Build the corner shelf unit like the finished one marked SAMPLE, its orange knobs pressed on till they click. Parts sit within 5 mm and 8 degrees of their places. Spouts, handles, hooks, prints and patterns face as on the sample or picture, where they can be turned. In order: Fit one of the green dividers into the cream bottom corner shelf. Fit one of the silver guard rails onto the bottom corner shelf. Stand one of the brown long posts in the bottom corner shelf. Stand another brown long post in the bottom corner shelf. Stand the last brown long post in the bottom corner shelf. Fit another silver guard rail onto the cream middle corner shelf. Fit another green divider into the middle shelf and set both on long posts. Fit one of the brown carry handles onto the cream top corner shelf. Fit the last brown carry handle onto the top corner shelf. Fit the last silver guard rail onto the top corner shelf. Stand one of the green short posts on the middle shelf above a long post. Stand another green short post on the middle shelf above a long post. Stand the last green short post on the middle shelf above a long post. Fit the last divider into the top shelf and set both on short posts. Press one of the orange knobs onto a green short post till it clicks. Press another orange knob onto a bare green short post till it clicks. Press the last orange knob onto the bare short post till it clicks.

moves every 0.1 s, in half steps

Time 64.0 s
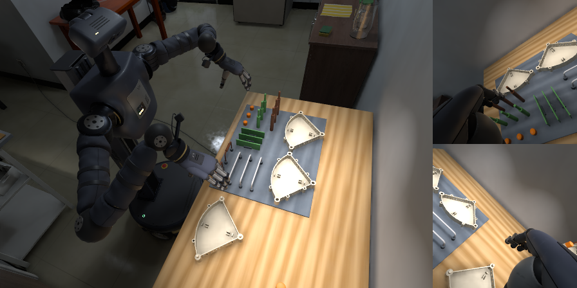C550 R470665352500600500598500478096t515488623i521606624m504606625r487607622l472604602e391658314 L495671470500600500402500521096t515512623i521394624m504394625r487393622l472396602e463649552

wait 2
Li501500500r500511501l500502501
Li502500500m501500500r500542494l502524507
Lm502500500r502564467l506554496
Li502500500r503553447l507562468
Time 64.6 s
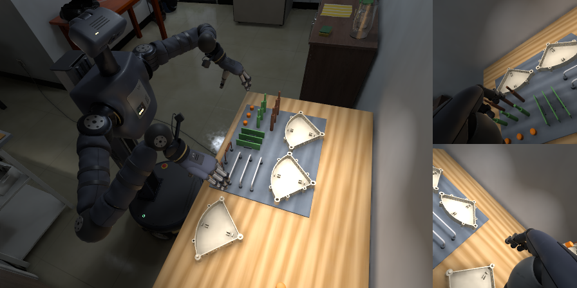C550 R470665352500600500598500478096t515488623i521606624m504606625r487607622l472604602e391658314 L495672470500600500402500521096t515512623i523395624m505394625r488435615l474421609e463649552

Lr502525452l504540454
Ll502514464
Lr500500493
Lr500500498l501500497
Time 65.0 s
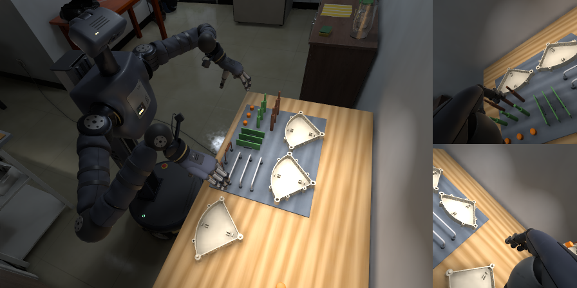C550 R470665352500600500598500478096t515488623i521606624m504606625r487607622l472604602e391658314 L495672470500600500402500521096t515512623i524395624m506394625r490460567l478462564e463649552

R500496500 L500496500l501500498
R500484500e500484500 L500484500r500500499l501500498e500484500
R500470500e498468499 L500470500e500468500
R499456502e502458501 L500456500l500500498e500458500
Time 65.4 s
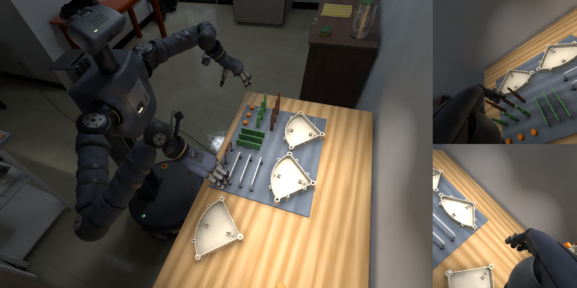C550 R470661352500600500598500478096t515488623i521606624m504606625r487607622l472604602e392654314 L495668470500600500402500522096t515512623i524395624m506394625r490460566l479462562e463645552

R497446501e506456502 L497448501e501454498
R500444500e504452502 L500446500e501452498
R500450500e502452501 L500450500l500499499e500452500
R500454500e500454500 L500452500e500454500
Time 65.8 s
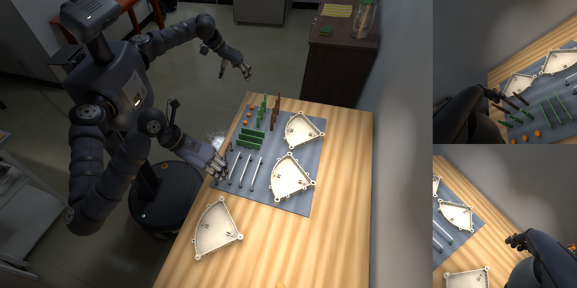C550 R470650352500600500598500478096t515488623i521606624m504606625r487607622l472604602e393644314 L495657470500600500402500522096t515512623i524395624m506394625r490460566l479462560e463635552

R500456500e498454499 L500454500e500454500
R500458500e498456499 L500458500e500456500
R500458500e500458500 L500458500e500458500
R500458500e500458500 L500460500e499458502
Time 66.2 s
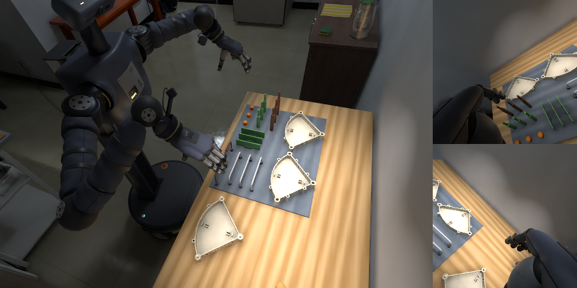C550 R470641352500600500598500478096t515488623i521606624m504606625r487607622l472604602e392635314 L495647470500600500402500521096t515512623i524395624m506394625r490460566l478461560e463626552

R500464500e496460498 L500464500e499460502
R500474500e492466499 L499474502e498468504
Re494482500 Le501484503
L500498500
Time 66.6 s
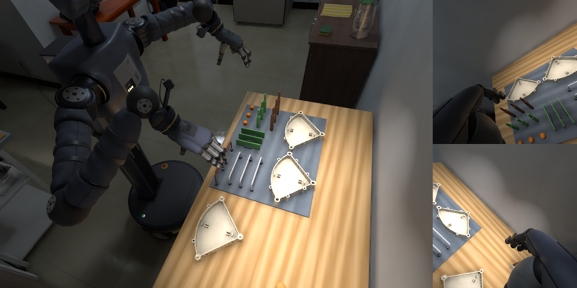C550 R470635352500600500598500478096t515488623i521606624m504606625r487607622l472604602e392628314 L495642470500600500402500521096t515512623i524395624m506394625r490460566l478461560e463619552

R500502500
hold
hold
B500500499
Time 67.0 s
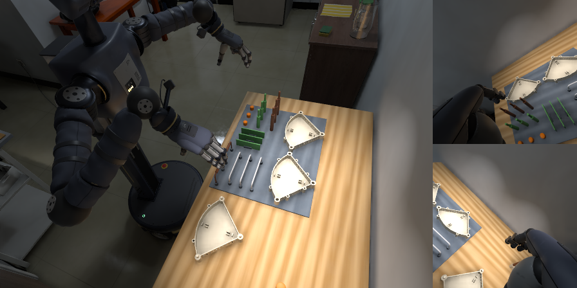C550 R470635352500600500598500478096t515488623i521606624m504606625r487607622l472604602e392628314 L495642470500600500402500521096t515512623i524395624m506394625r490460566l478461560e463619552

B500500491
B500500475
R499500497 B500500457
R496500494 L499498493 B500500443
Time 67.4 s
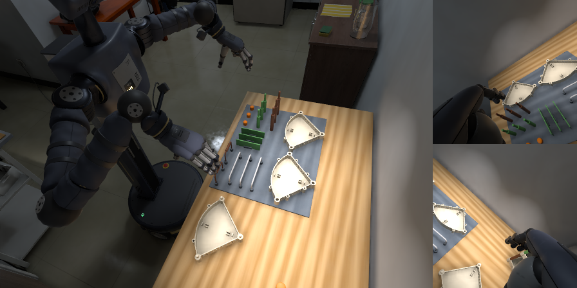C550 R463635346500600500596500472096t515488623i521606624m504606625r487607622l472604602e382628313 L496642463500600500404500528096t515512623i524395624m506394625r490460566l478461560e469619546

B500500435
B500500433
B500500437
B500500446
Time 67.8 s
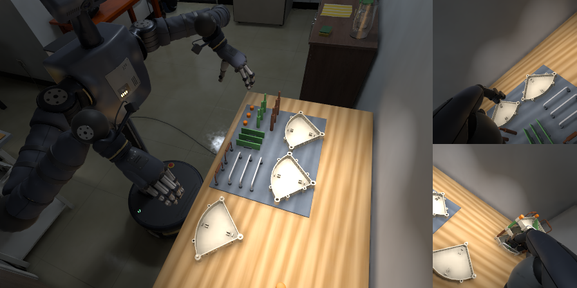C550 R440635329500600500589500454096t515488623i521606624m504606625r487607622l472604602e355628312 L495642436500600500411500546096t515512623i524395624m506394625r490460566l478461560e486619524

B500500460
L501500503 B500500477
B504500489
R505500504 L502500505 B515500484
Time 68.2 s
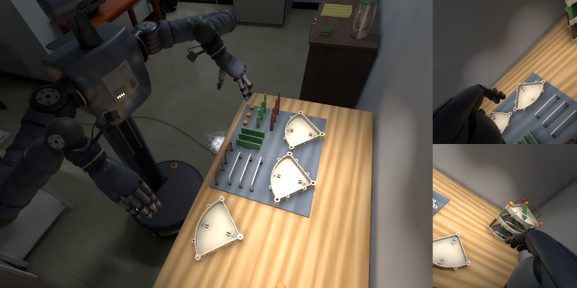C550 R430635323500600500585500447096t515488623i521606624m504606625r487607622l472604602e343628314 L494642426500600500415500553096t515512623i524395624m506394625r490460566l478461560e492619514

R506500502 L504502502 B531499469
R507504492 B543498454
R506508485 B548498451
B543498457
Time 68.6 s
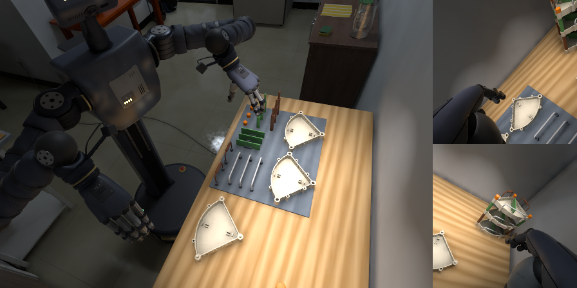C550 R428635307500600500578500437096t515488623i521606624m504606625r487607622l472604602e341628308 L504642402500600500422500563096t515512623i524395624m506394625r490460566l478461560e511619490

B530499470
B512500487
R493490517 L491492518
R491490518 L490492520
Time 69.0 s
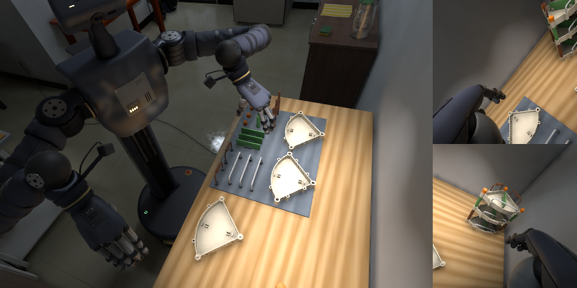C550 R427636299500600501574501433096t515488623i521606624m504606625r487607622l472604602e339628305 L508643389499600501426499567096t515512623i524395624m506394625r490460566l478461560e519619477

R494494509
hold
hold
hold
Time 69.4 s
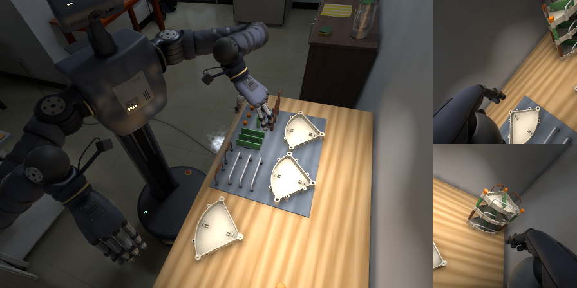C550 R427636300500600500574500433096t515488623i521606624m504606625r487607622l472604602e340628305 L507642390500600500425500567096t515512623i524395624m506394625r490460566l478461560e519619478

hold
hold
hold
L502516512501506498500t500495501i500508501m500505500
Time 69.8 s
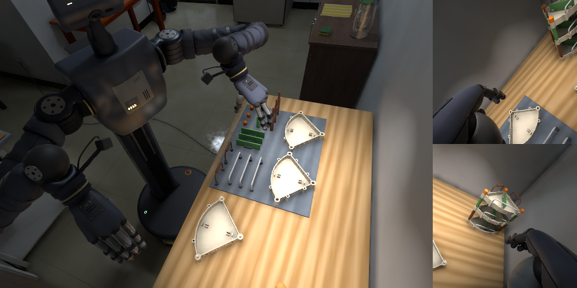C550 R426635301500600500574500433096t515488623i521606624m504606625r487607622l472604602e340628305 L506642391500600500425500567096t515512623i524395624m506394625r490460566l478461560e519619478

L501534529501514498500t500488501i500515501m500512500
L500558548502524496500i500514501m500512500
L498574558500530494500t500487500i500511500m500512500
L498582558501534492500t500488500i500511500m500512500
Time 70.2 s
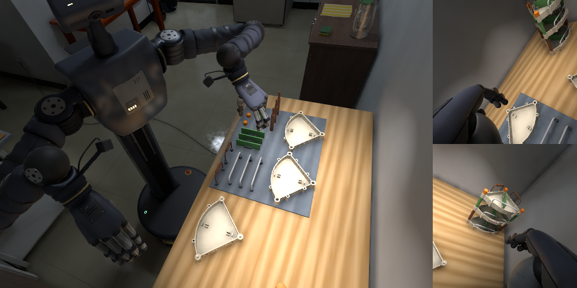C550 R426635300500600500574500433096t515488623i521606624m504606625r487607622l472604602e340628305 L507653400503600501437501578076t515500624i524410626m506406625r490460566l478461560e515624493

L499582551501536492500t500486500i500511500m500512500
L499578545501538492500t500486500i500511500m500512500
L497574544502538494500t500488500i500512500m500512500
L497572544502536494500t500490500i500512500m500512500
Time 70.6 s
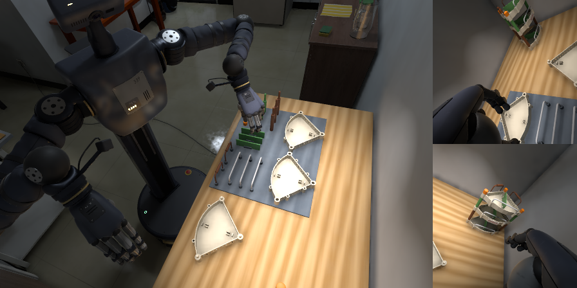C550 R427635300500600500574500433096t515488623i521606624m504606625r487607622l472604602e340628305 L507670410509600500461503592046t515483624i524424626m506421625r490460566l478461560e507625512

L499572545501536492500t500491500i500513500m500512500
L500570543501536492500t500491500i500506500m500512500
L499570540501536492500t500491500i500505500m500505500
L499572540500536494500t500497500m500504500
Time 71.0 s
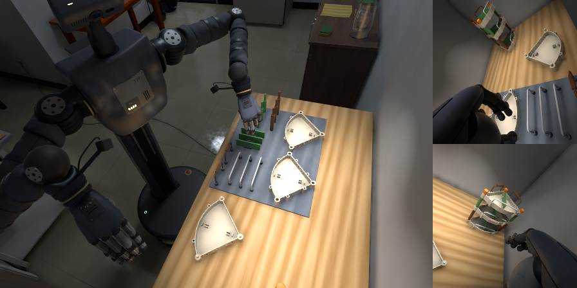C550 R426635300500600500574500433096t515488623i521606624m504606625r487607622l472604602e340628305 L506685419515599499487503599023t515473624i524435626m506435625r490460566l478461560e499622522

L501574541500536494500t500496500
L500576543501536492500t500495499i499504499m500505499r500500499l500500499
L499580545503538493500t500498500i500501500m500501500r500499500l501500500
L498586547503538493500
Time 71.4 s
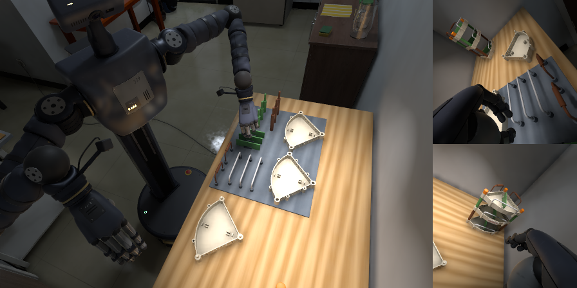C550 R426635300500600500574500433096t515488623i521606624m504606625r487607622l472604602e340628305 L506702428519598495514502599015t515468624i523439625m506438625r490460566l478461559e496621526

L499588545501536492500
L499582539500530494500i500499500
L501568530500522494500
L501542520502514496500
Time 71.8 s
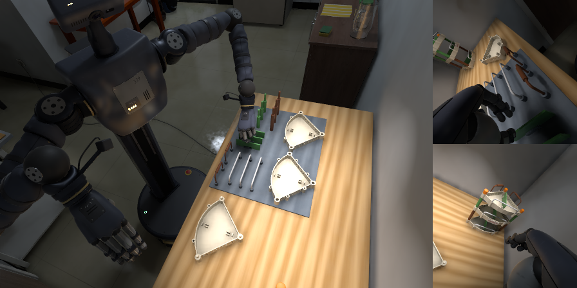C550 R427635300500600500574500433096t515488623i521606624m504606625r487607622l472604602e340628305 L507719436522597491535501594017t515469624i524437626m506437625r490459566l479461560e497624525

L499516508
hold
hold
L500500500
L500502500
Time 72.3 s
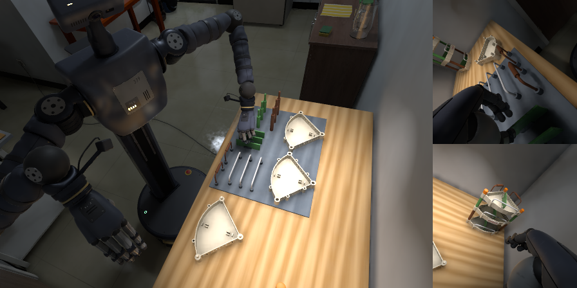C550 R426635300500600500574500433096t515488623i521606624m504606625r487607622l472604602e340628305 L506721437522597491537500593017t515469624i524437626m506437625r490459566l479461560e497625524

L501516498
L500532496498500499500
L499538497
L500536500
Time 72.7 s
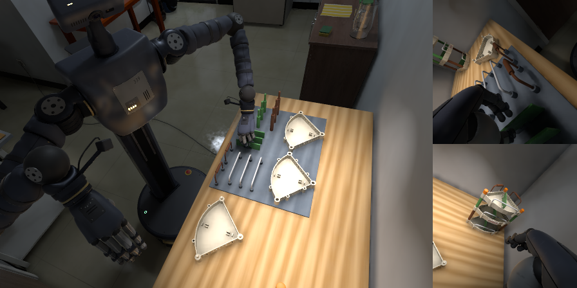C550 R426635300500600500574500433096t515488623i521606624m504606625r487607622l472604602e340628305 L506726437523597490537500593017t515469624i524437626m506437625r490459566l479461560e498628522

L500522500
hold
hold
hold
Lt501490499i498507498m498507498
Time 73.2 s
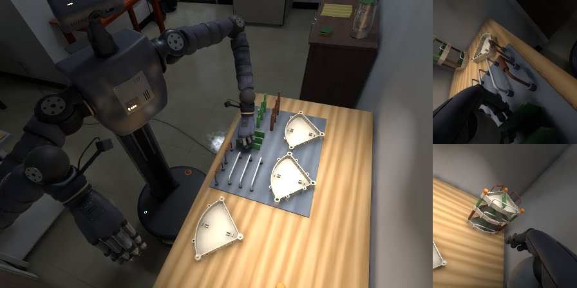C550 R426635300500600500574500433096t515488623i521606624m504606625r487607622l472604602e340628305 L506729437523597491537500593017t515469624i524437626m506437625r490459566l479461560e499630521

hold
Lt501490499i498507498
Lt500494499i499506498m500506498
Lt500494499i499506499m500506499
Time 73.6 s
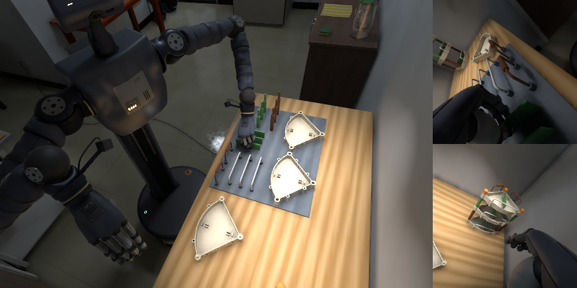C550 R426635300500600500574500433096t515488623i521606624m504606625r487607622l472604602e340628305 L506729437523597491537500593002t516460624i521444624m504444624r490459566l479461560e499630521

Lt500491498
Lt501487497i499505499m501506498
Lt501485495i499507497m501507496
Lt501483493i499509496m501508495
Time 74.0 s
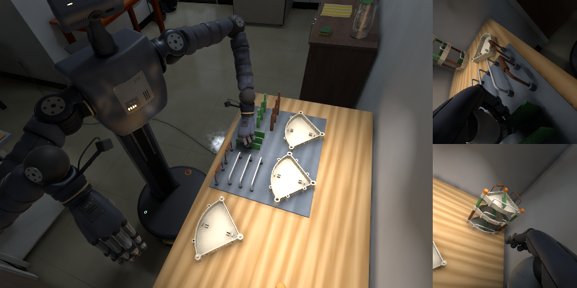C550 R426635300500600500574500433096t515488623i521606624m504606625r487607622l472604602e340628305 L506729437523597491537500593000t516460625i521445624m504446624r490459566l479461560e499629521

hold
L500500500
hold
hold
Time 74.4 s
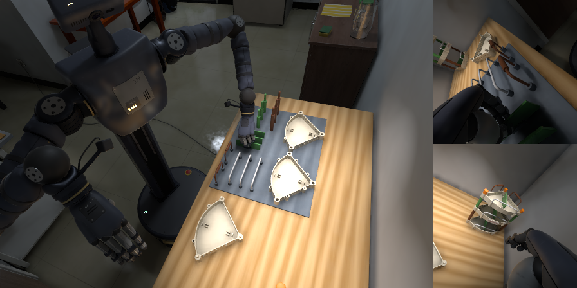C550 R426635300500600500574500433096t515488623i521606624m504606625r487607622l472604602e340628305 L506729437523597491537500593000t516460624i520446624m505446623r490459566l479461560e499629521

L500496500
L500492500
L500484500
L500476500
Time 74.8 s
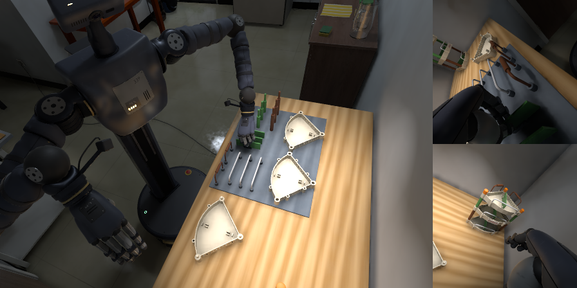C550 R427635300500600500574500433096t515488623i521606624m504606625r487607622l472604602e340628305 L507727437523597491537500593000t516460624i520446624m505446623r490459566l479461560e499628522

L502462496
L503448488
L505438461
L506438431502500501500
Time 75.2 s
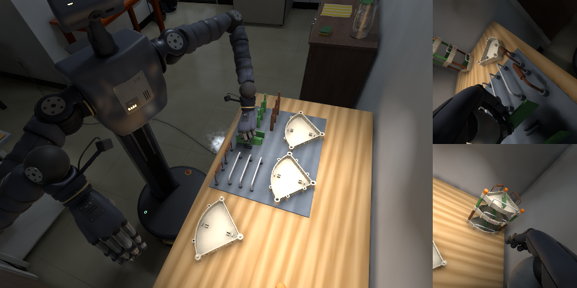C550 R426635301500600500574500433096t515488623i521606624m504606625r487607622l472604602e340628305 L507717433523597490537500593000t516460624i520446624m505447623r490459566l479461560e498625524

L505450407503502499500e534526453
L502464393
L498476389
L489486390502502501500
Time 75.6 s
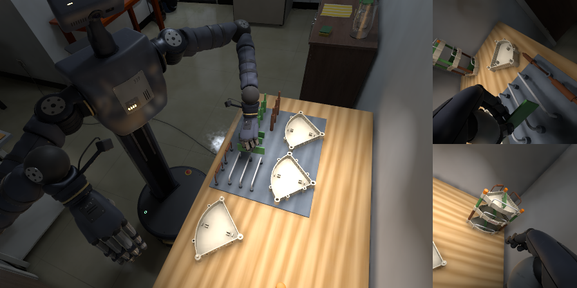C550 R427635300500600500574500433096t515488623i521606624m504606625r487607622l472604602e340628305 L508709412523597492538499593000t516460624i520446624m505447623r490459566l479461560e506633511

L480490388
L476494389501502498500
L472498389501502498500e526538394
L464500393503502499500
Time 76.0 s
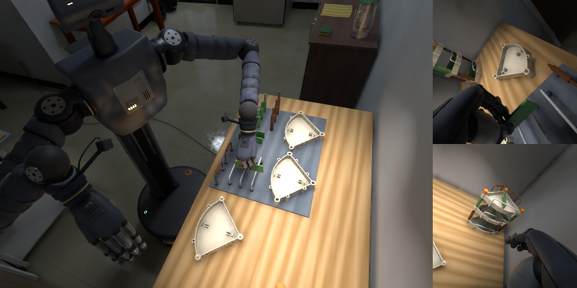C550 R426635300500600500574500433096t515488623i521606624m504606625r487607622l472604602e340628305 L503708388523597493540498592000t516460624i520446624m505447623r490459566l479461560e513643490

L459502395
L453504397501502498500
L448508399
L445510402501502498500
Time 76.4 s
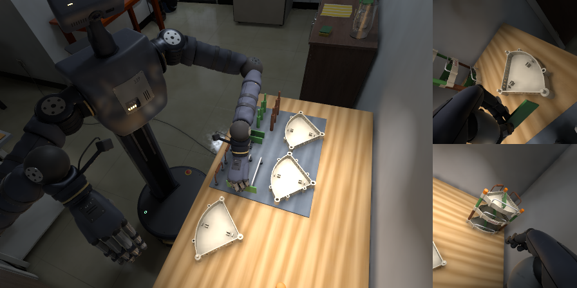C550 R426635300500600500574500433096t515488623i521606624m504606625r487607622l472604602e340628305 L493709366524597494541496591000t516460624i520446624m505447623r490459566l479461560e513650466

L439512406
L433514410500502500500e470520399
L429520415500502500500
L428526423501502498500
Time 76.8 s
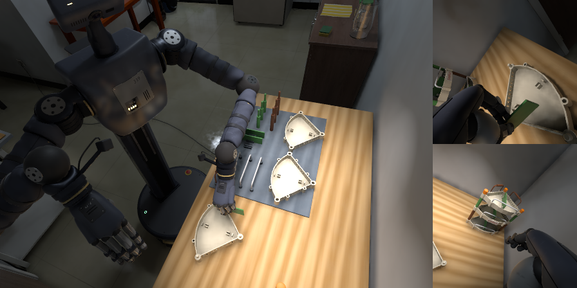C550 R427635300500600500574500433096t515488623i521606624m504606625r487607622l472604602e340628305 L480712346524597495542495591000t516460624i520446624m505447623r490459566l479461560e506655444

L436534440
L450536458500502500500
L472526478
L490512494
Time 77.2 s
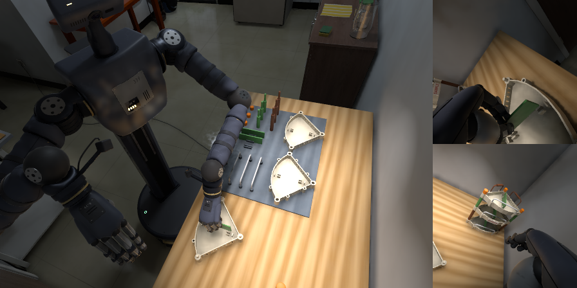C550 R426635300500600500574500433096t515488623i521606624m504606625r487607622l472604602e340628305 L469719336524597496543494590000t516460624i520446624m505447623r490459566l479461560e498660433

L500504500
hold
hold
hold
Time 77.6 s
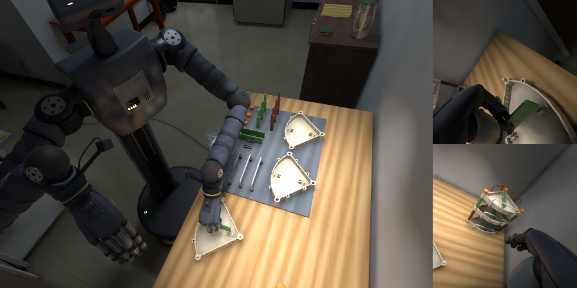C550 R427635300500600500574500433096t515488623i521606624m504606625r487607622l472604602e340628305 L469720336524597495543494590000t516460624i520446624m505447623r490459566l479461560e498660433

L504510502503502510500
L506518500506502517500
L506516500505500515500
L503510499
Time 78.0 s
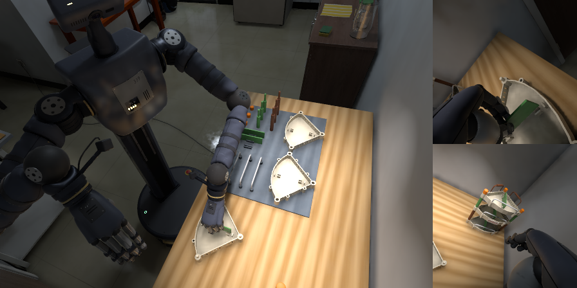C550 R427635300500600500574500433096t515488623i521606624m504606625r487607622l472604602e340628305 L469722336515599498544495590000t516460624i520446624m505447623r490459566l479461560e498660433

hold
hold
hold
hold
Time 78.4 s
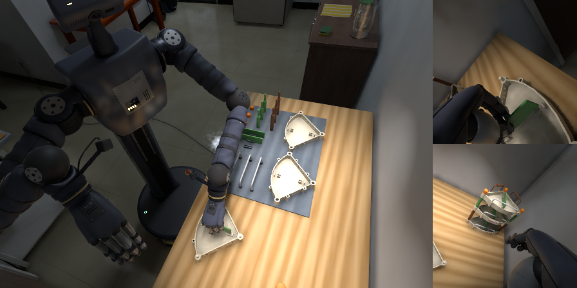C550 R426635300500600500574500433096t515488623i521606624m504606625r487607622l472604602e340628305 L469723336515599498544496590000t516460624i520446624m505447623r490459566l479461560e498661433

L498502499502502501500
L498504499
L498506499
L500506500
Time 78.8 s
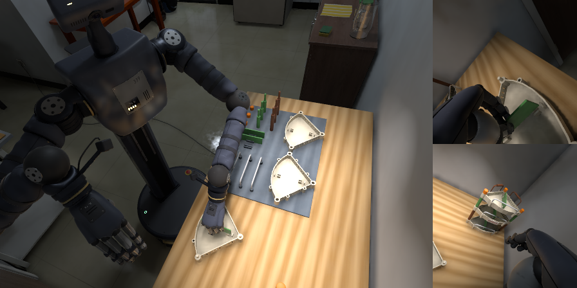C550 R426635300500600500574500433096t515488623i521606624m504606625r487607622l472604602e340628305 L469724336514599498545495589000t516460624i520446624m505447623r490459566l479461560e497661432

L500506500499500497500
L499504502498500495500
L499504502497500492500
L497504503495500491500
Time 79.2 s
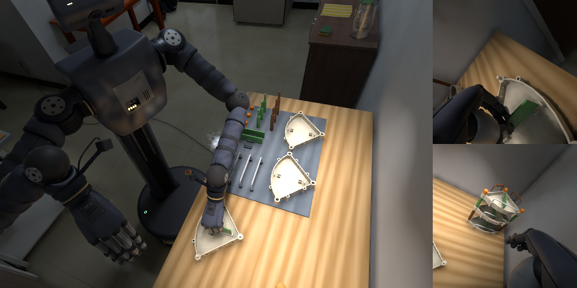C550 R426635300500600500574500433096t515488623i521606624m504606625r487607622l472604602e340628305 L469725336519598497545495589000t516460624i520446624m505447623r490459566l479461560e497661432

L497504501496500494500
hold
hold
hold
L499508502
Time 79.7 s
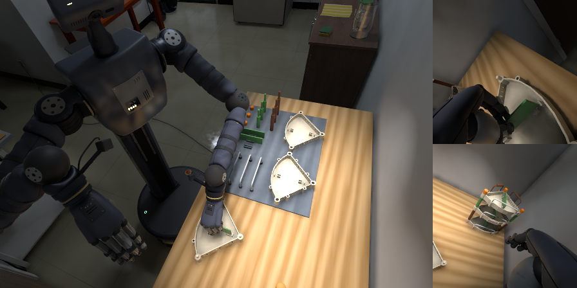C550 R426635300500600500574500433096t515488623i521606624m504606625r487607622l472604602e340628305 L469725336520598495544495589000t516460624i520446624m505447623r490459566l479461560e497662433

L499518502
L499524502
L499524502
L497516501t499494498m500506498
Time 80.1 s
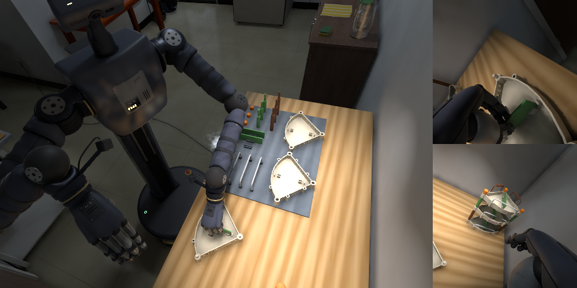C550 R426635300500600500574500433096t515488623i521606624m504606625r487607622l472604602e340628305 L469729336520598495544495589000t516460624i520446624m505447623r490459566l479461560e496663433

L500510500t499492497
Lt500489496m500506498
Lt500485494m500507497
Rt500504501i500496501m500496500r500496500l500497502 Lt500487496i500505498m500505498
Rt500512501i500488501m500488500r500488500l500491505 L503504503t500496499i500502499m500502499
Rt500511501i500488501m500488500r500488500 L501502503t500501500i500499500m500499500
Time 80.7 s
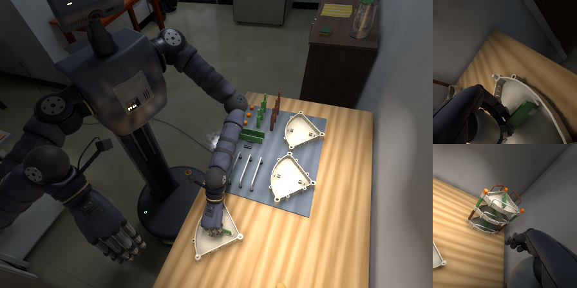C550 R426635300500600500574500433094t515492624i521600625m504602625r488602622l472601604e340628305 L469729336520598495545495589000t515462625i520447623m504448623r490459566l479461560e495664433

Rt500513500i500488500m500488500r500488500l501491504 L502498501t500502500i500498500m500498500
Rt500511500i500489500m500488500r500488500l501490503 L502492501t500503500i500497500m500496500
Rt500512500i500489500m500488500r500488500l501491502 L502476501t500504500i499496500m500495500e512484498
Rt500514500i500489500m500488500r500488500l500488501 L502462501t500506500i501493501m501494501
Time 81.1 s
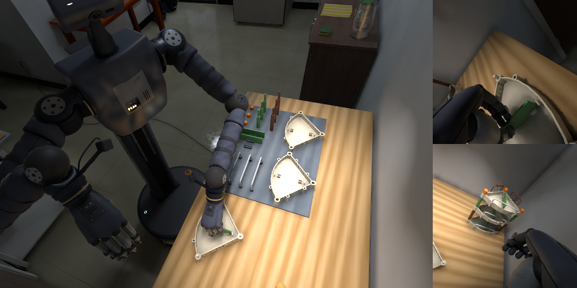C550 R426635300500600500574500433063t515507624i521585626m504586625r488586622l473588609e340628305 L469727336520598495544495589006t515465625i520444623m504444623r490459566l479461560e496662433

Rt500512500i500489500m500488500r500488500l500487500 L504454506498496499500i502495502m502494502
R504502502t500510500i500488500m500488500r500488500l500488500 L509454515496490498500t500503500m502495502
R516510509500494500500t500509500i500487500m500488500r500488500l500488500 L524462531494480500500i502499501
R534520516500486500500t500509500i500487500m500488500r500488500l500488500 L533474546488472502500i502499500
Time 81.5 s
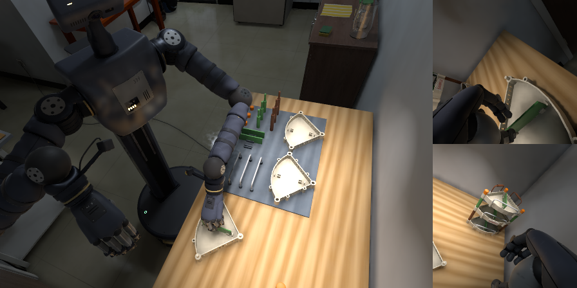C550 R428636301500600500575500434036t515521624i521571626m504571625r488571622l473573609e341629305 L471718339521598494537497593016t515470625i522438625m506438625r490459566l479461560e501660438

R553540524500476500500t500510500i500487500m500488500r500488500l500488500 L539486553487466501500
R566558529500468500500t500510500i500494500m500495500r500494500l500495500 L537492552485464500500
R565564526500464500500t500510500i500495500m500494500r500494500l500495500 L535494547485464500500
R559562524500462500500t500504500 L532496543487466499500
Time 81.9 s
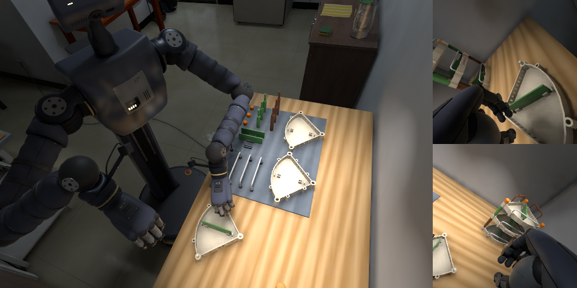C550 R440647306499600500588501452013t515532625i521560626m504561626r488561622l473563609e348635305 L479715350523597489512508599017t515470625i524438625m506438625r490459566l479461560e502666453

R555560524500462500500t500500499m500499500 L530496542487466499500
R553558524501462498500t500506498i500495498m500497499 L530498544486466498500
R551554523499464497500t500502500i500499500m500499500 L530498542486466498500m500499500e486522550
R549554522498464499500 L529498540487464501500e486520544
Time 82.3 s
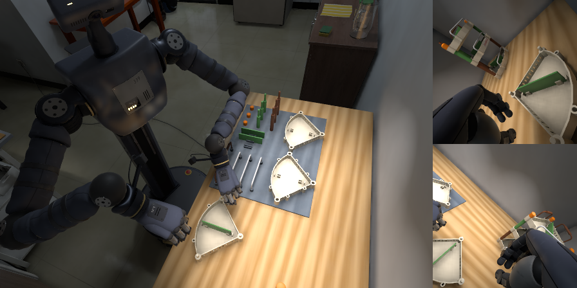C550 R452659311500600500598500478005t515537623i521556625m504558625r488558622l473560609e355642306 L486714359526595485487518597017t515470625i524437625m506438625r490459566l479461560e499671465

R548552520500464500500 L527498539487464501500
R546552519501464498500i500501500 L527500539486466498500
R544552518501462498500 L529498540486466498500
R544552520500462500500 L528500542487466499500
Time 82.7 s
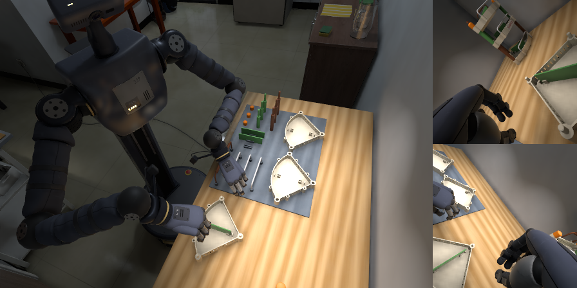C550 R462671315500600500600500506007t515536624i521557626m504558626r488558622l473560609e363648307 L492714368530594483463528588018t515470625i524437625m506437625r490459566l479461560e495675474

R544552520500464500500 L528500542487464499500
R544554520500464500500 L529500540486464498500
R544556518501464498500 L529500540485466500500e480512529
R543558517499464497500 L530502542487466501500e483508526
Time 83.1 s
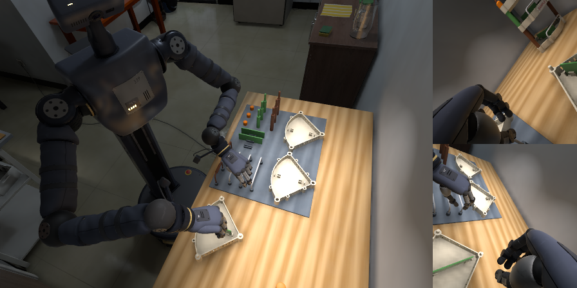C550 R472682319499600501595500532007t515536624i521558626m504558626r488558622l473560609e373652310 L499714376535592481442537572018t515470625i524437625m506437625r490459566l479461560e490679481

R543560517498462499500 L532502543487464499500e481508525
R542562519500462500500 L533504546486464498500e479510524
R542566519500464500500 L536506549486466498500e482508527
R541574517498464499500 L535508551487466499500e482506527
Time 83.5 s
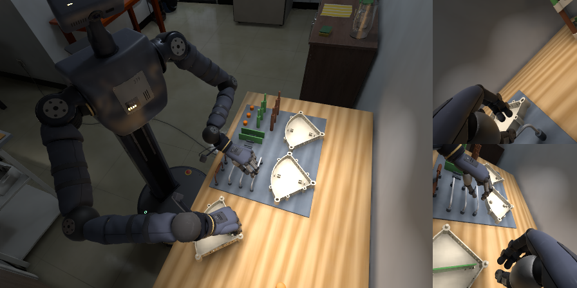C550 R481696323499600500582500557007t515536624i521558626m504558626r488558622l473560609e385656315 L506714386540590481426544551018t515470625i524437625m506437625r490459566l479461560e486680487

R541580517499462497500 L534512548489470500500e484504524
R539584516501464498500 L529516540491476501500e487502521
R532580513500470500500 L520512525494484500500
R524568510498476499500 L509506510
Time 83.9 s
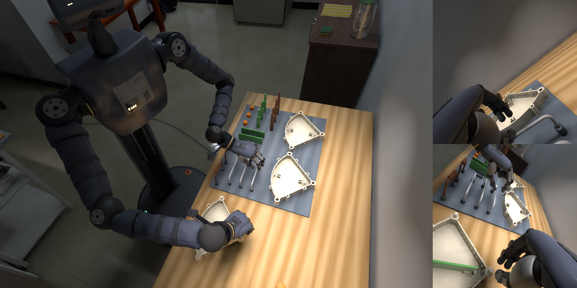C550 R489713327499600501565500576007t515536624i521558626m504558626r488558622l473560609e400659324 L512717395543589482418546534018t515470625i524437625m506437625r490459566l479461560e484681492

R513542505498486499500
R504516502
hold
hold
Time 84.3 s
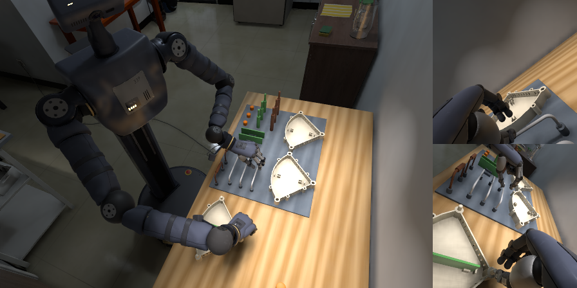C550 R490719328500600500560500580007t515536624i521558626m504558626r488558622l473560609e404659327 L512717395543588483418547533018t515470625i524437625m506437625r490459566l479461560e484681492

hold
hold
R503518499500498500500 L499510502
R503534499 L497522501
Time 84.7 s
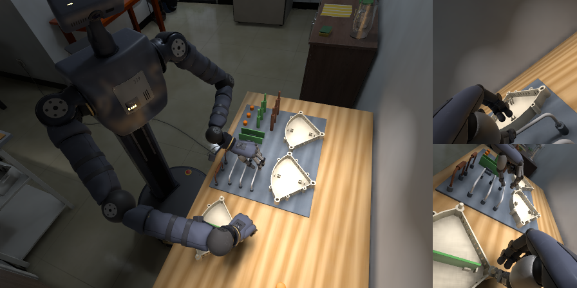C550 R491721327500600500560500580007t515536624i521558626m504558626r488558622l473560609e405659328 L512719395543588483418547533018t515470625i524437625m506437625r490459566l479461560e483681492

R502538501 L498532499r500501500
R500532500 L500534500
R500530500 L500524500
R500526500 L498512499t500499500
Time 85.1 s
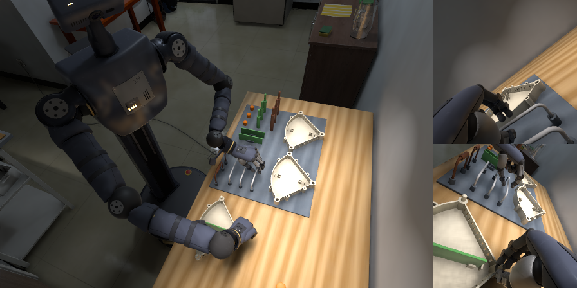C550 R491728327500600500559500580007t515536624i521558626m504557625r488558622l473560609e408661331 L512724395543588483418547533018t515470625i524437625m506437625r490460566l479461560e481683491

R500516500
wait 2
Rm500503502
R496510498
Rt500502500m499504502
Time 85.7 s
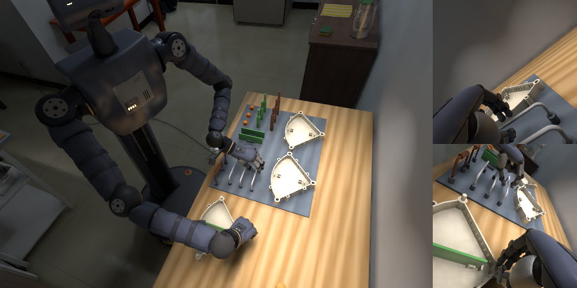C550 R491728328501600500559500580007t515535625i521558626m504556624r488558622l473560609e409661332 L512724395543588483418547533017t515469625i524437625m506437625r490460566l479461560e481683491

L503500499
Rm499504503
Rt500502499m500505503
hold
Rm500505503
hold
Rm499506504
L503502499
Rt500503499 L503502497
Rm500507504
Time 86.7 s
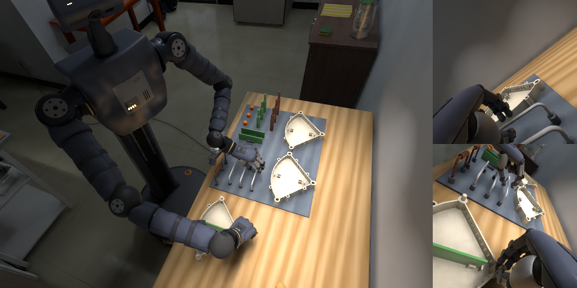C550 R491728328501600500559499580007t515535624i521558626m504556625r488558622l473560609e409661332 L513725395543588483418547533017t515469625i524437625m506437625r490460566l479461560e481683491

hold
Rm500508504
Rt501503500
Rm499508504 Lt500496500i498503499m499503499
Rm499508504
Lt500495500m499503500
Rm499508504 Lt500495500i499503500m499503500
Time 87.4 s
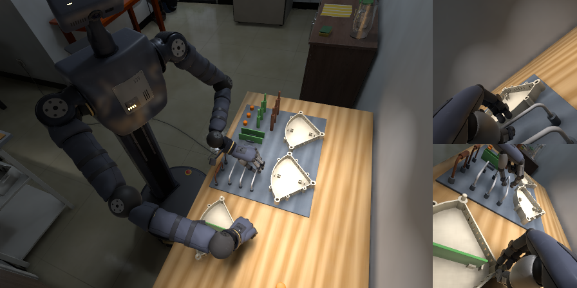C550 R491728327501600500559499580006t515536625i521558626m504557625r488558622l473560609e408661332 L513724395543588483418547533010t515465625i522440624m505440624r490460566l479461560e481683491

Rm499509504 Lt500495500m499503500
Li500503500m499504499
Rt500502499 Lt500498500i500504499m500504499
Li500505499m500504499
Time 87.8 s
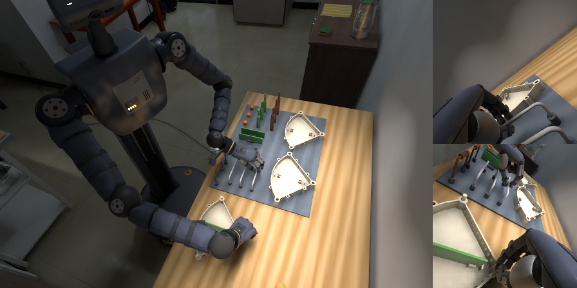C550 R491728327501600500559499580006t515536625i521558626m504557625r488558622l473560609e408661332 L512724395543588483418547533004t515462625i522443624m504443624r490460566l479461560e481683491

Lt499500499i499505498m500504498
Rm500509505 Lt499502500i499505498m500505498
Rt501501499 Lt498502500i499505498m500505498
Lt499497499i499505498m501504498
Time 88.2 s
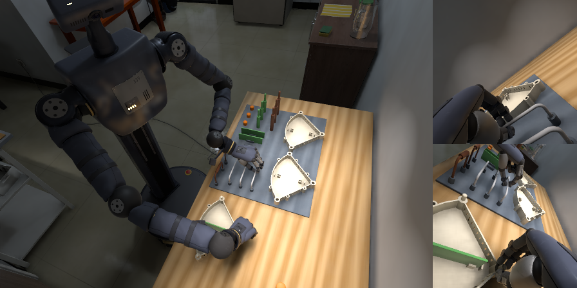C550 R491728327501600500559499580006t515536624i521558626m504557625r488558622l473560609e408661332 L512724395543588483418547533004t514465625i521447623m504447623r490460566l479461560e481683491

Lt499494498m501504498
Rt500501500 Lt500491498i500504499m501504498
Rm499510504
Lt500494499m500503500
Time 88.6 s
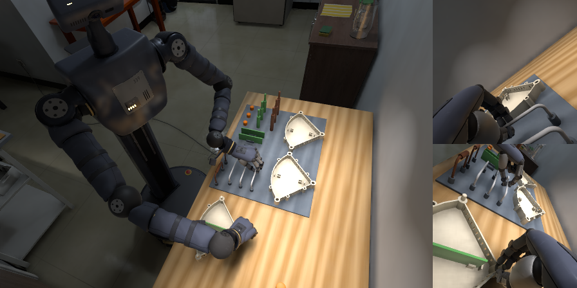C550 R491728327501600500559499580007t515536624i521558626m504557625r488558622l473560609e408661332 L512724395543588483418547533002t514465626i521448623m505448623r490460566l479461560e481683491

L502504501t501490497i500505498
Lt501488497
Lm500505498
Lt501488496m500505497
L503502499t501488496
L503498497
Rt499500501 L505494498
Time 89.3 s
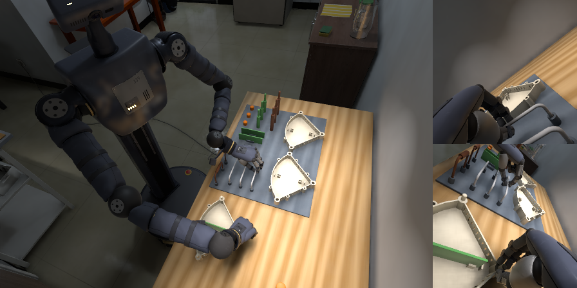C550 R491728327501600500559499580006t515536624i521558626m504558625r488558622l473560609e408661332 L513724395543588483418547533001t514464625i521448623m505448623r490460566l479461560e481683491

L503490497
L503486499
Rm499510505 L503482499
L503482499e511494500
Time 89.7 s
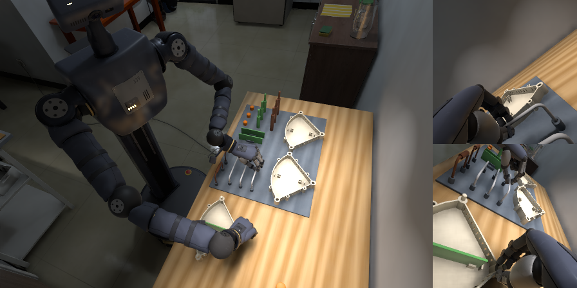C550 R491728327501600500559499580007t515536625i521558626m504558625r488558622l473560609e408661332 L513721395543588483418547533001t514464625i521448623m505448623r490460566l479461560e482682491

L501480498e511494500
Rt500500499m499511504 L501478498e507494499
L500466496e507494499
L493454491e508498490
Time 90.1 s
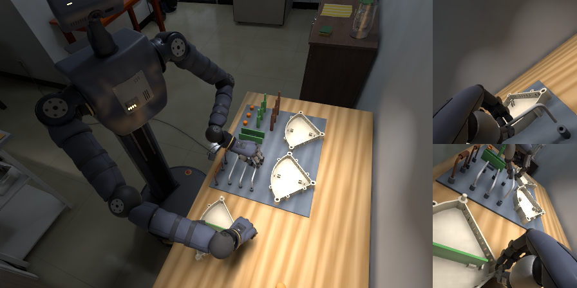C550 R491728327501600500559499580007t515536624i521558626m504558625r488558622l473560609e408661332 L512714394543588482418547533001t514464625i521448623m505448623r490460566l479461560e484681491

L468448472e498512467
L442450451501500503500e486526438
L426462433e473536418
L417478428501500503500e464538408
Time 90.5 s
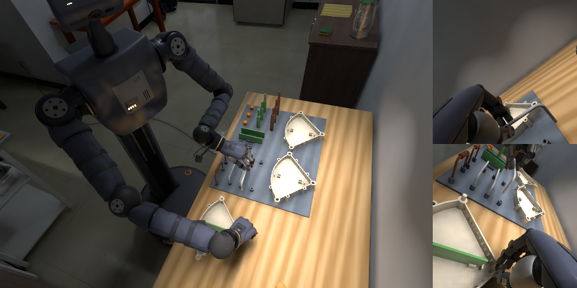C550 R491728327501600500559499580007t515536624i521558626m504558625r488558622l473560609e409661332 L500705384542589483418546533001t514464625i521448623m505448623r490460566l479461560e482685480

Rm499510505 L413488426501502503500e457534405
L413494426501502503500e452528405
L414498424501502503500e447522407
L412502423500502504500e442514409
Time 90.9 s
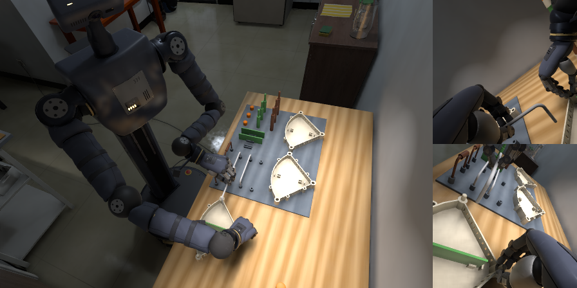C550 R491728327501600500559499580007t515536624i521558626m504558625r488558622l473560609e408661332 L481704368540590483417544534001t514464625i521448623m505448623r490460566l479461560e472692460

L412506423502502505500e440508413
L413512426e439502417
Rm500510505 L415520429501502503500e449492419
L418528430e471478417
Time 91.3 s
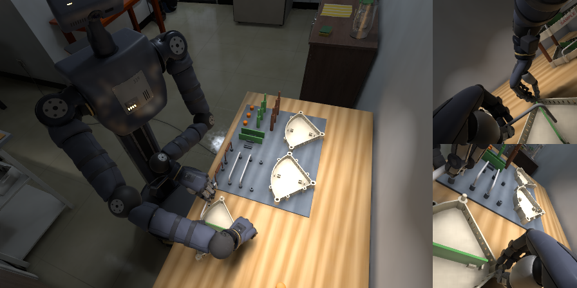C550 R491728327501600500559499580007t515536624i521558626m504558626r488558622l473560609e408661332 L462707352538591484416542536001t514464625i521448623m505448623r490460566l479461560e459692441

L432536440501502503500e487472426
L449538456e492474441
R497514501499500502500 L471528475e499482465
L491512490e505488483
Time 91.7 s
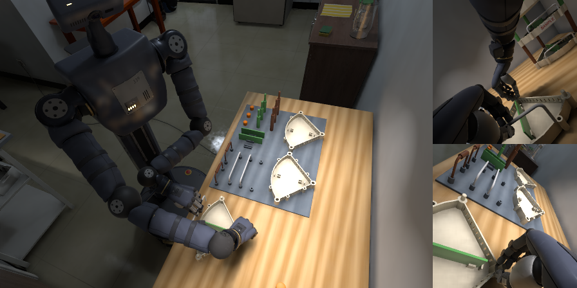C550 R491728327501600500560499580007t515536624i521558626m504558626r488558622l473560609e408661332 L452713344538591484416541536001t514464625i521448623m505448623r490460566l479461560e457687429

L501504498e507494494
Rm499510504 L503502499499500502500
hold
hold
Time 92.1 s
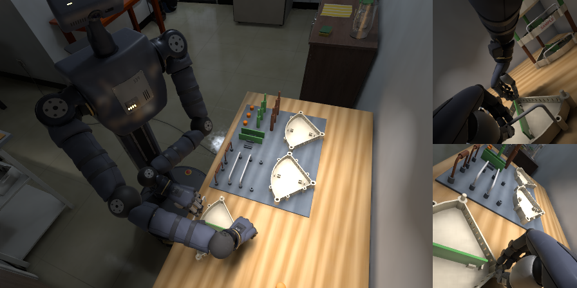C550 R491728327501600500560499580007t515536624i521558626m504558625r488558622l473560609e408661332 L452714344537591484416541536001t514464625i521448623m505448623r490460566l479461560e458686428

L511508489498500499500e510492491
L518516482e518486483
L517520485498498499500e512490487
L507520492498500499500
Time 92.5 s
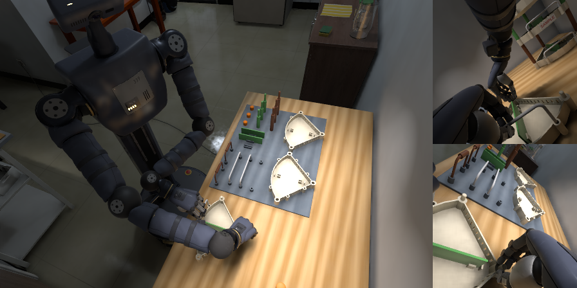C550 R491728327501600500560499580007t515536624i521558626m504558625r488558622l473560609e408661332 L454717341538591483416542535001t514464625i521448623m505448623r490460566l479461560e460684426

Rm499511504 L503518497
L503516499
L503510499
hold
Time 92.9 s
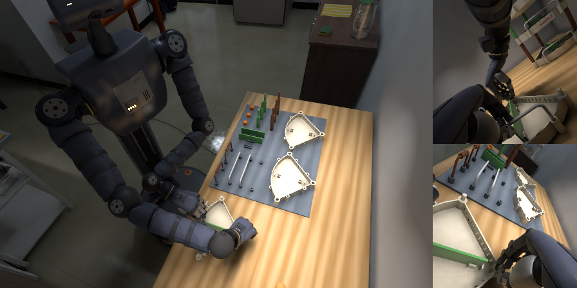C550 R491728327501600500560499580007t515536624i521558626m504558625r488558622l473560609e408661332 L455719341538591482416542535001t514464625i521448623m505448623r490460566l479461560e460685426

hold
hold
L501512498
L503524499
Rm499509504 L502528501
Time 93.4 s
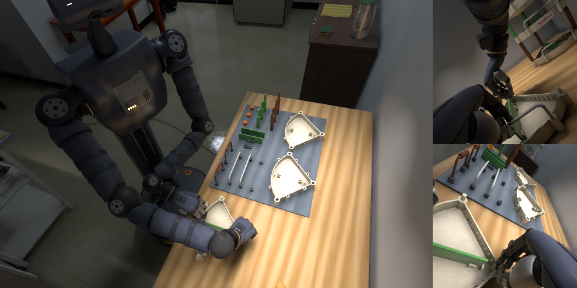C550 R491728327501600500560499580007t515536624i521558626m504559625r488558622l473560609e408661332 L455721341539590482416543535001t514464625i521448623m505448623r490460566l479461560e459685427

L500526500
Ri500499499m499509505 Lt499500500
hold
hold
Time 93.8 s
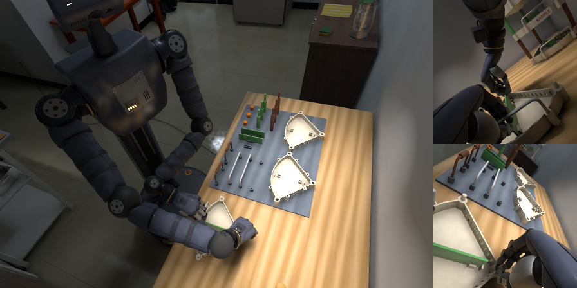C550 R491728328501600500560499580007t515536624i521557625m504558625r488558622l473560609e408661332 L455725341538591482416542535000t514460624i521449623m505451621r490460566l479461560e458686427

Lt501507501i502490503m501489504
R496512498i500501501 Lt501507500i503487503m501488504
Li503486503m502489503
L503502499t500502500i502496501m501496501
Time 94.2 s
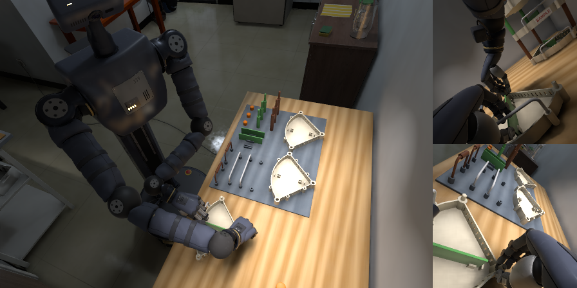C550 R491728327501600500560499580007t515536624i521558626m504558626r488558622l473560609e408661332 L455724341538591482416542535014t515467624i524436626m506440625r490460566l479461560e458686427

Rm500509504 L503502499i500501500
L503496499503498503500i500503499
L502490501505498509500
L502482501508496516500i500501500e517488490
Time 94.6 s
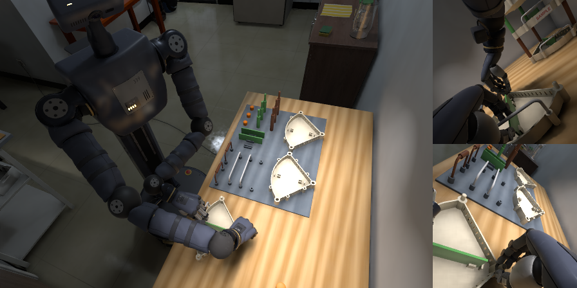C550 R491728327501600500560499580008t515536624i521558626m504558626r488558622l473560609e408661332 L454723342535593485414538535013t515467625i524439625m506439625r490460566l479461560e458685427

L504478502511496522500e526480483
L503478499510496519500e524480484
L502486501507496514500e515486489
Rm499508503 L502492501503498508500e509492495
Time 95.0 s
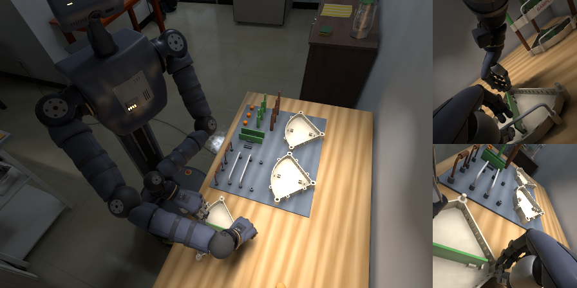C550 R491728327501600500560499580008t515536624i521558626m504559626r488558622l473560609e408661332 L454719342523597491409525534013t515467625i524439626m506439625r490460566l479461560e463682424

hold
L501502498
hold
Lt500495500i500505500m500504500
Lt500494500i500506500m500505500
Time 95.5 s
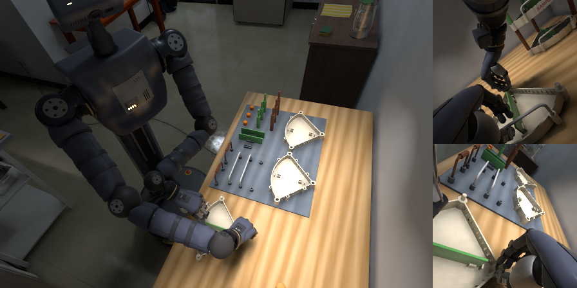C550 R491728327501600500560499580008t515536624i521558626m504559625r488558622l473560609e408661332 L454719342523597491409525534009t515465625i524441626m506441625r490460566l479461560e463681424

Lt500494500i500506500m500505500
Rm500507503 Lt500494500i500507500m500505500
Lt500495500m500505500
L501510498t501491497i499505498m500503498
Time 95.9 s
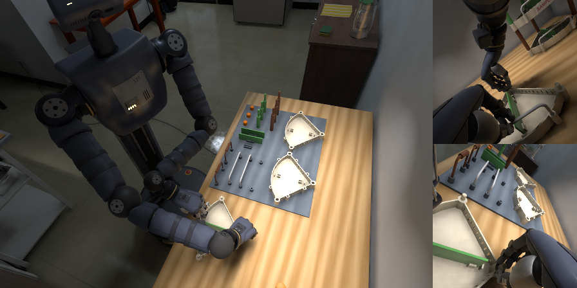C550 R491728327501600500560499580008t515536624i521558626m504559625r488558622l473560609e408661332 L454719342523597491409525534000t515460625i525447627m506447626r490460566l479461560e463681424

Rm499506504 L501518498502500501500r500499498l500500499e506496496
L500526500t501489496i498506497m500504498l500500498e509494495
L503524499t501493498i499504499e508494497
L504518500t501493498i499505499r500500499e504498500
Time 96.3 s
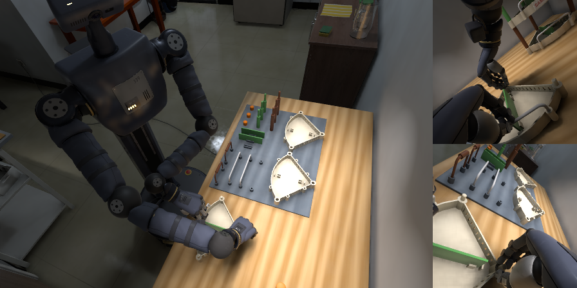C550 R491728327501600500560499580007t515536624i521558626m504558626r488558622l473560609e408661332 L454722342523597491409525534000t515456624i524449625m507447625r490459564l479461558e464680423

Li499504499r500500499l500500499
Rm500506503 L503512499
hold
Rt500496501i500504500m500511503r500504500l500504500 Lt501494498
Rt500491500i500508499m500517502r500509500l500508500 L503506499t501500500i500498500m499499500
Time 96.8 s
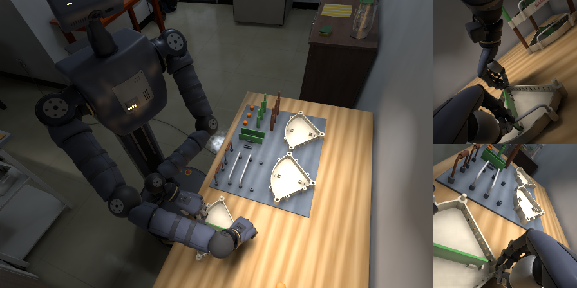C550 R491728327501600500560500580010t515534624i521560626m504559625r488560622l473562609e408661332 L454722342523597491409525534000t515456624i524449625m507447625r490459564l479461557e465680422

Rm500518502l500508500 L503498499t501511501i500489501m500490501r500500502l500500501
Ri500505500m500518503 L504484502t500519501i501484501m500484501l500500502
Rm500517504 L503468508t500520500i500483500m500485500r500500502
Rm500516504 L502466531t500512499
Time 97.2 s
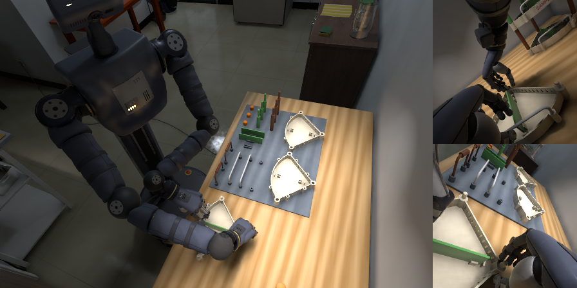C550 R491729326501600500560500580023t515527624i521566625m504564624r487567622l473569609e408661332 L454718343523597492409524535026t515474625i524433626m506432626r490460566l478461559e466680423

Rm500516504 L502474553i499495499
Rm500516505 L508482555t500501500
R501506507m500513504 L514482545e532500528
R502482501m500492499 L534476538501502503500
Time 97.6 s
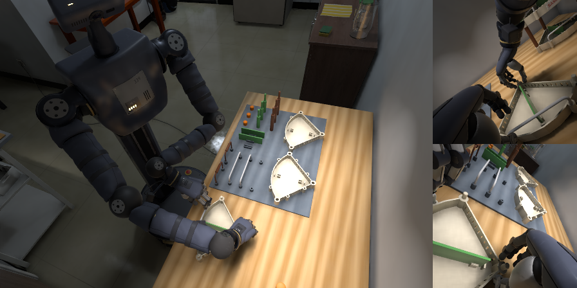C550 R491729328500600500559500580031t515527624i521566626m504580628r487567622l473569609e408661332 L456713354522597491409524535031t515476624i524430625m506430625r490460566l478461559e471681429

R499458497m500488497 L556470538502504505500
R491436496501504498500m500489498 L576472546504504506500
R479424494502510494500m500494499e438496451 L586474554504506506500e574482569
R451422489504518491500 L587476561504506506500e574476579
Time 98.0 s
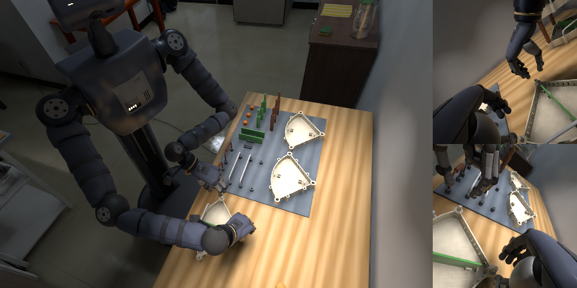C550 R488715326503600500563498577025t515527624i521566626m504567626r487567622l473569609e401660325 L473707365517598493410519539031t515476624i524430625m506430625r490460566l478461559e485679441

R426424481506526490500 L584476564504506506500e567474585
R410430477508532486500 L581478567504506506500e560470591
R405436479507534483500 L579480571503506508500e553466597
R407442480507534483500 L578480575503504508500e546460600
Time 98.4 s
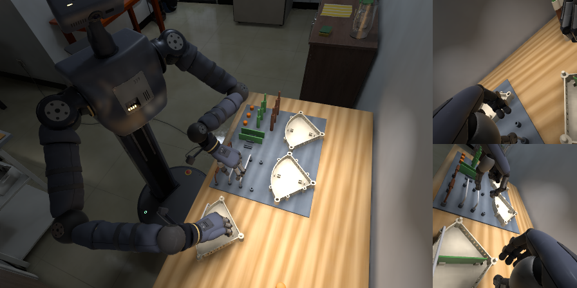C550 R469701322514599502579487560025t515527624i521566626m504566626r487567622l473569609e372661315 L490703379512599495411513543031t515476624i524430625m506430625r490460566l478461559e498672461

R409444478509534484500 L577480576504504506500e538456604
R411448479509536484500 L574482578504506506500e533446606
R412452477506536485500 L572482579504506506500
R412452477506534485500 L568482582502504505500
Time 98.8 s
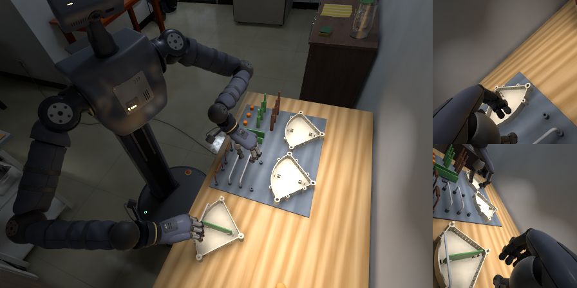C550 R451689317526596502589475537025t515527624i521566626m504566626r487567622l473569609e343656314 L505699396508600497412508547031t515476624i524430625m506430625r490460566l478461559e505661483

R413452480507534483500 L567482585502504505500
R413452480507536483500 L564484586502504505500
R413452480509534484500 L561482585502504505500
R423458482507528488500 L549486576
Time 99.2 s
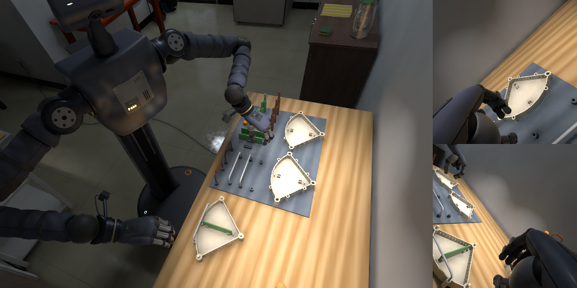C550 R433679313538592499592462512025t515527624i521566626m504566626r487567622l473569609e317637318 L518695414504600498413504550031t515476624i524430625m506430625r490460566l478461559e505646506

R437464485505522489500 L539490563501502503500
R446468489504520491500e465366518 L536492556501502503500
R451474487503518493500 L532494550
R455478484502516494500 L524496542502500501500
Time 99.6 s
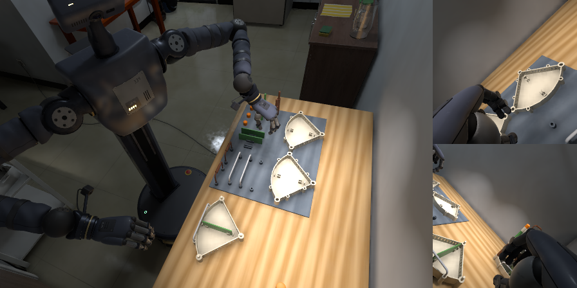C550 R422672310543590495590456499025t515527624i521566626m504566626r487567622l473569609e308610322 L525693426502600499414502551031t515476624i524430625m506430625r490460566l478461559e501633518

R458480485502514494500 L518496535502502501500
R460482488502512494500 L517494533
R461484491502510496500 L518494535
R456482491502512496500 L522496546501500503500
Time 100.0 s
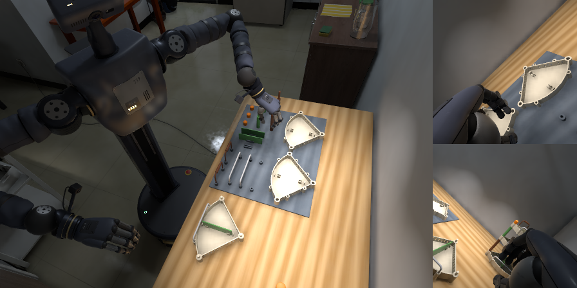C550 R413668307546588492588453490025t515527624i521566626m504566626r487567622l473569609e300608330 L529692433502600500414502552031t515476624i524430625m506430625r490460566l478461559e498624524

R444480488502514494500 L532496571
R442480487503514493500 L538496593501502503500
R462488493 L537498601
R486498498503502499500 L532506597e461430523
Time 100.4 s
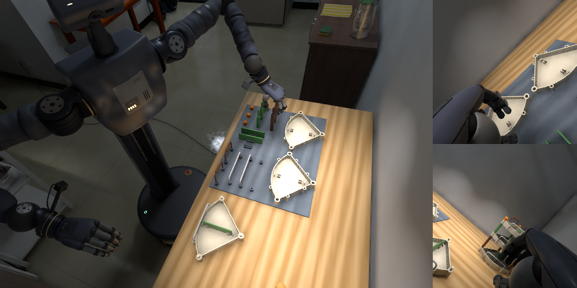C550 R404665306549586490585450483025t515527624i521566626m504566626r487567622l473569609e291610342 L536692453500600500415500552031t515476624i524430625m506430625r490460566l478461559e490608531

L526520580e469458518
L519526555
L508518529
L501506509
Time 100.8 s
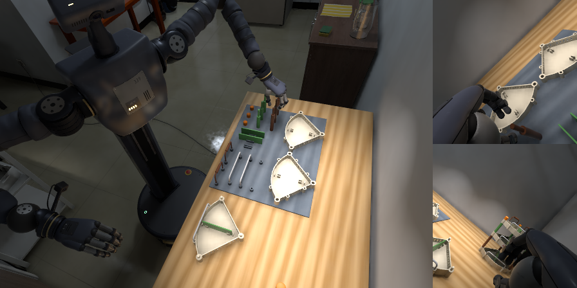C550 R404665306549587490585450482025t515527624i521566626m504566626r487567622l473569609e291610342 L539696463500600500415500552031t515476624i524430625m506430625r490460566l478461559e486602533

hold
hold
hold
hold
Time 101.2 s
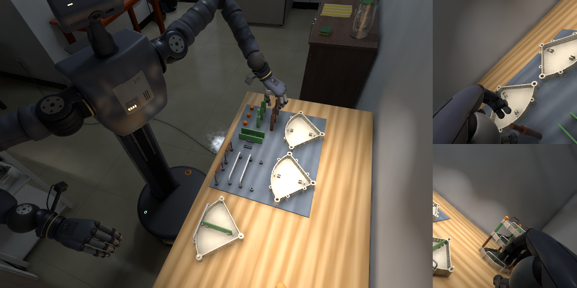C550 R404665305549587490585450482025t515527624i521566626m504566626r487567622l473569609e291610342 L539696463500600500415500552031t515476624i524430625m506430625r490460566l478461559e486602533

hold
hold
L497498501
hold
hold
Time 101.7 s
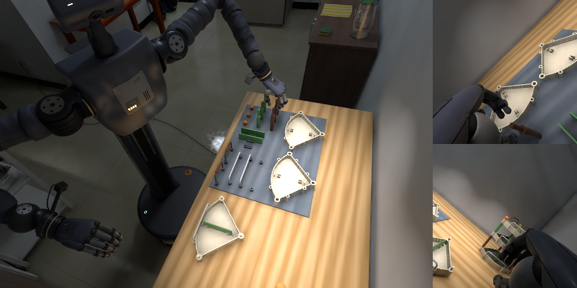C550 R404665305549587490585450482025t515527624i521566626m504566626r487567622l473569609e291610342 L539696463500600500415500552031t515476624i524430625m506430625r490460566l478461559e486601533

hold
L500518500
L498536499
L498556499
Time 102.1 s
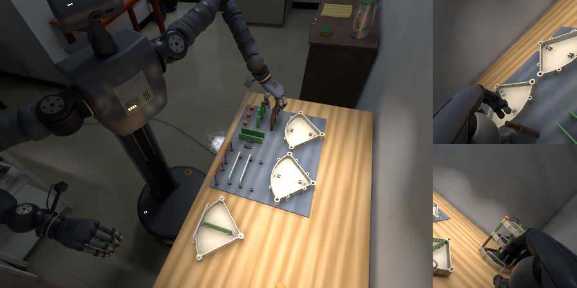C550 R404665305549587490585450482025t515527624i521566626m504566626r487567622l473569609e291610342 L539701463500600500415500552031t515476624i524430625m506430625r490460566l478461559e487604533

L500568500
L500576500
L500574500
L500560500500502500500
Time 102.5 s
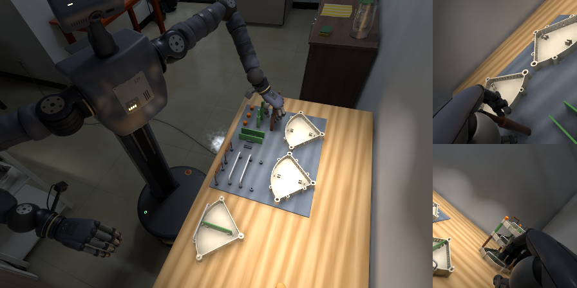C550 R404665306549587490585450482025t515527624i521566626m504566626r487567622l473569609e291610342 L539716463500600500415500553031t515476624i524430625m506430625r490460566l478461559e491614530

L499542502
L499522502500500500500
hold
hold
hold
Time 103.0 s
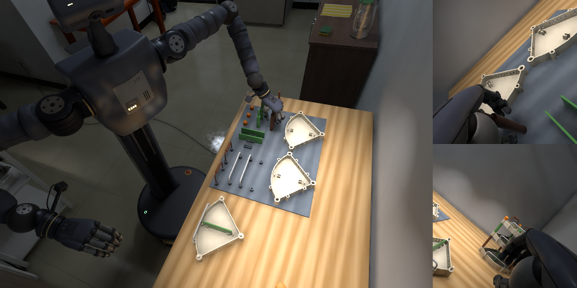C550 R404665305549587490585450482025t515527624i521566626m504566626r487567622l473569609e291610342 L538720463500600500415500553031t515476624i524430625m506430625r490460566l478461559e493617529

Lt500496500i500504500m500504500
Lt500495500m500505500
Lt500495500i500504500m500505500
Lt500496500i500505500m500505500
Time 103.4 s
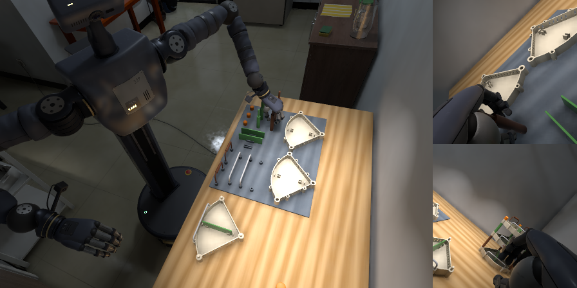C550 R404665305549587490585450482025t515527624i521566626m504566626r487567622l473569609e291610342 L539720463500600500415500553022t515472624i524434625m506435625r490460566l478461559e493617529

Lt500496500m500505500
Lt500496500i500505500m500505500
Lt500496500i500505500m500505500
Lt500496500i500505500m500505500
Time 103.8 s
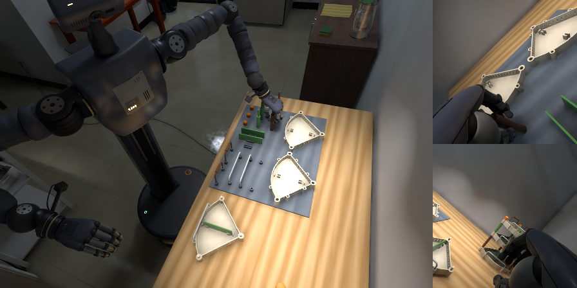C550 R404665305549587490585450482025t515527624i521566626m504566626r487567622l473569609e291610342 L539720463500600500415500553013t515468625i524440625m506440626r490460566l478461559e493617529

Lt500501500i500505500m500500499
Li500505500
Lt500496499i500501500m500502499
Lt501490498i499501499m500505499r500500499l501500499
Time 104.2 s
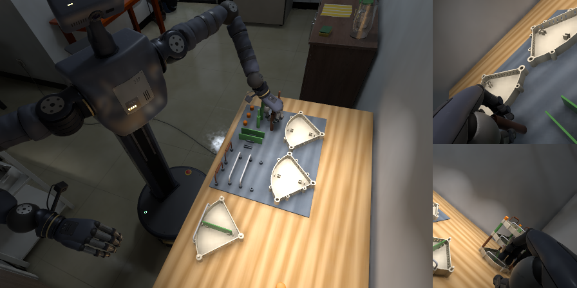C550 R404665305549587490585450482025t515527624i521566626m504566626r487567622l473569609e291610342 L539720463500600500415500553012t515469625i524443626m506441625r490460566l478461559e493617529

L501496498t501491498r500500497l501500497
L500476496i499502499
L496454490500502500500t500493498i500503499r500500497
L487440462500508500500r500500497l500500498
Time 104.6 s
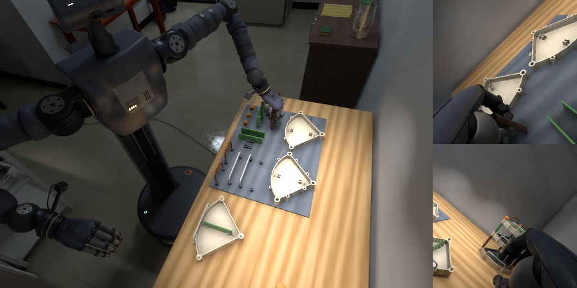C550 R404665306549587490585450482025t515527624i521566626m504566626r487567622l473569609e291610342 L538714461500600500416500554011t516467624i524442626m506441625r490460562l479461556e492614530

L477438435500512500500l500500498
L467448411500514500500
L461462400500514500500r500499498l500499498
L458474397500516500500
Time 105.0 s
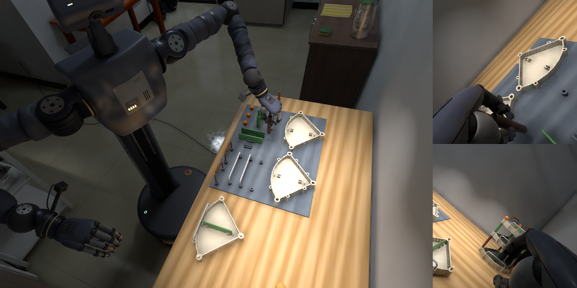C550 R404665305549587490585450482025t515527624i521566626m504566626r487567622l473569609e291610342 L531704442500600500422500562011t516467624i524442625m506441625r490459560l479460554e494617528

L456478396500518500500m500505498
L454482395500518500500i499503499r499499498l500499499
L453486397500520500500
L451488396502520501500e537568431
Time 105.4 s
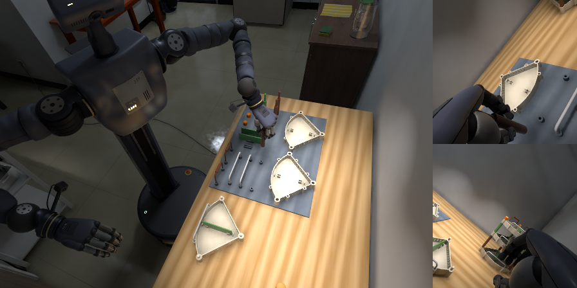C550 R404665306549587490585450482025t515527624i521566626m504566626r487567622l473569609e291610342 L521700420500600501431499573011t516468624i524442625m507441625r490458558l478459553e501632518

L451490396502520501500e536562422
L451492398500522500500e532556416
L448494399500522500500
L446494398500522500500
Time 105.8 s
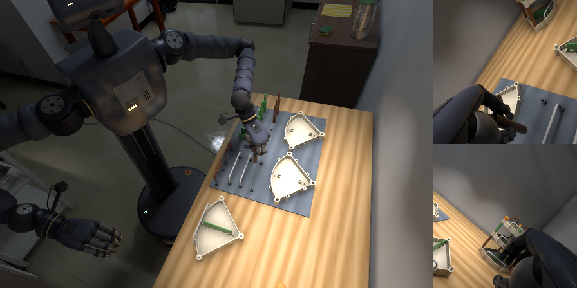C550 R404665305549587490585450482025t515527624i521566626m504566626r487567622l473569609e291610342 L510699398500600502444499583011t516468624i524442625m507441625r490458558l478459553e508644500

L446496398500522500500
L445498400501522498500
L445498400501522498500
L443498401500522500500e502522395
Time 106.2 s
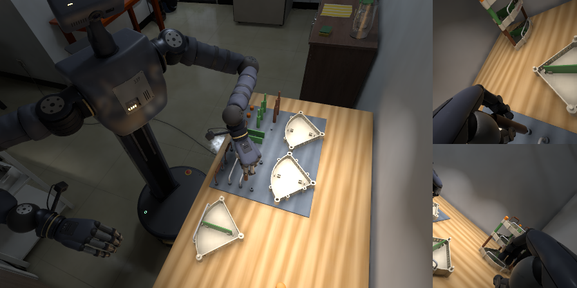C550 R404665305549587490585450482025t515527624i521566626m504566626r487567622l473569609e291609342 L499698376501600503458498591011t516468624i524442625m507441625r490458558l478459553e510654478

L443498401500522500500e497516395
L440500402500520500500t499492498m499506498e488514396
L440502404500520500500t499491498r500499499l500500499e481512397
L440502404498520499500i499504499e476508400
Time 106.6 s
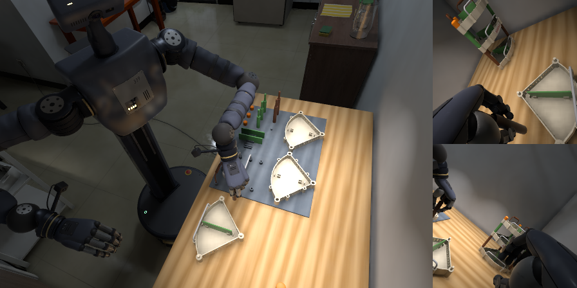C550 R404665305549587490585450482025t515527624i521566626m504566626r487567622l473569609e291609342 L486699355501600503473497596010t515467625i524442625m506442626r490458557l478459552e508657455

L438504404498520499500m500506497r500499498l500499499
L437504405500520500500
L436506407500520500500
L434508408500518500500
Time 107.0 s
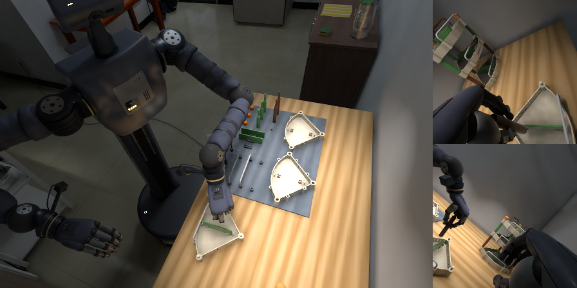C550 R404665305549587490585450482025t515527624i521566626m504566626r487567622l473569609e291609342 L472700335502600503487497599010t515468625i523443625m506442625r490457556l478458551e501657434

L431510409500516500500
L430514411498516499500e441490416
L431518416498514499500e437486421
L439522426497512501500e445476428
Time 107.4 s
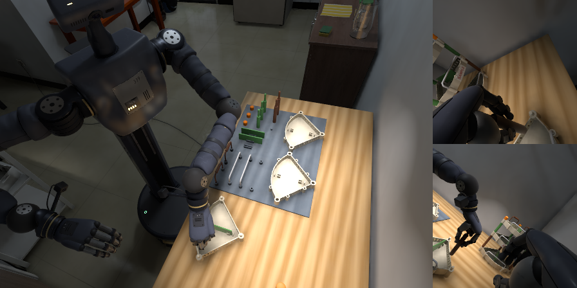C550 R404665305549587490585450482025t515527624i521566626m504566626r487567622l473569609e291609342 L458703316502600504498496600010t515468625i523443625m506442625r490457556l478458551e488655416

L451522441499508502500e457468441
L473514465498504499500e476474464
L490506487498502499500e493484486
Le502492496
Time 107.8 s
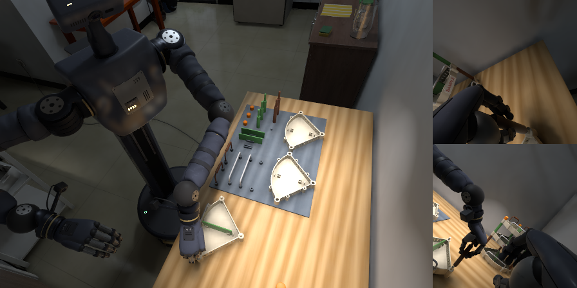C550 R404665305549587490585450482025t515527624i521566626m504566626r487567622l473569609e291609342 L452706310502600503502497600010t515468625i523443625m506442625r490457556l478458551e482650407

hold
hold
hold
L504510502499498502500
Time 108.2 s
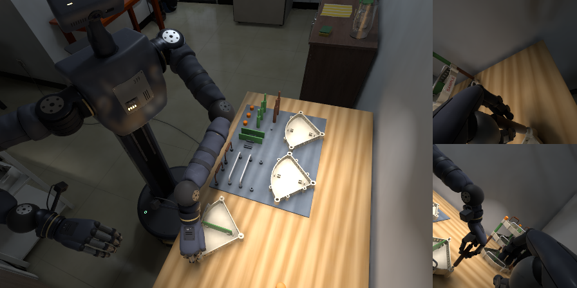C550 R404665305549587490585450482025t515527624i521566626m504566626r487567622l473569609e291609342 L452706310502600503502497600010t515468625i523443625m506442625r490457556l478458551e482650407

L506522502500498504500
L505528504
L499526502
L500516500
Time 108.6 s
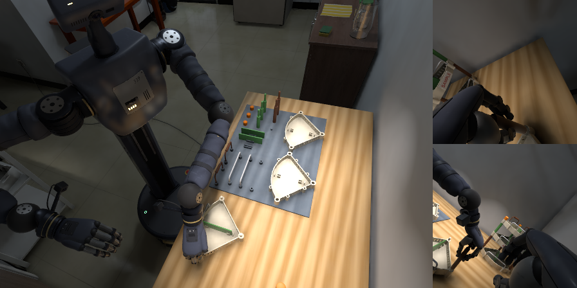C550 R404665306549587490585450482025t515527624i521566626m504566626r487567622l473569609e291609342 L453711310500600503501497600010t515468625i523443625m506442625r490457556l478458551e481652408

Li500502499l501500499
hold
hold
L500502500497498501500t500495499i500501500m500503499
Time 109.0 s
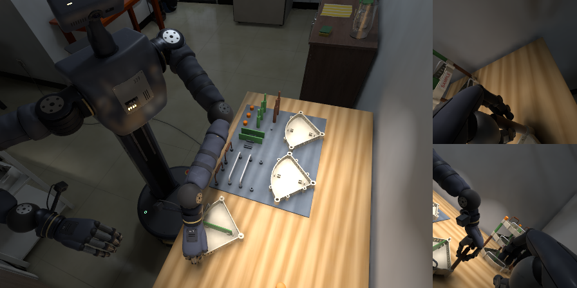C550 R404665306549587490585450482025t515527624i521566626m504566626r487567622l473569609e291610342 L453711310500600503501497600010t515468625i524443625m506442625r490457556l478458551e481652408

L499496497494498500500t499500500i499500500m500500501l500500501
L500494496491500501500t500501500i500498500m500498500
L498496495487500501500t500502500i500497500m500497500
L498496495485500500500t500503499i500496500m500496499
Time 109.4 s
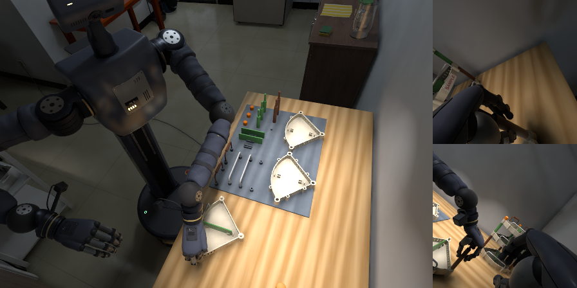C550 R404665305549587490585450482025t515527624i521566626m504566626r487567622l473569609e291610342 L453710309500600495500505600017t515472625i524441625m506440625r490457556l478458551e482654409

L498498495485500500500t500506499i500491500m500492500r500501502l500501501
L499500493485500500500t501513498i500483500m500485500r500503503l501503503
L499504493485500500500t501518498i500481500m500483500r500502506l500501503
L500508496487500501500m500487500r500501504l501501505
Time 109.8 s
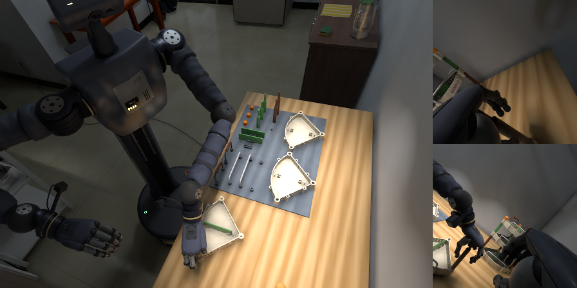C550 R404665305549587490585450482025t515527624i521566626m504566626r487567622l473569609e291609342 L452711307500599484500516599049t516487624i524423625m506424625r490460560l478460554e483657412

L502510496489500500500t500505500i500494500r500500503l501501504
L501514498t499498501r500500502l501501504
L502520501t500496501r500500502
L504526502r500500502l500500502
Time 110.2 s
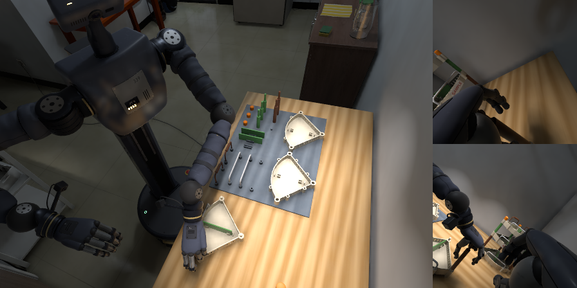C550 R404665306549587490585450482025t515527624i521566626m504566626r487567622l473569609e291609342 L452711306500598480501520598053t515488624i524420625m506420625r490460563l479461558e483659413

L504528500t500498500r500500502
L504530502r500500502
L506532502
L507534503r500500501
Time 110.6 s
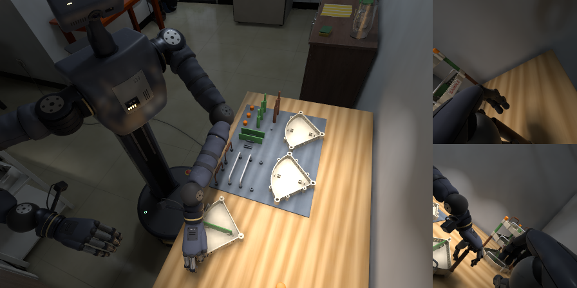C550 R404665306549587490585450482025t515527624i521566626m504566626r487567622l473569609e291610342 L452714306500598480501520598052t515487624i524420625m506420625r490460565l478461559e482660413

L507534503
hold
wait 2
R502502494 L505528504
L505522504
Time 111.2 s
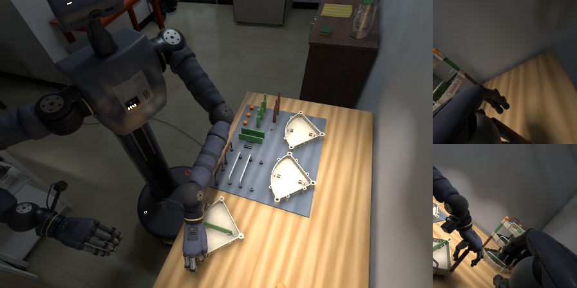C550 R404665306549587490585450482025t515527624i521566626m504566626r487567622l473569609e291610342 L452714306500598480501520598052t515487624i524420625m506420625r490460566l478461559e482660413

L506516502
L506508502e506496502
L506500502
L503490503
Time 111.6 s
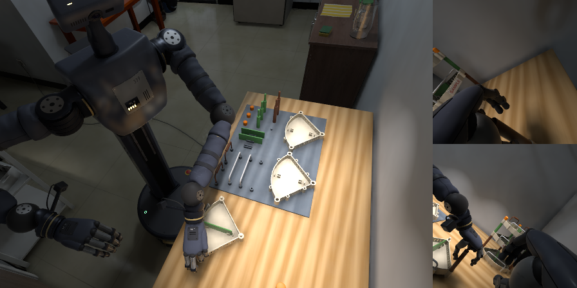C550 R404665305549587490585450482025t515527624i521566626m504566626r487567622l473569609e291610342 L453713306500598481501519598052t515487624i524420625m506420625r490460566l478461559e483659413

L502482505
L501472507
L500460504
L499444502
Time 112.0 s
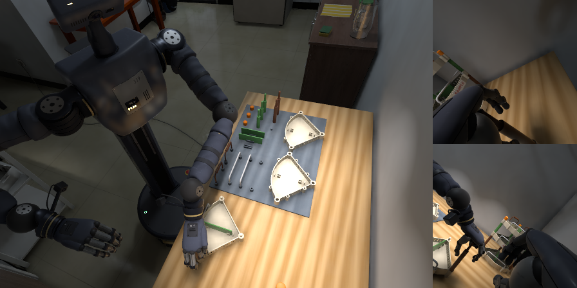C550 R404665305549587490585450482025t515527624i521566626m504566626r487567622l473569609e291609342 L453708307500598481500519598052t515487624i524420625m506420625r490460566l478461559e485657414

L500422500
L501406503e526454493
L507420509e529456499
L517446522502498501500
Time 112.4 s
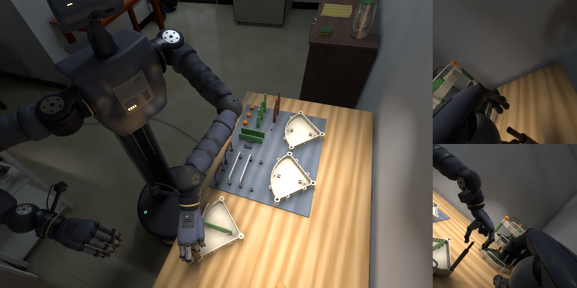C550 R404665305549587490585450482025t515527624i521566626m504566626r487567622l473569609e291610342 L454691308500598481500519598052t515487624i524420625m506420625r490460566l478461559e490649413

L537470547502496501500
L553482571502494501500
L566492587502492501500
L568494594504490502500
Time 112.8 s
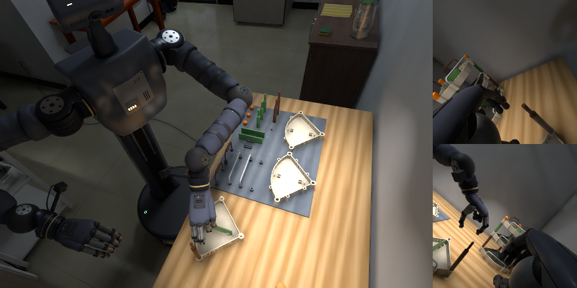C550 R404665305549587490585450482025t515527624i521566626m504566626r487567622l473569609e291610342 L464686321501598482496518598052t515487624i524420625m506420625r490460566l478461559e501648425

L565496595504490502500e552496590
L563498595504490502500e548492595
L563500595504490502500e541490596
L562500596506488502500
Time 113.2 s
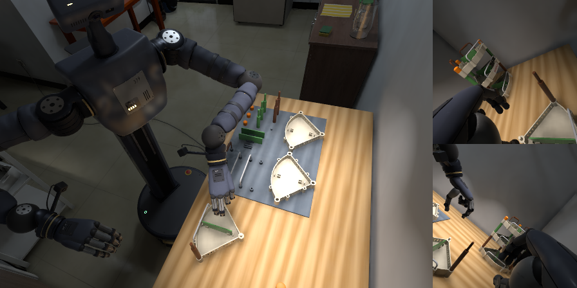C550 R404665305549587490585450482025t515527624i521566626m504566626r487567622l473569609e291610342 L477685342501599484488516598052t515487624i524420625m506420625r490460566l478461559e511647446

L562500598506488502500
L560500598504488502500
L560500598504488502500
L558500597504488502500e509470605
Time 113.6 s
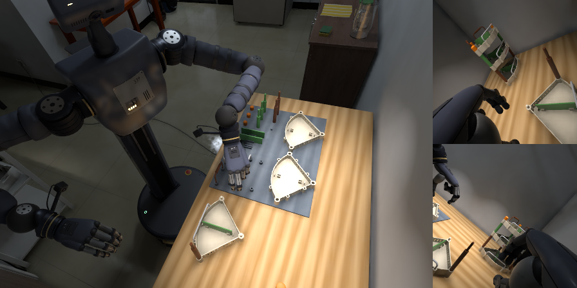C550 R404665305549587490585450482025t515527624i521566626m504566626r487567622l473569609e291610342 L490685363501599486479514597052t515487624i524420625m506420625r490460566l478461559e515645468

L557500599506488502500e502468607
L557500599506486502500e494468605
L556502601504486500500
L555502600504486500500
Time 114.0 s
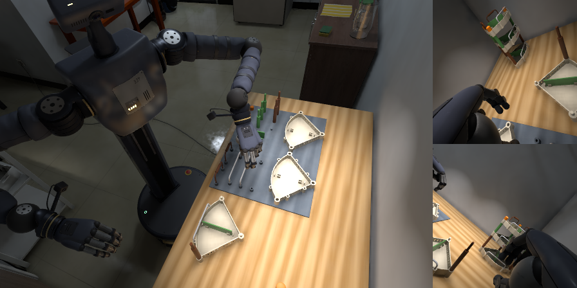C550 R404665305549587490585450482025t515527624i521566626m504566626r487567622l473569609e291610342 L503685384502599489469511595052t515487624i524420625m506420625r490460566l478461559e514638491

L555500600506488502500
L555500600506488502500
L552502601504486502500
L551504603504486502500
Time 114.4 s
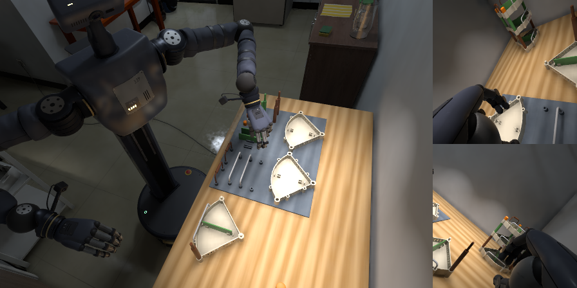C550 R404665305549587490585450482025t515527624i521566626m504566626r487567622l473569609e291610342 L514685406501600493460507591052t515487624i524420625m506420625r490460566l478461559e506629512

L551504603504488502500
L551504603504488502500
L551506603504488502500
L549506602504488502500
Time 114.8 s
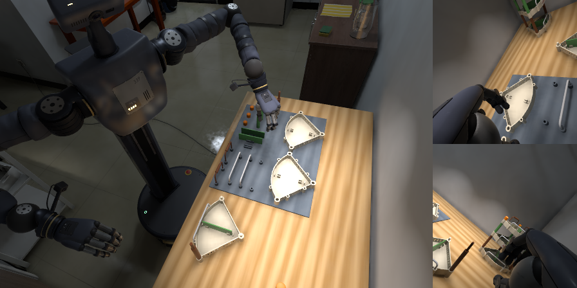C550 R404665305549587490585450482025t515527624i521566626m504566626r487567622l473569609e291610342 L525686428501600495452505588052t515487624i524420625m506420625r490460566l478461559e495618527

L547506603504488502500
L546508605504488502500
L546512605504488502500e455468531
L544512604504490500500e460476525
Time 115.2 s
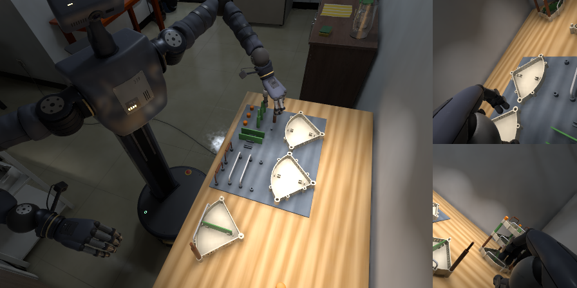C550 R404665305549587490585450482025t515527624i521566626m504566626r487567622l473569609e291610342 L535688451500600498444502583052t515487624i524420625m506420625r490460566l478461559e484609535

L542516603504492500500
L539522602504492502500
L531530588502492501500
L524532568502494501500
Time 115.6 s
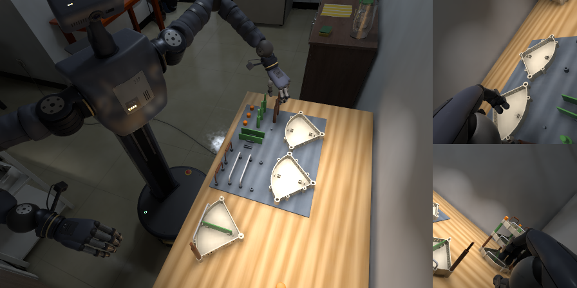C550 R404665305549587490585450482025t515527624i521566626m504566626r487567622l473569609e291610342 L543692472500600499439500579052t515487624i524420625m506420625r490460566l478461559e478605539

L515524538
L506512513
hold
hold
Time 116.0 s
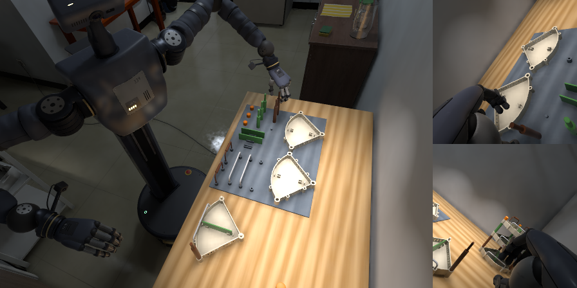C550 R404665305549587490585450482025t515527624i521566626m504566626r487567622l473569609e291610342 L545696477500600500438500579052t515487624i524420625m506420625r490460566l478461559e478606539

hold
hold
L500518500t500496500i500504500m500504500
L498536499t500493500i500507500m500507500
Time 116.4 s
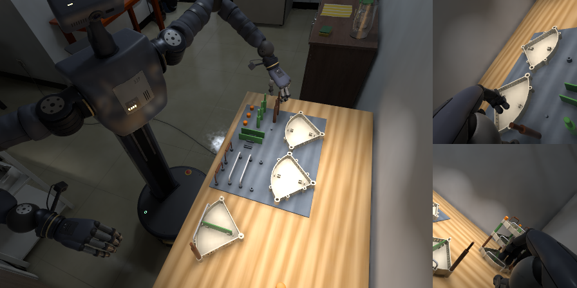C550 R404665305549587490585450482025t515527624i521566626m504566626r487567622l473569609e291610342 L544697477500600500438500579051t515486624i524421625m506420625r490460566l478461559e479606539

L498556499t500495500i500502500m500502500r500500499l501500499
L500568500t500498500i500502500m500502500r500500501l501500500
L500576500499500497500t500497500i500505500m500505500
L500574500t500497500i500505500m500505500r500500501
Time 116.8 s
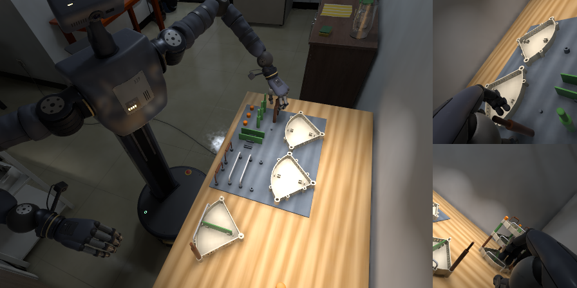C550 R404665305549587490585450482025t515527624i521566626m504566626r487567622l473569609e291610342 L544711477500600500438500579041t515481624i524425625m506425625r490460566l479461559e485611536

L500560500t500496500i500505500m500505500
L499542502t500499500i500501500m500501500
L499522502t500495499i500503499m500502499r500500499l500500499
Lt500498500i500501500m500501500l499500500
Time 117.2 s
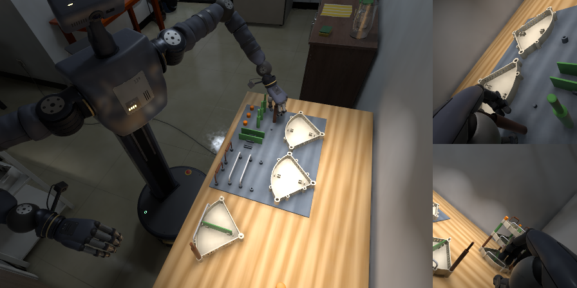C550 R404665305549587490585450482025t515527624i521566626m504566626r487567622l473569609e291610342 L544720477500600500438500579033t515478624i524430625m506430625r490460566l479461559e488616533

Lt500497500i500502500m500501500l500500499
Lt500495499i500503500m500503500r500500498l500499498
Lt500498500i500503500m500503500r500500501l501500501
Lt500497500i500504500m500504500r500500501
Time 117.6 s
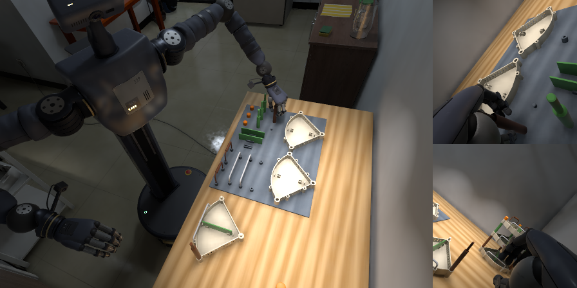C550 R404665305549587490585450482025t515527624i521566626m504566626r487567622l473569609e291610342 L544720477501600500438501579025t515473624i524434625m506433625r490460565l479461559e488616533

Li500504501m500504501
Lt500498500i500504500m500504500
Lt500497500i500505500m500505500
Li500506500m500505500
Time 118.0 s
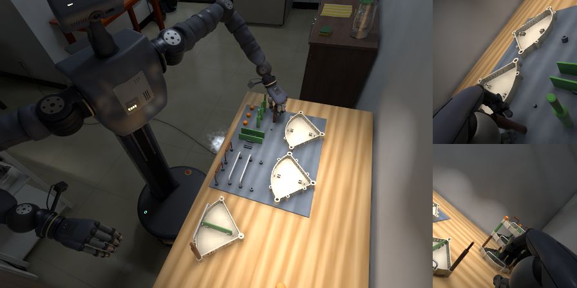C550 R404665305549587490585450482025t515527624i521566626m504566626r487567622l473569609e291610342 L544720477501600500438501579017t515471624i524439625m506438625r490460566l479461560e488616533

Lt500497500i500505500m500505500
Lt500497501i500506500m500505500
Lt499499501i500506500m500501500
Lt500501500i500506500m500499500
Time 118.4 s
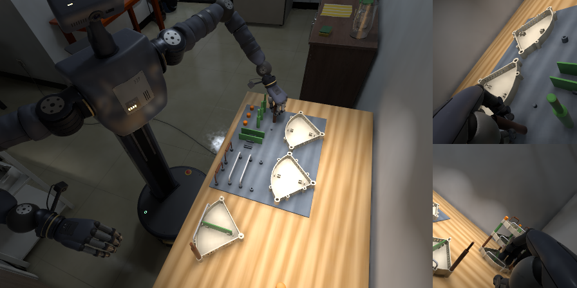C550 R404665305549587490585450482025t515527624i521566626m504566626r487567622l473569609e291610342 L544720477501600500438501579012t515470625i524445626m506441626r490460566l479461560e488616533

Lt500496499i500502499m500502499
Lt501490497i499502498m500505498r500500498l500500498
L501498498t501492498i499500499m500504499r500500497l500500497
L500480496t501492498i499501499
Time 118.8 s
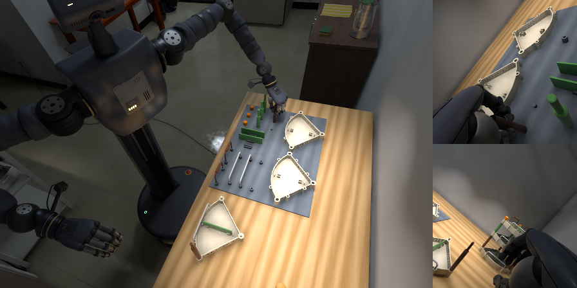C550 R404665305549587490585450482025t515527624i521566626m504566626r487567622l473569609e291610342 L544720477500600500438500579011t515469624i524445625m507441626r490460564l479461558e488616533

L497462492i499503499r500500497l501500497
L489458474502500501500m499504498r500500497
L482464454l500499498
L480470442503500499500r500499497l500499498
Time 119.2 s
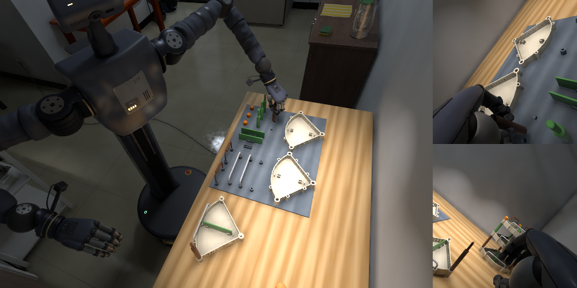C550 R404665305549587490585450482025t515527624i521566626m504566626r487567622l473569609e291610342 L542712470500600501438500579010t516469624i524445625m506442625r490460561l479460555e487612533

L479476435503498497500
L475482429505498498500
L473484422506500496500t500492498r500499498l500499499
L470486410509500495500l500499499
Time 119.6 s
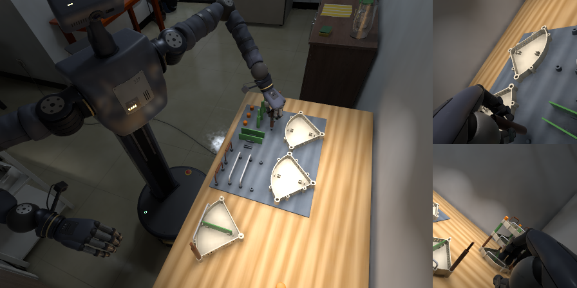C550 R404665306549587490585450482025t515527624i521566626m504566626r487567622l473569609e291610342 L536708455503600505438498579010t515469624i523445625m506442625r490459559l479459553e490614532

L465486400509498493500l500499499
L465488395511498494500r500499499l500500499
L465490395511500494500m500505499l500500499
L463492394511500494500t500491498r499499499
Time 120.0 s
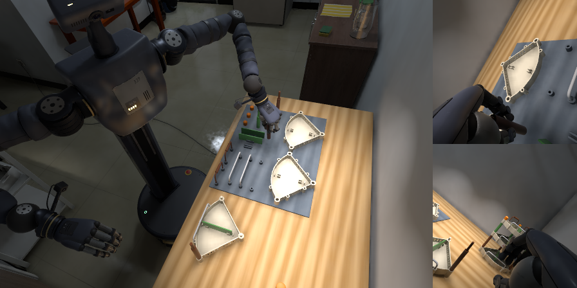C550 R404665305549587490585450482025t515527624i521566626m504566626r487567622l473569609e291610342 L529706433507599513438494578010t515469624i523445625m506442626r490458558l478459552e500624522

L462494396509500495500i499504499m500505498
L463494394509500495500r500499499l500499499
L462496396508500497500e545548395
L462496396505500498500
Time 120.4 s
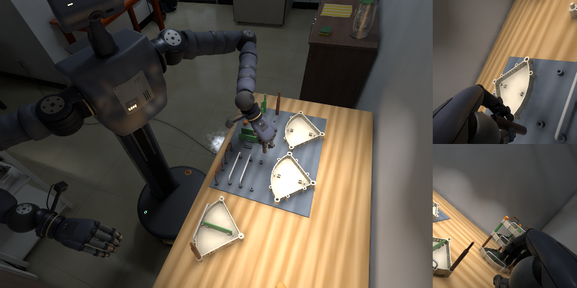C550 R404665305549587490585450482025t515527624i521566626m504566626r487567622l473569609e291610342 L521704410510598519437492577010t515468625i523445626m506442626r490457557l478458551e510637502

L464496397
L462498396500498500500
L463498399497498501500
L463498399495500502500
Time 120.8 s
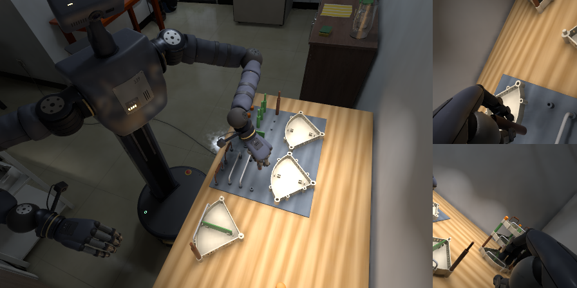C550 R404665305549587490585450482025t515527624i521566626m504566626r487567622l473569609e291610342 L513704388509598519436492577010t515468625i523445626m506442626r490457557l478458551e514645479

L463498399492500503500e498520404
L463498399491500505500
L465498400491500507500
L465500400491500507500
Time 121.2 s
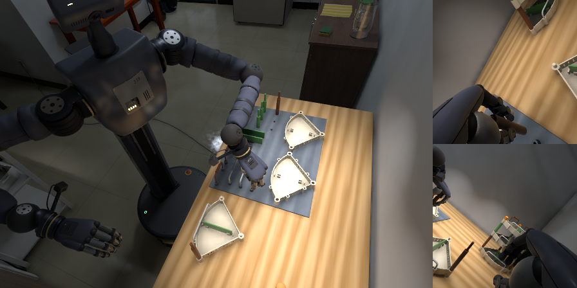C550 R404665305549587490585450482025t515527624i521566626m504566626r487567622l473569609e291609342 L505704366505599513437493577010t515468625i523445626m506442626r490457557l478458551e512650459

L463500399489500506500
L463500399489500506500e472510415
L463504399491500505500e468504414
L465504400492500503500e462504413
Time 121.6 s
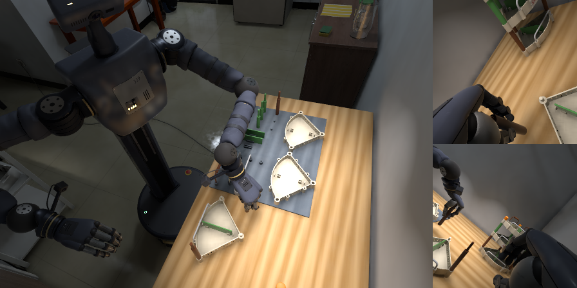C550 R404665305549587490585450482025t515527624i521566626m504566626r487567622l473569609e291609342 L498705344501600507437495577010t515468625i523445626m506442626r490457557l478458551e506652440

L466506404493500501500e459498414
L471508417495498502500e462490424
L478508437
L489504468498500499500
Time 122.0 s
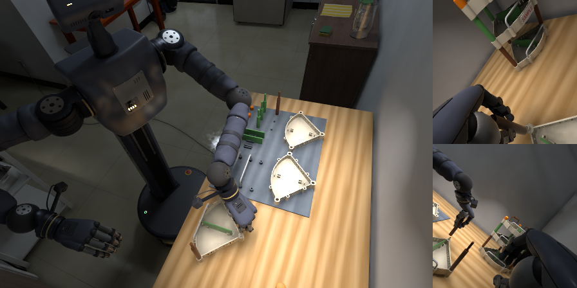C550 R404665305549587490585450482025t515527624i521566626m504566626r487567622l473569609e291609342 L492706328499600504436496577010t515468625i523445626m506442626r490457557l478458551e498651424

L497502490
hold
hold
hold
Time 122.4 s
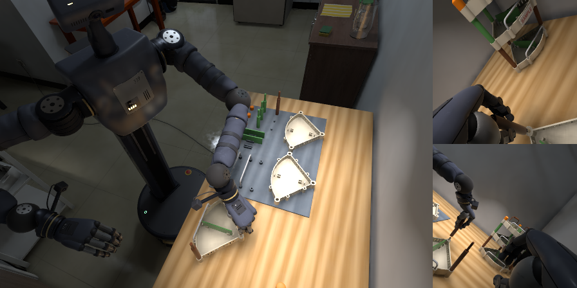C550 R404665305549587490585450482025t515527624i521566626m504566626r487567622l473569609e291610342 L492706327500600504436497577010t515468625i523445626m506442626r490457557l478458551e497651423

hold
L500510500497500501500
L500522500495500502500
L502528501
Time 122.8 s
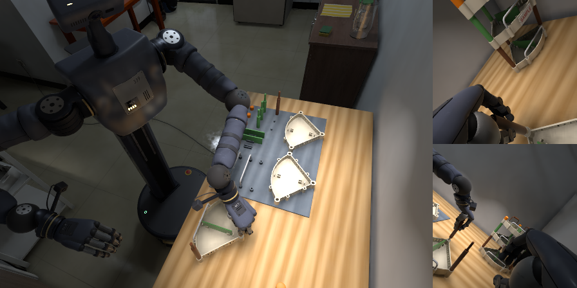C550 R404665305549587490585450482025t515527624i521566626m504566626r487567622l473569609e291610342 L492709327499600502436498577010t515468625i523445626m506442626r490457557l478458551e497653424

L502526501
L500516500
L499510502
hold
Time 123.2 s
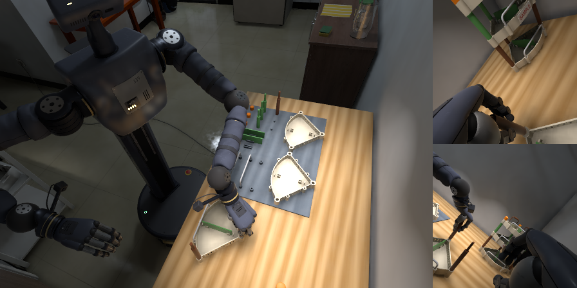C550 R404665306549587490585450482025t515527624i521566626m504566626r487567622l473569609e291610342 L492711327499600501436499577010t515468625i523446625m506442625r490457557l478458551e496654424

hold
L500502500500498500500t500495499i500501499m500502499
L501496498497498497500t500499500i500499500m500500501
L502494496493500495500t500502500i500498500m500499500
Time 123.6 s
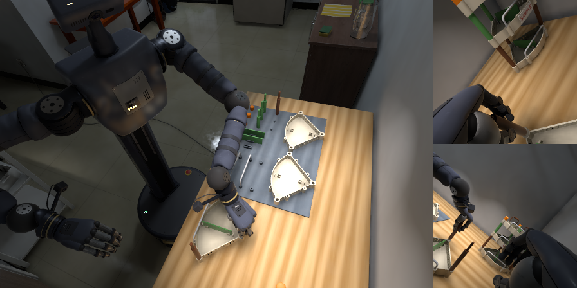C550 R404665305549587490585450482025t515527624i521566626m504566626r487567622l473569609e291610342 L492711327500600500436500577012t515470625i523445625m506441626r490457557l478458551e496654424

L502494494490500494500t500503500i500497500m500497500
L502496494489500491500t500503499i500496500m500496499
L502498496489500491500t500506499i500488500m500492500r500501502l500501501
L502502494489500491500t500515499i500481500m500485500l501502505
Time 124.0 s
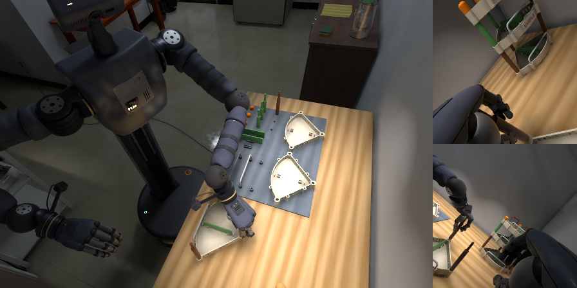C550 R404665305549587490585450482025t515527624i521566626m504566626r487567622l473569609e291610342 L493710325506599492436510576025t515476624i523437625m506435625r490457557l478459552e496656426

L504504495490500492500t500519499i500480500m500483500r500503504l500501503
L504508495492500493500r500501503l501502505
L502510496492500493500t500503500r500503504l501501504
L501514498t500496500r500502503l501501504
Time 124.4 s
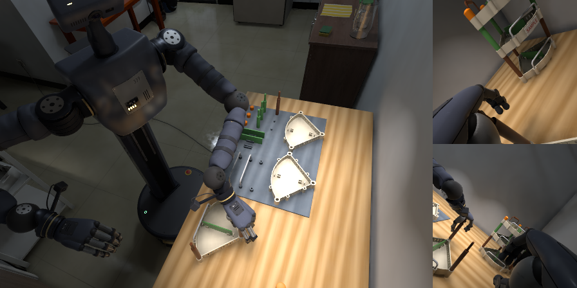C550 R404665306549587490585450482025t515527624i521566626m504566626r487567622l473569609e291609342 L493711324512598486437519575056t515491624i523420625m506420625r490460562l479461558e496657426

L502520501r500501503l500500502
L503526503l500500501e498504499
L503528503l500500501
L503532503r500500502
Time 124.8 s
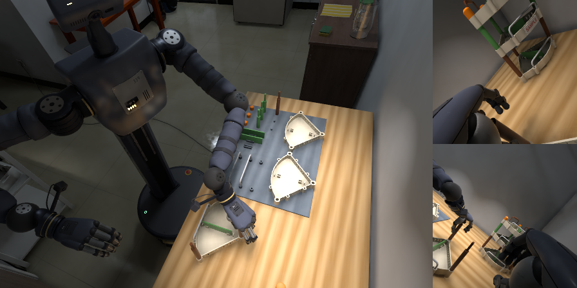C550 R404665306549587490585450482025t515527624i521566626m504566626r487567622l473569609e291610342 L494712324512598485437519575052t515487624i523420625m506420625r490461564l479461559e496657426

L502534505
L502536505r500499501
L504536506r500499501
hold
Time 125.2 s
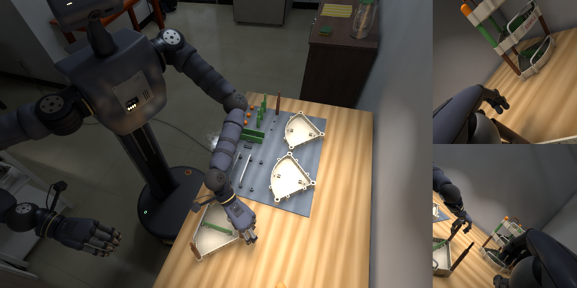C550 R404665306549587490585450482025t515527624i521566626m504566626r487567622l473569609e291610342 L494714324512598485437519575052t515487624i523420625m506420625r490460566l479461560e495658426

hold
hold
L503526503
L503520503
L503514503
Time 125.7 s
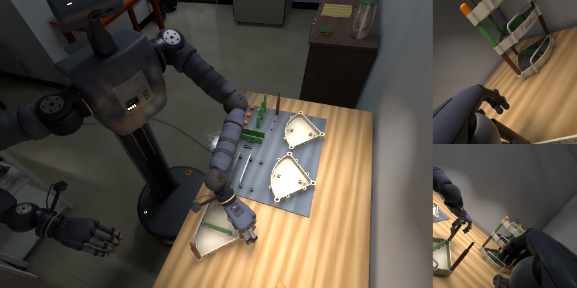C550 R404665306549587490585450482025t515527624i521566626m504566626r487567622l473569609e291610342 L494714324512598486437519576052t515487624i523420625m506420625r490460566l479461560e495658426

L503508503
L503498503
L500488504
L498480506
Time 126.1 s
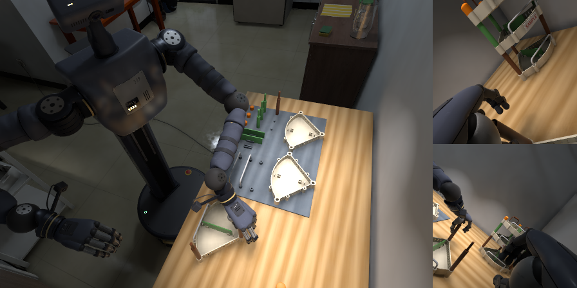C550 R404665305549587490585450482025t515527624i521566626m504566626r487567622l473569609e291610342 L494713325512598486437518575052t515487624i523420625m506420625r490460566l479461560e496658427

L496474505
L497462503e513480501
L499446502e516472498
L500422500e520462497
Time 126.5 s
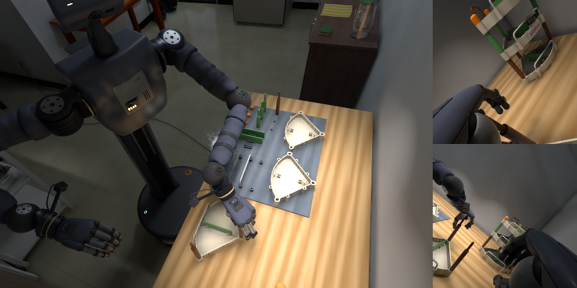C550 R404665305549587490585450482025t515527624i521566626m504566626r487567622l473569609e291610342 L494705325512598486437519575052t515487624i523420625m506420625r490460566l479461560e499654427

L502408501
L503420508
L507446520501498503500
L517468548501494503500
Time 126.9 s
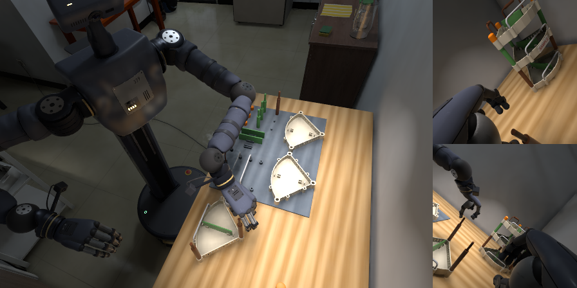C550 R404665305549587490585450482025t515527624i521566626m504566626r487567622l473569609e291610342 L494689327512598486436518575052t515487624i523420625m506420625r490460566l479461560e503648428

L527480578501492503500
L534490598501490503500e539496580
L537494606501488503500e536494586
L537496606501486503500e530494590
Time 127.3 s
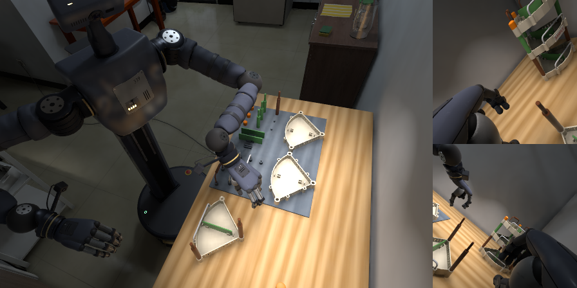C550 R404665305549587490585450482025t515527624i521566626m504566626r487567622l473569609e291610342 L501685346511599487431517570052t515487624i523420625m506420625r490460566l479461560e510647444

L535498605503486503500e525494592
L537498606503484503500e518494594
L537500606503484503500e514490594
L537500606503484503500e508484596
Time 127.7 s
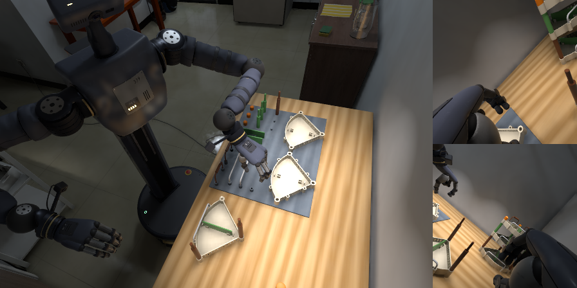C550 R404665305549587490585450482025t515527624i521566626m504566626r487567622l473569609e291610342 L508685369510599489423515562052t515487624i523420625m506420625r490460566l479461560e515646465

L537500606503484503500e503482598
L537500606503482503500e497480598
L538500604502482505500e492474600
L538500604502482505500e485468600
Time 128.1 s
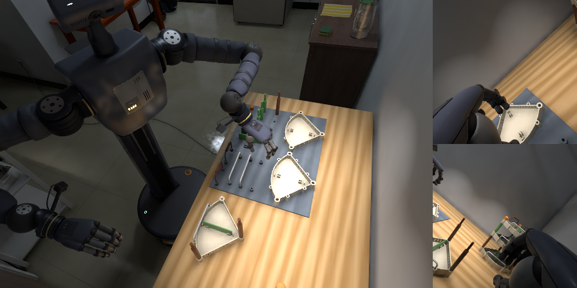C550 R404665305549587490585450482025t515527624i521566626m504566626r487567622l473569609e291610342 L516685391509599492415512552052t515487624i523420625m506420625r490460566l479461560e514641486

L538500604503482503500e480464598
L535502605503482503500
L535500605503482503500
L537500606503482503500
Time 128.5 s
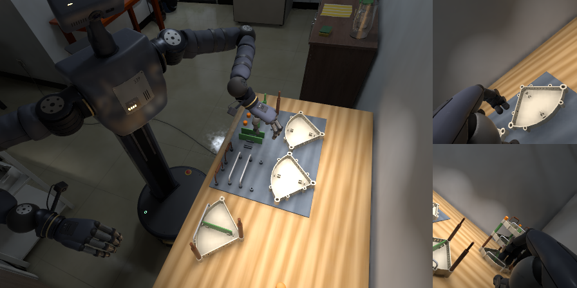C550 R404665305549587490585450482025t515527624i521566626m504566626r487567622l473569609e291610342 L524685414507600494409509540052t515487624i523420625m506420625r490460566l479461560e508633507

L538502604503482503500
L535504605502482505500
L537504606502482505500
L537506606503482503500
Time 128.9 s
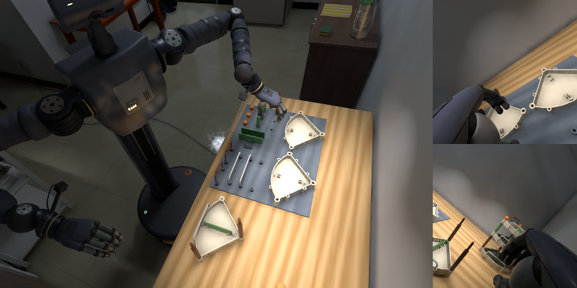C550 R404665305549587490585450482025t515527624i521566626m504566626r487567622l473569609e291610342 L531686437504600497404505528052t515487624i523420625m506420625r490460566l479461560e498621524

L538506604503484503500
L536508603503484503500
L537510606501484503500
L535514605501486503500e450462534
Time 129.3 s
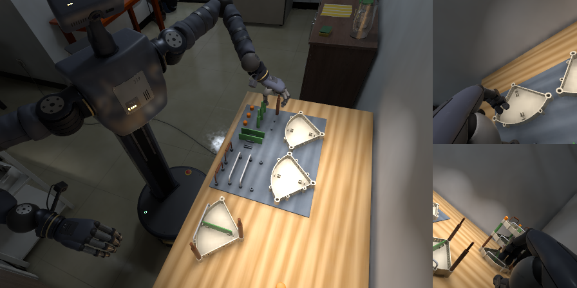C550 R404665305549587490585450482025t515527624i521566626m504566626r487567622l473569609e291610342 L539687459502600499401502516052t515487624i523420625m506420625r490460566l479461560e486609534

L538514604501486503500
L536520603501486503500
L535526600503488503500
L530528586502490501500
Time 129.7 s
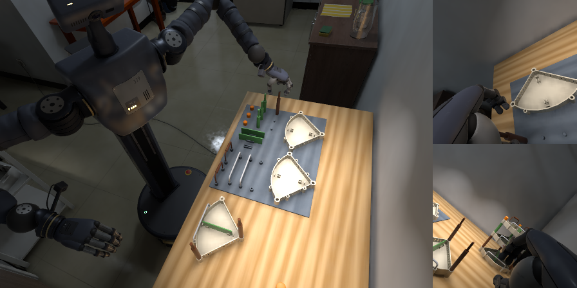C550 R404665306549587490585450482025t515527624i521566626m504566626r487567622l473569609e291610342 L547692481500600500400500507052t515487624i523420625m506420625r490460566l479461560e479603538

L524528568502492501500
L514518540
L506508517
hold
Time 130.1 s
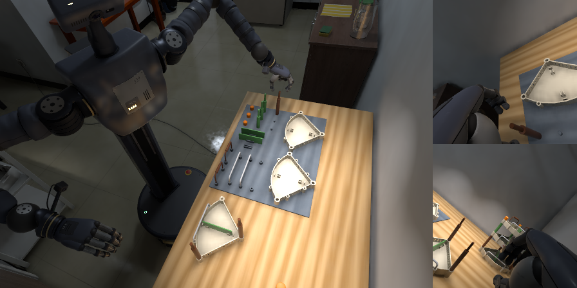C550 R404665306549587490585450482025t515527624i521566626m504566626r487567622l473569609e291610342 L550696491500600500400500503052t515487624i523420625m506420625r490460566l479461560e478602538

hold
hold
L498516499t500491500i500508500m500508500
L498536499t500497500i500501500m500501500
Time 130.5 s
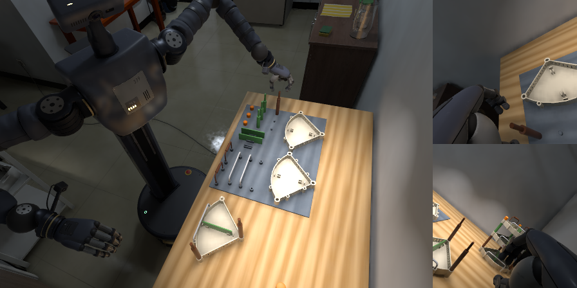C550 R404665305549587490585450482025t515527624i521566626m504566626r487567622l473569609e291610342 L550697491500600501400500503049t515486624i523421625m506421625r490460566l479461560e478602538

L499558497t500493500i500503500m500503500r500500498l500500498
L501570498i500505500m500505500r499500500l501500500
L500576500i500505500m500505500
L500572500t500497500i500505500m500505500r500500501l500500501
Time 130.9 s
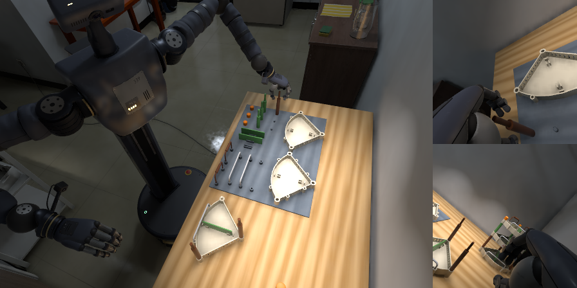C550 R404665305549587490585450482025t515527624i521566626m504566626r487567622l473569609e291610342 L550711491500600500400500503037t515479624i523428625m506428625r490460566l479461559e484609535

L500560500t500497500i500503500
L498542499r500500499
L497522501t500499500m500501500r499500500
Lt500498500i500502500m500502500r500500499
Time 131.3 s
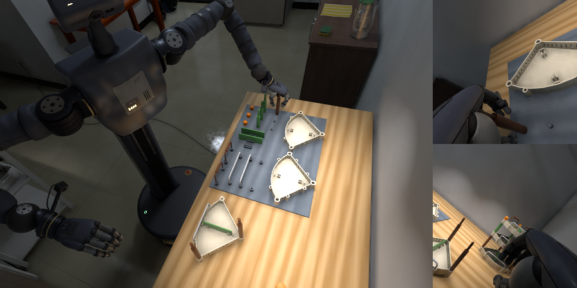C550 R404665305549587490585450482025t515527624i521566626m504566626r487567622l473569609e291610342 L550720491500600500400500503032t515477624i523430625m506430625r490460566l478461560e488614533

L500500500t500494499i500504499m500504499r500500498l501500498
Lt500499500i500501500m500501500r501500500l501500500
Li500498500m500499500r500500501
Lt500503501l500500501
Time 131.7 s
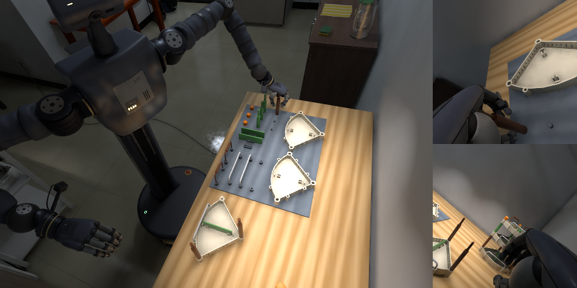C550 R404665305549587490585450482025t515527624i521566626m504566626r487567622l473569609e291610342 L550720491500600500400500503028t515474624i523432625m506432625r490460565l479461559e489614533

hold
L502500501
hold
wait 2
Lt500494500i500505500m500505500
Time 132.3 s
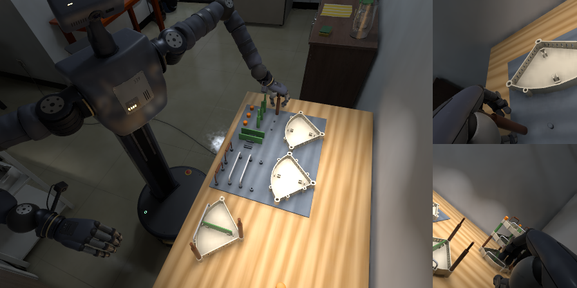C550 R404665305549587490585450482025t515527624i521566626m504566626r487567622l473569609e291610342 L550720491500600500400500503031t515476624i523430625m506430625r490460566l479461560e489614533

hold
Lt500494500i500505500
Lt500495500i500505500m500505500
Lt500496500i500505500m500505500
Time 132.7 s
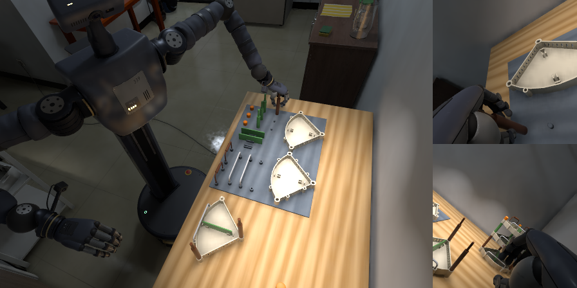C550 R404665305549587490585450482025t515527624i521566626m504566626r487567622l473569609e291610342 L550720491500600500400500503018t515470625i523437625m506437625r490460566l479461560e489614533

Lt500495500i500505500
Lt500501500i500505500m500505500
Li500505500m500505500
Li500505500m500502500
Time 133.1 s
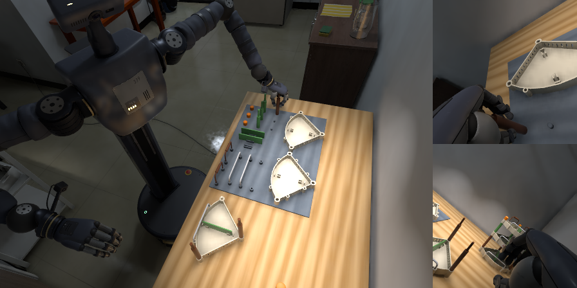C550 R404665305549587490585450482025t515527624i521566626m504566626r487567622l473569609e291610342 L550720491500600500400500503013t515470625i524443626m506442626r490460566l479461560e489614533

Li500506500m500499500
Li500506500
Lt500493498i500502499m500503499
Lt501488497i499502498m500505498r500500497l500500498
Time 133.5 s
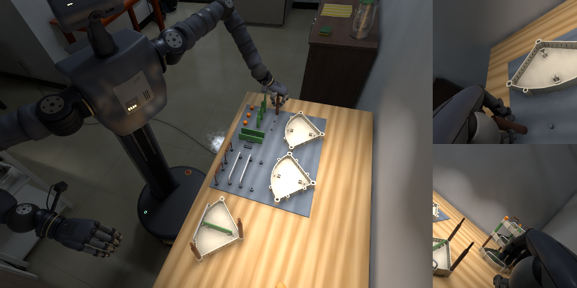C550 R404665305549587490585450482025t515527624i521566626m504566626r487567622l473569609e291610342 L550720491500600500400500503011t515470625i524445626m506442625r490460566l479461560e489614533

Ll501500497
L499490497t501492498i499503498m500504499r500500497
L498470495r500500497l501499497
L492454477498502499500r500500497
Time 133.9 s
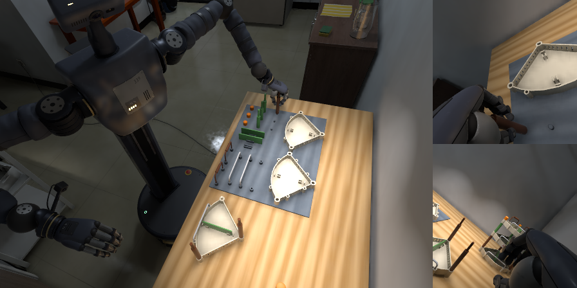C550 R404665305549587490585450482025t515527624i521566626m504566626r487567622l473569609e291610342 L550716490500600500400500503010t516469624i524445625m506442625r490460562l479460556e488612533

L481448447500506500500i499504499l500500498
L471454422500510500500r500499498l500500498
L465466406500512500500
L461476400500512500500
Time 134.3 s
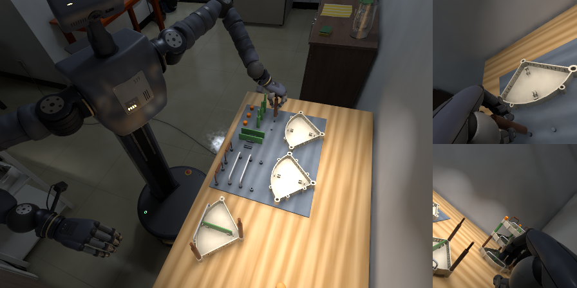C550 R404665305549587490585450482025t515527624i521566626m504566626r487567622l473569609e291610342 L543708473500600500401500511010t516469624i524445625m506442626r490459560l479460554e487612534

L456480400502512501500r500499499l500499499
L456482402502514501500
L454484401499516502500r500499499
L452488401499516502500
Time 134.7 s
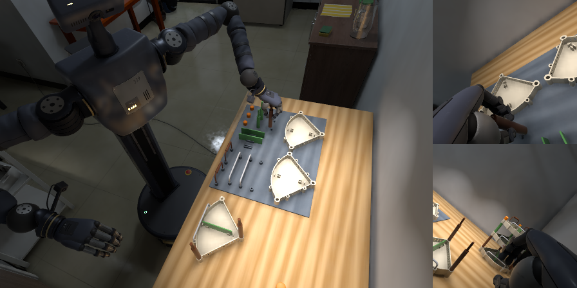C550 R404665305549587490585450482025t515527624i521566626m504566626r487567622l473569609e291610342 L534704452500600501402499521010t516469624i524445625m506442626r490458559l478459553e494618528

L449490402502516501500
L449490402502516501500
L448490404500518500500e544538440
L447490403499518502500e543538431
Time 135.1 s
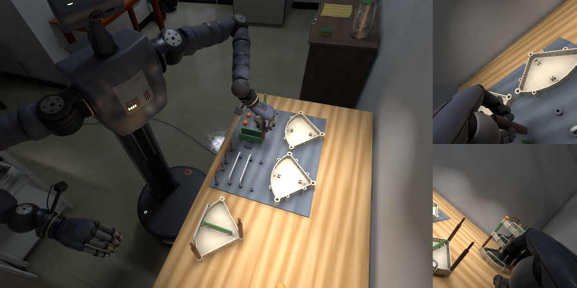C550 R404665305549587490585450482025t515527624i521566626m504566626r487567622l473569609e291609342 L523702431500600502406499533010t516469624i524445625m506442626r490458559l478459553e503627517

L446490405500518500500
L441494407502516501500
L441494407500516500500
L441496407499516502500e529538406
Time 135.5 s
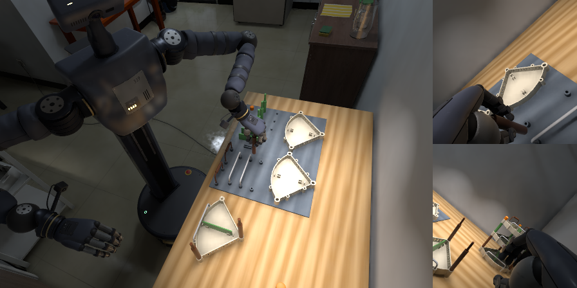C550 R404665305549587490585450482025t515527624i521566626m504566626r487567622l473569609e291609342 L510701411499600502410498544010t516469624i524445625m506442626r490458559l478459553e510637500

L440498409499516502500
L437498410502516501500
L435498409502516501500
L435500411500516500500e502530395
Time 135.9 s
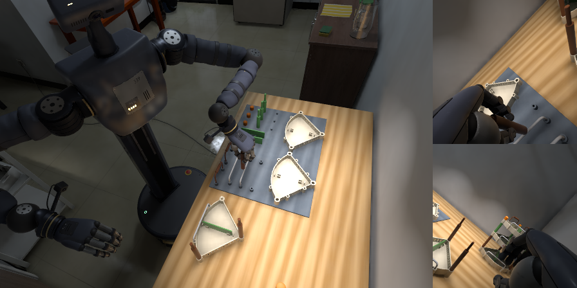C550 R404665305549587490585450482025t515527624i521566626m504566626r487567622l473569609e291609342 L497700391499600503416497555010t516469624i524445625m506442626r490458559l478459553e514645478

L433504415500514500500e495524395
L431510416500514500500e486526395
L427514419499512502500e476530400
L432518427499510502500e471528411
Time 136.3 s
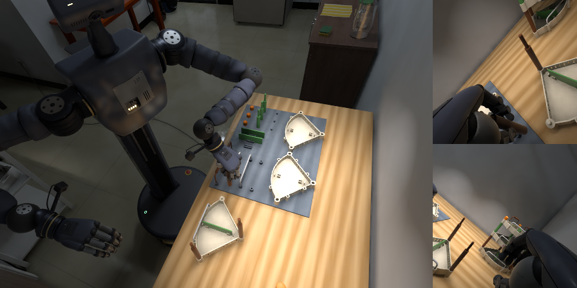C550 R404665305549587490585450482025t515527624i521566626m504566626r487567622l473569609e291610342 L482703373499600504422497562010t516469624i524445625m506443626r490458559l478459553e511651456

L440524439500508500500e472524426
L458520459500506500500
L480510481
hold
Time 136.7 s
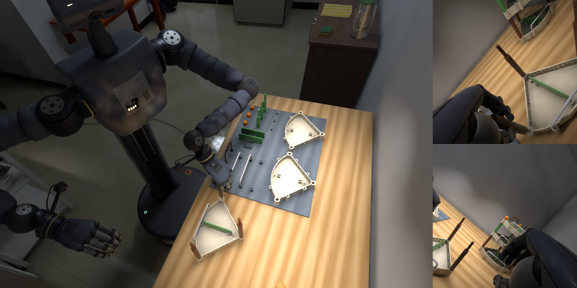C550 R404665305549587490585450482025t515527624i521566626m504566626r487567622l473569609e291610342 L475706366499600504424496565010t516469624i524445625m506443626r490458559l478459553e507655444

Lt499493499m500505498
L500500500
hold
hold
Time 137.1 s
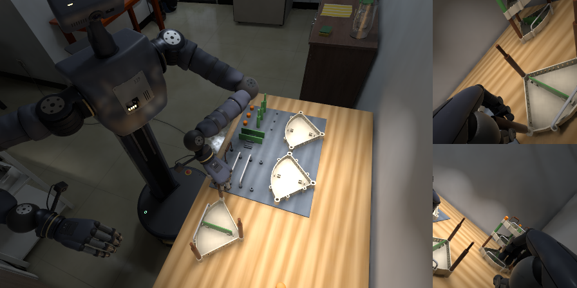C550 R404665305549587490585450482025t515527624i521566626m504566626r487567622l473569609e291610342 L475706366499600504424496565010t515469625i524445625m506443625r490458559l478459553e507655444

hold
L502510501503500499500
L502522501505500498500
L500528500
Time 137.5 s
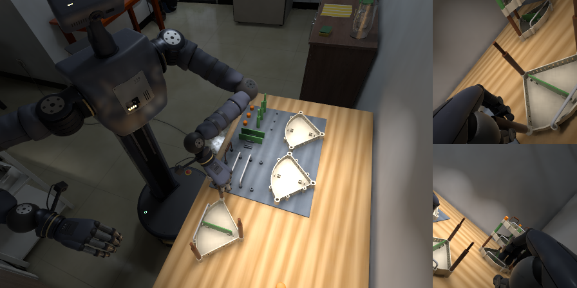C550 R404665305549587490585450482025t515527624i521566626m504566626r487567622l473569609e291610342 L475709366500600506424496565010t515469625i524445625m506443625r490458559l478459553e506656444

L498528499
L500518500
hold
Lt501491497
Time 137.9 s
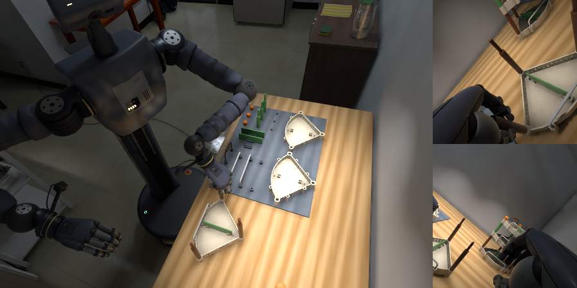C550 R404665306549587490585450482025t515527624i521566626m504566626r487567622l473569609e291610342 L475711366500600506424496565010t515469625i524446625m506443625r490458559l478459553e505657443

L501508503t501490497r499499499l500500499
L501506503500500500500t501492498
L502500501499500497500t500497500i500501500m500501500r500500499
L503496499495500496500t500501500i500499500m500499500r501501501l500500501
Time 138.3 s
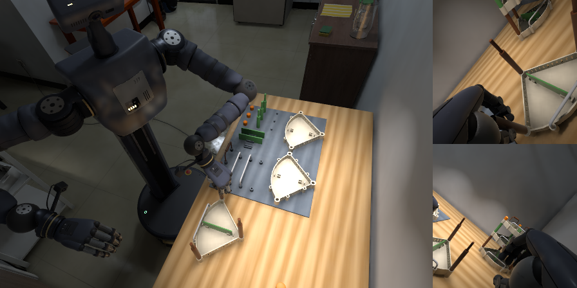C550 R404665305549587490585450482025t515527624i521566626m504566626r487567622l473569609e291610342 L475711365501600505424497565011t515470625i524445625m506443625r490458558l478459552e505657444

L503496499492500493500t500502500i500498500m500498500
L503496499489500491500t500503500i500496500m500496500
L503496499489500491500t500503500i500495500m500495500
L503498497489500491500t500510499i500485500m500487500r500500502l501501502
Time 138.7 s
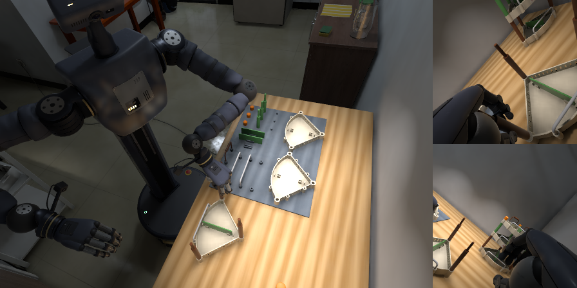C550 R404665305549587490585450482025t515527624i521566626m504566626r487567622l473569609e291610342 L476710365507600497424507565020t515475625i524441625m506439625r491458559l478459553e505658445

L504502495487500490500t500518498i500478500m500481500r500502503l501502503
L503504493487500490500t500518498m500483500r500502504l500501502e499500502
L502508494490502492500t500507500l500500502
L502510496492502493500t500499500r499500502l500500502
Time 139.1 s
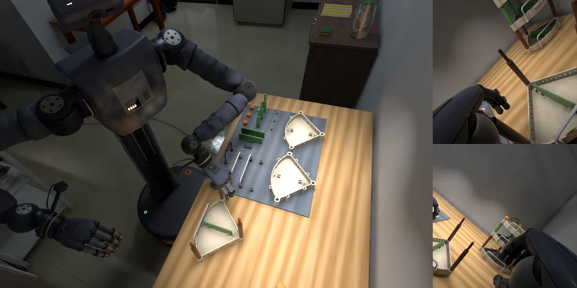C550 R404665305549587490585450482025t515527624i521566626m504566626r487567622l473569609e291609342 L477711363514598489426518565056t515491624i524420625m506420625r491460563l478460556e505658445

L503516499r499500502
L502520501t500497500l500500502
L503524503r500500502l500500502
L503528503
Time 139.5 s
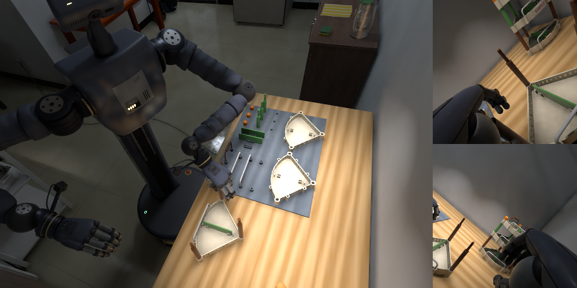C550 R404665306549587490585450482025t515527624i521566626m504566626r487567622l473569609e291609342 L477712363515598487426520564052t515487624i524420625m506420625r490460565l478461559e504659446

L502530505r500499501
L502530505
L502530505
L502534505
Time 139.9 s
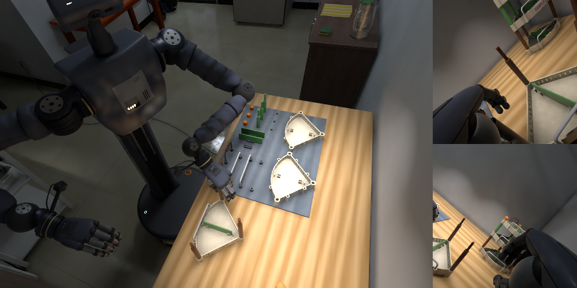C550 R404665306549587490585450482025t515527624i521566626m504566626r487567622l473569609e291609342 L477714363515598487426520564052t515487624i524420625m506420625r490460566l478461559e504660446

hold
hold
hold
L502528505
L502522505
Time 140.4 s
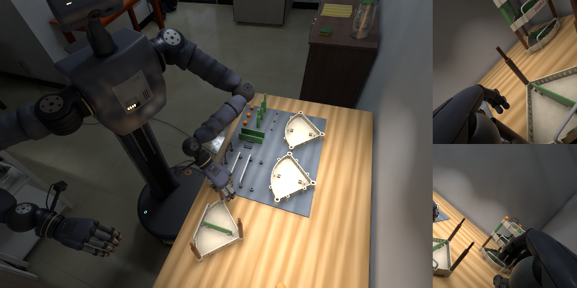C550 R404665306549587490585450482025t515527624i521566626m504566626r487567622l473569609e291610342 L477714363515598487426520564052t515487624i524420625m506420625r490460566l478461559e504660446

L502516505
L502508505
L503500503
L501490503e503492497
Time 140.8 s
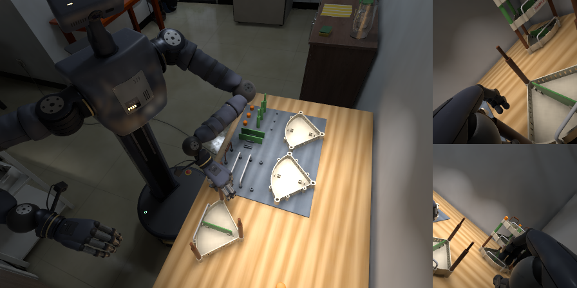C550 R404665305549587490585450482025t515527624i521566626m504566626r487567622l473569609e291610342 L477713363514598488426519565052t515487624i524420625m506420625r490460566l478461559e504660447

L498482504e506490496
L496474505e505490498
L497464503e506486496
L497450501e509480493
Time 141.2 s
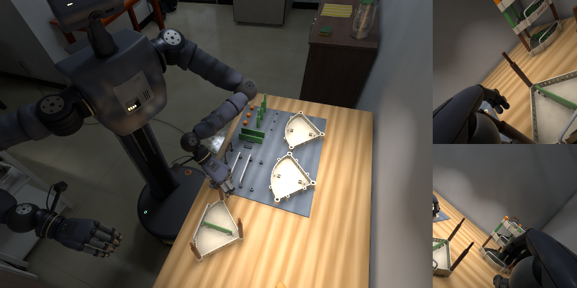C550 R404665305549587490585450482025t515527624i521566626m504566626r487567622l473569609e291609342 L477707364515598488426519564052t515487624i524420625m506420625r490460566l478461559e506658446

L500428500e513472490
L502412501500498500500e513466488
L504420506e514466493
L509446515499498497500e514474503
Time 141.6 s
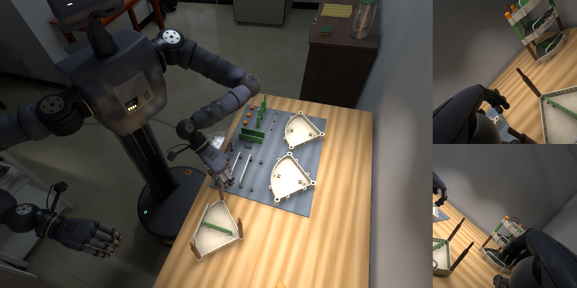C550 R404665305549587490585450482025t515527624i521566626m504566626r487567622l473569609e291609342 L477690365515598488425520564052t515487624i524420625m506420625r490460566l478461559e508651444

L524484536496492494500
L538518556495488491500
L547542571494484489500
L550552574491480485500e504518571
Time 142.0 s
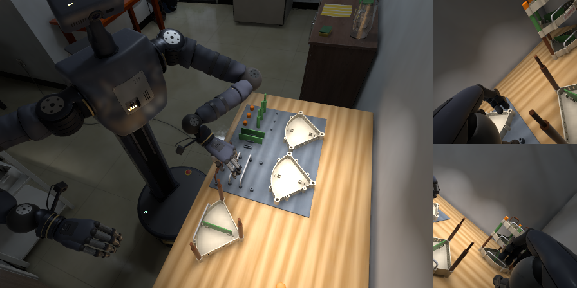C550 R404665305549587490585450482025t515527624i521566626m504566626r487567622l473569609e291610342 L486694377523596485421528555052t515487624i524420625m506420625r490460566l478461559e511652454

L548558573490480483500e499518566
L545560570490480483500e496520563
L545566570492480484500e491522559
L544568567491480485500e487522553
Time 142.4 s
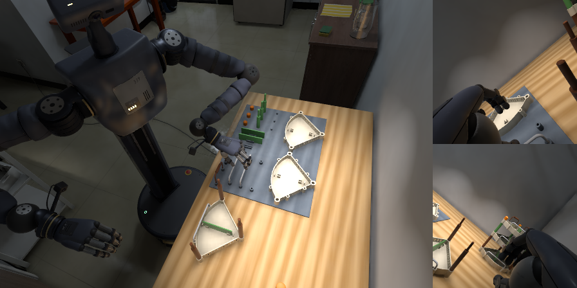C550 R404665305549587490585450482025t515527624i521566626m504566626r487567622l473569609e291610342 L496708392537591483418541541052t515487624i524420625m506420625r490460566l478461559e510656468

L536562556494484489500e486520540
L527554541495488491500e489518528
L514534523498494495500
L505514509
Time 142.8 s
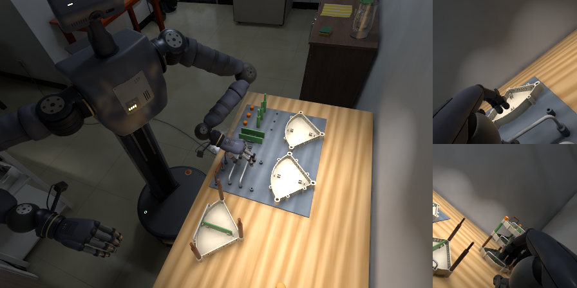C550 R404665305549587490585450482025t515527624i521566626m504566626r487567622l473569609e291610342 L501717400543588483418547533052t515487624i524420625m506420625r490460566l478461559e508659475

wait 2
L500500500
hold
L500502500t500496500i500504500m500504500
L498512499498498499500t500488500i500512500m500512500
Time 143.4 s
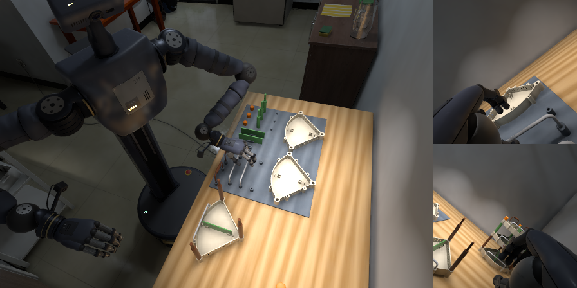C550 R404665305549587490585450482025t515527624i521566626m504566626r487567622l473569609e291610342 L501717399543588483418547533049t515485624i524422625m506422625r490460566l478461559e508659475

L496524498i500512500m500512500
L498532499t500489500i500512500m500512500
L499534502t500491500i500505500m500505500
L499524502t500498500i500505500m500505500
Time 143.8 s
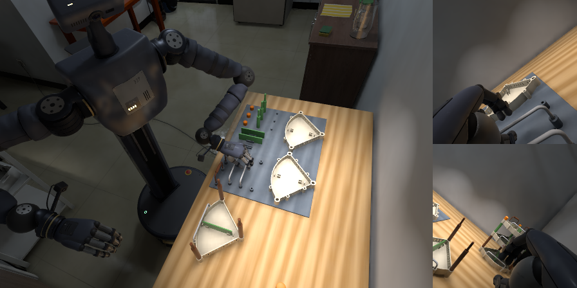C550 R404665305549587490585450482025t515527624i521566626m504566626r487567622l473569609e291610342 L501724400544588483418547532023t515472624i524435625m506434625r490460566l478461559e506663474

L500512500t500497500
Lt500499500i500501500m500501500
Lt500494499i499503499m500503499r500500499l501500499
Lt500499500i500501500m500501500r500500501l501500500
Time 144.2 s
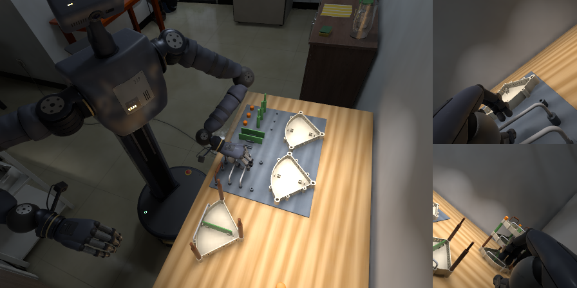C550 R404665305549587490585450482025t515527624i521566626m504566626r487567622l473569609e291610342 L501725399544588483418547532017t515469624i524438625m506437625r490460565l479461559e505663474

Lt500496499i500503499m500503499r500500499
Lt500496500i499502500m499503500r500500499l500500499
Lt499498501i498503500r500500498
Lt499498501i498503500m499503500
Lt500497500i499504499m499504499
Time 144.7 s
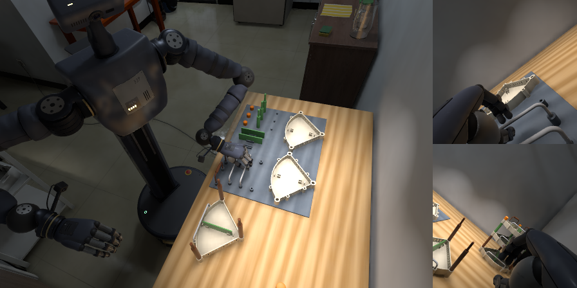C550 R404665305549587490585450482025t515527624i521566626m504566626r487567622l473569609e291610342 L501725399544588483418547532011t515466625i522441625m505441625r490460564l479461558e505663474

Lt501495500i499505499m499504499
Lt501495500i499505499m499504499
Li499504499m500504499
Lt500494499i500505498m500504498
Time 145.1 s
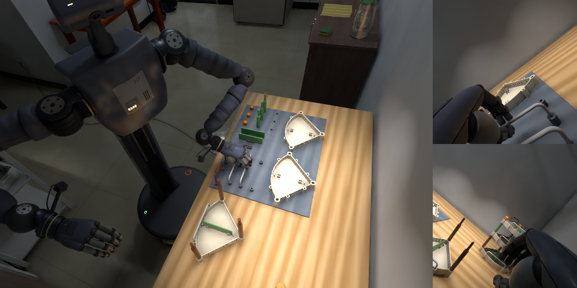C550 R404665305549587490585450482025t515527624i521566626m504566626r487567622l473569609e291610342 L501725399544588483418547532004t515463625i521445624m504445624r490460564l479461558e505663474

Lt500492498i500505498m500505498
Lt500491498i500505498
Li500505498m500505498
hold
Lt499493498i499505498
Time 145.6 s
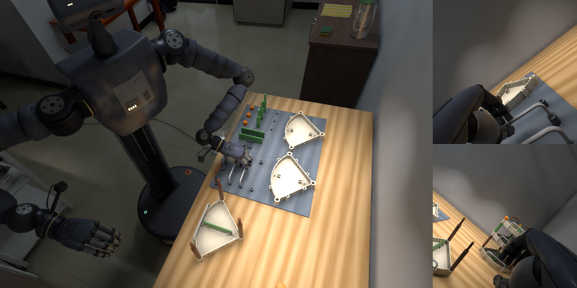C550 R404665305549587490585450482025t515527624i521566626m504566626r487567622l473569609e291610342 L501725399544588483418547532002t515463625i522446624m504446624r490460564l479461558e505663474

hold
L500496500
L500492500
L500488500
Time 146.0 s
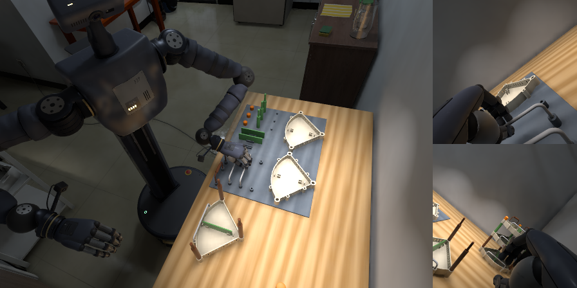C550 R404665305549587490585450482025t515527624i521566626m504566626r487567622l473569609e291610342 L501724399544588483418547532002t514463626i521446624m504446624r490460564l479461558e506663474

L499484502e505490498
L499482502
L500482500
L501480498
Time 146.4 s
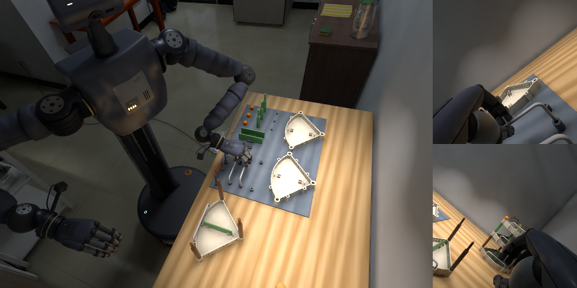C550 R404665305549587490585450482025t515527624i521566626m504566626r487567622l473569609e291610342 L501720400544588483418547532002t514463626i521446624m504447623r490460564l479461558e507661474

L500476500
L501470503
L508462507
L524462527e516464535
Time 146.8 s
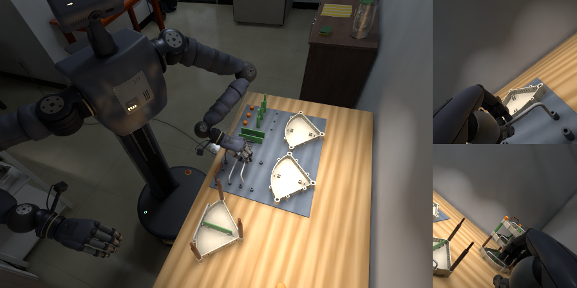C550 R404665305549587490585450482025t515527624i521566626m504566626r487567622l473569609e291610342 L502713401544588482418547532002t514464626i521446623m504447623r490460564l479461558e508659476

L543468548501500503500e518448561
L560476565e512438587
L569482575e501436600
L569486580501502503500e491430602
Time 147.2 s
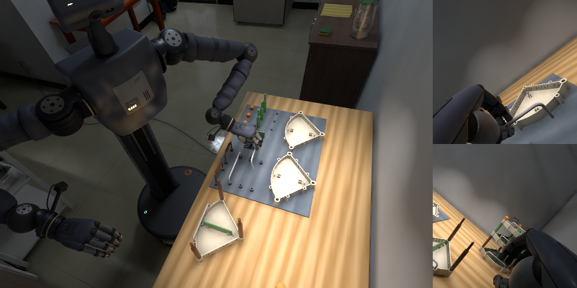C550 R404665305549587490585450482025t515527624i521566626m504566626r487567622l473569609e291610342 L515708415542589483417546533002t514464626i521446623m504447623r490460564l479461558e510646493

L569488580e482430598
L572488579501502503500
L572490579
L572492579501500503500
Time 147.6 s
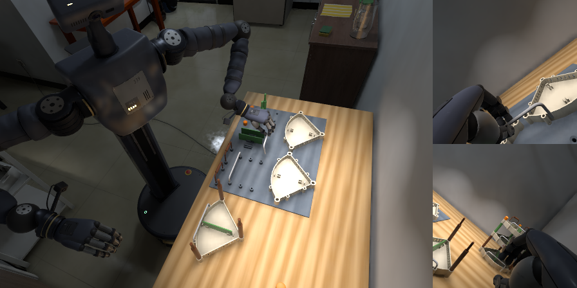C550 R404665305549587490585450482025t515527624i521566626m504566626r487567622l473569609e291610342 L530706432540590483417544534002t514464626i521446623m504447623r490460564l479461558e505632513

L572494579501500503500
L572498579501502503500
L572504579501502503500
L570512578
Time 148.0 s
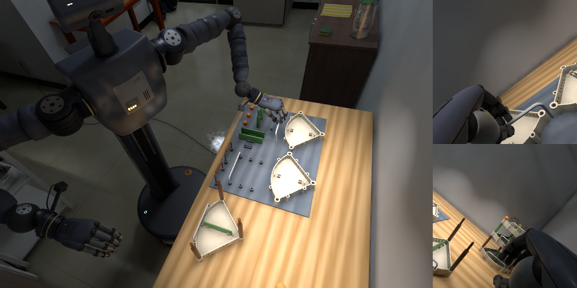C550 R404665305549587490585450482025t515527624i521566626m504566626r487567622l473569609e291610342 L545706449538591484416542535002t514464626i521446623m504447623r490460564l479461558e496622526

L567520575501500503500
L556530564
L543534548
L524524527
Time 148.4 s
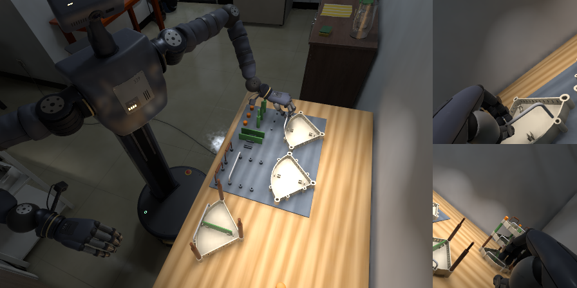C550 R404665306549587490585450482025t515527624i521566626m504566626r487567622l473569609e291610342 L556712461537591484416541536002t514464626i521447623m504447623r490460564l479461558e494620528

L509510510
hold
L498500499
hold
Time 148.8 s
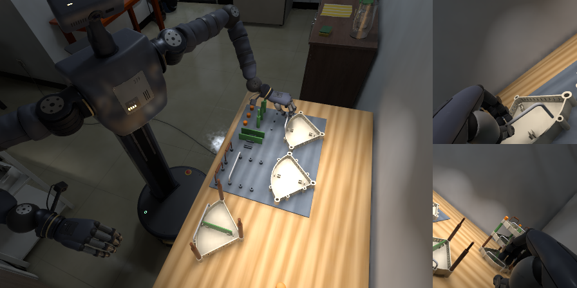C550 R404665305549587490585450482025t515527624i521566626m504566626r487567622l473569609e291610342 L556713462537591484416541536002t514464626i521447623m504447623r490460564l479461558e494621527

hold
L504504495504502506500
L508506490506502513500
L510506487507502516500
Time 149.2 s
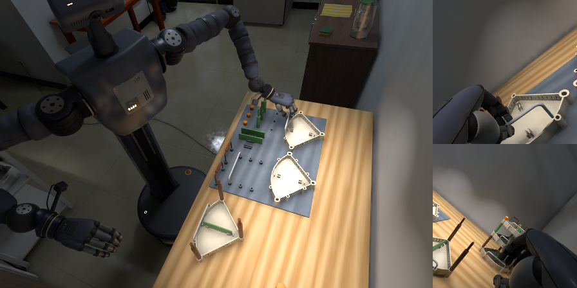C550 R404665305549587490585450482025t515527624i521566626m504566626r487567622l473569609e291610342 L557714460532594486414534537002t514464626i521447623m504447623r490460564l479461558e495621527

L509506484505502515500
L507510488504502510500
L504516495502500505500
L501516498501500503500
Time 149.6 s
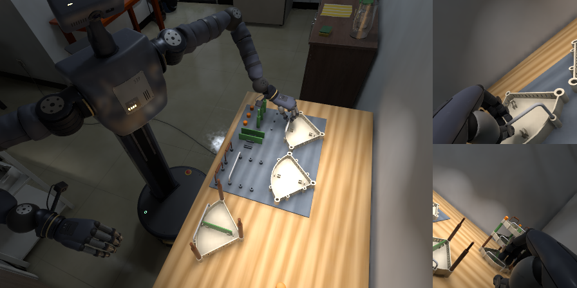C550 R404665305549587490585450482025t515527624i521566626m504566626r487567622l473569609e291610342 L558717458525596488412528539002t514464626i521447623m504447623r490460564l479461558e497622525

L500516500
hold
hold
hold
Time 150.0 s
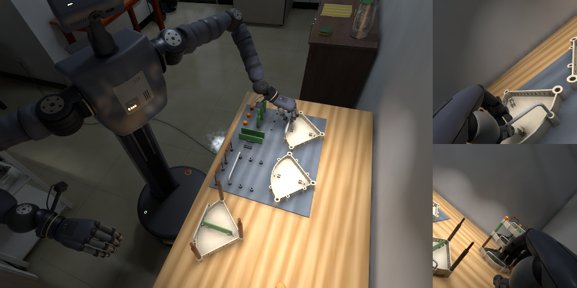C550 R404665305549587490585450482025t515527624i521566626m504566626r487567622l473569609e291610342 L558719458525596489412527539002t514464626i521447623m504447623r490460564l479461558e497623524

L500512500
L500524500
L500526500
L499522502
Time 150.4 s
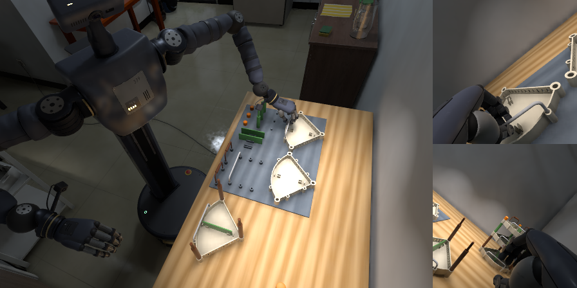C550 R404665305549587490585450482025t515527624i521566626m504566626r487567622l473569609e291610342 L558723458525596489412527539000t514461625i521448623m504448623r490460564l479461558e499625523

L497514501t500498498
Lt500501499i500505498m501503498
Lt500501500m500501500
L500500500
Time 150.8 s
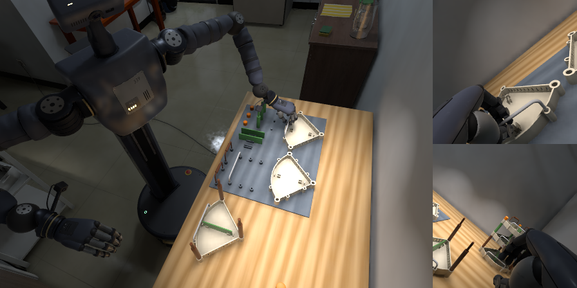C550 R404665305549587490585450482025t515527624i521566626m504566626r487567622l473569609e291610342 L558724458525596489412527539000t513462624i521451622m504451622r490460564l479461558e499626522

Li500504498
Lt502503500i501496502m501496502r500500502l500500502
Lt502505500i502488504m502489503
Li502488504
Li502492502
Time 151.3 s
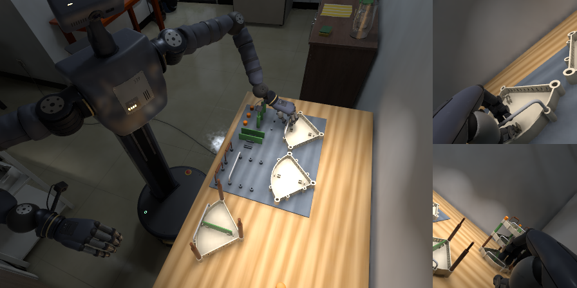C550 R404665305549587490585450482025t515527624i521566626m504566626r487567622l473569609e291610342 L558724458525596489412527539009t515465624i522442625m506442625r490460566l478461560e499626522

hold
Lt500501500
hold
L499492502500498500500
L498484504501496503500
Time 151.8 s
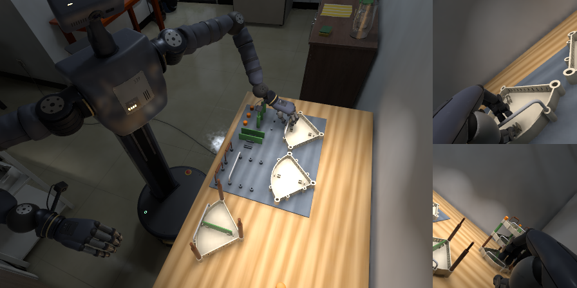C550 R404665305549587490585450482025t515527624i521566626m504566626r487567622l473569609e291610342 L558724458525596489412527539013t515467624i524439626m506439625r490460566l478461560e499626522

L500478504501496503500
L500478504501496503500
L498484504501496503500
L499492502501498503500
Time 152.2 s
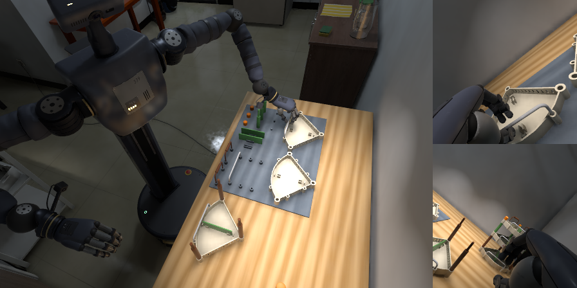C550 R404665305549587490585450482025t515527624i521566626m504566626r487567622l473569609e291610342 L558719460523597491410525536013t515467624i524439626m506439625r490460566l478461560e497624524

hold
hold
Lt500498500i500502500m500501500
Lt500495500i500506500m500504500
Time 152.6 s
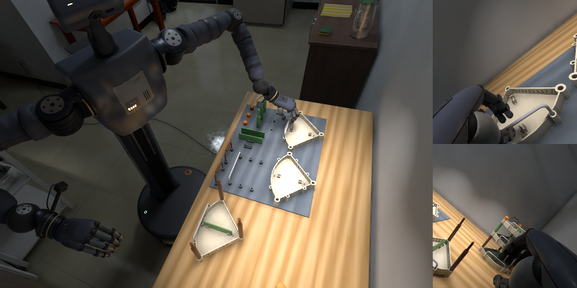C550 R404665305549587490585450482025t515527624i521566626m504566626r487567622l473569609e291610342 L558719460523597491410525536011t515466624i524440626m506440625r490460566l478461560e497623524

hold
Lt500495500i500506500m500505500
Lt499500500i500506500m500505500
Lm500505500
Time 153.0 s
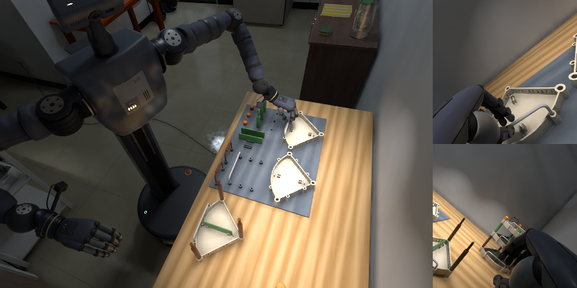C550 R404665305549587490585450482025t515527624i521566626m504566626r487567622l473569609e291610342 L558719460523597491410525536002t515464625i524447626m506446625r490460566l478461560e497623524

Lm500505500
L500506500t501490497i499504497m500502498r500500499l501500499
L498512499i499504498
L496518500t501489497r500500498l500500498
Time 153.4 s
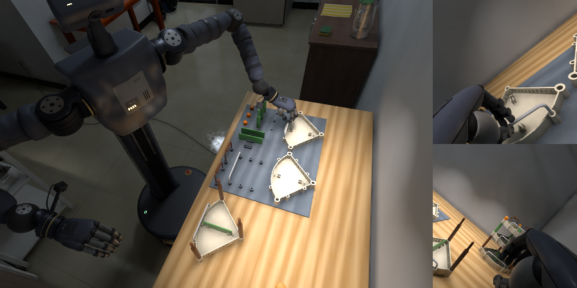C550 R404665305549587490585450482025t515527624i521566626m504566626r487567622l473569609e291610342 L557720459523597491410525536000t515460624i524449625m506448624r490460565l479461559e497624524

L497524501t501492498i499505499m500502500
L500518500t501495499m500501500l500500499
hold
hold
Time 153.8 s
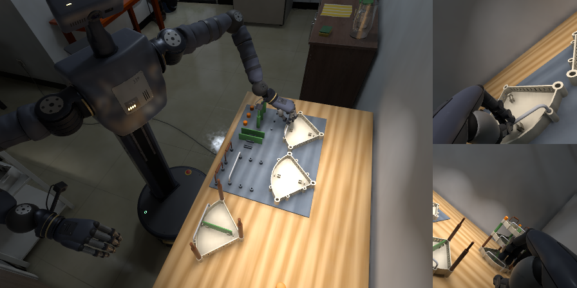C550 R404665305549587490585450482025t515527624i521566626m504566626r487567622l473569609e291610342 L557722459523597490410525536000t515458624i524450626m506448624r490460564l479461558e498625523

Lr500499499
hold
L499506502t500498499i499501499m500500499
L499500502t500504500i500495500m500495501r500500501l500500501
L500486500t500510501i500489500m500491501r500500502l500500502
L500466500500502500500t500511501i501487500m500490501
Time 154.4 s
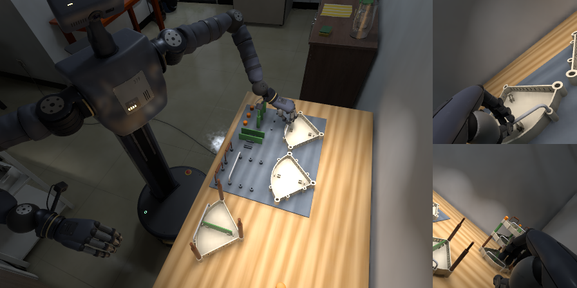C550 R404665305549587490585450482025t515527624i521566626m504566626r487567622l473569609e291610342 L557721459523597491410524536001t515461624i524446625m506444625r490459564l479461558e498624524

L492458499503508499500i500491500r500500502
L481466494506516500500r500501501
L470478490513524501500i499500500
L464488488517530500500
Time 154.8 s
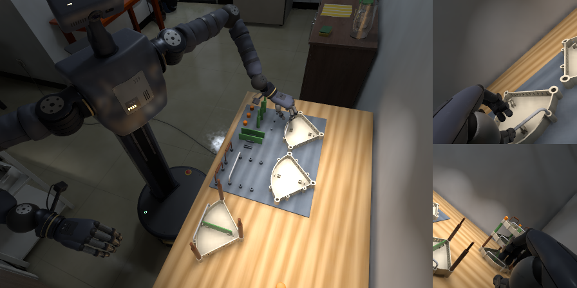C550 R404665305549587490585450482025t515527624i521566626m504566626r487567622l473569609e291610342 L553714458522597493415522547017t515469624i524437625m506437625r490460566l478461560e494620528

L462494487519534501500
L461498489519534501500
L463500489518534503500
L466502488518534503500
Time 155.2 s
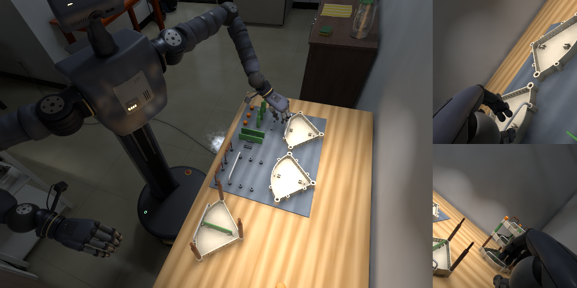C550 R404665305549587490585450482025t515527624i521566626m504566626r487567622l473569609e291610342 L545713456520598502429514569017t515469624i523437625m506437625r490460566l478461560e493618529

L466502488518534503500
L465502490518534503500
L465502490516536504500
L468502489513536505500
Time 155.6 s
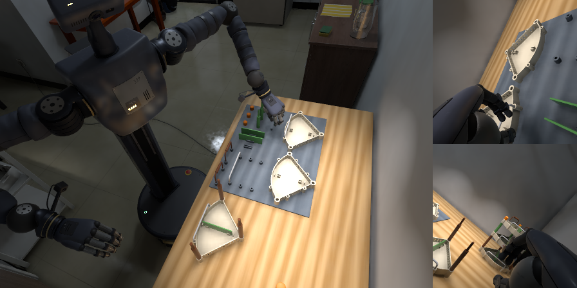C550 R404665305549587490585450482025t515527624i521566626m504566626r487567622l473569609e291610342 L538713454519598509449502586017t515469624i523437625m506437625r490460566l478461560e493618529

L467504491509536504500
L465504490507538503500
L464504492506538502500
L463506491503540503500
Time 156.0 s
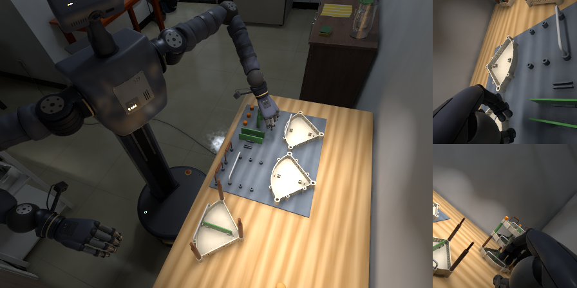C550 R404665305549587490585450482025t515527624i521566626m504566626r487567622l473569609e291610342 L531714452519598509473496596017t515469624i523437625m506437625r490460566l478461560e493617529

L463506491499540502500
L463506491497538501500
L462508493496538498500
L461508491494538498500
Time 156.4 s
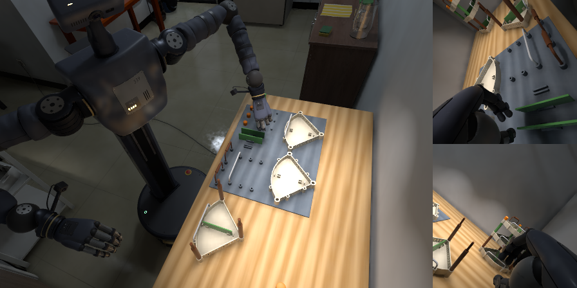C550 R404665305549587490585450482025t515527624i521566626m504566626r487567622l473569609e291610342 L523715450521598503502497600017t515469624i523437625m506437625r490460566l479461560e492617529

L456512491494538498500
L455516488494538498500
L459518490497536497500
L464522492499530497500
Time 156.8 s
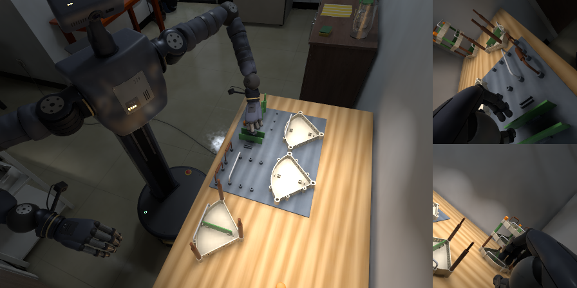C550 R404665305549587490585450482025t515527624i521566626m504566626r487567622l473569609e291610342 L514718447522597494528500596017t515469624i523437625m506437625r490460566l478461560e493618529

L474518494501520498500
L488508497500510500500
L496502498
hold
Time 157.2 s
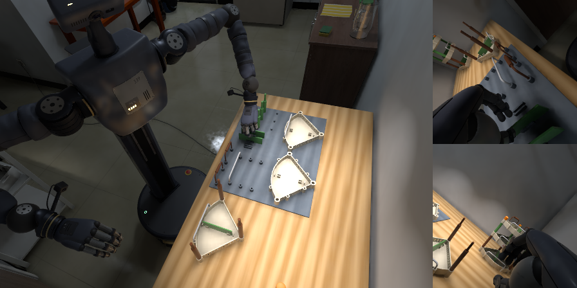C550 R404665305549587490585450482025t515527624i521566626m504566626r487567622l473569609e291610342 L510721447522597491537500593017t515469624i523437625m506437625r490460566l479461560e494620528

hold
L500516500
L498534499
L498540499
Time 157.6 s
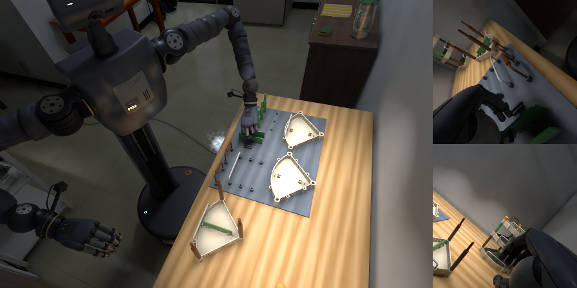C550 R404665305549587490585450482025t515527624i521566626m504566626r487567622l473569609e291610342 L510724446522597491537500593017t515469624i523437625m506437625r490460566l479461560e495622526

L500536500
L500522500
L500508500499500497500
hold
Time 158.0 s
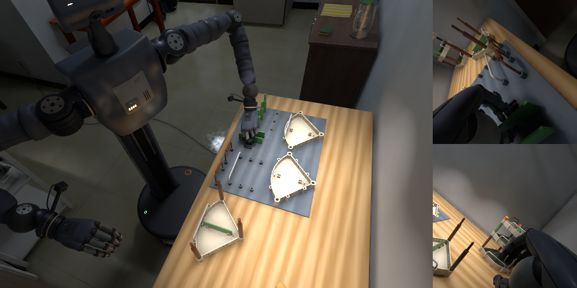C550 R404665305549587490585450482025t515527624i521566626m504566626r487567622l473569609e291610342 L510729446522597491537500593017t515469624i523437625m506437625r490460566l479461560e497625525

hold
Lt500493500i498504500m498504500
Lt501490499i498507498m498506499
Lt501490499i498507498m498506499
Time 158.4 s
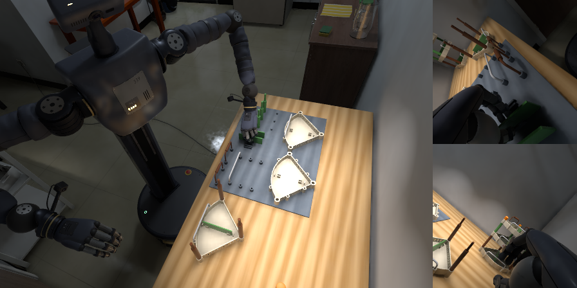C550 R404665305549587490585450482025t515527624i521566626m504566626r487567622l473569609e291610342 L510729446523597491537500593009t515464624i522441625m505440625r490460566l479461560e497625525

Lt501493499i499508497m499507498
Lt501495499i499506498m500507498
Lt501493498i499506498m500507498
Lt501489497i499506498m501507497
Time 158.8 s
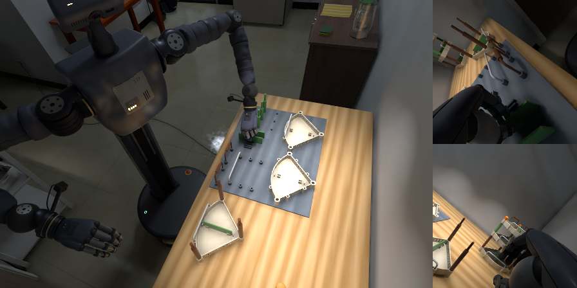C550 R404665305549587490585450482025t515527624i521566626m504566626r487567622l473569609e291610342 L510729446523597491537500593000t516461624i521445624m504446624r490460566l479461560e497625525

Lt501485495i500506498m501508496
Lt501483494m501508495
Lt501481493i501507498
Lt501481492
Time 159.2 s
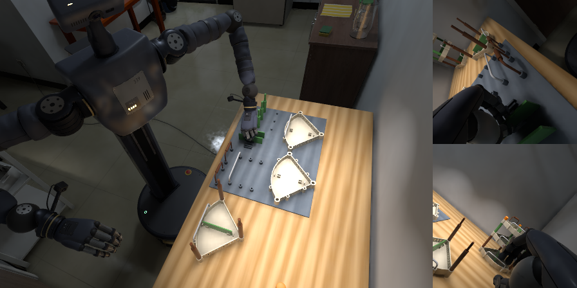C550 R404665305549587490585450482025t515527624i521566626m504566626r487567622l473569609e291610342 L510729446523597491537500593000t516459624i522445624m505446624r490460566l479461560e497625525

hold
hold
L500496500
L500490500
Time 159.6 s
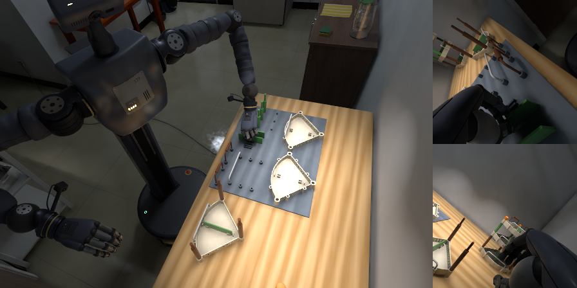C550 R404665305549587490585450482025t515527624i521566626m504566626r487567622l473569609e291610342 L510729446523597491537500593000t516459624i523445624m505445624r490460566l479461560e497625525

L500484500
L500476500
L504464502
L513450501
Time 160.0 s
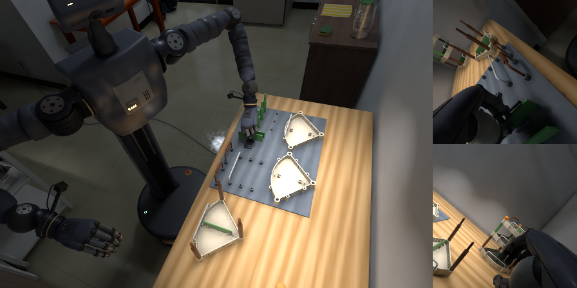C550 R404665305549587490585450482025t515527624i521566626m504566626r487567622l473569609e291610342 L511724447523597491537500593000t516459624i523445625m505446623r490460566l479461560e495622527

L538440502502502501500t498496498i498508496m499507497
L567438506t498494497
L591448509503502499500t498492497i498508497
L602460509503504499500t499487495i498508496m501507496
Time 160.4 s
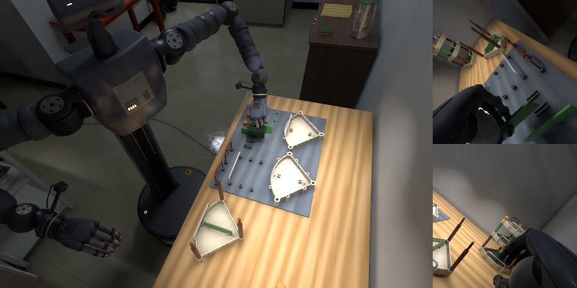C550 R404665305549587490585450482025t515527624i521566626m504566626r487567622l473569609e291610342 L523712448523597492538499592000t515462624i521447623m503448623r490460566l479461560e493618528

L608472511503504499500t499483493m502507496
L610480512504504500500t500482493i499508496m502508496
L610486510504504500500
L610490510503504499500
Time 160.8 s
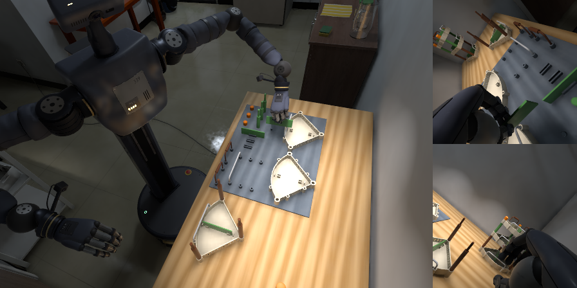C550 R404665305549587490585450482025t515527624i521566626m504566626r487567622l473569609e291610342 L547707450523597493541496591000t515461624i520447623m505448623r490460566l479461560e499623523

L610500510503504497500t499492498i501506498m499503498
L608512511t499488497m499504498e545538432
L591526509503502499500m499506497
L571532507t499485495m500508495
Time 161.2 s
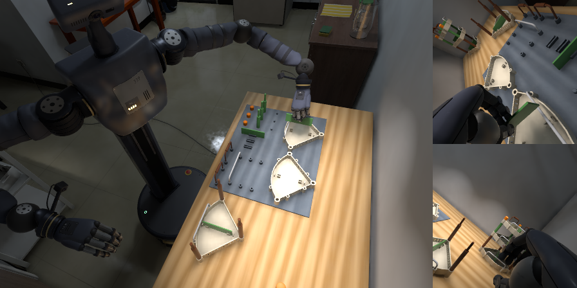C550 R404665306549587490585450482025t515527624i521566626m504566626r487567622l473569609e291609342 L569709452523597494544495590000t515461625i522447623m504448623r490460566l479461560e507632509

L539526505503500499500t500482493i499507497
L516510504t500480492
L503500503
hold
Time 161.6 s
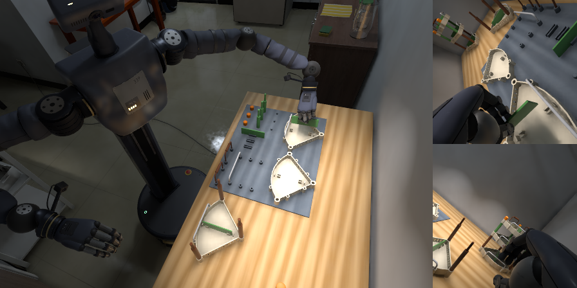C550 R404665305549587490585450482025t515527624i521566626m504566626r487567622l473569609e291610342 L574712453523597495544494590000t515461625i522446624m504448622r490460566l479461560e510635503

L500500500501500498500
L500502500
hold
hold
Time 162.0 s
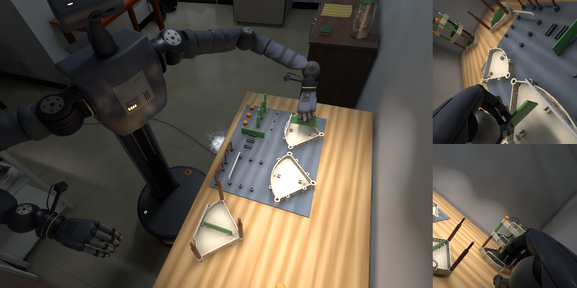C550 R404665305549587490585450482025t515527624i521566626m504566626r487567622l473569609e291610342 L574712453524597495544494590000t515461625i522446624m504448622r490460566l479461560e509635504

hold
hold
L498498499
hold
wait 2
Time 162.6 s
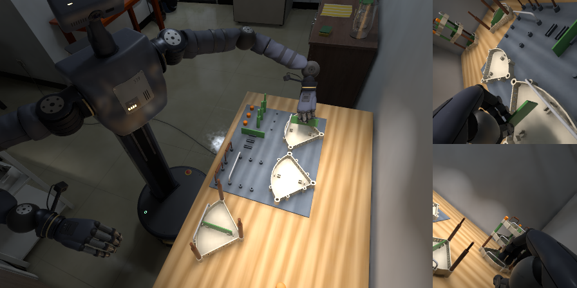C550 R404665305549587490585450482025t515527624i521566626m504566626r487567622l473569609e291610342 L574712453524597495544494590000t515461625i522446624m504448622r490460566l479461560e509635504

L499508497514502503500
L497518497527504509500
L498526495522504509500
L501530498511500509500
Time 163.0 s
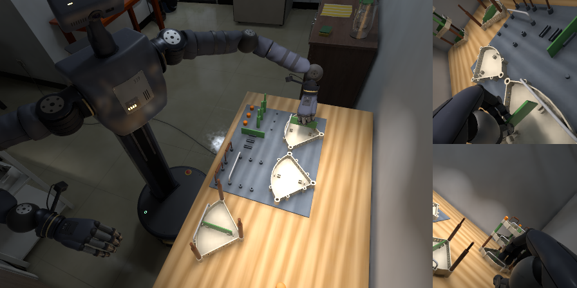C550 R404665305549587490585450482025t515527624i521566626m504566626r487567622l473569609e291609342 L573716453520598507546485587000t515461625i522446624m504448622r490460566l479461560e512636498

L497532501505500509500
L495532502501500507500
L497524503500500504500
L499514502501500503500
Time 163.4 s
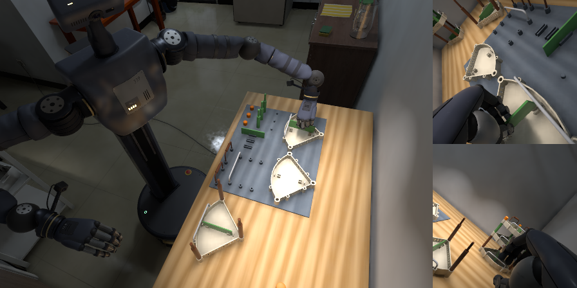C550 R404665306549587490585450482025t515527624i521566626m504566626r487567622l473569609e291609342 L572722454514599509547485587000t515461625i522446624m504448622r490460566l479461560e513640492

hold
hold
hold
L499502502501500498500
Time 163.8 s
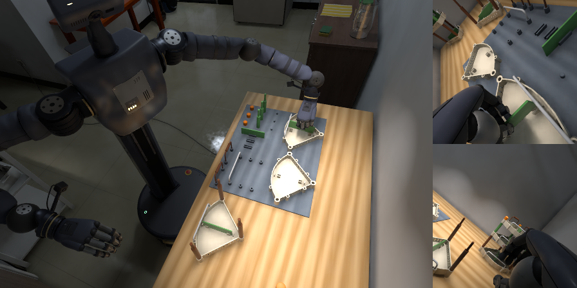C550 R404665305549587490585450482025t515527624i521566626m504566626r487567622l473569609e291610342 L572723453514599509547485587000t515461625i522446624m504448622r490460566l479461560e513641491

L498506499
L498508499
L500506500
L500504500499500497500
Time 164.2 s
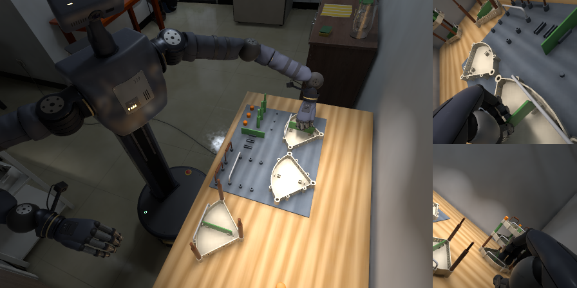C550 R404665305549587490585450482025t515527624i521566626m504566626r487567622l473569609e291610342 L572724453515598510547484587000t515461625i522446624m504448622r490460566l479461560e513641491

L500504500498500495500
L499506502497500492500
L497506503497500490500
hold
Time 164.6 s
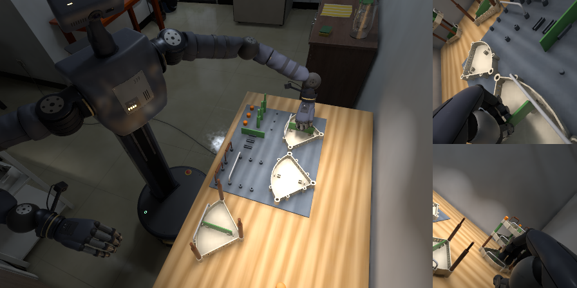C550 R404665305549587490585450482025t515527624i521566626m504566626r487567622l473569609e291610342 L572725453520598508546483587000t515460625i522446624m504448622r490460566l479461560e511641495

L497500501499500497500
hold
hold
L500510500
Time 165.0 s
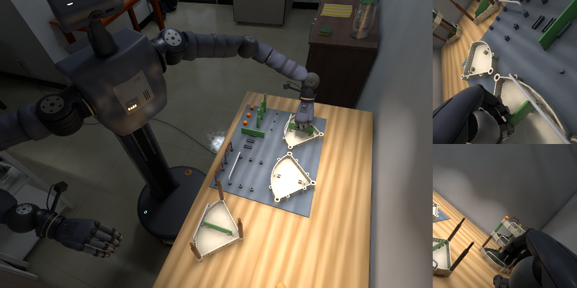C550 R404665305549587490585450482025t515527624i521566626m504566626r487567622l473569609e291610342 L572725454521597508546483587000t515461625i522446624m504448622r490460566l479461560e511640497

L500518500
L499524502t498494497m501503499
L499530502t499491496m501504499
L498528504t500488495m501506499
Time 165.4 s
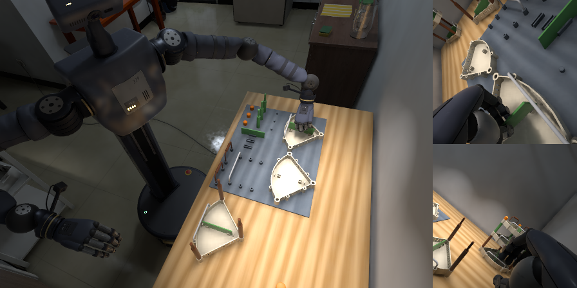C550 R404665305549587490585450482025t515527624i521566626m504566626r487567622l473569609e291610342 L572727453521597507546483587000t513463624i521448623m504449622r490460566l479461560e511642494

Lt502482493m501506498
L498510504t503481493
Li499506498
L498510504
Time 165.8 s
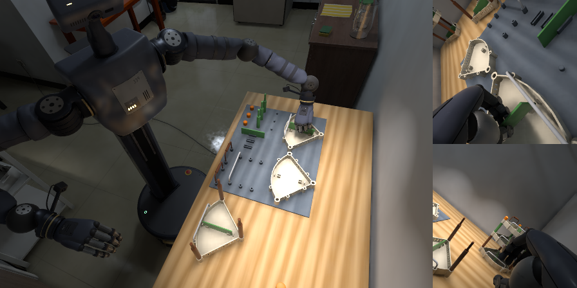C550 R404665305549587490585450482025t515527624i521566626m504566626r487567622l473569609e291610342 L572728453522597507546483587000t513463624i521448623m505450623r490460566l479461560e511643494

L498514504
L498520504
L498524504
L498528506
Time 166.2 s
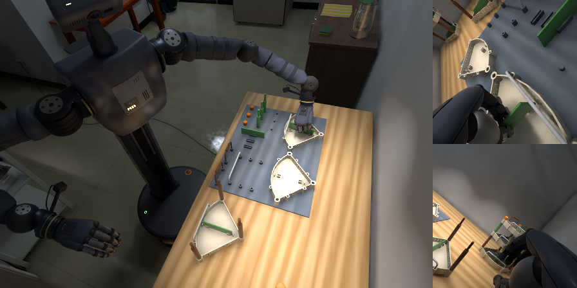C550 R404665305549587490585450482025t515527624i521566626m504566626r487567622l473569609e291609342 L572729453522597507545483588000t513463624i521449623m505450622r490460566l479461560e511644493

hold
L500520504
hold
hold
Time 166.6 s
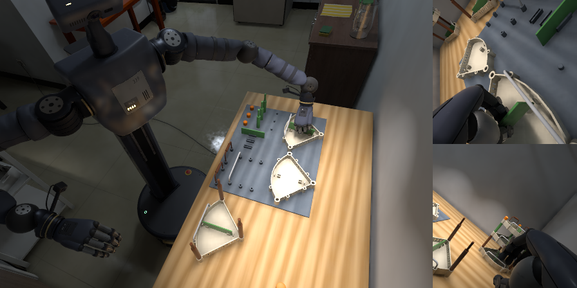C550 R404665305549587490585450482025t515527624i521566626m504566626r487567622l473569609e291610342 L572730453522597507545483588000t513463624i521449623m505450622r490460566l479461560e511644493

Lt502491497i502497501m501498501
Lt505471487i500506497m500507496r500499498l500500498
Lt508455473i498516492m499516491r500500497l501500497
Lt509453467i497522488m498521486
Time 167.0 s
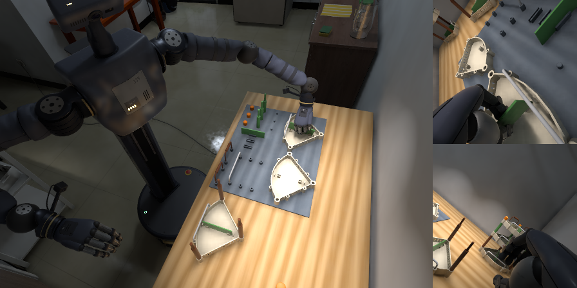C550 R404665305549587490585450482025t515527624i521566626m504566626r487567622l473569609e291610342 L572731453522597507546483587000t514460624i523447623m506448623r490460564l479461558e511644493

L498512504t509454468r500500497l501499497
L497520503i495521488m498522486r500500497
L497528501l500500498
L498530504r500500497l500500498
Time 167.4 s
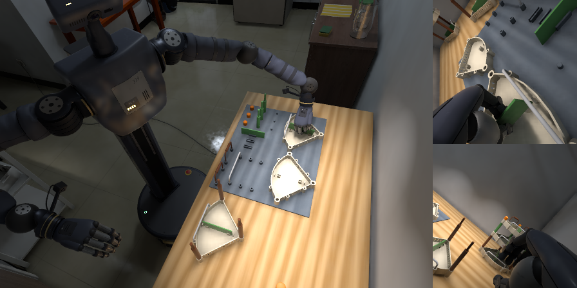C550 R403665305549587490585450482025t515527624i521566626m504566626r487567622l473569609e291609342 L572731453522597507545484588000t514460623i523447623m506448623r490460561l479460555e511645492

Lt509453467i496519489m498520487l500500498
hold
L498528504i496519490r500499498l500499498
hold
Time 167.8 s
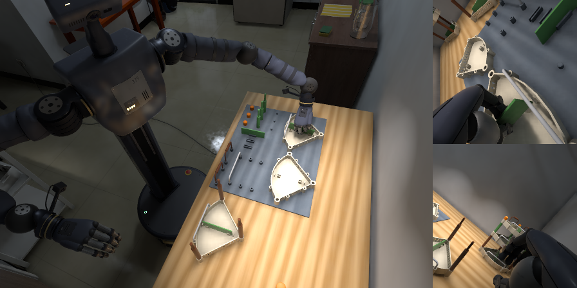C550 R403665305549587490585450482025t515527624i521566626m504566626r487567622l473569609e291610342 L572731453522597507545484588000t514460623i523447623m506448623r490460559l479460553e511645492

L498520504
L498512504r499499498l500499499
L499506502
L497502501
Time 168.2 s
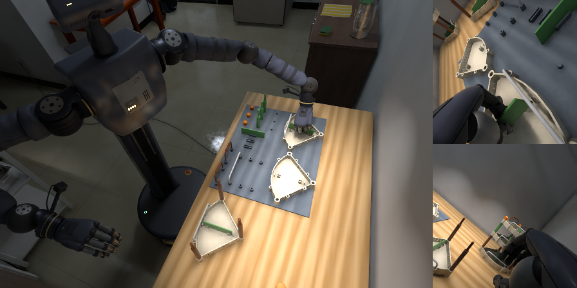C550 R404665305549587490585450482025t515527624i521566626m504566626r487567622l473569609e291610342 L572731453522597507546484587000t514460623i523447623m506448623r490458556l478458551e511645493

L497500501i496520489r500498499
hold
L499502502
hold
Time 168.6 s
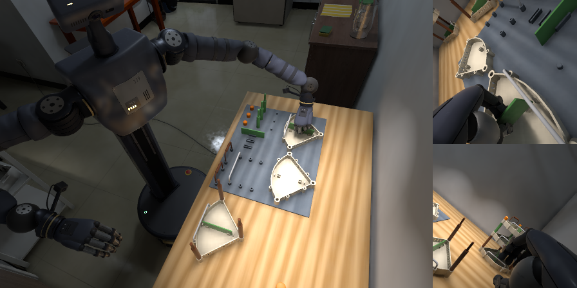C550 R404665305549587490585450482025t515527624i521566626m504566626r487567622l473569609e291609342 L572731453521597507546483587000t514460623i523447624m506448623r490457556l478458551e511644493

hold
L502500501498500504500
L502496501495500507500
L504496502491498507500
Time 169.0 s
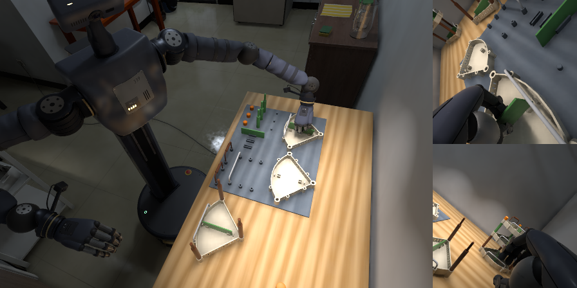C550 R404665305549587490585450482025t515527624i521566626m504566626r487567622l473569609e291609342 L572731454518598505546487588000t514459623i523447624m506448623r490457556l478458551e511645492

L504498502489496506500
hold
hold
L500500500499500502500
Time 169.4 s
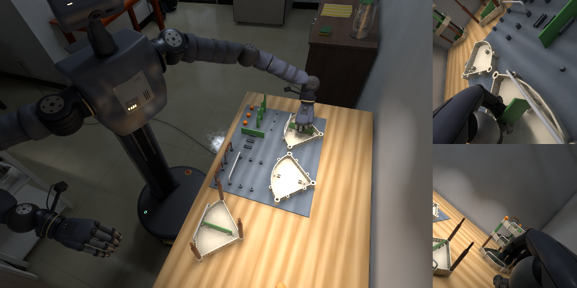C550 R404665305549587490585450482025t515527624i521566626m504566626r487567622l473569609e291609342 L572730454516599501545492589000t514459623i523447624m506448623r490457556l478458551e511647490

hold
L500500500500500500500
hold
L500500500
hold
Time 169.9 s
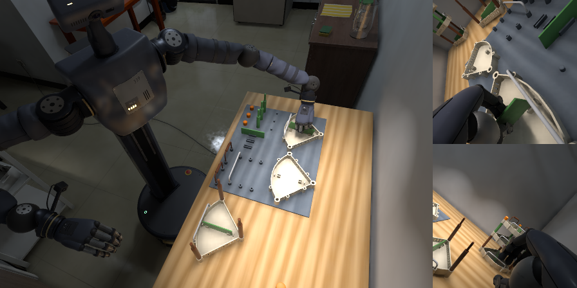C550 R404665305549587490585450482025t515527624i521566626m504566626r487567622l473569609e291609342 L572730454515599501545492589000t514459623i523447624m506448623r490457556l478458551e511647489

L500502500496500498500
L498502499495500496500
L497504501496500494500
L497504501496500494500e497492518
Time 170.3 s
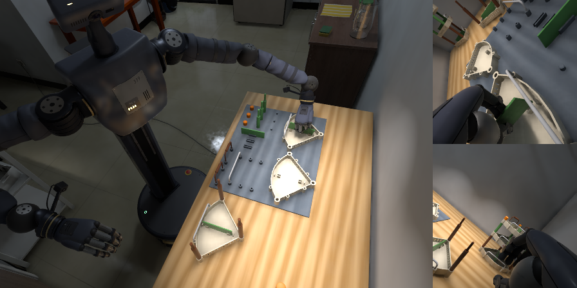C550 R404665305549587490585450482025t515527624i521566626m504566626r487567622l473569609e291609342 L572731454518598498545493589000t514459623i523447624m506448623r490457556l478458551e510647492

L497506501496500494500
L497506501496500494500
L497504501498500495500
hold
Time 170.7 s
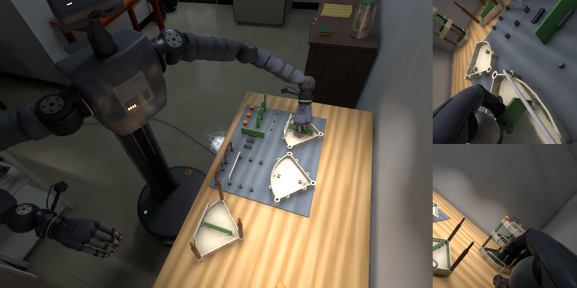C550 R404665305549587490585450482025t515527624i521566626m504566626r487567622l473569609e291609342 L572731454523597496544494590000t514459623i523447623m506448623r490457556l478458551e510646495

hold
L499508502497500497500
L497514503495500491500
L497516503495500491500
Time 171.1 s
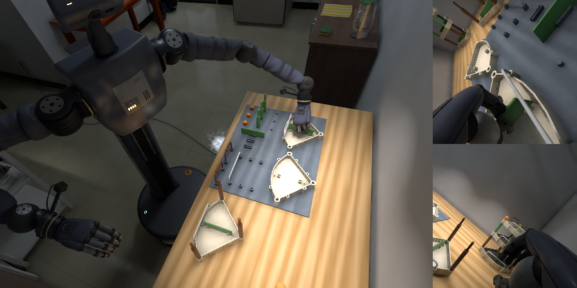C550 R404665305549587490585450482025t515527624i521566626m504566626r487567622l473569609e291609342 L572732454526596494544494590000t514459623i523447623m506448623r490457556l478458551e509646497

L497516503497500492500
Lt509455468i496521488m498521486
L497512501
hold
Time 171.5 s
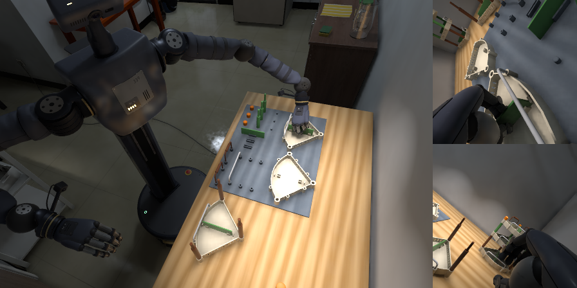C550 R404665305549587490585450482025t515527624i521566626m504566626r487567622l473569609e291609342 L572733454530595492543494590000t514459623i522447623m506448623r490457556l478458551e508646499

hold
L499502502
L499494502
L498474499
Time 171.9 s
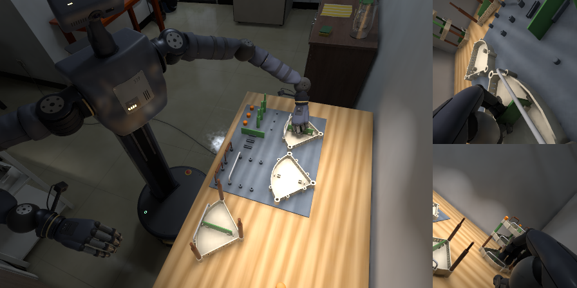C550 R404665305549587490585450482025t515527624i521566626m504566626r487567622l473569609e291610342 L571733454529595493544494590000t514459623i521446623m506448623r490457556l478458551e508646500

L494450493
L478430480
L460418465
L445422450
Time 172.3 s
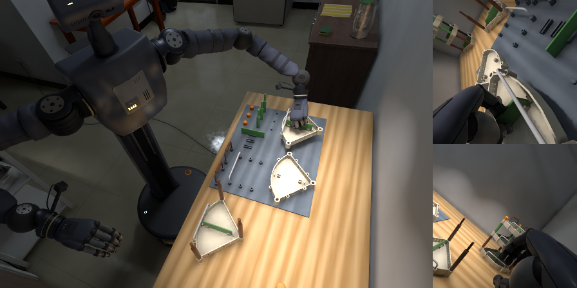C550 R404665306549587490585450482025t515527624i521566626m504566626r487567622l473569609e291609342 L566718449529595493543493590000t514459623i521446623m506448623r490457556l478458551e506637509

L436434440
L433446432
L432454429e497476512
L429460426500498500500e504480502
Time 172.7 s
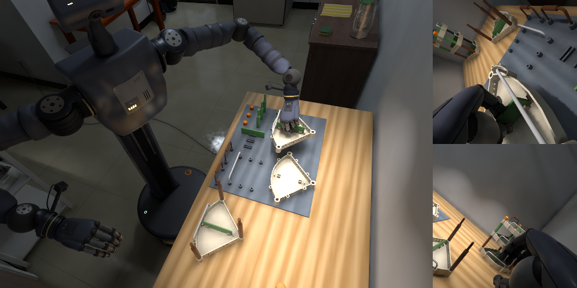C550 R404665305549587490585450482025t515527624i521566626m504566626r487567622l473569609e291610342 L551707434530595493543493590000t514459623i521446623m506448623r490457556l478458551e505630514

L429462424
L430464422
L431468420
L432470418t508455469
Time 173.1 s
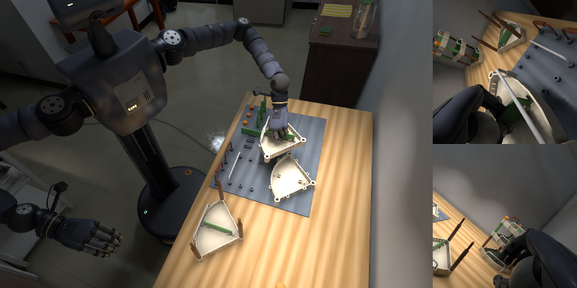C550 R404665305549587490585450482025t515527624i521566626m504566626r487567622l473569609e291610342 L537700418530595493543493590000t514459623i521446623m506448623r490457556l478458551e506629512

L432472418
L434472417501498503500
L434472417
L435474415500498500500e526508435
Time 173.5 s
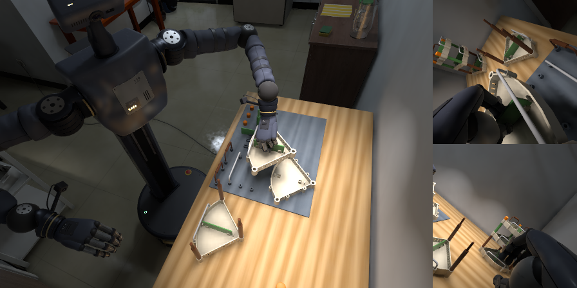C550 R404665305549587490585450482025t515527624i521566626m504566626r487567622l473569609e291610342 L523694400529595494542493590000t514459623i521446623m506448623r490457556l478458551e511632502

L435476415
L436474414
L438476412500498500500
L439476411
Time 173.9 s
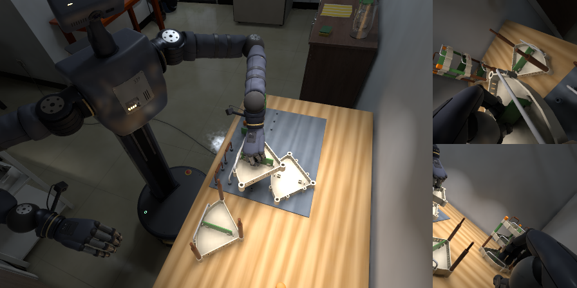C550 R404665305549587490585450482025t515527624i521566626m504566626r487567622l473569609e291610342 L509689381530595495541492591000t514459623i521446623m506448623r490457556l478458551e516634485

L441476411
L442476409500500500500
L444476408
L444478408e493496394
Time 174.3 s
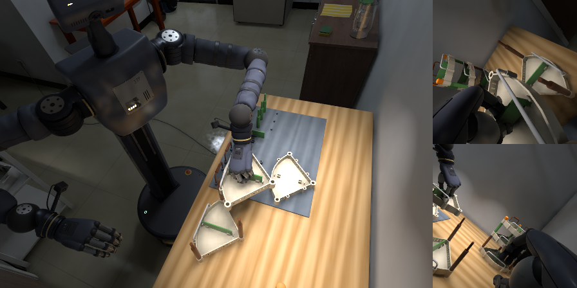C550 R404665305549587490585450482025t515527624i521566626m504566626r487567622l473569609e291609342 L497685361530595495541492591000t514459623i521446623m506448623r490457556l478458551e517637464

L447478407500498500500
L450480406
L453480408
L460484417
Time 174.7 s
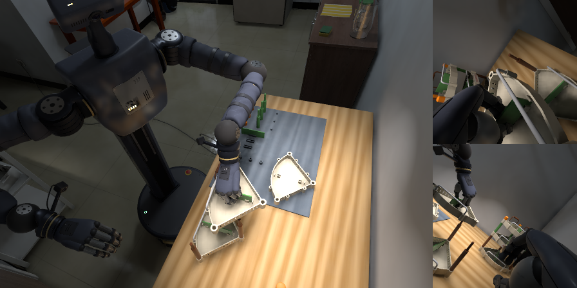C550 R404665305549587490585450482025t515527624i521566626m504566626r487567622l473569609e291610342 L487681341530595496540491591000t514459623i521446623m506448623r490457556l478458551e513636441

L469488432
L482494460
L493498486
hold
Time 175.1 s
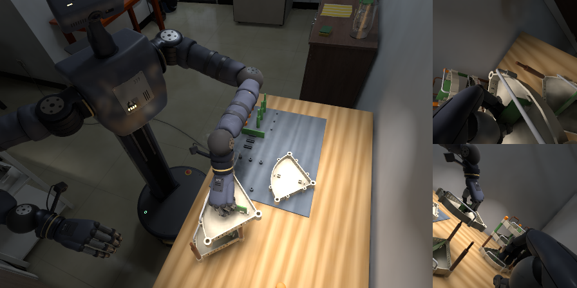C550 R404665305549587490585450482025t515527624i521566626m504566626r487567622l473569609e291610342 L484680334530595496540491591000t514459623i521446623m506448623r490457556l478458551e509635431

Lt507455469
L500498500
hold
L500498500501500498500
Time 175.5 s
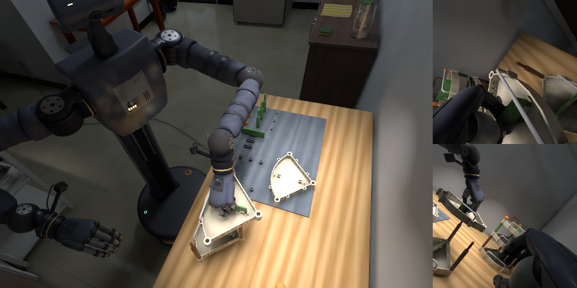C550 R404665305549587490585450482025t515527624i521566626m504566626r487567622l473569609e291610342 L484680334530595496540492591000t514459623i521446623m506448623r490457556l478458551e509636431

hold
L497500501
L484500502502500501500
L464500503505502498500
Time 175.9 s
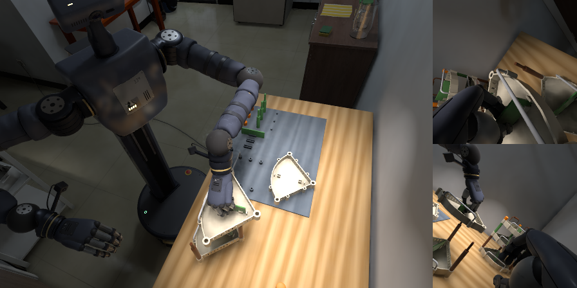C550 R404665305549587490585450482025t515527624i521566626m504566626r487567622l473569609e291610342 L482680334531595497540490591000t514459623i521446623m506448623r490457556l478458551e508635431

L446500504506502496500
L436500504507502494500
L446506504506502496500e485492472
L466514504505502498500
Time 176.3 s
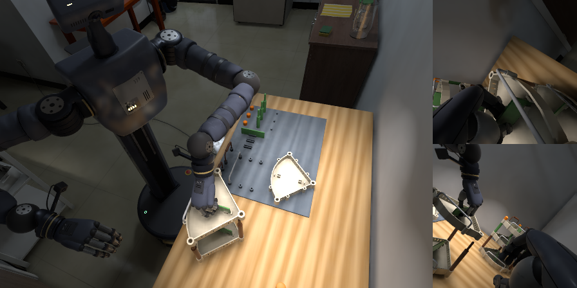C550 R404665305549587490585450482025t515527624i521566626m504566626r487567622l473569609e291610342 L470681335534594501541484590000t514459623i521446623m506448623r490457556l478458551e505635425

L486522503
L495528502
L497522503
L494510504499498502500
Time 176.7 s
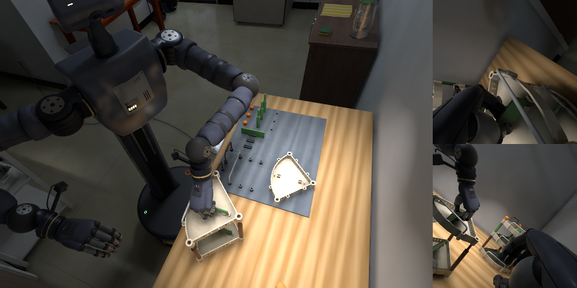C550 R404665305549587490585450482025t515527624i521566626m504566626r487567622l473569609e291610342 L469686335534594501541484590000t514459623i521446623m506448623r490457556l478458551e504637424

L497504503498498506500
L501506503499498508500
L502508501500500506500
L502508501t507456470m498522486
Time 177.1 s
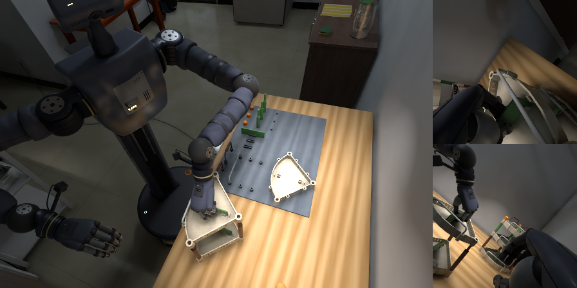C550 R404665305549587490585450482025t515527624i521566626m504566626r487567622l473569609e291610342 L469688336530595501541486590000t514459623i521446623m506448623r490457556l478458551e505638425

L503506499499502502500
L505504498498504499500
L504506500496504498500
L502512501493502497500
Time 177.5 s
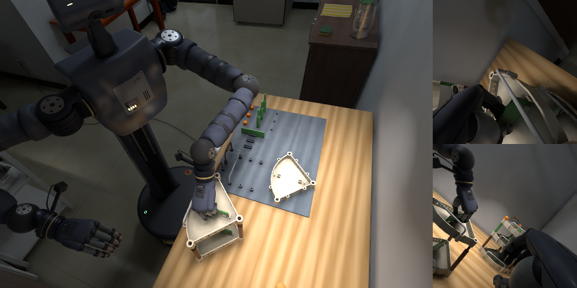C550 R404665305549587490585450482025t515527624i521566626m504566626r487567622l473569609e291610342 L469690335531595498543488589000t514459623i521446623m506448623r490457556l478458551e505639426

L501514503493500497500
L498512506494500500500
hold
hold
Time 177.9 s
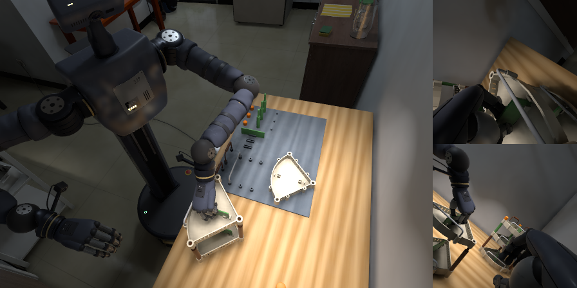C550 R404665305549587490585450482025t515527624i521566626m504566626r487567622l473569609e291610342 L469692336531595495543491590000t514459623i521446623m506448623r490457556l478458551e505642429

hold
L499512502496498500500
L498526504490498503500
L500530504
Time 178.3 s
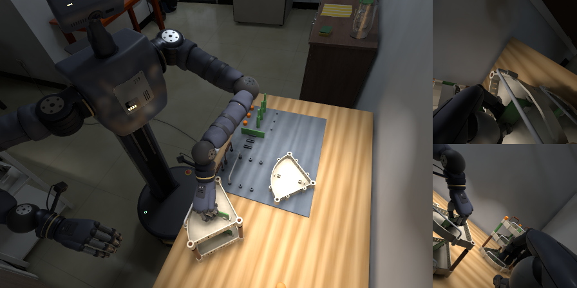C550 R404665305549587490585450482025t515527624i521566626m504566626r487567622l473569609e291610342 L469695336530595491542495591000t514459623i521446623m506448623r490457556l478458551e505644430

L501526503496500500500
L502522501497500501500
L499520502
L499510502
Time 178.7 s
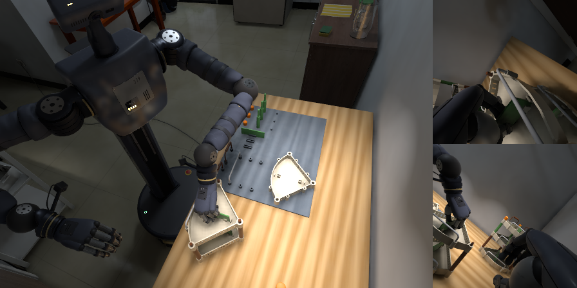C550 R404665306549587490585450482025t515527624i521566626m504566626r487567622l473569609e291610342 L469699336530595490542497591000t513459623i521447623m506448623r490457556l478458551e505647432

L499510502500500500500
Lt507456470m498522484
hold
L502510501t504465480i498516492m498517489
Lt501487495i500506498m500506497
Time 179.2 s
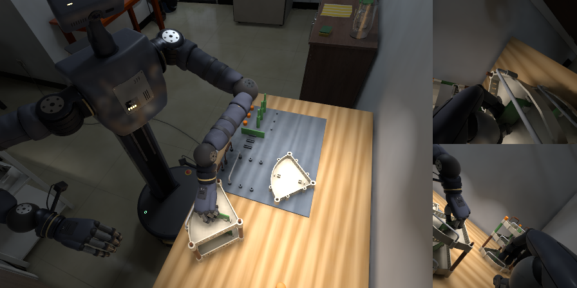C550 R404665306549587490585450482025t515527624i521566626m504566626r487567622l473569609e291610342 L469699336530595489542497591000t513460623i523447623m506448623r490457556l478458551e505648432

L504510502t500501500i499499500m501499501
L501508503t499501500i496497500m500497501
L504502502t500502500i498496500m500496501
L504498502t500503500i499496500m500496500
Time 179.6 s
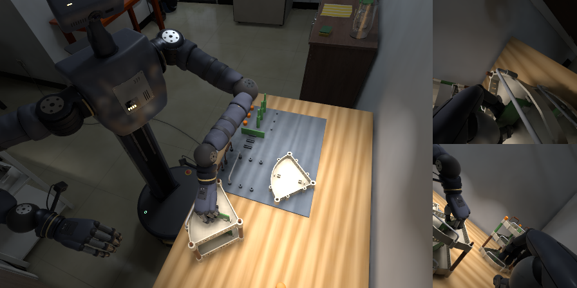C550 R404665305549587490585450482025t515527624i521566626m504566626r487567622l473569609e291610342 L469699336530595490542497591003t513463624i522444623m507445624r490457556l478458551e505648432

L502494501t501507500i500491501m500493500r500502504l501502502
L500494500i501492502m500494501l500501502
Li502496501r500502507l501502506
Lt501502501i502500501m500498501r500500504l500501503
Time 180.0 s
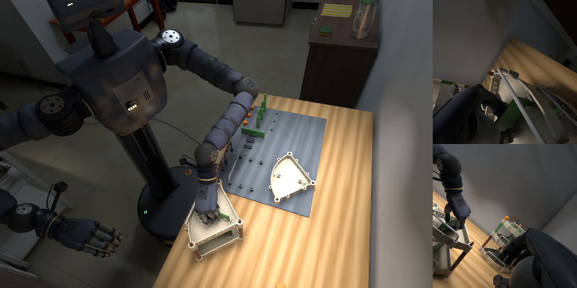C550 R404665305549587490585450482025t515527624i521566626m504566626r487567622l473569609e291610342 L470698336530595490542497591017t514469624i523436625m507438625r490459560l478460554e505647432

Lr500500503
L500498500r500500502l500501503
R500490500e500490500 L500490500r500500502e501486498
R500476500e500476500 L499476502r500500502e501470498
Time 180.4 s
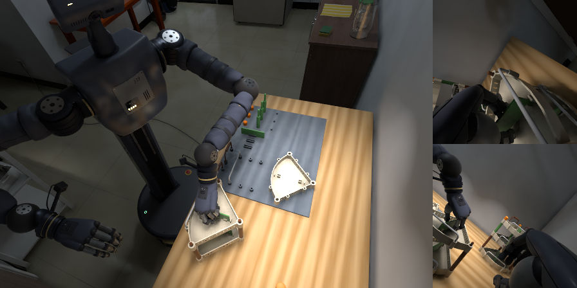C550 R404664305549587490585450482025t515527624i521566626m504566626r487567622l473569609e291609342 L470698336530595490542496591017t515470625i524437625m507438625r490459564l478461558e505646432

R499460502e500462500 L499460502r500500502l501500502e501458498
R501450503e499452502 L499450502e501454498
R502448501e499450502 L500448500r500501501e501454498
R500452500e499456502 L500454500e500458500
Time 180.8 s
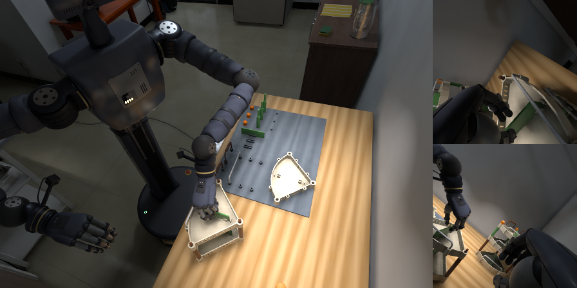C550 R404655305549587490585450482025t515527624i521566626m504566626r487567622l473569609e291599342 L470688336530595490542497591017t515470625i524437625m507438625r490459566l479461560e506637432

R500456500e499458502 L500458500e500458500
R500460500e500460500 L500462500e500460500
R500464500e500462500 L500462500e500462500
R500466500e500464500 L500466500e498464499
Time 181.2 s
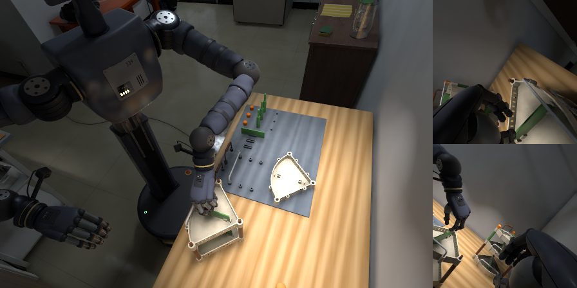C550 R404646305549587490585450482025t515527624i521566626m504566626r487567622l473569609e291591342 L470679336530595490542497591017t515470625i524437625m507438625r490460566l479461560e506628432

R502474501e501470498 L500474500e497468501
Re501484498 Le497482501
R500498500
L500500500
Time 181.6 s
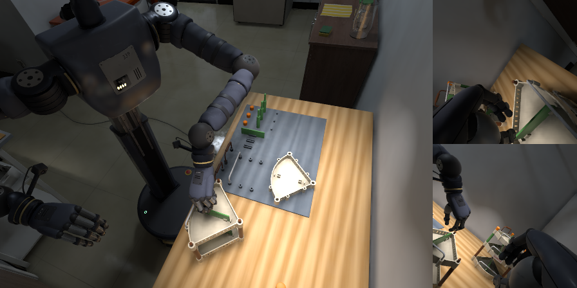C550 R404643305549587490585450482025t515527624i521566626m504566626r487567622l473569609e291587342 L470676336530595490542496591017t515470625i524437625m507438625r490460566l479461560e505624432

hold
hold
L511496522497492501500t500502500i500497500m500496500
L521496545495482502500
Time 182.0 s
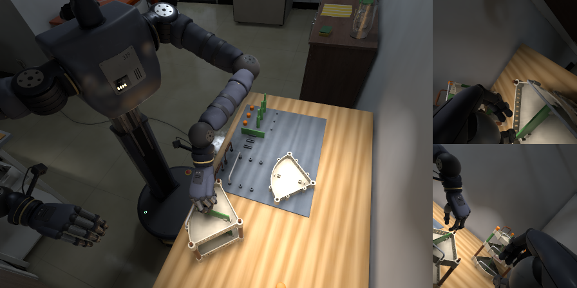C550 R404643305549587490585450482025t515527624i521566626m504566626r487567622l473569609e291587342 L470675337530595490540497591018t515470625i524437625m507437625r490460566l479461560e506624433

L531508567492472503500t500502500
L535518579491466505500
L532524582491464505500
L527526578491462505500
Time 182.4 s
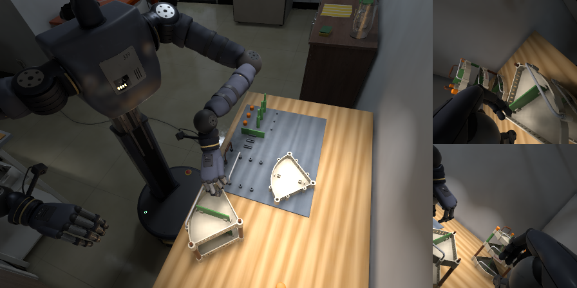C550 R404642305549587490585450482025t515527624i521566626m504566626r487567622l473569609e291587342 L477678353529595491518504598023t515472625i524434625m507434625r490460566l479461560e509631450

L523528572490462504500
L520526568490462504500
L517524565491462505500e490526563
L515524564491462505500
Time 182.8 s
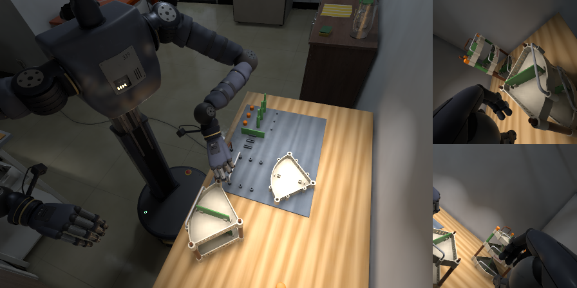C550 R404642305549587490585450482025t515527624i521566626m504566626r487567622l473569609e291587342 L481684368528596492490512599023t515472625i524434625m507434625r490460566l479461560e507638466

L513526564490464504500
L510526565490464504500
L510526565491462505500
L509526564491462505500
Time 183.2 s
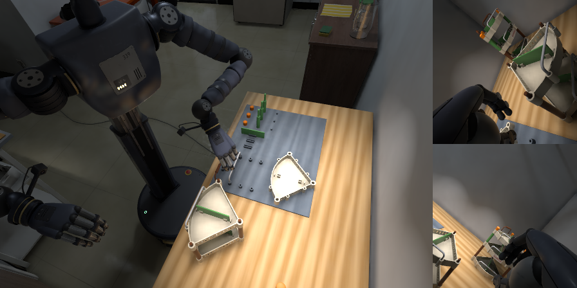C550 R404642305549587490585450482025t515527624i521566626m504566626r487567622l473569609e291587342 L484689382526596492463518591023t515472625i524434625m507434625r490460566l479461560e503643479

L507526563491462505500e479516547
L506528565491462505500e478512545
L506530565490462503500e475514546
L503530568490462503500
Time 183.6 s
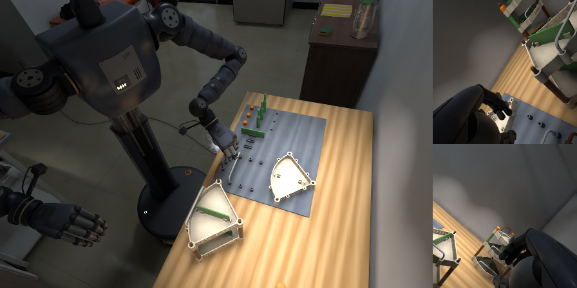C550 R404642305549587490585450482025t515527624i521566626m504566626r487567622l473569609e291587342 L485695396525596492438522575023t515472625i524434625m507434625r490460566l479461560e498646489

L499530571491462505500
L499532573491464505500
L495538576491464505500
L490542578491464505500
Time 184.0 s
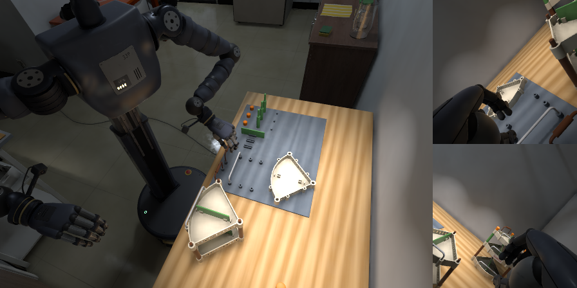C550 R404642305549587490585450482025t515527624i521566626m504566626r487567622l473569609e291587342 L485702411523597492419524554023t515472625i524434625m507434625r490460566l479461560e491648500

L488544573491466505500e474502537
L490540563492472503500e480500529
L493526538
L496512516500494500500
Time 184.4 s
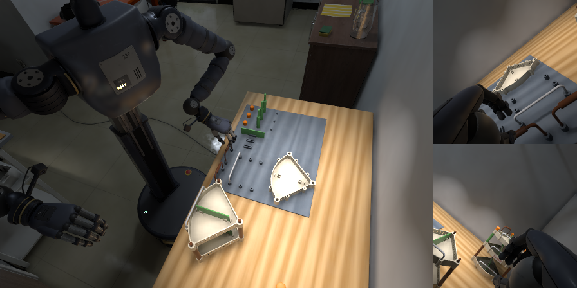C550 R404642305549587490585450482025t515527624i521566626m504566626r487567622l473569609e291587342 L482710424523597491410524536023t515472625i524434625m507434625r490460566l479461560e487648506

L499504502
hold
hold
hold
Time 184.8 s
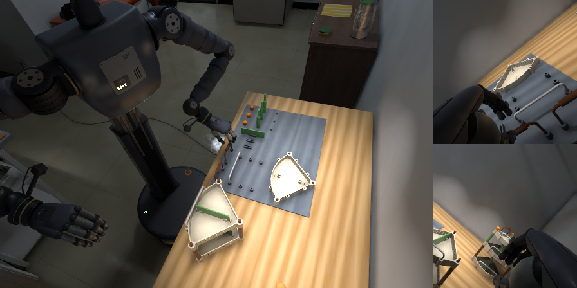C550 R404642305549587490585450482025t515527624i521566626m504566626r487567622l473569609e291587342 L482711424523597491410524535023t515472625i524434625m507434625r490460566l479461560e486649506

L501512498
L503526499
L503534499500502500500
L500536500
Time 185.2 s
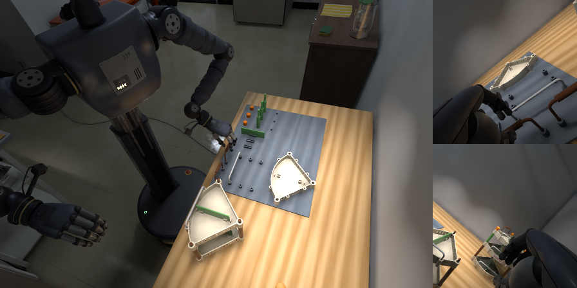C550 R404642305549587490585450482025t515527624i521566626m504566626r487567622l473569609e291587342 L483716424523597491410524536023t515472625i524434625m507434625r490460566l479461560e485650506

L500526500
L500512500
hold
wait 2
Lt501495500i498502500m499503500
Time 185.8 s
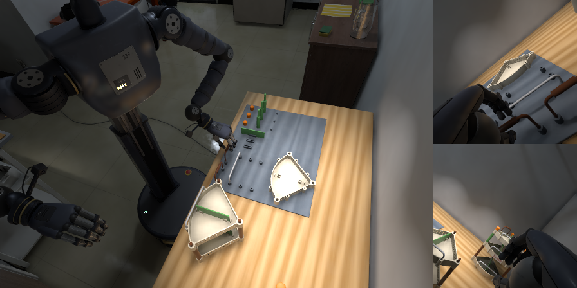C550 R404642305549587490585450482025t515527624i521566626m504566626r487567622l473569609e291587342 L483719424523597491410524536023t515472625i524434625m507434625r490460566l479461560e484651505

hold
Lt501495500
Lt501496500i499502500m499503500
Li500502500
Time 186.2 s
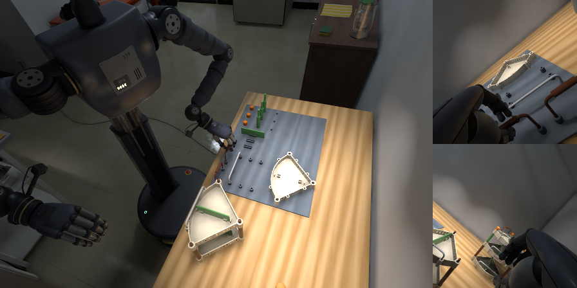C550 R404642305549587490585450482025t515527624i521566626m504566626r487567622l473569609e291587342 L483719424523597491410524536015t516466625i522436625m506437625r490460566l479461560e484651505

Lt500498500i500502500m499503500
Li500502500m499503500
Li500502500
Li500502500m499503500
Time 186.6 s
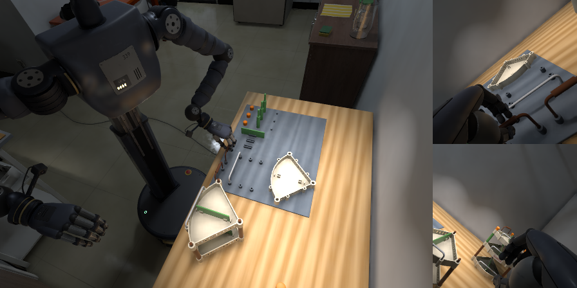C550 R404642305549587490585450482025t515527624i521566626m504566626r487567622l473569609e291587342 L483719424523597491410524536011t516465625i522439625m504440625r490460566l479461560e484651505

Li500502500
Li499502500m499503500
Lt499500499i499502500
Lt499501499i500502500m500503500
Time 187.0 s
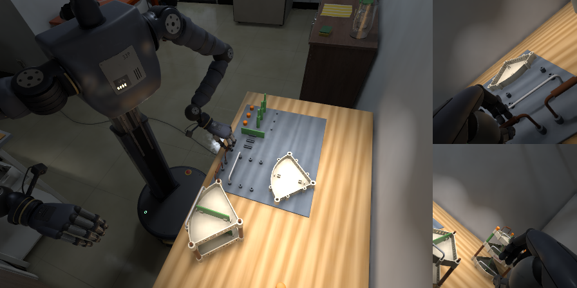C550 R404642305549587490585450482025t515527624i521566626m504566626r487567622l473569609e291587342 L483719424523597491410524536010t515466625i521441626m503442626r490460566l479461560e484651505

Lt499500499i500502500m501503500
L500502500t499498499i500502500
hold
L500502500
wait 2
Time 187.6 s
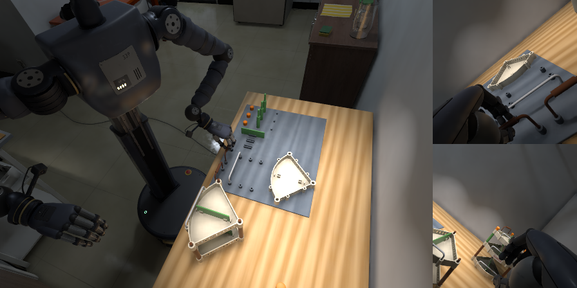C550 R404642305549587490585450482025t515527624i521566626m504566626r487567622l473569609e291587342 L483719424523597491410524536009t515467624i521442626m504443626r490460566l479461560e484651505

L502498501
L502492501
L502488501
L500484500
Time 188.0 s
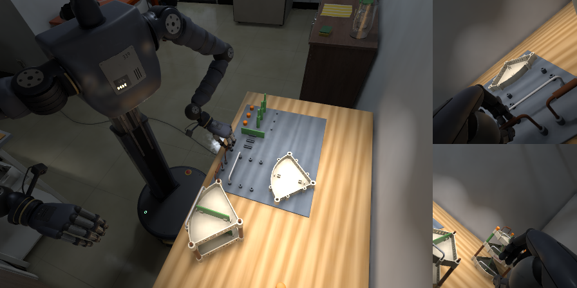C550 R404642305549587490585450482025t515527624i521566626m504566626r487567622l473569609e291587342 L483717424523597491410524536010t515467624i521442626m504443626r490460566l479461560e485650505

L500482500
L500480500
L500480500
L500478500e511492500
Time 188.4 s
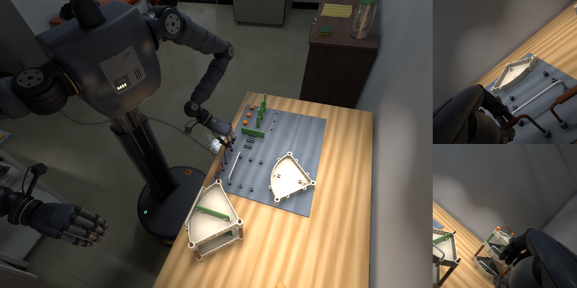C550 R404642305549587490585450482025t515527624i521566626m504566626r487567622l473569609e291587342 L483713424523597491410524536010t515467624i521442626m504443626r490460566l479461560e485649506

L503468499500498500500
L510456497499496502500
L532452489500490500500
L558454480500484500500
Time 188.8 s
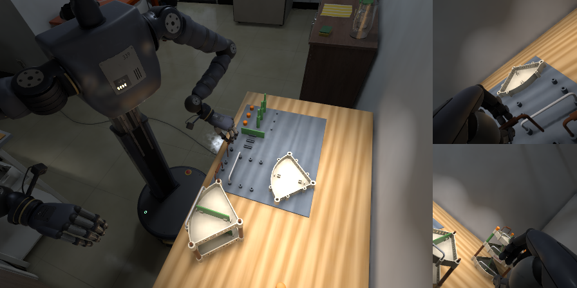C550 R404642305549587490585450482025t515527624i521566626m504566626r487567622l473569609e291587342 L488704423523597492408524531010t515467624i521442626m504443626r490460566l479461560e488647506

L580466472500478500500
L594480469500476500500e526494467
L600492467500472500500e525498460
L602496468500470500500e520504456
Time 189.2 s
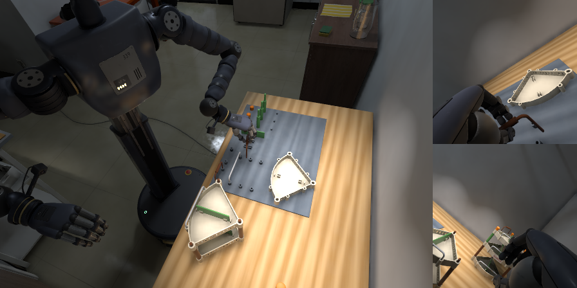C550 R404642305549587490585450482025t515527624i521566626m504566626r487567622l473569609e291587342 L508700416524597497404524513010t515467624i521442626m504443626r490460566l479461560e493646500

L600500467500468500500e515510452
L600502467500468500500
L600504467500468500500
L600506467500468500500
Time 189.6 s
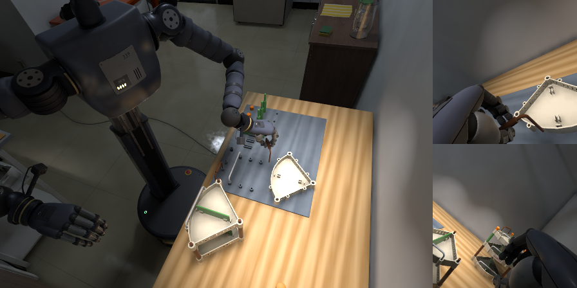C550 R404642305549587490585450482025t515527624i521566626m504566626r487567622l473569609e291587342 L529701410523597502403523490010t515467624i521442626m504443626r490460566l479461560e496649488

L600510467500468500500
L599512469500470500500e513502425
L599514469500474500500e514496422
L597514468500476500500e512494418
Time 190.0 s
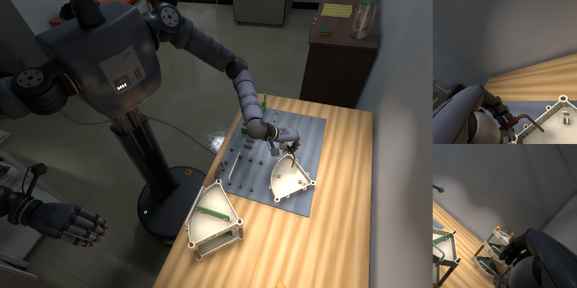C550 R404642305549587490585450482025t515527624i521566626m504566626r487567622l473569609e291587342 L550704403521597507407522470010t515467624i521442626m504443626r490460566l479461560e498650472

L584518474500480500500e505494424
L567518480499486497500e502492436
L538514487499492497500
L515506495
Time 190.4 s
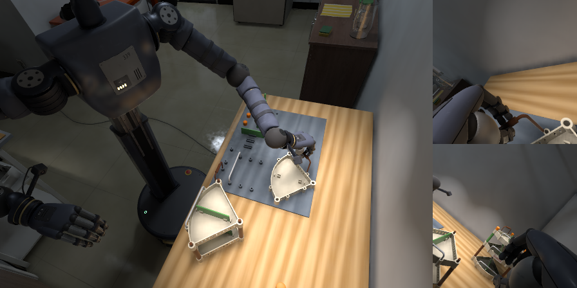C550 R404642305549587490585450482025t515527624i521566626m504566626r487567622l473569609e291587342 L562707399520598509411522461010t515467624i521442626m504443626r490460566l479461560e499648458

hold
hold
hold
hold
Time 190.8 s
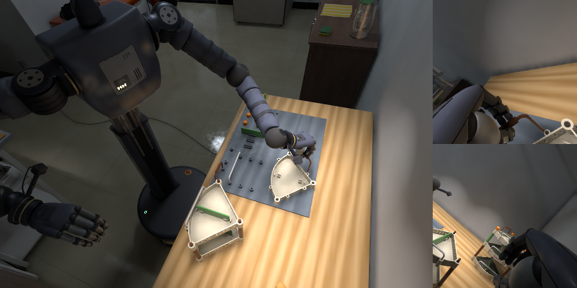C550 R404642305549587490585450482025t515527624i521566626m504566626r487567622l473569609e291587342 L562707399521597509411523461010t515467624i521442626m504443626r490460566l479461560e499648458

L502510496503502497500
L500518494504504495500
L500520496502504494500
L500518500
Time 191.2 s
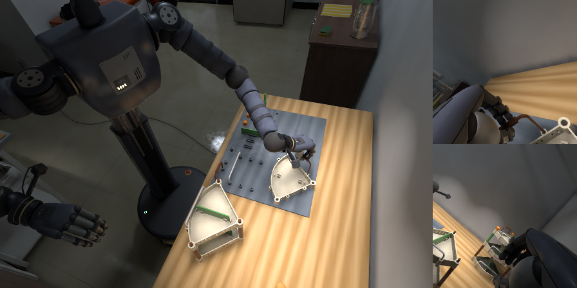C550 R404642305549587490585450482025t515527624i521566626m504566626r487567622l473569609e291587342 L563711399524597510411526464010t515467624i521442626m504443626r490460566l479461560e498649457

L499516502
L500514500
hold
L500504500
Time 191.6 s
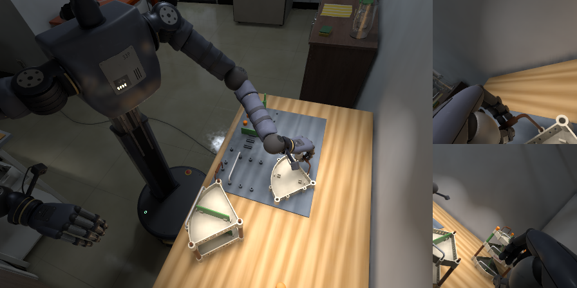C550 R404642305549587490585450482025t515527624i521566626m504566626r487567622l473569609e291587342 L563713399524597510411526464010t514468624i521442627m504443626r490460566l479461560e497650456

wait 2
Lt500499500m500501499
Lt500501500i500500501m500501500
Lt500502500i500498500m500498500
Lt500503500i500497500m500497500
Lt500504500i499496499m500496500
Lt500501500i500495500m500494500
Li501497500m501496500
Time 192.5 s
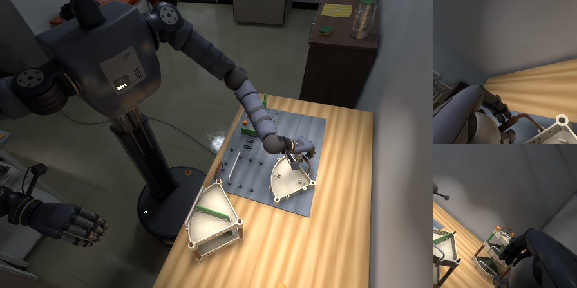C550 R404642305549587490585450482025t515527624i521566626m504566626r487567622l473569609e291587342 L563713399524597510411526464018t514471624i521437626m504437626r490460566l479461560e497650456

Lt501499500i502498500m502498499
L499496502499500502500i502500499
L496488505498498504500
L495486507498496504500i501500500
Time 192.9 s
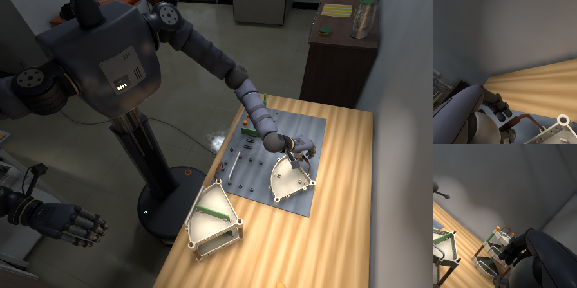C550 R404642305549587490585450482025t515527624i521566626m504566626r487567622l473569609e291587342 L562712399522597510411524463018t515470624i523437625m506437625r490460566l479461560e497650457

hold
L499498502
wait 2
Lt500496500i500506500m500505500
hold
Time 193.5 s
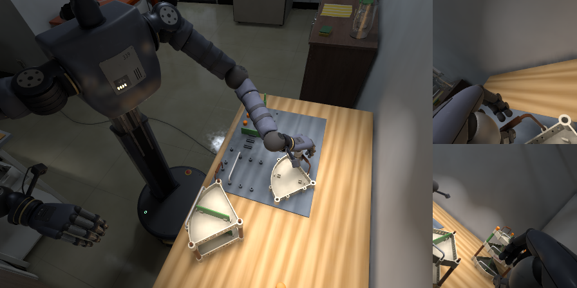C550 R404642305549587490585450482025t515527624i521566626m504566626r487567622l473569609e291587342 L562711399522597510411524462017t515469624i524437626m506437625r490460566l479461560e498650457

Lt500496500i500506500m500505500
Lt500496500i500506500m500505500
Lt500496500i500506500m500505500
Lt500496500i500507499m500505500
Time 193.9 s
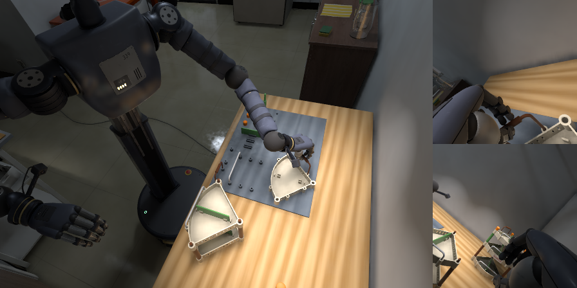C550 R404642305549587490585450482025t515527624i521566626m504566626r487567622l473569609e291587342 L562711399522597510411524462006t515465624i524444626m506444626r490460566l479461560e498650457

Lt500499500i500503499m500501500
Lt501492497i499505498m500503498r500500499l500499499
L500504500t501489497i499505498m500504498r500500498l500499498
L500512500i499506498
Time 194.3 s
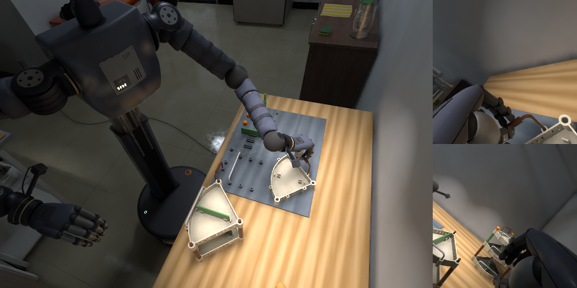C550 R404642305549587490585450482025t515527624i521566626m504566626r487567622l473569609e291587342 L562711399522597510411524462003t515464624i524446626m506446625r490460565l479460559e498650457

L500518500m500503499
L498526499500500500500t501491498l500500499
L500530500i498506498
L500530500500500500500
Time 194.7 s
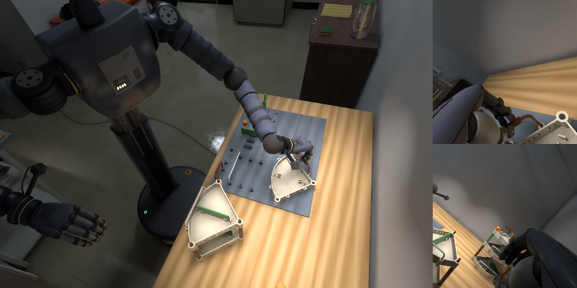C550 R404642305549587490585450482025t515527624i521566626m504566626r487567622l473569609e291587342 L562715399523597509411525462003t515464625i525446626m506446625r490460564l479460558e496650456

L502524501
hold
L500510500
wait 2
L500504500t501496498i499503499m500502499
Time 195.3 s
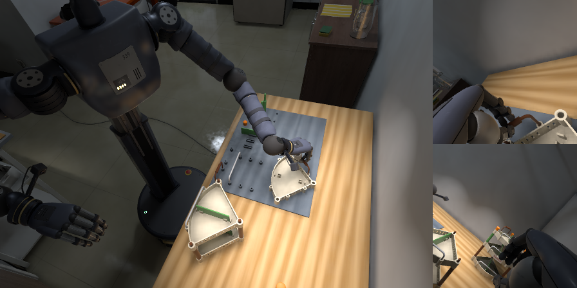C550 R404642305549587490585450482025t515527624i521566626m504566626r487567622l473569609e291587342 L562716399523597509411525462003t515464625i524446626m506446625r490460564l479460557e496651455

L500496500t501500500i500501500m500501500
L500480500t500502500i500498500m500498500
L496464500t500503500i500497500m500497500
L478458500500504500500t500507500i500490500m500492500r500500501l500500501
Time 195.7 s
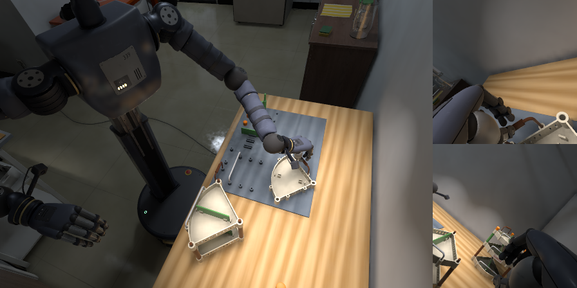C550 R404642305549587490585450482025t515527624i521566626m504566626r487567622l473569609e291587342 L561712399523597510411525462005t515465625i524445626m506445625r490460564l479460557e497650457

L455464499500508500500t500508500i500488500m500490500e507498537
L428474501500514500500t500506500i499491499r500500502e502504548
L408482499500520500500m500495500l500500501e494510552
L397486499500524500500e489512549
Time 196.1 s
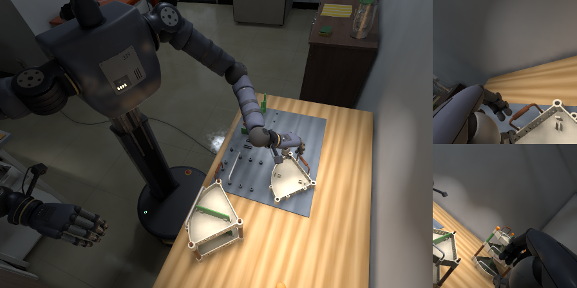C550 R404642305549587490585450482025t515527624i521566626m504566626r487567622l473569609e291587342 L547706399524597507408525471023t515472625i524434625m506435625r490460566l478460559e497651466

L395490498500526500500
L395492498502528501500
L393492498501528503500
L395494498499528502500
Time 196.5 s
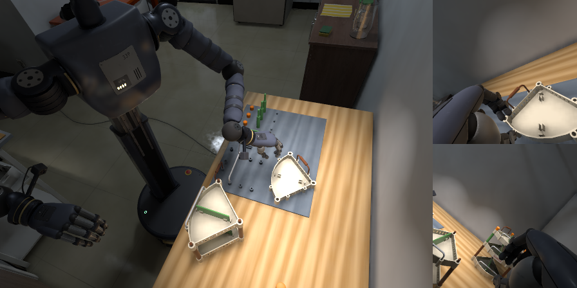C550 R404642305549587490585450482025t515527624i521566626m504566626r487567622l473569609e291587342 L525703398525597503404525490023t515473625i523434625m506434625r490460566l478460559e494654475

L395496498500530500500e489508521
L395498498500530500500e490508515
L398500497500530500500e487510512
L398504497502528501500e480516507
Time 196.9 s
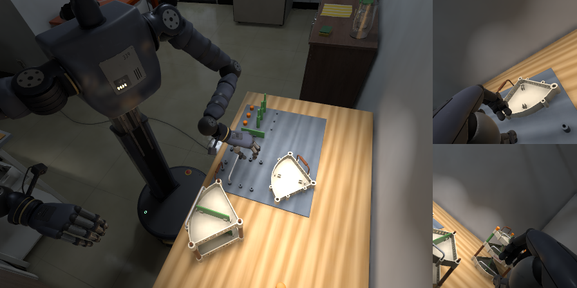C550 R404642305549587490585450482025t515527624i521566626m504566626r487567622l473569609e291587342 L502703398525597497404525511024t515473625i523434625m506434625r490460566l478460559e491656479

L395508498502528501500e478518502
L395516498499526502500e475522498
L401524499499522502500e470524494
L419530497500518500500e471522492
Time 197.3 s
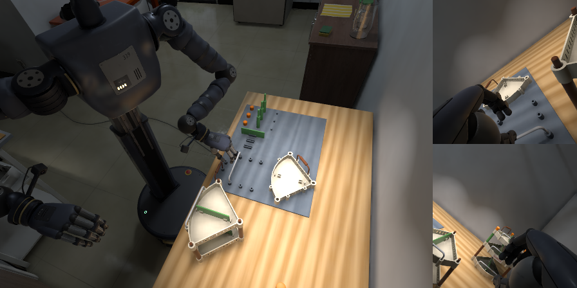C550 R404642305549587490585450482025t515527624i521566626m504566626r487567622l473569609e291587342 L480706397523597493408524529024t515473625i523434625m506434625r490460566l478460559e485661478

L438534499500514500500e474518494
L464524498
L485512500
hold
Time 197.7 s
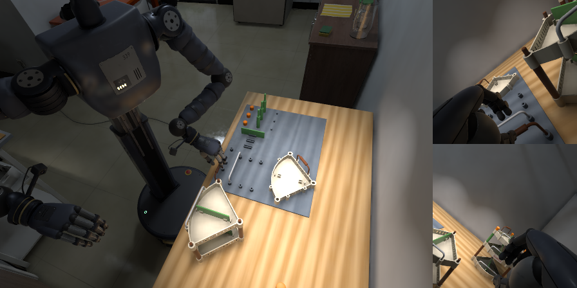C550 R404642305549587490585450482025t515527624i521566626m504566626r487567622l473569609e291587342 L471711397523597491410525535024t515473625i523434625m506434625r490460566l478460559e481663477

L502500501500502500500
hold
L500500500
L500502500
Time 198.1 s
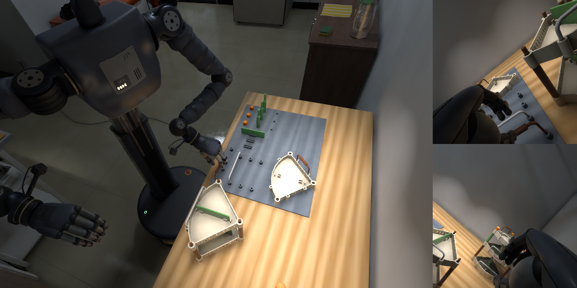C550 R404642305549587490585450482025t515527624i521566626m504566626r487567622l473569609e291587342 L471711397523597491410525536024t515473625i523434625m506434625r490460566l478460559e482663478

L500512500
L503524499499500502500
L501534498
L500538500
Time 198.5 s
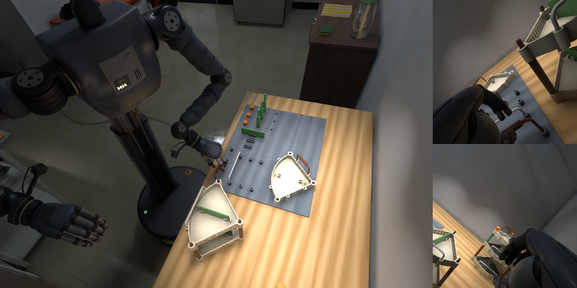C550 R404642305549587490585450482025t515527624i521566626m504566626r487567622l473569609e291587342 L472716396522597491410524536024t515473625i523434625m506434625r490460566l478460559e481664478

L499526502500502500500
L500512500
hold
L500500500
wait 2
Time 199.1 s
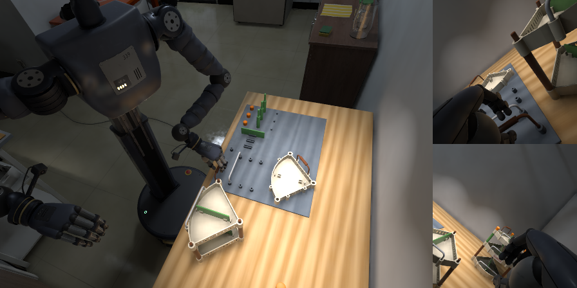C550 R404642305549587490585450482025t515527624i521566626m504566626r487567622l473569609e291587342 L471719396522597490410524536024t515473625i523434625m506434625r490460566l478460559e480664478

Lt500495500i499502500m499503500
hold
Lt500495500i499502500
Lt501495500i499502500m499503500
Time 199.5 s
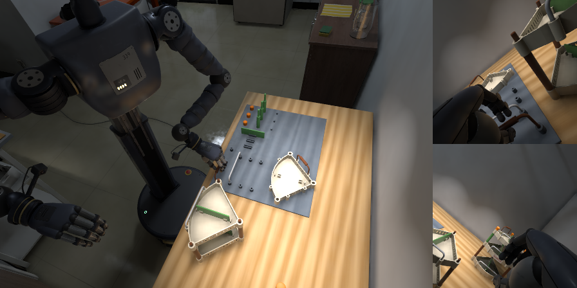C550 R404642305549587490585450482025t515527624i521566626m504566626r487567622l473569609e291587342 L471719396522597491410524536016t515468625i522436625m505437625r490460566l478460559e480664478

Li499502500
Li499502500m499503500
Lt500499500i500502500m499503500
Li500502500
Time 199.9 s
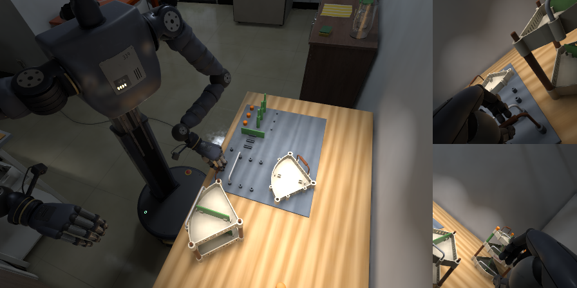C550 R404642305549587490585450482025t515527624i521566626m504566626r487567622l473569609e291587342 L471719396522597491410524536011t516465625i522438625m504440625r490460566l478460559e480664478

Li500502500m499503500
Li500502500
Lt499499499i500502500
Lt499500499i500502500
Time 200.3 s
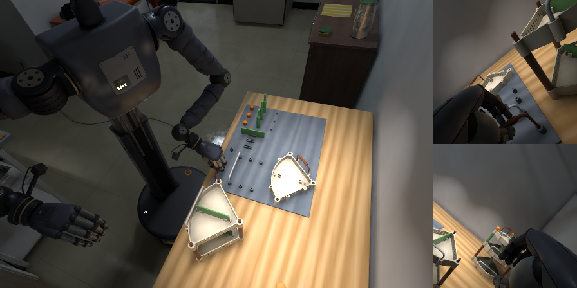C550 R404642305549587490585450482025t515527624i521566626m504566626r487567622l473569609e291587342 L471719396522597490410524536010t515466625i522440625m503441626r490460566l478460559e480664478

Li500502500
L499496502t499497499i500502500
L499492502
L499488502
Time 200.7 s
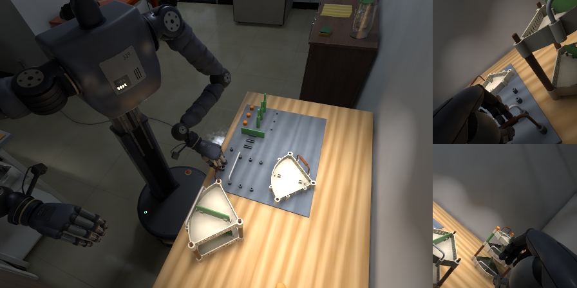C550 R404642305549587490585450482025t515527624i521566626m504566626r487567622l473569609e291587342 L471718397522597491410524536010t515466624i522441625m503442626r490460566l478460559e480664478

L500486500
L500482500e509496495
L500480500
L500480500
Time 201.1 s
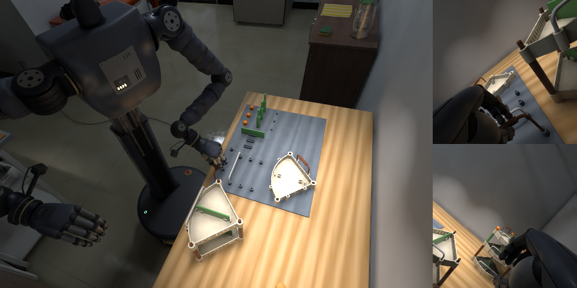C550 R404642305549587490585450482025t515527624i521566626m504566626r487567622l473569609e291587342 L471714397522597490410524536010t514466624i522441625m503442626r490460566l478460559e481664478

L500478500
L501464498502500501500
L506448491504504502500
L524436469508510507500e534478475
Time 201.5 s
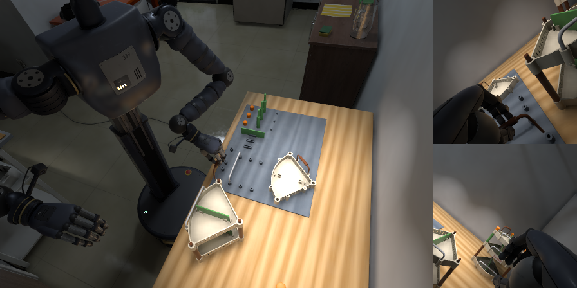C550 R404642305549587490585450482025t515527624i521566626m504566626r487567622l473569609e291587342 L472705395521597492411522539010t514466624i522441625m503442626r490460566l478460559e483663477

L543432446513516512500e548468461
L561442434518520518500e551462454
L568460433523522522500e548460455
L575472438523522524500e547456459
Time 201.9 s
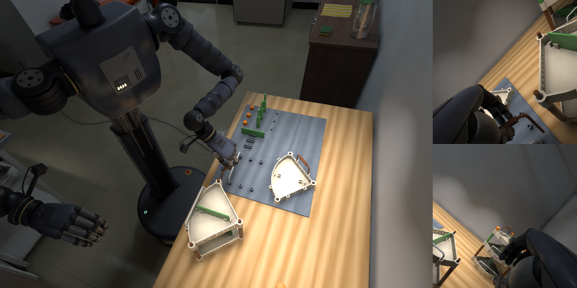C550 R404642305549587490585450482025t515527624i521566626m504566626r487567622l473569609e291587342 L485695382507600504416504554010t514466624i522441625m503442626r490460566l478460559e493655468

L577480443520522525500e543454463
L588486447516524524500e540454471
L598490451511526522500e535456478
L605494459500528515500e530462495
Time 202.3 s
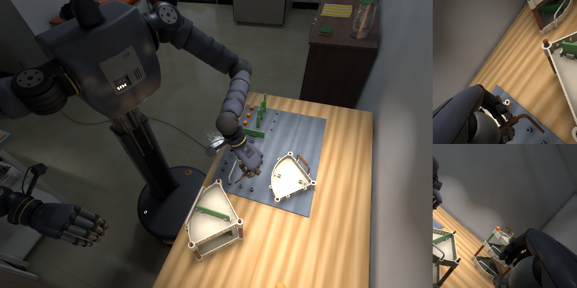C550 R404642305549587490585450482025t515527624i521566626m504566626r487567622l473569609e291587342 L504692371492599515428484567010t514466624i522441626m503442626r490460566l478460559e502645461

L608500468491528507500e524468510
L606506483482526497500
L603510492476526490500
L594518502471524486500
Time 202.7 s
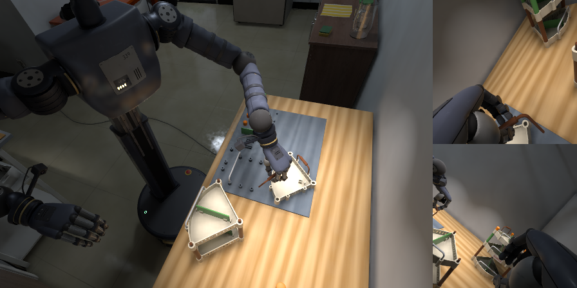C550 R404642305549587490585450482025t515527624i521566626m504566626r487567622l473569609e291587342 L526693366496600503442496582010t514466624i522441626m503441626r490460566l478460559e506640465

L589524508470522484500
L588536516473522482500
L586548522474522483500
L568560523482518486500
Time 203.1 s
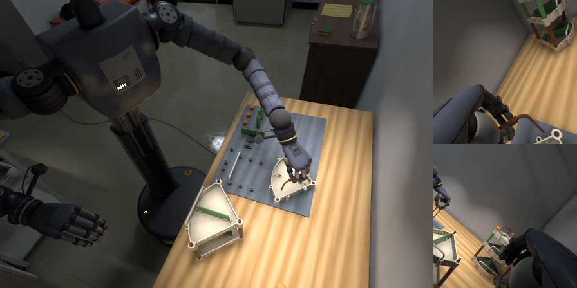C550 R404642305549587490585450482025t515527624i521566626m504566626r487567622l473569609e291587342 L545700369507598483457518588010t514466624i522441626m503441626r490460566l478460559e506639472

L547562521489514491500
L523544512495508496500
L509520506499502497500
hold
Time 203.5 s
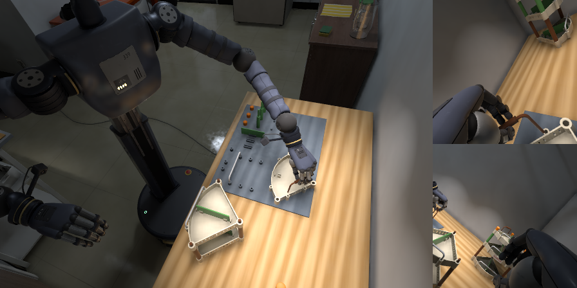C550 R404642305549587490585450482025t515527624i521566626m504566626r487567622l473569609e291587342 L550707371509597479462522590010t514466624i522441626m503441626r490460566l478460559e506639471

hold
hold
hold
L500506500496502498500
L498510499491502496500
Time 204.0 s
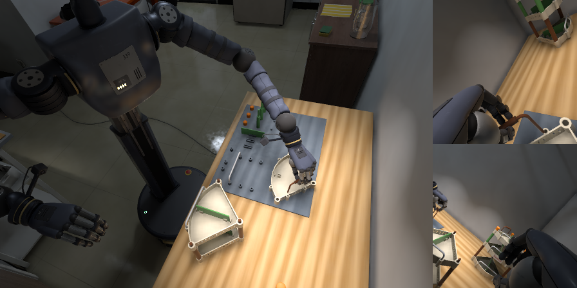C550 R404642305549587490585450482025t515527624i521566626m504566626r487567622l473569609e291587342 L550708371509597478462523590010t514466624i522441626m503441626r490460566l478460559e506640471

L498514499489502495500
L498514499491502496500
L498514499
L500516500499500497500e500500494
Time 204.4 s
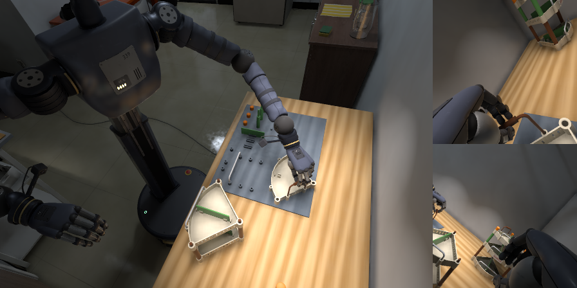C550 R404642305549587490585450482025t515527624i521566626m504566626r487567622l473569609e291587342 L550711370511595472464530588010t514466624i522441626m503441626r490460566l478460559e505641471

L500514500
L501510498
L500508500
hold
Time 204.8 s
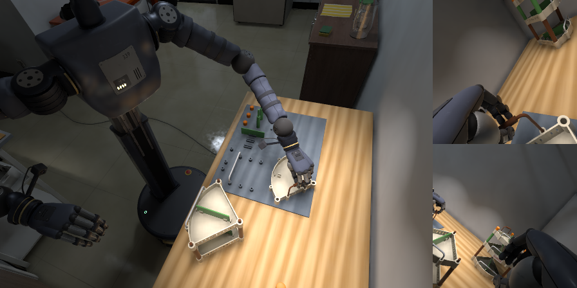C550 R404642305549587490585450482025t515527624i521566626m504566626r487567622l473569609e291587342 L550713370512595472464530588009t514466624i522441626m503441626r490460566l478460559e505641470

Lt500498501
Lt500497501
Lt500498501
Lt500499499i500501500m500501500
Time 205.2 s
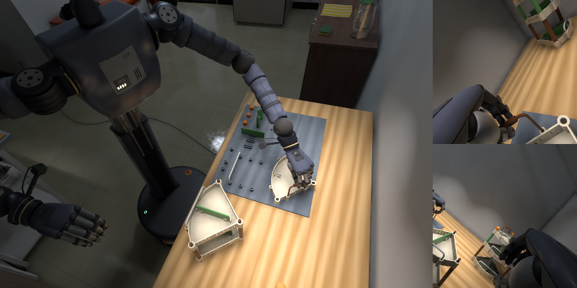C550 R404642305549587490585450482025t515527624i521566626m504566626r487567622l473569609e291587342 L550713370512595472464530588009t514466626i522441626m503441626r490460566l478460559e505641470

Lt500501499i500499500m500499500
Lt500502499i500498500m500498500
L500502500t500504499i500496500m499496500
hold
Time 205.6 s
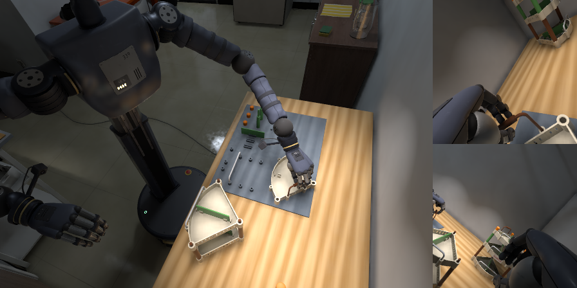C550 R404642305549587490585450482025t515527624i521566626m504566626r487567622l473569609e291587342 L550714370512595473464530588015t514468624i522438626m503439626r490460566l478460559e505641470

Lm501497500
L500498500t501501500i501499500m503498500
hold
L502494501503500503500i502500500
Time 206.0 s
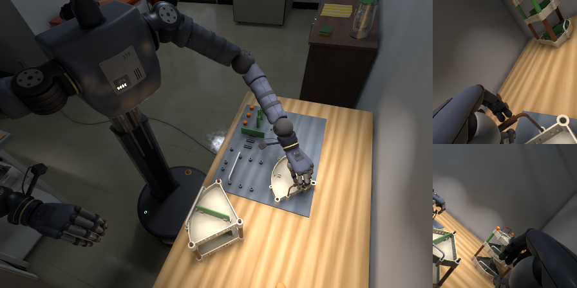C550 R404642305549587490585450482025t515527624i521566626m504566626r487567622l473569609e291587342 L550713370512595473464530588019t515470624i523437626m505436626r490460566l478460559e505641470

L504490502505498504500m501500499
L504488500507498505500
L502492501507498505500
hold
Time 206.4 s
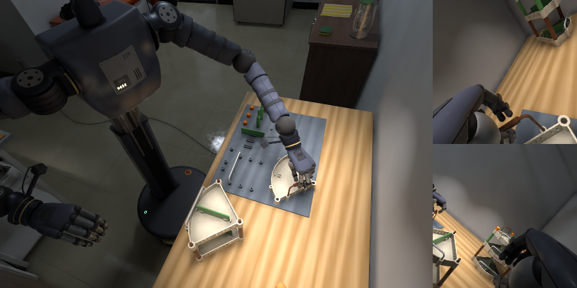C550 R404642305549587490585450482025t515527624i521566626m504566626r487567622l473569609e291587342 L550711370509597477462525589018t515470624i524437626m506436625r490460566l478460559e506640469

L502498501502500501500
hold
hold
Lt500496500i500505499m501504500
Li500506499
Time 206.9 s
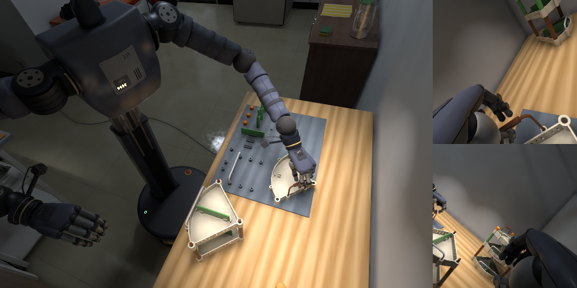C550 R404642305549587490585450482025t515527624i521566626m504566626r487567622l473569609e291587342 L550711371509597478462524589017t515469624i524438626m506437625r490460566l478460559e506639469

Lt500496500i500506500m500504500
Lt500496500i500504500m500505500
Li500504500m500505500
Lt500496500i500502500m500505500
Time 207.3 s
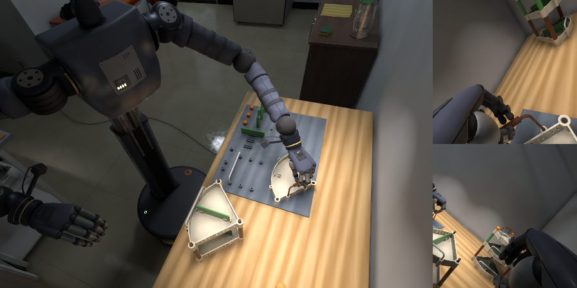C550 R404642305549587490585450482025t515527624i521566626m504566626r487567622l473569609e291587342 L550711371509597477462524589007t515465624i524444625m507443625r490460566l478460559e506640469

Lt500501500i499500500m500505500
Lt501492497i499504498m499503498r500500499
Lt501491497i499505498m499504498l501500499
L499506502r500500498
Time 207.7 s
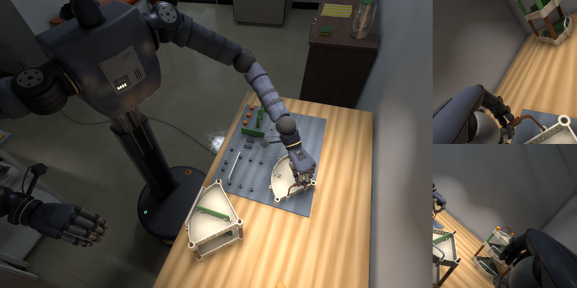C550 R404642305549587490585450482025t515527624i521566626m504566626r487567622l473569609e291587342 L550711371509597477462524589004t515464624i524445625m506445625r490460565l479460559e506640469

L499512502501500498500m500503499
L499520502l500500499
L499524502i499504499r500499499
L499528502
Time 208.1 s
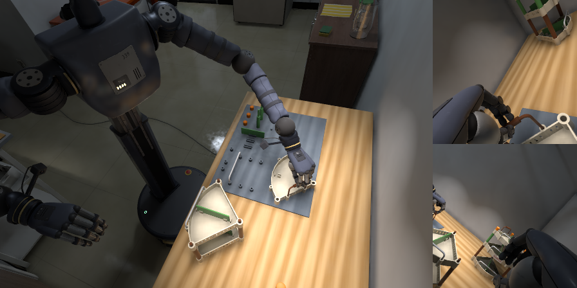C550 R404642306549587490585450482025t515527624i521566626m504566626r487567622l473569609e291587342 L550713371510597477462525589004t515464624i524445625m506445625r490460564l479460558e506640468

L499530502
L501528503
hold
hold
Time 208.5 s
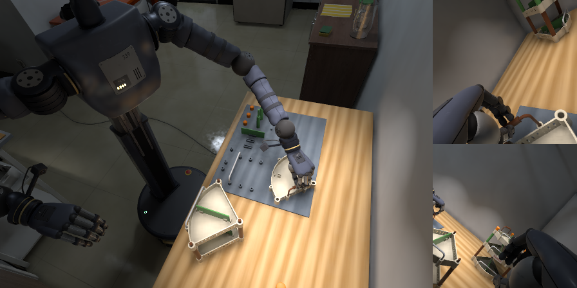C550 R404642305549587490585450482025t515527624i521566626m504566626r487567622l473569609e291587342 L550716371510597477462525589004t515464624i524445625m506445625r490459563l479460558e505641467

hold
L499502502t500495499i499503499
L499496502t500498500i500501500m500501500
L499480502t500501500i500499500m500499500
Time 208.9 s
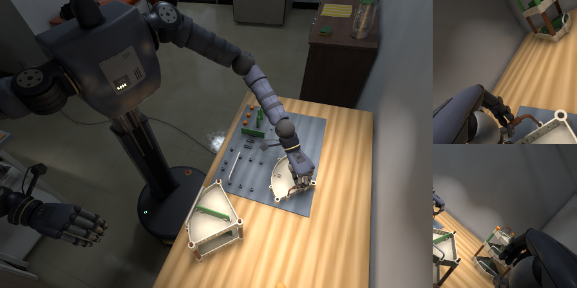C550 R404642305549587490585450482025t515527624i521566626m504566626r487567622l473569609e291587342 L550715371510597478462524589003t515463624i524445626m506445625r490459563l479460558e505641467

L496466500t500503500i500498500m500498500
L473460502499496502500t500507500i500492500m500492500r500500501
L450466506501488503500t500505500l500500501
L426478511503480503500r500500502
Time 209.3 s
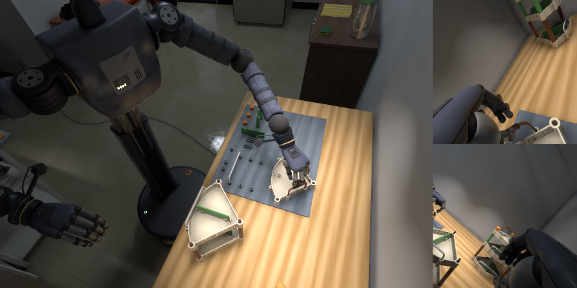C550 R404642305549587490585450482025t515527624i521566626m504566626r487567622l473569609e291587342 L543708372509597479457523587015t515468624i524438625m506438625r490459564l479460558e504642474

L411486518507474505500l500500502
L403492527509468506500
L405494533509466506500t500501501
L407498538506464500500
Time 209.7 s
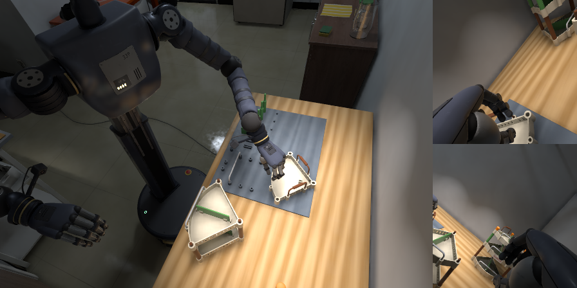C550 R404642305549587490585450482025t515527624i521566626m504566626r487567622l473569609e291587342 L523706378510599486437517576017t515469624i524437625m506437625r490459566l479460559e493654482

L408502540502464494500r500501501
L413506545498466488500e430546530
L419508545493470484500e426540533
L427512548490472481500e421534535
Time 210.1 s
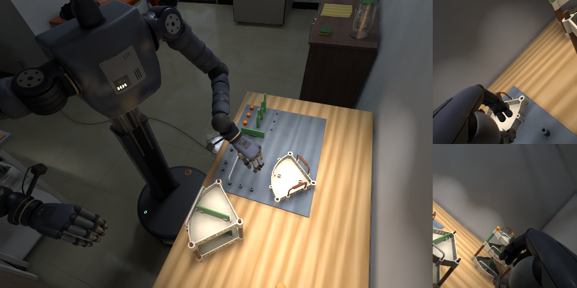C550 R404642305549587490585450482025t515527624i521566626m504566626r487567622l473569609e291587342 L506707388522597487422525558017t515469625i524437625m506437625r490460566l479460560e478663489

L432516550487474480500
L435524554485476479500
L438532557487476480500
L447540552490478483500e434510529
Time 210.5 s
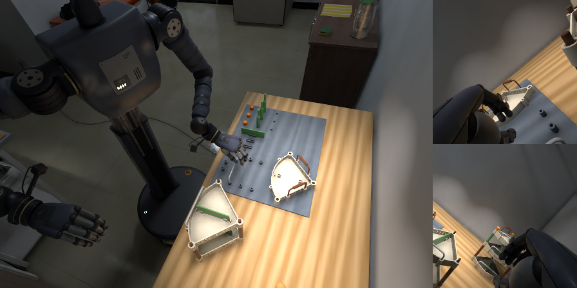C550 R404642305549587490585450482025t515527624i521566626m504566626r487567622l473569609e291587342 L493712399539591483418542539017t515469625i524437625m506437625r490460566l479460560e459668497

L459544544492484488500
L478532528494490493500
L491516511499496497500
hold
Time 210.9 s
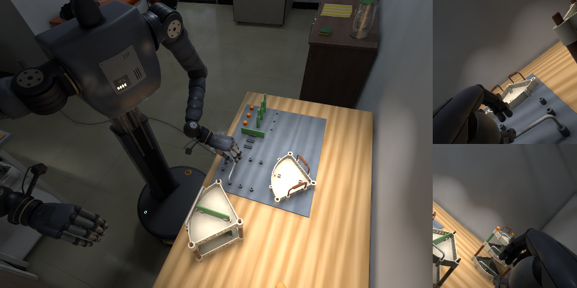C550 R404642305549587490585450482025t515527624i521566626m504566626r487567622l473569609e291587342 L489717404544588483418547533017t515469625i524437625m506437625r490460566l479460560e453669500

hold
L500500500
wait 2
L500510500
L500522500
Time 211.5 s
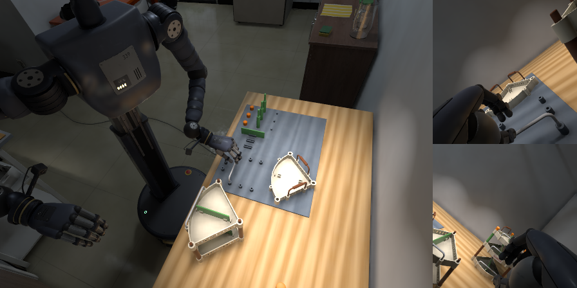C550 R404642305549587490585450482025t515527624i521566626m504566626r487567622l473569609e291587342 L489718404544588483418547533017t515469625i524437625m506437625r490460566l479460560e452669500

L501532498
L501534498
L500524500
L500512500
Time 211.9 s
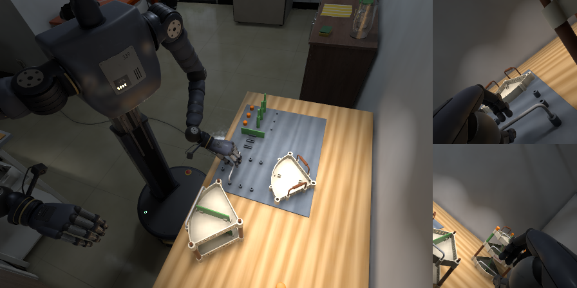C550 R404642305549587490585450482025t515527624i521566626m504566626r487567622l473569609e291587342 L489724404544588483418547533017t515469625i524437625m506437625r490460566l479460560e451670498

hold
hold
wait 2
Lt500494500i498502500m499503500
Lt500495500i498504499m499504499
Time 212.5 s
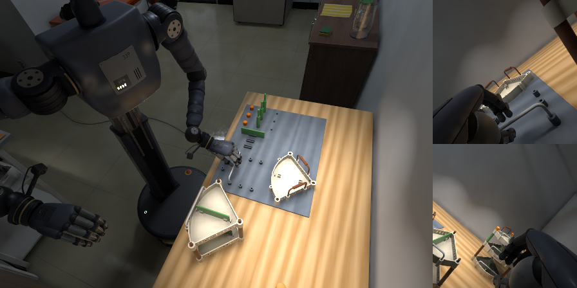C550 R404642305549587490585450482025t515527624i521566626m504566626r487567622l473569609e291587342 L489724404544588483418547533014t515467625i523438625m506438625r490460566l479460560e451670498

Lt500495500m499504499
Lt500495500i499505499m499504499
Lm499504499
Li500504499m499504499
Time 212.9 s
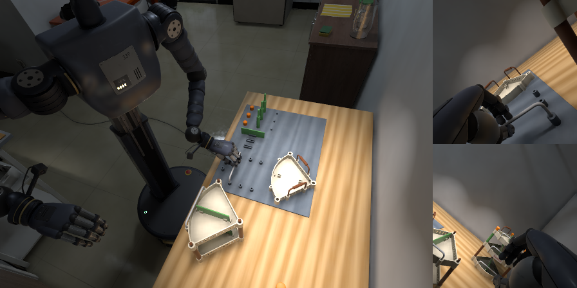C550 R404642305549587490585450482025t515527624i521566626m504566626r487567622l473569609e291587342 L489724404544588483418547533004t515462625i521443624m504443624r490460566l479460560e451670498

Lt500498499i500505498m500504498
Lt500499499i500505498m500504498
Lt499500499i499505498m500504498
Lt499497499
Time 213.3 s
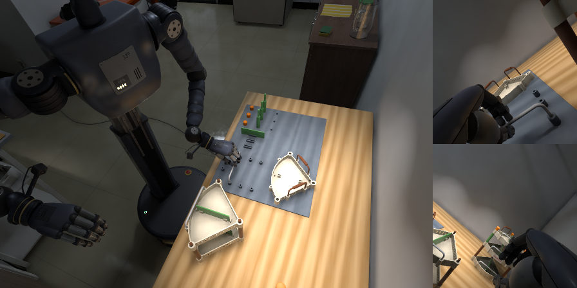C550 R404642305549587490585450482025t515527624i521566626m504566626r487567622l473569609e291587342 L489724404544588483418547533003t515464625i521446623m504446623r490460566l479460560e451670498

Lt499493498i499504499m500503499
Lt500491498m500503500
Lt500490497
L502498501
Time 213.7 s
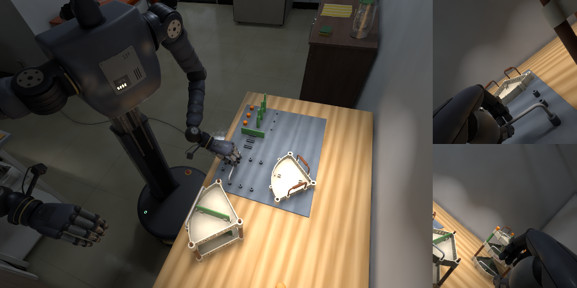C550 R404642305549587490585450482025t515527624i521566626m504566626r487567622l473569609e291587342 L489724404544588483418547533002t514463625i521446624m504446624r490460566l479460560e451670498

L502492501
L502488501
L502484501
L500482500
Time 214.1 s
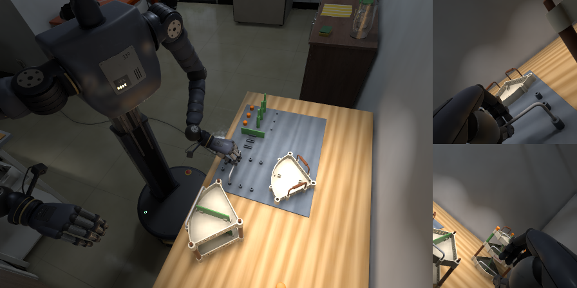C550 R404642305549587490585450482025t515527624i521566626m504566626r487567622l473569609e291587342 L490722404544588483418547533002t514463625i521446624m504446624r490460566l479460560e452670499

L500482500t500496499i500505498m501505497
L500482500t500494499
L500478500
L504468500i500505498m500505498
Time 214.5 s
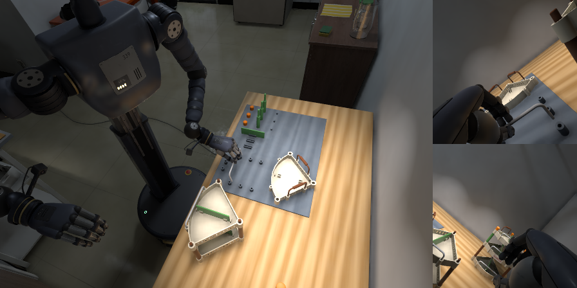C550 R404642305549587490585450482025t515527624i521566626m504566626r487567622l473569609e291587342 L490717404544588483418547533002t514464625i521447623m505448623r490460566l479460560e452669500

L516458498t500490497i500505498m500505497e519494506
L544460492499500502500t500488497e537492500
L574468487500502504500
L597480483502502505500
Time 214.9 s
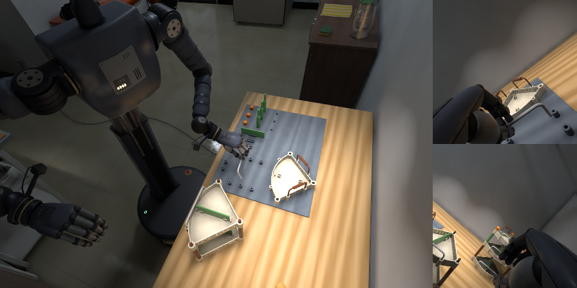C550 R404642305549587490585450482025t515527624i521566626m504566626r487567622l473569609e291587342 L501710402542589483417545534001t514464626i521448623m504448622r490460566l479460560e459668500

L607490481502502505500
L607498481502502505500e563484478
L604504482500502504500
L590514485501502503500
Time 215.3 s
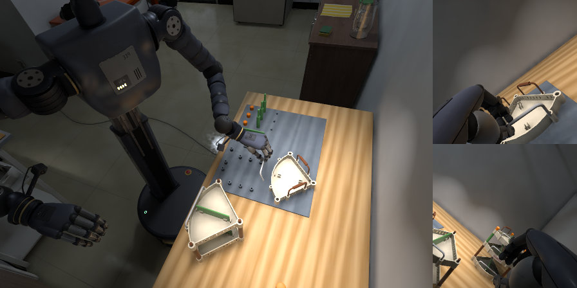C550 R404642305549587490585450482025t515527624i521566626m504566626r487567622l473569609e291587342 L523710398538591483416542535001t514464626i521448623m504448622r490460566l479460560e471665495

L571522490501502503500
L539516494
L516508498
hold
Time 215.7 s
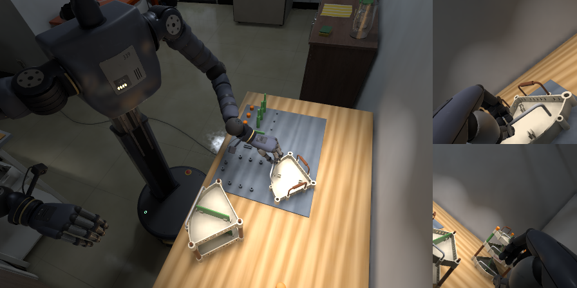C550 R404642305549587490585450482025t515527624i521566626m504566626r487567622l473569609e291587342 L531713397537591484416541536001t514464626i521448623m504448622r490460566l479460560e475664492

hold
hold
hold
L501500498502500505500
L504500495504502510500
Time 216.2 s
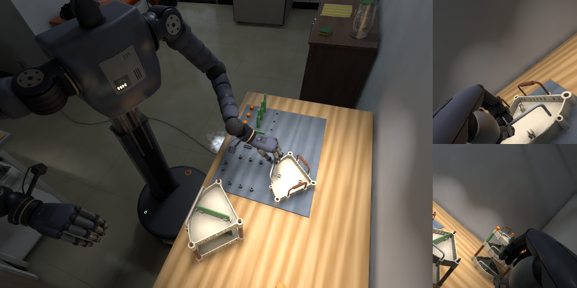C550 R404642305549587490585450482025t515527624i521566626m504566626r487567622l473569609e291587342 L531713397536592484416539536001t514464626i521448623m504448622r490460566l479460560e475664492

L507500494504502512500
L507502494505502515500
L507502494505502515500
L507502494505502515500
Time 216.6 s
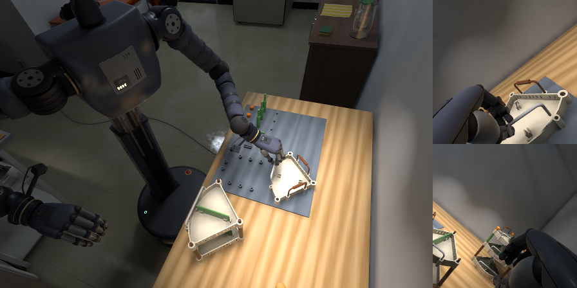C550 R404642305549587490585450482025t515527624i521566626m504566626r487567622l473569609e291587342 L532714396526596487413530539001t514464626i521448623m504448622r490460566l479460560e479662490

L507502494505502515500
L505502493505502515500
L506502491505502515500
L505504493504502512500
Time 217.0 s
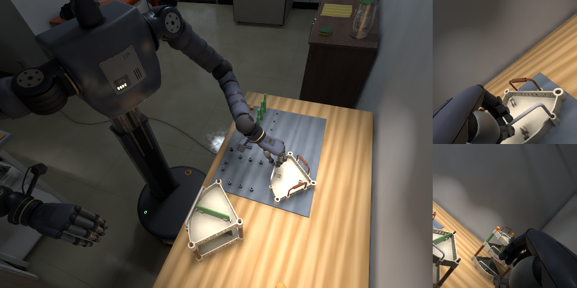C550 R404642305549587490585450482025t515527624i521566626m504566626r487567622l473569609e291587342 L533714394515598490411518541001t514464626i521448623m504448622r490460566l479460560e483660487

L503510497501502507500
L502516501501500503500e506498496
L500516500
L502512501500500500500
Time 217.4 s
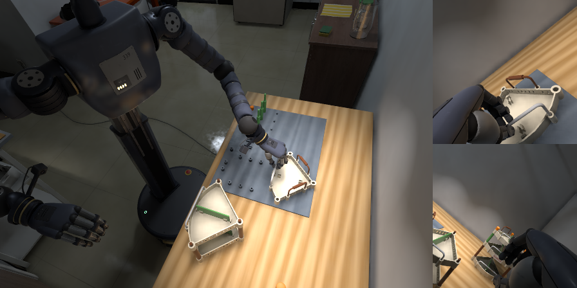C550 R404642305549587490585450482025t515527624i521566626m504566626r487567622l473569609e291587342 L533717394512599491410515541001t514464626i521448623m504448622r490460566l479460560e484660486

L498508499
hold
hold
L500500500
L500502500
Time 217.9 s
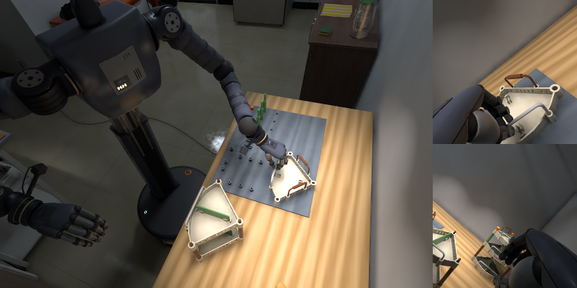C550 R404642305549587490585450482025t515527624i521566626m504566626r487567622l473569609e291587342 L533718394512599491410515542001t514464626i521448623m504448622r490460566l479460560e484660486

L500512500
L500524500
L500528500
L500522500
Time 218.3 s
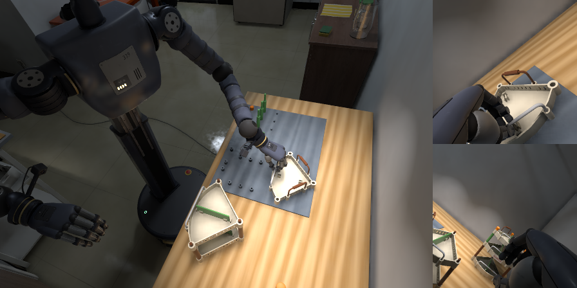C550 R404642305549587490585450482025t515527624i521566626m504566626r487567622l473569609e291587342 L533723394512599491410515542001t514464626i521448623m504448622r490460566l479460560e483661485

L500512500
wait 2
Lt499498499i500502499m500502499
Lt500501500i500501500m500501500
Lt500502500i500499500m500499500
Lt500502500i500497500m500497500
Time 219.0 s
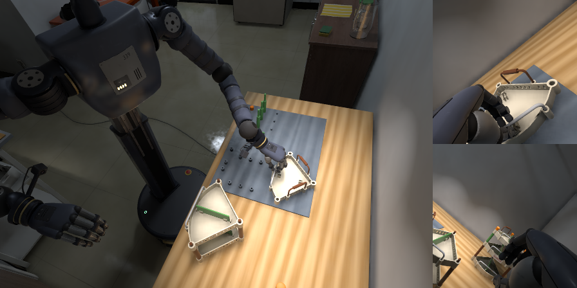C550 R404642305549587490585450482025t515527624i521566626m504566626r487567622l473569609e291587342 L533723394512599491410515542004t514466626i522447623m504447622r490460566l479460560e482662484

L499500502t500503500i500496500m500496500
Lt500506499i500493501m500493501
Lt501503499i501492502m501493502
Lt501501499i501495501m501495502
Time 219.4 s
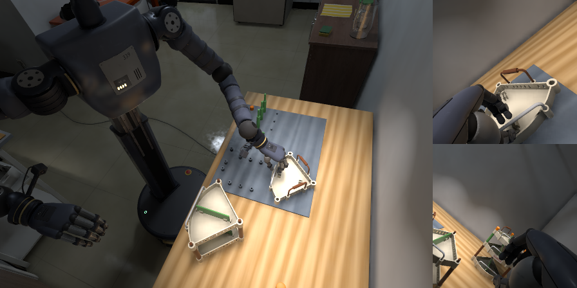C550 R404642305549587490585450482025t515527624i521566626m504566626r487567622l473569609e291587342 L533723394512599491410515542016t515470625i522439625m505440624r490460566l479460560e482662484

Lt501498499i502499501m501498502
Lm501499501
hold
L500496500
L500486500i500499500
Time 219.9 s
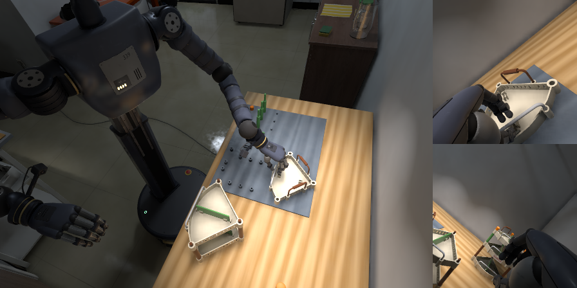C550 R404642305549587490585450482025t515527624i521566626m504566626r487567622l473569609e291587342 L533723394512599491410515542015t515468624i524439625m506438625r490460566l479460560e482662485

L500470500
L505458498501504503500
L513452499503510503500
L524454495503518508500
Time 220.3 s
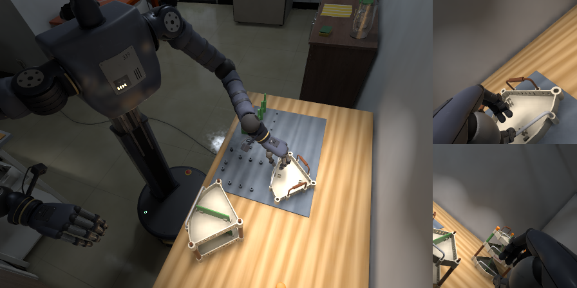C550 R404642305549587490585450482025t515527624i521566626m504566626r487567622l473569609e291587342 L535714394510599491412513546015t515468624i524438625m506438625r490460566l479460560e486659486

L534460490506526513500
L545468486507530514500
L547476480506532513500
L545486473503534510500
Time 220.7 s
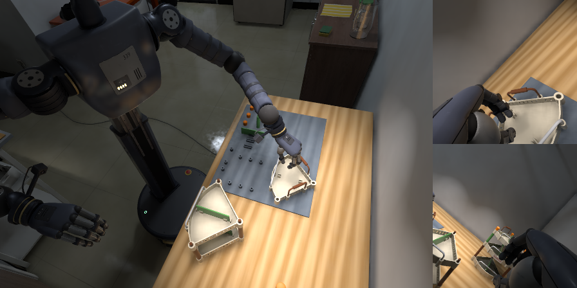C550 R404642305549587490585450482025t515527624i521566626m504566626r487567622l473569609e291587342 L543708390499600495424503565015t515468624i524438625m506438625r490460566l479460560e496650484

L541492467496536505500
L532496463491534496500
L524500462487532490500
L515506458486530486500
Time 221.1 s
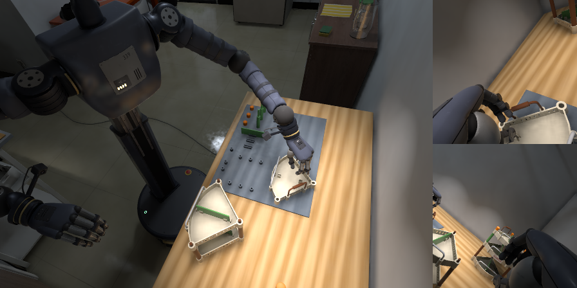C550 R404642305549587490585450482025t515527624i521566626m504566626r487567622l473569609e291587342 L550708382500599488442510581015t515468624i524438625m506438625r490460566l479460560e501646478

L507508455485530483500
L501510455486526481500e504496474
L498510458489522485500e504496474
L496510468493516491500
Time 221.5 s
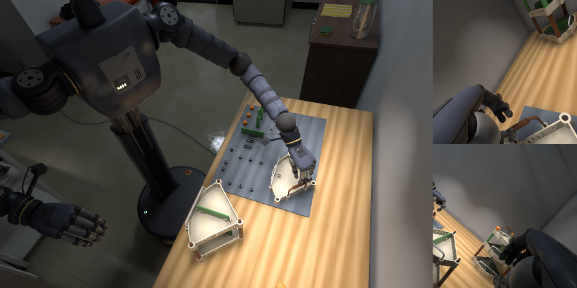C550 R404642305549587490585450482025t515527624i521566626m504566626r487567622l473569609e291587342 L551710372508597479460523589015t515468624i524438625m506438625r490460566l479460560e502645472

L498506484496508494500
hold
hold
hold
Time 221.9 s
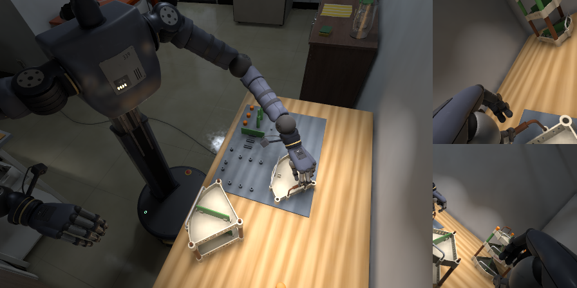C550 R404642305549587490585450482025t515527624i521566626m504566626r487567622l473569609e291587342 L551710371510597478462525589015t515468624i524438625m506438625r490460566l479460560e502645470

hold
L498506499t500496500i500504500m500503500
L498514499m500504500
L498518499t500496500i500505500m500504500
L500516500499502502500t500496500i500505500m500504500
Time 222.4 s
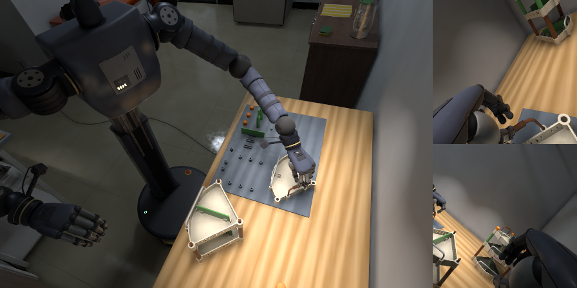C550 R404642305549587490585450482025t515527624i521566626m504566626r487567622l473569609e291587342 L550712371510597478462524589008t515465624i524442625m506442625r490460566l479460560e502646469

L500516500t500496500i500505500m500504500
L501518498500500500500t500496500i500505500m500504500
L500520500t499496500i500505500m500505500
L498518499t499496500m500504500
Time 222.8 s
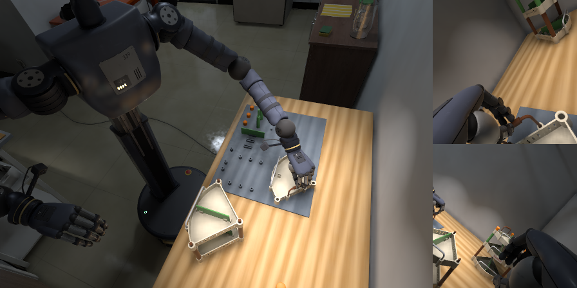C550 R404642305549587490585450482025t515527624i521566626m504566626r487567622l473569609e291587342 L550716371509597477462525589000t515460624i524447626m506446625r490460566l479460560e501647467

L499516502t500494498i499503498m500502498r500500499l500500499
Lm500502498r500499498
Ll500500498
Lr500499498
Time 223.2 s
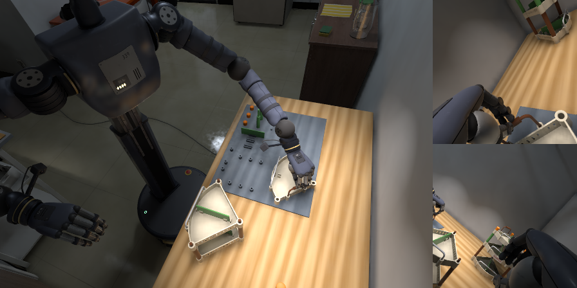C550 R404642306549587490585450482025t515527624i521566626m504566626r487567622l473569609e291587342 L550716370510597477462525589000t515459624i524447625m506445625r490459565l478460559e501647467

hold
L499518502
L499520502
L497522503
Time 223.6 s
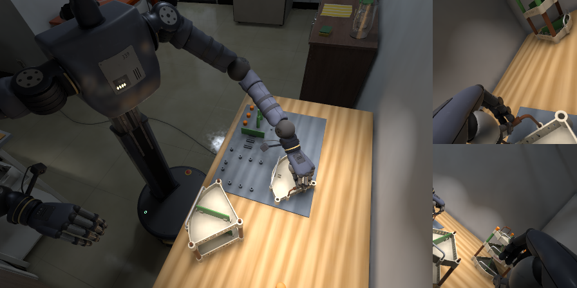C550 R404642306549587490585450482025t515527624i521566626m504566626r487567622l473569609e291587342 L551716370510597476462526589000t515459624i524447625m506445625r490459564l478460558e501647466

hold
hold
L498510504t501497499
L498496504t500502500i500499500m500499499
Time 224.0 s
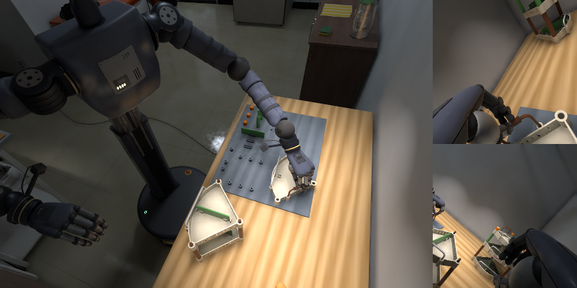C550 R404642306549587490585450482025t515527624i521566626m504566626r487567622l473569609e291587342 L550716370510597477462525589000t515458623i524447625m506445625r490459564l478460558e501647467

L498480504t500511501i501490501m500492500r500501501l500500501
L498462506t500517501i500484500m500486500r500500502
L493454523m500487501l500500502
L485458548501498498500t500509500m500492500r500500501
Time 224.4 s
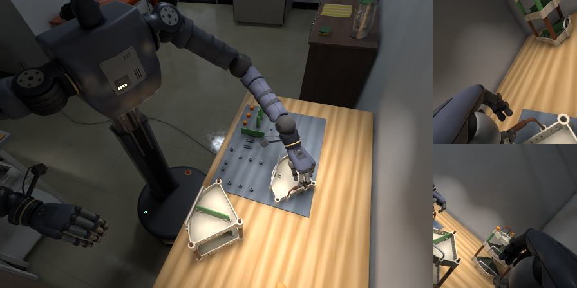C550 R404642305549587490585450482025t515527624i521566626m504566626r487567622l473569609e291587342 L550710372509597478462524589024t515472624i524434625m506433625r490459565l478460559e502645472

L478468575500496496500t500504500
L473474593497494490500
L469482602496494488500
L469484604496492488500
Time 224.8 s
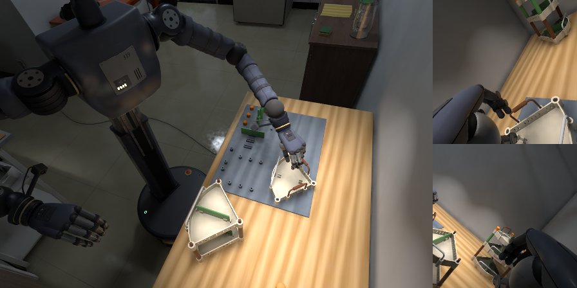C550 R404642305549587490585450482025t515527624i521566626m504566626r487567622l473569609e291587342 L545704391517596477461528588031t515476624i524431625m507430625r491460566l478460560e498644494

L469484604498488488500
L468486601500486489500
L469488602500484494500
L471488603501482498500
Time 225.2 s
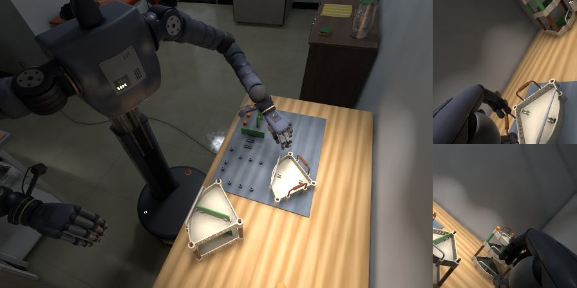C550 R404642305549587490585450482025t515527624i521566626m504566626r487567622l473569609e291587342 L538700413526594478454532583031t515476624i524431625m507430625r491460566l478460560e486642515

L473490603502478505500
L473492603504476510500
L473492603506474517500
L474494602509474521500
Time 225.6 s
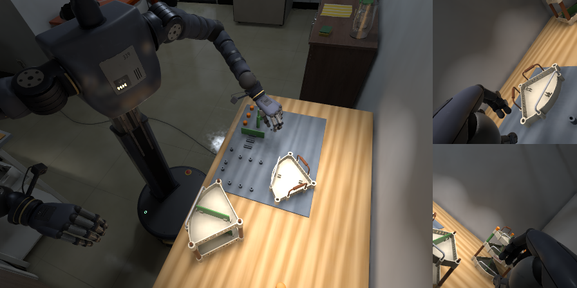C550 R404642305549587490585450482025t515527624i521566626m504566626r487567622l473569609e291587342 L532698435523596484439527575031t515476624i524431625m507430625r491460566l478460560e475634530

L477496601510474523500
L477500601512472524500
L476506602512472524500
L475514600511474522500e450470534
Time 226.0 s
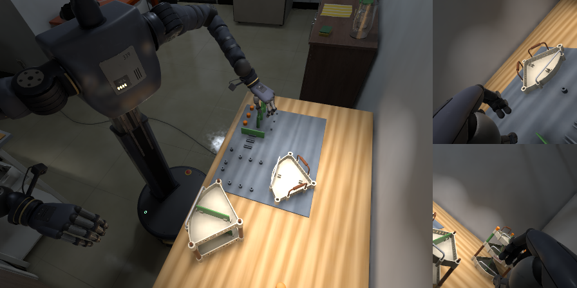C550 R404642305549587490585450482025t515527624i521566626m504566626r487567622l473569609e291587342 L526697456508599494423510563031t515476624i524431625m507430625r491460566l478460560e469620540

L479526584508478516500e438508520
L484534565509482510500e438532509
L492526536505490504500e461528501
L497514512501496503500e486514498
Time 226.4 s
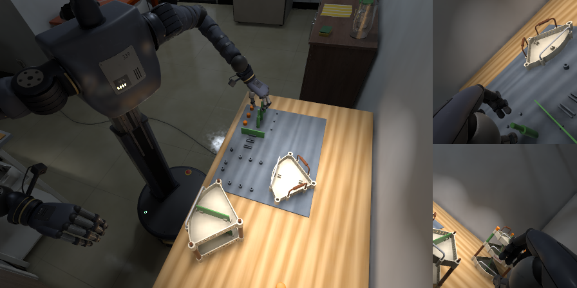C550 R404642306549587490585450482025t515527624i521566626m504566626r487567622l473569609e291587342 L522703470501600500415501553031t515476624i524431625m507430625r491460566l478460560e457624543

hold
hold
hold
hold
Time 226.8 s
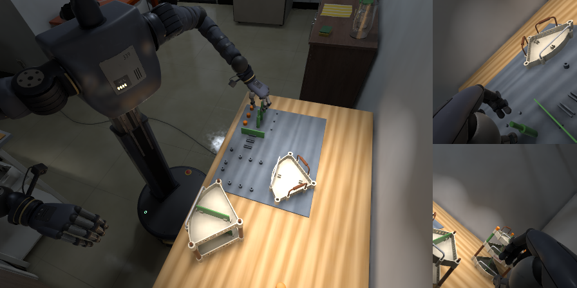C550 R404642305549587490585450482025t515527624i521566626m504566626r487567622l473569609e291587342 L522703470500600500415500553031t515476624i524431625m507430625r491460566l478460560e457624543

L500516500
L501536498
L502556496502500501500
L502570496
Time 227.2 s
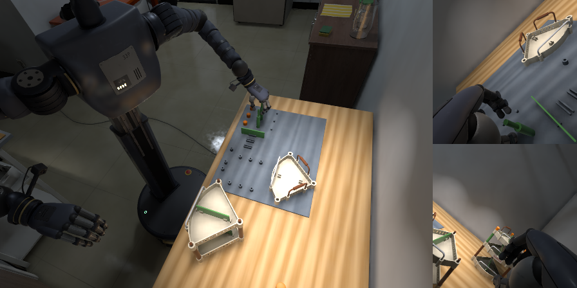C550 R404642305549587490585450482025t515527624i521566626m504566626r487567622l473569609e291587342 L522710470500600500415500553031t515476624i524431625m507430625r491460566l478460560e457628541

L499576497
L498574499
L498560499
L500542500
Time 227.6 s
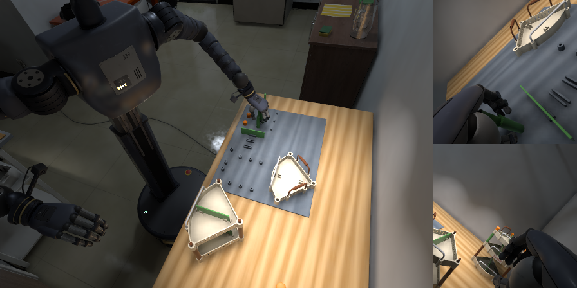C550 R404642305549587490585450482025t515527624i521566626m504566626r487567622l473569609e291587342 L522725469500600500415499553031t515476624i524431625m507430625r491460566l478460560e456638535

L500522500
hold
hold
hold
Lt500494500i500504500m500505500
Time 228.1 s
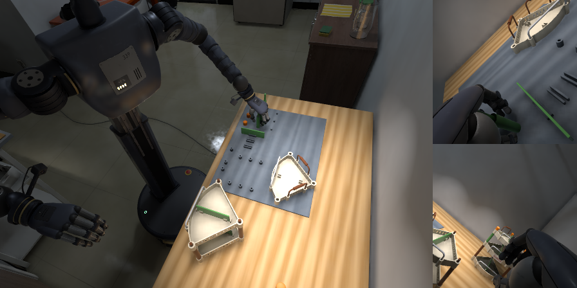C550 R404642305549587490585450482025t515527624i521566626m504566626r487567622l473569609e291587342 L522728469500600501415500553031t515476624i524431625m507430625r491460566l478460560e456640534

hold
hold
Lt500495500i500504500m500505500
Lt500496500m500505500
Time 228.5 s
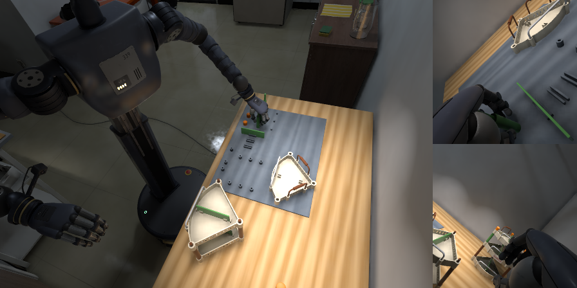C550 R404642305549587490585450482025t515527624i521566626m504566626r487567622l473569609e291587342 L522728469500600501415500553020t515470624i524435625m507436625r491460566l478460560e456640534

Lt500496500i500504500m500505500
Lt500501500i500504500m500505500
Li500504500m500505500
Li500504501m500499500
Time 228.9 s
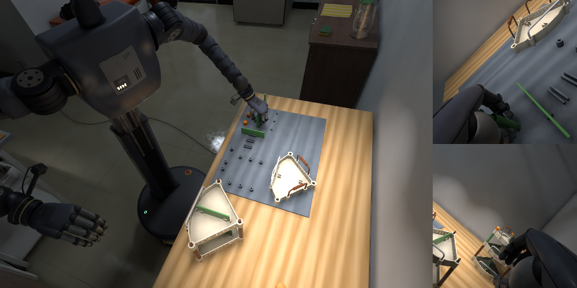C550 R404642305549587490585450482025t515527624i521566626m504566626r487567622l473569609e291587342 L522728469500600501415500553014t515470625i524440625m507441626r491460566l478460560e456640534

Li500504501m500498500
Li500505500
Li500507500
Lt500496499i499503499m500502499
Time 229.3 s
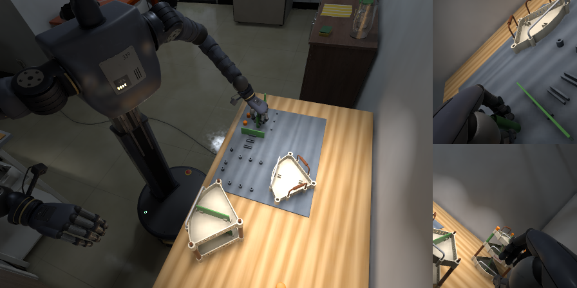C550 R404642305549587490585450482025t515527624i521566626m504566626r487567622l473569609e291587342 L522728469500600501415500553014t515471625i524444626m507439626r491460566l478460560e456640534

Lt500492498i499503498m500504498r499500498l501500498
L500488500t501493499m500503499r500500497
L499466497500502500500m500503500l501500497
L496442483500506500500i499503499r500500497
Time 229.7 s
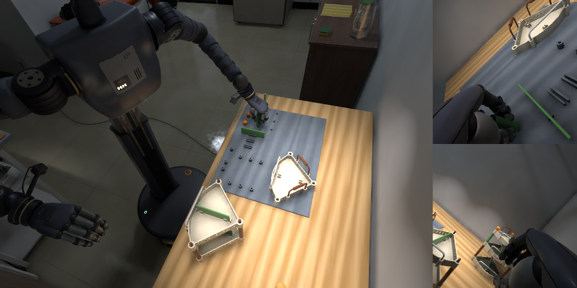C550 R404642305549587490585450482025t515527624i521566626m504566626r487567622l473569609e291587342 L522725469500600500415500553011t515468625i524445625m507440625r490460563l479460558e456638536

L492426460500510500500t501494498i499504499m499504499l500500498
L485422436500512500500t500493498r500500497l500500498
L479432418500516500500r500499498l500500498e535492493
L477442409500518500500r500499498l500499498e542504481
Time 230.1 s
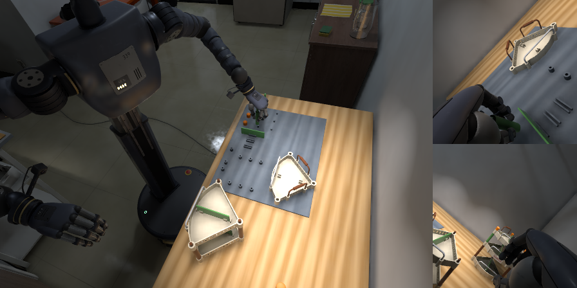C550 R404642305549587490585450482025t515527624i521566626m504566626r487567622l473569609e291587342 L519710457500600500420500560010t515468624i524445625m506441625r490460560l479460555e462634537

L474450405500518500500t500492498e546516471
L470456404500520500500t500493498r499499499l500499499
L468460403500520500500
L467462400500522500500t500492498m500504498r500499499l500500499
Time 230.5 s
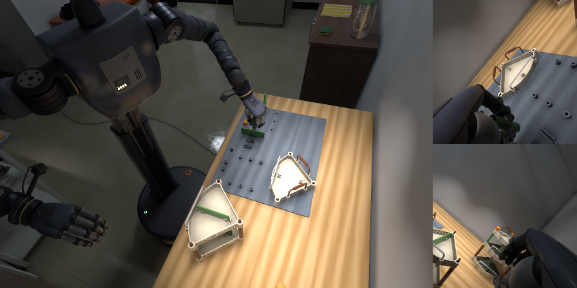C550 R404642305549587490585450482025t515527624i521566626m504566626r487567622l473569609e291587342 L513700436501600501430500571010t515468624i524445625m506441625r490458559l478459554e471639529

L465464400500522500500t500493498m500503498
L465466400500522500500
L463466399500522500500
L463468401500524500500
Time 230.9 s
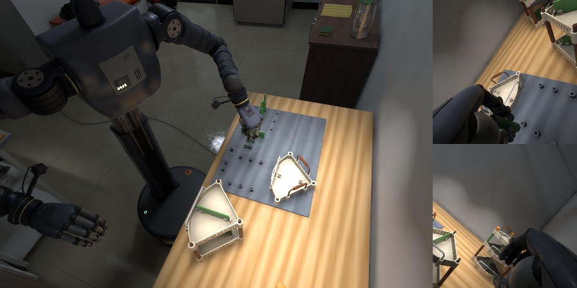C550 R404642305549587490585450482025t515527624i521566626m504566626r487567622l473569609e291587342 L506693415501600502442499581010t515468624i524445625m506441625r490458558l478459553e478650513

L463468401500524500500
L461470400499524502500
L458472401499524502500
L458474401500524500500
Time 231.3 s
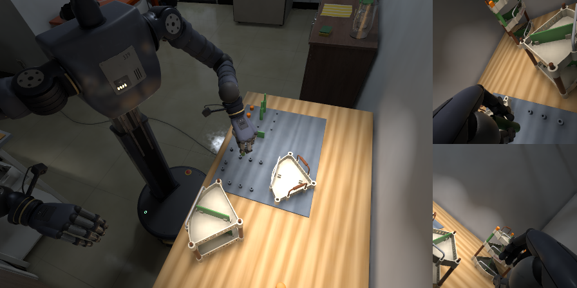C550 R404642305549587490585450482025t515527624i521566626m504566626r487567622l473569609e291587342 L497686394501600502458499591010t515468624i524445625m506441625r490458558l478459553e484658492

L458474401500524500500
L457474403500524500500
L455474404500524500500
L453476403500524500500
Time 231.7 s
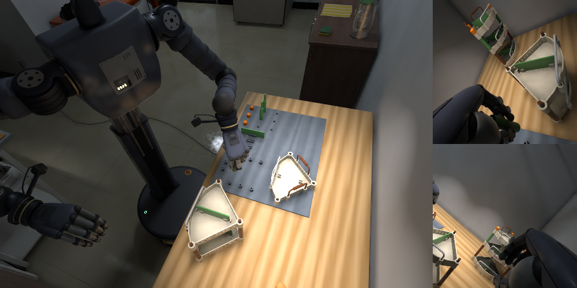C550 R404642305549587490585450482025t515527624i521566626m504566626r487567622l473569609e291587342 L488681373502600502474498597010t515468624i524445625m506441625r490458558l478459553e486661469

L453478403500524500500
L453480403500522500500
L450480404500522500500t500492498m500504498
L448482404500522500500i499504499m500505498r500500499
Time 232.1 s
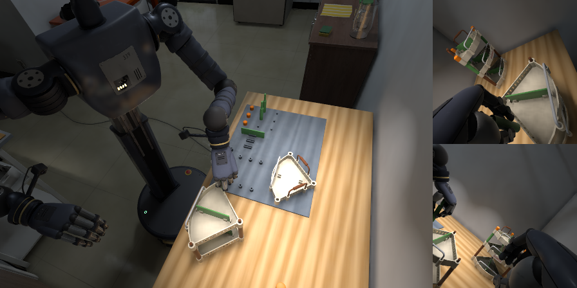C550 R404642305549587490585450482025t515527624i521566626m504566626r487567622l473569609e291587342 L478677352502600503491497600010t515468624i524445625m506441625r490458558l478459553e485658447

L448486404500520500500t500491498r499499498l500499499
L446490405498520499500
L443492406498518499500l500499498
L442498408500516500500e475458419
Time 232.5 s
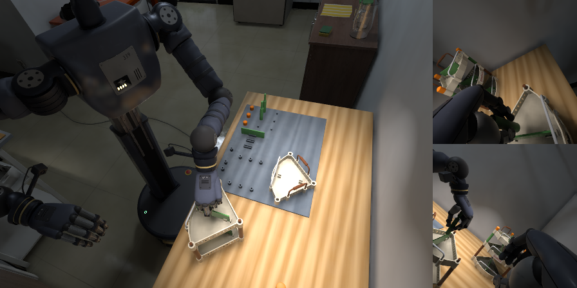C550 R404642305549587490585450482025t515527624i521566626m504566626r487567622l473569609e291587342 L466674331503600503506497600010t515468624i524446626m506441625r489457557l478458552e480652427

L440506409500516500500e488442422
L445514417497514501500e495436431
L454520432497512501500e491444442
L469518453e491458459
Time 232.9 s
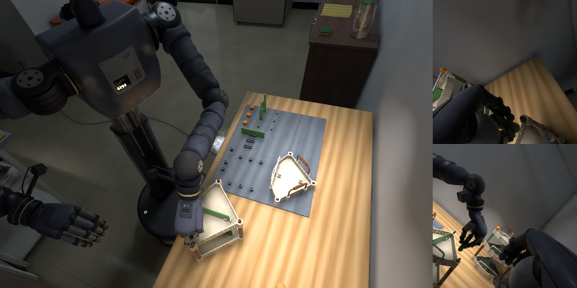C550 R404642305549587490585450482025t515527624i521566626m504566626r487567622l473569609e291587342 L455677313503600503517496598010t515468624i524446626m506441625r489457556l478458551e477639412

L486510477e499476480
L496504494497500501500e504490495
Lt499494499i499503499m500504499l501500501
Lr500500501
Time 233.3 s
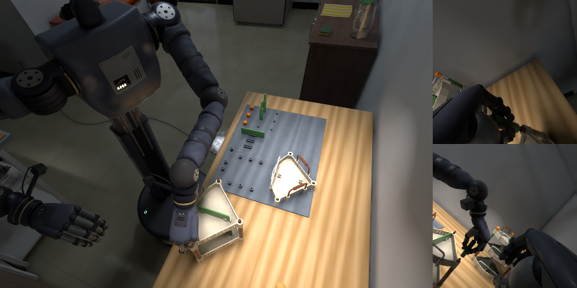C550 R404642305549587490585450482025t515527624i521566626m504566626r487567622l473569609e291587342 L453678310503600502518497598010t515468625i524446626m506441625r489457556l478458551e477636409

Lt500494498r500501501l501501502
Li500502499
L500504500502500501500
L501512503503502503500e503496499
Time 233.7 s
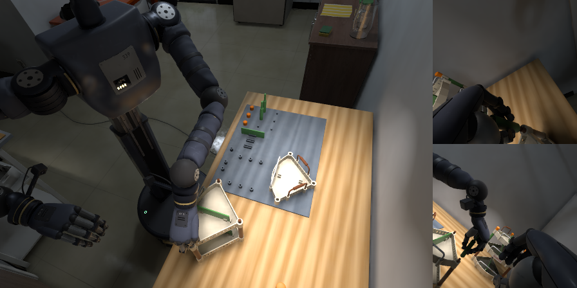C550 R404642305549587490585450482025t515527624i521566626m504566626r487567622l473569609e291587342 L453679310503600503518497598010t514468624i524446625m506441625r490458558l478459553e477636409

L501518503502502505500e504496500
L502520501e506496500
L500520500e504496500
L500520500e504496500
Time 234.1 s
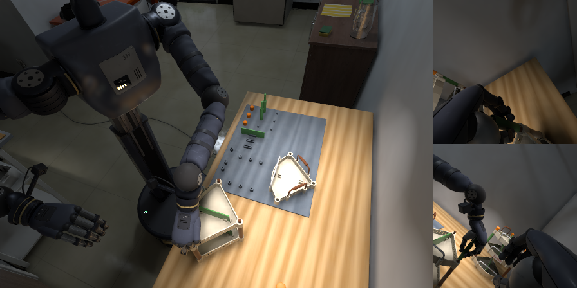C550 R404642305549587490585450482025t515527624i521566626m504566626r487567622l473569609e291587342 L453683310500600504519496598010t515468624i524446625m506441625r490458558l478459553e478635409

L499514502e502498501
hold
Lt500492498i499502499m500504498
Lt501491498i499503499
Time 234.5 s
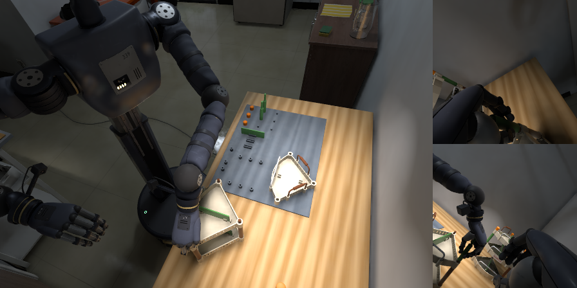C550 R404642305549587490585450482025t515527624i521566626m504566626r487567622l473569609e291587342 L452684310500600503519497598010t515468624i524446625m506442625r490458558l478459553e478635409

L502508501m500505498r500499499l500499499
L502504501t500495499i500501500m500502499r500500499
L501498498497500501500t499500500i501500500m500500501r500501500l500500501e509496504
L499496497493500501500t500502500i500498500m500499500r500501501l500501501e517494507
L499494497488500502500t500503500i500497500m500497500e519498512
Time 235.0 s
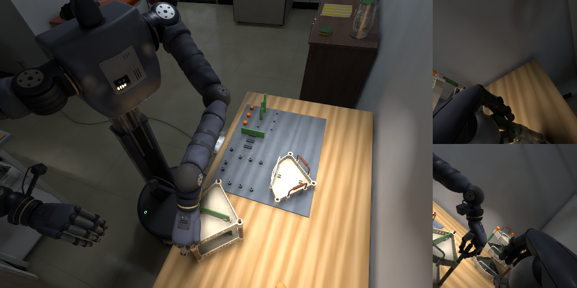C550 R404642305549587490585450482025t515527624i521566626m504566626r487567622l473569609e291587342 L452684310500600501519499598012t514470625i525445625m506441625r490459558l478459553e480634409

L499496497486500503500t500504500i500496500m500496500
L499496497485500505500t500507499i500488500m500492500r500500502l501500501e516504515
L497500497486498503500t500516499i500480500m500485500
L498502495484500502500t501518499i499479500m500483500l500500502e513502512
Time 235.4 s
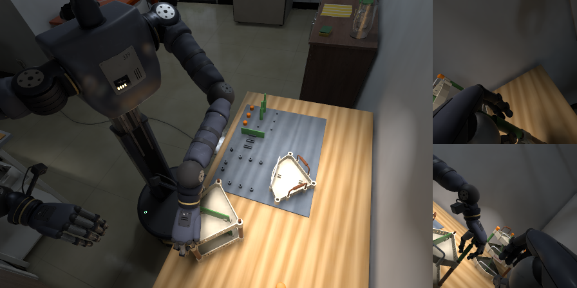C550 R404642305549587490585450482025t515527624i521566626m504566626r487567622l473569609e291587342 L452683309498600491518510598030t514478624i524434625m506432625r490459559l478459554e483635412

L498508495486500503500t501510500r500500502l501502503
L500508494488500502500t500502500l501502503e508500507
L500514496493500501500r500500502l501501503e506496502
L503518499r500500502e504494500
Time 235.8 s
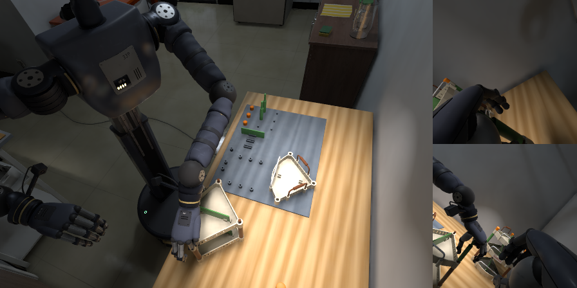C550 R404642306549587490585450482025t515527624i521566626m504566626r487567622l473569609e291587342 L451683307496598482519519596053t515488624i523420625m506420625r490459562l479461557e485634414

L504524502r500500502l500500502e503496499
L506526500r500500502e501498498
L506530500r500500502l500500502e501498498
L506532500e500498500
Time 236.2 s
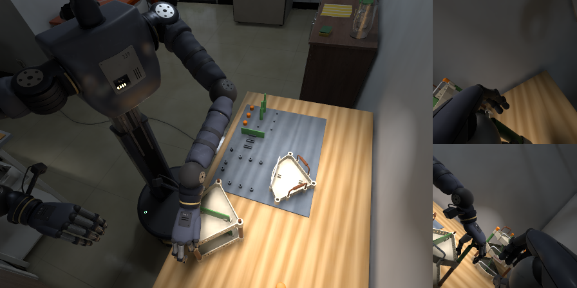C550 R404642306549587490585450482025t515527624i521566626m504566626r487567622l473569609e291587342 L451685307496598481519519596052t515487624i523420625m506420625r490459564l478461559e485633413

L508534501r500501501e497502501
L508534501r500501501e495508502
L507534503e496510505
hold
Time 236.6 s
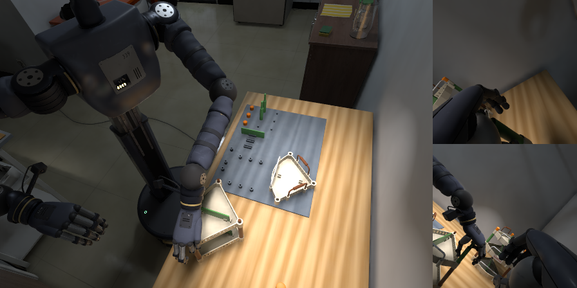C550 R404642306549587490585450482025t515527624i521566626m504566626r487567622l473569609e291587342 L452686307496598481519519596052t515487624i523420625m506420625r490460566l478461560e485632413

hold
L506534502
hold
L505530504
L505524504
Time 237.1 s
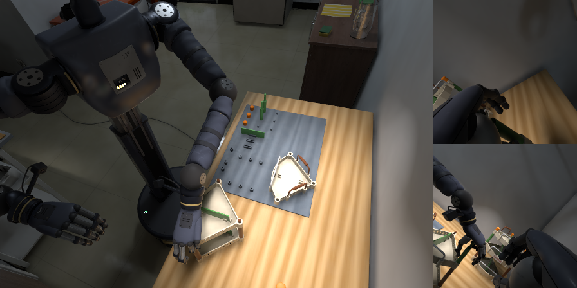C550 R404642306549587490585450482025t515527624i521566626m504566626r487567622l473569609e291587342 L452687307496598482519519596052t515487624i523420625m506420625r490460566l478461560e485632412

L506518502
L506512500
L506504502
L504494502
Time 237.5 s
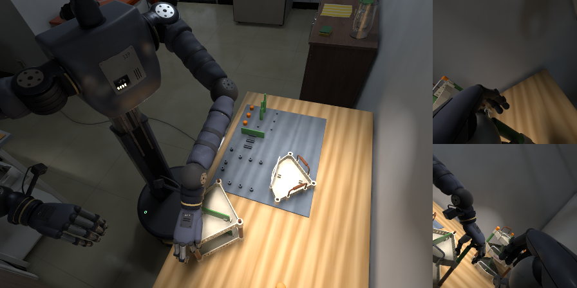C550 R404642305549587490585450482025t515527624i521566626m504566626r487567622l473569609e291587342 L452686307496598482519518597052t515487624i523420625m506420625r490460566l478461560e486631413

L503486503
L501478507
L501466507
L500452504
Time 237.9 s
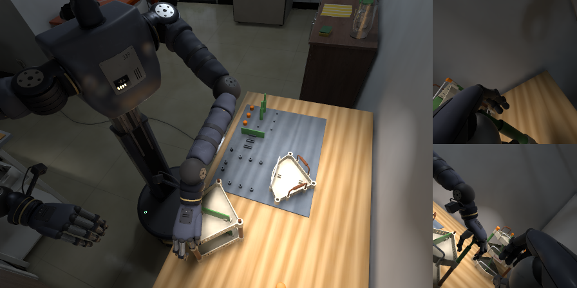C550 R404642305549587490585450482025t515527624i521566626m504566626r487567622l473569609e291587342 L452680308496598482518518597052t515487624i523420625m506420625r490460566l478461560e488630414

L500432500
L500406500e522452494
L503400510500498500500e528450500
L509414525500496500500e533458514
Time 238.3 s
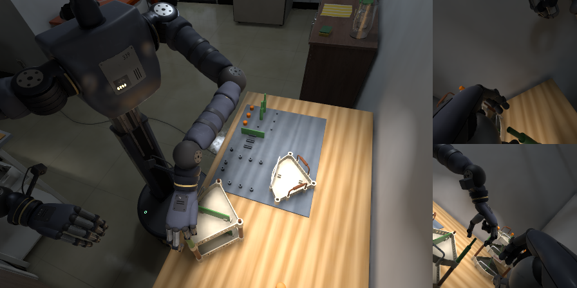C550 R404642305549587490585450482025t515527624i521566626m504566626r487567622l473569609e291587342 L453662309496598482517519597052t515487624i523420625m506420625r490460566l478461560e493621413

L522442552502492501500
L537468580502488501500
L544490600504486502500
L545504607504484502500
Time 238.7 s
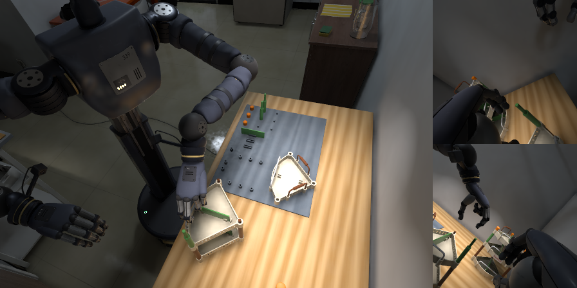C550 R404642305549587490585450482025t515527624i521566626m504566626r487567622l473569609e291587342 L460655327498598483508517598052t515487624i523420625m506420625r490460566l478461560e503619425

L545512607504482502500e546512594
L546518605504482502500e540510598
L544522604504480502500e533512600
L544526604504480502500e524512600
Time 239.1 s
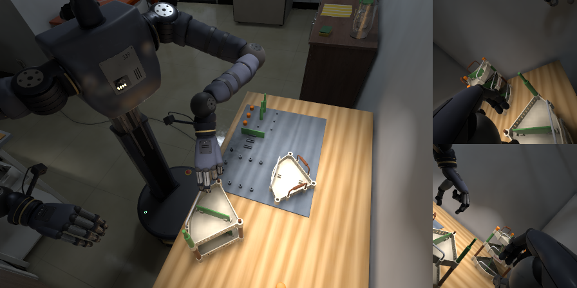C550 R404642305549587490585450482025t515527624i521566626m504566626r487567622l473569609e291587342 L470659349499599484494516599052t515487624i523420625m506420625r490460566l478461560e512622446

L544526604506480502500
L547528603506478502500
L545528602504478502500
L545530602504478502500
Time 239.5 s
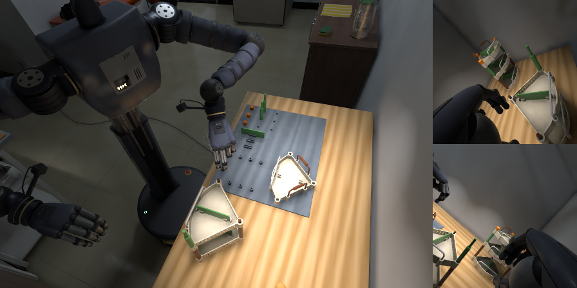C550 R404642305549587490585450482025t515527624i521566626m504566626r487567622l473569609e291587342 L480665371500599486478513597052t515487624i523420625m506420625r490460566l478461560e514624469

L543530602506478502500
L543530602506476502500e489480606
L543530602504476502500e483472605
L543532602504476502500
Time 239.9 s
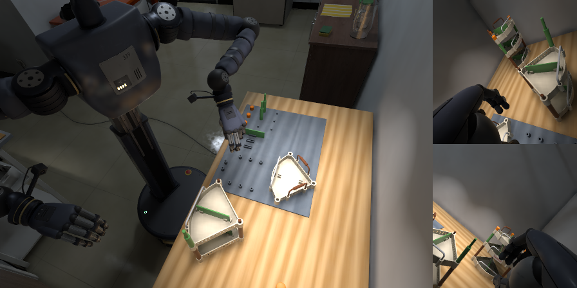C550 R404642305549587490585450482025t515527624i521566626m504566626r487567622l473569609e291587342 L489671393501599489462510592052t515487624i523420625m506420625r490460566l478461560e512620493

L543534602506478502500
L544532600504478502500
L544532600504476500500
L544534600504476502500
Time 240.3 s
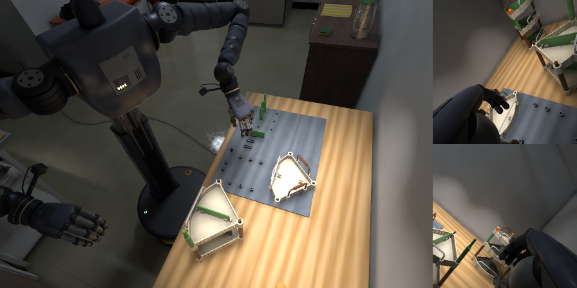C550 R404642305549587490585450482025t515527624i521566626m504566626r487567622l473569609e291587342 L498678415502600492446507584052t515487624i523420625m506420625r490460566l478461560e504612513

L544534600504478502500
L546534600506478502500
L543534602506478502500
L544534600504478502500
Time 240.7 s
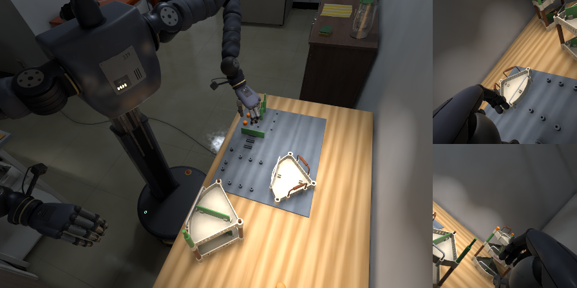C550 R404642305549587490585450482025t515527624i521566626m504566626r487567622l473569609e291587342 L507685437501600495433504574052t515487624i523420625m506420625r490460566l478461560e496599526

L544534600504478502500
L544536600504480502500
L544536600504482500500
L544536600503482499500
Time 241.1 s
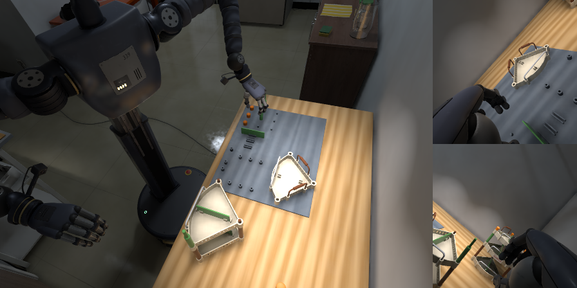C550 R404642305549587490585450482025t515527624i521566626m504566626r487567622l473569609e291587342 L517693458501600498423502564052t515487624i523420625m506420625r490460566l478461560e490590531

L544536600502482501500
L544538600504484502500
L540536592504486502500
L535534579502488501500
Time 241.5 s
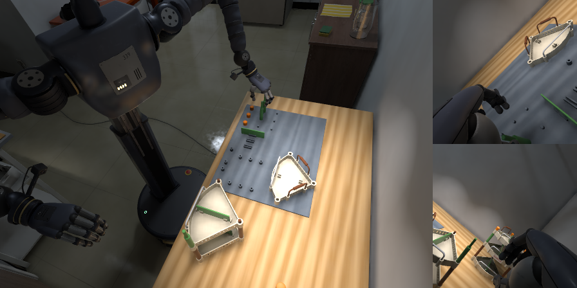C550 R404642305549587490585450482025t515527624i521566626m504566626r487567622l473569609e291587342 L526701478500600500416500555052t515487624i523420625m506420625r490460566l478461560e487587533

L523524555500492500500
L511512526
L503504508
hold
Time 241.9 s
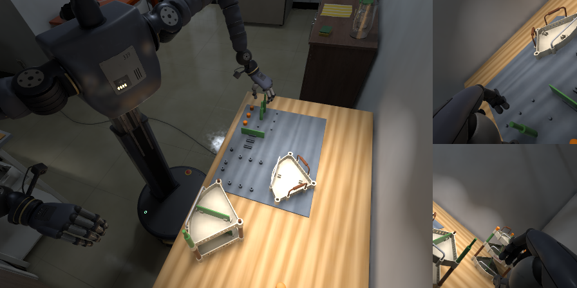C550 R404642305549587490585450482025t515527624i521566626m504566626r487567622l473569609e291587342 L528703484500600499415500553052t515487624i523420625m506420625r490460566l478461560e487587534

L500500500
hold
hold
L501516498t500491500i500508500m500508500
L501536498502498501500t500497500i500501500m500501500
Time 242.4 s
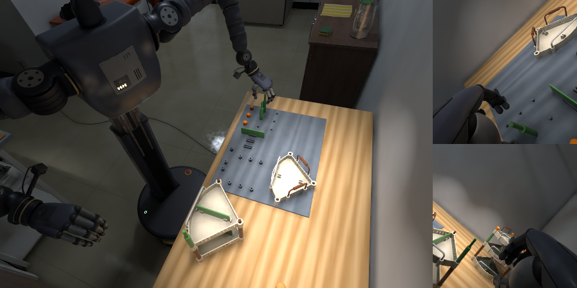C550 R404642305549587490585450482025t515527624i521566626m504566626r487567622l473569609e291587342 L528704484500600500415500553050t515486624i523421625m506421625r490460566l478461560e487588533

L502556496t501493500i500503500m500503500r500500498l501500498
L501570498t500497500i500505500m500505500r500500501l501500500
L501576498i500505500m500505500r500500501
L500574500t500497500i500505500m500505500l500500501
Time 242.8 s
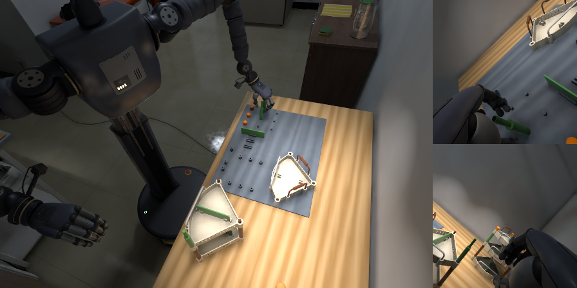C550 R404642305549587490585450482025t515527624i521566626m504566626r487567622l473569609e291587342 L528718483499600500415499552037t515480624i523427625m506427625r490460566l479461559e493599528

L500560500501500498500t500497500i500503500m500503500
L497542501t500499500i500501500m500501500
L500522500t500494499i500504499m500503499r500500498l500500498
Lt500501500i500501500m500501500r500500499l501500500
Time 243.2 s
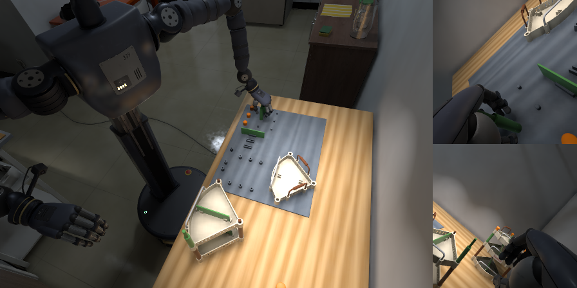C550 R404642305549587490585450482025t515527624i521566626m504566626r487567622l473569609e291587342 L528728483500600501415500552032t515477624i523430625m506430625r490460566l479461560e496606524

Lt500496500i500503500m500503500l500500499
Lt500501501i500499501m500499501r500500501l500500501
Lt500497500i500501500m500501500l500499500
Lt500497500i500505500m500505500l500500501
Lt500496500
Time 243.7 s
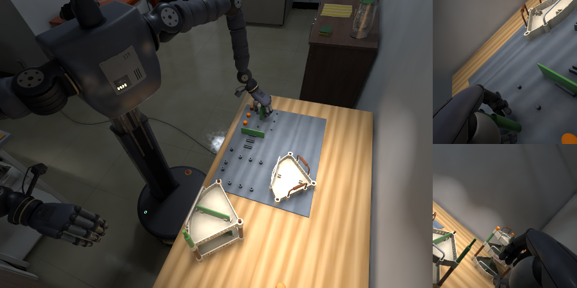C550 R404642305549587490585450482025t515527624i521566626m504566626r487567622l473569609e291587342 L528728483500600501415500552027t515474624i523433625m506432625r490460566l479461559e496607524

Lt500496500i500505500m500505500
Lt500497500i500505500m500505500
Lt500496500i500505500m500505500
Li500505500m500505500
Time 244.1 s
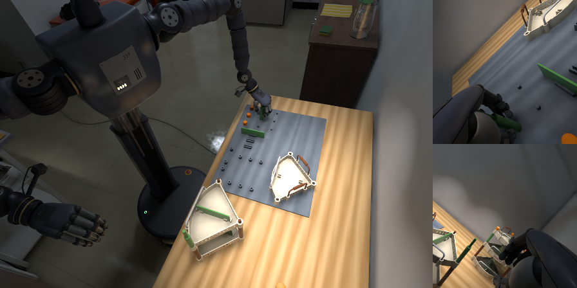C550 R404642305549587490585450482025t515527624i521566626m504566626r487567622l473569609e291587342 L528728483500600501415500552016t515470624i523439626m506439625r490460566l478461560e496606524

Lt500496500i500505500m500505500
Lt500501500i500505500m500505500
Lm500500499
Lt500495499i500502499m500502499l501500499
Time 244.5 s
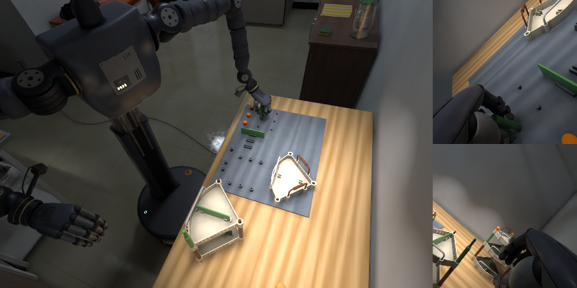C550 R404642305549587490585450482025t515527624i521566626m504566626r487567622l473569609e291587342 L528728483500600501415500552013t515471625i524444626m506443626r490460566l478461560e496606524

Lt501488497i499502498m500502498r500500497l501500497
L498496499t501489498i499501499
L499478497t500492498m500504499r500500497
L498458488t500494499i500504499r500500497l501500497
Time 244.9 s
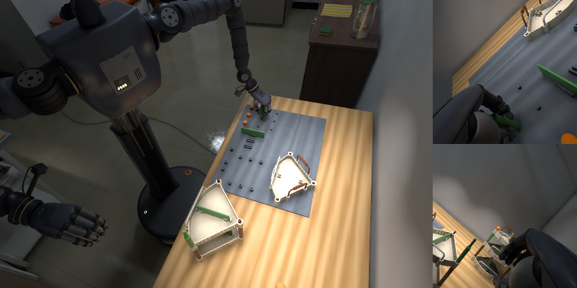C550 R404642305549587490585450482025t515527624i521566626m504566626r487567622l473569609e291587342 L528726483500600501415500552011t515468624i523442626m506442625r490460563l479461557e496605525

L491446459500502500500
L482444428500504500500m500504498r500500497
L477448407500506500500t500493498i499503499r500499498l500499498
L477456398500506500500r500499498
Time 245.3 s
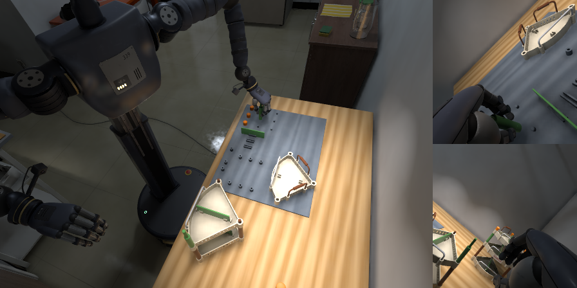C550 R404642305549587490585450482025t515527624i521566626m504566626r487567622l473569609e291587342 L525715470500600501416500554011t515469625i524444625m506442625r490460560l479461554e495601527

L476460395500506500500t501492498m500504498
L476464395502506501500t501491498r500499498l500499499e527518470
L476464395502508501500i499504499l500499499
L476464393500508500500m499505498l500499499
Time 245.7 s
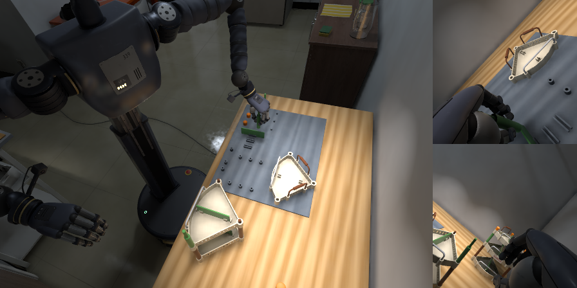C550 R404642305549587490585450482025t515527624i521566626m504566626r487567622l473569609e291587342 L520707447500600501419500558011t516468625i524443626m507442625r490459558l479459553e500604521

L474466394499506502500r499499498l500499499
L476466393500506500500t500491497l500499499
L476466393500508500500
L476466395500508500500r500499499l500500499e538522423
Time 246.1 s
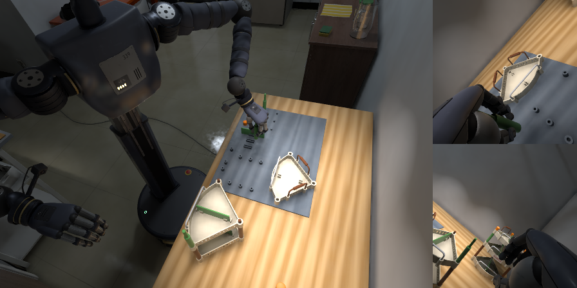C550 R404642305549587490585450482025t515527624i521566626m504566626r487567622l473569609e291587342 L515699425500600501422499562010t516468624i524443626m506442625r490458557l478458552e507611509

L474466394500508500500
L474466393502508501500
L474466393502508501500
L474468393500508500500
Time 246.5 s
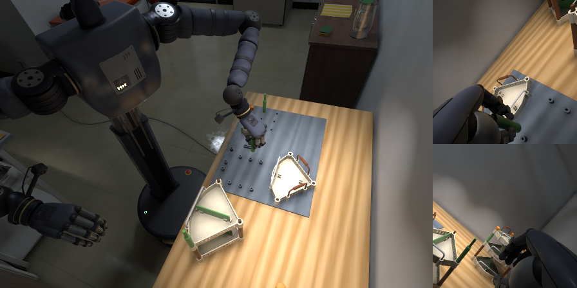C550 R404642305549587490585450482025t515527624i521566626m504566626r487567622l473569609e291587342 L509692402500600502426498567010t516468624i524443626m506443625r490457556l478458551e514615490

L474468394500508500500e518506397
L476468393500508500500e512500395
L476468393500508500500e505500396
L474470393500506500500e498502398
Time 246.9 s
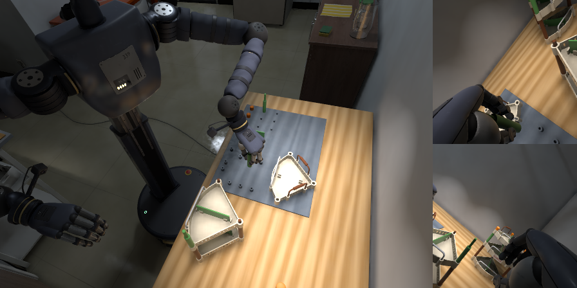C550 R404642305549587490585450482025t515527624i521566626m504566626r487567622l473569609e291587342 L504686379500600503430498571010t516468624i524443626m506443625r490457556l478458551e517616468

L474472393500506500500e492500397
L474472393500506500500e486494397
L474474393500506500500
L473476392498506499500
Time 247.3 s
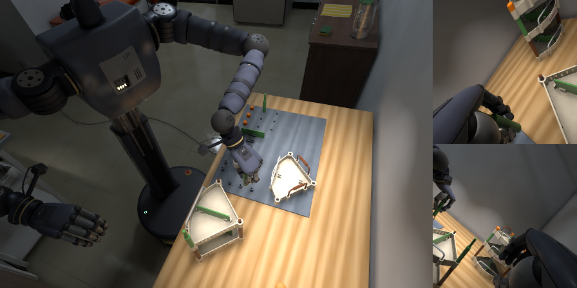C550 R404642305549587490585450482025t515527624i521566626m504566626r487567622l473569609e291587342 L499680356499600504433497574010t516468624i524443626m506443625r490457556l478458551e514615446

L473484392500506500500
L474490393500506500500e457496405
L478498405e455496415
L481504423498504499500
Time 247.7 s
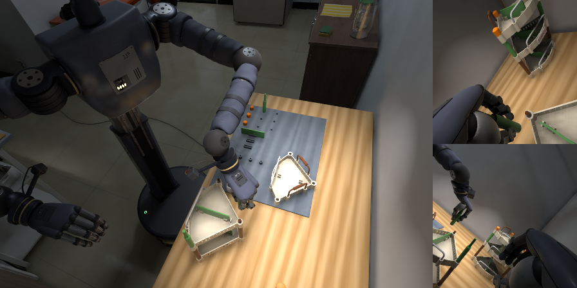C550 R404642305549587490585450482025t515527624i521566626m504566626r487567622l473569609e291587342 L493678333499600504436496577010t516468624i524443626m506443625r490457556l478458551e505615426

L490506455
L498502484
L501500498
hold
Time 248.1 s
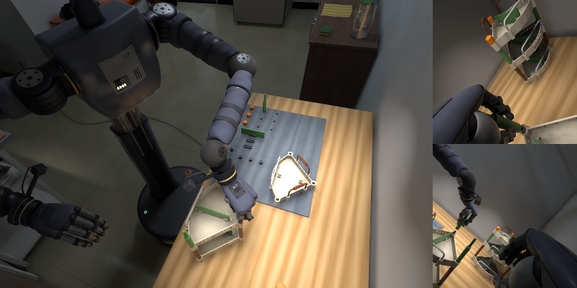C550 R404642305549587490585450482025t515527624i521566626m504566626r487567622l473569609e291587342 L492678327500600504437497577010t516468624i524443626m506443625r490457556l478458551e501615421

hold
hold
L502512501498500499500
L502526501
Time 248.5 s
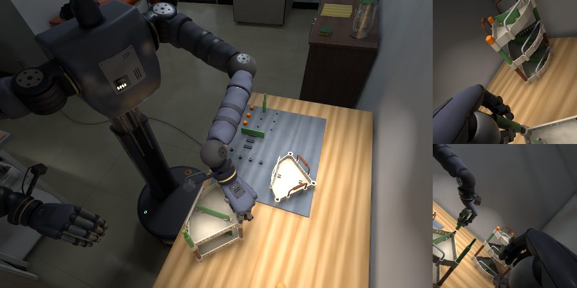C550 R404642305549587490585450482025t515527624i521566626m504566626r487567622l473569609e291587342 L492679327500600503437498577010t516468624i524443626m506443625r490457556l478458551e501616421

L501532503
L499528502
L500516500
hold
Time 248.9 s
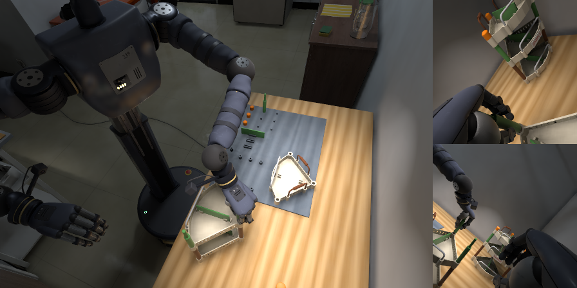C550 R404642306549587490585450482025t515527624i521566626m504566626r487567622l473569609e291587342 L492684327500600502437498577010t516468624i524444626m506443625r490457556l478458551e500619421

hold
L502508501500500500500
hold
hold
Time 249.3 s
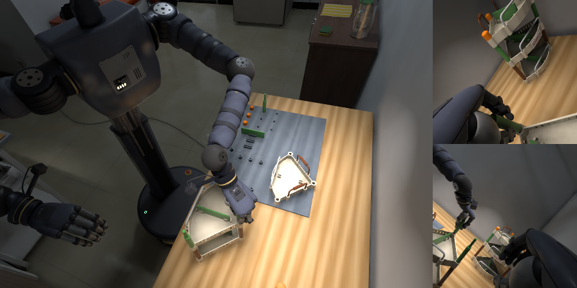C550 R404642305549587490585450482025t515527624i521566626m504566626r487567622l473569609e291587342 L492684327500600502437499578010t515468624i524444626m506443625r490457556l478458551e500619421

L502502501498498499500t499494499i499503499m500503499
L501498498497498497500t500498500i500501500m500501500
L502496494493500495500t500501500i500499500m500499500
L502494494490502494500t500502500i500498500m500498500
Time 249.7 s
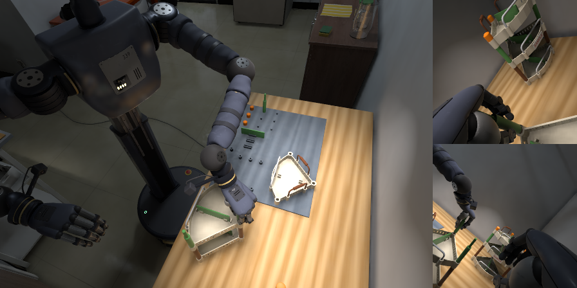C550 R404642305549587490585450482025t515527624i521566626m504566626r487567622l473569609e291587342 L492683326502600499436502577012t515470625i524444626m506443625r490457556l478458551e500619421

L502496494489500491500t500502500i500496500m500496500
L502500494489500491500t500503499i500495500m500495500
L502502494488500493500t500510499i500485500m500487500r500500503l501502504e502502501
L504504495488500493500t501518499i500479500m500481500r500501504l500501503
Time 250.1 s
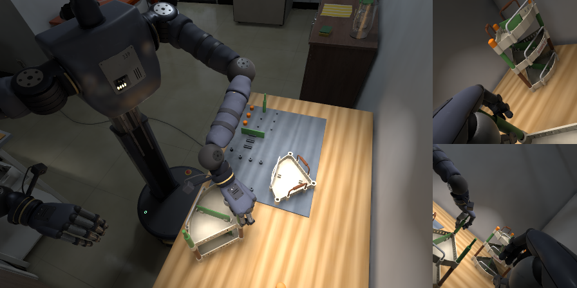C550 R404642305549587490585450482025t515527624i521566626m504566626r487567622l473569609e291587342 L493683325508599491437512577025t514477624i524437626m506436625r490457556l478459551e501620423

L505508493490500494500t501519499r500502507l501502506
L503512497493500495500t500509500
L503514499497500497500t500498500r500500503l500500503
L502520501r500500502l500500502
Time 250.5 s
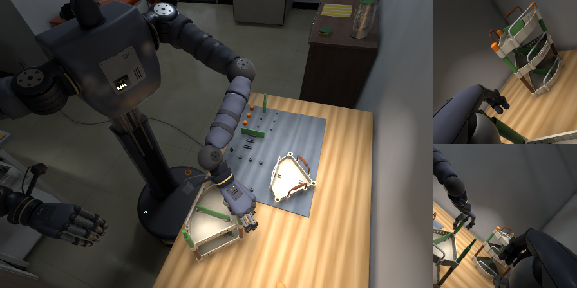C550 R404642306549587490585450482025t515527624i521566626m504566626r487567622l473569609e291587342 L493684324512598485438519576056t515491624i524419626m506420625r490459563l479461557e501621423

L503526503r500500502l500500502
L503530503r500501503
L505532504r500500502
L503534503r500501501
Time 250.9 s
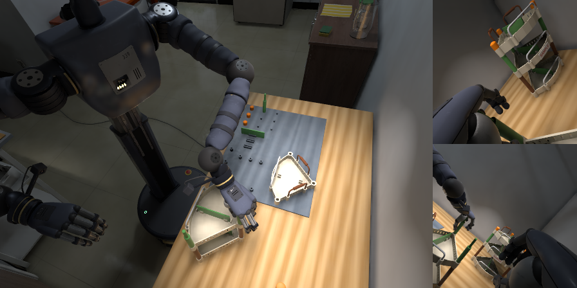C550 R404642306549587490585450482025t515527624i521566626m504566626r487567622l473569609e291587342 L494686324512598485438519576052t515487624i524419626m506420625r490459566l478461559e500623423

L502534505
L502534505
hold
hold
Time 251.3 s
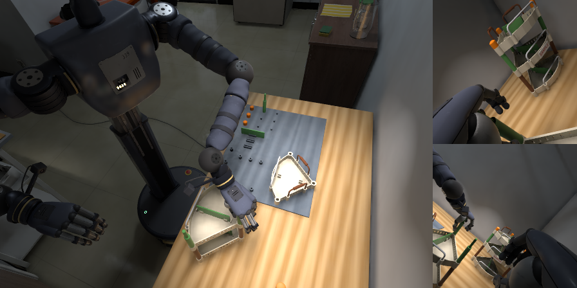C550 R404642306549587490585450482025t515527624i521566626m504566626r487567622l473569609e291587342 L494686324512598485438520576052t515487624i524419626m506420625r490460566l478461559e500623423

hold
L504528502
L503522503
L503516503
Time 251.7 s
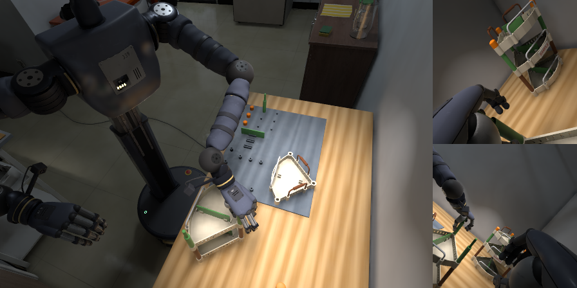C550 R404642306549587490585450482025t515527624i521566626m504566626r487567622l473569609e291587342 L494686324512598485438519576052t515487624i524419626m506420625r490460566l478461559e500623423

L503508503
L502500501
L501490503
L498482504
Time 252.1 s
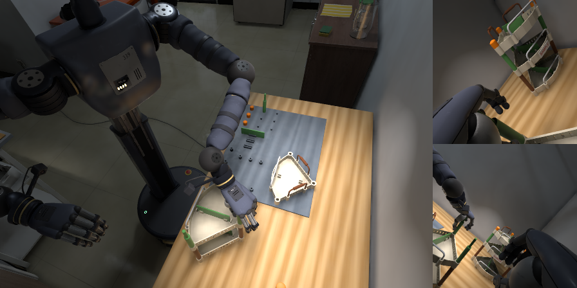C550 R404642305549587490585450482025t515527624i521566626m504566626r487567622l473569609e291587342 L494686324512598486438518576052t515487624i524419626m506420625r490460566l478461559e501623424

L498474506e508482501
L496462505e512472503
L498448504
L500426500
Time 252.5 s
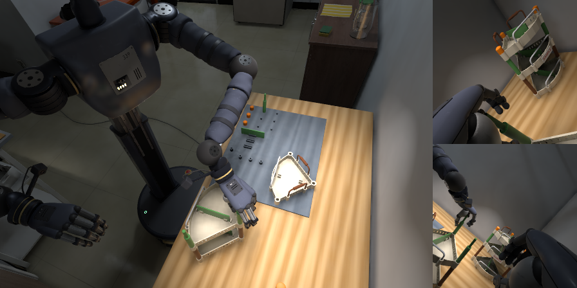C550 R404642305549587490585450482025t515527624i521566626m504566626r487567622l473569609e291587342 L493678325512598485438519576052t515487624i524419626m506420625r490460566l478461559e503618424

L500410500
L502420505e516454504
L504446517500498500500i500501500
L511476543500496500500
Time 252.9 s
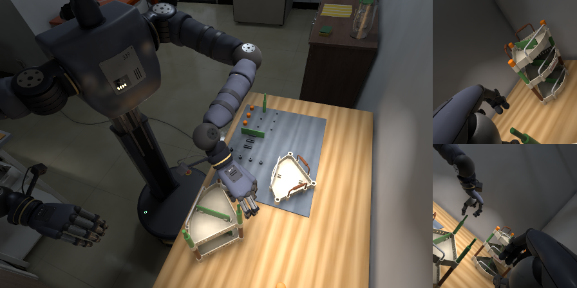C550 R404642305549587490585450482025t515527624i521566626m504566626r487567622l473569609e291587342 L494662326512598485437519576052t515487624i524419626m506420625r490460566l478461559e506610426

L516498571501492503500
L523510593501490503500
L525516603501490503500e532506580
L524520605503488503500e529502583
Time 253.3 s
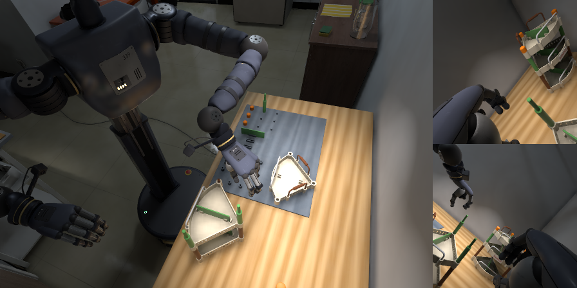C550 R404642305549587490585450482025t515527624i521566626m504566626r487567622l473569609e291587342 L498663344512598486432518571052t515487624i524420626m506420625r490460566l478461559e513611440

L524522605503486503500e524504585
L523524604503486503500e519506587
L525524603503486503500e513508590
L525524603503484503500e509506590
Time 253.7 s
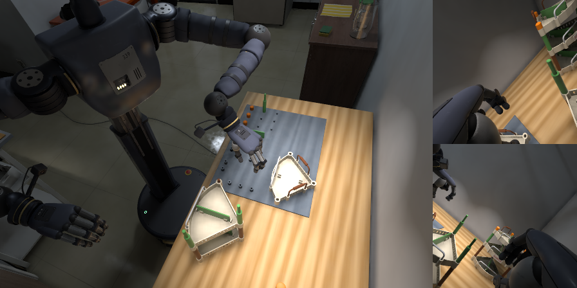C550 R404642305549587490585450482025t515527624i521566626m504566626r487567622l473569609e291587342 L503667367511599489425515564052t515487624i524420626m506420625r490460566l478461559e517612459

L525524603503484503500e504500590
L525524603503484503500e499498592
L523524602503484503500e494498595
L523524602501484503500e488494594
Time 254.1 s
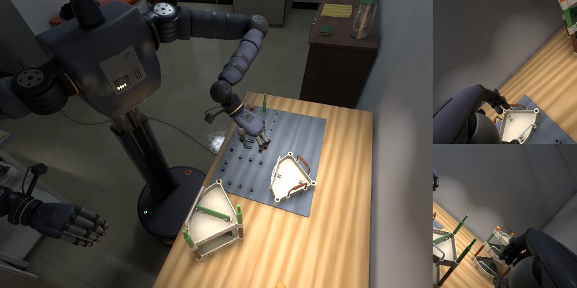C550 R404642305549587490585450482025t515527624i521566626m504566626r487567622l473569609e291587342 L508672389510599491417513555052t515487624i524420626m506420625r490460566l478461559e517612479

L525524603503482503500e483490595
L525526603502482505500e478484592
L525526603502482505500
L525526603503482503500
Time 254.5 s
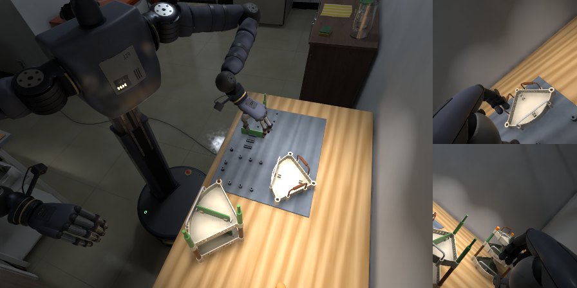C550 R404642305549587490585450482025t515527624i521566626m504566626r487567622l473569609e291587342 L513678411507600494411509544052t515487624i524420626m506420625r490460566l478461559e512609499

L523524602503482503500
L523526602503484503500
L525526603501484503500
L525526603501484503500
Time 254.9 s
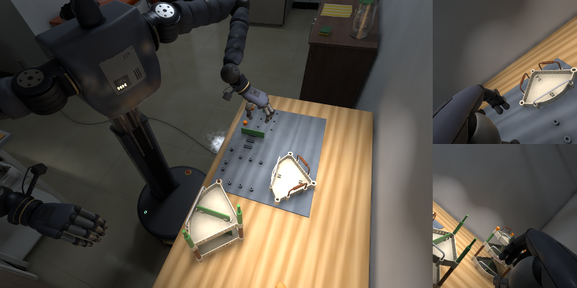C550 R404642305549587490585450482025t515527624i521566626m504566626r487567622l473569609e291587342 L518683433506600496406507532052t515487624i524420626m506420625r490460566l478461559e503604517

L523526602503484503500
L523528602503482503500
L525528603501484503500
L525528603500484504500
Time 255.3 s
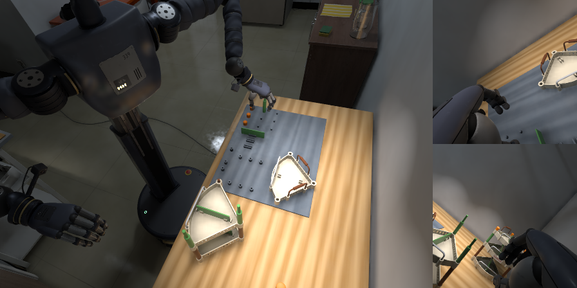C550 R404642305549587490585450482025t515527624i521566626m504566626r487567622l473569609e291587342 L523689455504600498402504521052t515487624i524420626m506420625r490460566l478461559e493597529

L525528603503486503500
L524530600503486503500
L524532600501486503500e468482526
L524534600501488503500
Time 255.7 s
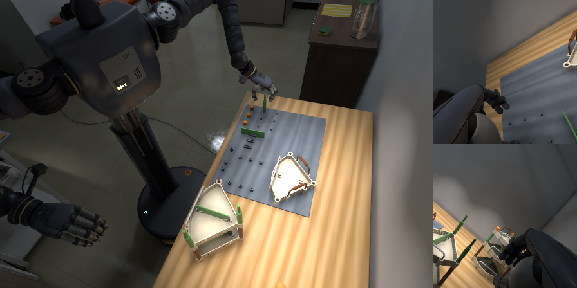C550 R404642305549587490585450482025t515527624i521566626m504566626r487567622l473569609e291587342 L528695477501600499401501510052t515487624i524420626m506420625r490460566l478461559e486591535

L523534598502490501500
L519532587502490501500
L518528568501492503500
L512518539
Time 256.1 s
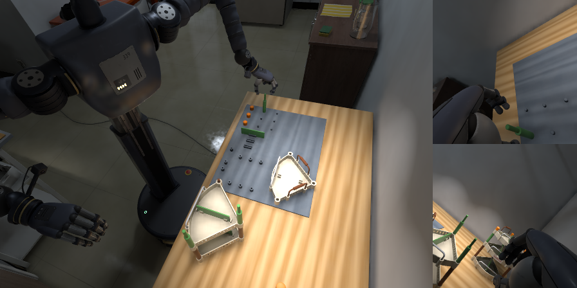C550 R404642305549587490585450482025t515527624i521566626m504566626r487567622l473569609e291587342 L533702496500600500400500504052t515487624i524420626m506420625r490460566l478461559e483589537

L505508515500498500500
hold
hold
hold
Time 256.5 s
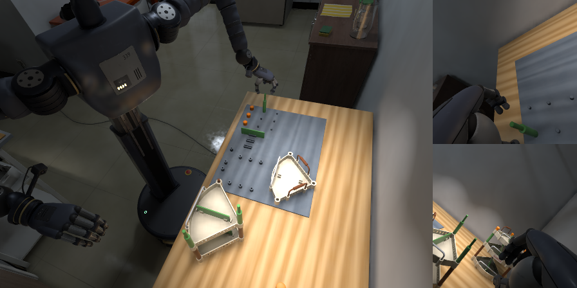C550 R404642305549587490585450482025t515527624i521566626m504566626r487567622l473569609e291587342 L533703498500600500400500503052t515487624i524420626m506420625r490460566l478461559e483589537

hold
L500516500t500491500i500505500m501508500
L501536498t500489500m501510500
L502556496t500494500i500505500m500505500
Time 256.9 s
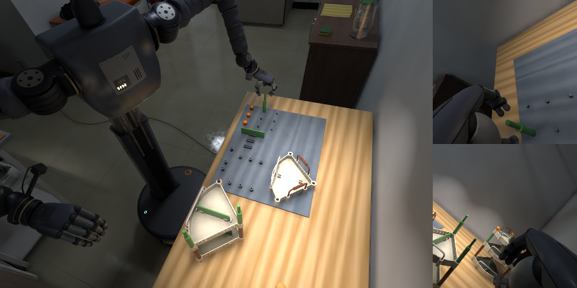C550 R404642305549587490585450482025t515527624i521566626m504566626r487567622l473569609e291587342 L533708498500600500400500503038t515479624i524424626m507428625r490460566l478461559e485592535

L502568496t500497500i500506500m500504500
L501574498t500501500i500502500m500501500
L500574500501500498500t500496499i500503499m500504499r500499499l501500499
L500560500t499500500i500502500m500501500r500499500l501500500
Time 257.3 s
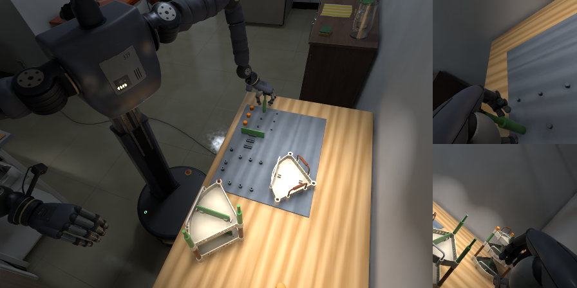C550 R404642305549587490585450482025t515527624i521566626m504566626r487567622l473569609e291587342 L534724497500600500400500503033t515477624i524428625m506430625r490460566l479461559e495601527

L500542500t500496499i500504499m500502499r500500499
L500522500t500499500i500501500m500499500r500500501
Lt500497500i500501500m500501500r500501500
Lt500500501m500499501r500500501
Lt500498500i500501500m500501500r500500499
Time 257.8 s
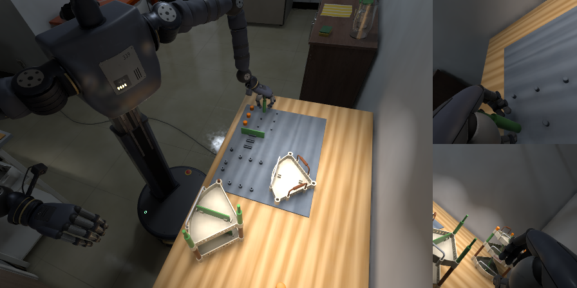C550 R404642305549587490585450482025t515527624i521566626m504566626r487567622l473569609e291587342 L534728497501600500400501503030t515475624i524431625m506431625r490460566l479461559e498605523

Lt500498500i500504500m500503500r500499500
Lt500496500i500505500m500505500r499500500
Lr500500501
Lt500497500i500505500m500505500
Lt500497500i500505500m500505500
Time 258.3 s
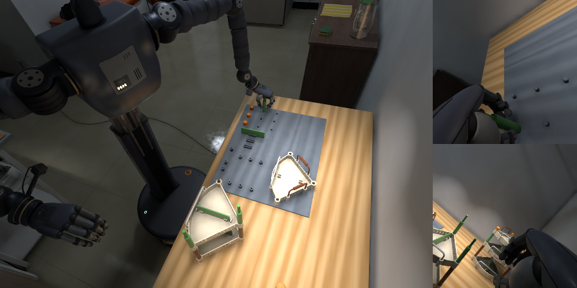C550 R404642305549587490585450482025t515527624i521566626m504566626r487567622l473569609e291587342 L534728497501600500400501503021t515471624i524436625m506436625r490460566l479461559e498605523

Lt500496500i500505500m500505500
Li500505500m500505500
Lt500496500i500505500m500505500
Lt500501500i500505500m500501500
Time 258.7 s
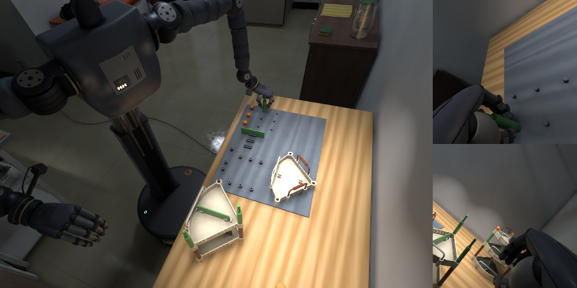C550 R404642305549587490585450482025t515527624i521566626m504566626r487567622l473569609e291587342 L534728497501600500400501503013t515469624i524442626m507441626r490460566l479461559e498605523

Li500505500
Lt500496499i500501499m500503499r500500499
Lt500490498i499502499m500505499r500500498l500500499
L498498499t500492498i499500499m500503499r500500497l500500497
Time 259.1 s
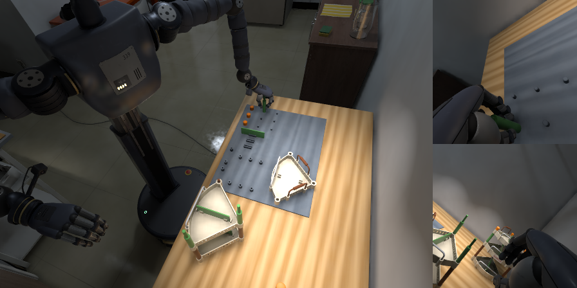C550 R404642305549587490585450482025t515527624i521566626m504566626r487567622l473569609e291587342 L534728497501600500400501503012t515469624i524444625m507442626r490460566l479461559e498605523

L497480497t500493498i499502499m499503498r500500497
L496458490500502500500t500493498m499504498r500500497
L484444465500504500500r500500497l500500498
L471442439502506501500r500500497l500499498
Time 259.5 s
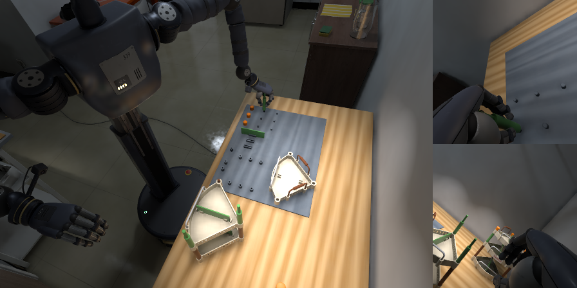C550 R404642305549587490585450482025t515527624i521566626m504566626r487567622l473569609e291587342 L532721494501600500400501504011t515468624i523443625m506442625r490460562l479461556e495601527

L463446416502508501500i500503499l500499498
L460452408499510502500t500492498r500499498l500499498
L458458405499510502500i499504499m500505498r500499498l500499498
L458462405500510500500t500491498r500499498
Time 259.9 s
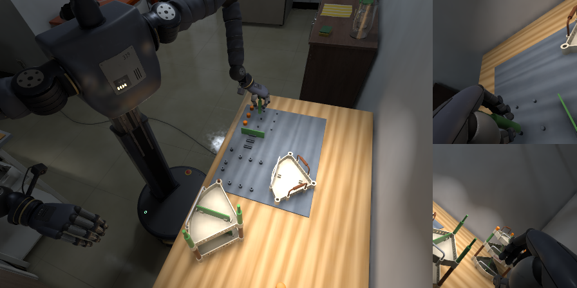C550 R404642305549587490585450482025t515527624i521566626m504566626r487567622l473569609e291587342 L524710475500600501401500511010t515468624i524444625m506442626r490459559l478459553e494599528

L457462405500512500500r500499498l500499498
L457462405499512502500r499499498
L457462403499512502500
L457464403502512501500
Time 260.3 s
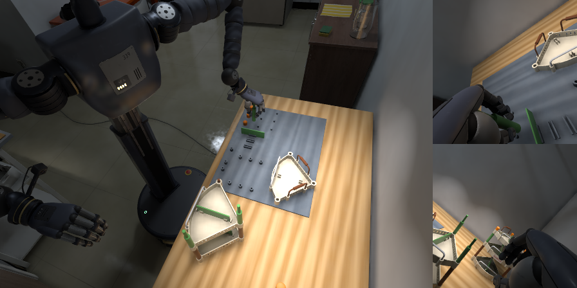C550 R404642305549587490585450482025t515527624i521566626m504566626r487567622l473569609e291587342 L515702455500600501402500519010t515468624i523444625m506442626r490458557l478458552e499603522

L457466403502512501500r500499499
L457466403500512500500
L457464403500514500500
L456464402501514503500e541526415
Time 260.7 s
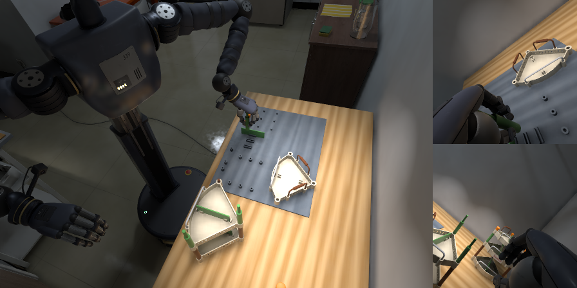C550 R404642305549587490585450482025t515527624i521566626m504566626r487567622l473569609e291587342 L505694434500600502404499528010t515468624i523444625m506442626r490457556l478458551e507611509

L456466402501512503500e538526405
L457466403500512500500e532524399
L456468402500512500500e527524397
L457468403500512500500e520520392
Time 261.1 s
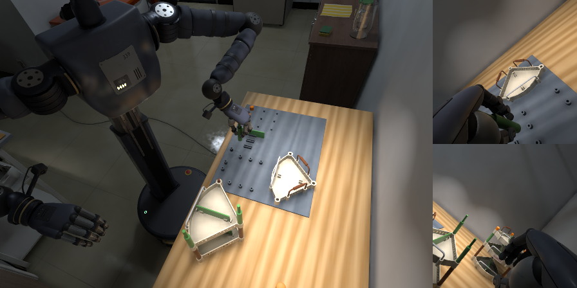C550 R404642305549587490585450482025t515527624i521566626m504566626r487567622l473569609e291587342 L496687413499600502407498537010t515468624i523444625m506442626r490457556l478458551e514616487

L457468403500512500500e513516389
L456468402499512502500e504512389
L454472401499510502500e498508389
L454476400500510500500
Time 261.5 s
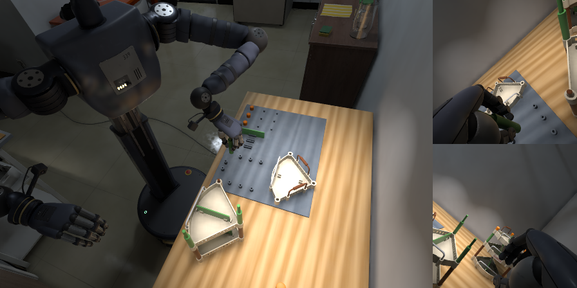C550 R404642305549587490585450482025t515527624i521566626m504566626r487567622l473569609e291587342 L487680392499600502410498544010t515468624i523444625m506442626r490457556l478458551e516619463

L456482400500510500500
L456486402500510500500e475506397
L460496413500508500500e473504411
L468504429e474506431
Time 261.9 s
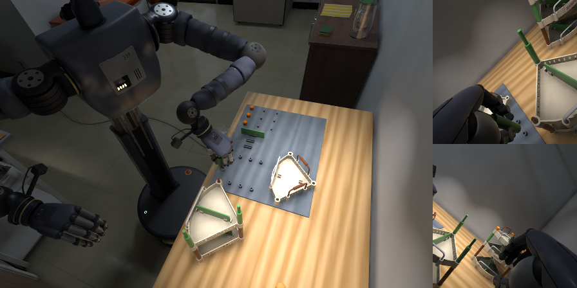C550 R404642305549587490585450482025t515527624i521566626m504566626r487567622l473569609e291587342 L477678372499600504414497551010t515468624i523444625m506442626r490457556l478458551e511620442

L482506458499502502500
L493502486
L500500500
hold
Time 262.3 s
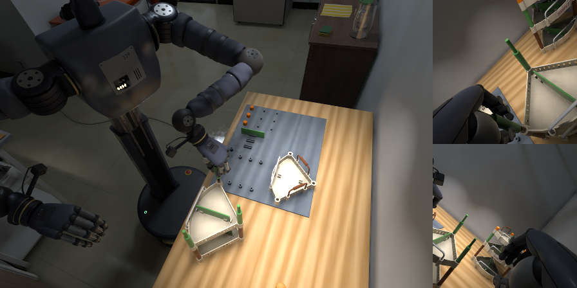C550 R404642305549587490585450482025t515527624i521566626m504566626r487567622l473569609e291587342 L475678366498600503414497551010t515468624i523444625m506442626r490457556l478458551e509621437

hold
hold
L498508499496500498500
L500516500494502498500
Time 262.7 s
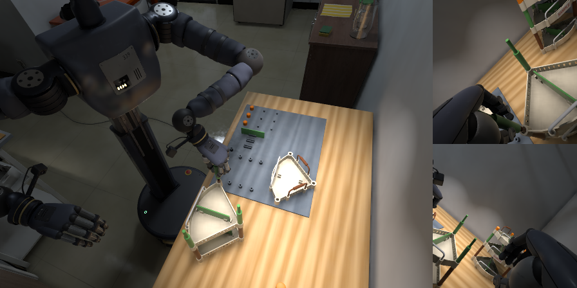C550 R404642305549587490585450482025t515527624i521566626m504566626r487567622l473569609e291587342 L475679366499600502414498551010t515468624i523444625m506442626r490457556l478458551e509621437

L499518502
L501518503498500499500
L500518500
L500518500t499492498
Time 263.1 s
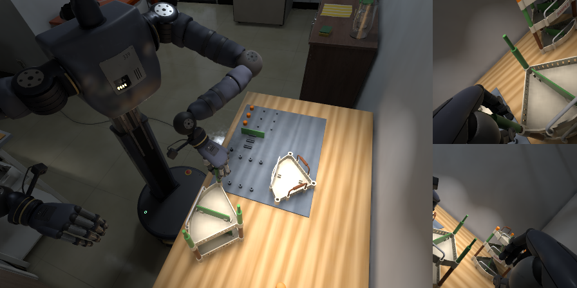C550 R404642305549587490585450482025t515527624i521566626m504566626r487567622l473569609e291587342 L475683366499600500414499552010t515468624i523444625m506442625r490457556l478458551e508624438

L500512500
hold
hold
hold
L501502498501500498500t500496499i500502499m500503499
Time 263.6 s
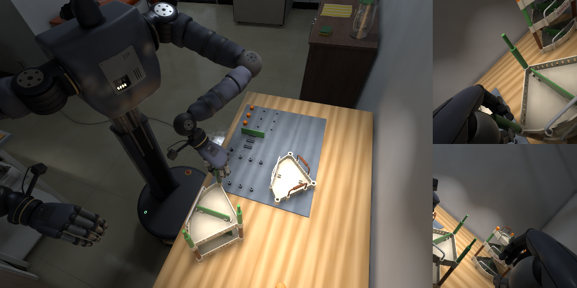C550 R404642305549587490585450482025t515527624i521566626m504566626r487567622l473569609e291587342 L475684366500600500414500552010t515468624i523444625m506442625r490457556l478458551e508624438

L501496498498500495500t500499500i500499500m500500501
L503494497495500491500t500501500i500498500m500498500
L504494495493500491500t500502500i500497500m500497500
L504496495493500491500t500503499i500496500m500496499
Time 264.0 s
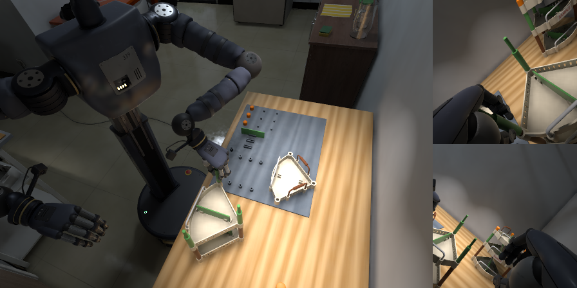C550 R404642305549587490585450482025t515527624i521566626m504566626r487567622l473569609e291587342 L476683365505600497415505552015t515471625i523442625m506440626r490457556l478458551e508624437

L504498495494500489500t500506499i500489500m500491500r500501502l500500501
L506502496494500489500t501514499i500482500m500484500r500501504l500500503
L506504496494500489500t501519499i500481500m500483500l500501504e497498492
L506508496495500491500r500501506l501502506
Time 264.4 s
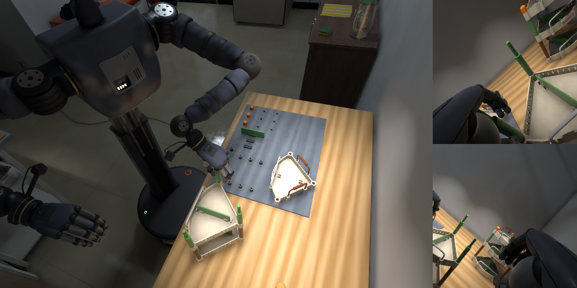C550 R404642305549587490585450482025t515527624i521566626m504566626r487567622l473569609e291587342 L477683364512599493415514551044t515485624i523426625m506425626r490458560l478459554e507624436

L503510497495500491500t500504500r500501505
L502514501t500496501r500501505
L501520503r500500502
L503524503r500500502l500500501
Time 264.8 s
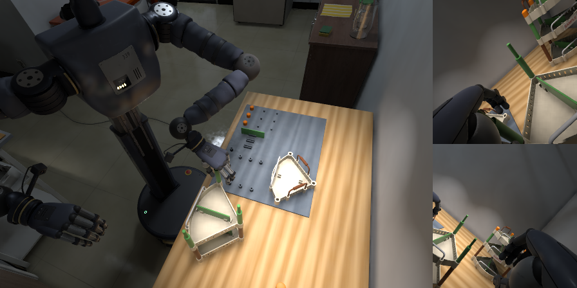C550 R404642306549587490585450482025t515527624i521566626m504566626r487567622l473569609e291587342 L478684363516598490416519551053t515488625i523420625m506420625r490460565l479460558e506625435

L503526503t500499500
L503528503
L502530505
L502530505
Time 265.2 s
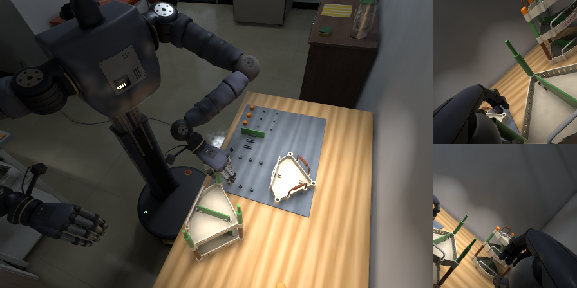C550 R404642306549587490585450482025t515527624i521566626m504566626r487567622l473569609e291587342 L478686363516598490416519551052t515487625i523420625m506420625r490459566l478460559e506626436

L501534507
hold
hold
hold
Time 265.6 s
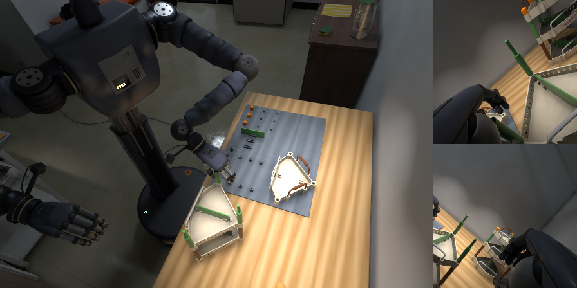C550 R404642306549587490585450482025t515527624i521566626m504566626r487567622l473569609e291587342 L478686363516598489416520551052t515487625i523420625m506420625r490459566l478460559e506627436

L505528504
L505522504
L503516503e499500497
L503510503
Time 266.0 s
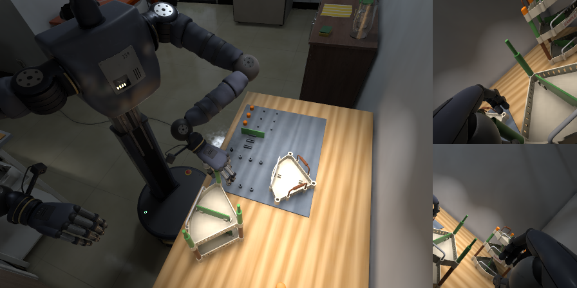C550 R404642306549587490585450482025t515527624i521566626m504566626r487567622l473569609e291587342 L478686364516598490416519551052t515487625i523420625m506420625r490459566l478460559e506626436

L503500503
L501490503
L498482504
L496474505
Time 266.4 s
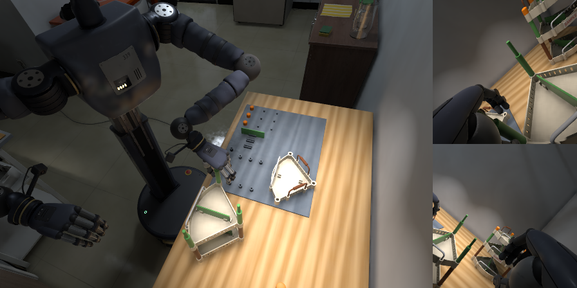C550 R404642305549587490585450482025t515527624i521566626m504566626r487567622l473569609e291587342 L478684364516598491416519551052t515487625i523420625m506420625r490459566l478460559e507625436

L495462502
L497446501e509470493
L500420500e512456492
L504400502e515448495
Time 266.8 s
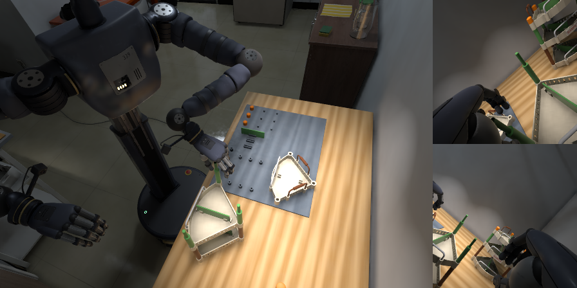C550 R404642305549587490585450482025t515527624i521566626m504566626r487567622l473569609e291587342 L477672364516598490416519551052t515487625i523420625m506420625r490459566l478460559e508619435

L515406506502504501500
L533430515506510502500
L561466531509518506500
L585496545513524510500e543464619
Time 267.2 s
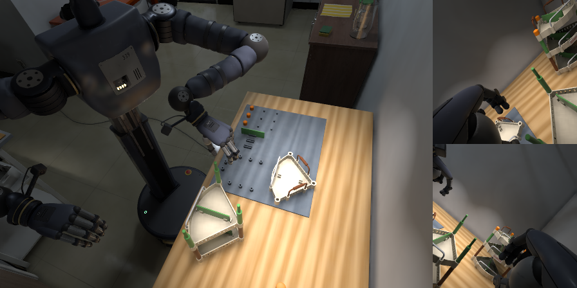C550 R404642305549587490585450482025t515527624i521566626m504566626r487567622l473569609e291587342 L484657368514599493420515557052t515487625i523420625m506420625r490459566l478460559e514610443

L592520555516528515500e534470635
L585532556516530519500e519478629
L573540555516530519500
L564542554514530519500
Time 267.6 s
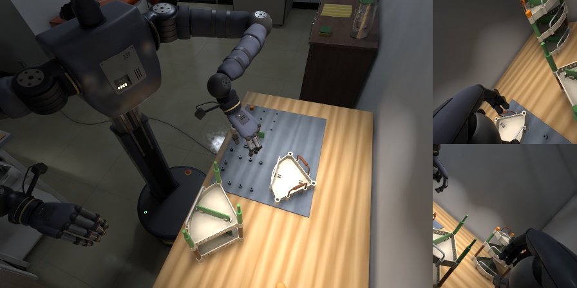C550 R404642306549587490585450482025t515527624i521566626m504566626r487567622l473569609e291587342 L502663380501600503433498574052t515487625i523420625m506420625r490459566l478460559e519605470

L557548557513532520500
L553550560511532520500
L551554566508534516500
L548558569505536515500
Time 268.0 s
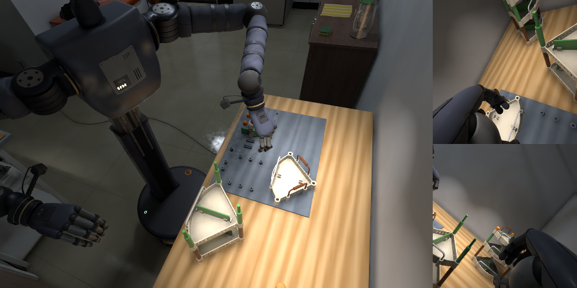C550 R404642305549587490585450482025t515527624i521566626m504566626r487567622l473569609e291587342 L512674393489599513454483587052t515487625i523420625m506420625r490459566l478460559e517604487

L542560573500538511500
L535562579498538506500
L526562580494538500500e479502556
L520562579490536494500e478500554
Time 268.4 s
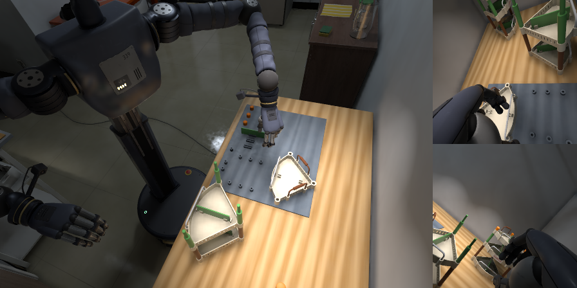C550 R404642305549587490585450482025t515527624i521566626m504566626r487567622l473569609e291587342 L520687409488598515480483596052t515487625i523420625m506420625r490459566l478460559e513605499

L513560579487534488500
L507556578487534484500
L499554577486532481500
L493554575486530481500
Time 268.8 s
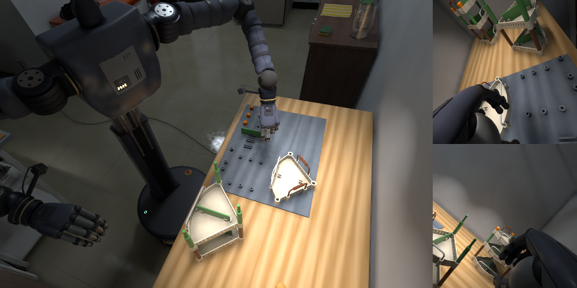C550 R404642305549587490585450482025t515527624i521566626m504566626r487567622l473569609e291587342 L522699426501600506502494600052t515487625i523420625m506420625r490459566l478460559e507606510

L489554575487530480500
L485552574489528480500
L480548570490526481500
L477546566493524484500
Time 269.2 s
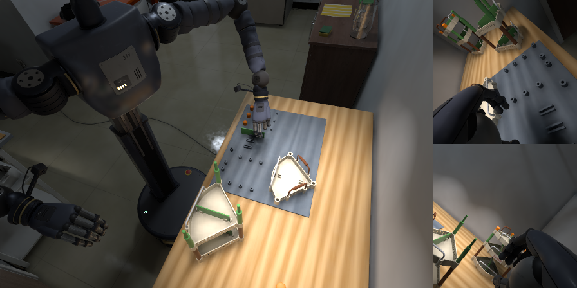C550 R404642305549587490585450482025t515527624i521566626m504566626r487567622l473569609e291587342 L520710441515599496521500598052t515487625i523420625m506420625r490459566l478460559e501607518

L476544566495522485500
L473544562496520488500
L473542556499516493500
L482528538500510496500e483512515
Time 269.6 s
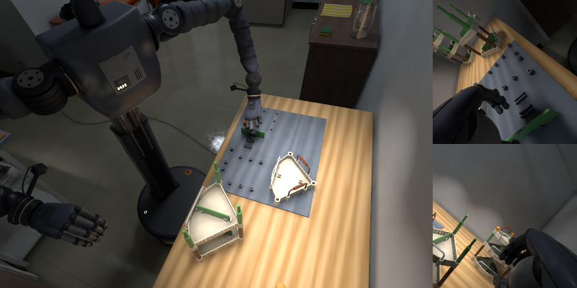C550 R404642305549587490585450482025t515527624i521566626m504566626r487567622l473569609e291587342 L515719454522597492535500594052t515487625i523420625m506420625r490459566l478460559e497609523

L491512516
hold
hold
hold
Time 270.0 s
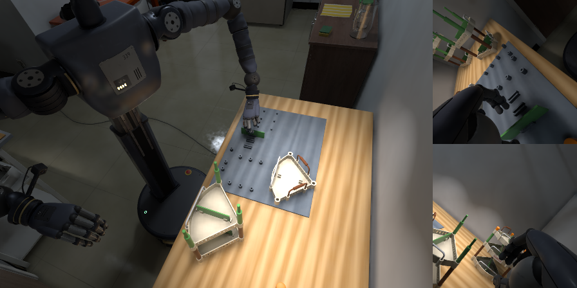C550 R404642305549587490585450482025t515527624i521566626m504566626r487567622l473569609e291587342 L514721456523597491536500593052t515487625i523420625m506420625r490459566l478460559e496610524

hold
L501516498501502503500t500496500i500504500m500504500
L501532498t500488500i500512500m500512500
L499540497t500488500m500512500e491540494
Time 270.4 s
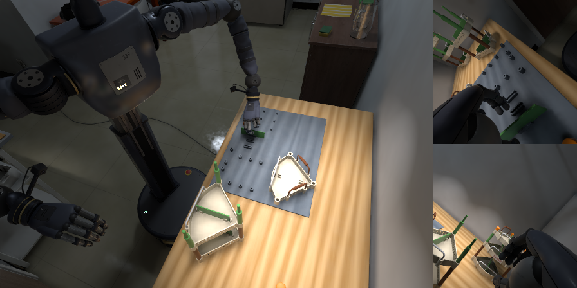C550 R404642305549587490585450482025t515527624i521566626m504566626r487567622l473569609e291587342 L514724456522597491537500593044t515483625i523424625m506424625r490459566l478460559e496613523

L500536500t500489500i500512500m500512500e487538499
L499522502i500505500m500505500
L500506500t500496500i500505500m500505500
Li500501500m500501500
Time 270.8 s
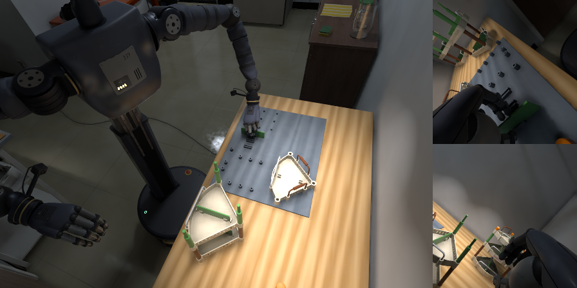C550 R404642305549587490585450482025t515527624i521566626m504566626r487567622l473569609e291587342 L514729456522597491537500593023t515473625i523435625m506435625r490459566l478460559e494618523

Lt500494498i500503499m500504499r500500499
Lt500497500i500502500m500501500r500501500
Lt500494498i500503499m500503498r500500499
Lt500492500i498505500m498506499
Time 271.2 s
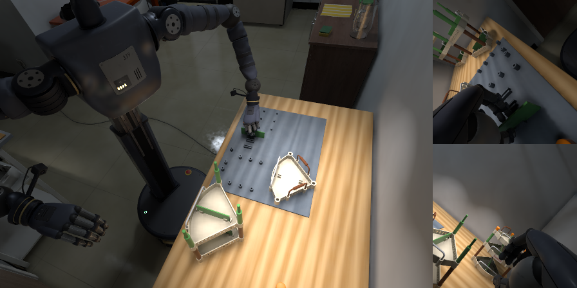C550 R404642305549587490585450482025t515527624i521566626m504566626r487567622l473569609e291587342 L514729456522597491537500593016t515468624i523438625m506438625r490460566l478460559e494618523

Lt500491500i498506499
Lt500492500i498505499m499505499
Lt501494499i499507498m500506498
Lt501495499i499506498m500506498
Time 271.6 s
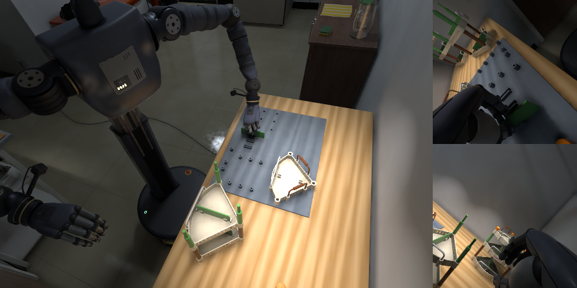C550 R404642305549587490585450482025t515527624i521566626m504566626r487567622l473569609e291587342 L514729456522597491537500593002t515460624i521444624m504444624r490460565l478460559e494618523

Lt501492498i500506499
Lt501488496i500506498m500506498
Lt501485495i500507498m500506498
Lt501483493i499509496m500507497
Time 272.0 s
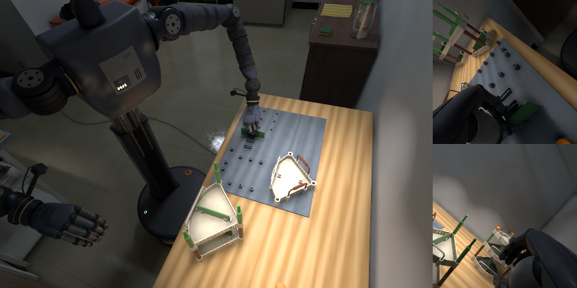C550 R404642305549587490585450482025t515527624i521566626m504566626r487567622l473569609e291587342 L514729456522597491537500593000t516460624i522445624m504446624r490460565l478460559e494618523

Lt501481492m501508496
Lt501480492
hold
hold
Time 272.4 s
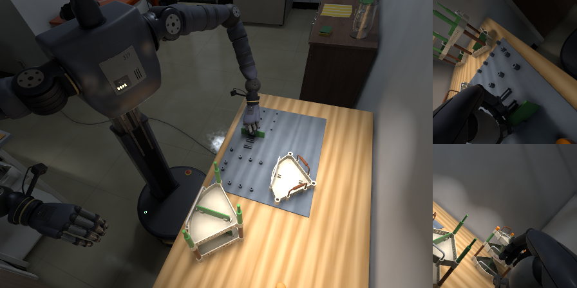C550 R404642305549587490585450482025t515527624i521566626m504566626r487567622l473569609e291587342 L514729456522597491537500593000t516459624i521445624m504446624r490460565l478460559e494618523

L500496500
L500492500
L500484500
L500476500
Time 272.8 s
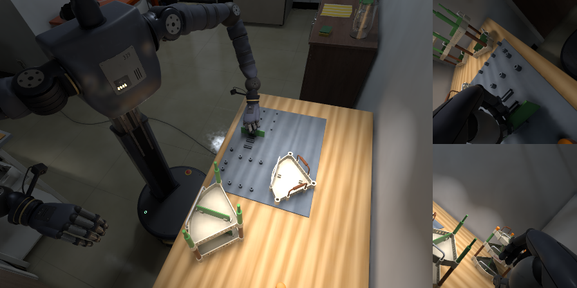C550 R404642305549587490585450482025t515527624i521566626m504566626r487567622l473569609e291587342 L514727456522597491537500593000t516459624i521445624m504446624r490460565l478460559e494617523

L503466499
L507456494
L526444478
L544440460502502501500
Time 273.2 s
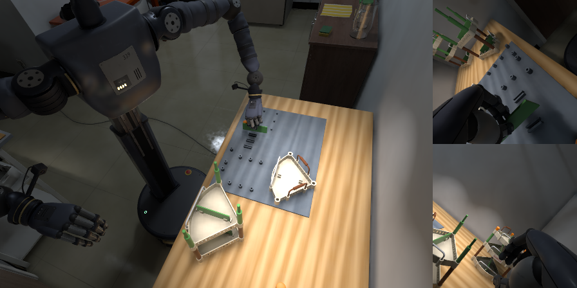C550 R404642305549587490585450482025t515527624i521566626m504566626r487567622l473569609e291587342 L517716453522597491537500593000t516459624i521445624m504446624r490460565l478460559e496610524

L556446441503502499500
L560456432503502499500
L561464425
L558468420503502499500
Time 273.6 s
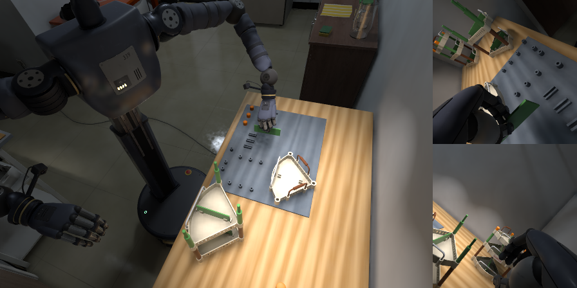C550 R404642305549587490585450482025t515527624i521566626m504566626r487567622l473569609e291587342 L530707438522597492539498592000t516459624i521445624m504446624r490460565l478460559e500612519

L555472417
L552474413503502499500
L548480409
L542484407501502498500
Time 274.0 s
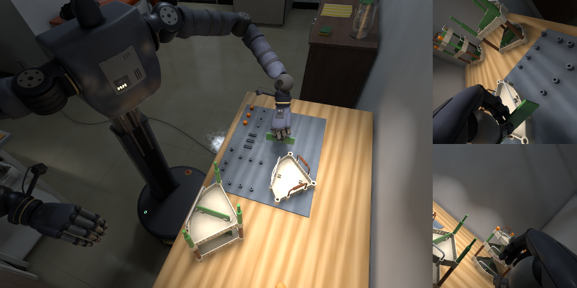C550 R404642305549587490585450482025t515527624i521566626m504566626r487567622l473569609e291587342 L541703419522597494540497591000t516459624i521445624m504446624r490460565l478460559e505621506

L536492405501504498500
L533500403503504499500
L525516402503502499500
L518532408
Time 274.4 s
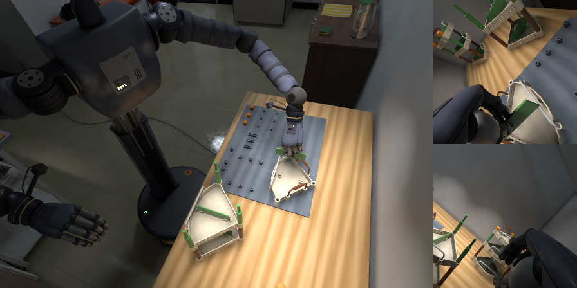C550 R404642305549587490585450482025t515527624i521566626m504566626r487567622l473569609e291587342 L547704398523597495542495590000t516459624i521445624m504446624r490460565l478460559e510628487

L509542426501502498500
L505542446
L502528473
L499512491
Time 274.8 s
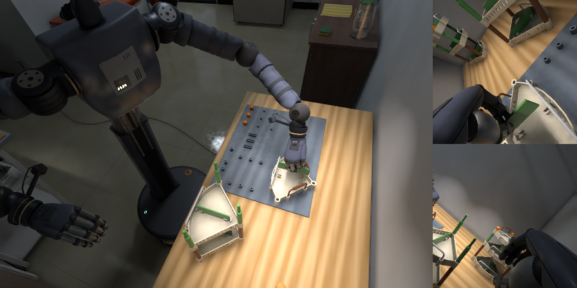C550 R404642305549587490585450482025t515527624i521566626m504566626r487567622l473569609e291587342 L549712389523597495543494590000t516459624i521445624m504446624r490460565l478460559e509634472

L500504500
hold
hold
hold
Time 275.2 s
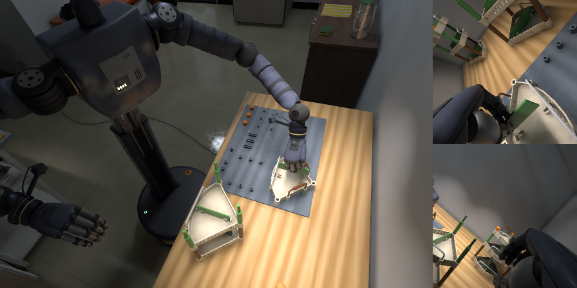C550 R404642305549587490585450482025t515527624i521566626m504566626r487567622l473569609e291587342 L549712389523597495543495590000t516459624i521445624m504446624r490460565l478460559e509635472

L501508498497502501500
L501518498493502501500
L500528500496500505500
L500532500501500509500
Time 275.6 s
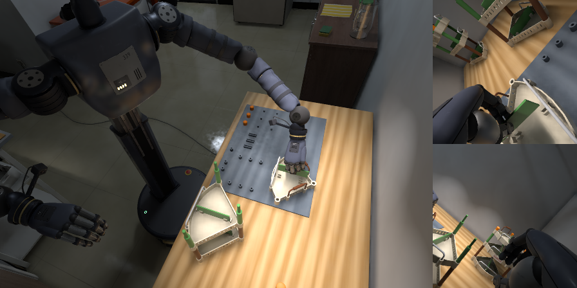C550 R404642305549587490585450482025t515527624i521566626m504566626r487567622l473569609e291587342 L549716388521598492544498590000t516459624i521445624m504446624r490460565l478460559e508637470

L498534499503500508500
L496532500502500505500
L497522503502500505500
L499512502
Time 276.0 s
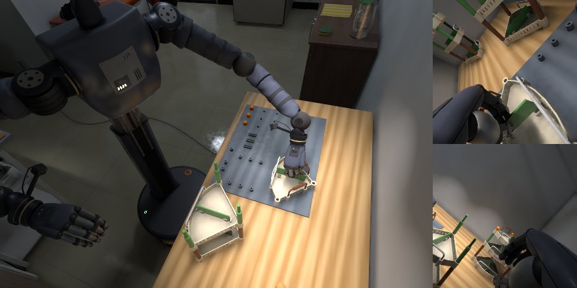C550 R404642305549587490585450482025t515527624i521566626m504566626r487567622l473569609e291587342 L548722389516599494544498590000t516459624i521445624m504446624r490460565l478460559e506640464

hold
hold
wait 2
L500502500
L500504500499500502500
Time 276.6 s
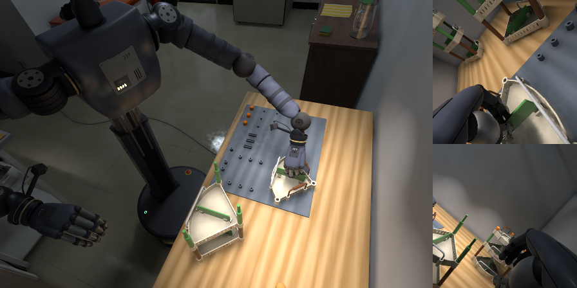C550 R404642305549587490585450482025t515527624i521566626m504566626r487567622l473569609e291587342 L548723389516599494544498590000t516459624i521445624m504446624r490460565l478460559e506640463

L500506500
L500506500
L500506500499502497500
L500504500498500495500
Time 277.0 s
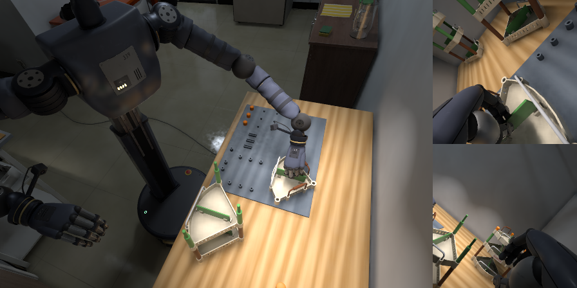C550 R404642305549587490585450482025t515527624i521566626m504566626r487567622l473569609e291587342 L548724388516599493544499590000t516459624i521445624m504446624r490460565l478460559e505641462

L497504501497500490500e501498518
L497506503496500490500
hold
hold
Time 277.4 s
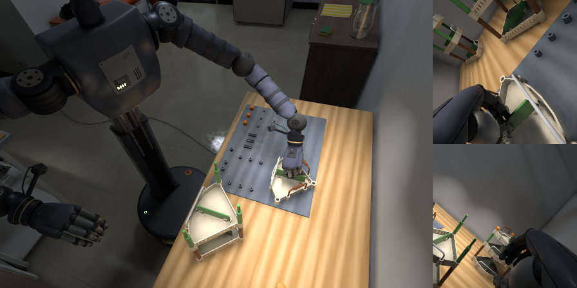C550 R404642305549587490585450482025t515527624i521566626m504566626r487567622l473569609e291587342 L548725389521597491544499590000t516459624i521445624m504446624r490460565l478460559e505641465

hold
hold
hold
L500508500
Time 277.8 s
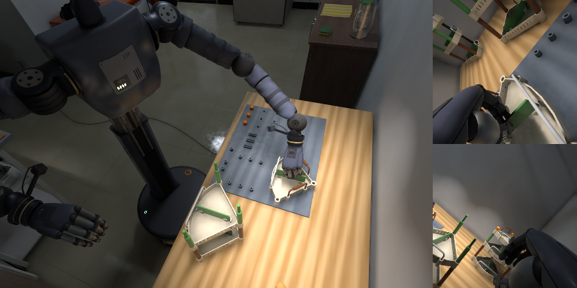C550 R404642305549587490585450482025t515527624i521566626m504566626r487567622l473569609e291587342 L548725389521597491544499590000t516459624i521445624m504446624r490460565l478460559e505641465

L500516500
L500522500
L500524500
L500518500
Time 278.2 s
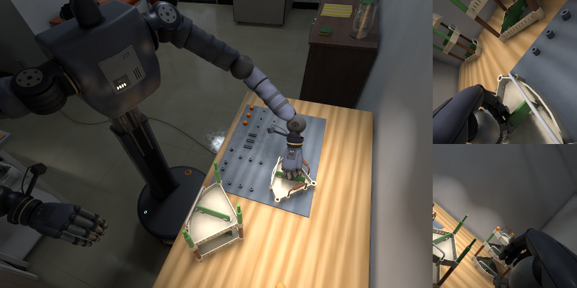C550 R404642305549587490585450482025t515527624i521566626m504566626r487567622l473569609e291587342 L548728388522597491544499590000t516459624i521445624m504446623r490460565l478460559e504643463

hold
L499508502t498496498i499508497m500505497
Lm500508496
L499506502
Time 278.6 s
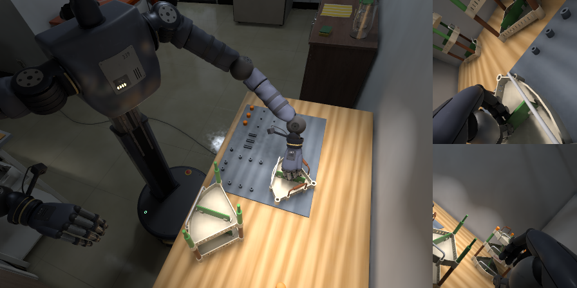C550 R404642305549587490585450482025t515527624i521566626m504566626r487567622l473569609e291587342 L548728388521597491544499590000t515461624i521446624m504447623r490460565l478460559e503643462

L501500503t499493498i500506498m500508496
L503492503
L501474503t499493497m501508495
L496450498
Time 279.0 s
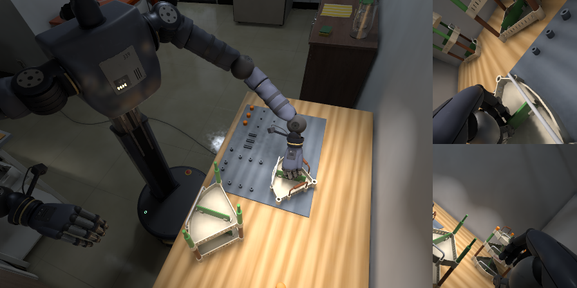C550 R404642305549587490585450482025t515527624i521566626m504566626r487567622l473569609e291587342 L548727389521597491544499590000t515463625i521448624m504450622r490460565l478460559e504642464

L485422494e527460552
L471402491e531448558
L458398485500500500500
L452404480
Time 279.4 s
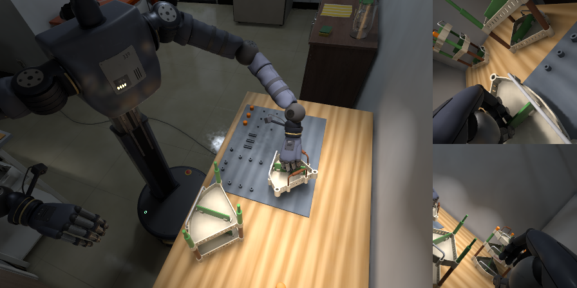C550 R404642305549587490585450482025t515527624i521566626m504566626r487567622l473569609e291587342 L543708387522597491544498590000t515464624i521448623m504451621r490460565l478460559e510633476

L444408473
L441412470502498501500
L438414466
L437416464
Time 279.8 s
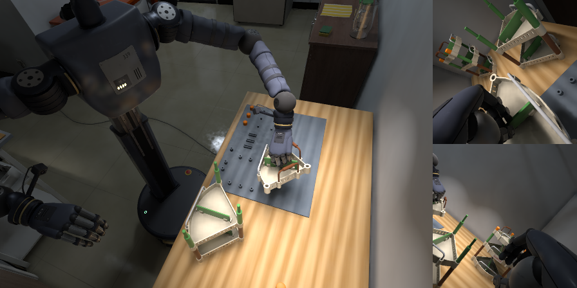C550 R404642305549587490585450482025t515527624i521566626m504566626r487567622l473569609e291587342 L530689381522597492543498590000t515464624i521448623m505451621r490460565l478460559e513625479

L436418461e514468486
L437420459
L438422456
L437422453500498500500
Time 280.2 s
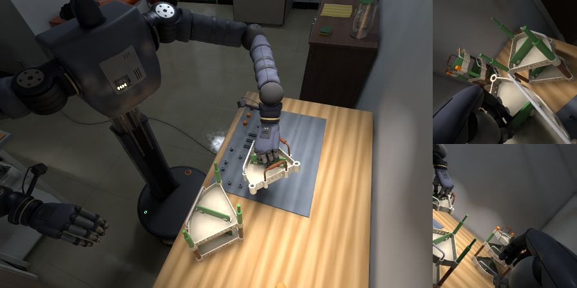C550 R404642305549587490585450482025t515527624i521566626m504566626r487567622l473569609e291587342 L517672372522597492543498590000t515464624i521448623m505451621r490460565l478460559e515619475

L438422451
L439424449
L438428445502500501500
L438430440
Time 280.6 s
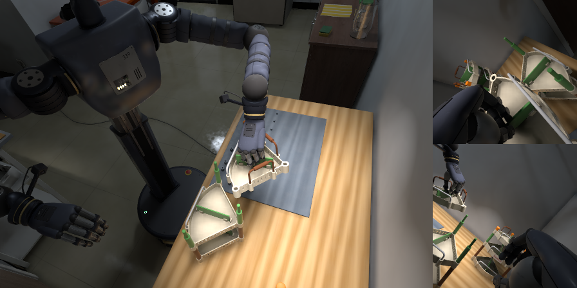C550 R404642305549587490585450482025t515527624i521566626m504566626r487567622l473569609e291587342 L504657361522597493542497591000t515464624i521448623m505451621r490460565l478460559e517615463

L439434437
L441440433e491466415
L442456425500498500500
L444474421
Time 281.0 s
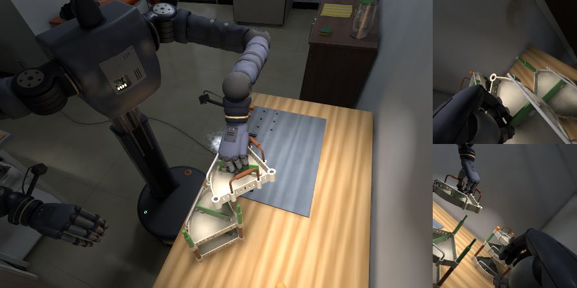C550 R404642305549587490585450482025t515527624i521566626m504566626r487567622l473569609e291587342 L491644346522597493542497591000t515464624i521448623m505451621r490460565l478460559e515609445

L454502432
L469522449
L485522472
L496510490
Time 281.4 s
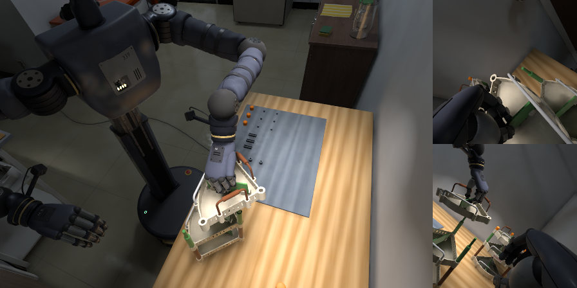C550 R404643305549587490585450482025t515527624i521566626m504566626r487567622l473569609e291587342 L484647334522597494541496591000t515464624i521448623m505451621r490460565l478460559e510610433

hold
hold
hold
hold
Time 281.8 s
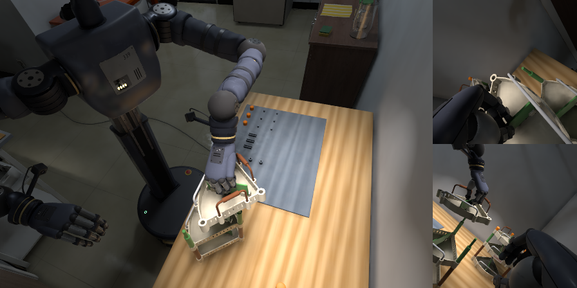C550 R404642305549587490585450482025t515527624i521566626m504566626r487567622l473569609e291587342 L484647334522597493541497591000t515464624i521448623m505451621r490460565l478460559e510611433

hold
hold
L487498501506502500500
L472500500514502502500
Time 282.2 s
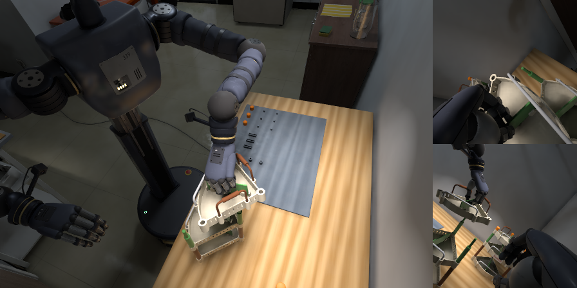C550 R404642305549587490585450482025t515527624i521566626m504566626r487567622l473569609e291587342 L483647334522597495542495591000t515465624i521448623m505451621r490460565l478460559e510610432

L460500497523504503500
L455500495524504503500
L452500496524504505500
L456502497524504505500
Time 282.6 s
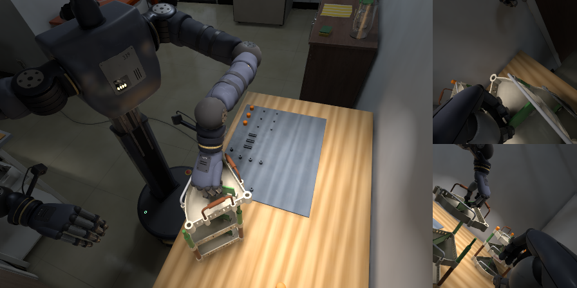C550 R404642305549587490585450482025t515527624i521566626m504566626r487567622l473569609e291587342 L474648334519598511545481588000t515465624i521448623m505451621r490460565l478460559e505607422

L466508499520504504500
L478516500512502503500
L491524501
L497526501502500501500
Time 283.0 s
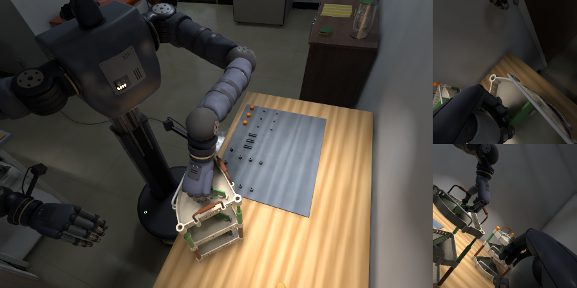C550 R404642305549587490585450482025t515527624i521566626m504566626r487567622l473569609e291587342 L469651334517596520547474584000t515464624i521448623m505451621r490460565l478460559e501608417

L499518502
L499508502499500502500
L502506501498500506500
L504508500499500508500
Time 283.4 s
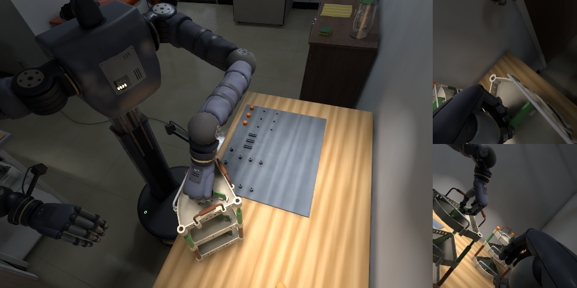C550 R404642305549587490585450482025t515527624i521566626m504566626r487567622l473569609e291587342 L469655334516597520547475584000t515465624i521448623m505452621r490460565l478460559e501610418

L504508502
L502508501
hold
L501504503498500499500
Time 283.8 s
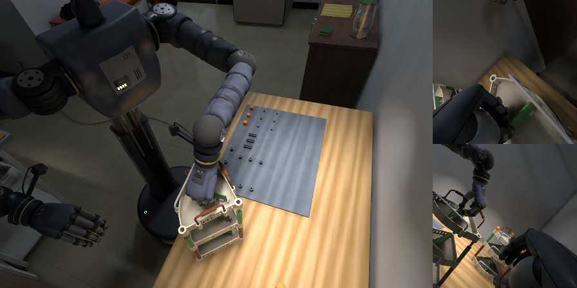C550 R404642305549587490585450482025t515527624i521566626m504566626r487567622l473569609e291587342 L469656334513597520548476584000t515465624i521448623m505452620r490460565l478460559e501611418

L501508503494500498500
L500512504493500497500
L500512504492500499500
L498510504494500500500e507500509
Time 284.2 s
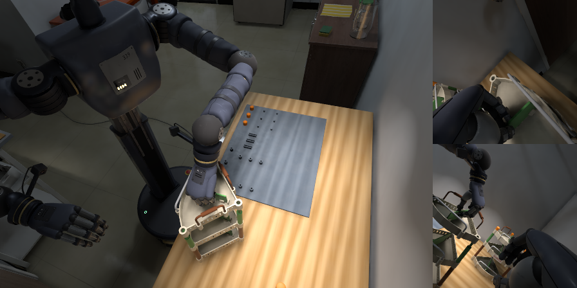C550 R404642305549587490585450482025t515527624i521566626m504566626r487567622l473569609e291587342 L469659335515598516547479586000t515465624i521448623m505452620r490460565l478460559e502613421

L497506501e504498506
hold
hold
hold
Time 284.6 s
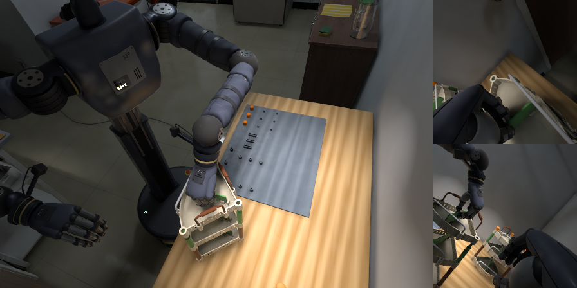C550 R404642305549587490585450482025t515527624i521566626m504566626r487567622l473569609e291587342 L469660335515598514547480586000t515465624i521448623m505452620r490460565l478460559e503613421

L503508503500500506500
L505520504498500510500
L505528504499500508500
L501526503500500506500
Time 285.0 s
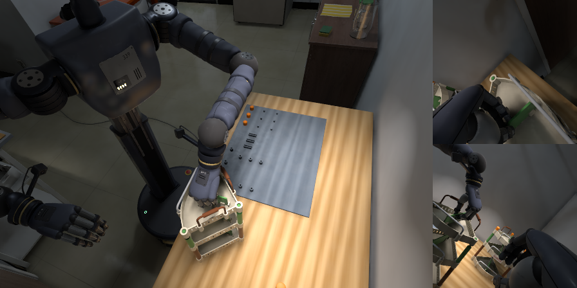C550 R404642305549587490585450482025t515527624i521566626m504566626r487567622l473569609e291587342 L469663335510599513548483586000t515465624i521448623m505452620r490460565l478460559e503616423

L499524502
L499520502
L499512502
hold
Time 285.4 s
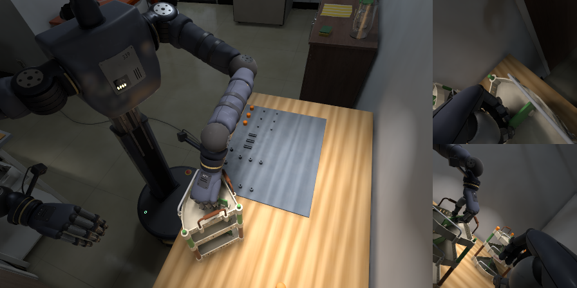C550 R404642305549587490585450482025t515527624i521566626m504566626r487567622l473569609e291587342 L469667335509599513549484586000t515465624i521449623m505452620r490460565l478460559e502619424

hold
hold
L500508500t499495498i500502499m500499501
L498508499t500499500i500499500m500500501
L498504499t500501500i500498500m500498500
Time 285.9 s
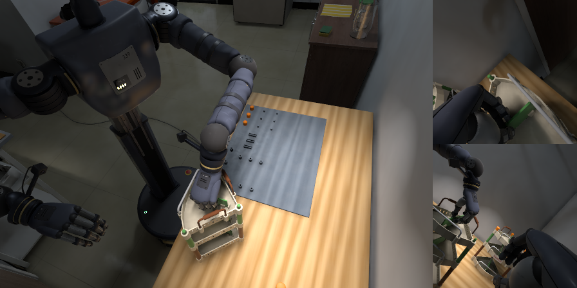C550 R404642305549587490585450482025t515527624i521566626m504566626r487567622l473569609e291587342 L469667335509599513549484586001t515466625i521449623m505451621r490460565l478460559e502619424

L500500500t500502500i500497501m500497500
L500494500t500503500i500496501m500496500
L500488500t500508499i500490501m500490502
L499472502t500510500i501486502m500484504
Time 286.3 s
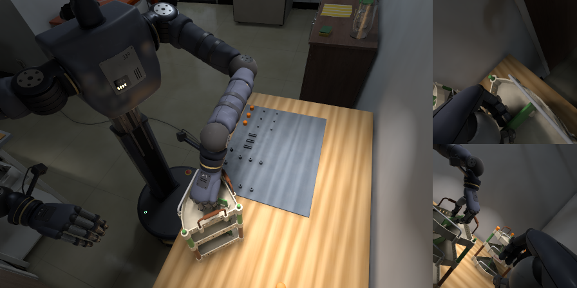C550 R404642305549587490585450482025t515527624i521566626m504566626r487567622l473569609e291587342 L469666335509599514549484586013t515471624i521442624m505444621r490460565l478460559e502618423

L499452502i502487502m501484504r500500501
L501424503500498500500i502491501m501489503
L502404505500494500500m501494501
L511402522500484500500t501500500i501498500e523444513
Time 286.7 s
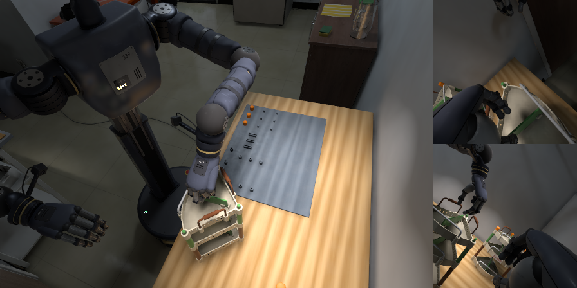C550 R404642305549587490585450482025t515527624i521566626m504566626r487567622l473569609e291587342 L469649336508599513546484588032t515478624i523430625m506430625r490460566l478460559e504612423

L520416541498476499500
L535448568498470499500i500499500m501499500
L543480591498466499500
L544508598499464497500
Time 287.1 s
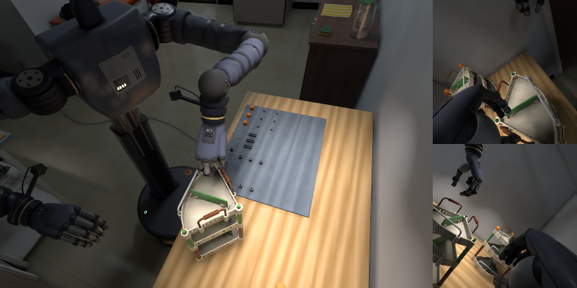C550 R404642305549587490585450482025t515527624i521566626m504566626r487567622l473569609e291587342 L477640351506599513524486596033t515477624i523429625m506429625r490460566l478460559e512605436

L540524594499464497500
L536536588499462497500
L532540582498462499500
L529542578498462499500
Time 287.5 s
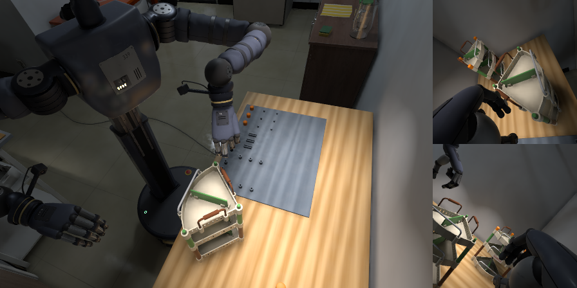C550 R404642305549587490585450482025t515527624i521566626m504566626r487567622l473569609e291587342 L484647370504599513496488599033t515477624i523429625m507429625r490460566l478460559e517609456

L528544576499464497500
L526546573499464497500
L525546571498462499500e496512574
L522546569498462499500e493510571
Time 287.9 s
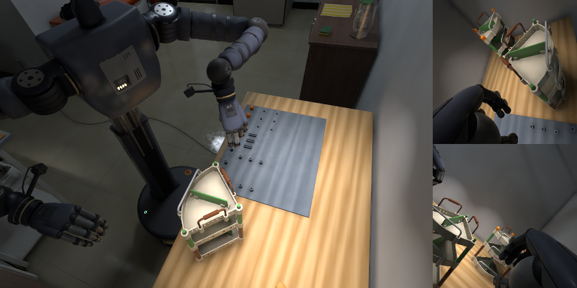C550 R404642305549587490585450482025t515527624i521566626m504566626r487567622l473569609e291587342 L489657386501599512469489594033t515477624i523429625m507429625r490460566l478460559e517613473

L520546568499464497500
L520546567497464497500
L520546567497462497500
L519548566499462497500
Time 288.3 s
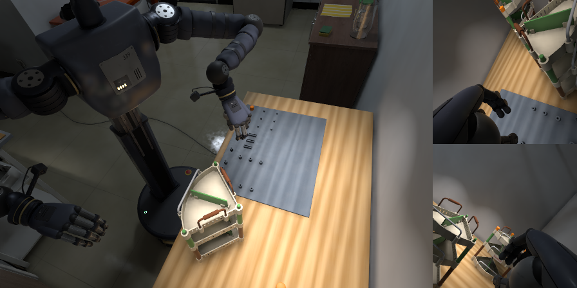C550 R404642305549587490585450482025t515527624i521566626m504566626r487567622l473569609e291587342 L493667400500600510444492583033t515477624i523429625m507429625r490460566l478460559e514616488

L519548564498462499500
L518548563498464499500
L517550565499464497500
L516550567499462497500
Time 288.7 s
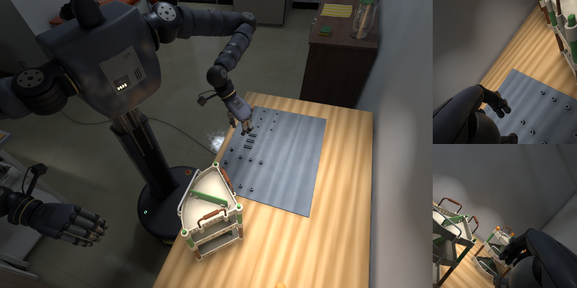C550 R404642305549587490585450482025t515527624i521566626m504566626r487567622l473569609e291587342 L497677414499600508424494564033t515477624i523429625m507429625r490460566l478460559e510618499

L516550567497462497500
L514550566497462497500
L514552566498464499500
L514554566498464499500e484494530
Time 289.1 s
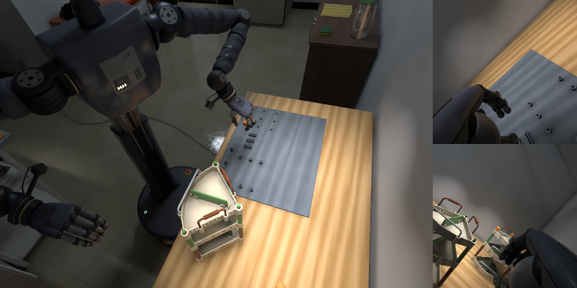C550 R404642305549587490585450482025t515527624i521566626m504566626r487567622l473569609e291587342 L500688428498600506409496541033t515477624i523429625m507429625r490460566l478460559e505618509

L515554569499462497500e485494526
L513554570499462497500e486496524
L513556574496462498500
L510558575496462498500
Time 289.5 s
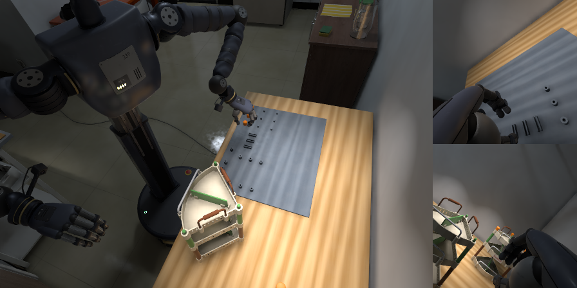C550 R404642305549587490585450482025t515527624i521566626m504566626r487567622l473569609e291587342 L503700443498600503401498514033t515477624i523429625m507429625r490460566l478460559e502617514

L511560580499462497500
L510562582499464497500
L509564584499464497500
L508564587498464499500
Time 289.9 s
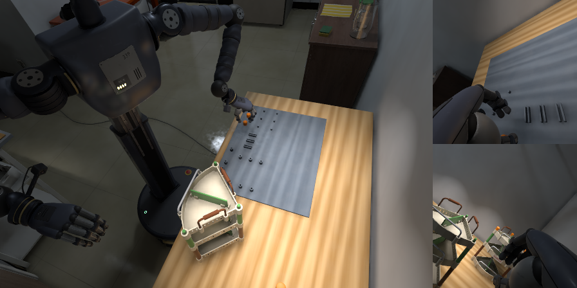C550 R404642305549587490585450482025t515527624i521566626m504566626r487567622l473569609e291587342 L505714461499600502401499487033t515477624i523429625m507429625r490460566l478460559e498617518

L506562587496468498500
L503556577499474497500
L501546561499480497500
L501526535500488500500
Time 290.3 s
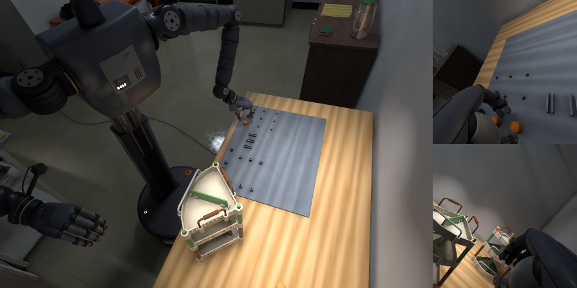C550 R404642305549587490585450482025t515527624i521566626m504566626r487567622l473569609e291587342 L506725476500600500405500469033t515477624i523429625m507429625r490460566l478460559e496618521

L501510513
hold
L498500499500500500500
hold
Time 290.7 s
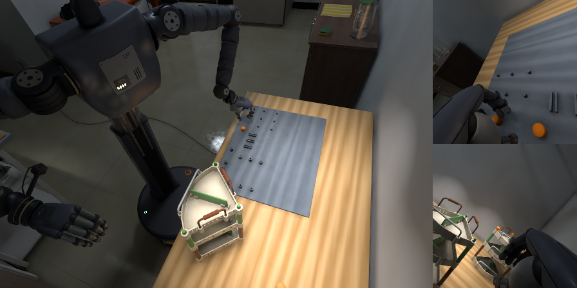C550 R404642305549587490585450482025t515527624i521566626m504566626r487567622l473569609e291587342 L506725477500600500405500468033t515477624i523429625m507429625r490460566l478460559e496619521

L500500500
L501500498
L496500483
L490500470
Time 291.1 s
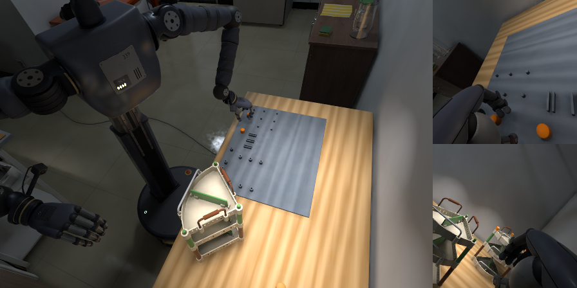C550 R404642305549587490585450482025t515527624i521566626m504566626r487567622l473569609e291587342 L505725474500600500405500468033t515477624i523429625m507429625r490460566l478460559e496619520

L493500475
L496500488
hold
hold
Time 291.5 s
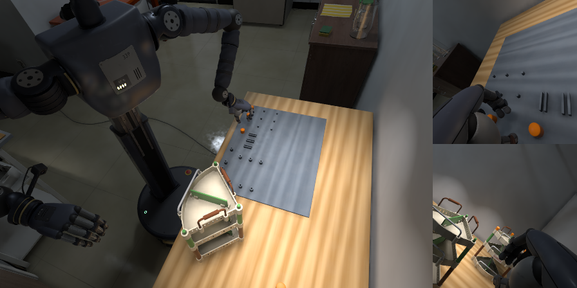C550 R404642305549587490585450482025t515527624i521566626m504566626r487567622l473569609e291587342 L504725472500600500405500468033t515477624i523429625m507429625r490460566l478460559e496622519

L500500500
hold
L499498497
L497496486
L492494473e508512486
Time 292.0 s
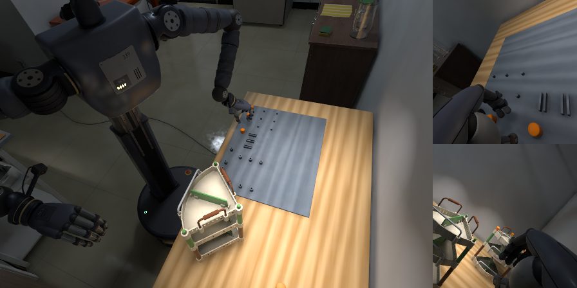C550 R404642305549587490585450482025t515527624i521566626m504566626r487567622l473569609e291587342 L504725471500600500405500468033t515477624i523429625m507429625r490460566l478460559e496622519

L487498462e509522478
L487502458
R500500500 L492504471
L496504488
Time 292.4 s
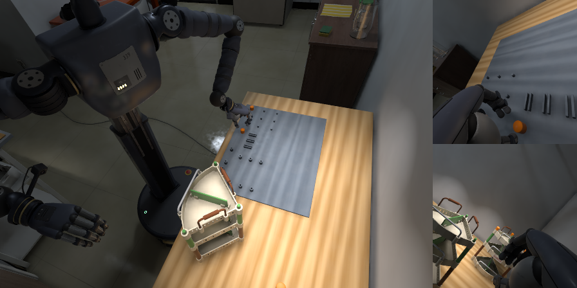C550 R404642305549587490585450482025t515527624i521566626m504566626r487567622l473569609e291587342 L502725463500600500405500468033t515477624i523429625m507429625r490460566l478460559e497627514

L499502497
hold
hold
hold
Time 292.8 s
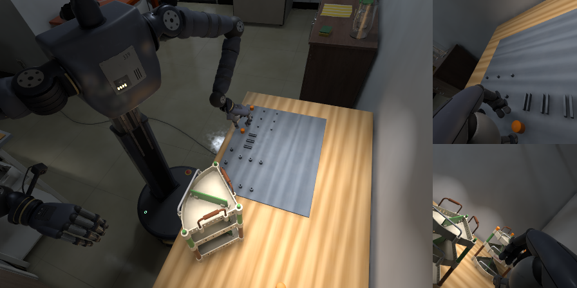C550 R404642305549587490585450482025t515527624i521566626m504566626r487567622l473569609e291587342 L502725463500600500405500468033t515477624i523429625m507429625r490460566l478460559e497627514

L501516498
L501534498
L501542498
L500538500
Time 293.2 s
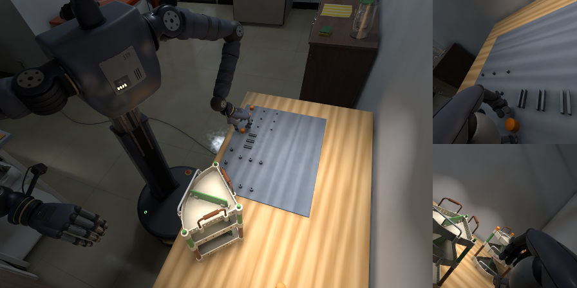C550 R404642305549587490585450482025t515527624i521566626m504566626r487567622l473569609e291587342 L502732463500600500405500468033t515477624i523429625m507429625r490460566l478460559e497631512

L500524500
hold
hold
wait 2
Lt500495500i500504500m500503500
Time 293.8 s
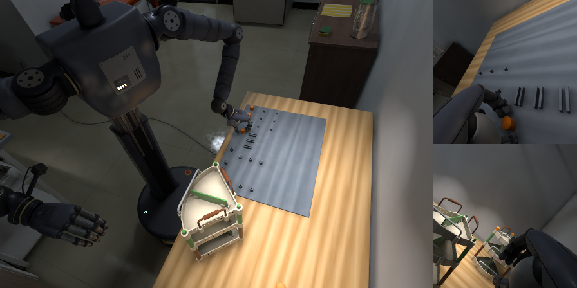C550 R404642305549587490585450482025t515527624i521566626m504566626r487567622l473569609e291587342 L502734463500600500405500468033t515477624i523429625m507429625r490460566l478460559e496633511

Lm500504500
Lt500495500i500504500m500504500
Lt500495500i500504500m500504500
Li500504500m500504500
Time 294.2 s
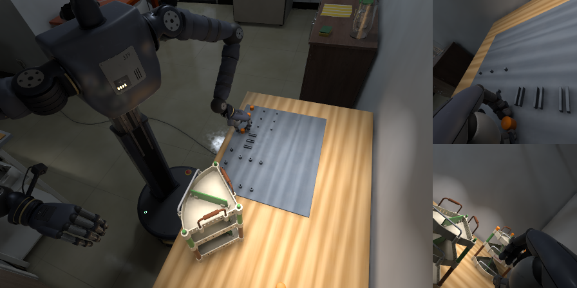C550 R404642305549587490585450482025t515527624i521566626m504566626r487567622l473569609e291587342 L502734463500600500405500468022t515471624i523435625m507434625r490460566l478460559e496633511

Lt500496500i500504500m500504500
Lt499496500i500505500m500504500
Lt500495500i500505500m500504500
Lt500501500i500499500m500504501
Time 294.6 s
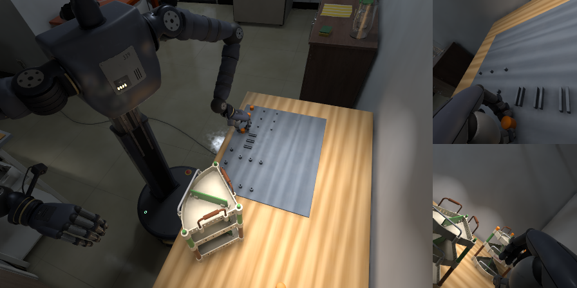C550 R404642305549587490585450482025t515527624i521566626m504566626r487567622l473569609e291587342 L502734463500600500405500468016t515469625i524438626m507438625r490460566l478460559e496633511

Lt500497499i500502499m499500500
Lt501492498i499504499m500502499r500500499l501500499
Lr500500497l501500497
L500496500t500493498
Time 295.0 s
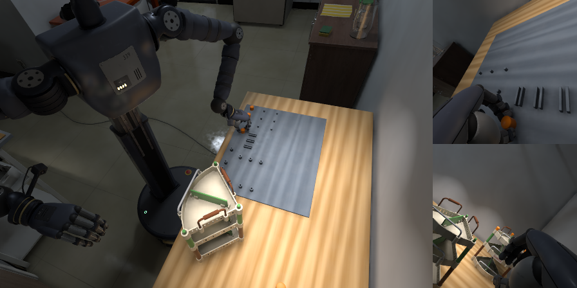C550 R404642305549587490585450482025t515527624i521566626m504566626r487567622l473569609e291587342 L502734463500600500405500468015t515468625i524438626m507438625r490460564l479460557e496633511

L499478497500502500500r500500497
L500454494500504500500r500500497l500500498
L498430478500510500500l500500498
L495414459500516500500r500500497
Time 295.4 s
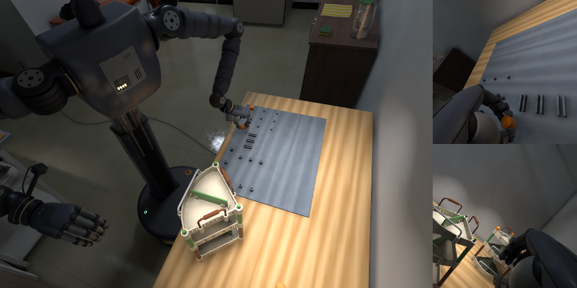C550 R404642306549587490585450482025t515527624i521566626m504566626r487567622l473569609e291587342 L501723459500600500404500474015t514468624i523438626m507438625r490460561l479460555e497628514

L492410441500520500500t501493498r500499498l500499498e517472496
L490416429500522500500t501492498i500505498m499503498r500499498
L489424420500524500500r500499498l500499498
L488430417500526500500t501491498m500504498r500499498l500499498
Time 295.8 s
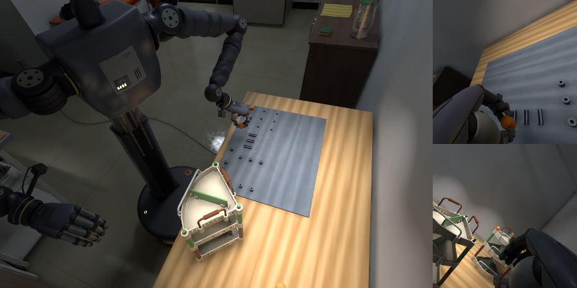C550 R404642305549587490585450482025t515527624i521566626m504566626r487567622l473569609e291587342 L499705444500600500401500490014t515468624i524438625m506439625r490459559l478459553e501625511

L486430417500526500500m500503499r500499498
L483432415500526500500
L481434414500528500500r499499498e524512445
L481436413500530500500e527508440
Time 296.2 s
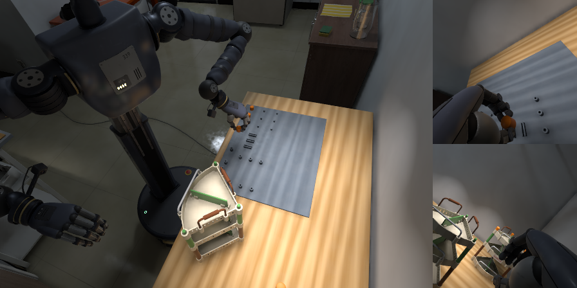C550 R404642305549587490585450482025t515527624i521566626m504566626r487567622l473569609e291587342 L496691426500600500401500511014t515467624i524438625m506438625r490458557l478459552e505628501

L481436413500530500500e524508434
L479436414500530500500e522508429
L479436414500532500500e521502427
L477438413500532500500e520498424
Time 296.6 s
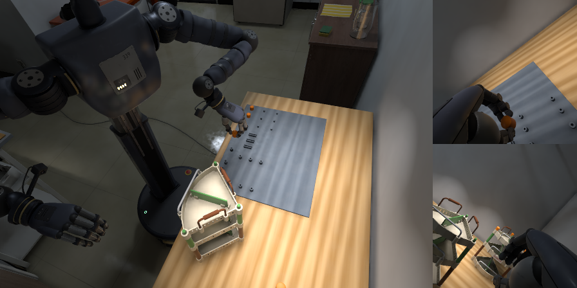C550 R404642305549587490585450482025t515527624i521566626m504566626r487567622l473569609e291587342 L491677407500600500406500533014t515467624i524438625m506438625r490458556l478458551e510629486

L478440411500532500500e519494421
L476440410499532502500e516488418
L473440411499532502500e512484418
L473440411498532499500e507480419
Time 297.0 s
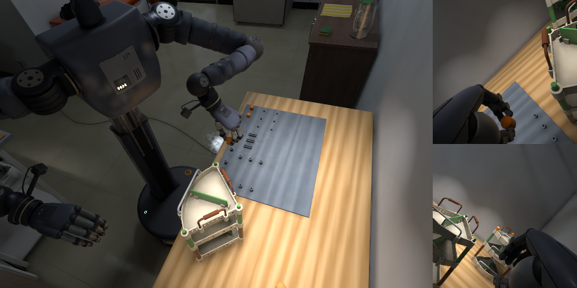C550 R404642305549587490585450482025t515527624i521566626m504566626r487567622l473569609e291587342 L486664388500600501416499555014t515467624i524438625m506438625r490458556l478458551e513627468

L473442411498534499500e503478419
L471444411500534500500e501474418
L470446410500532500500e496472419
L468448407498530499500e491472421
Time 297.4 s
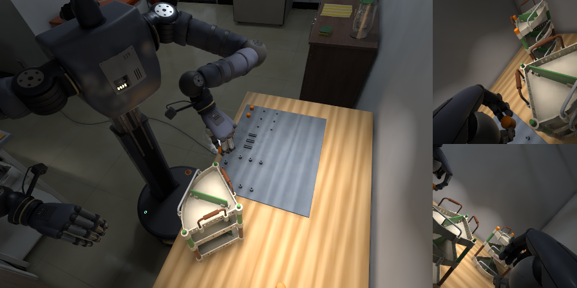C550 R404642305549587490585450482025t515527624i521566626m504566626r487567622l473569609e291587342 L480652369500600501432500573014t515467624i524438625m506438625r490458556l478458551e513621450

L467452407497530501500e486472423
L464454408499530502500t502492498i498506499l500500499
L462458407500530500500
L461466404498530499500
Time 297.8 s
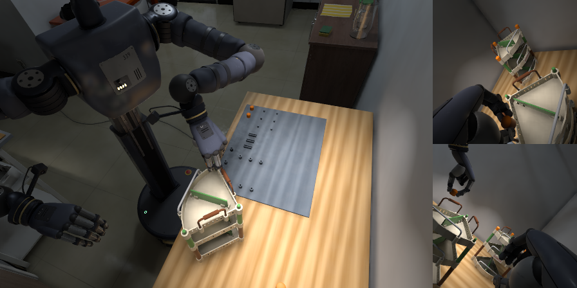C550 R404642305549587490585450482025t515527624i521566626m504566626r487567622l473569609e291587342 L472643348500600501450499587014t515467624i523438626m506438625r490458556l478458551e509615433

L460474402498528499500
L457484403497526501500
L455502404497526501500e454486432
L454520406500524500500
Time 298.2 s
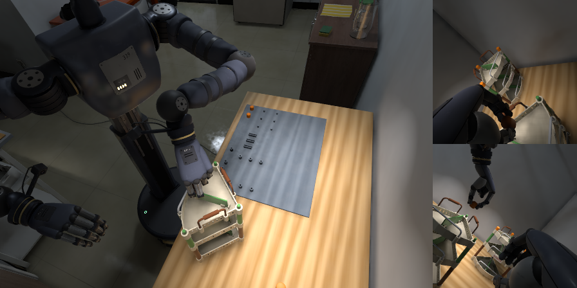C550 R404642305549587490585450482025t515527624i521566626m504566626r487567622l473569609e291587342 L463641327500600501468499595014t515467624i523438626m506439625r490458556l478458551e500612418

L457542415498522499500
L459562425498520499500e455510458
L468568442498516499500e466496467
L480562459497512501500e479486477
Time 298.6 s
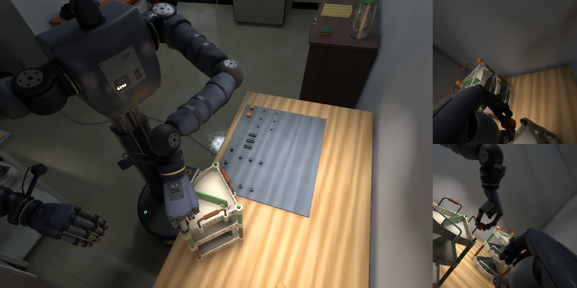C550 R404643305549587490585450482025t515527624i521566626m504566626r487567622l473569609e291587342 L455653312500600501482499598014t515467624i523438626m506439625r490458556l478458551e490611407

L491540479497508501500e491492490
L498518495e497498497
hold
hold
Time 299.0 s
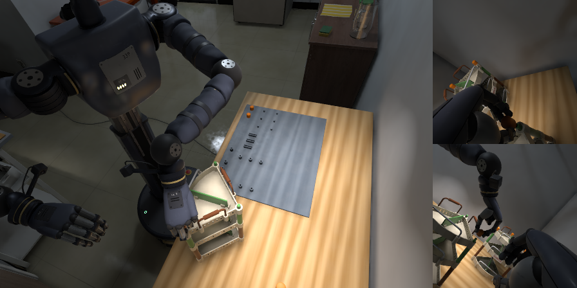C550 R404642305549587490585450482025t515527624i521566626m504566626r487567622l473569609e291587342 L454657311500600500484500599014t515467624i523438626m506439625r490458556l478458551e489610406

L502502501t500492498i499506498r500499500
hold
hold
hold
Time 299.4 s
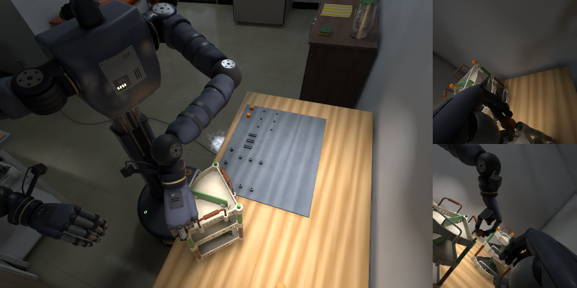C550 R404642305549587490585450482025t515527624i521566626m504566626r487567622l473569609e291587342 L454657311500600500484500599014t515468625i523438626m506439625r490457556l478458551e489610406

L499508502498500504500
L498518499498500506500
L500522500498500506500
L500524500
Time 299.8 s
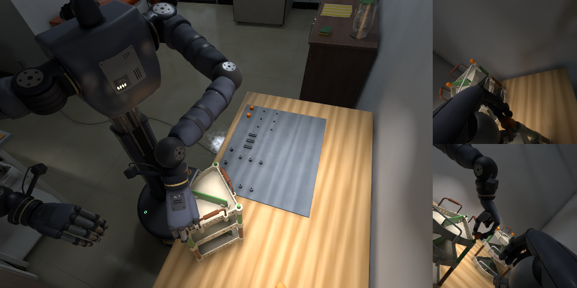C550 R404642305549587490585450482025t515527624i521566626m504566626r487567622l473569609e291587342 L454661311497600498484501599014t515468625i523438626m506439625r490457556l478458551e489613407

L500524500
L499524502
L499514502
L500504500
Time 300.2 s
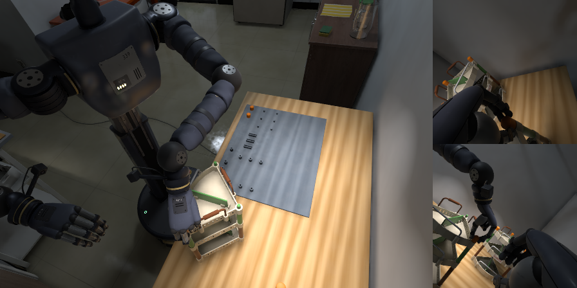C550 R404642305549587490585450482025t515527624i521566626m504566626r487567622l473569609e291587342 L454664311497600498484501599014t514468625i523438626m506439625r490457556l478458551e489616407

hold
hold
Lt500496499i500503499m500501500
L500496500t501500500i500501500m500501500
L500488500t500502500i500498500m500498500
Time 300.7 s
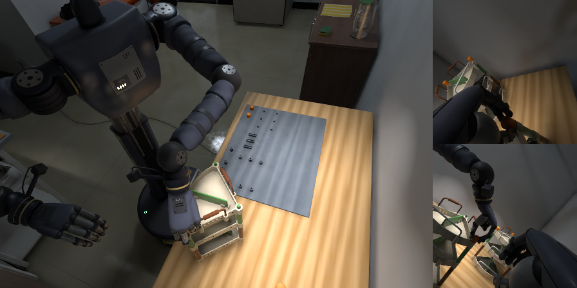C550 R404642305549587490585450482025t515527624i521566626m504566626r487567622l473569609e291587342 L454664311497600498484501599016t515469625i524437626m506438625r490457556l478458551e489615407

L500478500t500503500i500497500m500497500
L500472500t500503500i500497500m500496500e507474499
L501472503m500498500e508470497
L501484503i500499500r500500503l500501501
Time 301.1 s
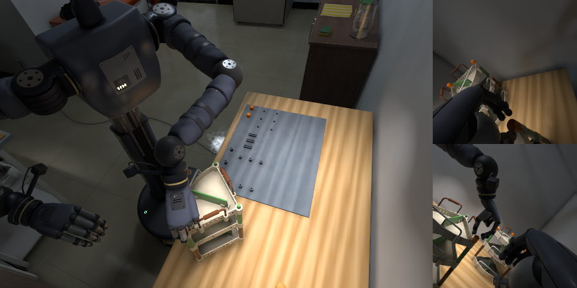C550 R404642305549587490585450482025t515527624i521566626m504566626r487567622l473569609e291587342 L454659311497600498484501599022t515472625i523435626m506435625r490457556l478458551e490611407

Lr500502506l501502505
L500500500r500501504l501501504
Lr500502506l501501506
Lt500494499i500506499m500504500r500502506l501501505
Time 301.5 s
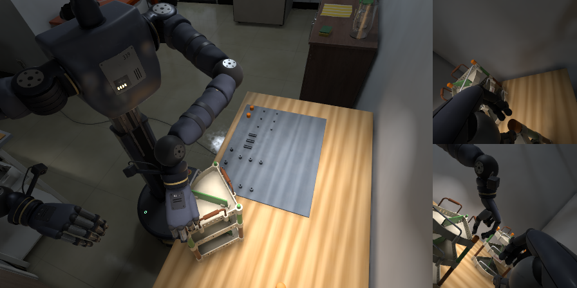C550 R404642305549587490585450482025t515527624i521566626m504566626r487567622l473569609e291587342 L454659311497600498484501599022t515472625i523434626m506435625r490459562l478460556e490611407

hold
Lt500494500i500506500m500504500
Lt500496500i500504500m500505500
Lt500497500i500504500
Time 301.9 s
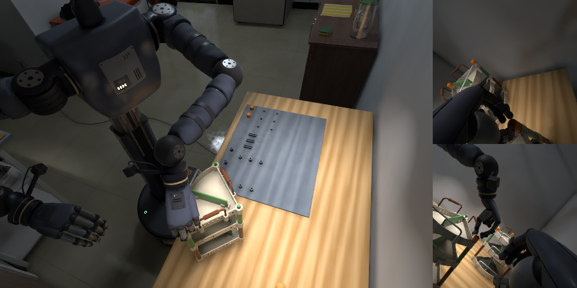C550 R404642305549587490585450482025t515527624i521566626m504566626r487567622l473569609e291587342 L454659311497600498484501599009t515465624i524441625m506441625r490460566l479461559e490611407

Lt500499500i500501500m501500500
Lt501490497i499505498m500503498r500499498l500499499
Lt500498500i500501500m500502500r500499500l500500501
Lt501493498i499504499m499504499r500500499l500499500
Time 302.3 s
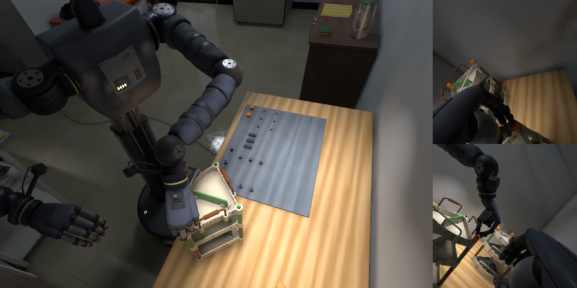C550 R404642305549587490585450482025t515527624i521566626m504566626r487567622l473569609e291587342 L454659311497600498484501599001t515460623i523445625m506443624r490459566l479461559e490611407

Lt502487495i499507498m499507497r500500497l500500498
Lt500503501i500498501m500499501r500501500l501500500
L500508500t500498500i500501500m500501500r500500499l501500500
L500516500t499507502i501497501m501497502r500500502l500500502
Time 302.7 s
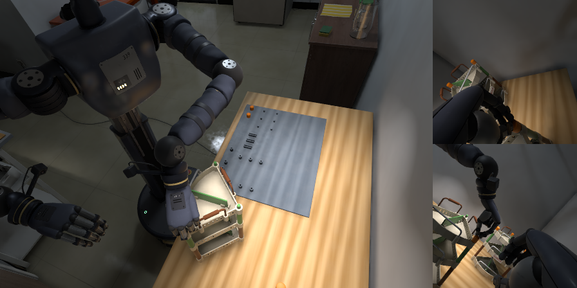C550 R404642305549587490585450482025t515527624i521566626m504566626r487567622l473569609e291587342 L454660311497600498484501599000t515458623i523446625m506445624r490460565l479461559e490611407

L499520502l500500501
L501522503
L501530503t499505502m500497502
L501538503t499505502m500496503
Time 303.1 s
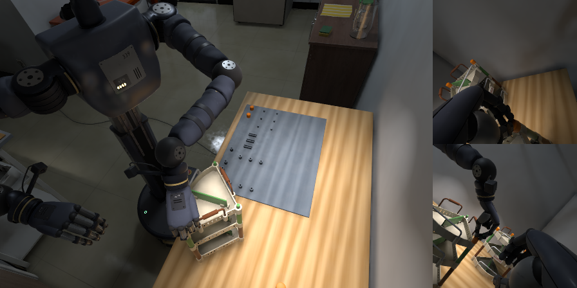C550 R404642306549587490585450482025t515527624i521566626m504566626r487567622l473569609e291587342 L453661311497600497484503599000t515460623i524444625m506446623r490460566l479461560e490612407

Li500501500
L504536502t500498499i499503499m500499501r500500499l500500499
Lt500497499i499504499m500500501r500500497l500500497
hold
Lr500500497
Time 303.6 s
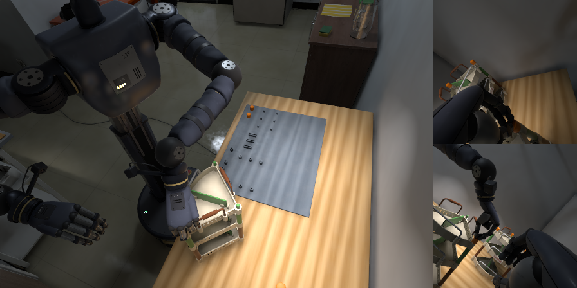C550 R404642306549587490585450482025t515527624i521566626m504566626r487567622l473569609e291587342 L453661311497600497484503599000t515460623i523445625m506446623r490460564l478461557e490613407

L504530500r500500497l501499498
L507522499r500499498
L508516497r500499498
L508512497l500500499
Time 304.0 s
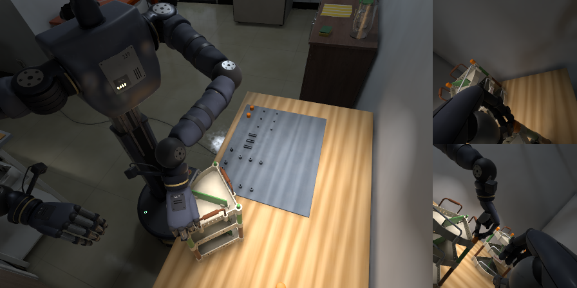C550 R404642306549587490585450482025t515527624i521566626m504566626r487567622l473569609e291587342 L454661310497600498484502599000t515461623i523446625m506446623r490459561l479460555e490612407

L505504498
L503490499l500500499
L502484501r500499499
Lt500504501i501497500m500498501r500500504l500500503
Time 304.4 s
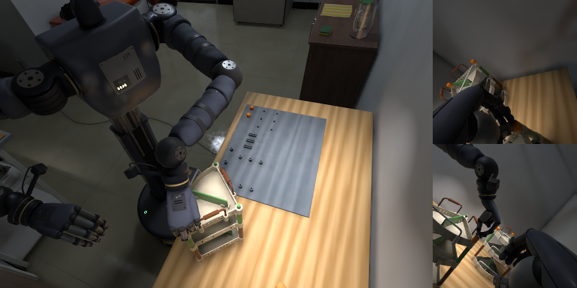C550 R404642305549587490585450482025t515527624i521566626m504566626r487567622l473569609e291587342 L454659310497600498484501599000t515458623i523447625m506446624r490459560l479460554e490611407

L502496501
Li501497501
Lt500502501r500500502l500500502
Lr500500502
L500496500t500505500i500495500m500495500
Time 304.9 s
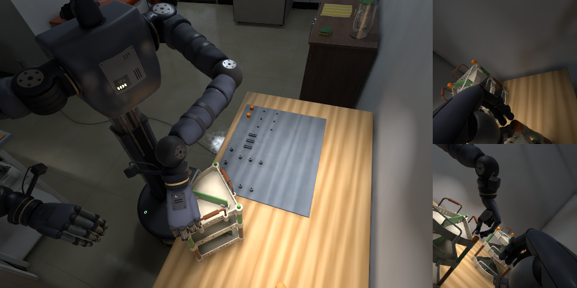C550 R404642305549587490585450482025t515527624i521566626m504566626r487567622l473569609e291587342 L454658310497600498484501599004t515463624i524443626m506444625r490459565l478460558e490611407

L499480502t500513500i500487500m500486500r500501501
L503456503t500514500i500486500m500486500l501501501e509464499
L516432515500496500500e522446509
L531420530500490500500e534444522
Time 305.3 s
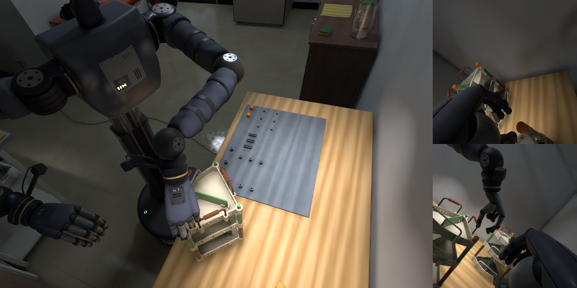C550 R404642305549587490585450482025t515527624i521566626m504566626r487567622l473569609e291587342 L456650311497600498483501599031t515476624i524430626m506430625r490460566l479461559e492605407

L550434553502488501500
L566456572502488501500
L574482584502486501500
L572498588500484500500
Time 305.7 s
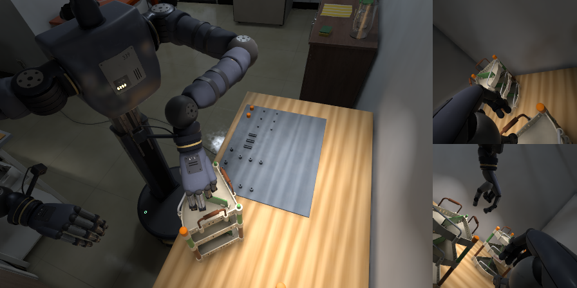C550 R404642305549587490585450482025t515527624i521566626m504566626r487567622l473569609e291587342 L468640325497600498474501596033t515477624i524429626m506429625r490460566l479461559e504600419

L567514590500484500500e553504586
L564520593503484499500
L560526591503484499500
L558530592502482501500
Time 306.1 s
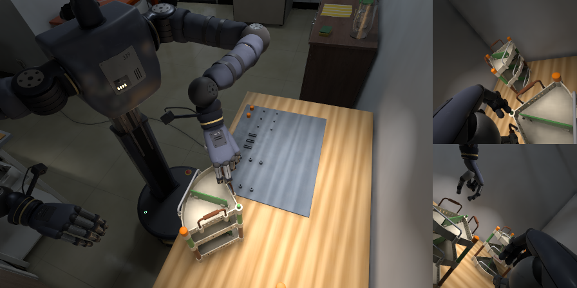C550 R404642305549587490585450482025t515527624i521566626m504566626r487567622l473569609e291587342 L482643344498600498462501593033t515478624i524429626m506429625r490460566l479461560e514602439

L555534593502482501500
L553536593502482501500e520514594
L550540594503480499500e514508592
L546542594503480499500
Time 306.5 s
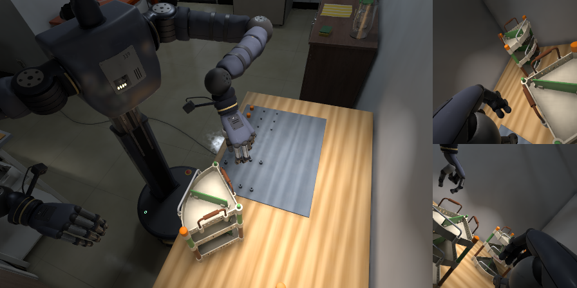C550 R404642305549587490585450482025t515527624i521566626m504566626r487567622l473569609e291587342 L493651365498600498449500586033t515478624i524429626m506429625r490460566l479461560e519605459

L543544595502480501500
L542544595500480500500
L539546596501480498500
L537546595503480499500
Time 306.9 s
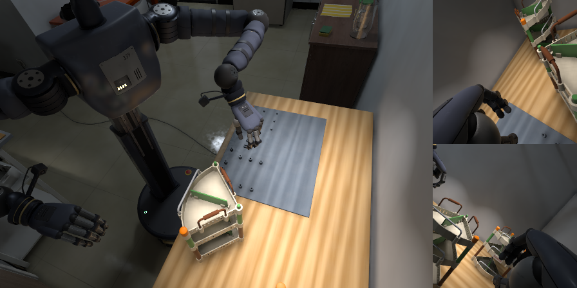C550 R404642305549587490585450482025t515527624i521566626m504566626r487567622l473569609e291587342 L502660385498600498437500578033t515478624i524429626m506429625r490460566l479461560e518609481

L534548596502480501500e478500592
L533550595500478500500e474494591
L528552596500478500500
L526552597502480501500
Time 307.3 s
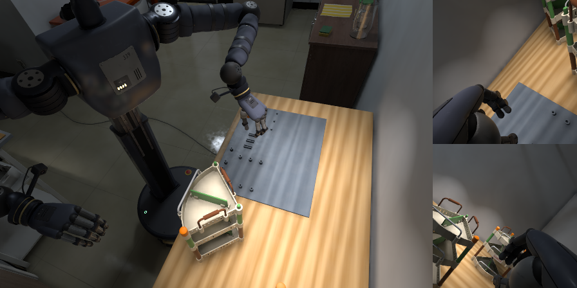C550 R404642305549587490585450482025t515527624i521566626m504566626r487567622l473569609e291587342 L509671405499600498426500567033t515478624i524429626m506429625r490460566l479461560e512608500

L523552598503480499500
L521554597501480498500
L519554596500480500500
L517556597502480501500
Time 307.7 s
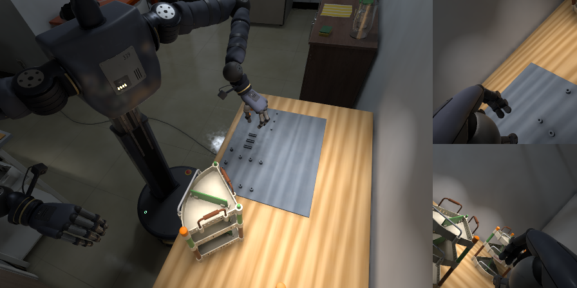C550 R404642305549587490585450482025t515527624i521566626m504566626r487567622l473569609e291587342 L514682426499600499417500555033t515478624i524429626m506429625r490460566l479461560e503605516

L515556597503480499500
L510556597501482498500
L506556597500482500500
L504558597500482500500
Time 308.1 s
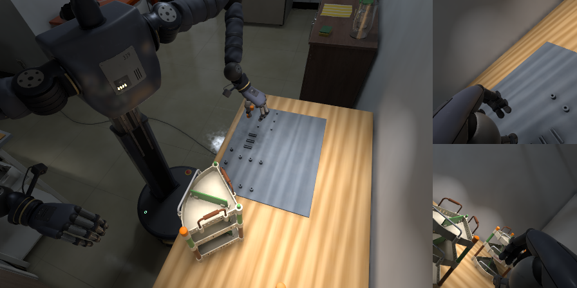C550 R404642305549587490585450482025t515527624i521566626m504566626r487567622l473569609e291587342 L516695447499600499410500543033t515478624i524429626m506429625r490460566l479461560e496601525

L500560595500482500500
L496560595500484500500
L494562595503484499500
L490562593503484499500
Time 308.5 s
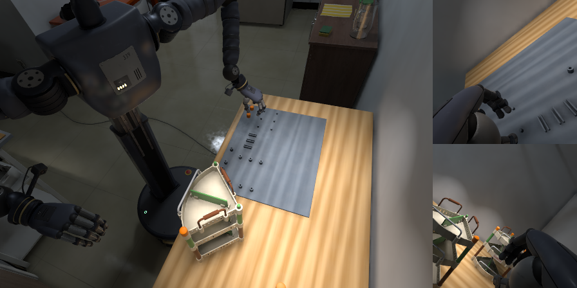C550 R404642305549587490585450482025t515527624i521566626m504566626r487567622l473569609e291587342 L515707468500600500405500531033t515478624i524429626m506429625r490460566l479461560e493598528

L487564590500486500500
L484566586500488500500
L485562574500488500500
L489550558500490500500
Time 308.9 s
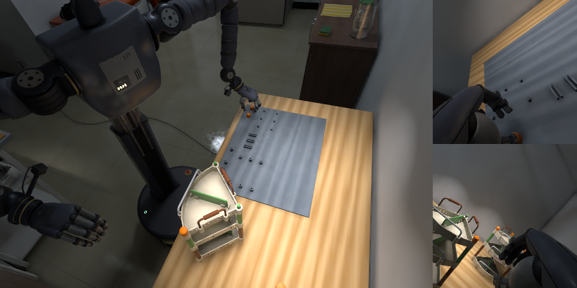C550 R404642305549587490585450482025t515527624i521566626m504566626r487567622l473569609e291587342 L512721486500600500403500522033t515478624i524429626m506429625r490460566l479461560e494602527

L495530535
L498512514
hold
L500500500
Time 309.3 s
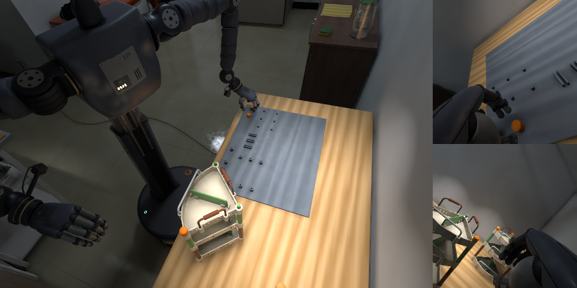C550 R404642305549587490585450482025t515527624i521566626m504566626r487567622l473569609e291587342 L511725491500600500402500520033t515478624i524429626m506429625r490460566l479461560e494604527

hold
L500500500
L500502500
L501518498
L502534496501500498500e516532476
L502542496e514538476
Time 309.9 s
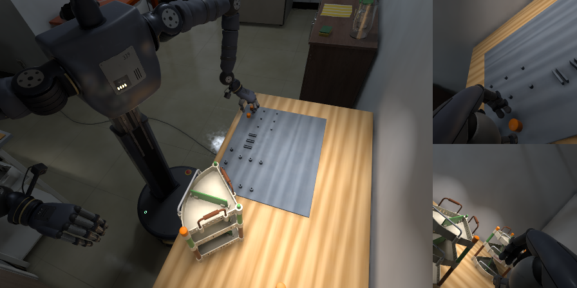C550 R404642306549587490585450482025t515527624i521566626m504566626r487567622l473569609e291587342 L511729490500600500402500520033t515478624i524429626m506429625r490460566l479461560e496608525

L503538497e511534479
L497524501e505520489
hold
hold
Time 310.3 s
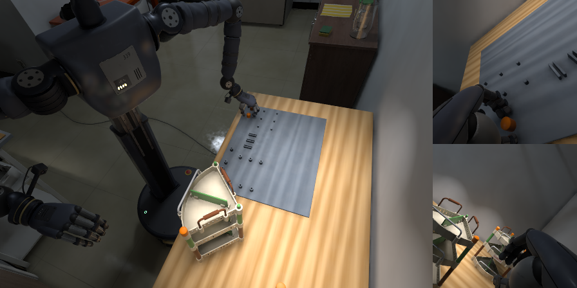C550 R404642305549587490585450482025t515527624i521566626m504566626r487567622l473569609e291587342 L512734490501600500402500520033t515478624i524429626m506429625r490460566l479461560e497612522

L500500500
hold
Lt500495500i500506500m500504500
hold
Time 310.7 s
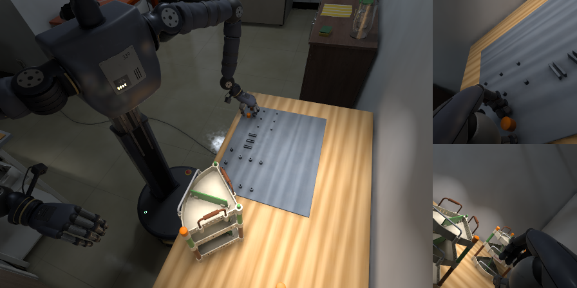C550 R404642305549587490585450482025t515527624i521566626m504566626r487567622l473569609e291587342 L512734490501600500402501520032t515477624i524430626m506430625r490460566l479461560e497612522

Lt500495500i499506500m500504500
Lt500496500i499506500m500504500
Lt500496500i500506500m500504500
Lt500496500i500506500m500504500
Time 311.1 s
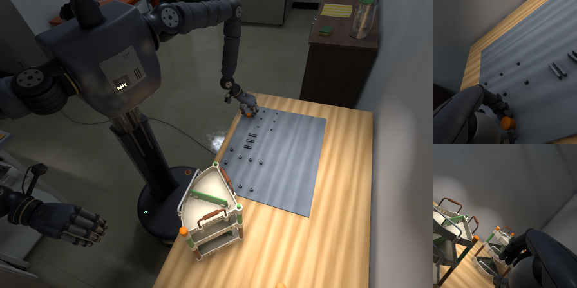C550 R404642305549587490585450482025t515527624i521566626m504566626r487567622l473569609e291587342 L512734490501600500402501520019t515471624i524438626m506436625r490460566l479461560e497612522

Lt500496500i500506500m500504500
Lt500501500i500501499m500504500
Lm500505500
Lt500495499i499504499m500501500
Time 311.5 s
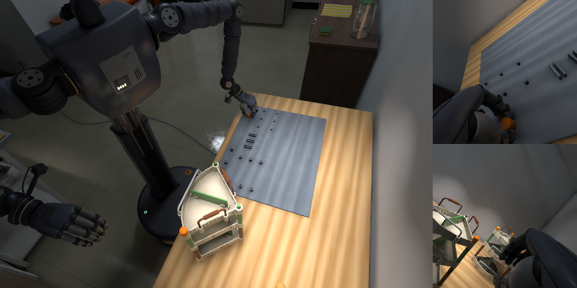C550 R404642305549587490585450482025t515527624i521566626m504566626r487567622l473569609e291587342 L512734490501600500402501520017t515472625i524441625m506439625r490460566l479461560e497612522

Lt501489497i499506499m500501499r500500498l500500498
Lt501492498i499505499m500499499r500500497
L501488498t501492498m500501499l500500497
L502468494500502500500m500502499r500500497
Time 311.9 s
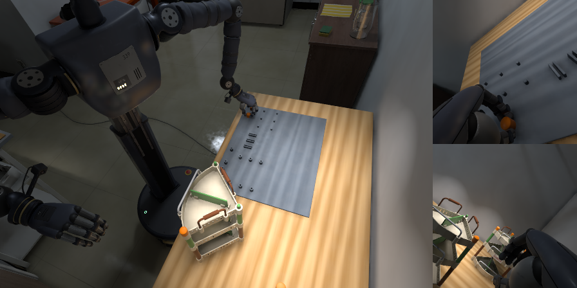C550 R404642305549587490585450482025t515527624i521566626m504566626r487567622l473569609e291587342 L512733490501600500402500520015t515469624i524441626m506438625r490460564l479461557e497612522

L507446477500508500500i499505499r500500497l501499498
L512432449500512500500r500500497l501499498
L515430426500518500500l500499498
L518436412500520500500i499506498r500499498l500500498
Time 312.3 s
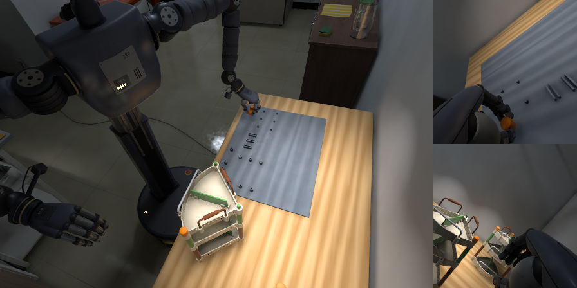C550 R404642306549587490585450482025t515527624i521566626m504566626r487567622l473569609e291587342 L514720480501600500404501528014t515469624i524441626m506438625r490460561l479460555e495603526

L518440408500522500500l500499498
L514442406499524502500t502492498r500499498
L512444406500526500500m500503499
L509444404500526500500r499499499l500499499
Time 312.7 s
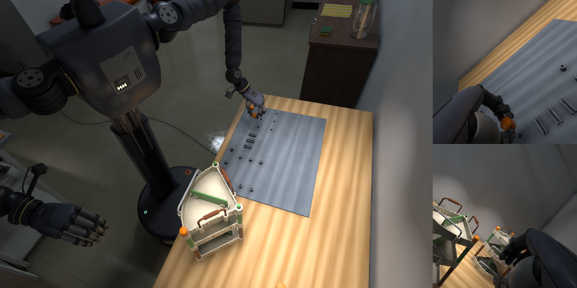C550 R404642305549587490585450482025t515527624i521566626m504566626r487567622l473569609e291587342 L517708460500600500410500544014t515469624i524442626m506439625r491459558l479459553e495601526

L507446403500528500500r499499499
L505446403500528500500
L503446402500530500500t502491498i499506498r500499499l500500499
L502444404500530500500r500499499
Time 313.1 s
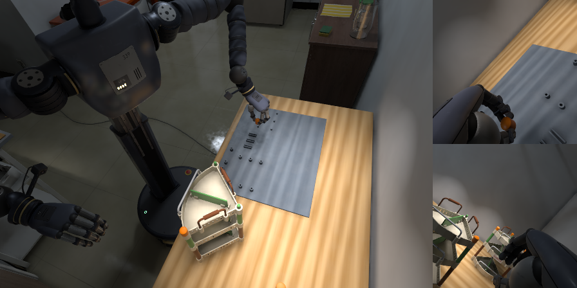C550 R404642305549587490585450482025t515527624i521566626m504566626r487567622l473569609e291587342 L518696440500600500422500562014t515469624i524442626m506439625r490458558l478458552e499603522

L500446403498530499500
L498446404500530500500r500499499e534506453
L496446403500532500500
L494446403500532500500
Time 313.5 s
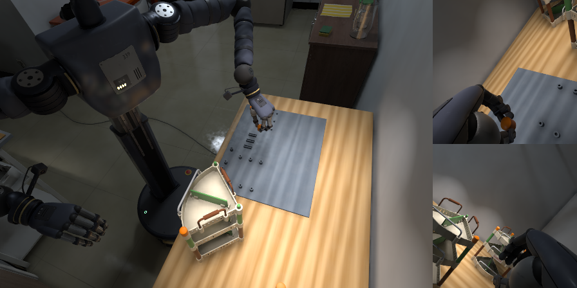C550 R404642305549587490585450482025t515527624i521566626m504566626r487567622l473569609e291587342 L518684419500600500438500578014t515469624i524442626m506439625r490457557l478458551e506605512

L492448404500532500500
L490448403500530500500
L488446402500530500500
L485448403500530500500
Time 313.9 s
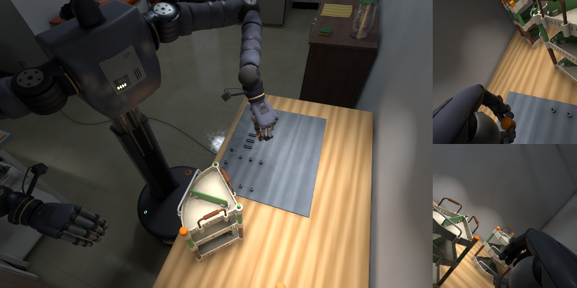C550 R404642305549587490585450482025t515527624i521566626m504566626r487567622l473569609e291587342 L516673398500600500457500590014t515469624i524442626m506439625r490457556l478458551e513605498

L483450403498530499500e527484416
L482450402498530499500
L480452401500530500500
L475456401499528502500
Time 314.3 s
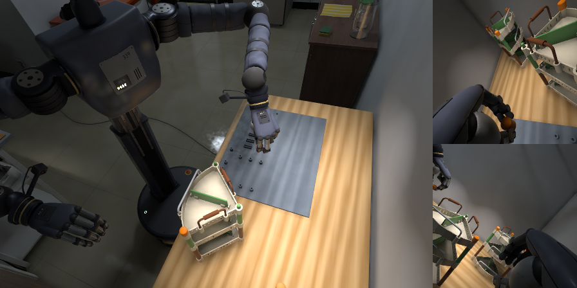C550 R404642305549587490585450482025t515527624i521566626m504566626r487567622l473569609e291587342 L512663377500600500478500598014t515469624i524442626m506439625r490457556l478458551e519602479

L473458403499528502500
L471460402500526500500
L467466400498524499500e495482401
L461474400498524499500e486488395
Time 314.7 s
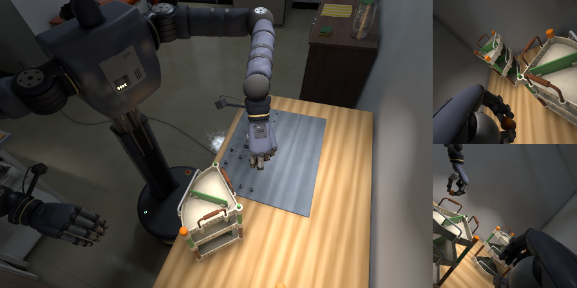C550 R404642305549587490585450482025t515527624i521566626m504566626r487567622l473569609e291587342 L506655355500600500498500600014t515469624i524442626m506439625r490457556l478458551e519599458

L456484400498522499500i498507497e479498397
L454496401500522500500
L455512413500518500500
L460522428498514499500
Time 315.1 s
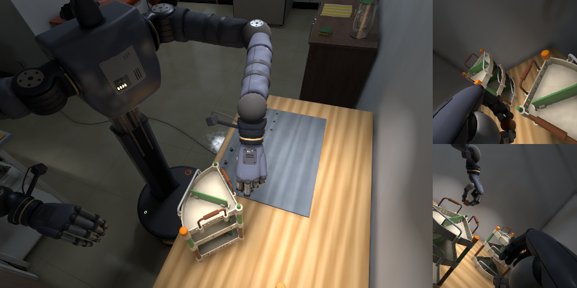C550 R404642305549587490585450482025t515527624i521566626m504566626r487567622l473569609e291587342 L496654335500600501514499599014t515469624i524442625m506439625r490457556l478458551e513600437

L472524452498510499500
L487514478
L498504495
hold
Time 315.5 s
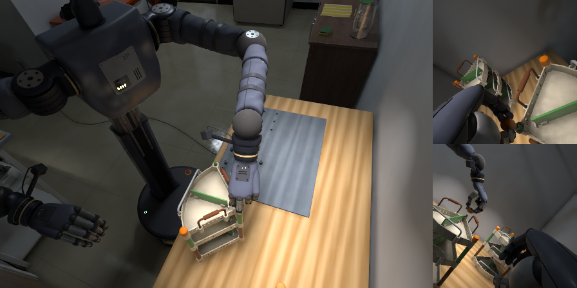C550 R404642305549587490585450482025t515527624i521566626m504566626r487567622l473569609e291587342 L492657328500600500518500598014t515469624i524442625m506439625r490457556l478458551e510603430

hold
hold
hold
L498510499499500502500
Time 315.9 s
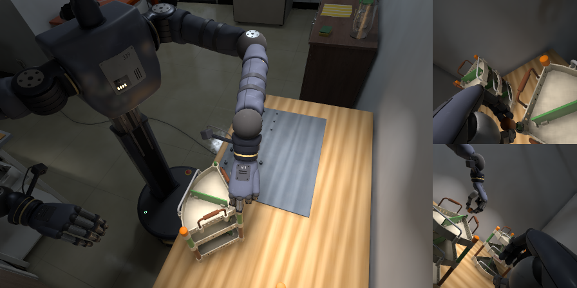C550 R404642305549587490585450482025t515527624i521566626m504566626r487567622l473569609e291587342 L493657328500600500518500598014t515469624i524442625m506439625r490457556l478458551e510603430

L497520497
L497526497501500503500
L498524499
L500522500
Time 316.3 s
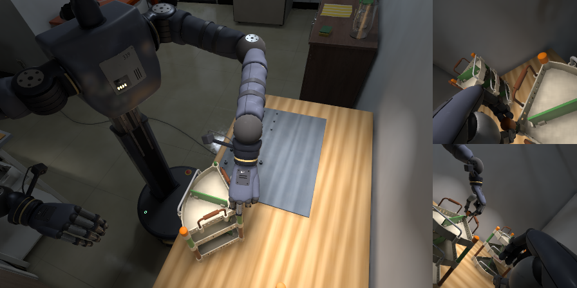C550 R404642305549587490585450482025t515527624i521566626m504566626r487567622l473569609e291587342 L492662327498600500518500598014t515469624i524442625m506439625r490457556l478458551e509606429

L500520500
L499514502
L499506502
hold
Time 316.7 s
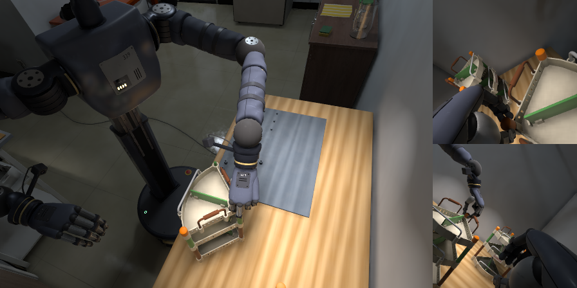C550 R404642305549587490585450482025t515527624i521566626m504566626r487567622l473569609e291587342 L492665327499600500518500598014t515469624i524442625m506439625r490457556l478458551e509607429

hold
L500498500t501495499i499503499m500501500
L500496500t500499500i500500501m500501500
L500488500t500502500i500499500m500498500e502488501
L500478500t500503500i500498500m500497500e503480499
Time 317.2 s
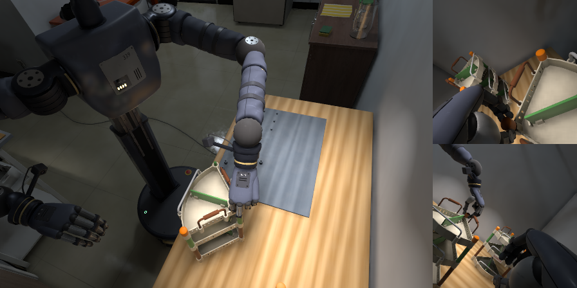C550 R404642305549587490585450482025t515527624i521566626m504566626r487567622l473569609e291587342 L492664327499600500518500598016t515471625i524441626m506438625r490457556l478458551e509606429

L500472500t500503500i500497499m500496500
L499474502m500498500
L499484502t501500500i500495500r500501502l500501501
Lt500499500r500503504l501503503
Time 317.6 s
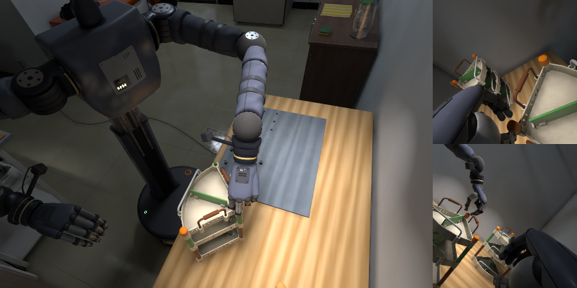C550 R404642305549587490585450482025t515527624i521566626m504566626r487567622l473569609e291587342 L492659328499600500518500598022t515473625i524437625m506435625r490457557l478459551e509603429

Lr500502506l501502505
Lt500499500r500501504l500501503
Lt500494500i500505500m500504500r500500506l500500505
Li500506500m500505500
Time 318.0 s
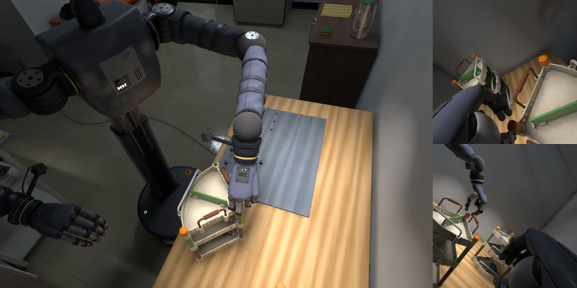C550 R404642305549587490585450482025t515527624i521566626m504566626r487567622l473569609e291587342 L492659327499600500518500598021t515471625i524435626m506436625r490460563l478461556e509603429

Lt500494500i500506500m500505500
Lt500495500i500506500m500505500
Lt500495498i500503499m500502499
Lt502482494i498509497m500508497r500500498l501500499
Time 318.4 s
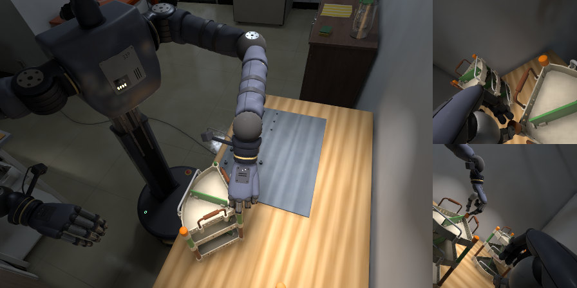C550 R404642305549587490585450482025t515527624i521566626m504566626r487567622l473569609e291587342 L492659327499600500518500598007t515464624i524443626m506442625r490460566l478461559e509603429

L502500501t500495498i499503499m500502499r500500499l501500500
L504506502t501488496i499507498m500506498r500500498l500500498
L505512504t501491496i499507498m500504498r500500497l501500497
L503518503t500506503i501497501m500498502r500500501l500500501
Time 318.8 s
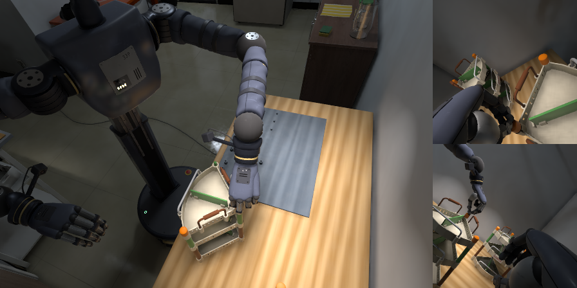C550 R404642305549587490585450482025t515527624i521566626m504566626r487567622l473569609e291587342 L492660328499600500518500598000t515455621i523447624m506447623r490460564l479461557e509604430

L501522503l500500502
L500530504r500500502l500500502
L501536503t500506502m500495503r500500501l500500501
L503536503t500508502m500494503
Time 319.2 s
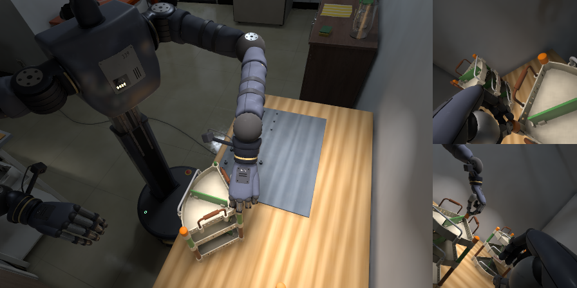C550 R404642306549587490585450482025t515527624i521566626m504566626r487567622l473569609e291587342 L492660328499600498518502598000t515458623i524443625m506448623r490460566l479461559e509605430

Lt500509502m501493504
Lt500510502m501492504
Lt500510503m501492505
L503532503m501490507
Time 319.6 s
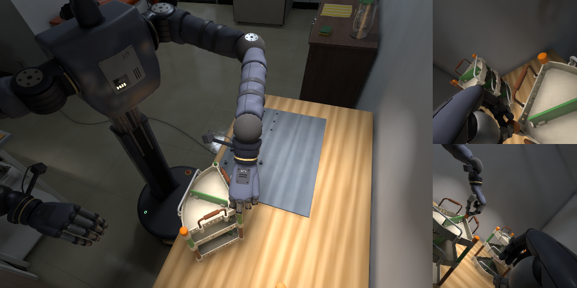C550 R404642306549587490585450482025t515527624i521566626m504566626r487567622l473569609e291587342 L492661328499600498518502598001t515462624i524443625m506449621r490460566l479461559e509605430

L502524505t500499500i500502499m500493504
L502516505t501494498i499504499m500496503r500500498l500499498
L501512503t501492497r500500497
L502506501t501493498m500498503l501500497
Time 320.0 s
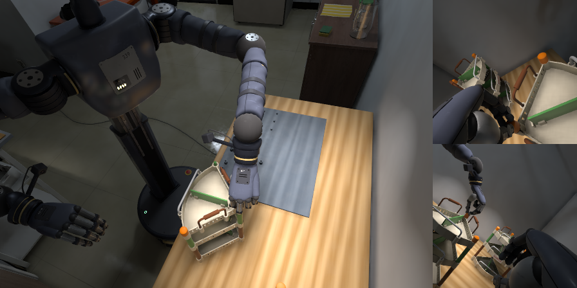C550 R404642306549587490585450482025t515527624i521566626m504566626r487567622l473569609e291587342 L492661328499600499518501598000t515461624i523446625m506448622r490460564l478460558e509605430

L499494502r500500497l501500498
L499484502i500502499m500499502r500500497l501500498
L500486500t500497499l500499498
L502492501t499505502i501497501m501497501r500499503l500500502
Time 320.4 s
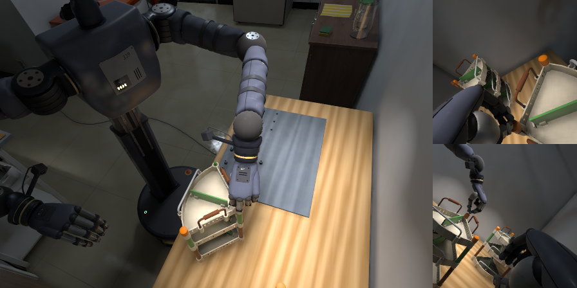C550 R404642305549587490585450482025t515527624i521566626m504566626r487567622l473569609e291587342 L492658328499600500518500598000t516457623i523447624m506446624r490460561l479460555e510604430

hold
Ll500500502
L500498500t500506500i500495500m500495500r500500502l500500502
L499482502t500513500i500488500m500488500
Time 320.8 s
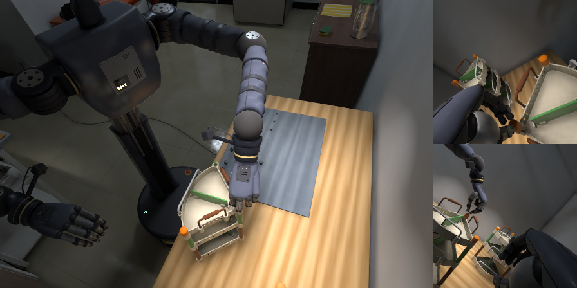C550 R404642305549587490585450482025t515527624i521566626m504566626r487567622l473569609e291587342 L492658328499600500518500598007t515464624i524442625m507442625r490459565l479460558e510604430

L500466504t500515500i500486500m500486500
L510470519500496500500e513478522
L519486538500492500500l500501501e520484541
L534508566500488500500e528494563
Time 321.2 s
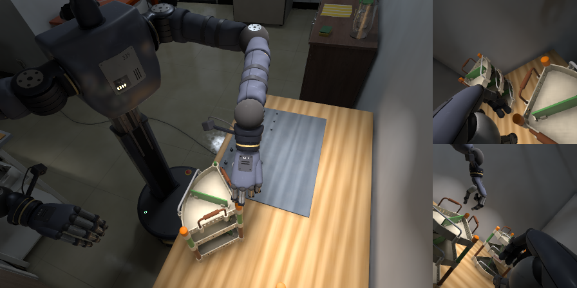C550 R404643305549587490585450482025t515527624i521566626m504566626r487567622l473569609e291587342 L495653334499600500514500599033t515477625i524429626m507429625r490459566l479461559e512600434

L543524586500482500500
L546534599500478500500
L541538601500476500500
L537538601500474500500
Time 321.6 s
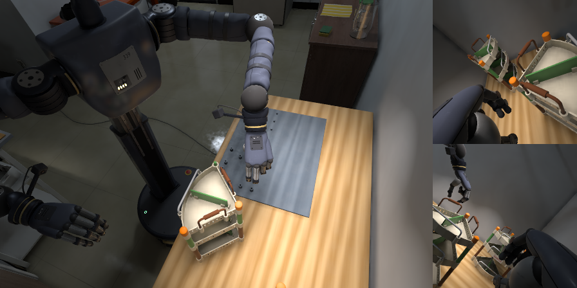C550 R404642306549587490585450482025t515527624i521566626m504566626r487567622l473569609e291587342 L504660354499600499498501600033t515478625i524429626m507429625r490459566l478461560e518602454

L535538600502474501500e508508596
L533540600502472501500e502508596
L532542602500470500500e496508595
L530542603500470500500e490512595
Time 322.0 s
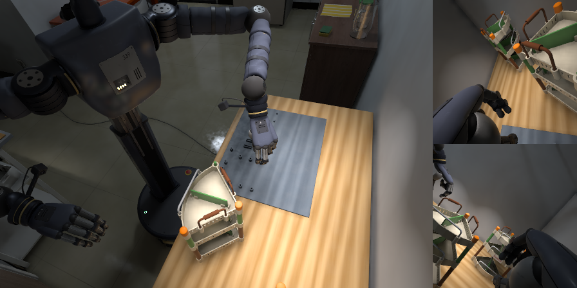C550 R404642305549587490585450482025t515527624i521566626m504566626r487567622l473569609e291587342 L511669376499600499476501597034t515478625i524429626m507429625r490459566l478461560e519604475

L528542602502470501500
L526542601502468501500
L523542602502466501500
L521542601501466498500
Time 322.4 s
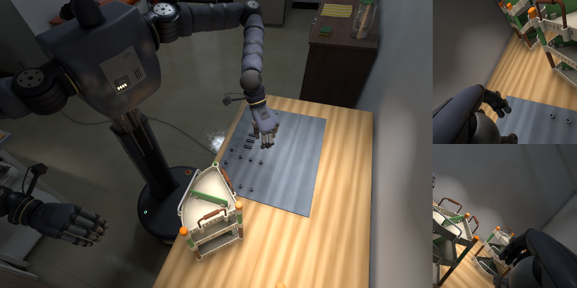C550 R404642305549587490585450482025t515527624i521566626m504566626r487567622l473569609e291587342 L516678398499600500454500589034t515478625i524429626m507429625r490459566l478461560e514607495

L521542603501466498500
L519542603502466501500
L518542604502466501500
L514544603500466500500
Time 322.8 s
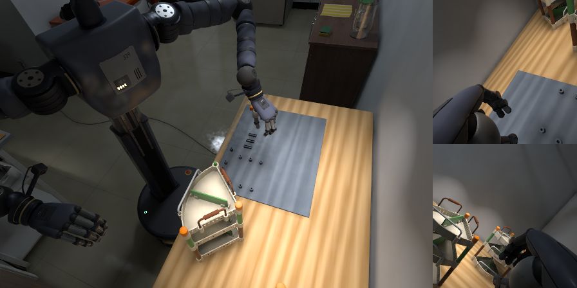C550 R404642305549587490585450482025t515527624i521566626m504566626r487567622l473569609e291587342 L521687420499600500433500574034t515478625i524429626m507429625r490459566l478461560e507606511

L513544602500466500500
L510544603500468500500
L509544605502468501500
L507544604502466501500
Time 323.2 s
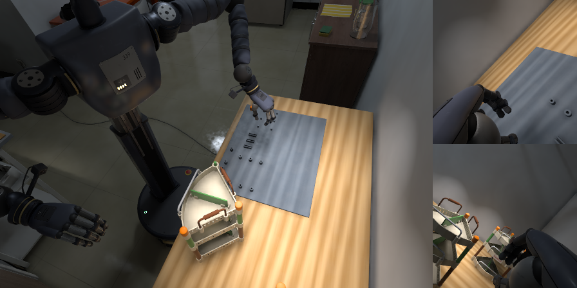C550 R404642305549587490585450482025t515527624i521566626m504566626r487567622l473569609e291587342 L523696443499600500417499556034t515478625i524429626m507429625r490459566l478461560e499603522

L505544604501466498500
L503544605501468498500
L499546603500470500500
L497546602500470500500
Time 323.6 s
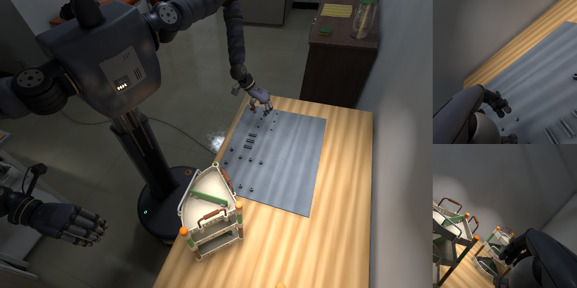C550 R404642305549587490585450482025t515527624i521566626m504566626r487567622l473569609e291587342 L523706465500600500406500535034t515478625i524429626m507429625r490459566l478461560e494599528

L495546604500472500500
L490546604502472501500
L488548603502474501500
L485548600500476500500
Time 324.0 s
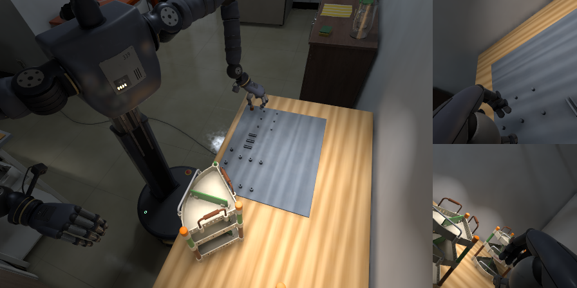C550 R404642305549587490585450482025t515527624i521566626m504566626r487567622l473569609e291587342 L521716487500600500401500516034t515478625i524429626m507429625r490459566l478461560e493597529

L482548596500478500500
L483546586500480500500
L485540569500484500500
L491524539
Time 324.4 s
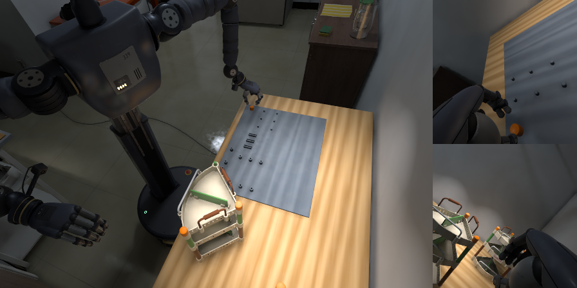C550 R404642306549587490585450482025t515527624i521566626m504566626r487567622l473569609e291587342 L517725504500600500400500503034t515478625i524429626m507429625r490459566l478461560e493601528

L496508516
hold
hold
hold
hold
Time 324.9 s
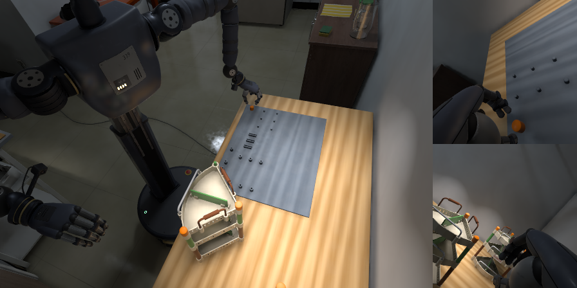C550 R404642305549587490585450482025t515527624i521566626m504566626r487567622l473569609e291587342 L517725505500600500400500503034t515478625i524429626m507429625r490459566l478461560e493601528

L502520496501498498500
L502538494
L502544496
L500538500
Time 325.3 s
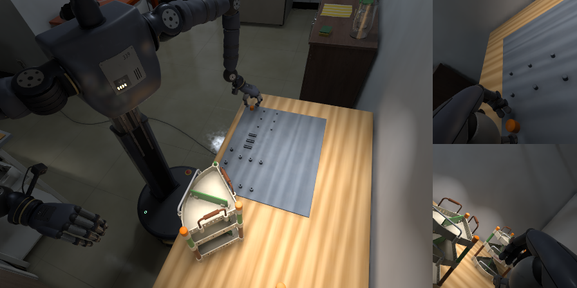C550 R404642305549587490585450482025t515527624i521566626m504566626r487567622l473569609e291587342 L517731504501600500400501502034t515478625i524429626m507429625r490459566l478461560e495607526

L500524500
L500508500
hold
hold
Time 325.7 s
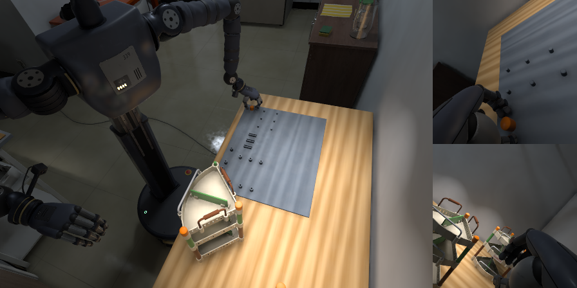C550 R404642305549587490585450482025t515527624i521566626m504566626r487567622l473569609e291587342 L517734504501600500400501502034t515478625i524429626m507429625r490459566l478461560e496610524

Lt500495500i500505500m500504500
L500500500t500494500i500506500
Lt500494500m500504500
Lt500495500i500506500m500505500
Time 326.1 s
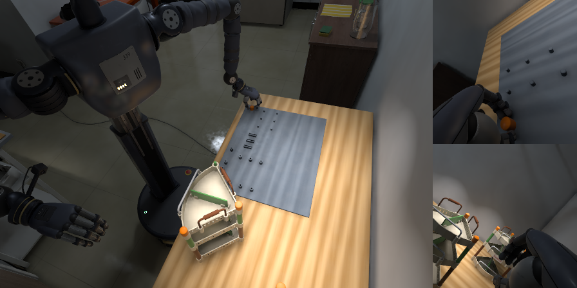C550 R404642305549587490585450482025t515527624i521566626m504566626r487567622l473569609e291587342 L517734504501600500400501502023t515472625i524435626m507433625r490459566l478461560e496610524

Lt500495500i500506500
Lt500496500i500506500m500505500
Lt500495500i500506500m500505500
Lt500500499i499501499
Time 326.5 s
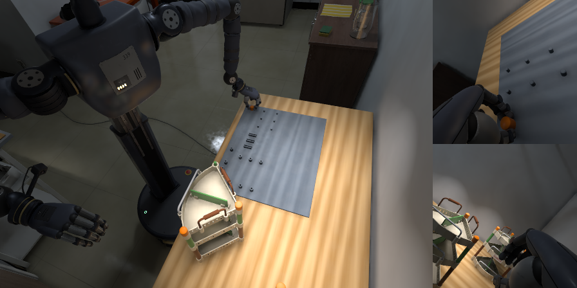C550 R404642305549587490585450482025t515527624i521566626m504566626r487567622l473569609e291587342 L517734504501600500400501502015t515469625i524440626m507438626r490459566l478461560e496610524

Lt501495499i499503499m499501500
Lt501490497i499504498m499502498r500500498l501499498
L500496500t501488497r500500497
L500478496i499505498m500503498l501499497
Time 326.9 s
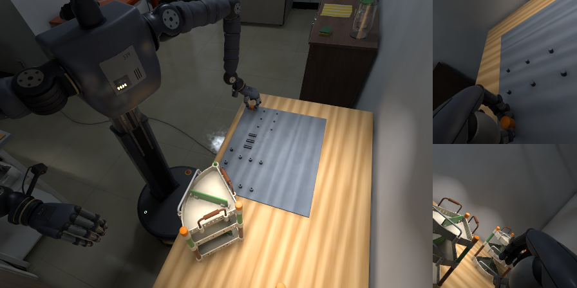C550 R404642305549587490585450482025t515527624i521566626m504566626r487567622l473569609e291587342 L517734504500600500400500502014t515468624i524440626m506437625r490459564l479460558e496610524

L503454488t501491498i499506499m500504499r500500497l501500497
L505436461500502500500r500500497
L506428433l500500498
L505430413500502500500i499506498r499500497l500500498
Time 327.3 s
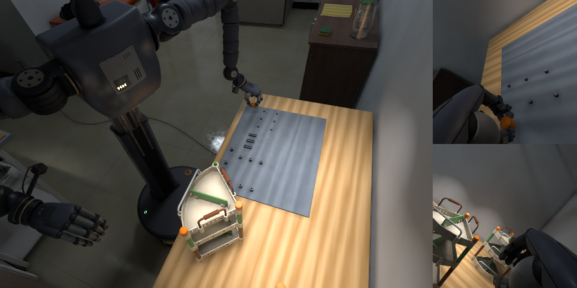C550 R404642306549587490585450482025t515527624i521566626m504566626r487567622l473569609e291587342 L518720494501600500400501503014t514468625i524441626m506438625r491459561l479460555e494601528

L503436406500502500500
L499442402500504500500r500499497l500499498
L495446401
L493448400499504502500
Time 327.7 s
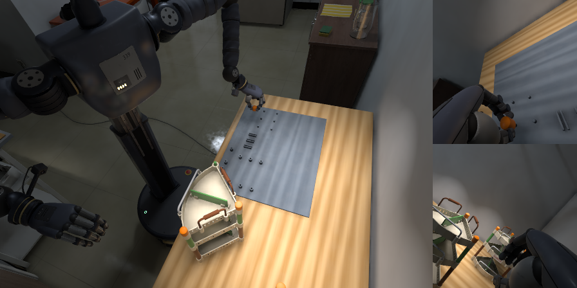C550 R404642305549587490585450482025t515527624i521566626m504566626r487567622l473569609e291587342 L518708473501600501400500505014t514468625i524441626m506438625r490459558l479459553e494599528

L489448400r499499498l500499498
L486446402500504500500
L484446401
L482448400498504499500
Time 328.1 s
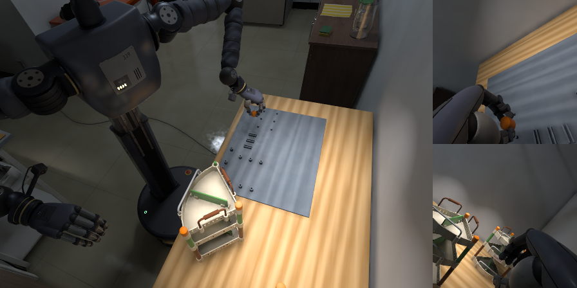C550 R404642305549587490585450482025t515527624i521566626m504566626r487567622l473569609e291587342 L515696452500600500400500508014t514468625i524441626m506438625r490458556l478459551e498605523

L478448400e538534444
L475448401500504500500e542534435
L474448403500504500500
L470450404500504500500
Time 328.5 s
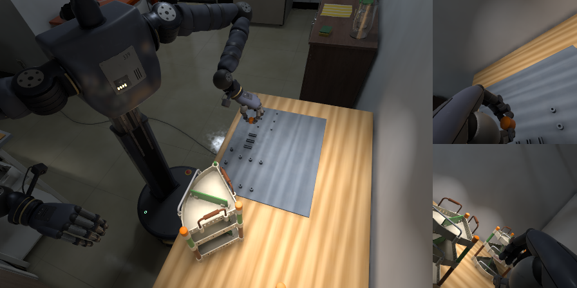C550 R404642305549587490585450482025t515527624i521566626m504566626r487567622l473569609e291587342 L509685431500600500401500511014t514468625i524441626m506438625r490458556l478459551e506612510

L468448403500504500500
L466448404500504500500
L463448405e529524386
L460450406500504500500
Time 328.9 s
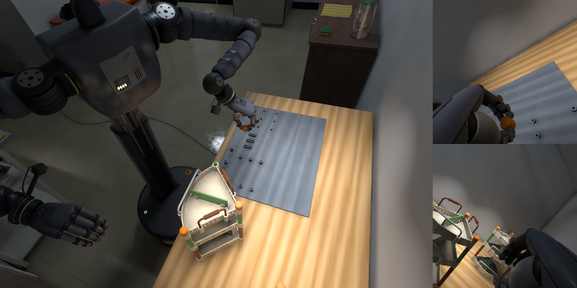C550 R404642305549587490585450482025t515527624i521566626m504566626r487567622l473569609e291587342 L502674410500600500401500513014t514468625i524441626m506438625r490458556l478459551e513620488

L458450407
L455452408500504500500e507506377
L451452409e506478373
L448454410500504500500e502450372
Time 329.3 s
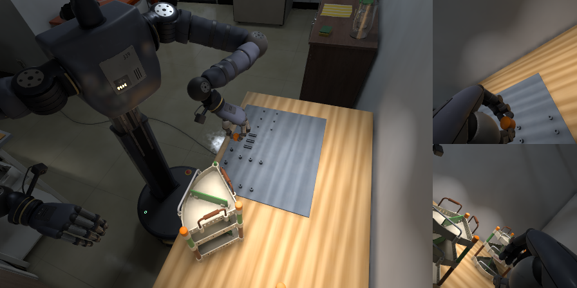C550 R404642305549587490585450482025t515527624i521566626m504566626r487567622l473569609e291587342 L492664391500600500401500516014t514468625i524441626m506438625r490458556l478459551e515620462

L445456411e495432373
L443460412499502502500e484424379
L439466415499502502500e474422388
L446482431500502500500e468436407
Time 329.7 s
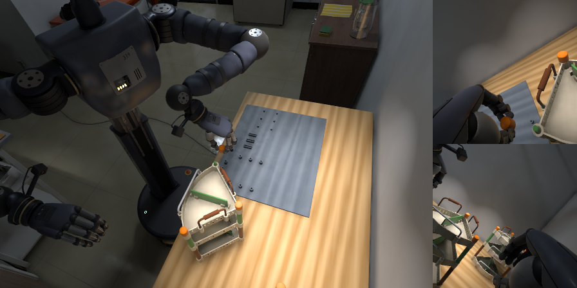C550 R404643305549587490585450482025t515527624i521566626m504566626r487567622l473569609e291587342 L480656372500600500402500518014t514468625i524441626m506438625r490458556l478459551e512604435

L456500450e468450429
L474506472e480464459
L493504491e494476487
L502502501e502488501
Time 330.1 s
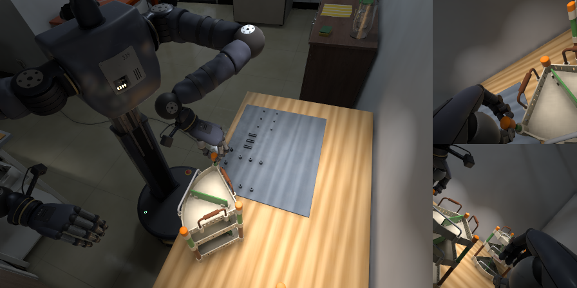C550 R404643305549587490585450482025t515527624i521566626m504566626r487567622l473569609e291587342 L475657367500600501402500518014t514468625i524441626m506438625r490458556l478459551e508596425

hold
hold
L498500499
L498502499
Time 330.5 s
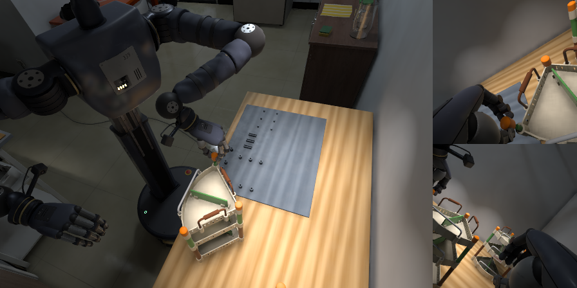C550 R404642305549587490585450482025t515527624i521566626m504566626r487567622l473569609e291587342 L475657367500600500402500518014t514468625i524441626m506438625r490458556l478459551e508595425

L497510497497502501500
L497520497496502500500e499496497
L498524499e496494494
L500522500e498492495
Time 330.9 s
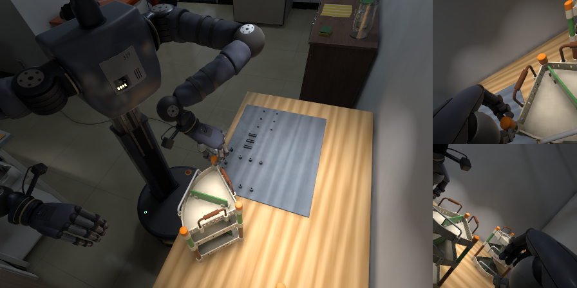C550 R404642305549587490585450482025t515527624i521566626m504566626r487567622l473569609e291587342 L474661366500600498402500519014t514468625i524441626m506438625r490458556l478459551e507595425

L500522500e499500497
L500520500
L499514502
L499506502
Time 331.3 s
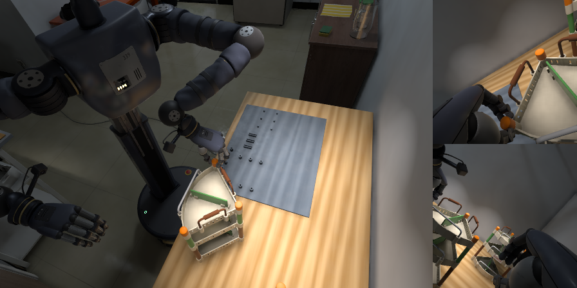C550 R404642305549587490585450482025t515527624i521566626m504566626r487567622l473569609e291587342 L474665366500600498402500519014t514468625i524441626m506438625r490458556l478459551e507596424

hold
hold
Lt501493498i499504499m500503499r500499500
L500498500t500498500i499501500m500501500
Lt500501500i500499500m500499500r500501500
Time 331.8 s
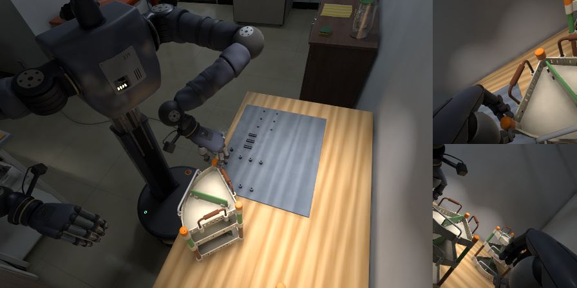C550 R404642305549587490585450482025t515527624i521566626m504566626r487567622l473569609e291587342 L474665366500600498402500519014t514468625i524441626m506438625r490458556l478459551e507596424

L500498500t500502500i500498500m500498500r500501500
Lt500503500i500497500m500496500
Lt500503500i500496500m500496500
Li500495500m500498500r500500501l500501501
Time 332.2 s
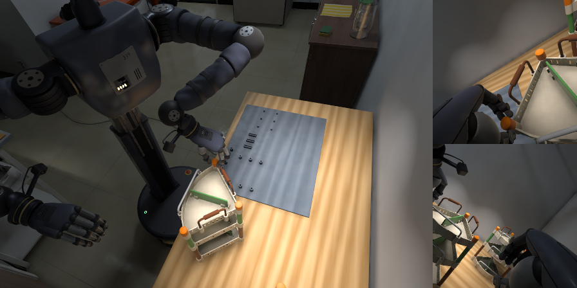C550 R404642305549587490585450482025t515527624i521566626m504566626r487567622l473569609e291587342 L474664366500600498402500519021t514471625i524437626m506434625r490459556l478459551e507596424

Lt501501500m500501500r500501504l501502503
Ll501502505
Li499500500m500501500r500501507l500501503
L500498500l500500502
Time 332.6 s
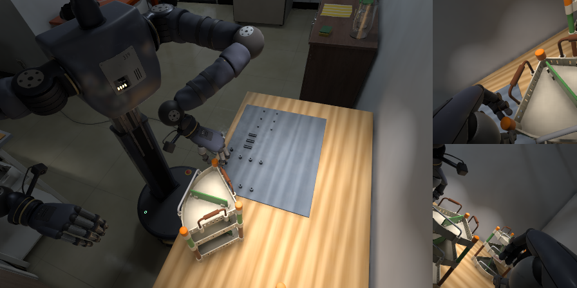C550 R404642305549587490585450482025t515527624i521566626m504566626r487567622l473569609e291587342 L474664366500600498402500519023t515472625i524434626m506435625r490460561l479461555e507596424

L500490500t500499500r500500504l500500502
L500480500r500500502
L499472502r500500502e503474503
L499474502l501500502e500466500
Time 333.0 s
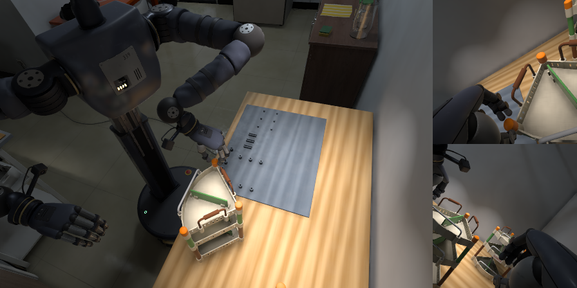C550 R404642305549587490585450482025t515527624i521566626m504566626r487567622l473569609e291587342 L474661366500600498402500519022t515472625i523434626m506435625r490460565l478461557e507593424

L502484501
L500494500
Ll500500501
Ll500500501
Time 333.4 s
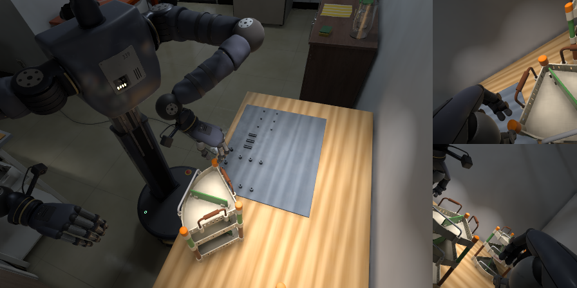C550 R404642305549587490585450482025t515527624i521566626m504566626r487567622l473569609e291587342 L474659366500600498402500519022t515471625i523434626m506435625r490460566l479461559e507591424

Lt500494500i500506500m500504500
Li500507500m500505500
Lt500494500i500508500m500505500
Lt500495500i500505499m500505500
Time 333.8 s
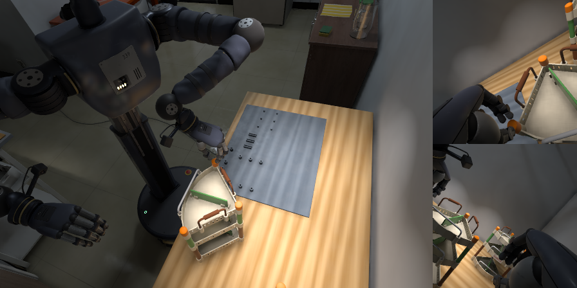C550 R404642305549587490585450482025t515527624i521566626m504566626r487567622l473569609e291587342 L474658366500600498402500519010t515466625i523442626m506440626r490460566l479461559e507591424

Lt500495498i500504498m500502499
Lt501487495i499507497m500506497r500500498l500500498
L500502500t500499500i501500500m500502500r500499500l500500501
L499508502i500498501r500500501l500500501
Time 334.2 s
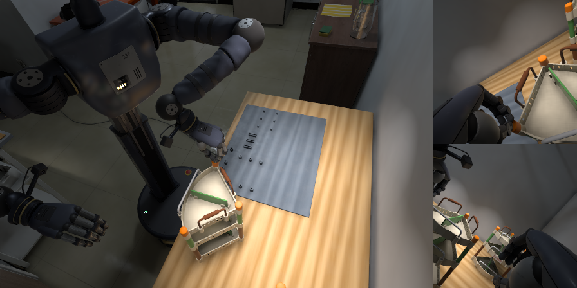C550 R404642305549587490585450482025t515527624i521566626m504566626r487567622l473569609e291587342 L474659366500600498402500519000t515459623i524446624m506444624r490460565l479461559e507591424

L498514504r500500501
L497518501
L497522501t500501500
L497528501
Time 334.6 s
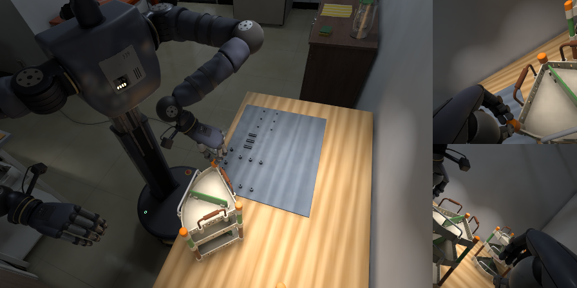C550 R404642306549587490585450482025t515527624i521566626m504566626r487567622l473569609e291587342 L474661367501600498402501519004t515462624i523443625m506442626r490460566l478461560e507592424

L499532502
L500532500
Lt499502501m501503499
Lt500499500i500502500l500500499
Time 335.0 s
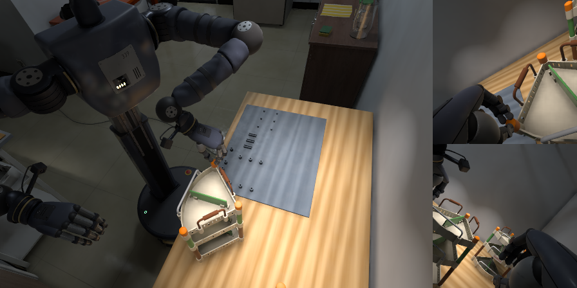C550 R404642306549587490585450482025t515527624i521566626m504566626r487567622l473569609e291587342 L474661367501600497402501518004t515461624i523443625m506441626r490460566l478461560e507593424

Lt500495499i500504499m500505498r500500498l500500498
Lr500500497l501500497
Lr500500497
L499534502i499503499r500500497l501499498
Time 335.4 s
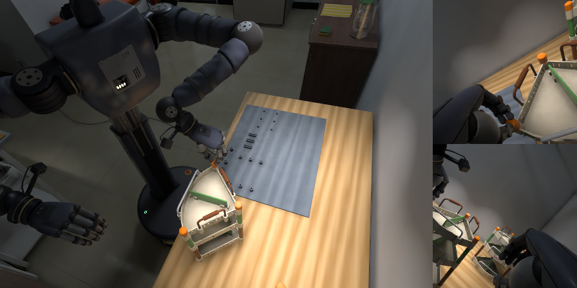C550 R404642306549587490585450482025t515527624i521566626m504566626r487567622l473569609e291587342 L474661366501600497402502518004t515461623i524443625m506441626r490460563l479461557e507593424

L501536503
hold
Lr500499499l500500499
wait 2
L503528503
L505520504
L506516502
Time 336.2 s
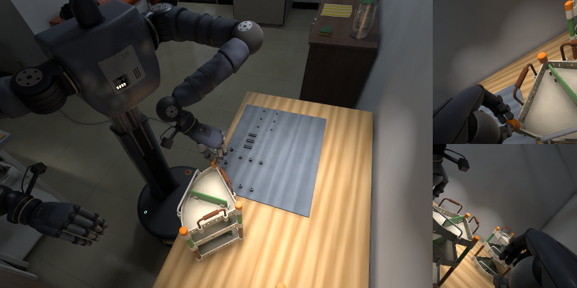C550 R404642306549587490585450482025t515527624i521566626m504566626r487567622l473569609e291587342 L474661367501600497402501519004t515460623i524443625m506441626r490459561l479460555e507593424

L506510502
L503498503
L501488503
L502488501t500495498i499503499r500500499
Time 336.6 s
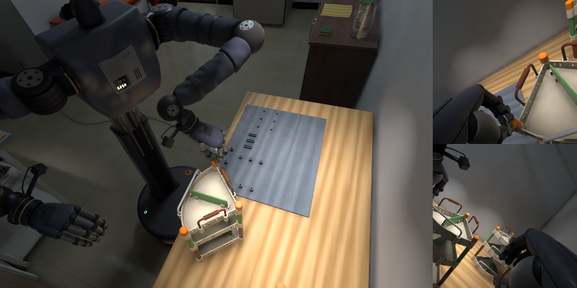C550 R404642305549587490585450482025t515527624i521566626m504566626r487567622l473569609e291587342 L475660367500600498402500519000t515458623i523445625m506445625r490459561l479460555e507592425

Lt500497499i500502499m500503499l500500499
Lt500506502i500498501m500498501r500500502l500500502
hold
L500498500t500501501i500501501m500502501r500501505l500501504
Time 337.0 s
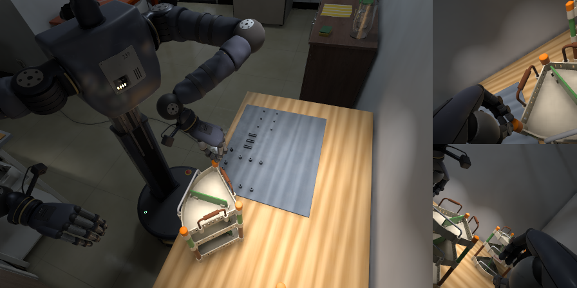C550 R404642305549587490585450482025t515527624i521566626m504566626r487567622l473569609e291587342 L475659367500600498402500519001t515461624i523444625m506445625r490459562l479460557e507592425

L500482500t500496500i500504500e498480499
L501466498500498500500i500505500m500505500e496458498
L502456494499490497500t500494498i500503499m500502499e489446491
L503454486500482494500t502478490i497511495m499510494r500499498l501500499e480456479
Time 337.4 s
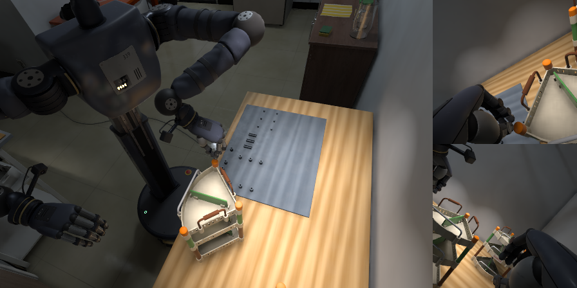C550 R404642305549587490585450482025t515527624i521566626m504566626r487567622l473569609e291587342 L475653367501600498401501516000t515458624i524448626m506448625r490460566l478461559e506585424

L509464473502474490500t503470485i496515493m499514492r500500497l501499497e471474465
L515476463503468488500t502480492i498510496m499509495e465478458
L519488458503466488500t502491497i500506498m500504498r500500497l501499497e460488454
L520496456503466488500t501501500i502502500m501499501r500500497l500500498
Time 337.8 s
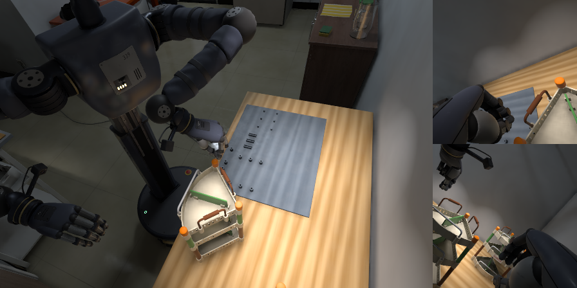C550 R404642305549587490585450482025t515527624i521566626m504566626r487567622l473569609e291587342 L478647360509600501401509494000t515454623i523448625m505450624r490460563l479460556e499580416

L519506454503466488500i500501500l500500498
L519510454503468488500t500500499r500500497l500500498e460532454
L519514458500472489500r499499499l500499499e465540460
L516516466499478491500e470538468
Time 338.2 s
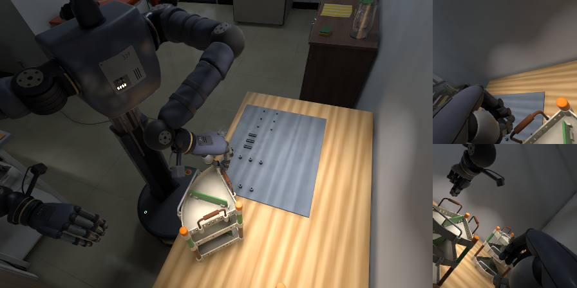C550 R404642305549587490585450482025t515527624i521566626m504566626r487567622l473569609e291587342 L483649350516599506406517471000t515457623i524448626m505449625r490460559l479460554e491586406

L511512479500488496500l500500501
L504504491501494498500
hold
hold
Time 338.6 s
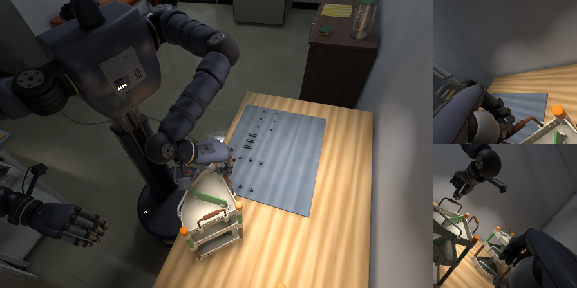C550 R404642305549587490585450482025t515527624i521566626m504566626r487567622l473569609e291587342 L484650347518598508408519465000t515457623i524448626m505449625r490459560l478460555e488589403

L502500501r500499500
Li500502499
Lt499497500
Lm501501499
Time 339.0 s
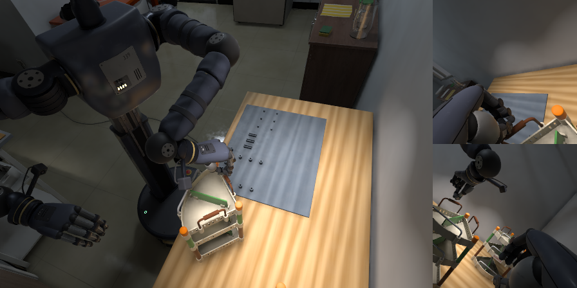C550 R404642305549587490585450482025t515527624i521566626m504566626r487567622l473569609e291587342 L484651347518598507408519465000t515457623i524449625m505449625r490459560l478460555e488589403

L498504499498502499500t500497500
L498512499
L498520499i499502499e502520501
L501520498e502524501
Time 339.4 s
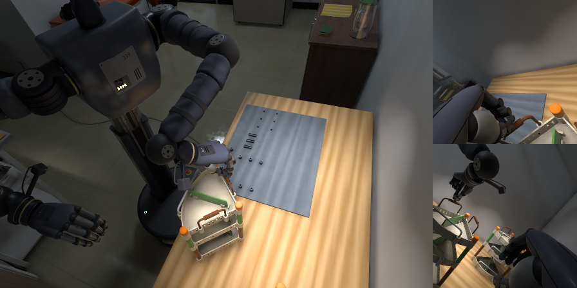C550 R404642305549587490585450482025t515527624i521566626m504566626r487567622l473569609e291587342 L484653347518598506408519466000t515456624i524448625m506448625r490458560l478460555e488591403

L500520500e502522501
L502524501t500495498i499503499m499503499r500500501l501500501
L502524501r500501502
Lt501495498l500501502
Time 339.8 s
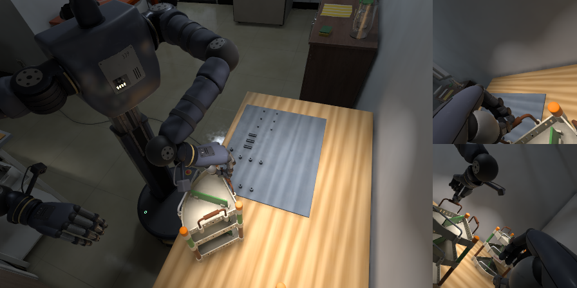C550 R404642306549587490585450482025t515527624i521566626m504566626r487567622l473569609e291587342 L484653347519598506408520466000t515456624i524448625m506447625r490459561l479460555e488593403

Lm500504499r500501502
Li499503499
hold
Rt500492500i500509500m500509500r500509500l500509500 L502516501t501499500i499500500m500501500
Rt500483500i500517500m500518500r500513500l500517500 L502506501t500515502i502485502m501486502r500500502l501500501
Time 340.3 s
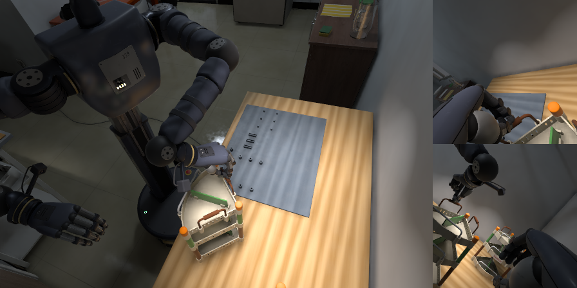C550 R404642306549587490585450482032t514523624i521571626m504570626r487571622l472573609e291587342 L484653347519598506408520466000t515456624i524447626m506447625r490460563l478461557e488593403

Rt500478500i500522500m500520500r500520500l500521499 L504490502t500533502i503470502m500471502l501500502e503484503
Rm500516500r500516500 L504470502500502500500t500539501i500467500m500468501r500500502e504468506
L502458505500508500500t500529499i499475498m499475499r500500502l500500502e509464510
L503462514501516503500i498488498e520472519
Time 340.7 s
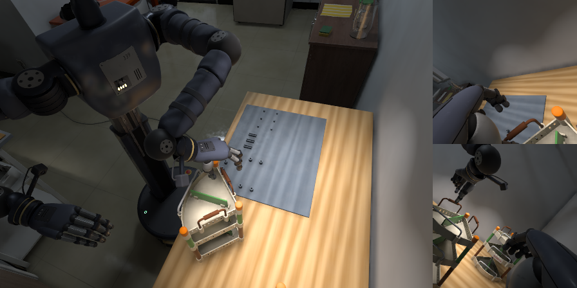C550 R404642305549587490585450482070t514504624i521589626m504589626r487589622l472591608e291587342 L484648347518598506407519470065t515494625i524413626m506413626r490460565l479461559e489588404

L511472522500524504500t500504499m500495499e534470533
L517480526500532506500e540458544
L520486532502536505500e537450547
L515490536504536506500e535454551
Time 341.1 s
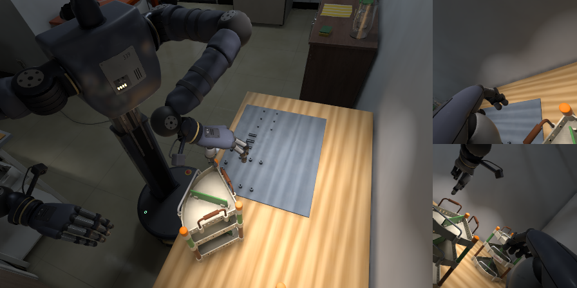C550 R404642305549587490585450482071t514504624i521590626m504590626r487590622l472591608e291587342 L487644353516599503402516493070t515496624i524411625m506411625r490460566l478461560e497580413

L511492537503536508500e538466556
L509492536501536507500
L511494537502536505500
L510496539502536505500
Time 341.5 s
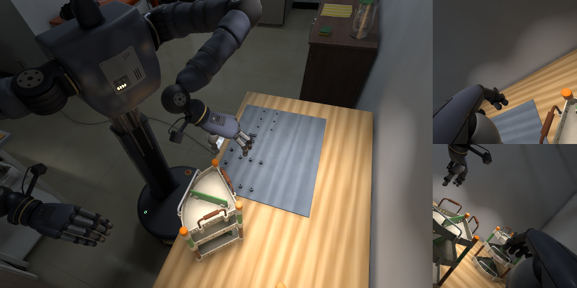C550 R404642305549587490585450482071t514504624i521590626m504590626r487590622l472591608e291587342 L489642361511599501403511520070t515496624i524411625m506411625r490460566l478461560e505574425

L508496538501536507500
L506496539501536507500
L502496542502536505500
L501498546502536505500
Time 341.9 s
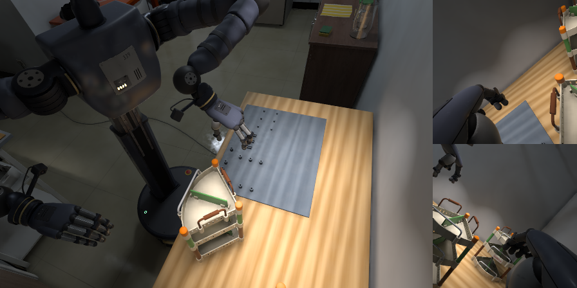C550 R404642305549587490585450482071t514504624i521590626m504590626r487590622l472591608e291587342 L490642370507600499411507545070t515496624i524411625m506411625r490460566l478461560e512573440

L499498549501536507500
L498498553501536507500
L490500563502536505500
L478504575502536505500
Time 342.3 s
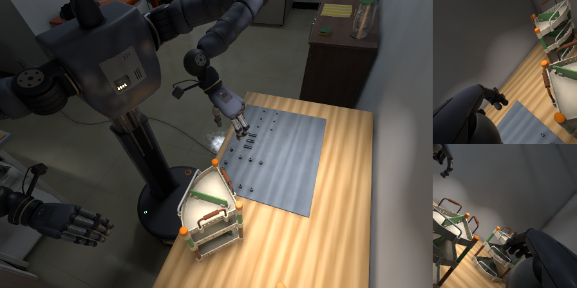C550 R404642305549587490585450482071t514504624i521590626m504590626r487590622l472591608e291587342 L488642382503600499426502568070t515495624i524411625m506411625r490460566l478461560e517574459

L469510576502530505500
L466516568502520505500
L470516546501512503500
L485510522
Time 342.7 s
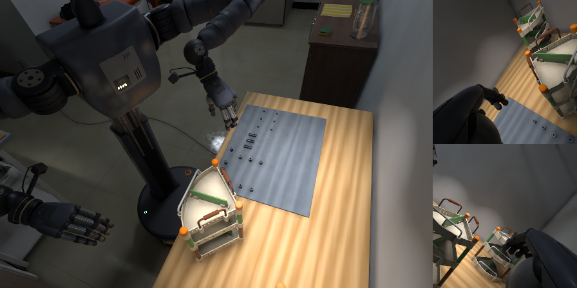C550 R404642306549587490585450482071t514504624i521590626m504590626r487590622l472591608e291587342 L482644395501600499437501577070t515496624i524411625m506411625r490460566l478461560e518578473

L496506505
L500502500502500501500
hold
hold
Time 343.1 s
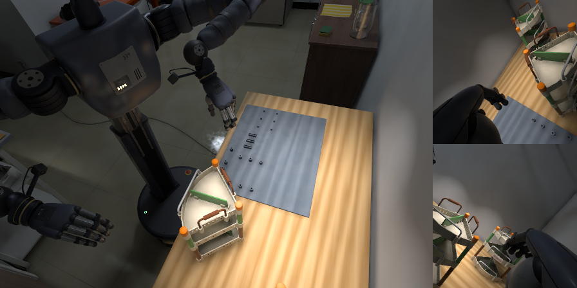C550 R404642305549587490585450482071t514504624i521590626m504590626r487590622l472591608e291587342 L481645395500600500437500577070t515495624i524411625m506411625r490460566l478461560e518578474

hold
hold
hold
hold
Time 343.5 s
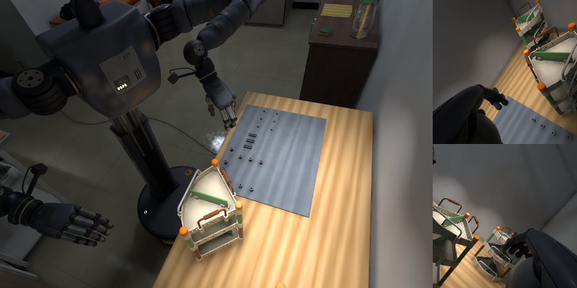C550 R404642305549587490585450482071t514504624i521590626m504590626r487590622l472591608e291587342 L481645395500600500437500577070t515495624i524411625m506411625r490460566l478461560e518578474

hold
hold
hold
hold
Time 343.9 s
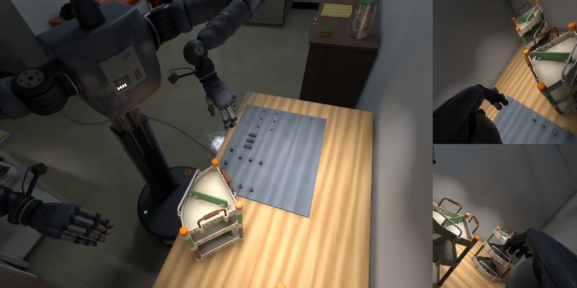C550 R404642305549587490585450482071t514504624i521590626m504590626r487590622l472591608e291587342 L481645395500600500437500577070t515495624i524411625m506411625r490460566l478461560e518578474

done
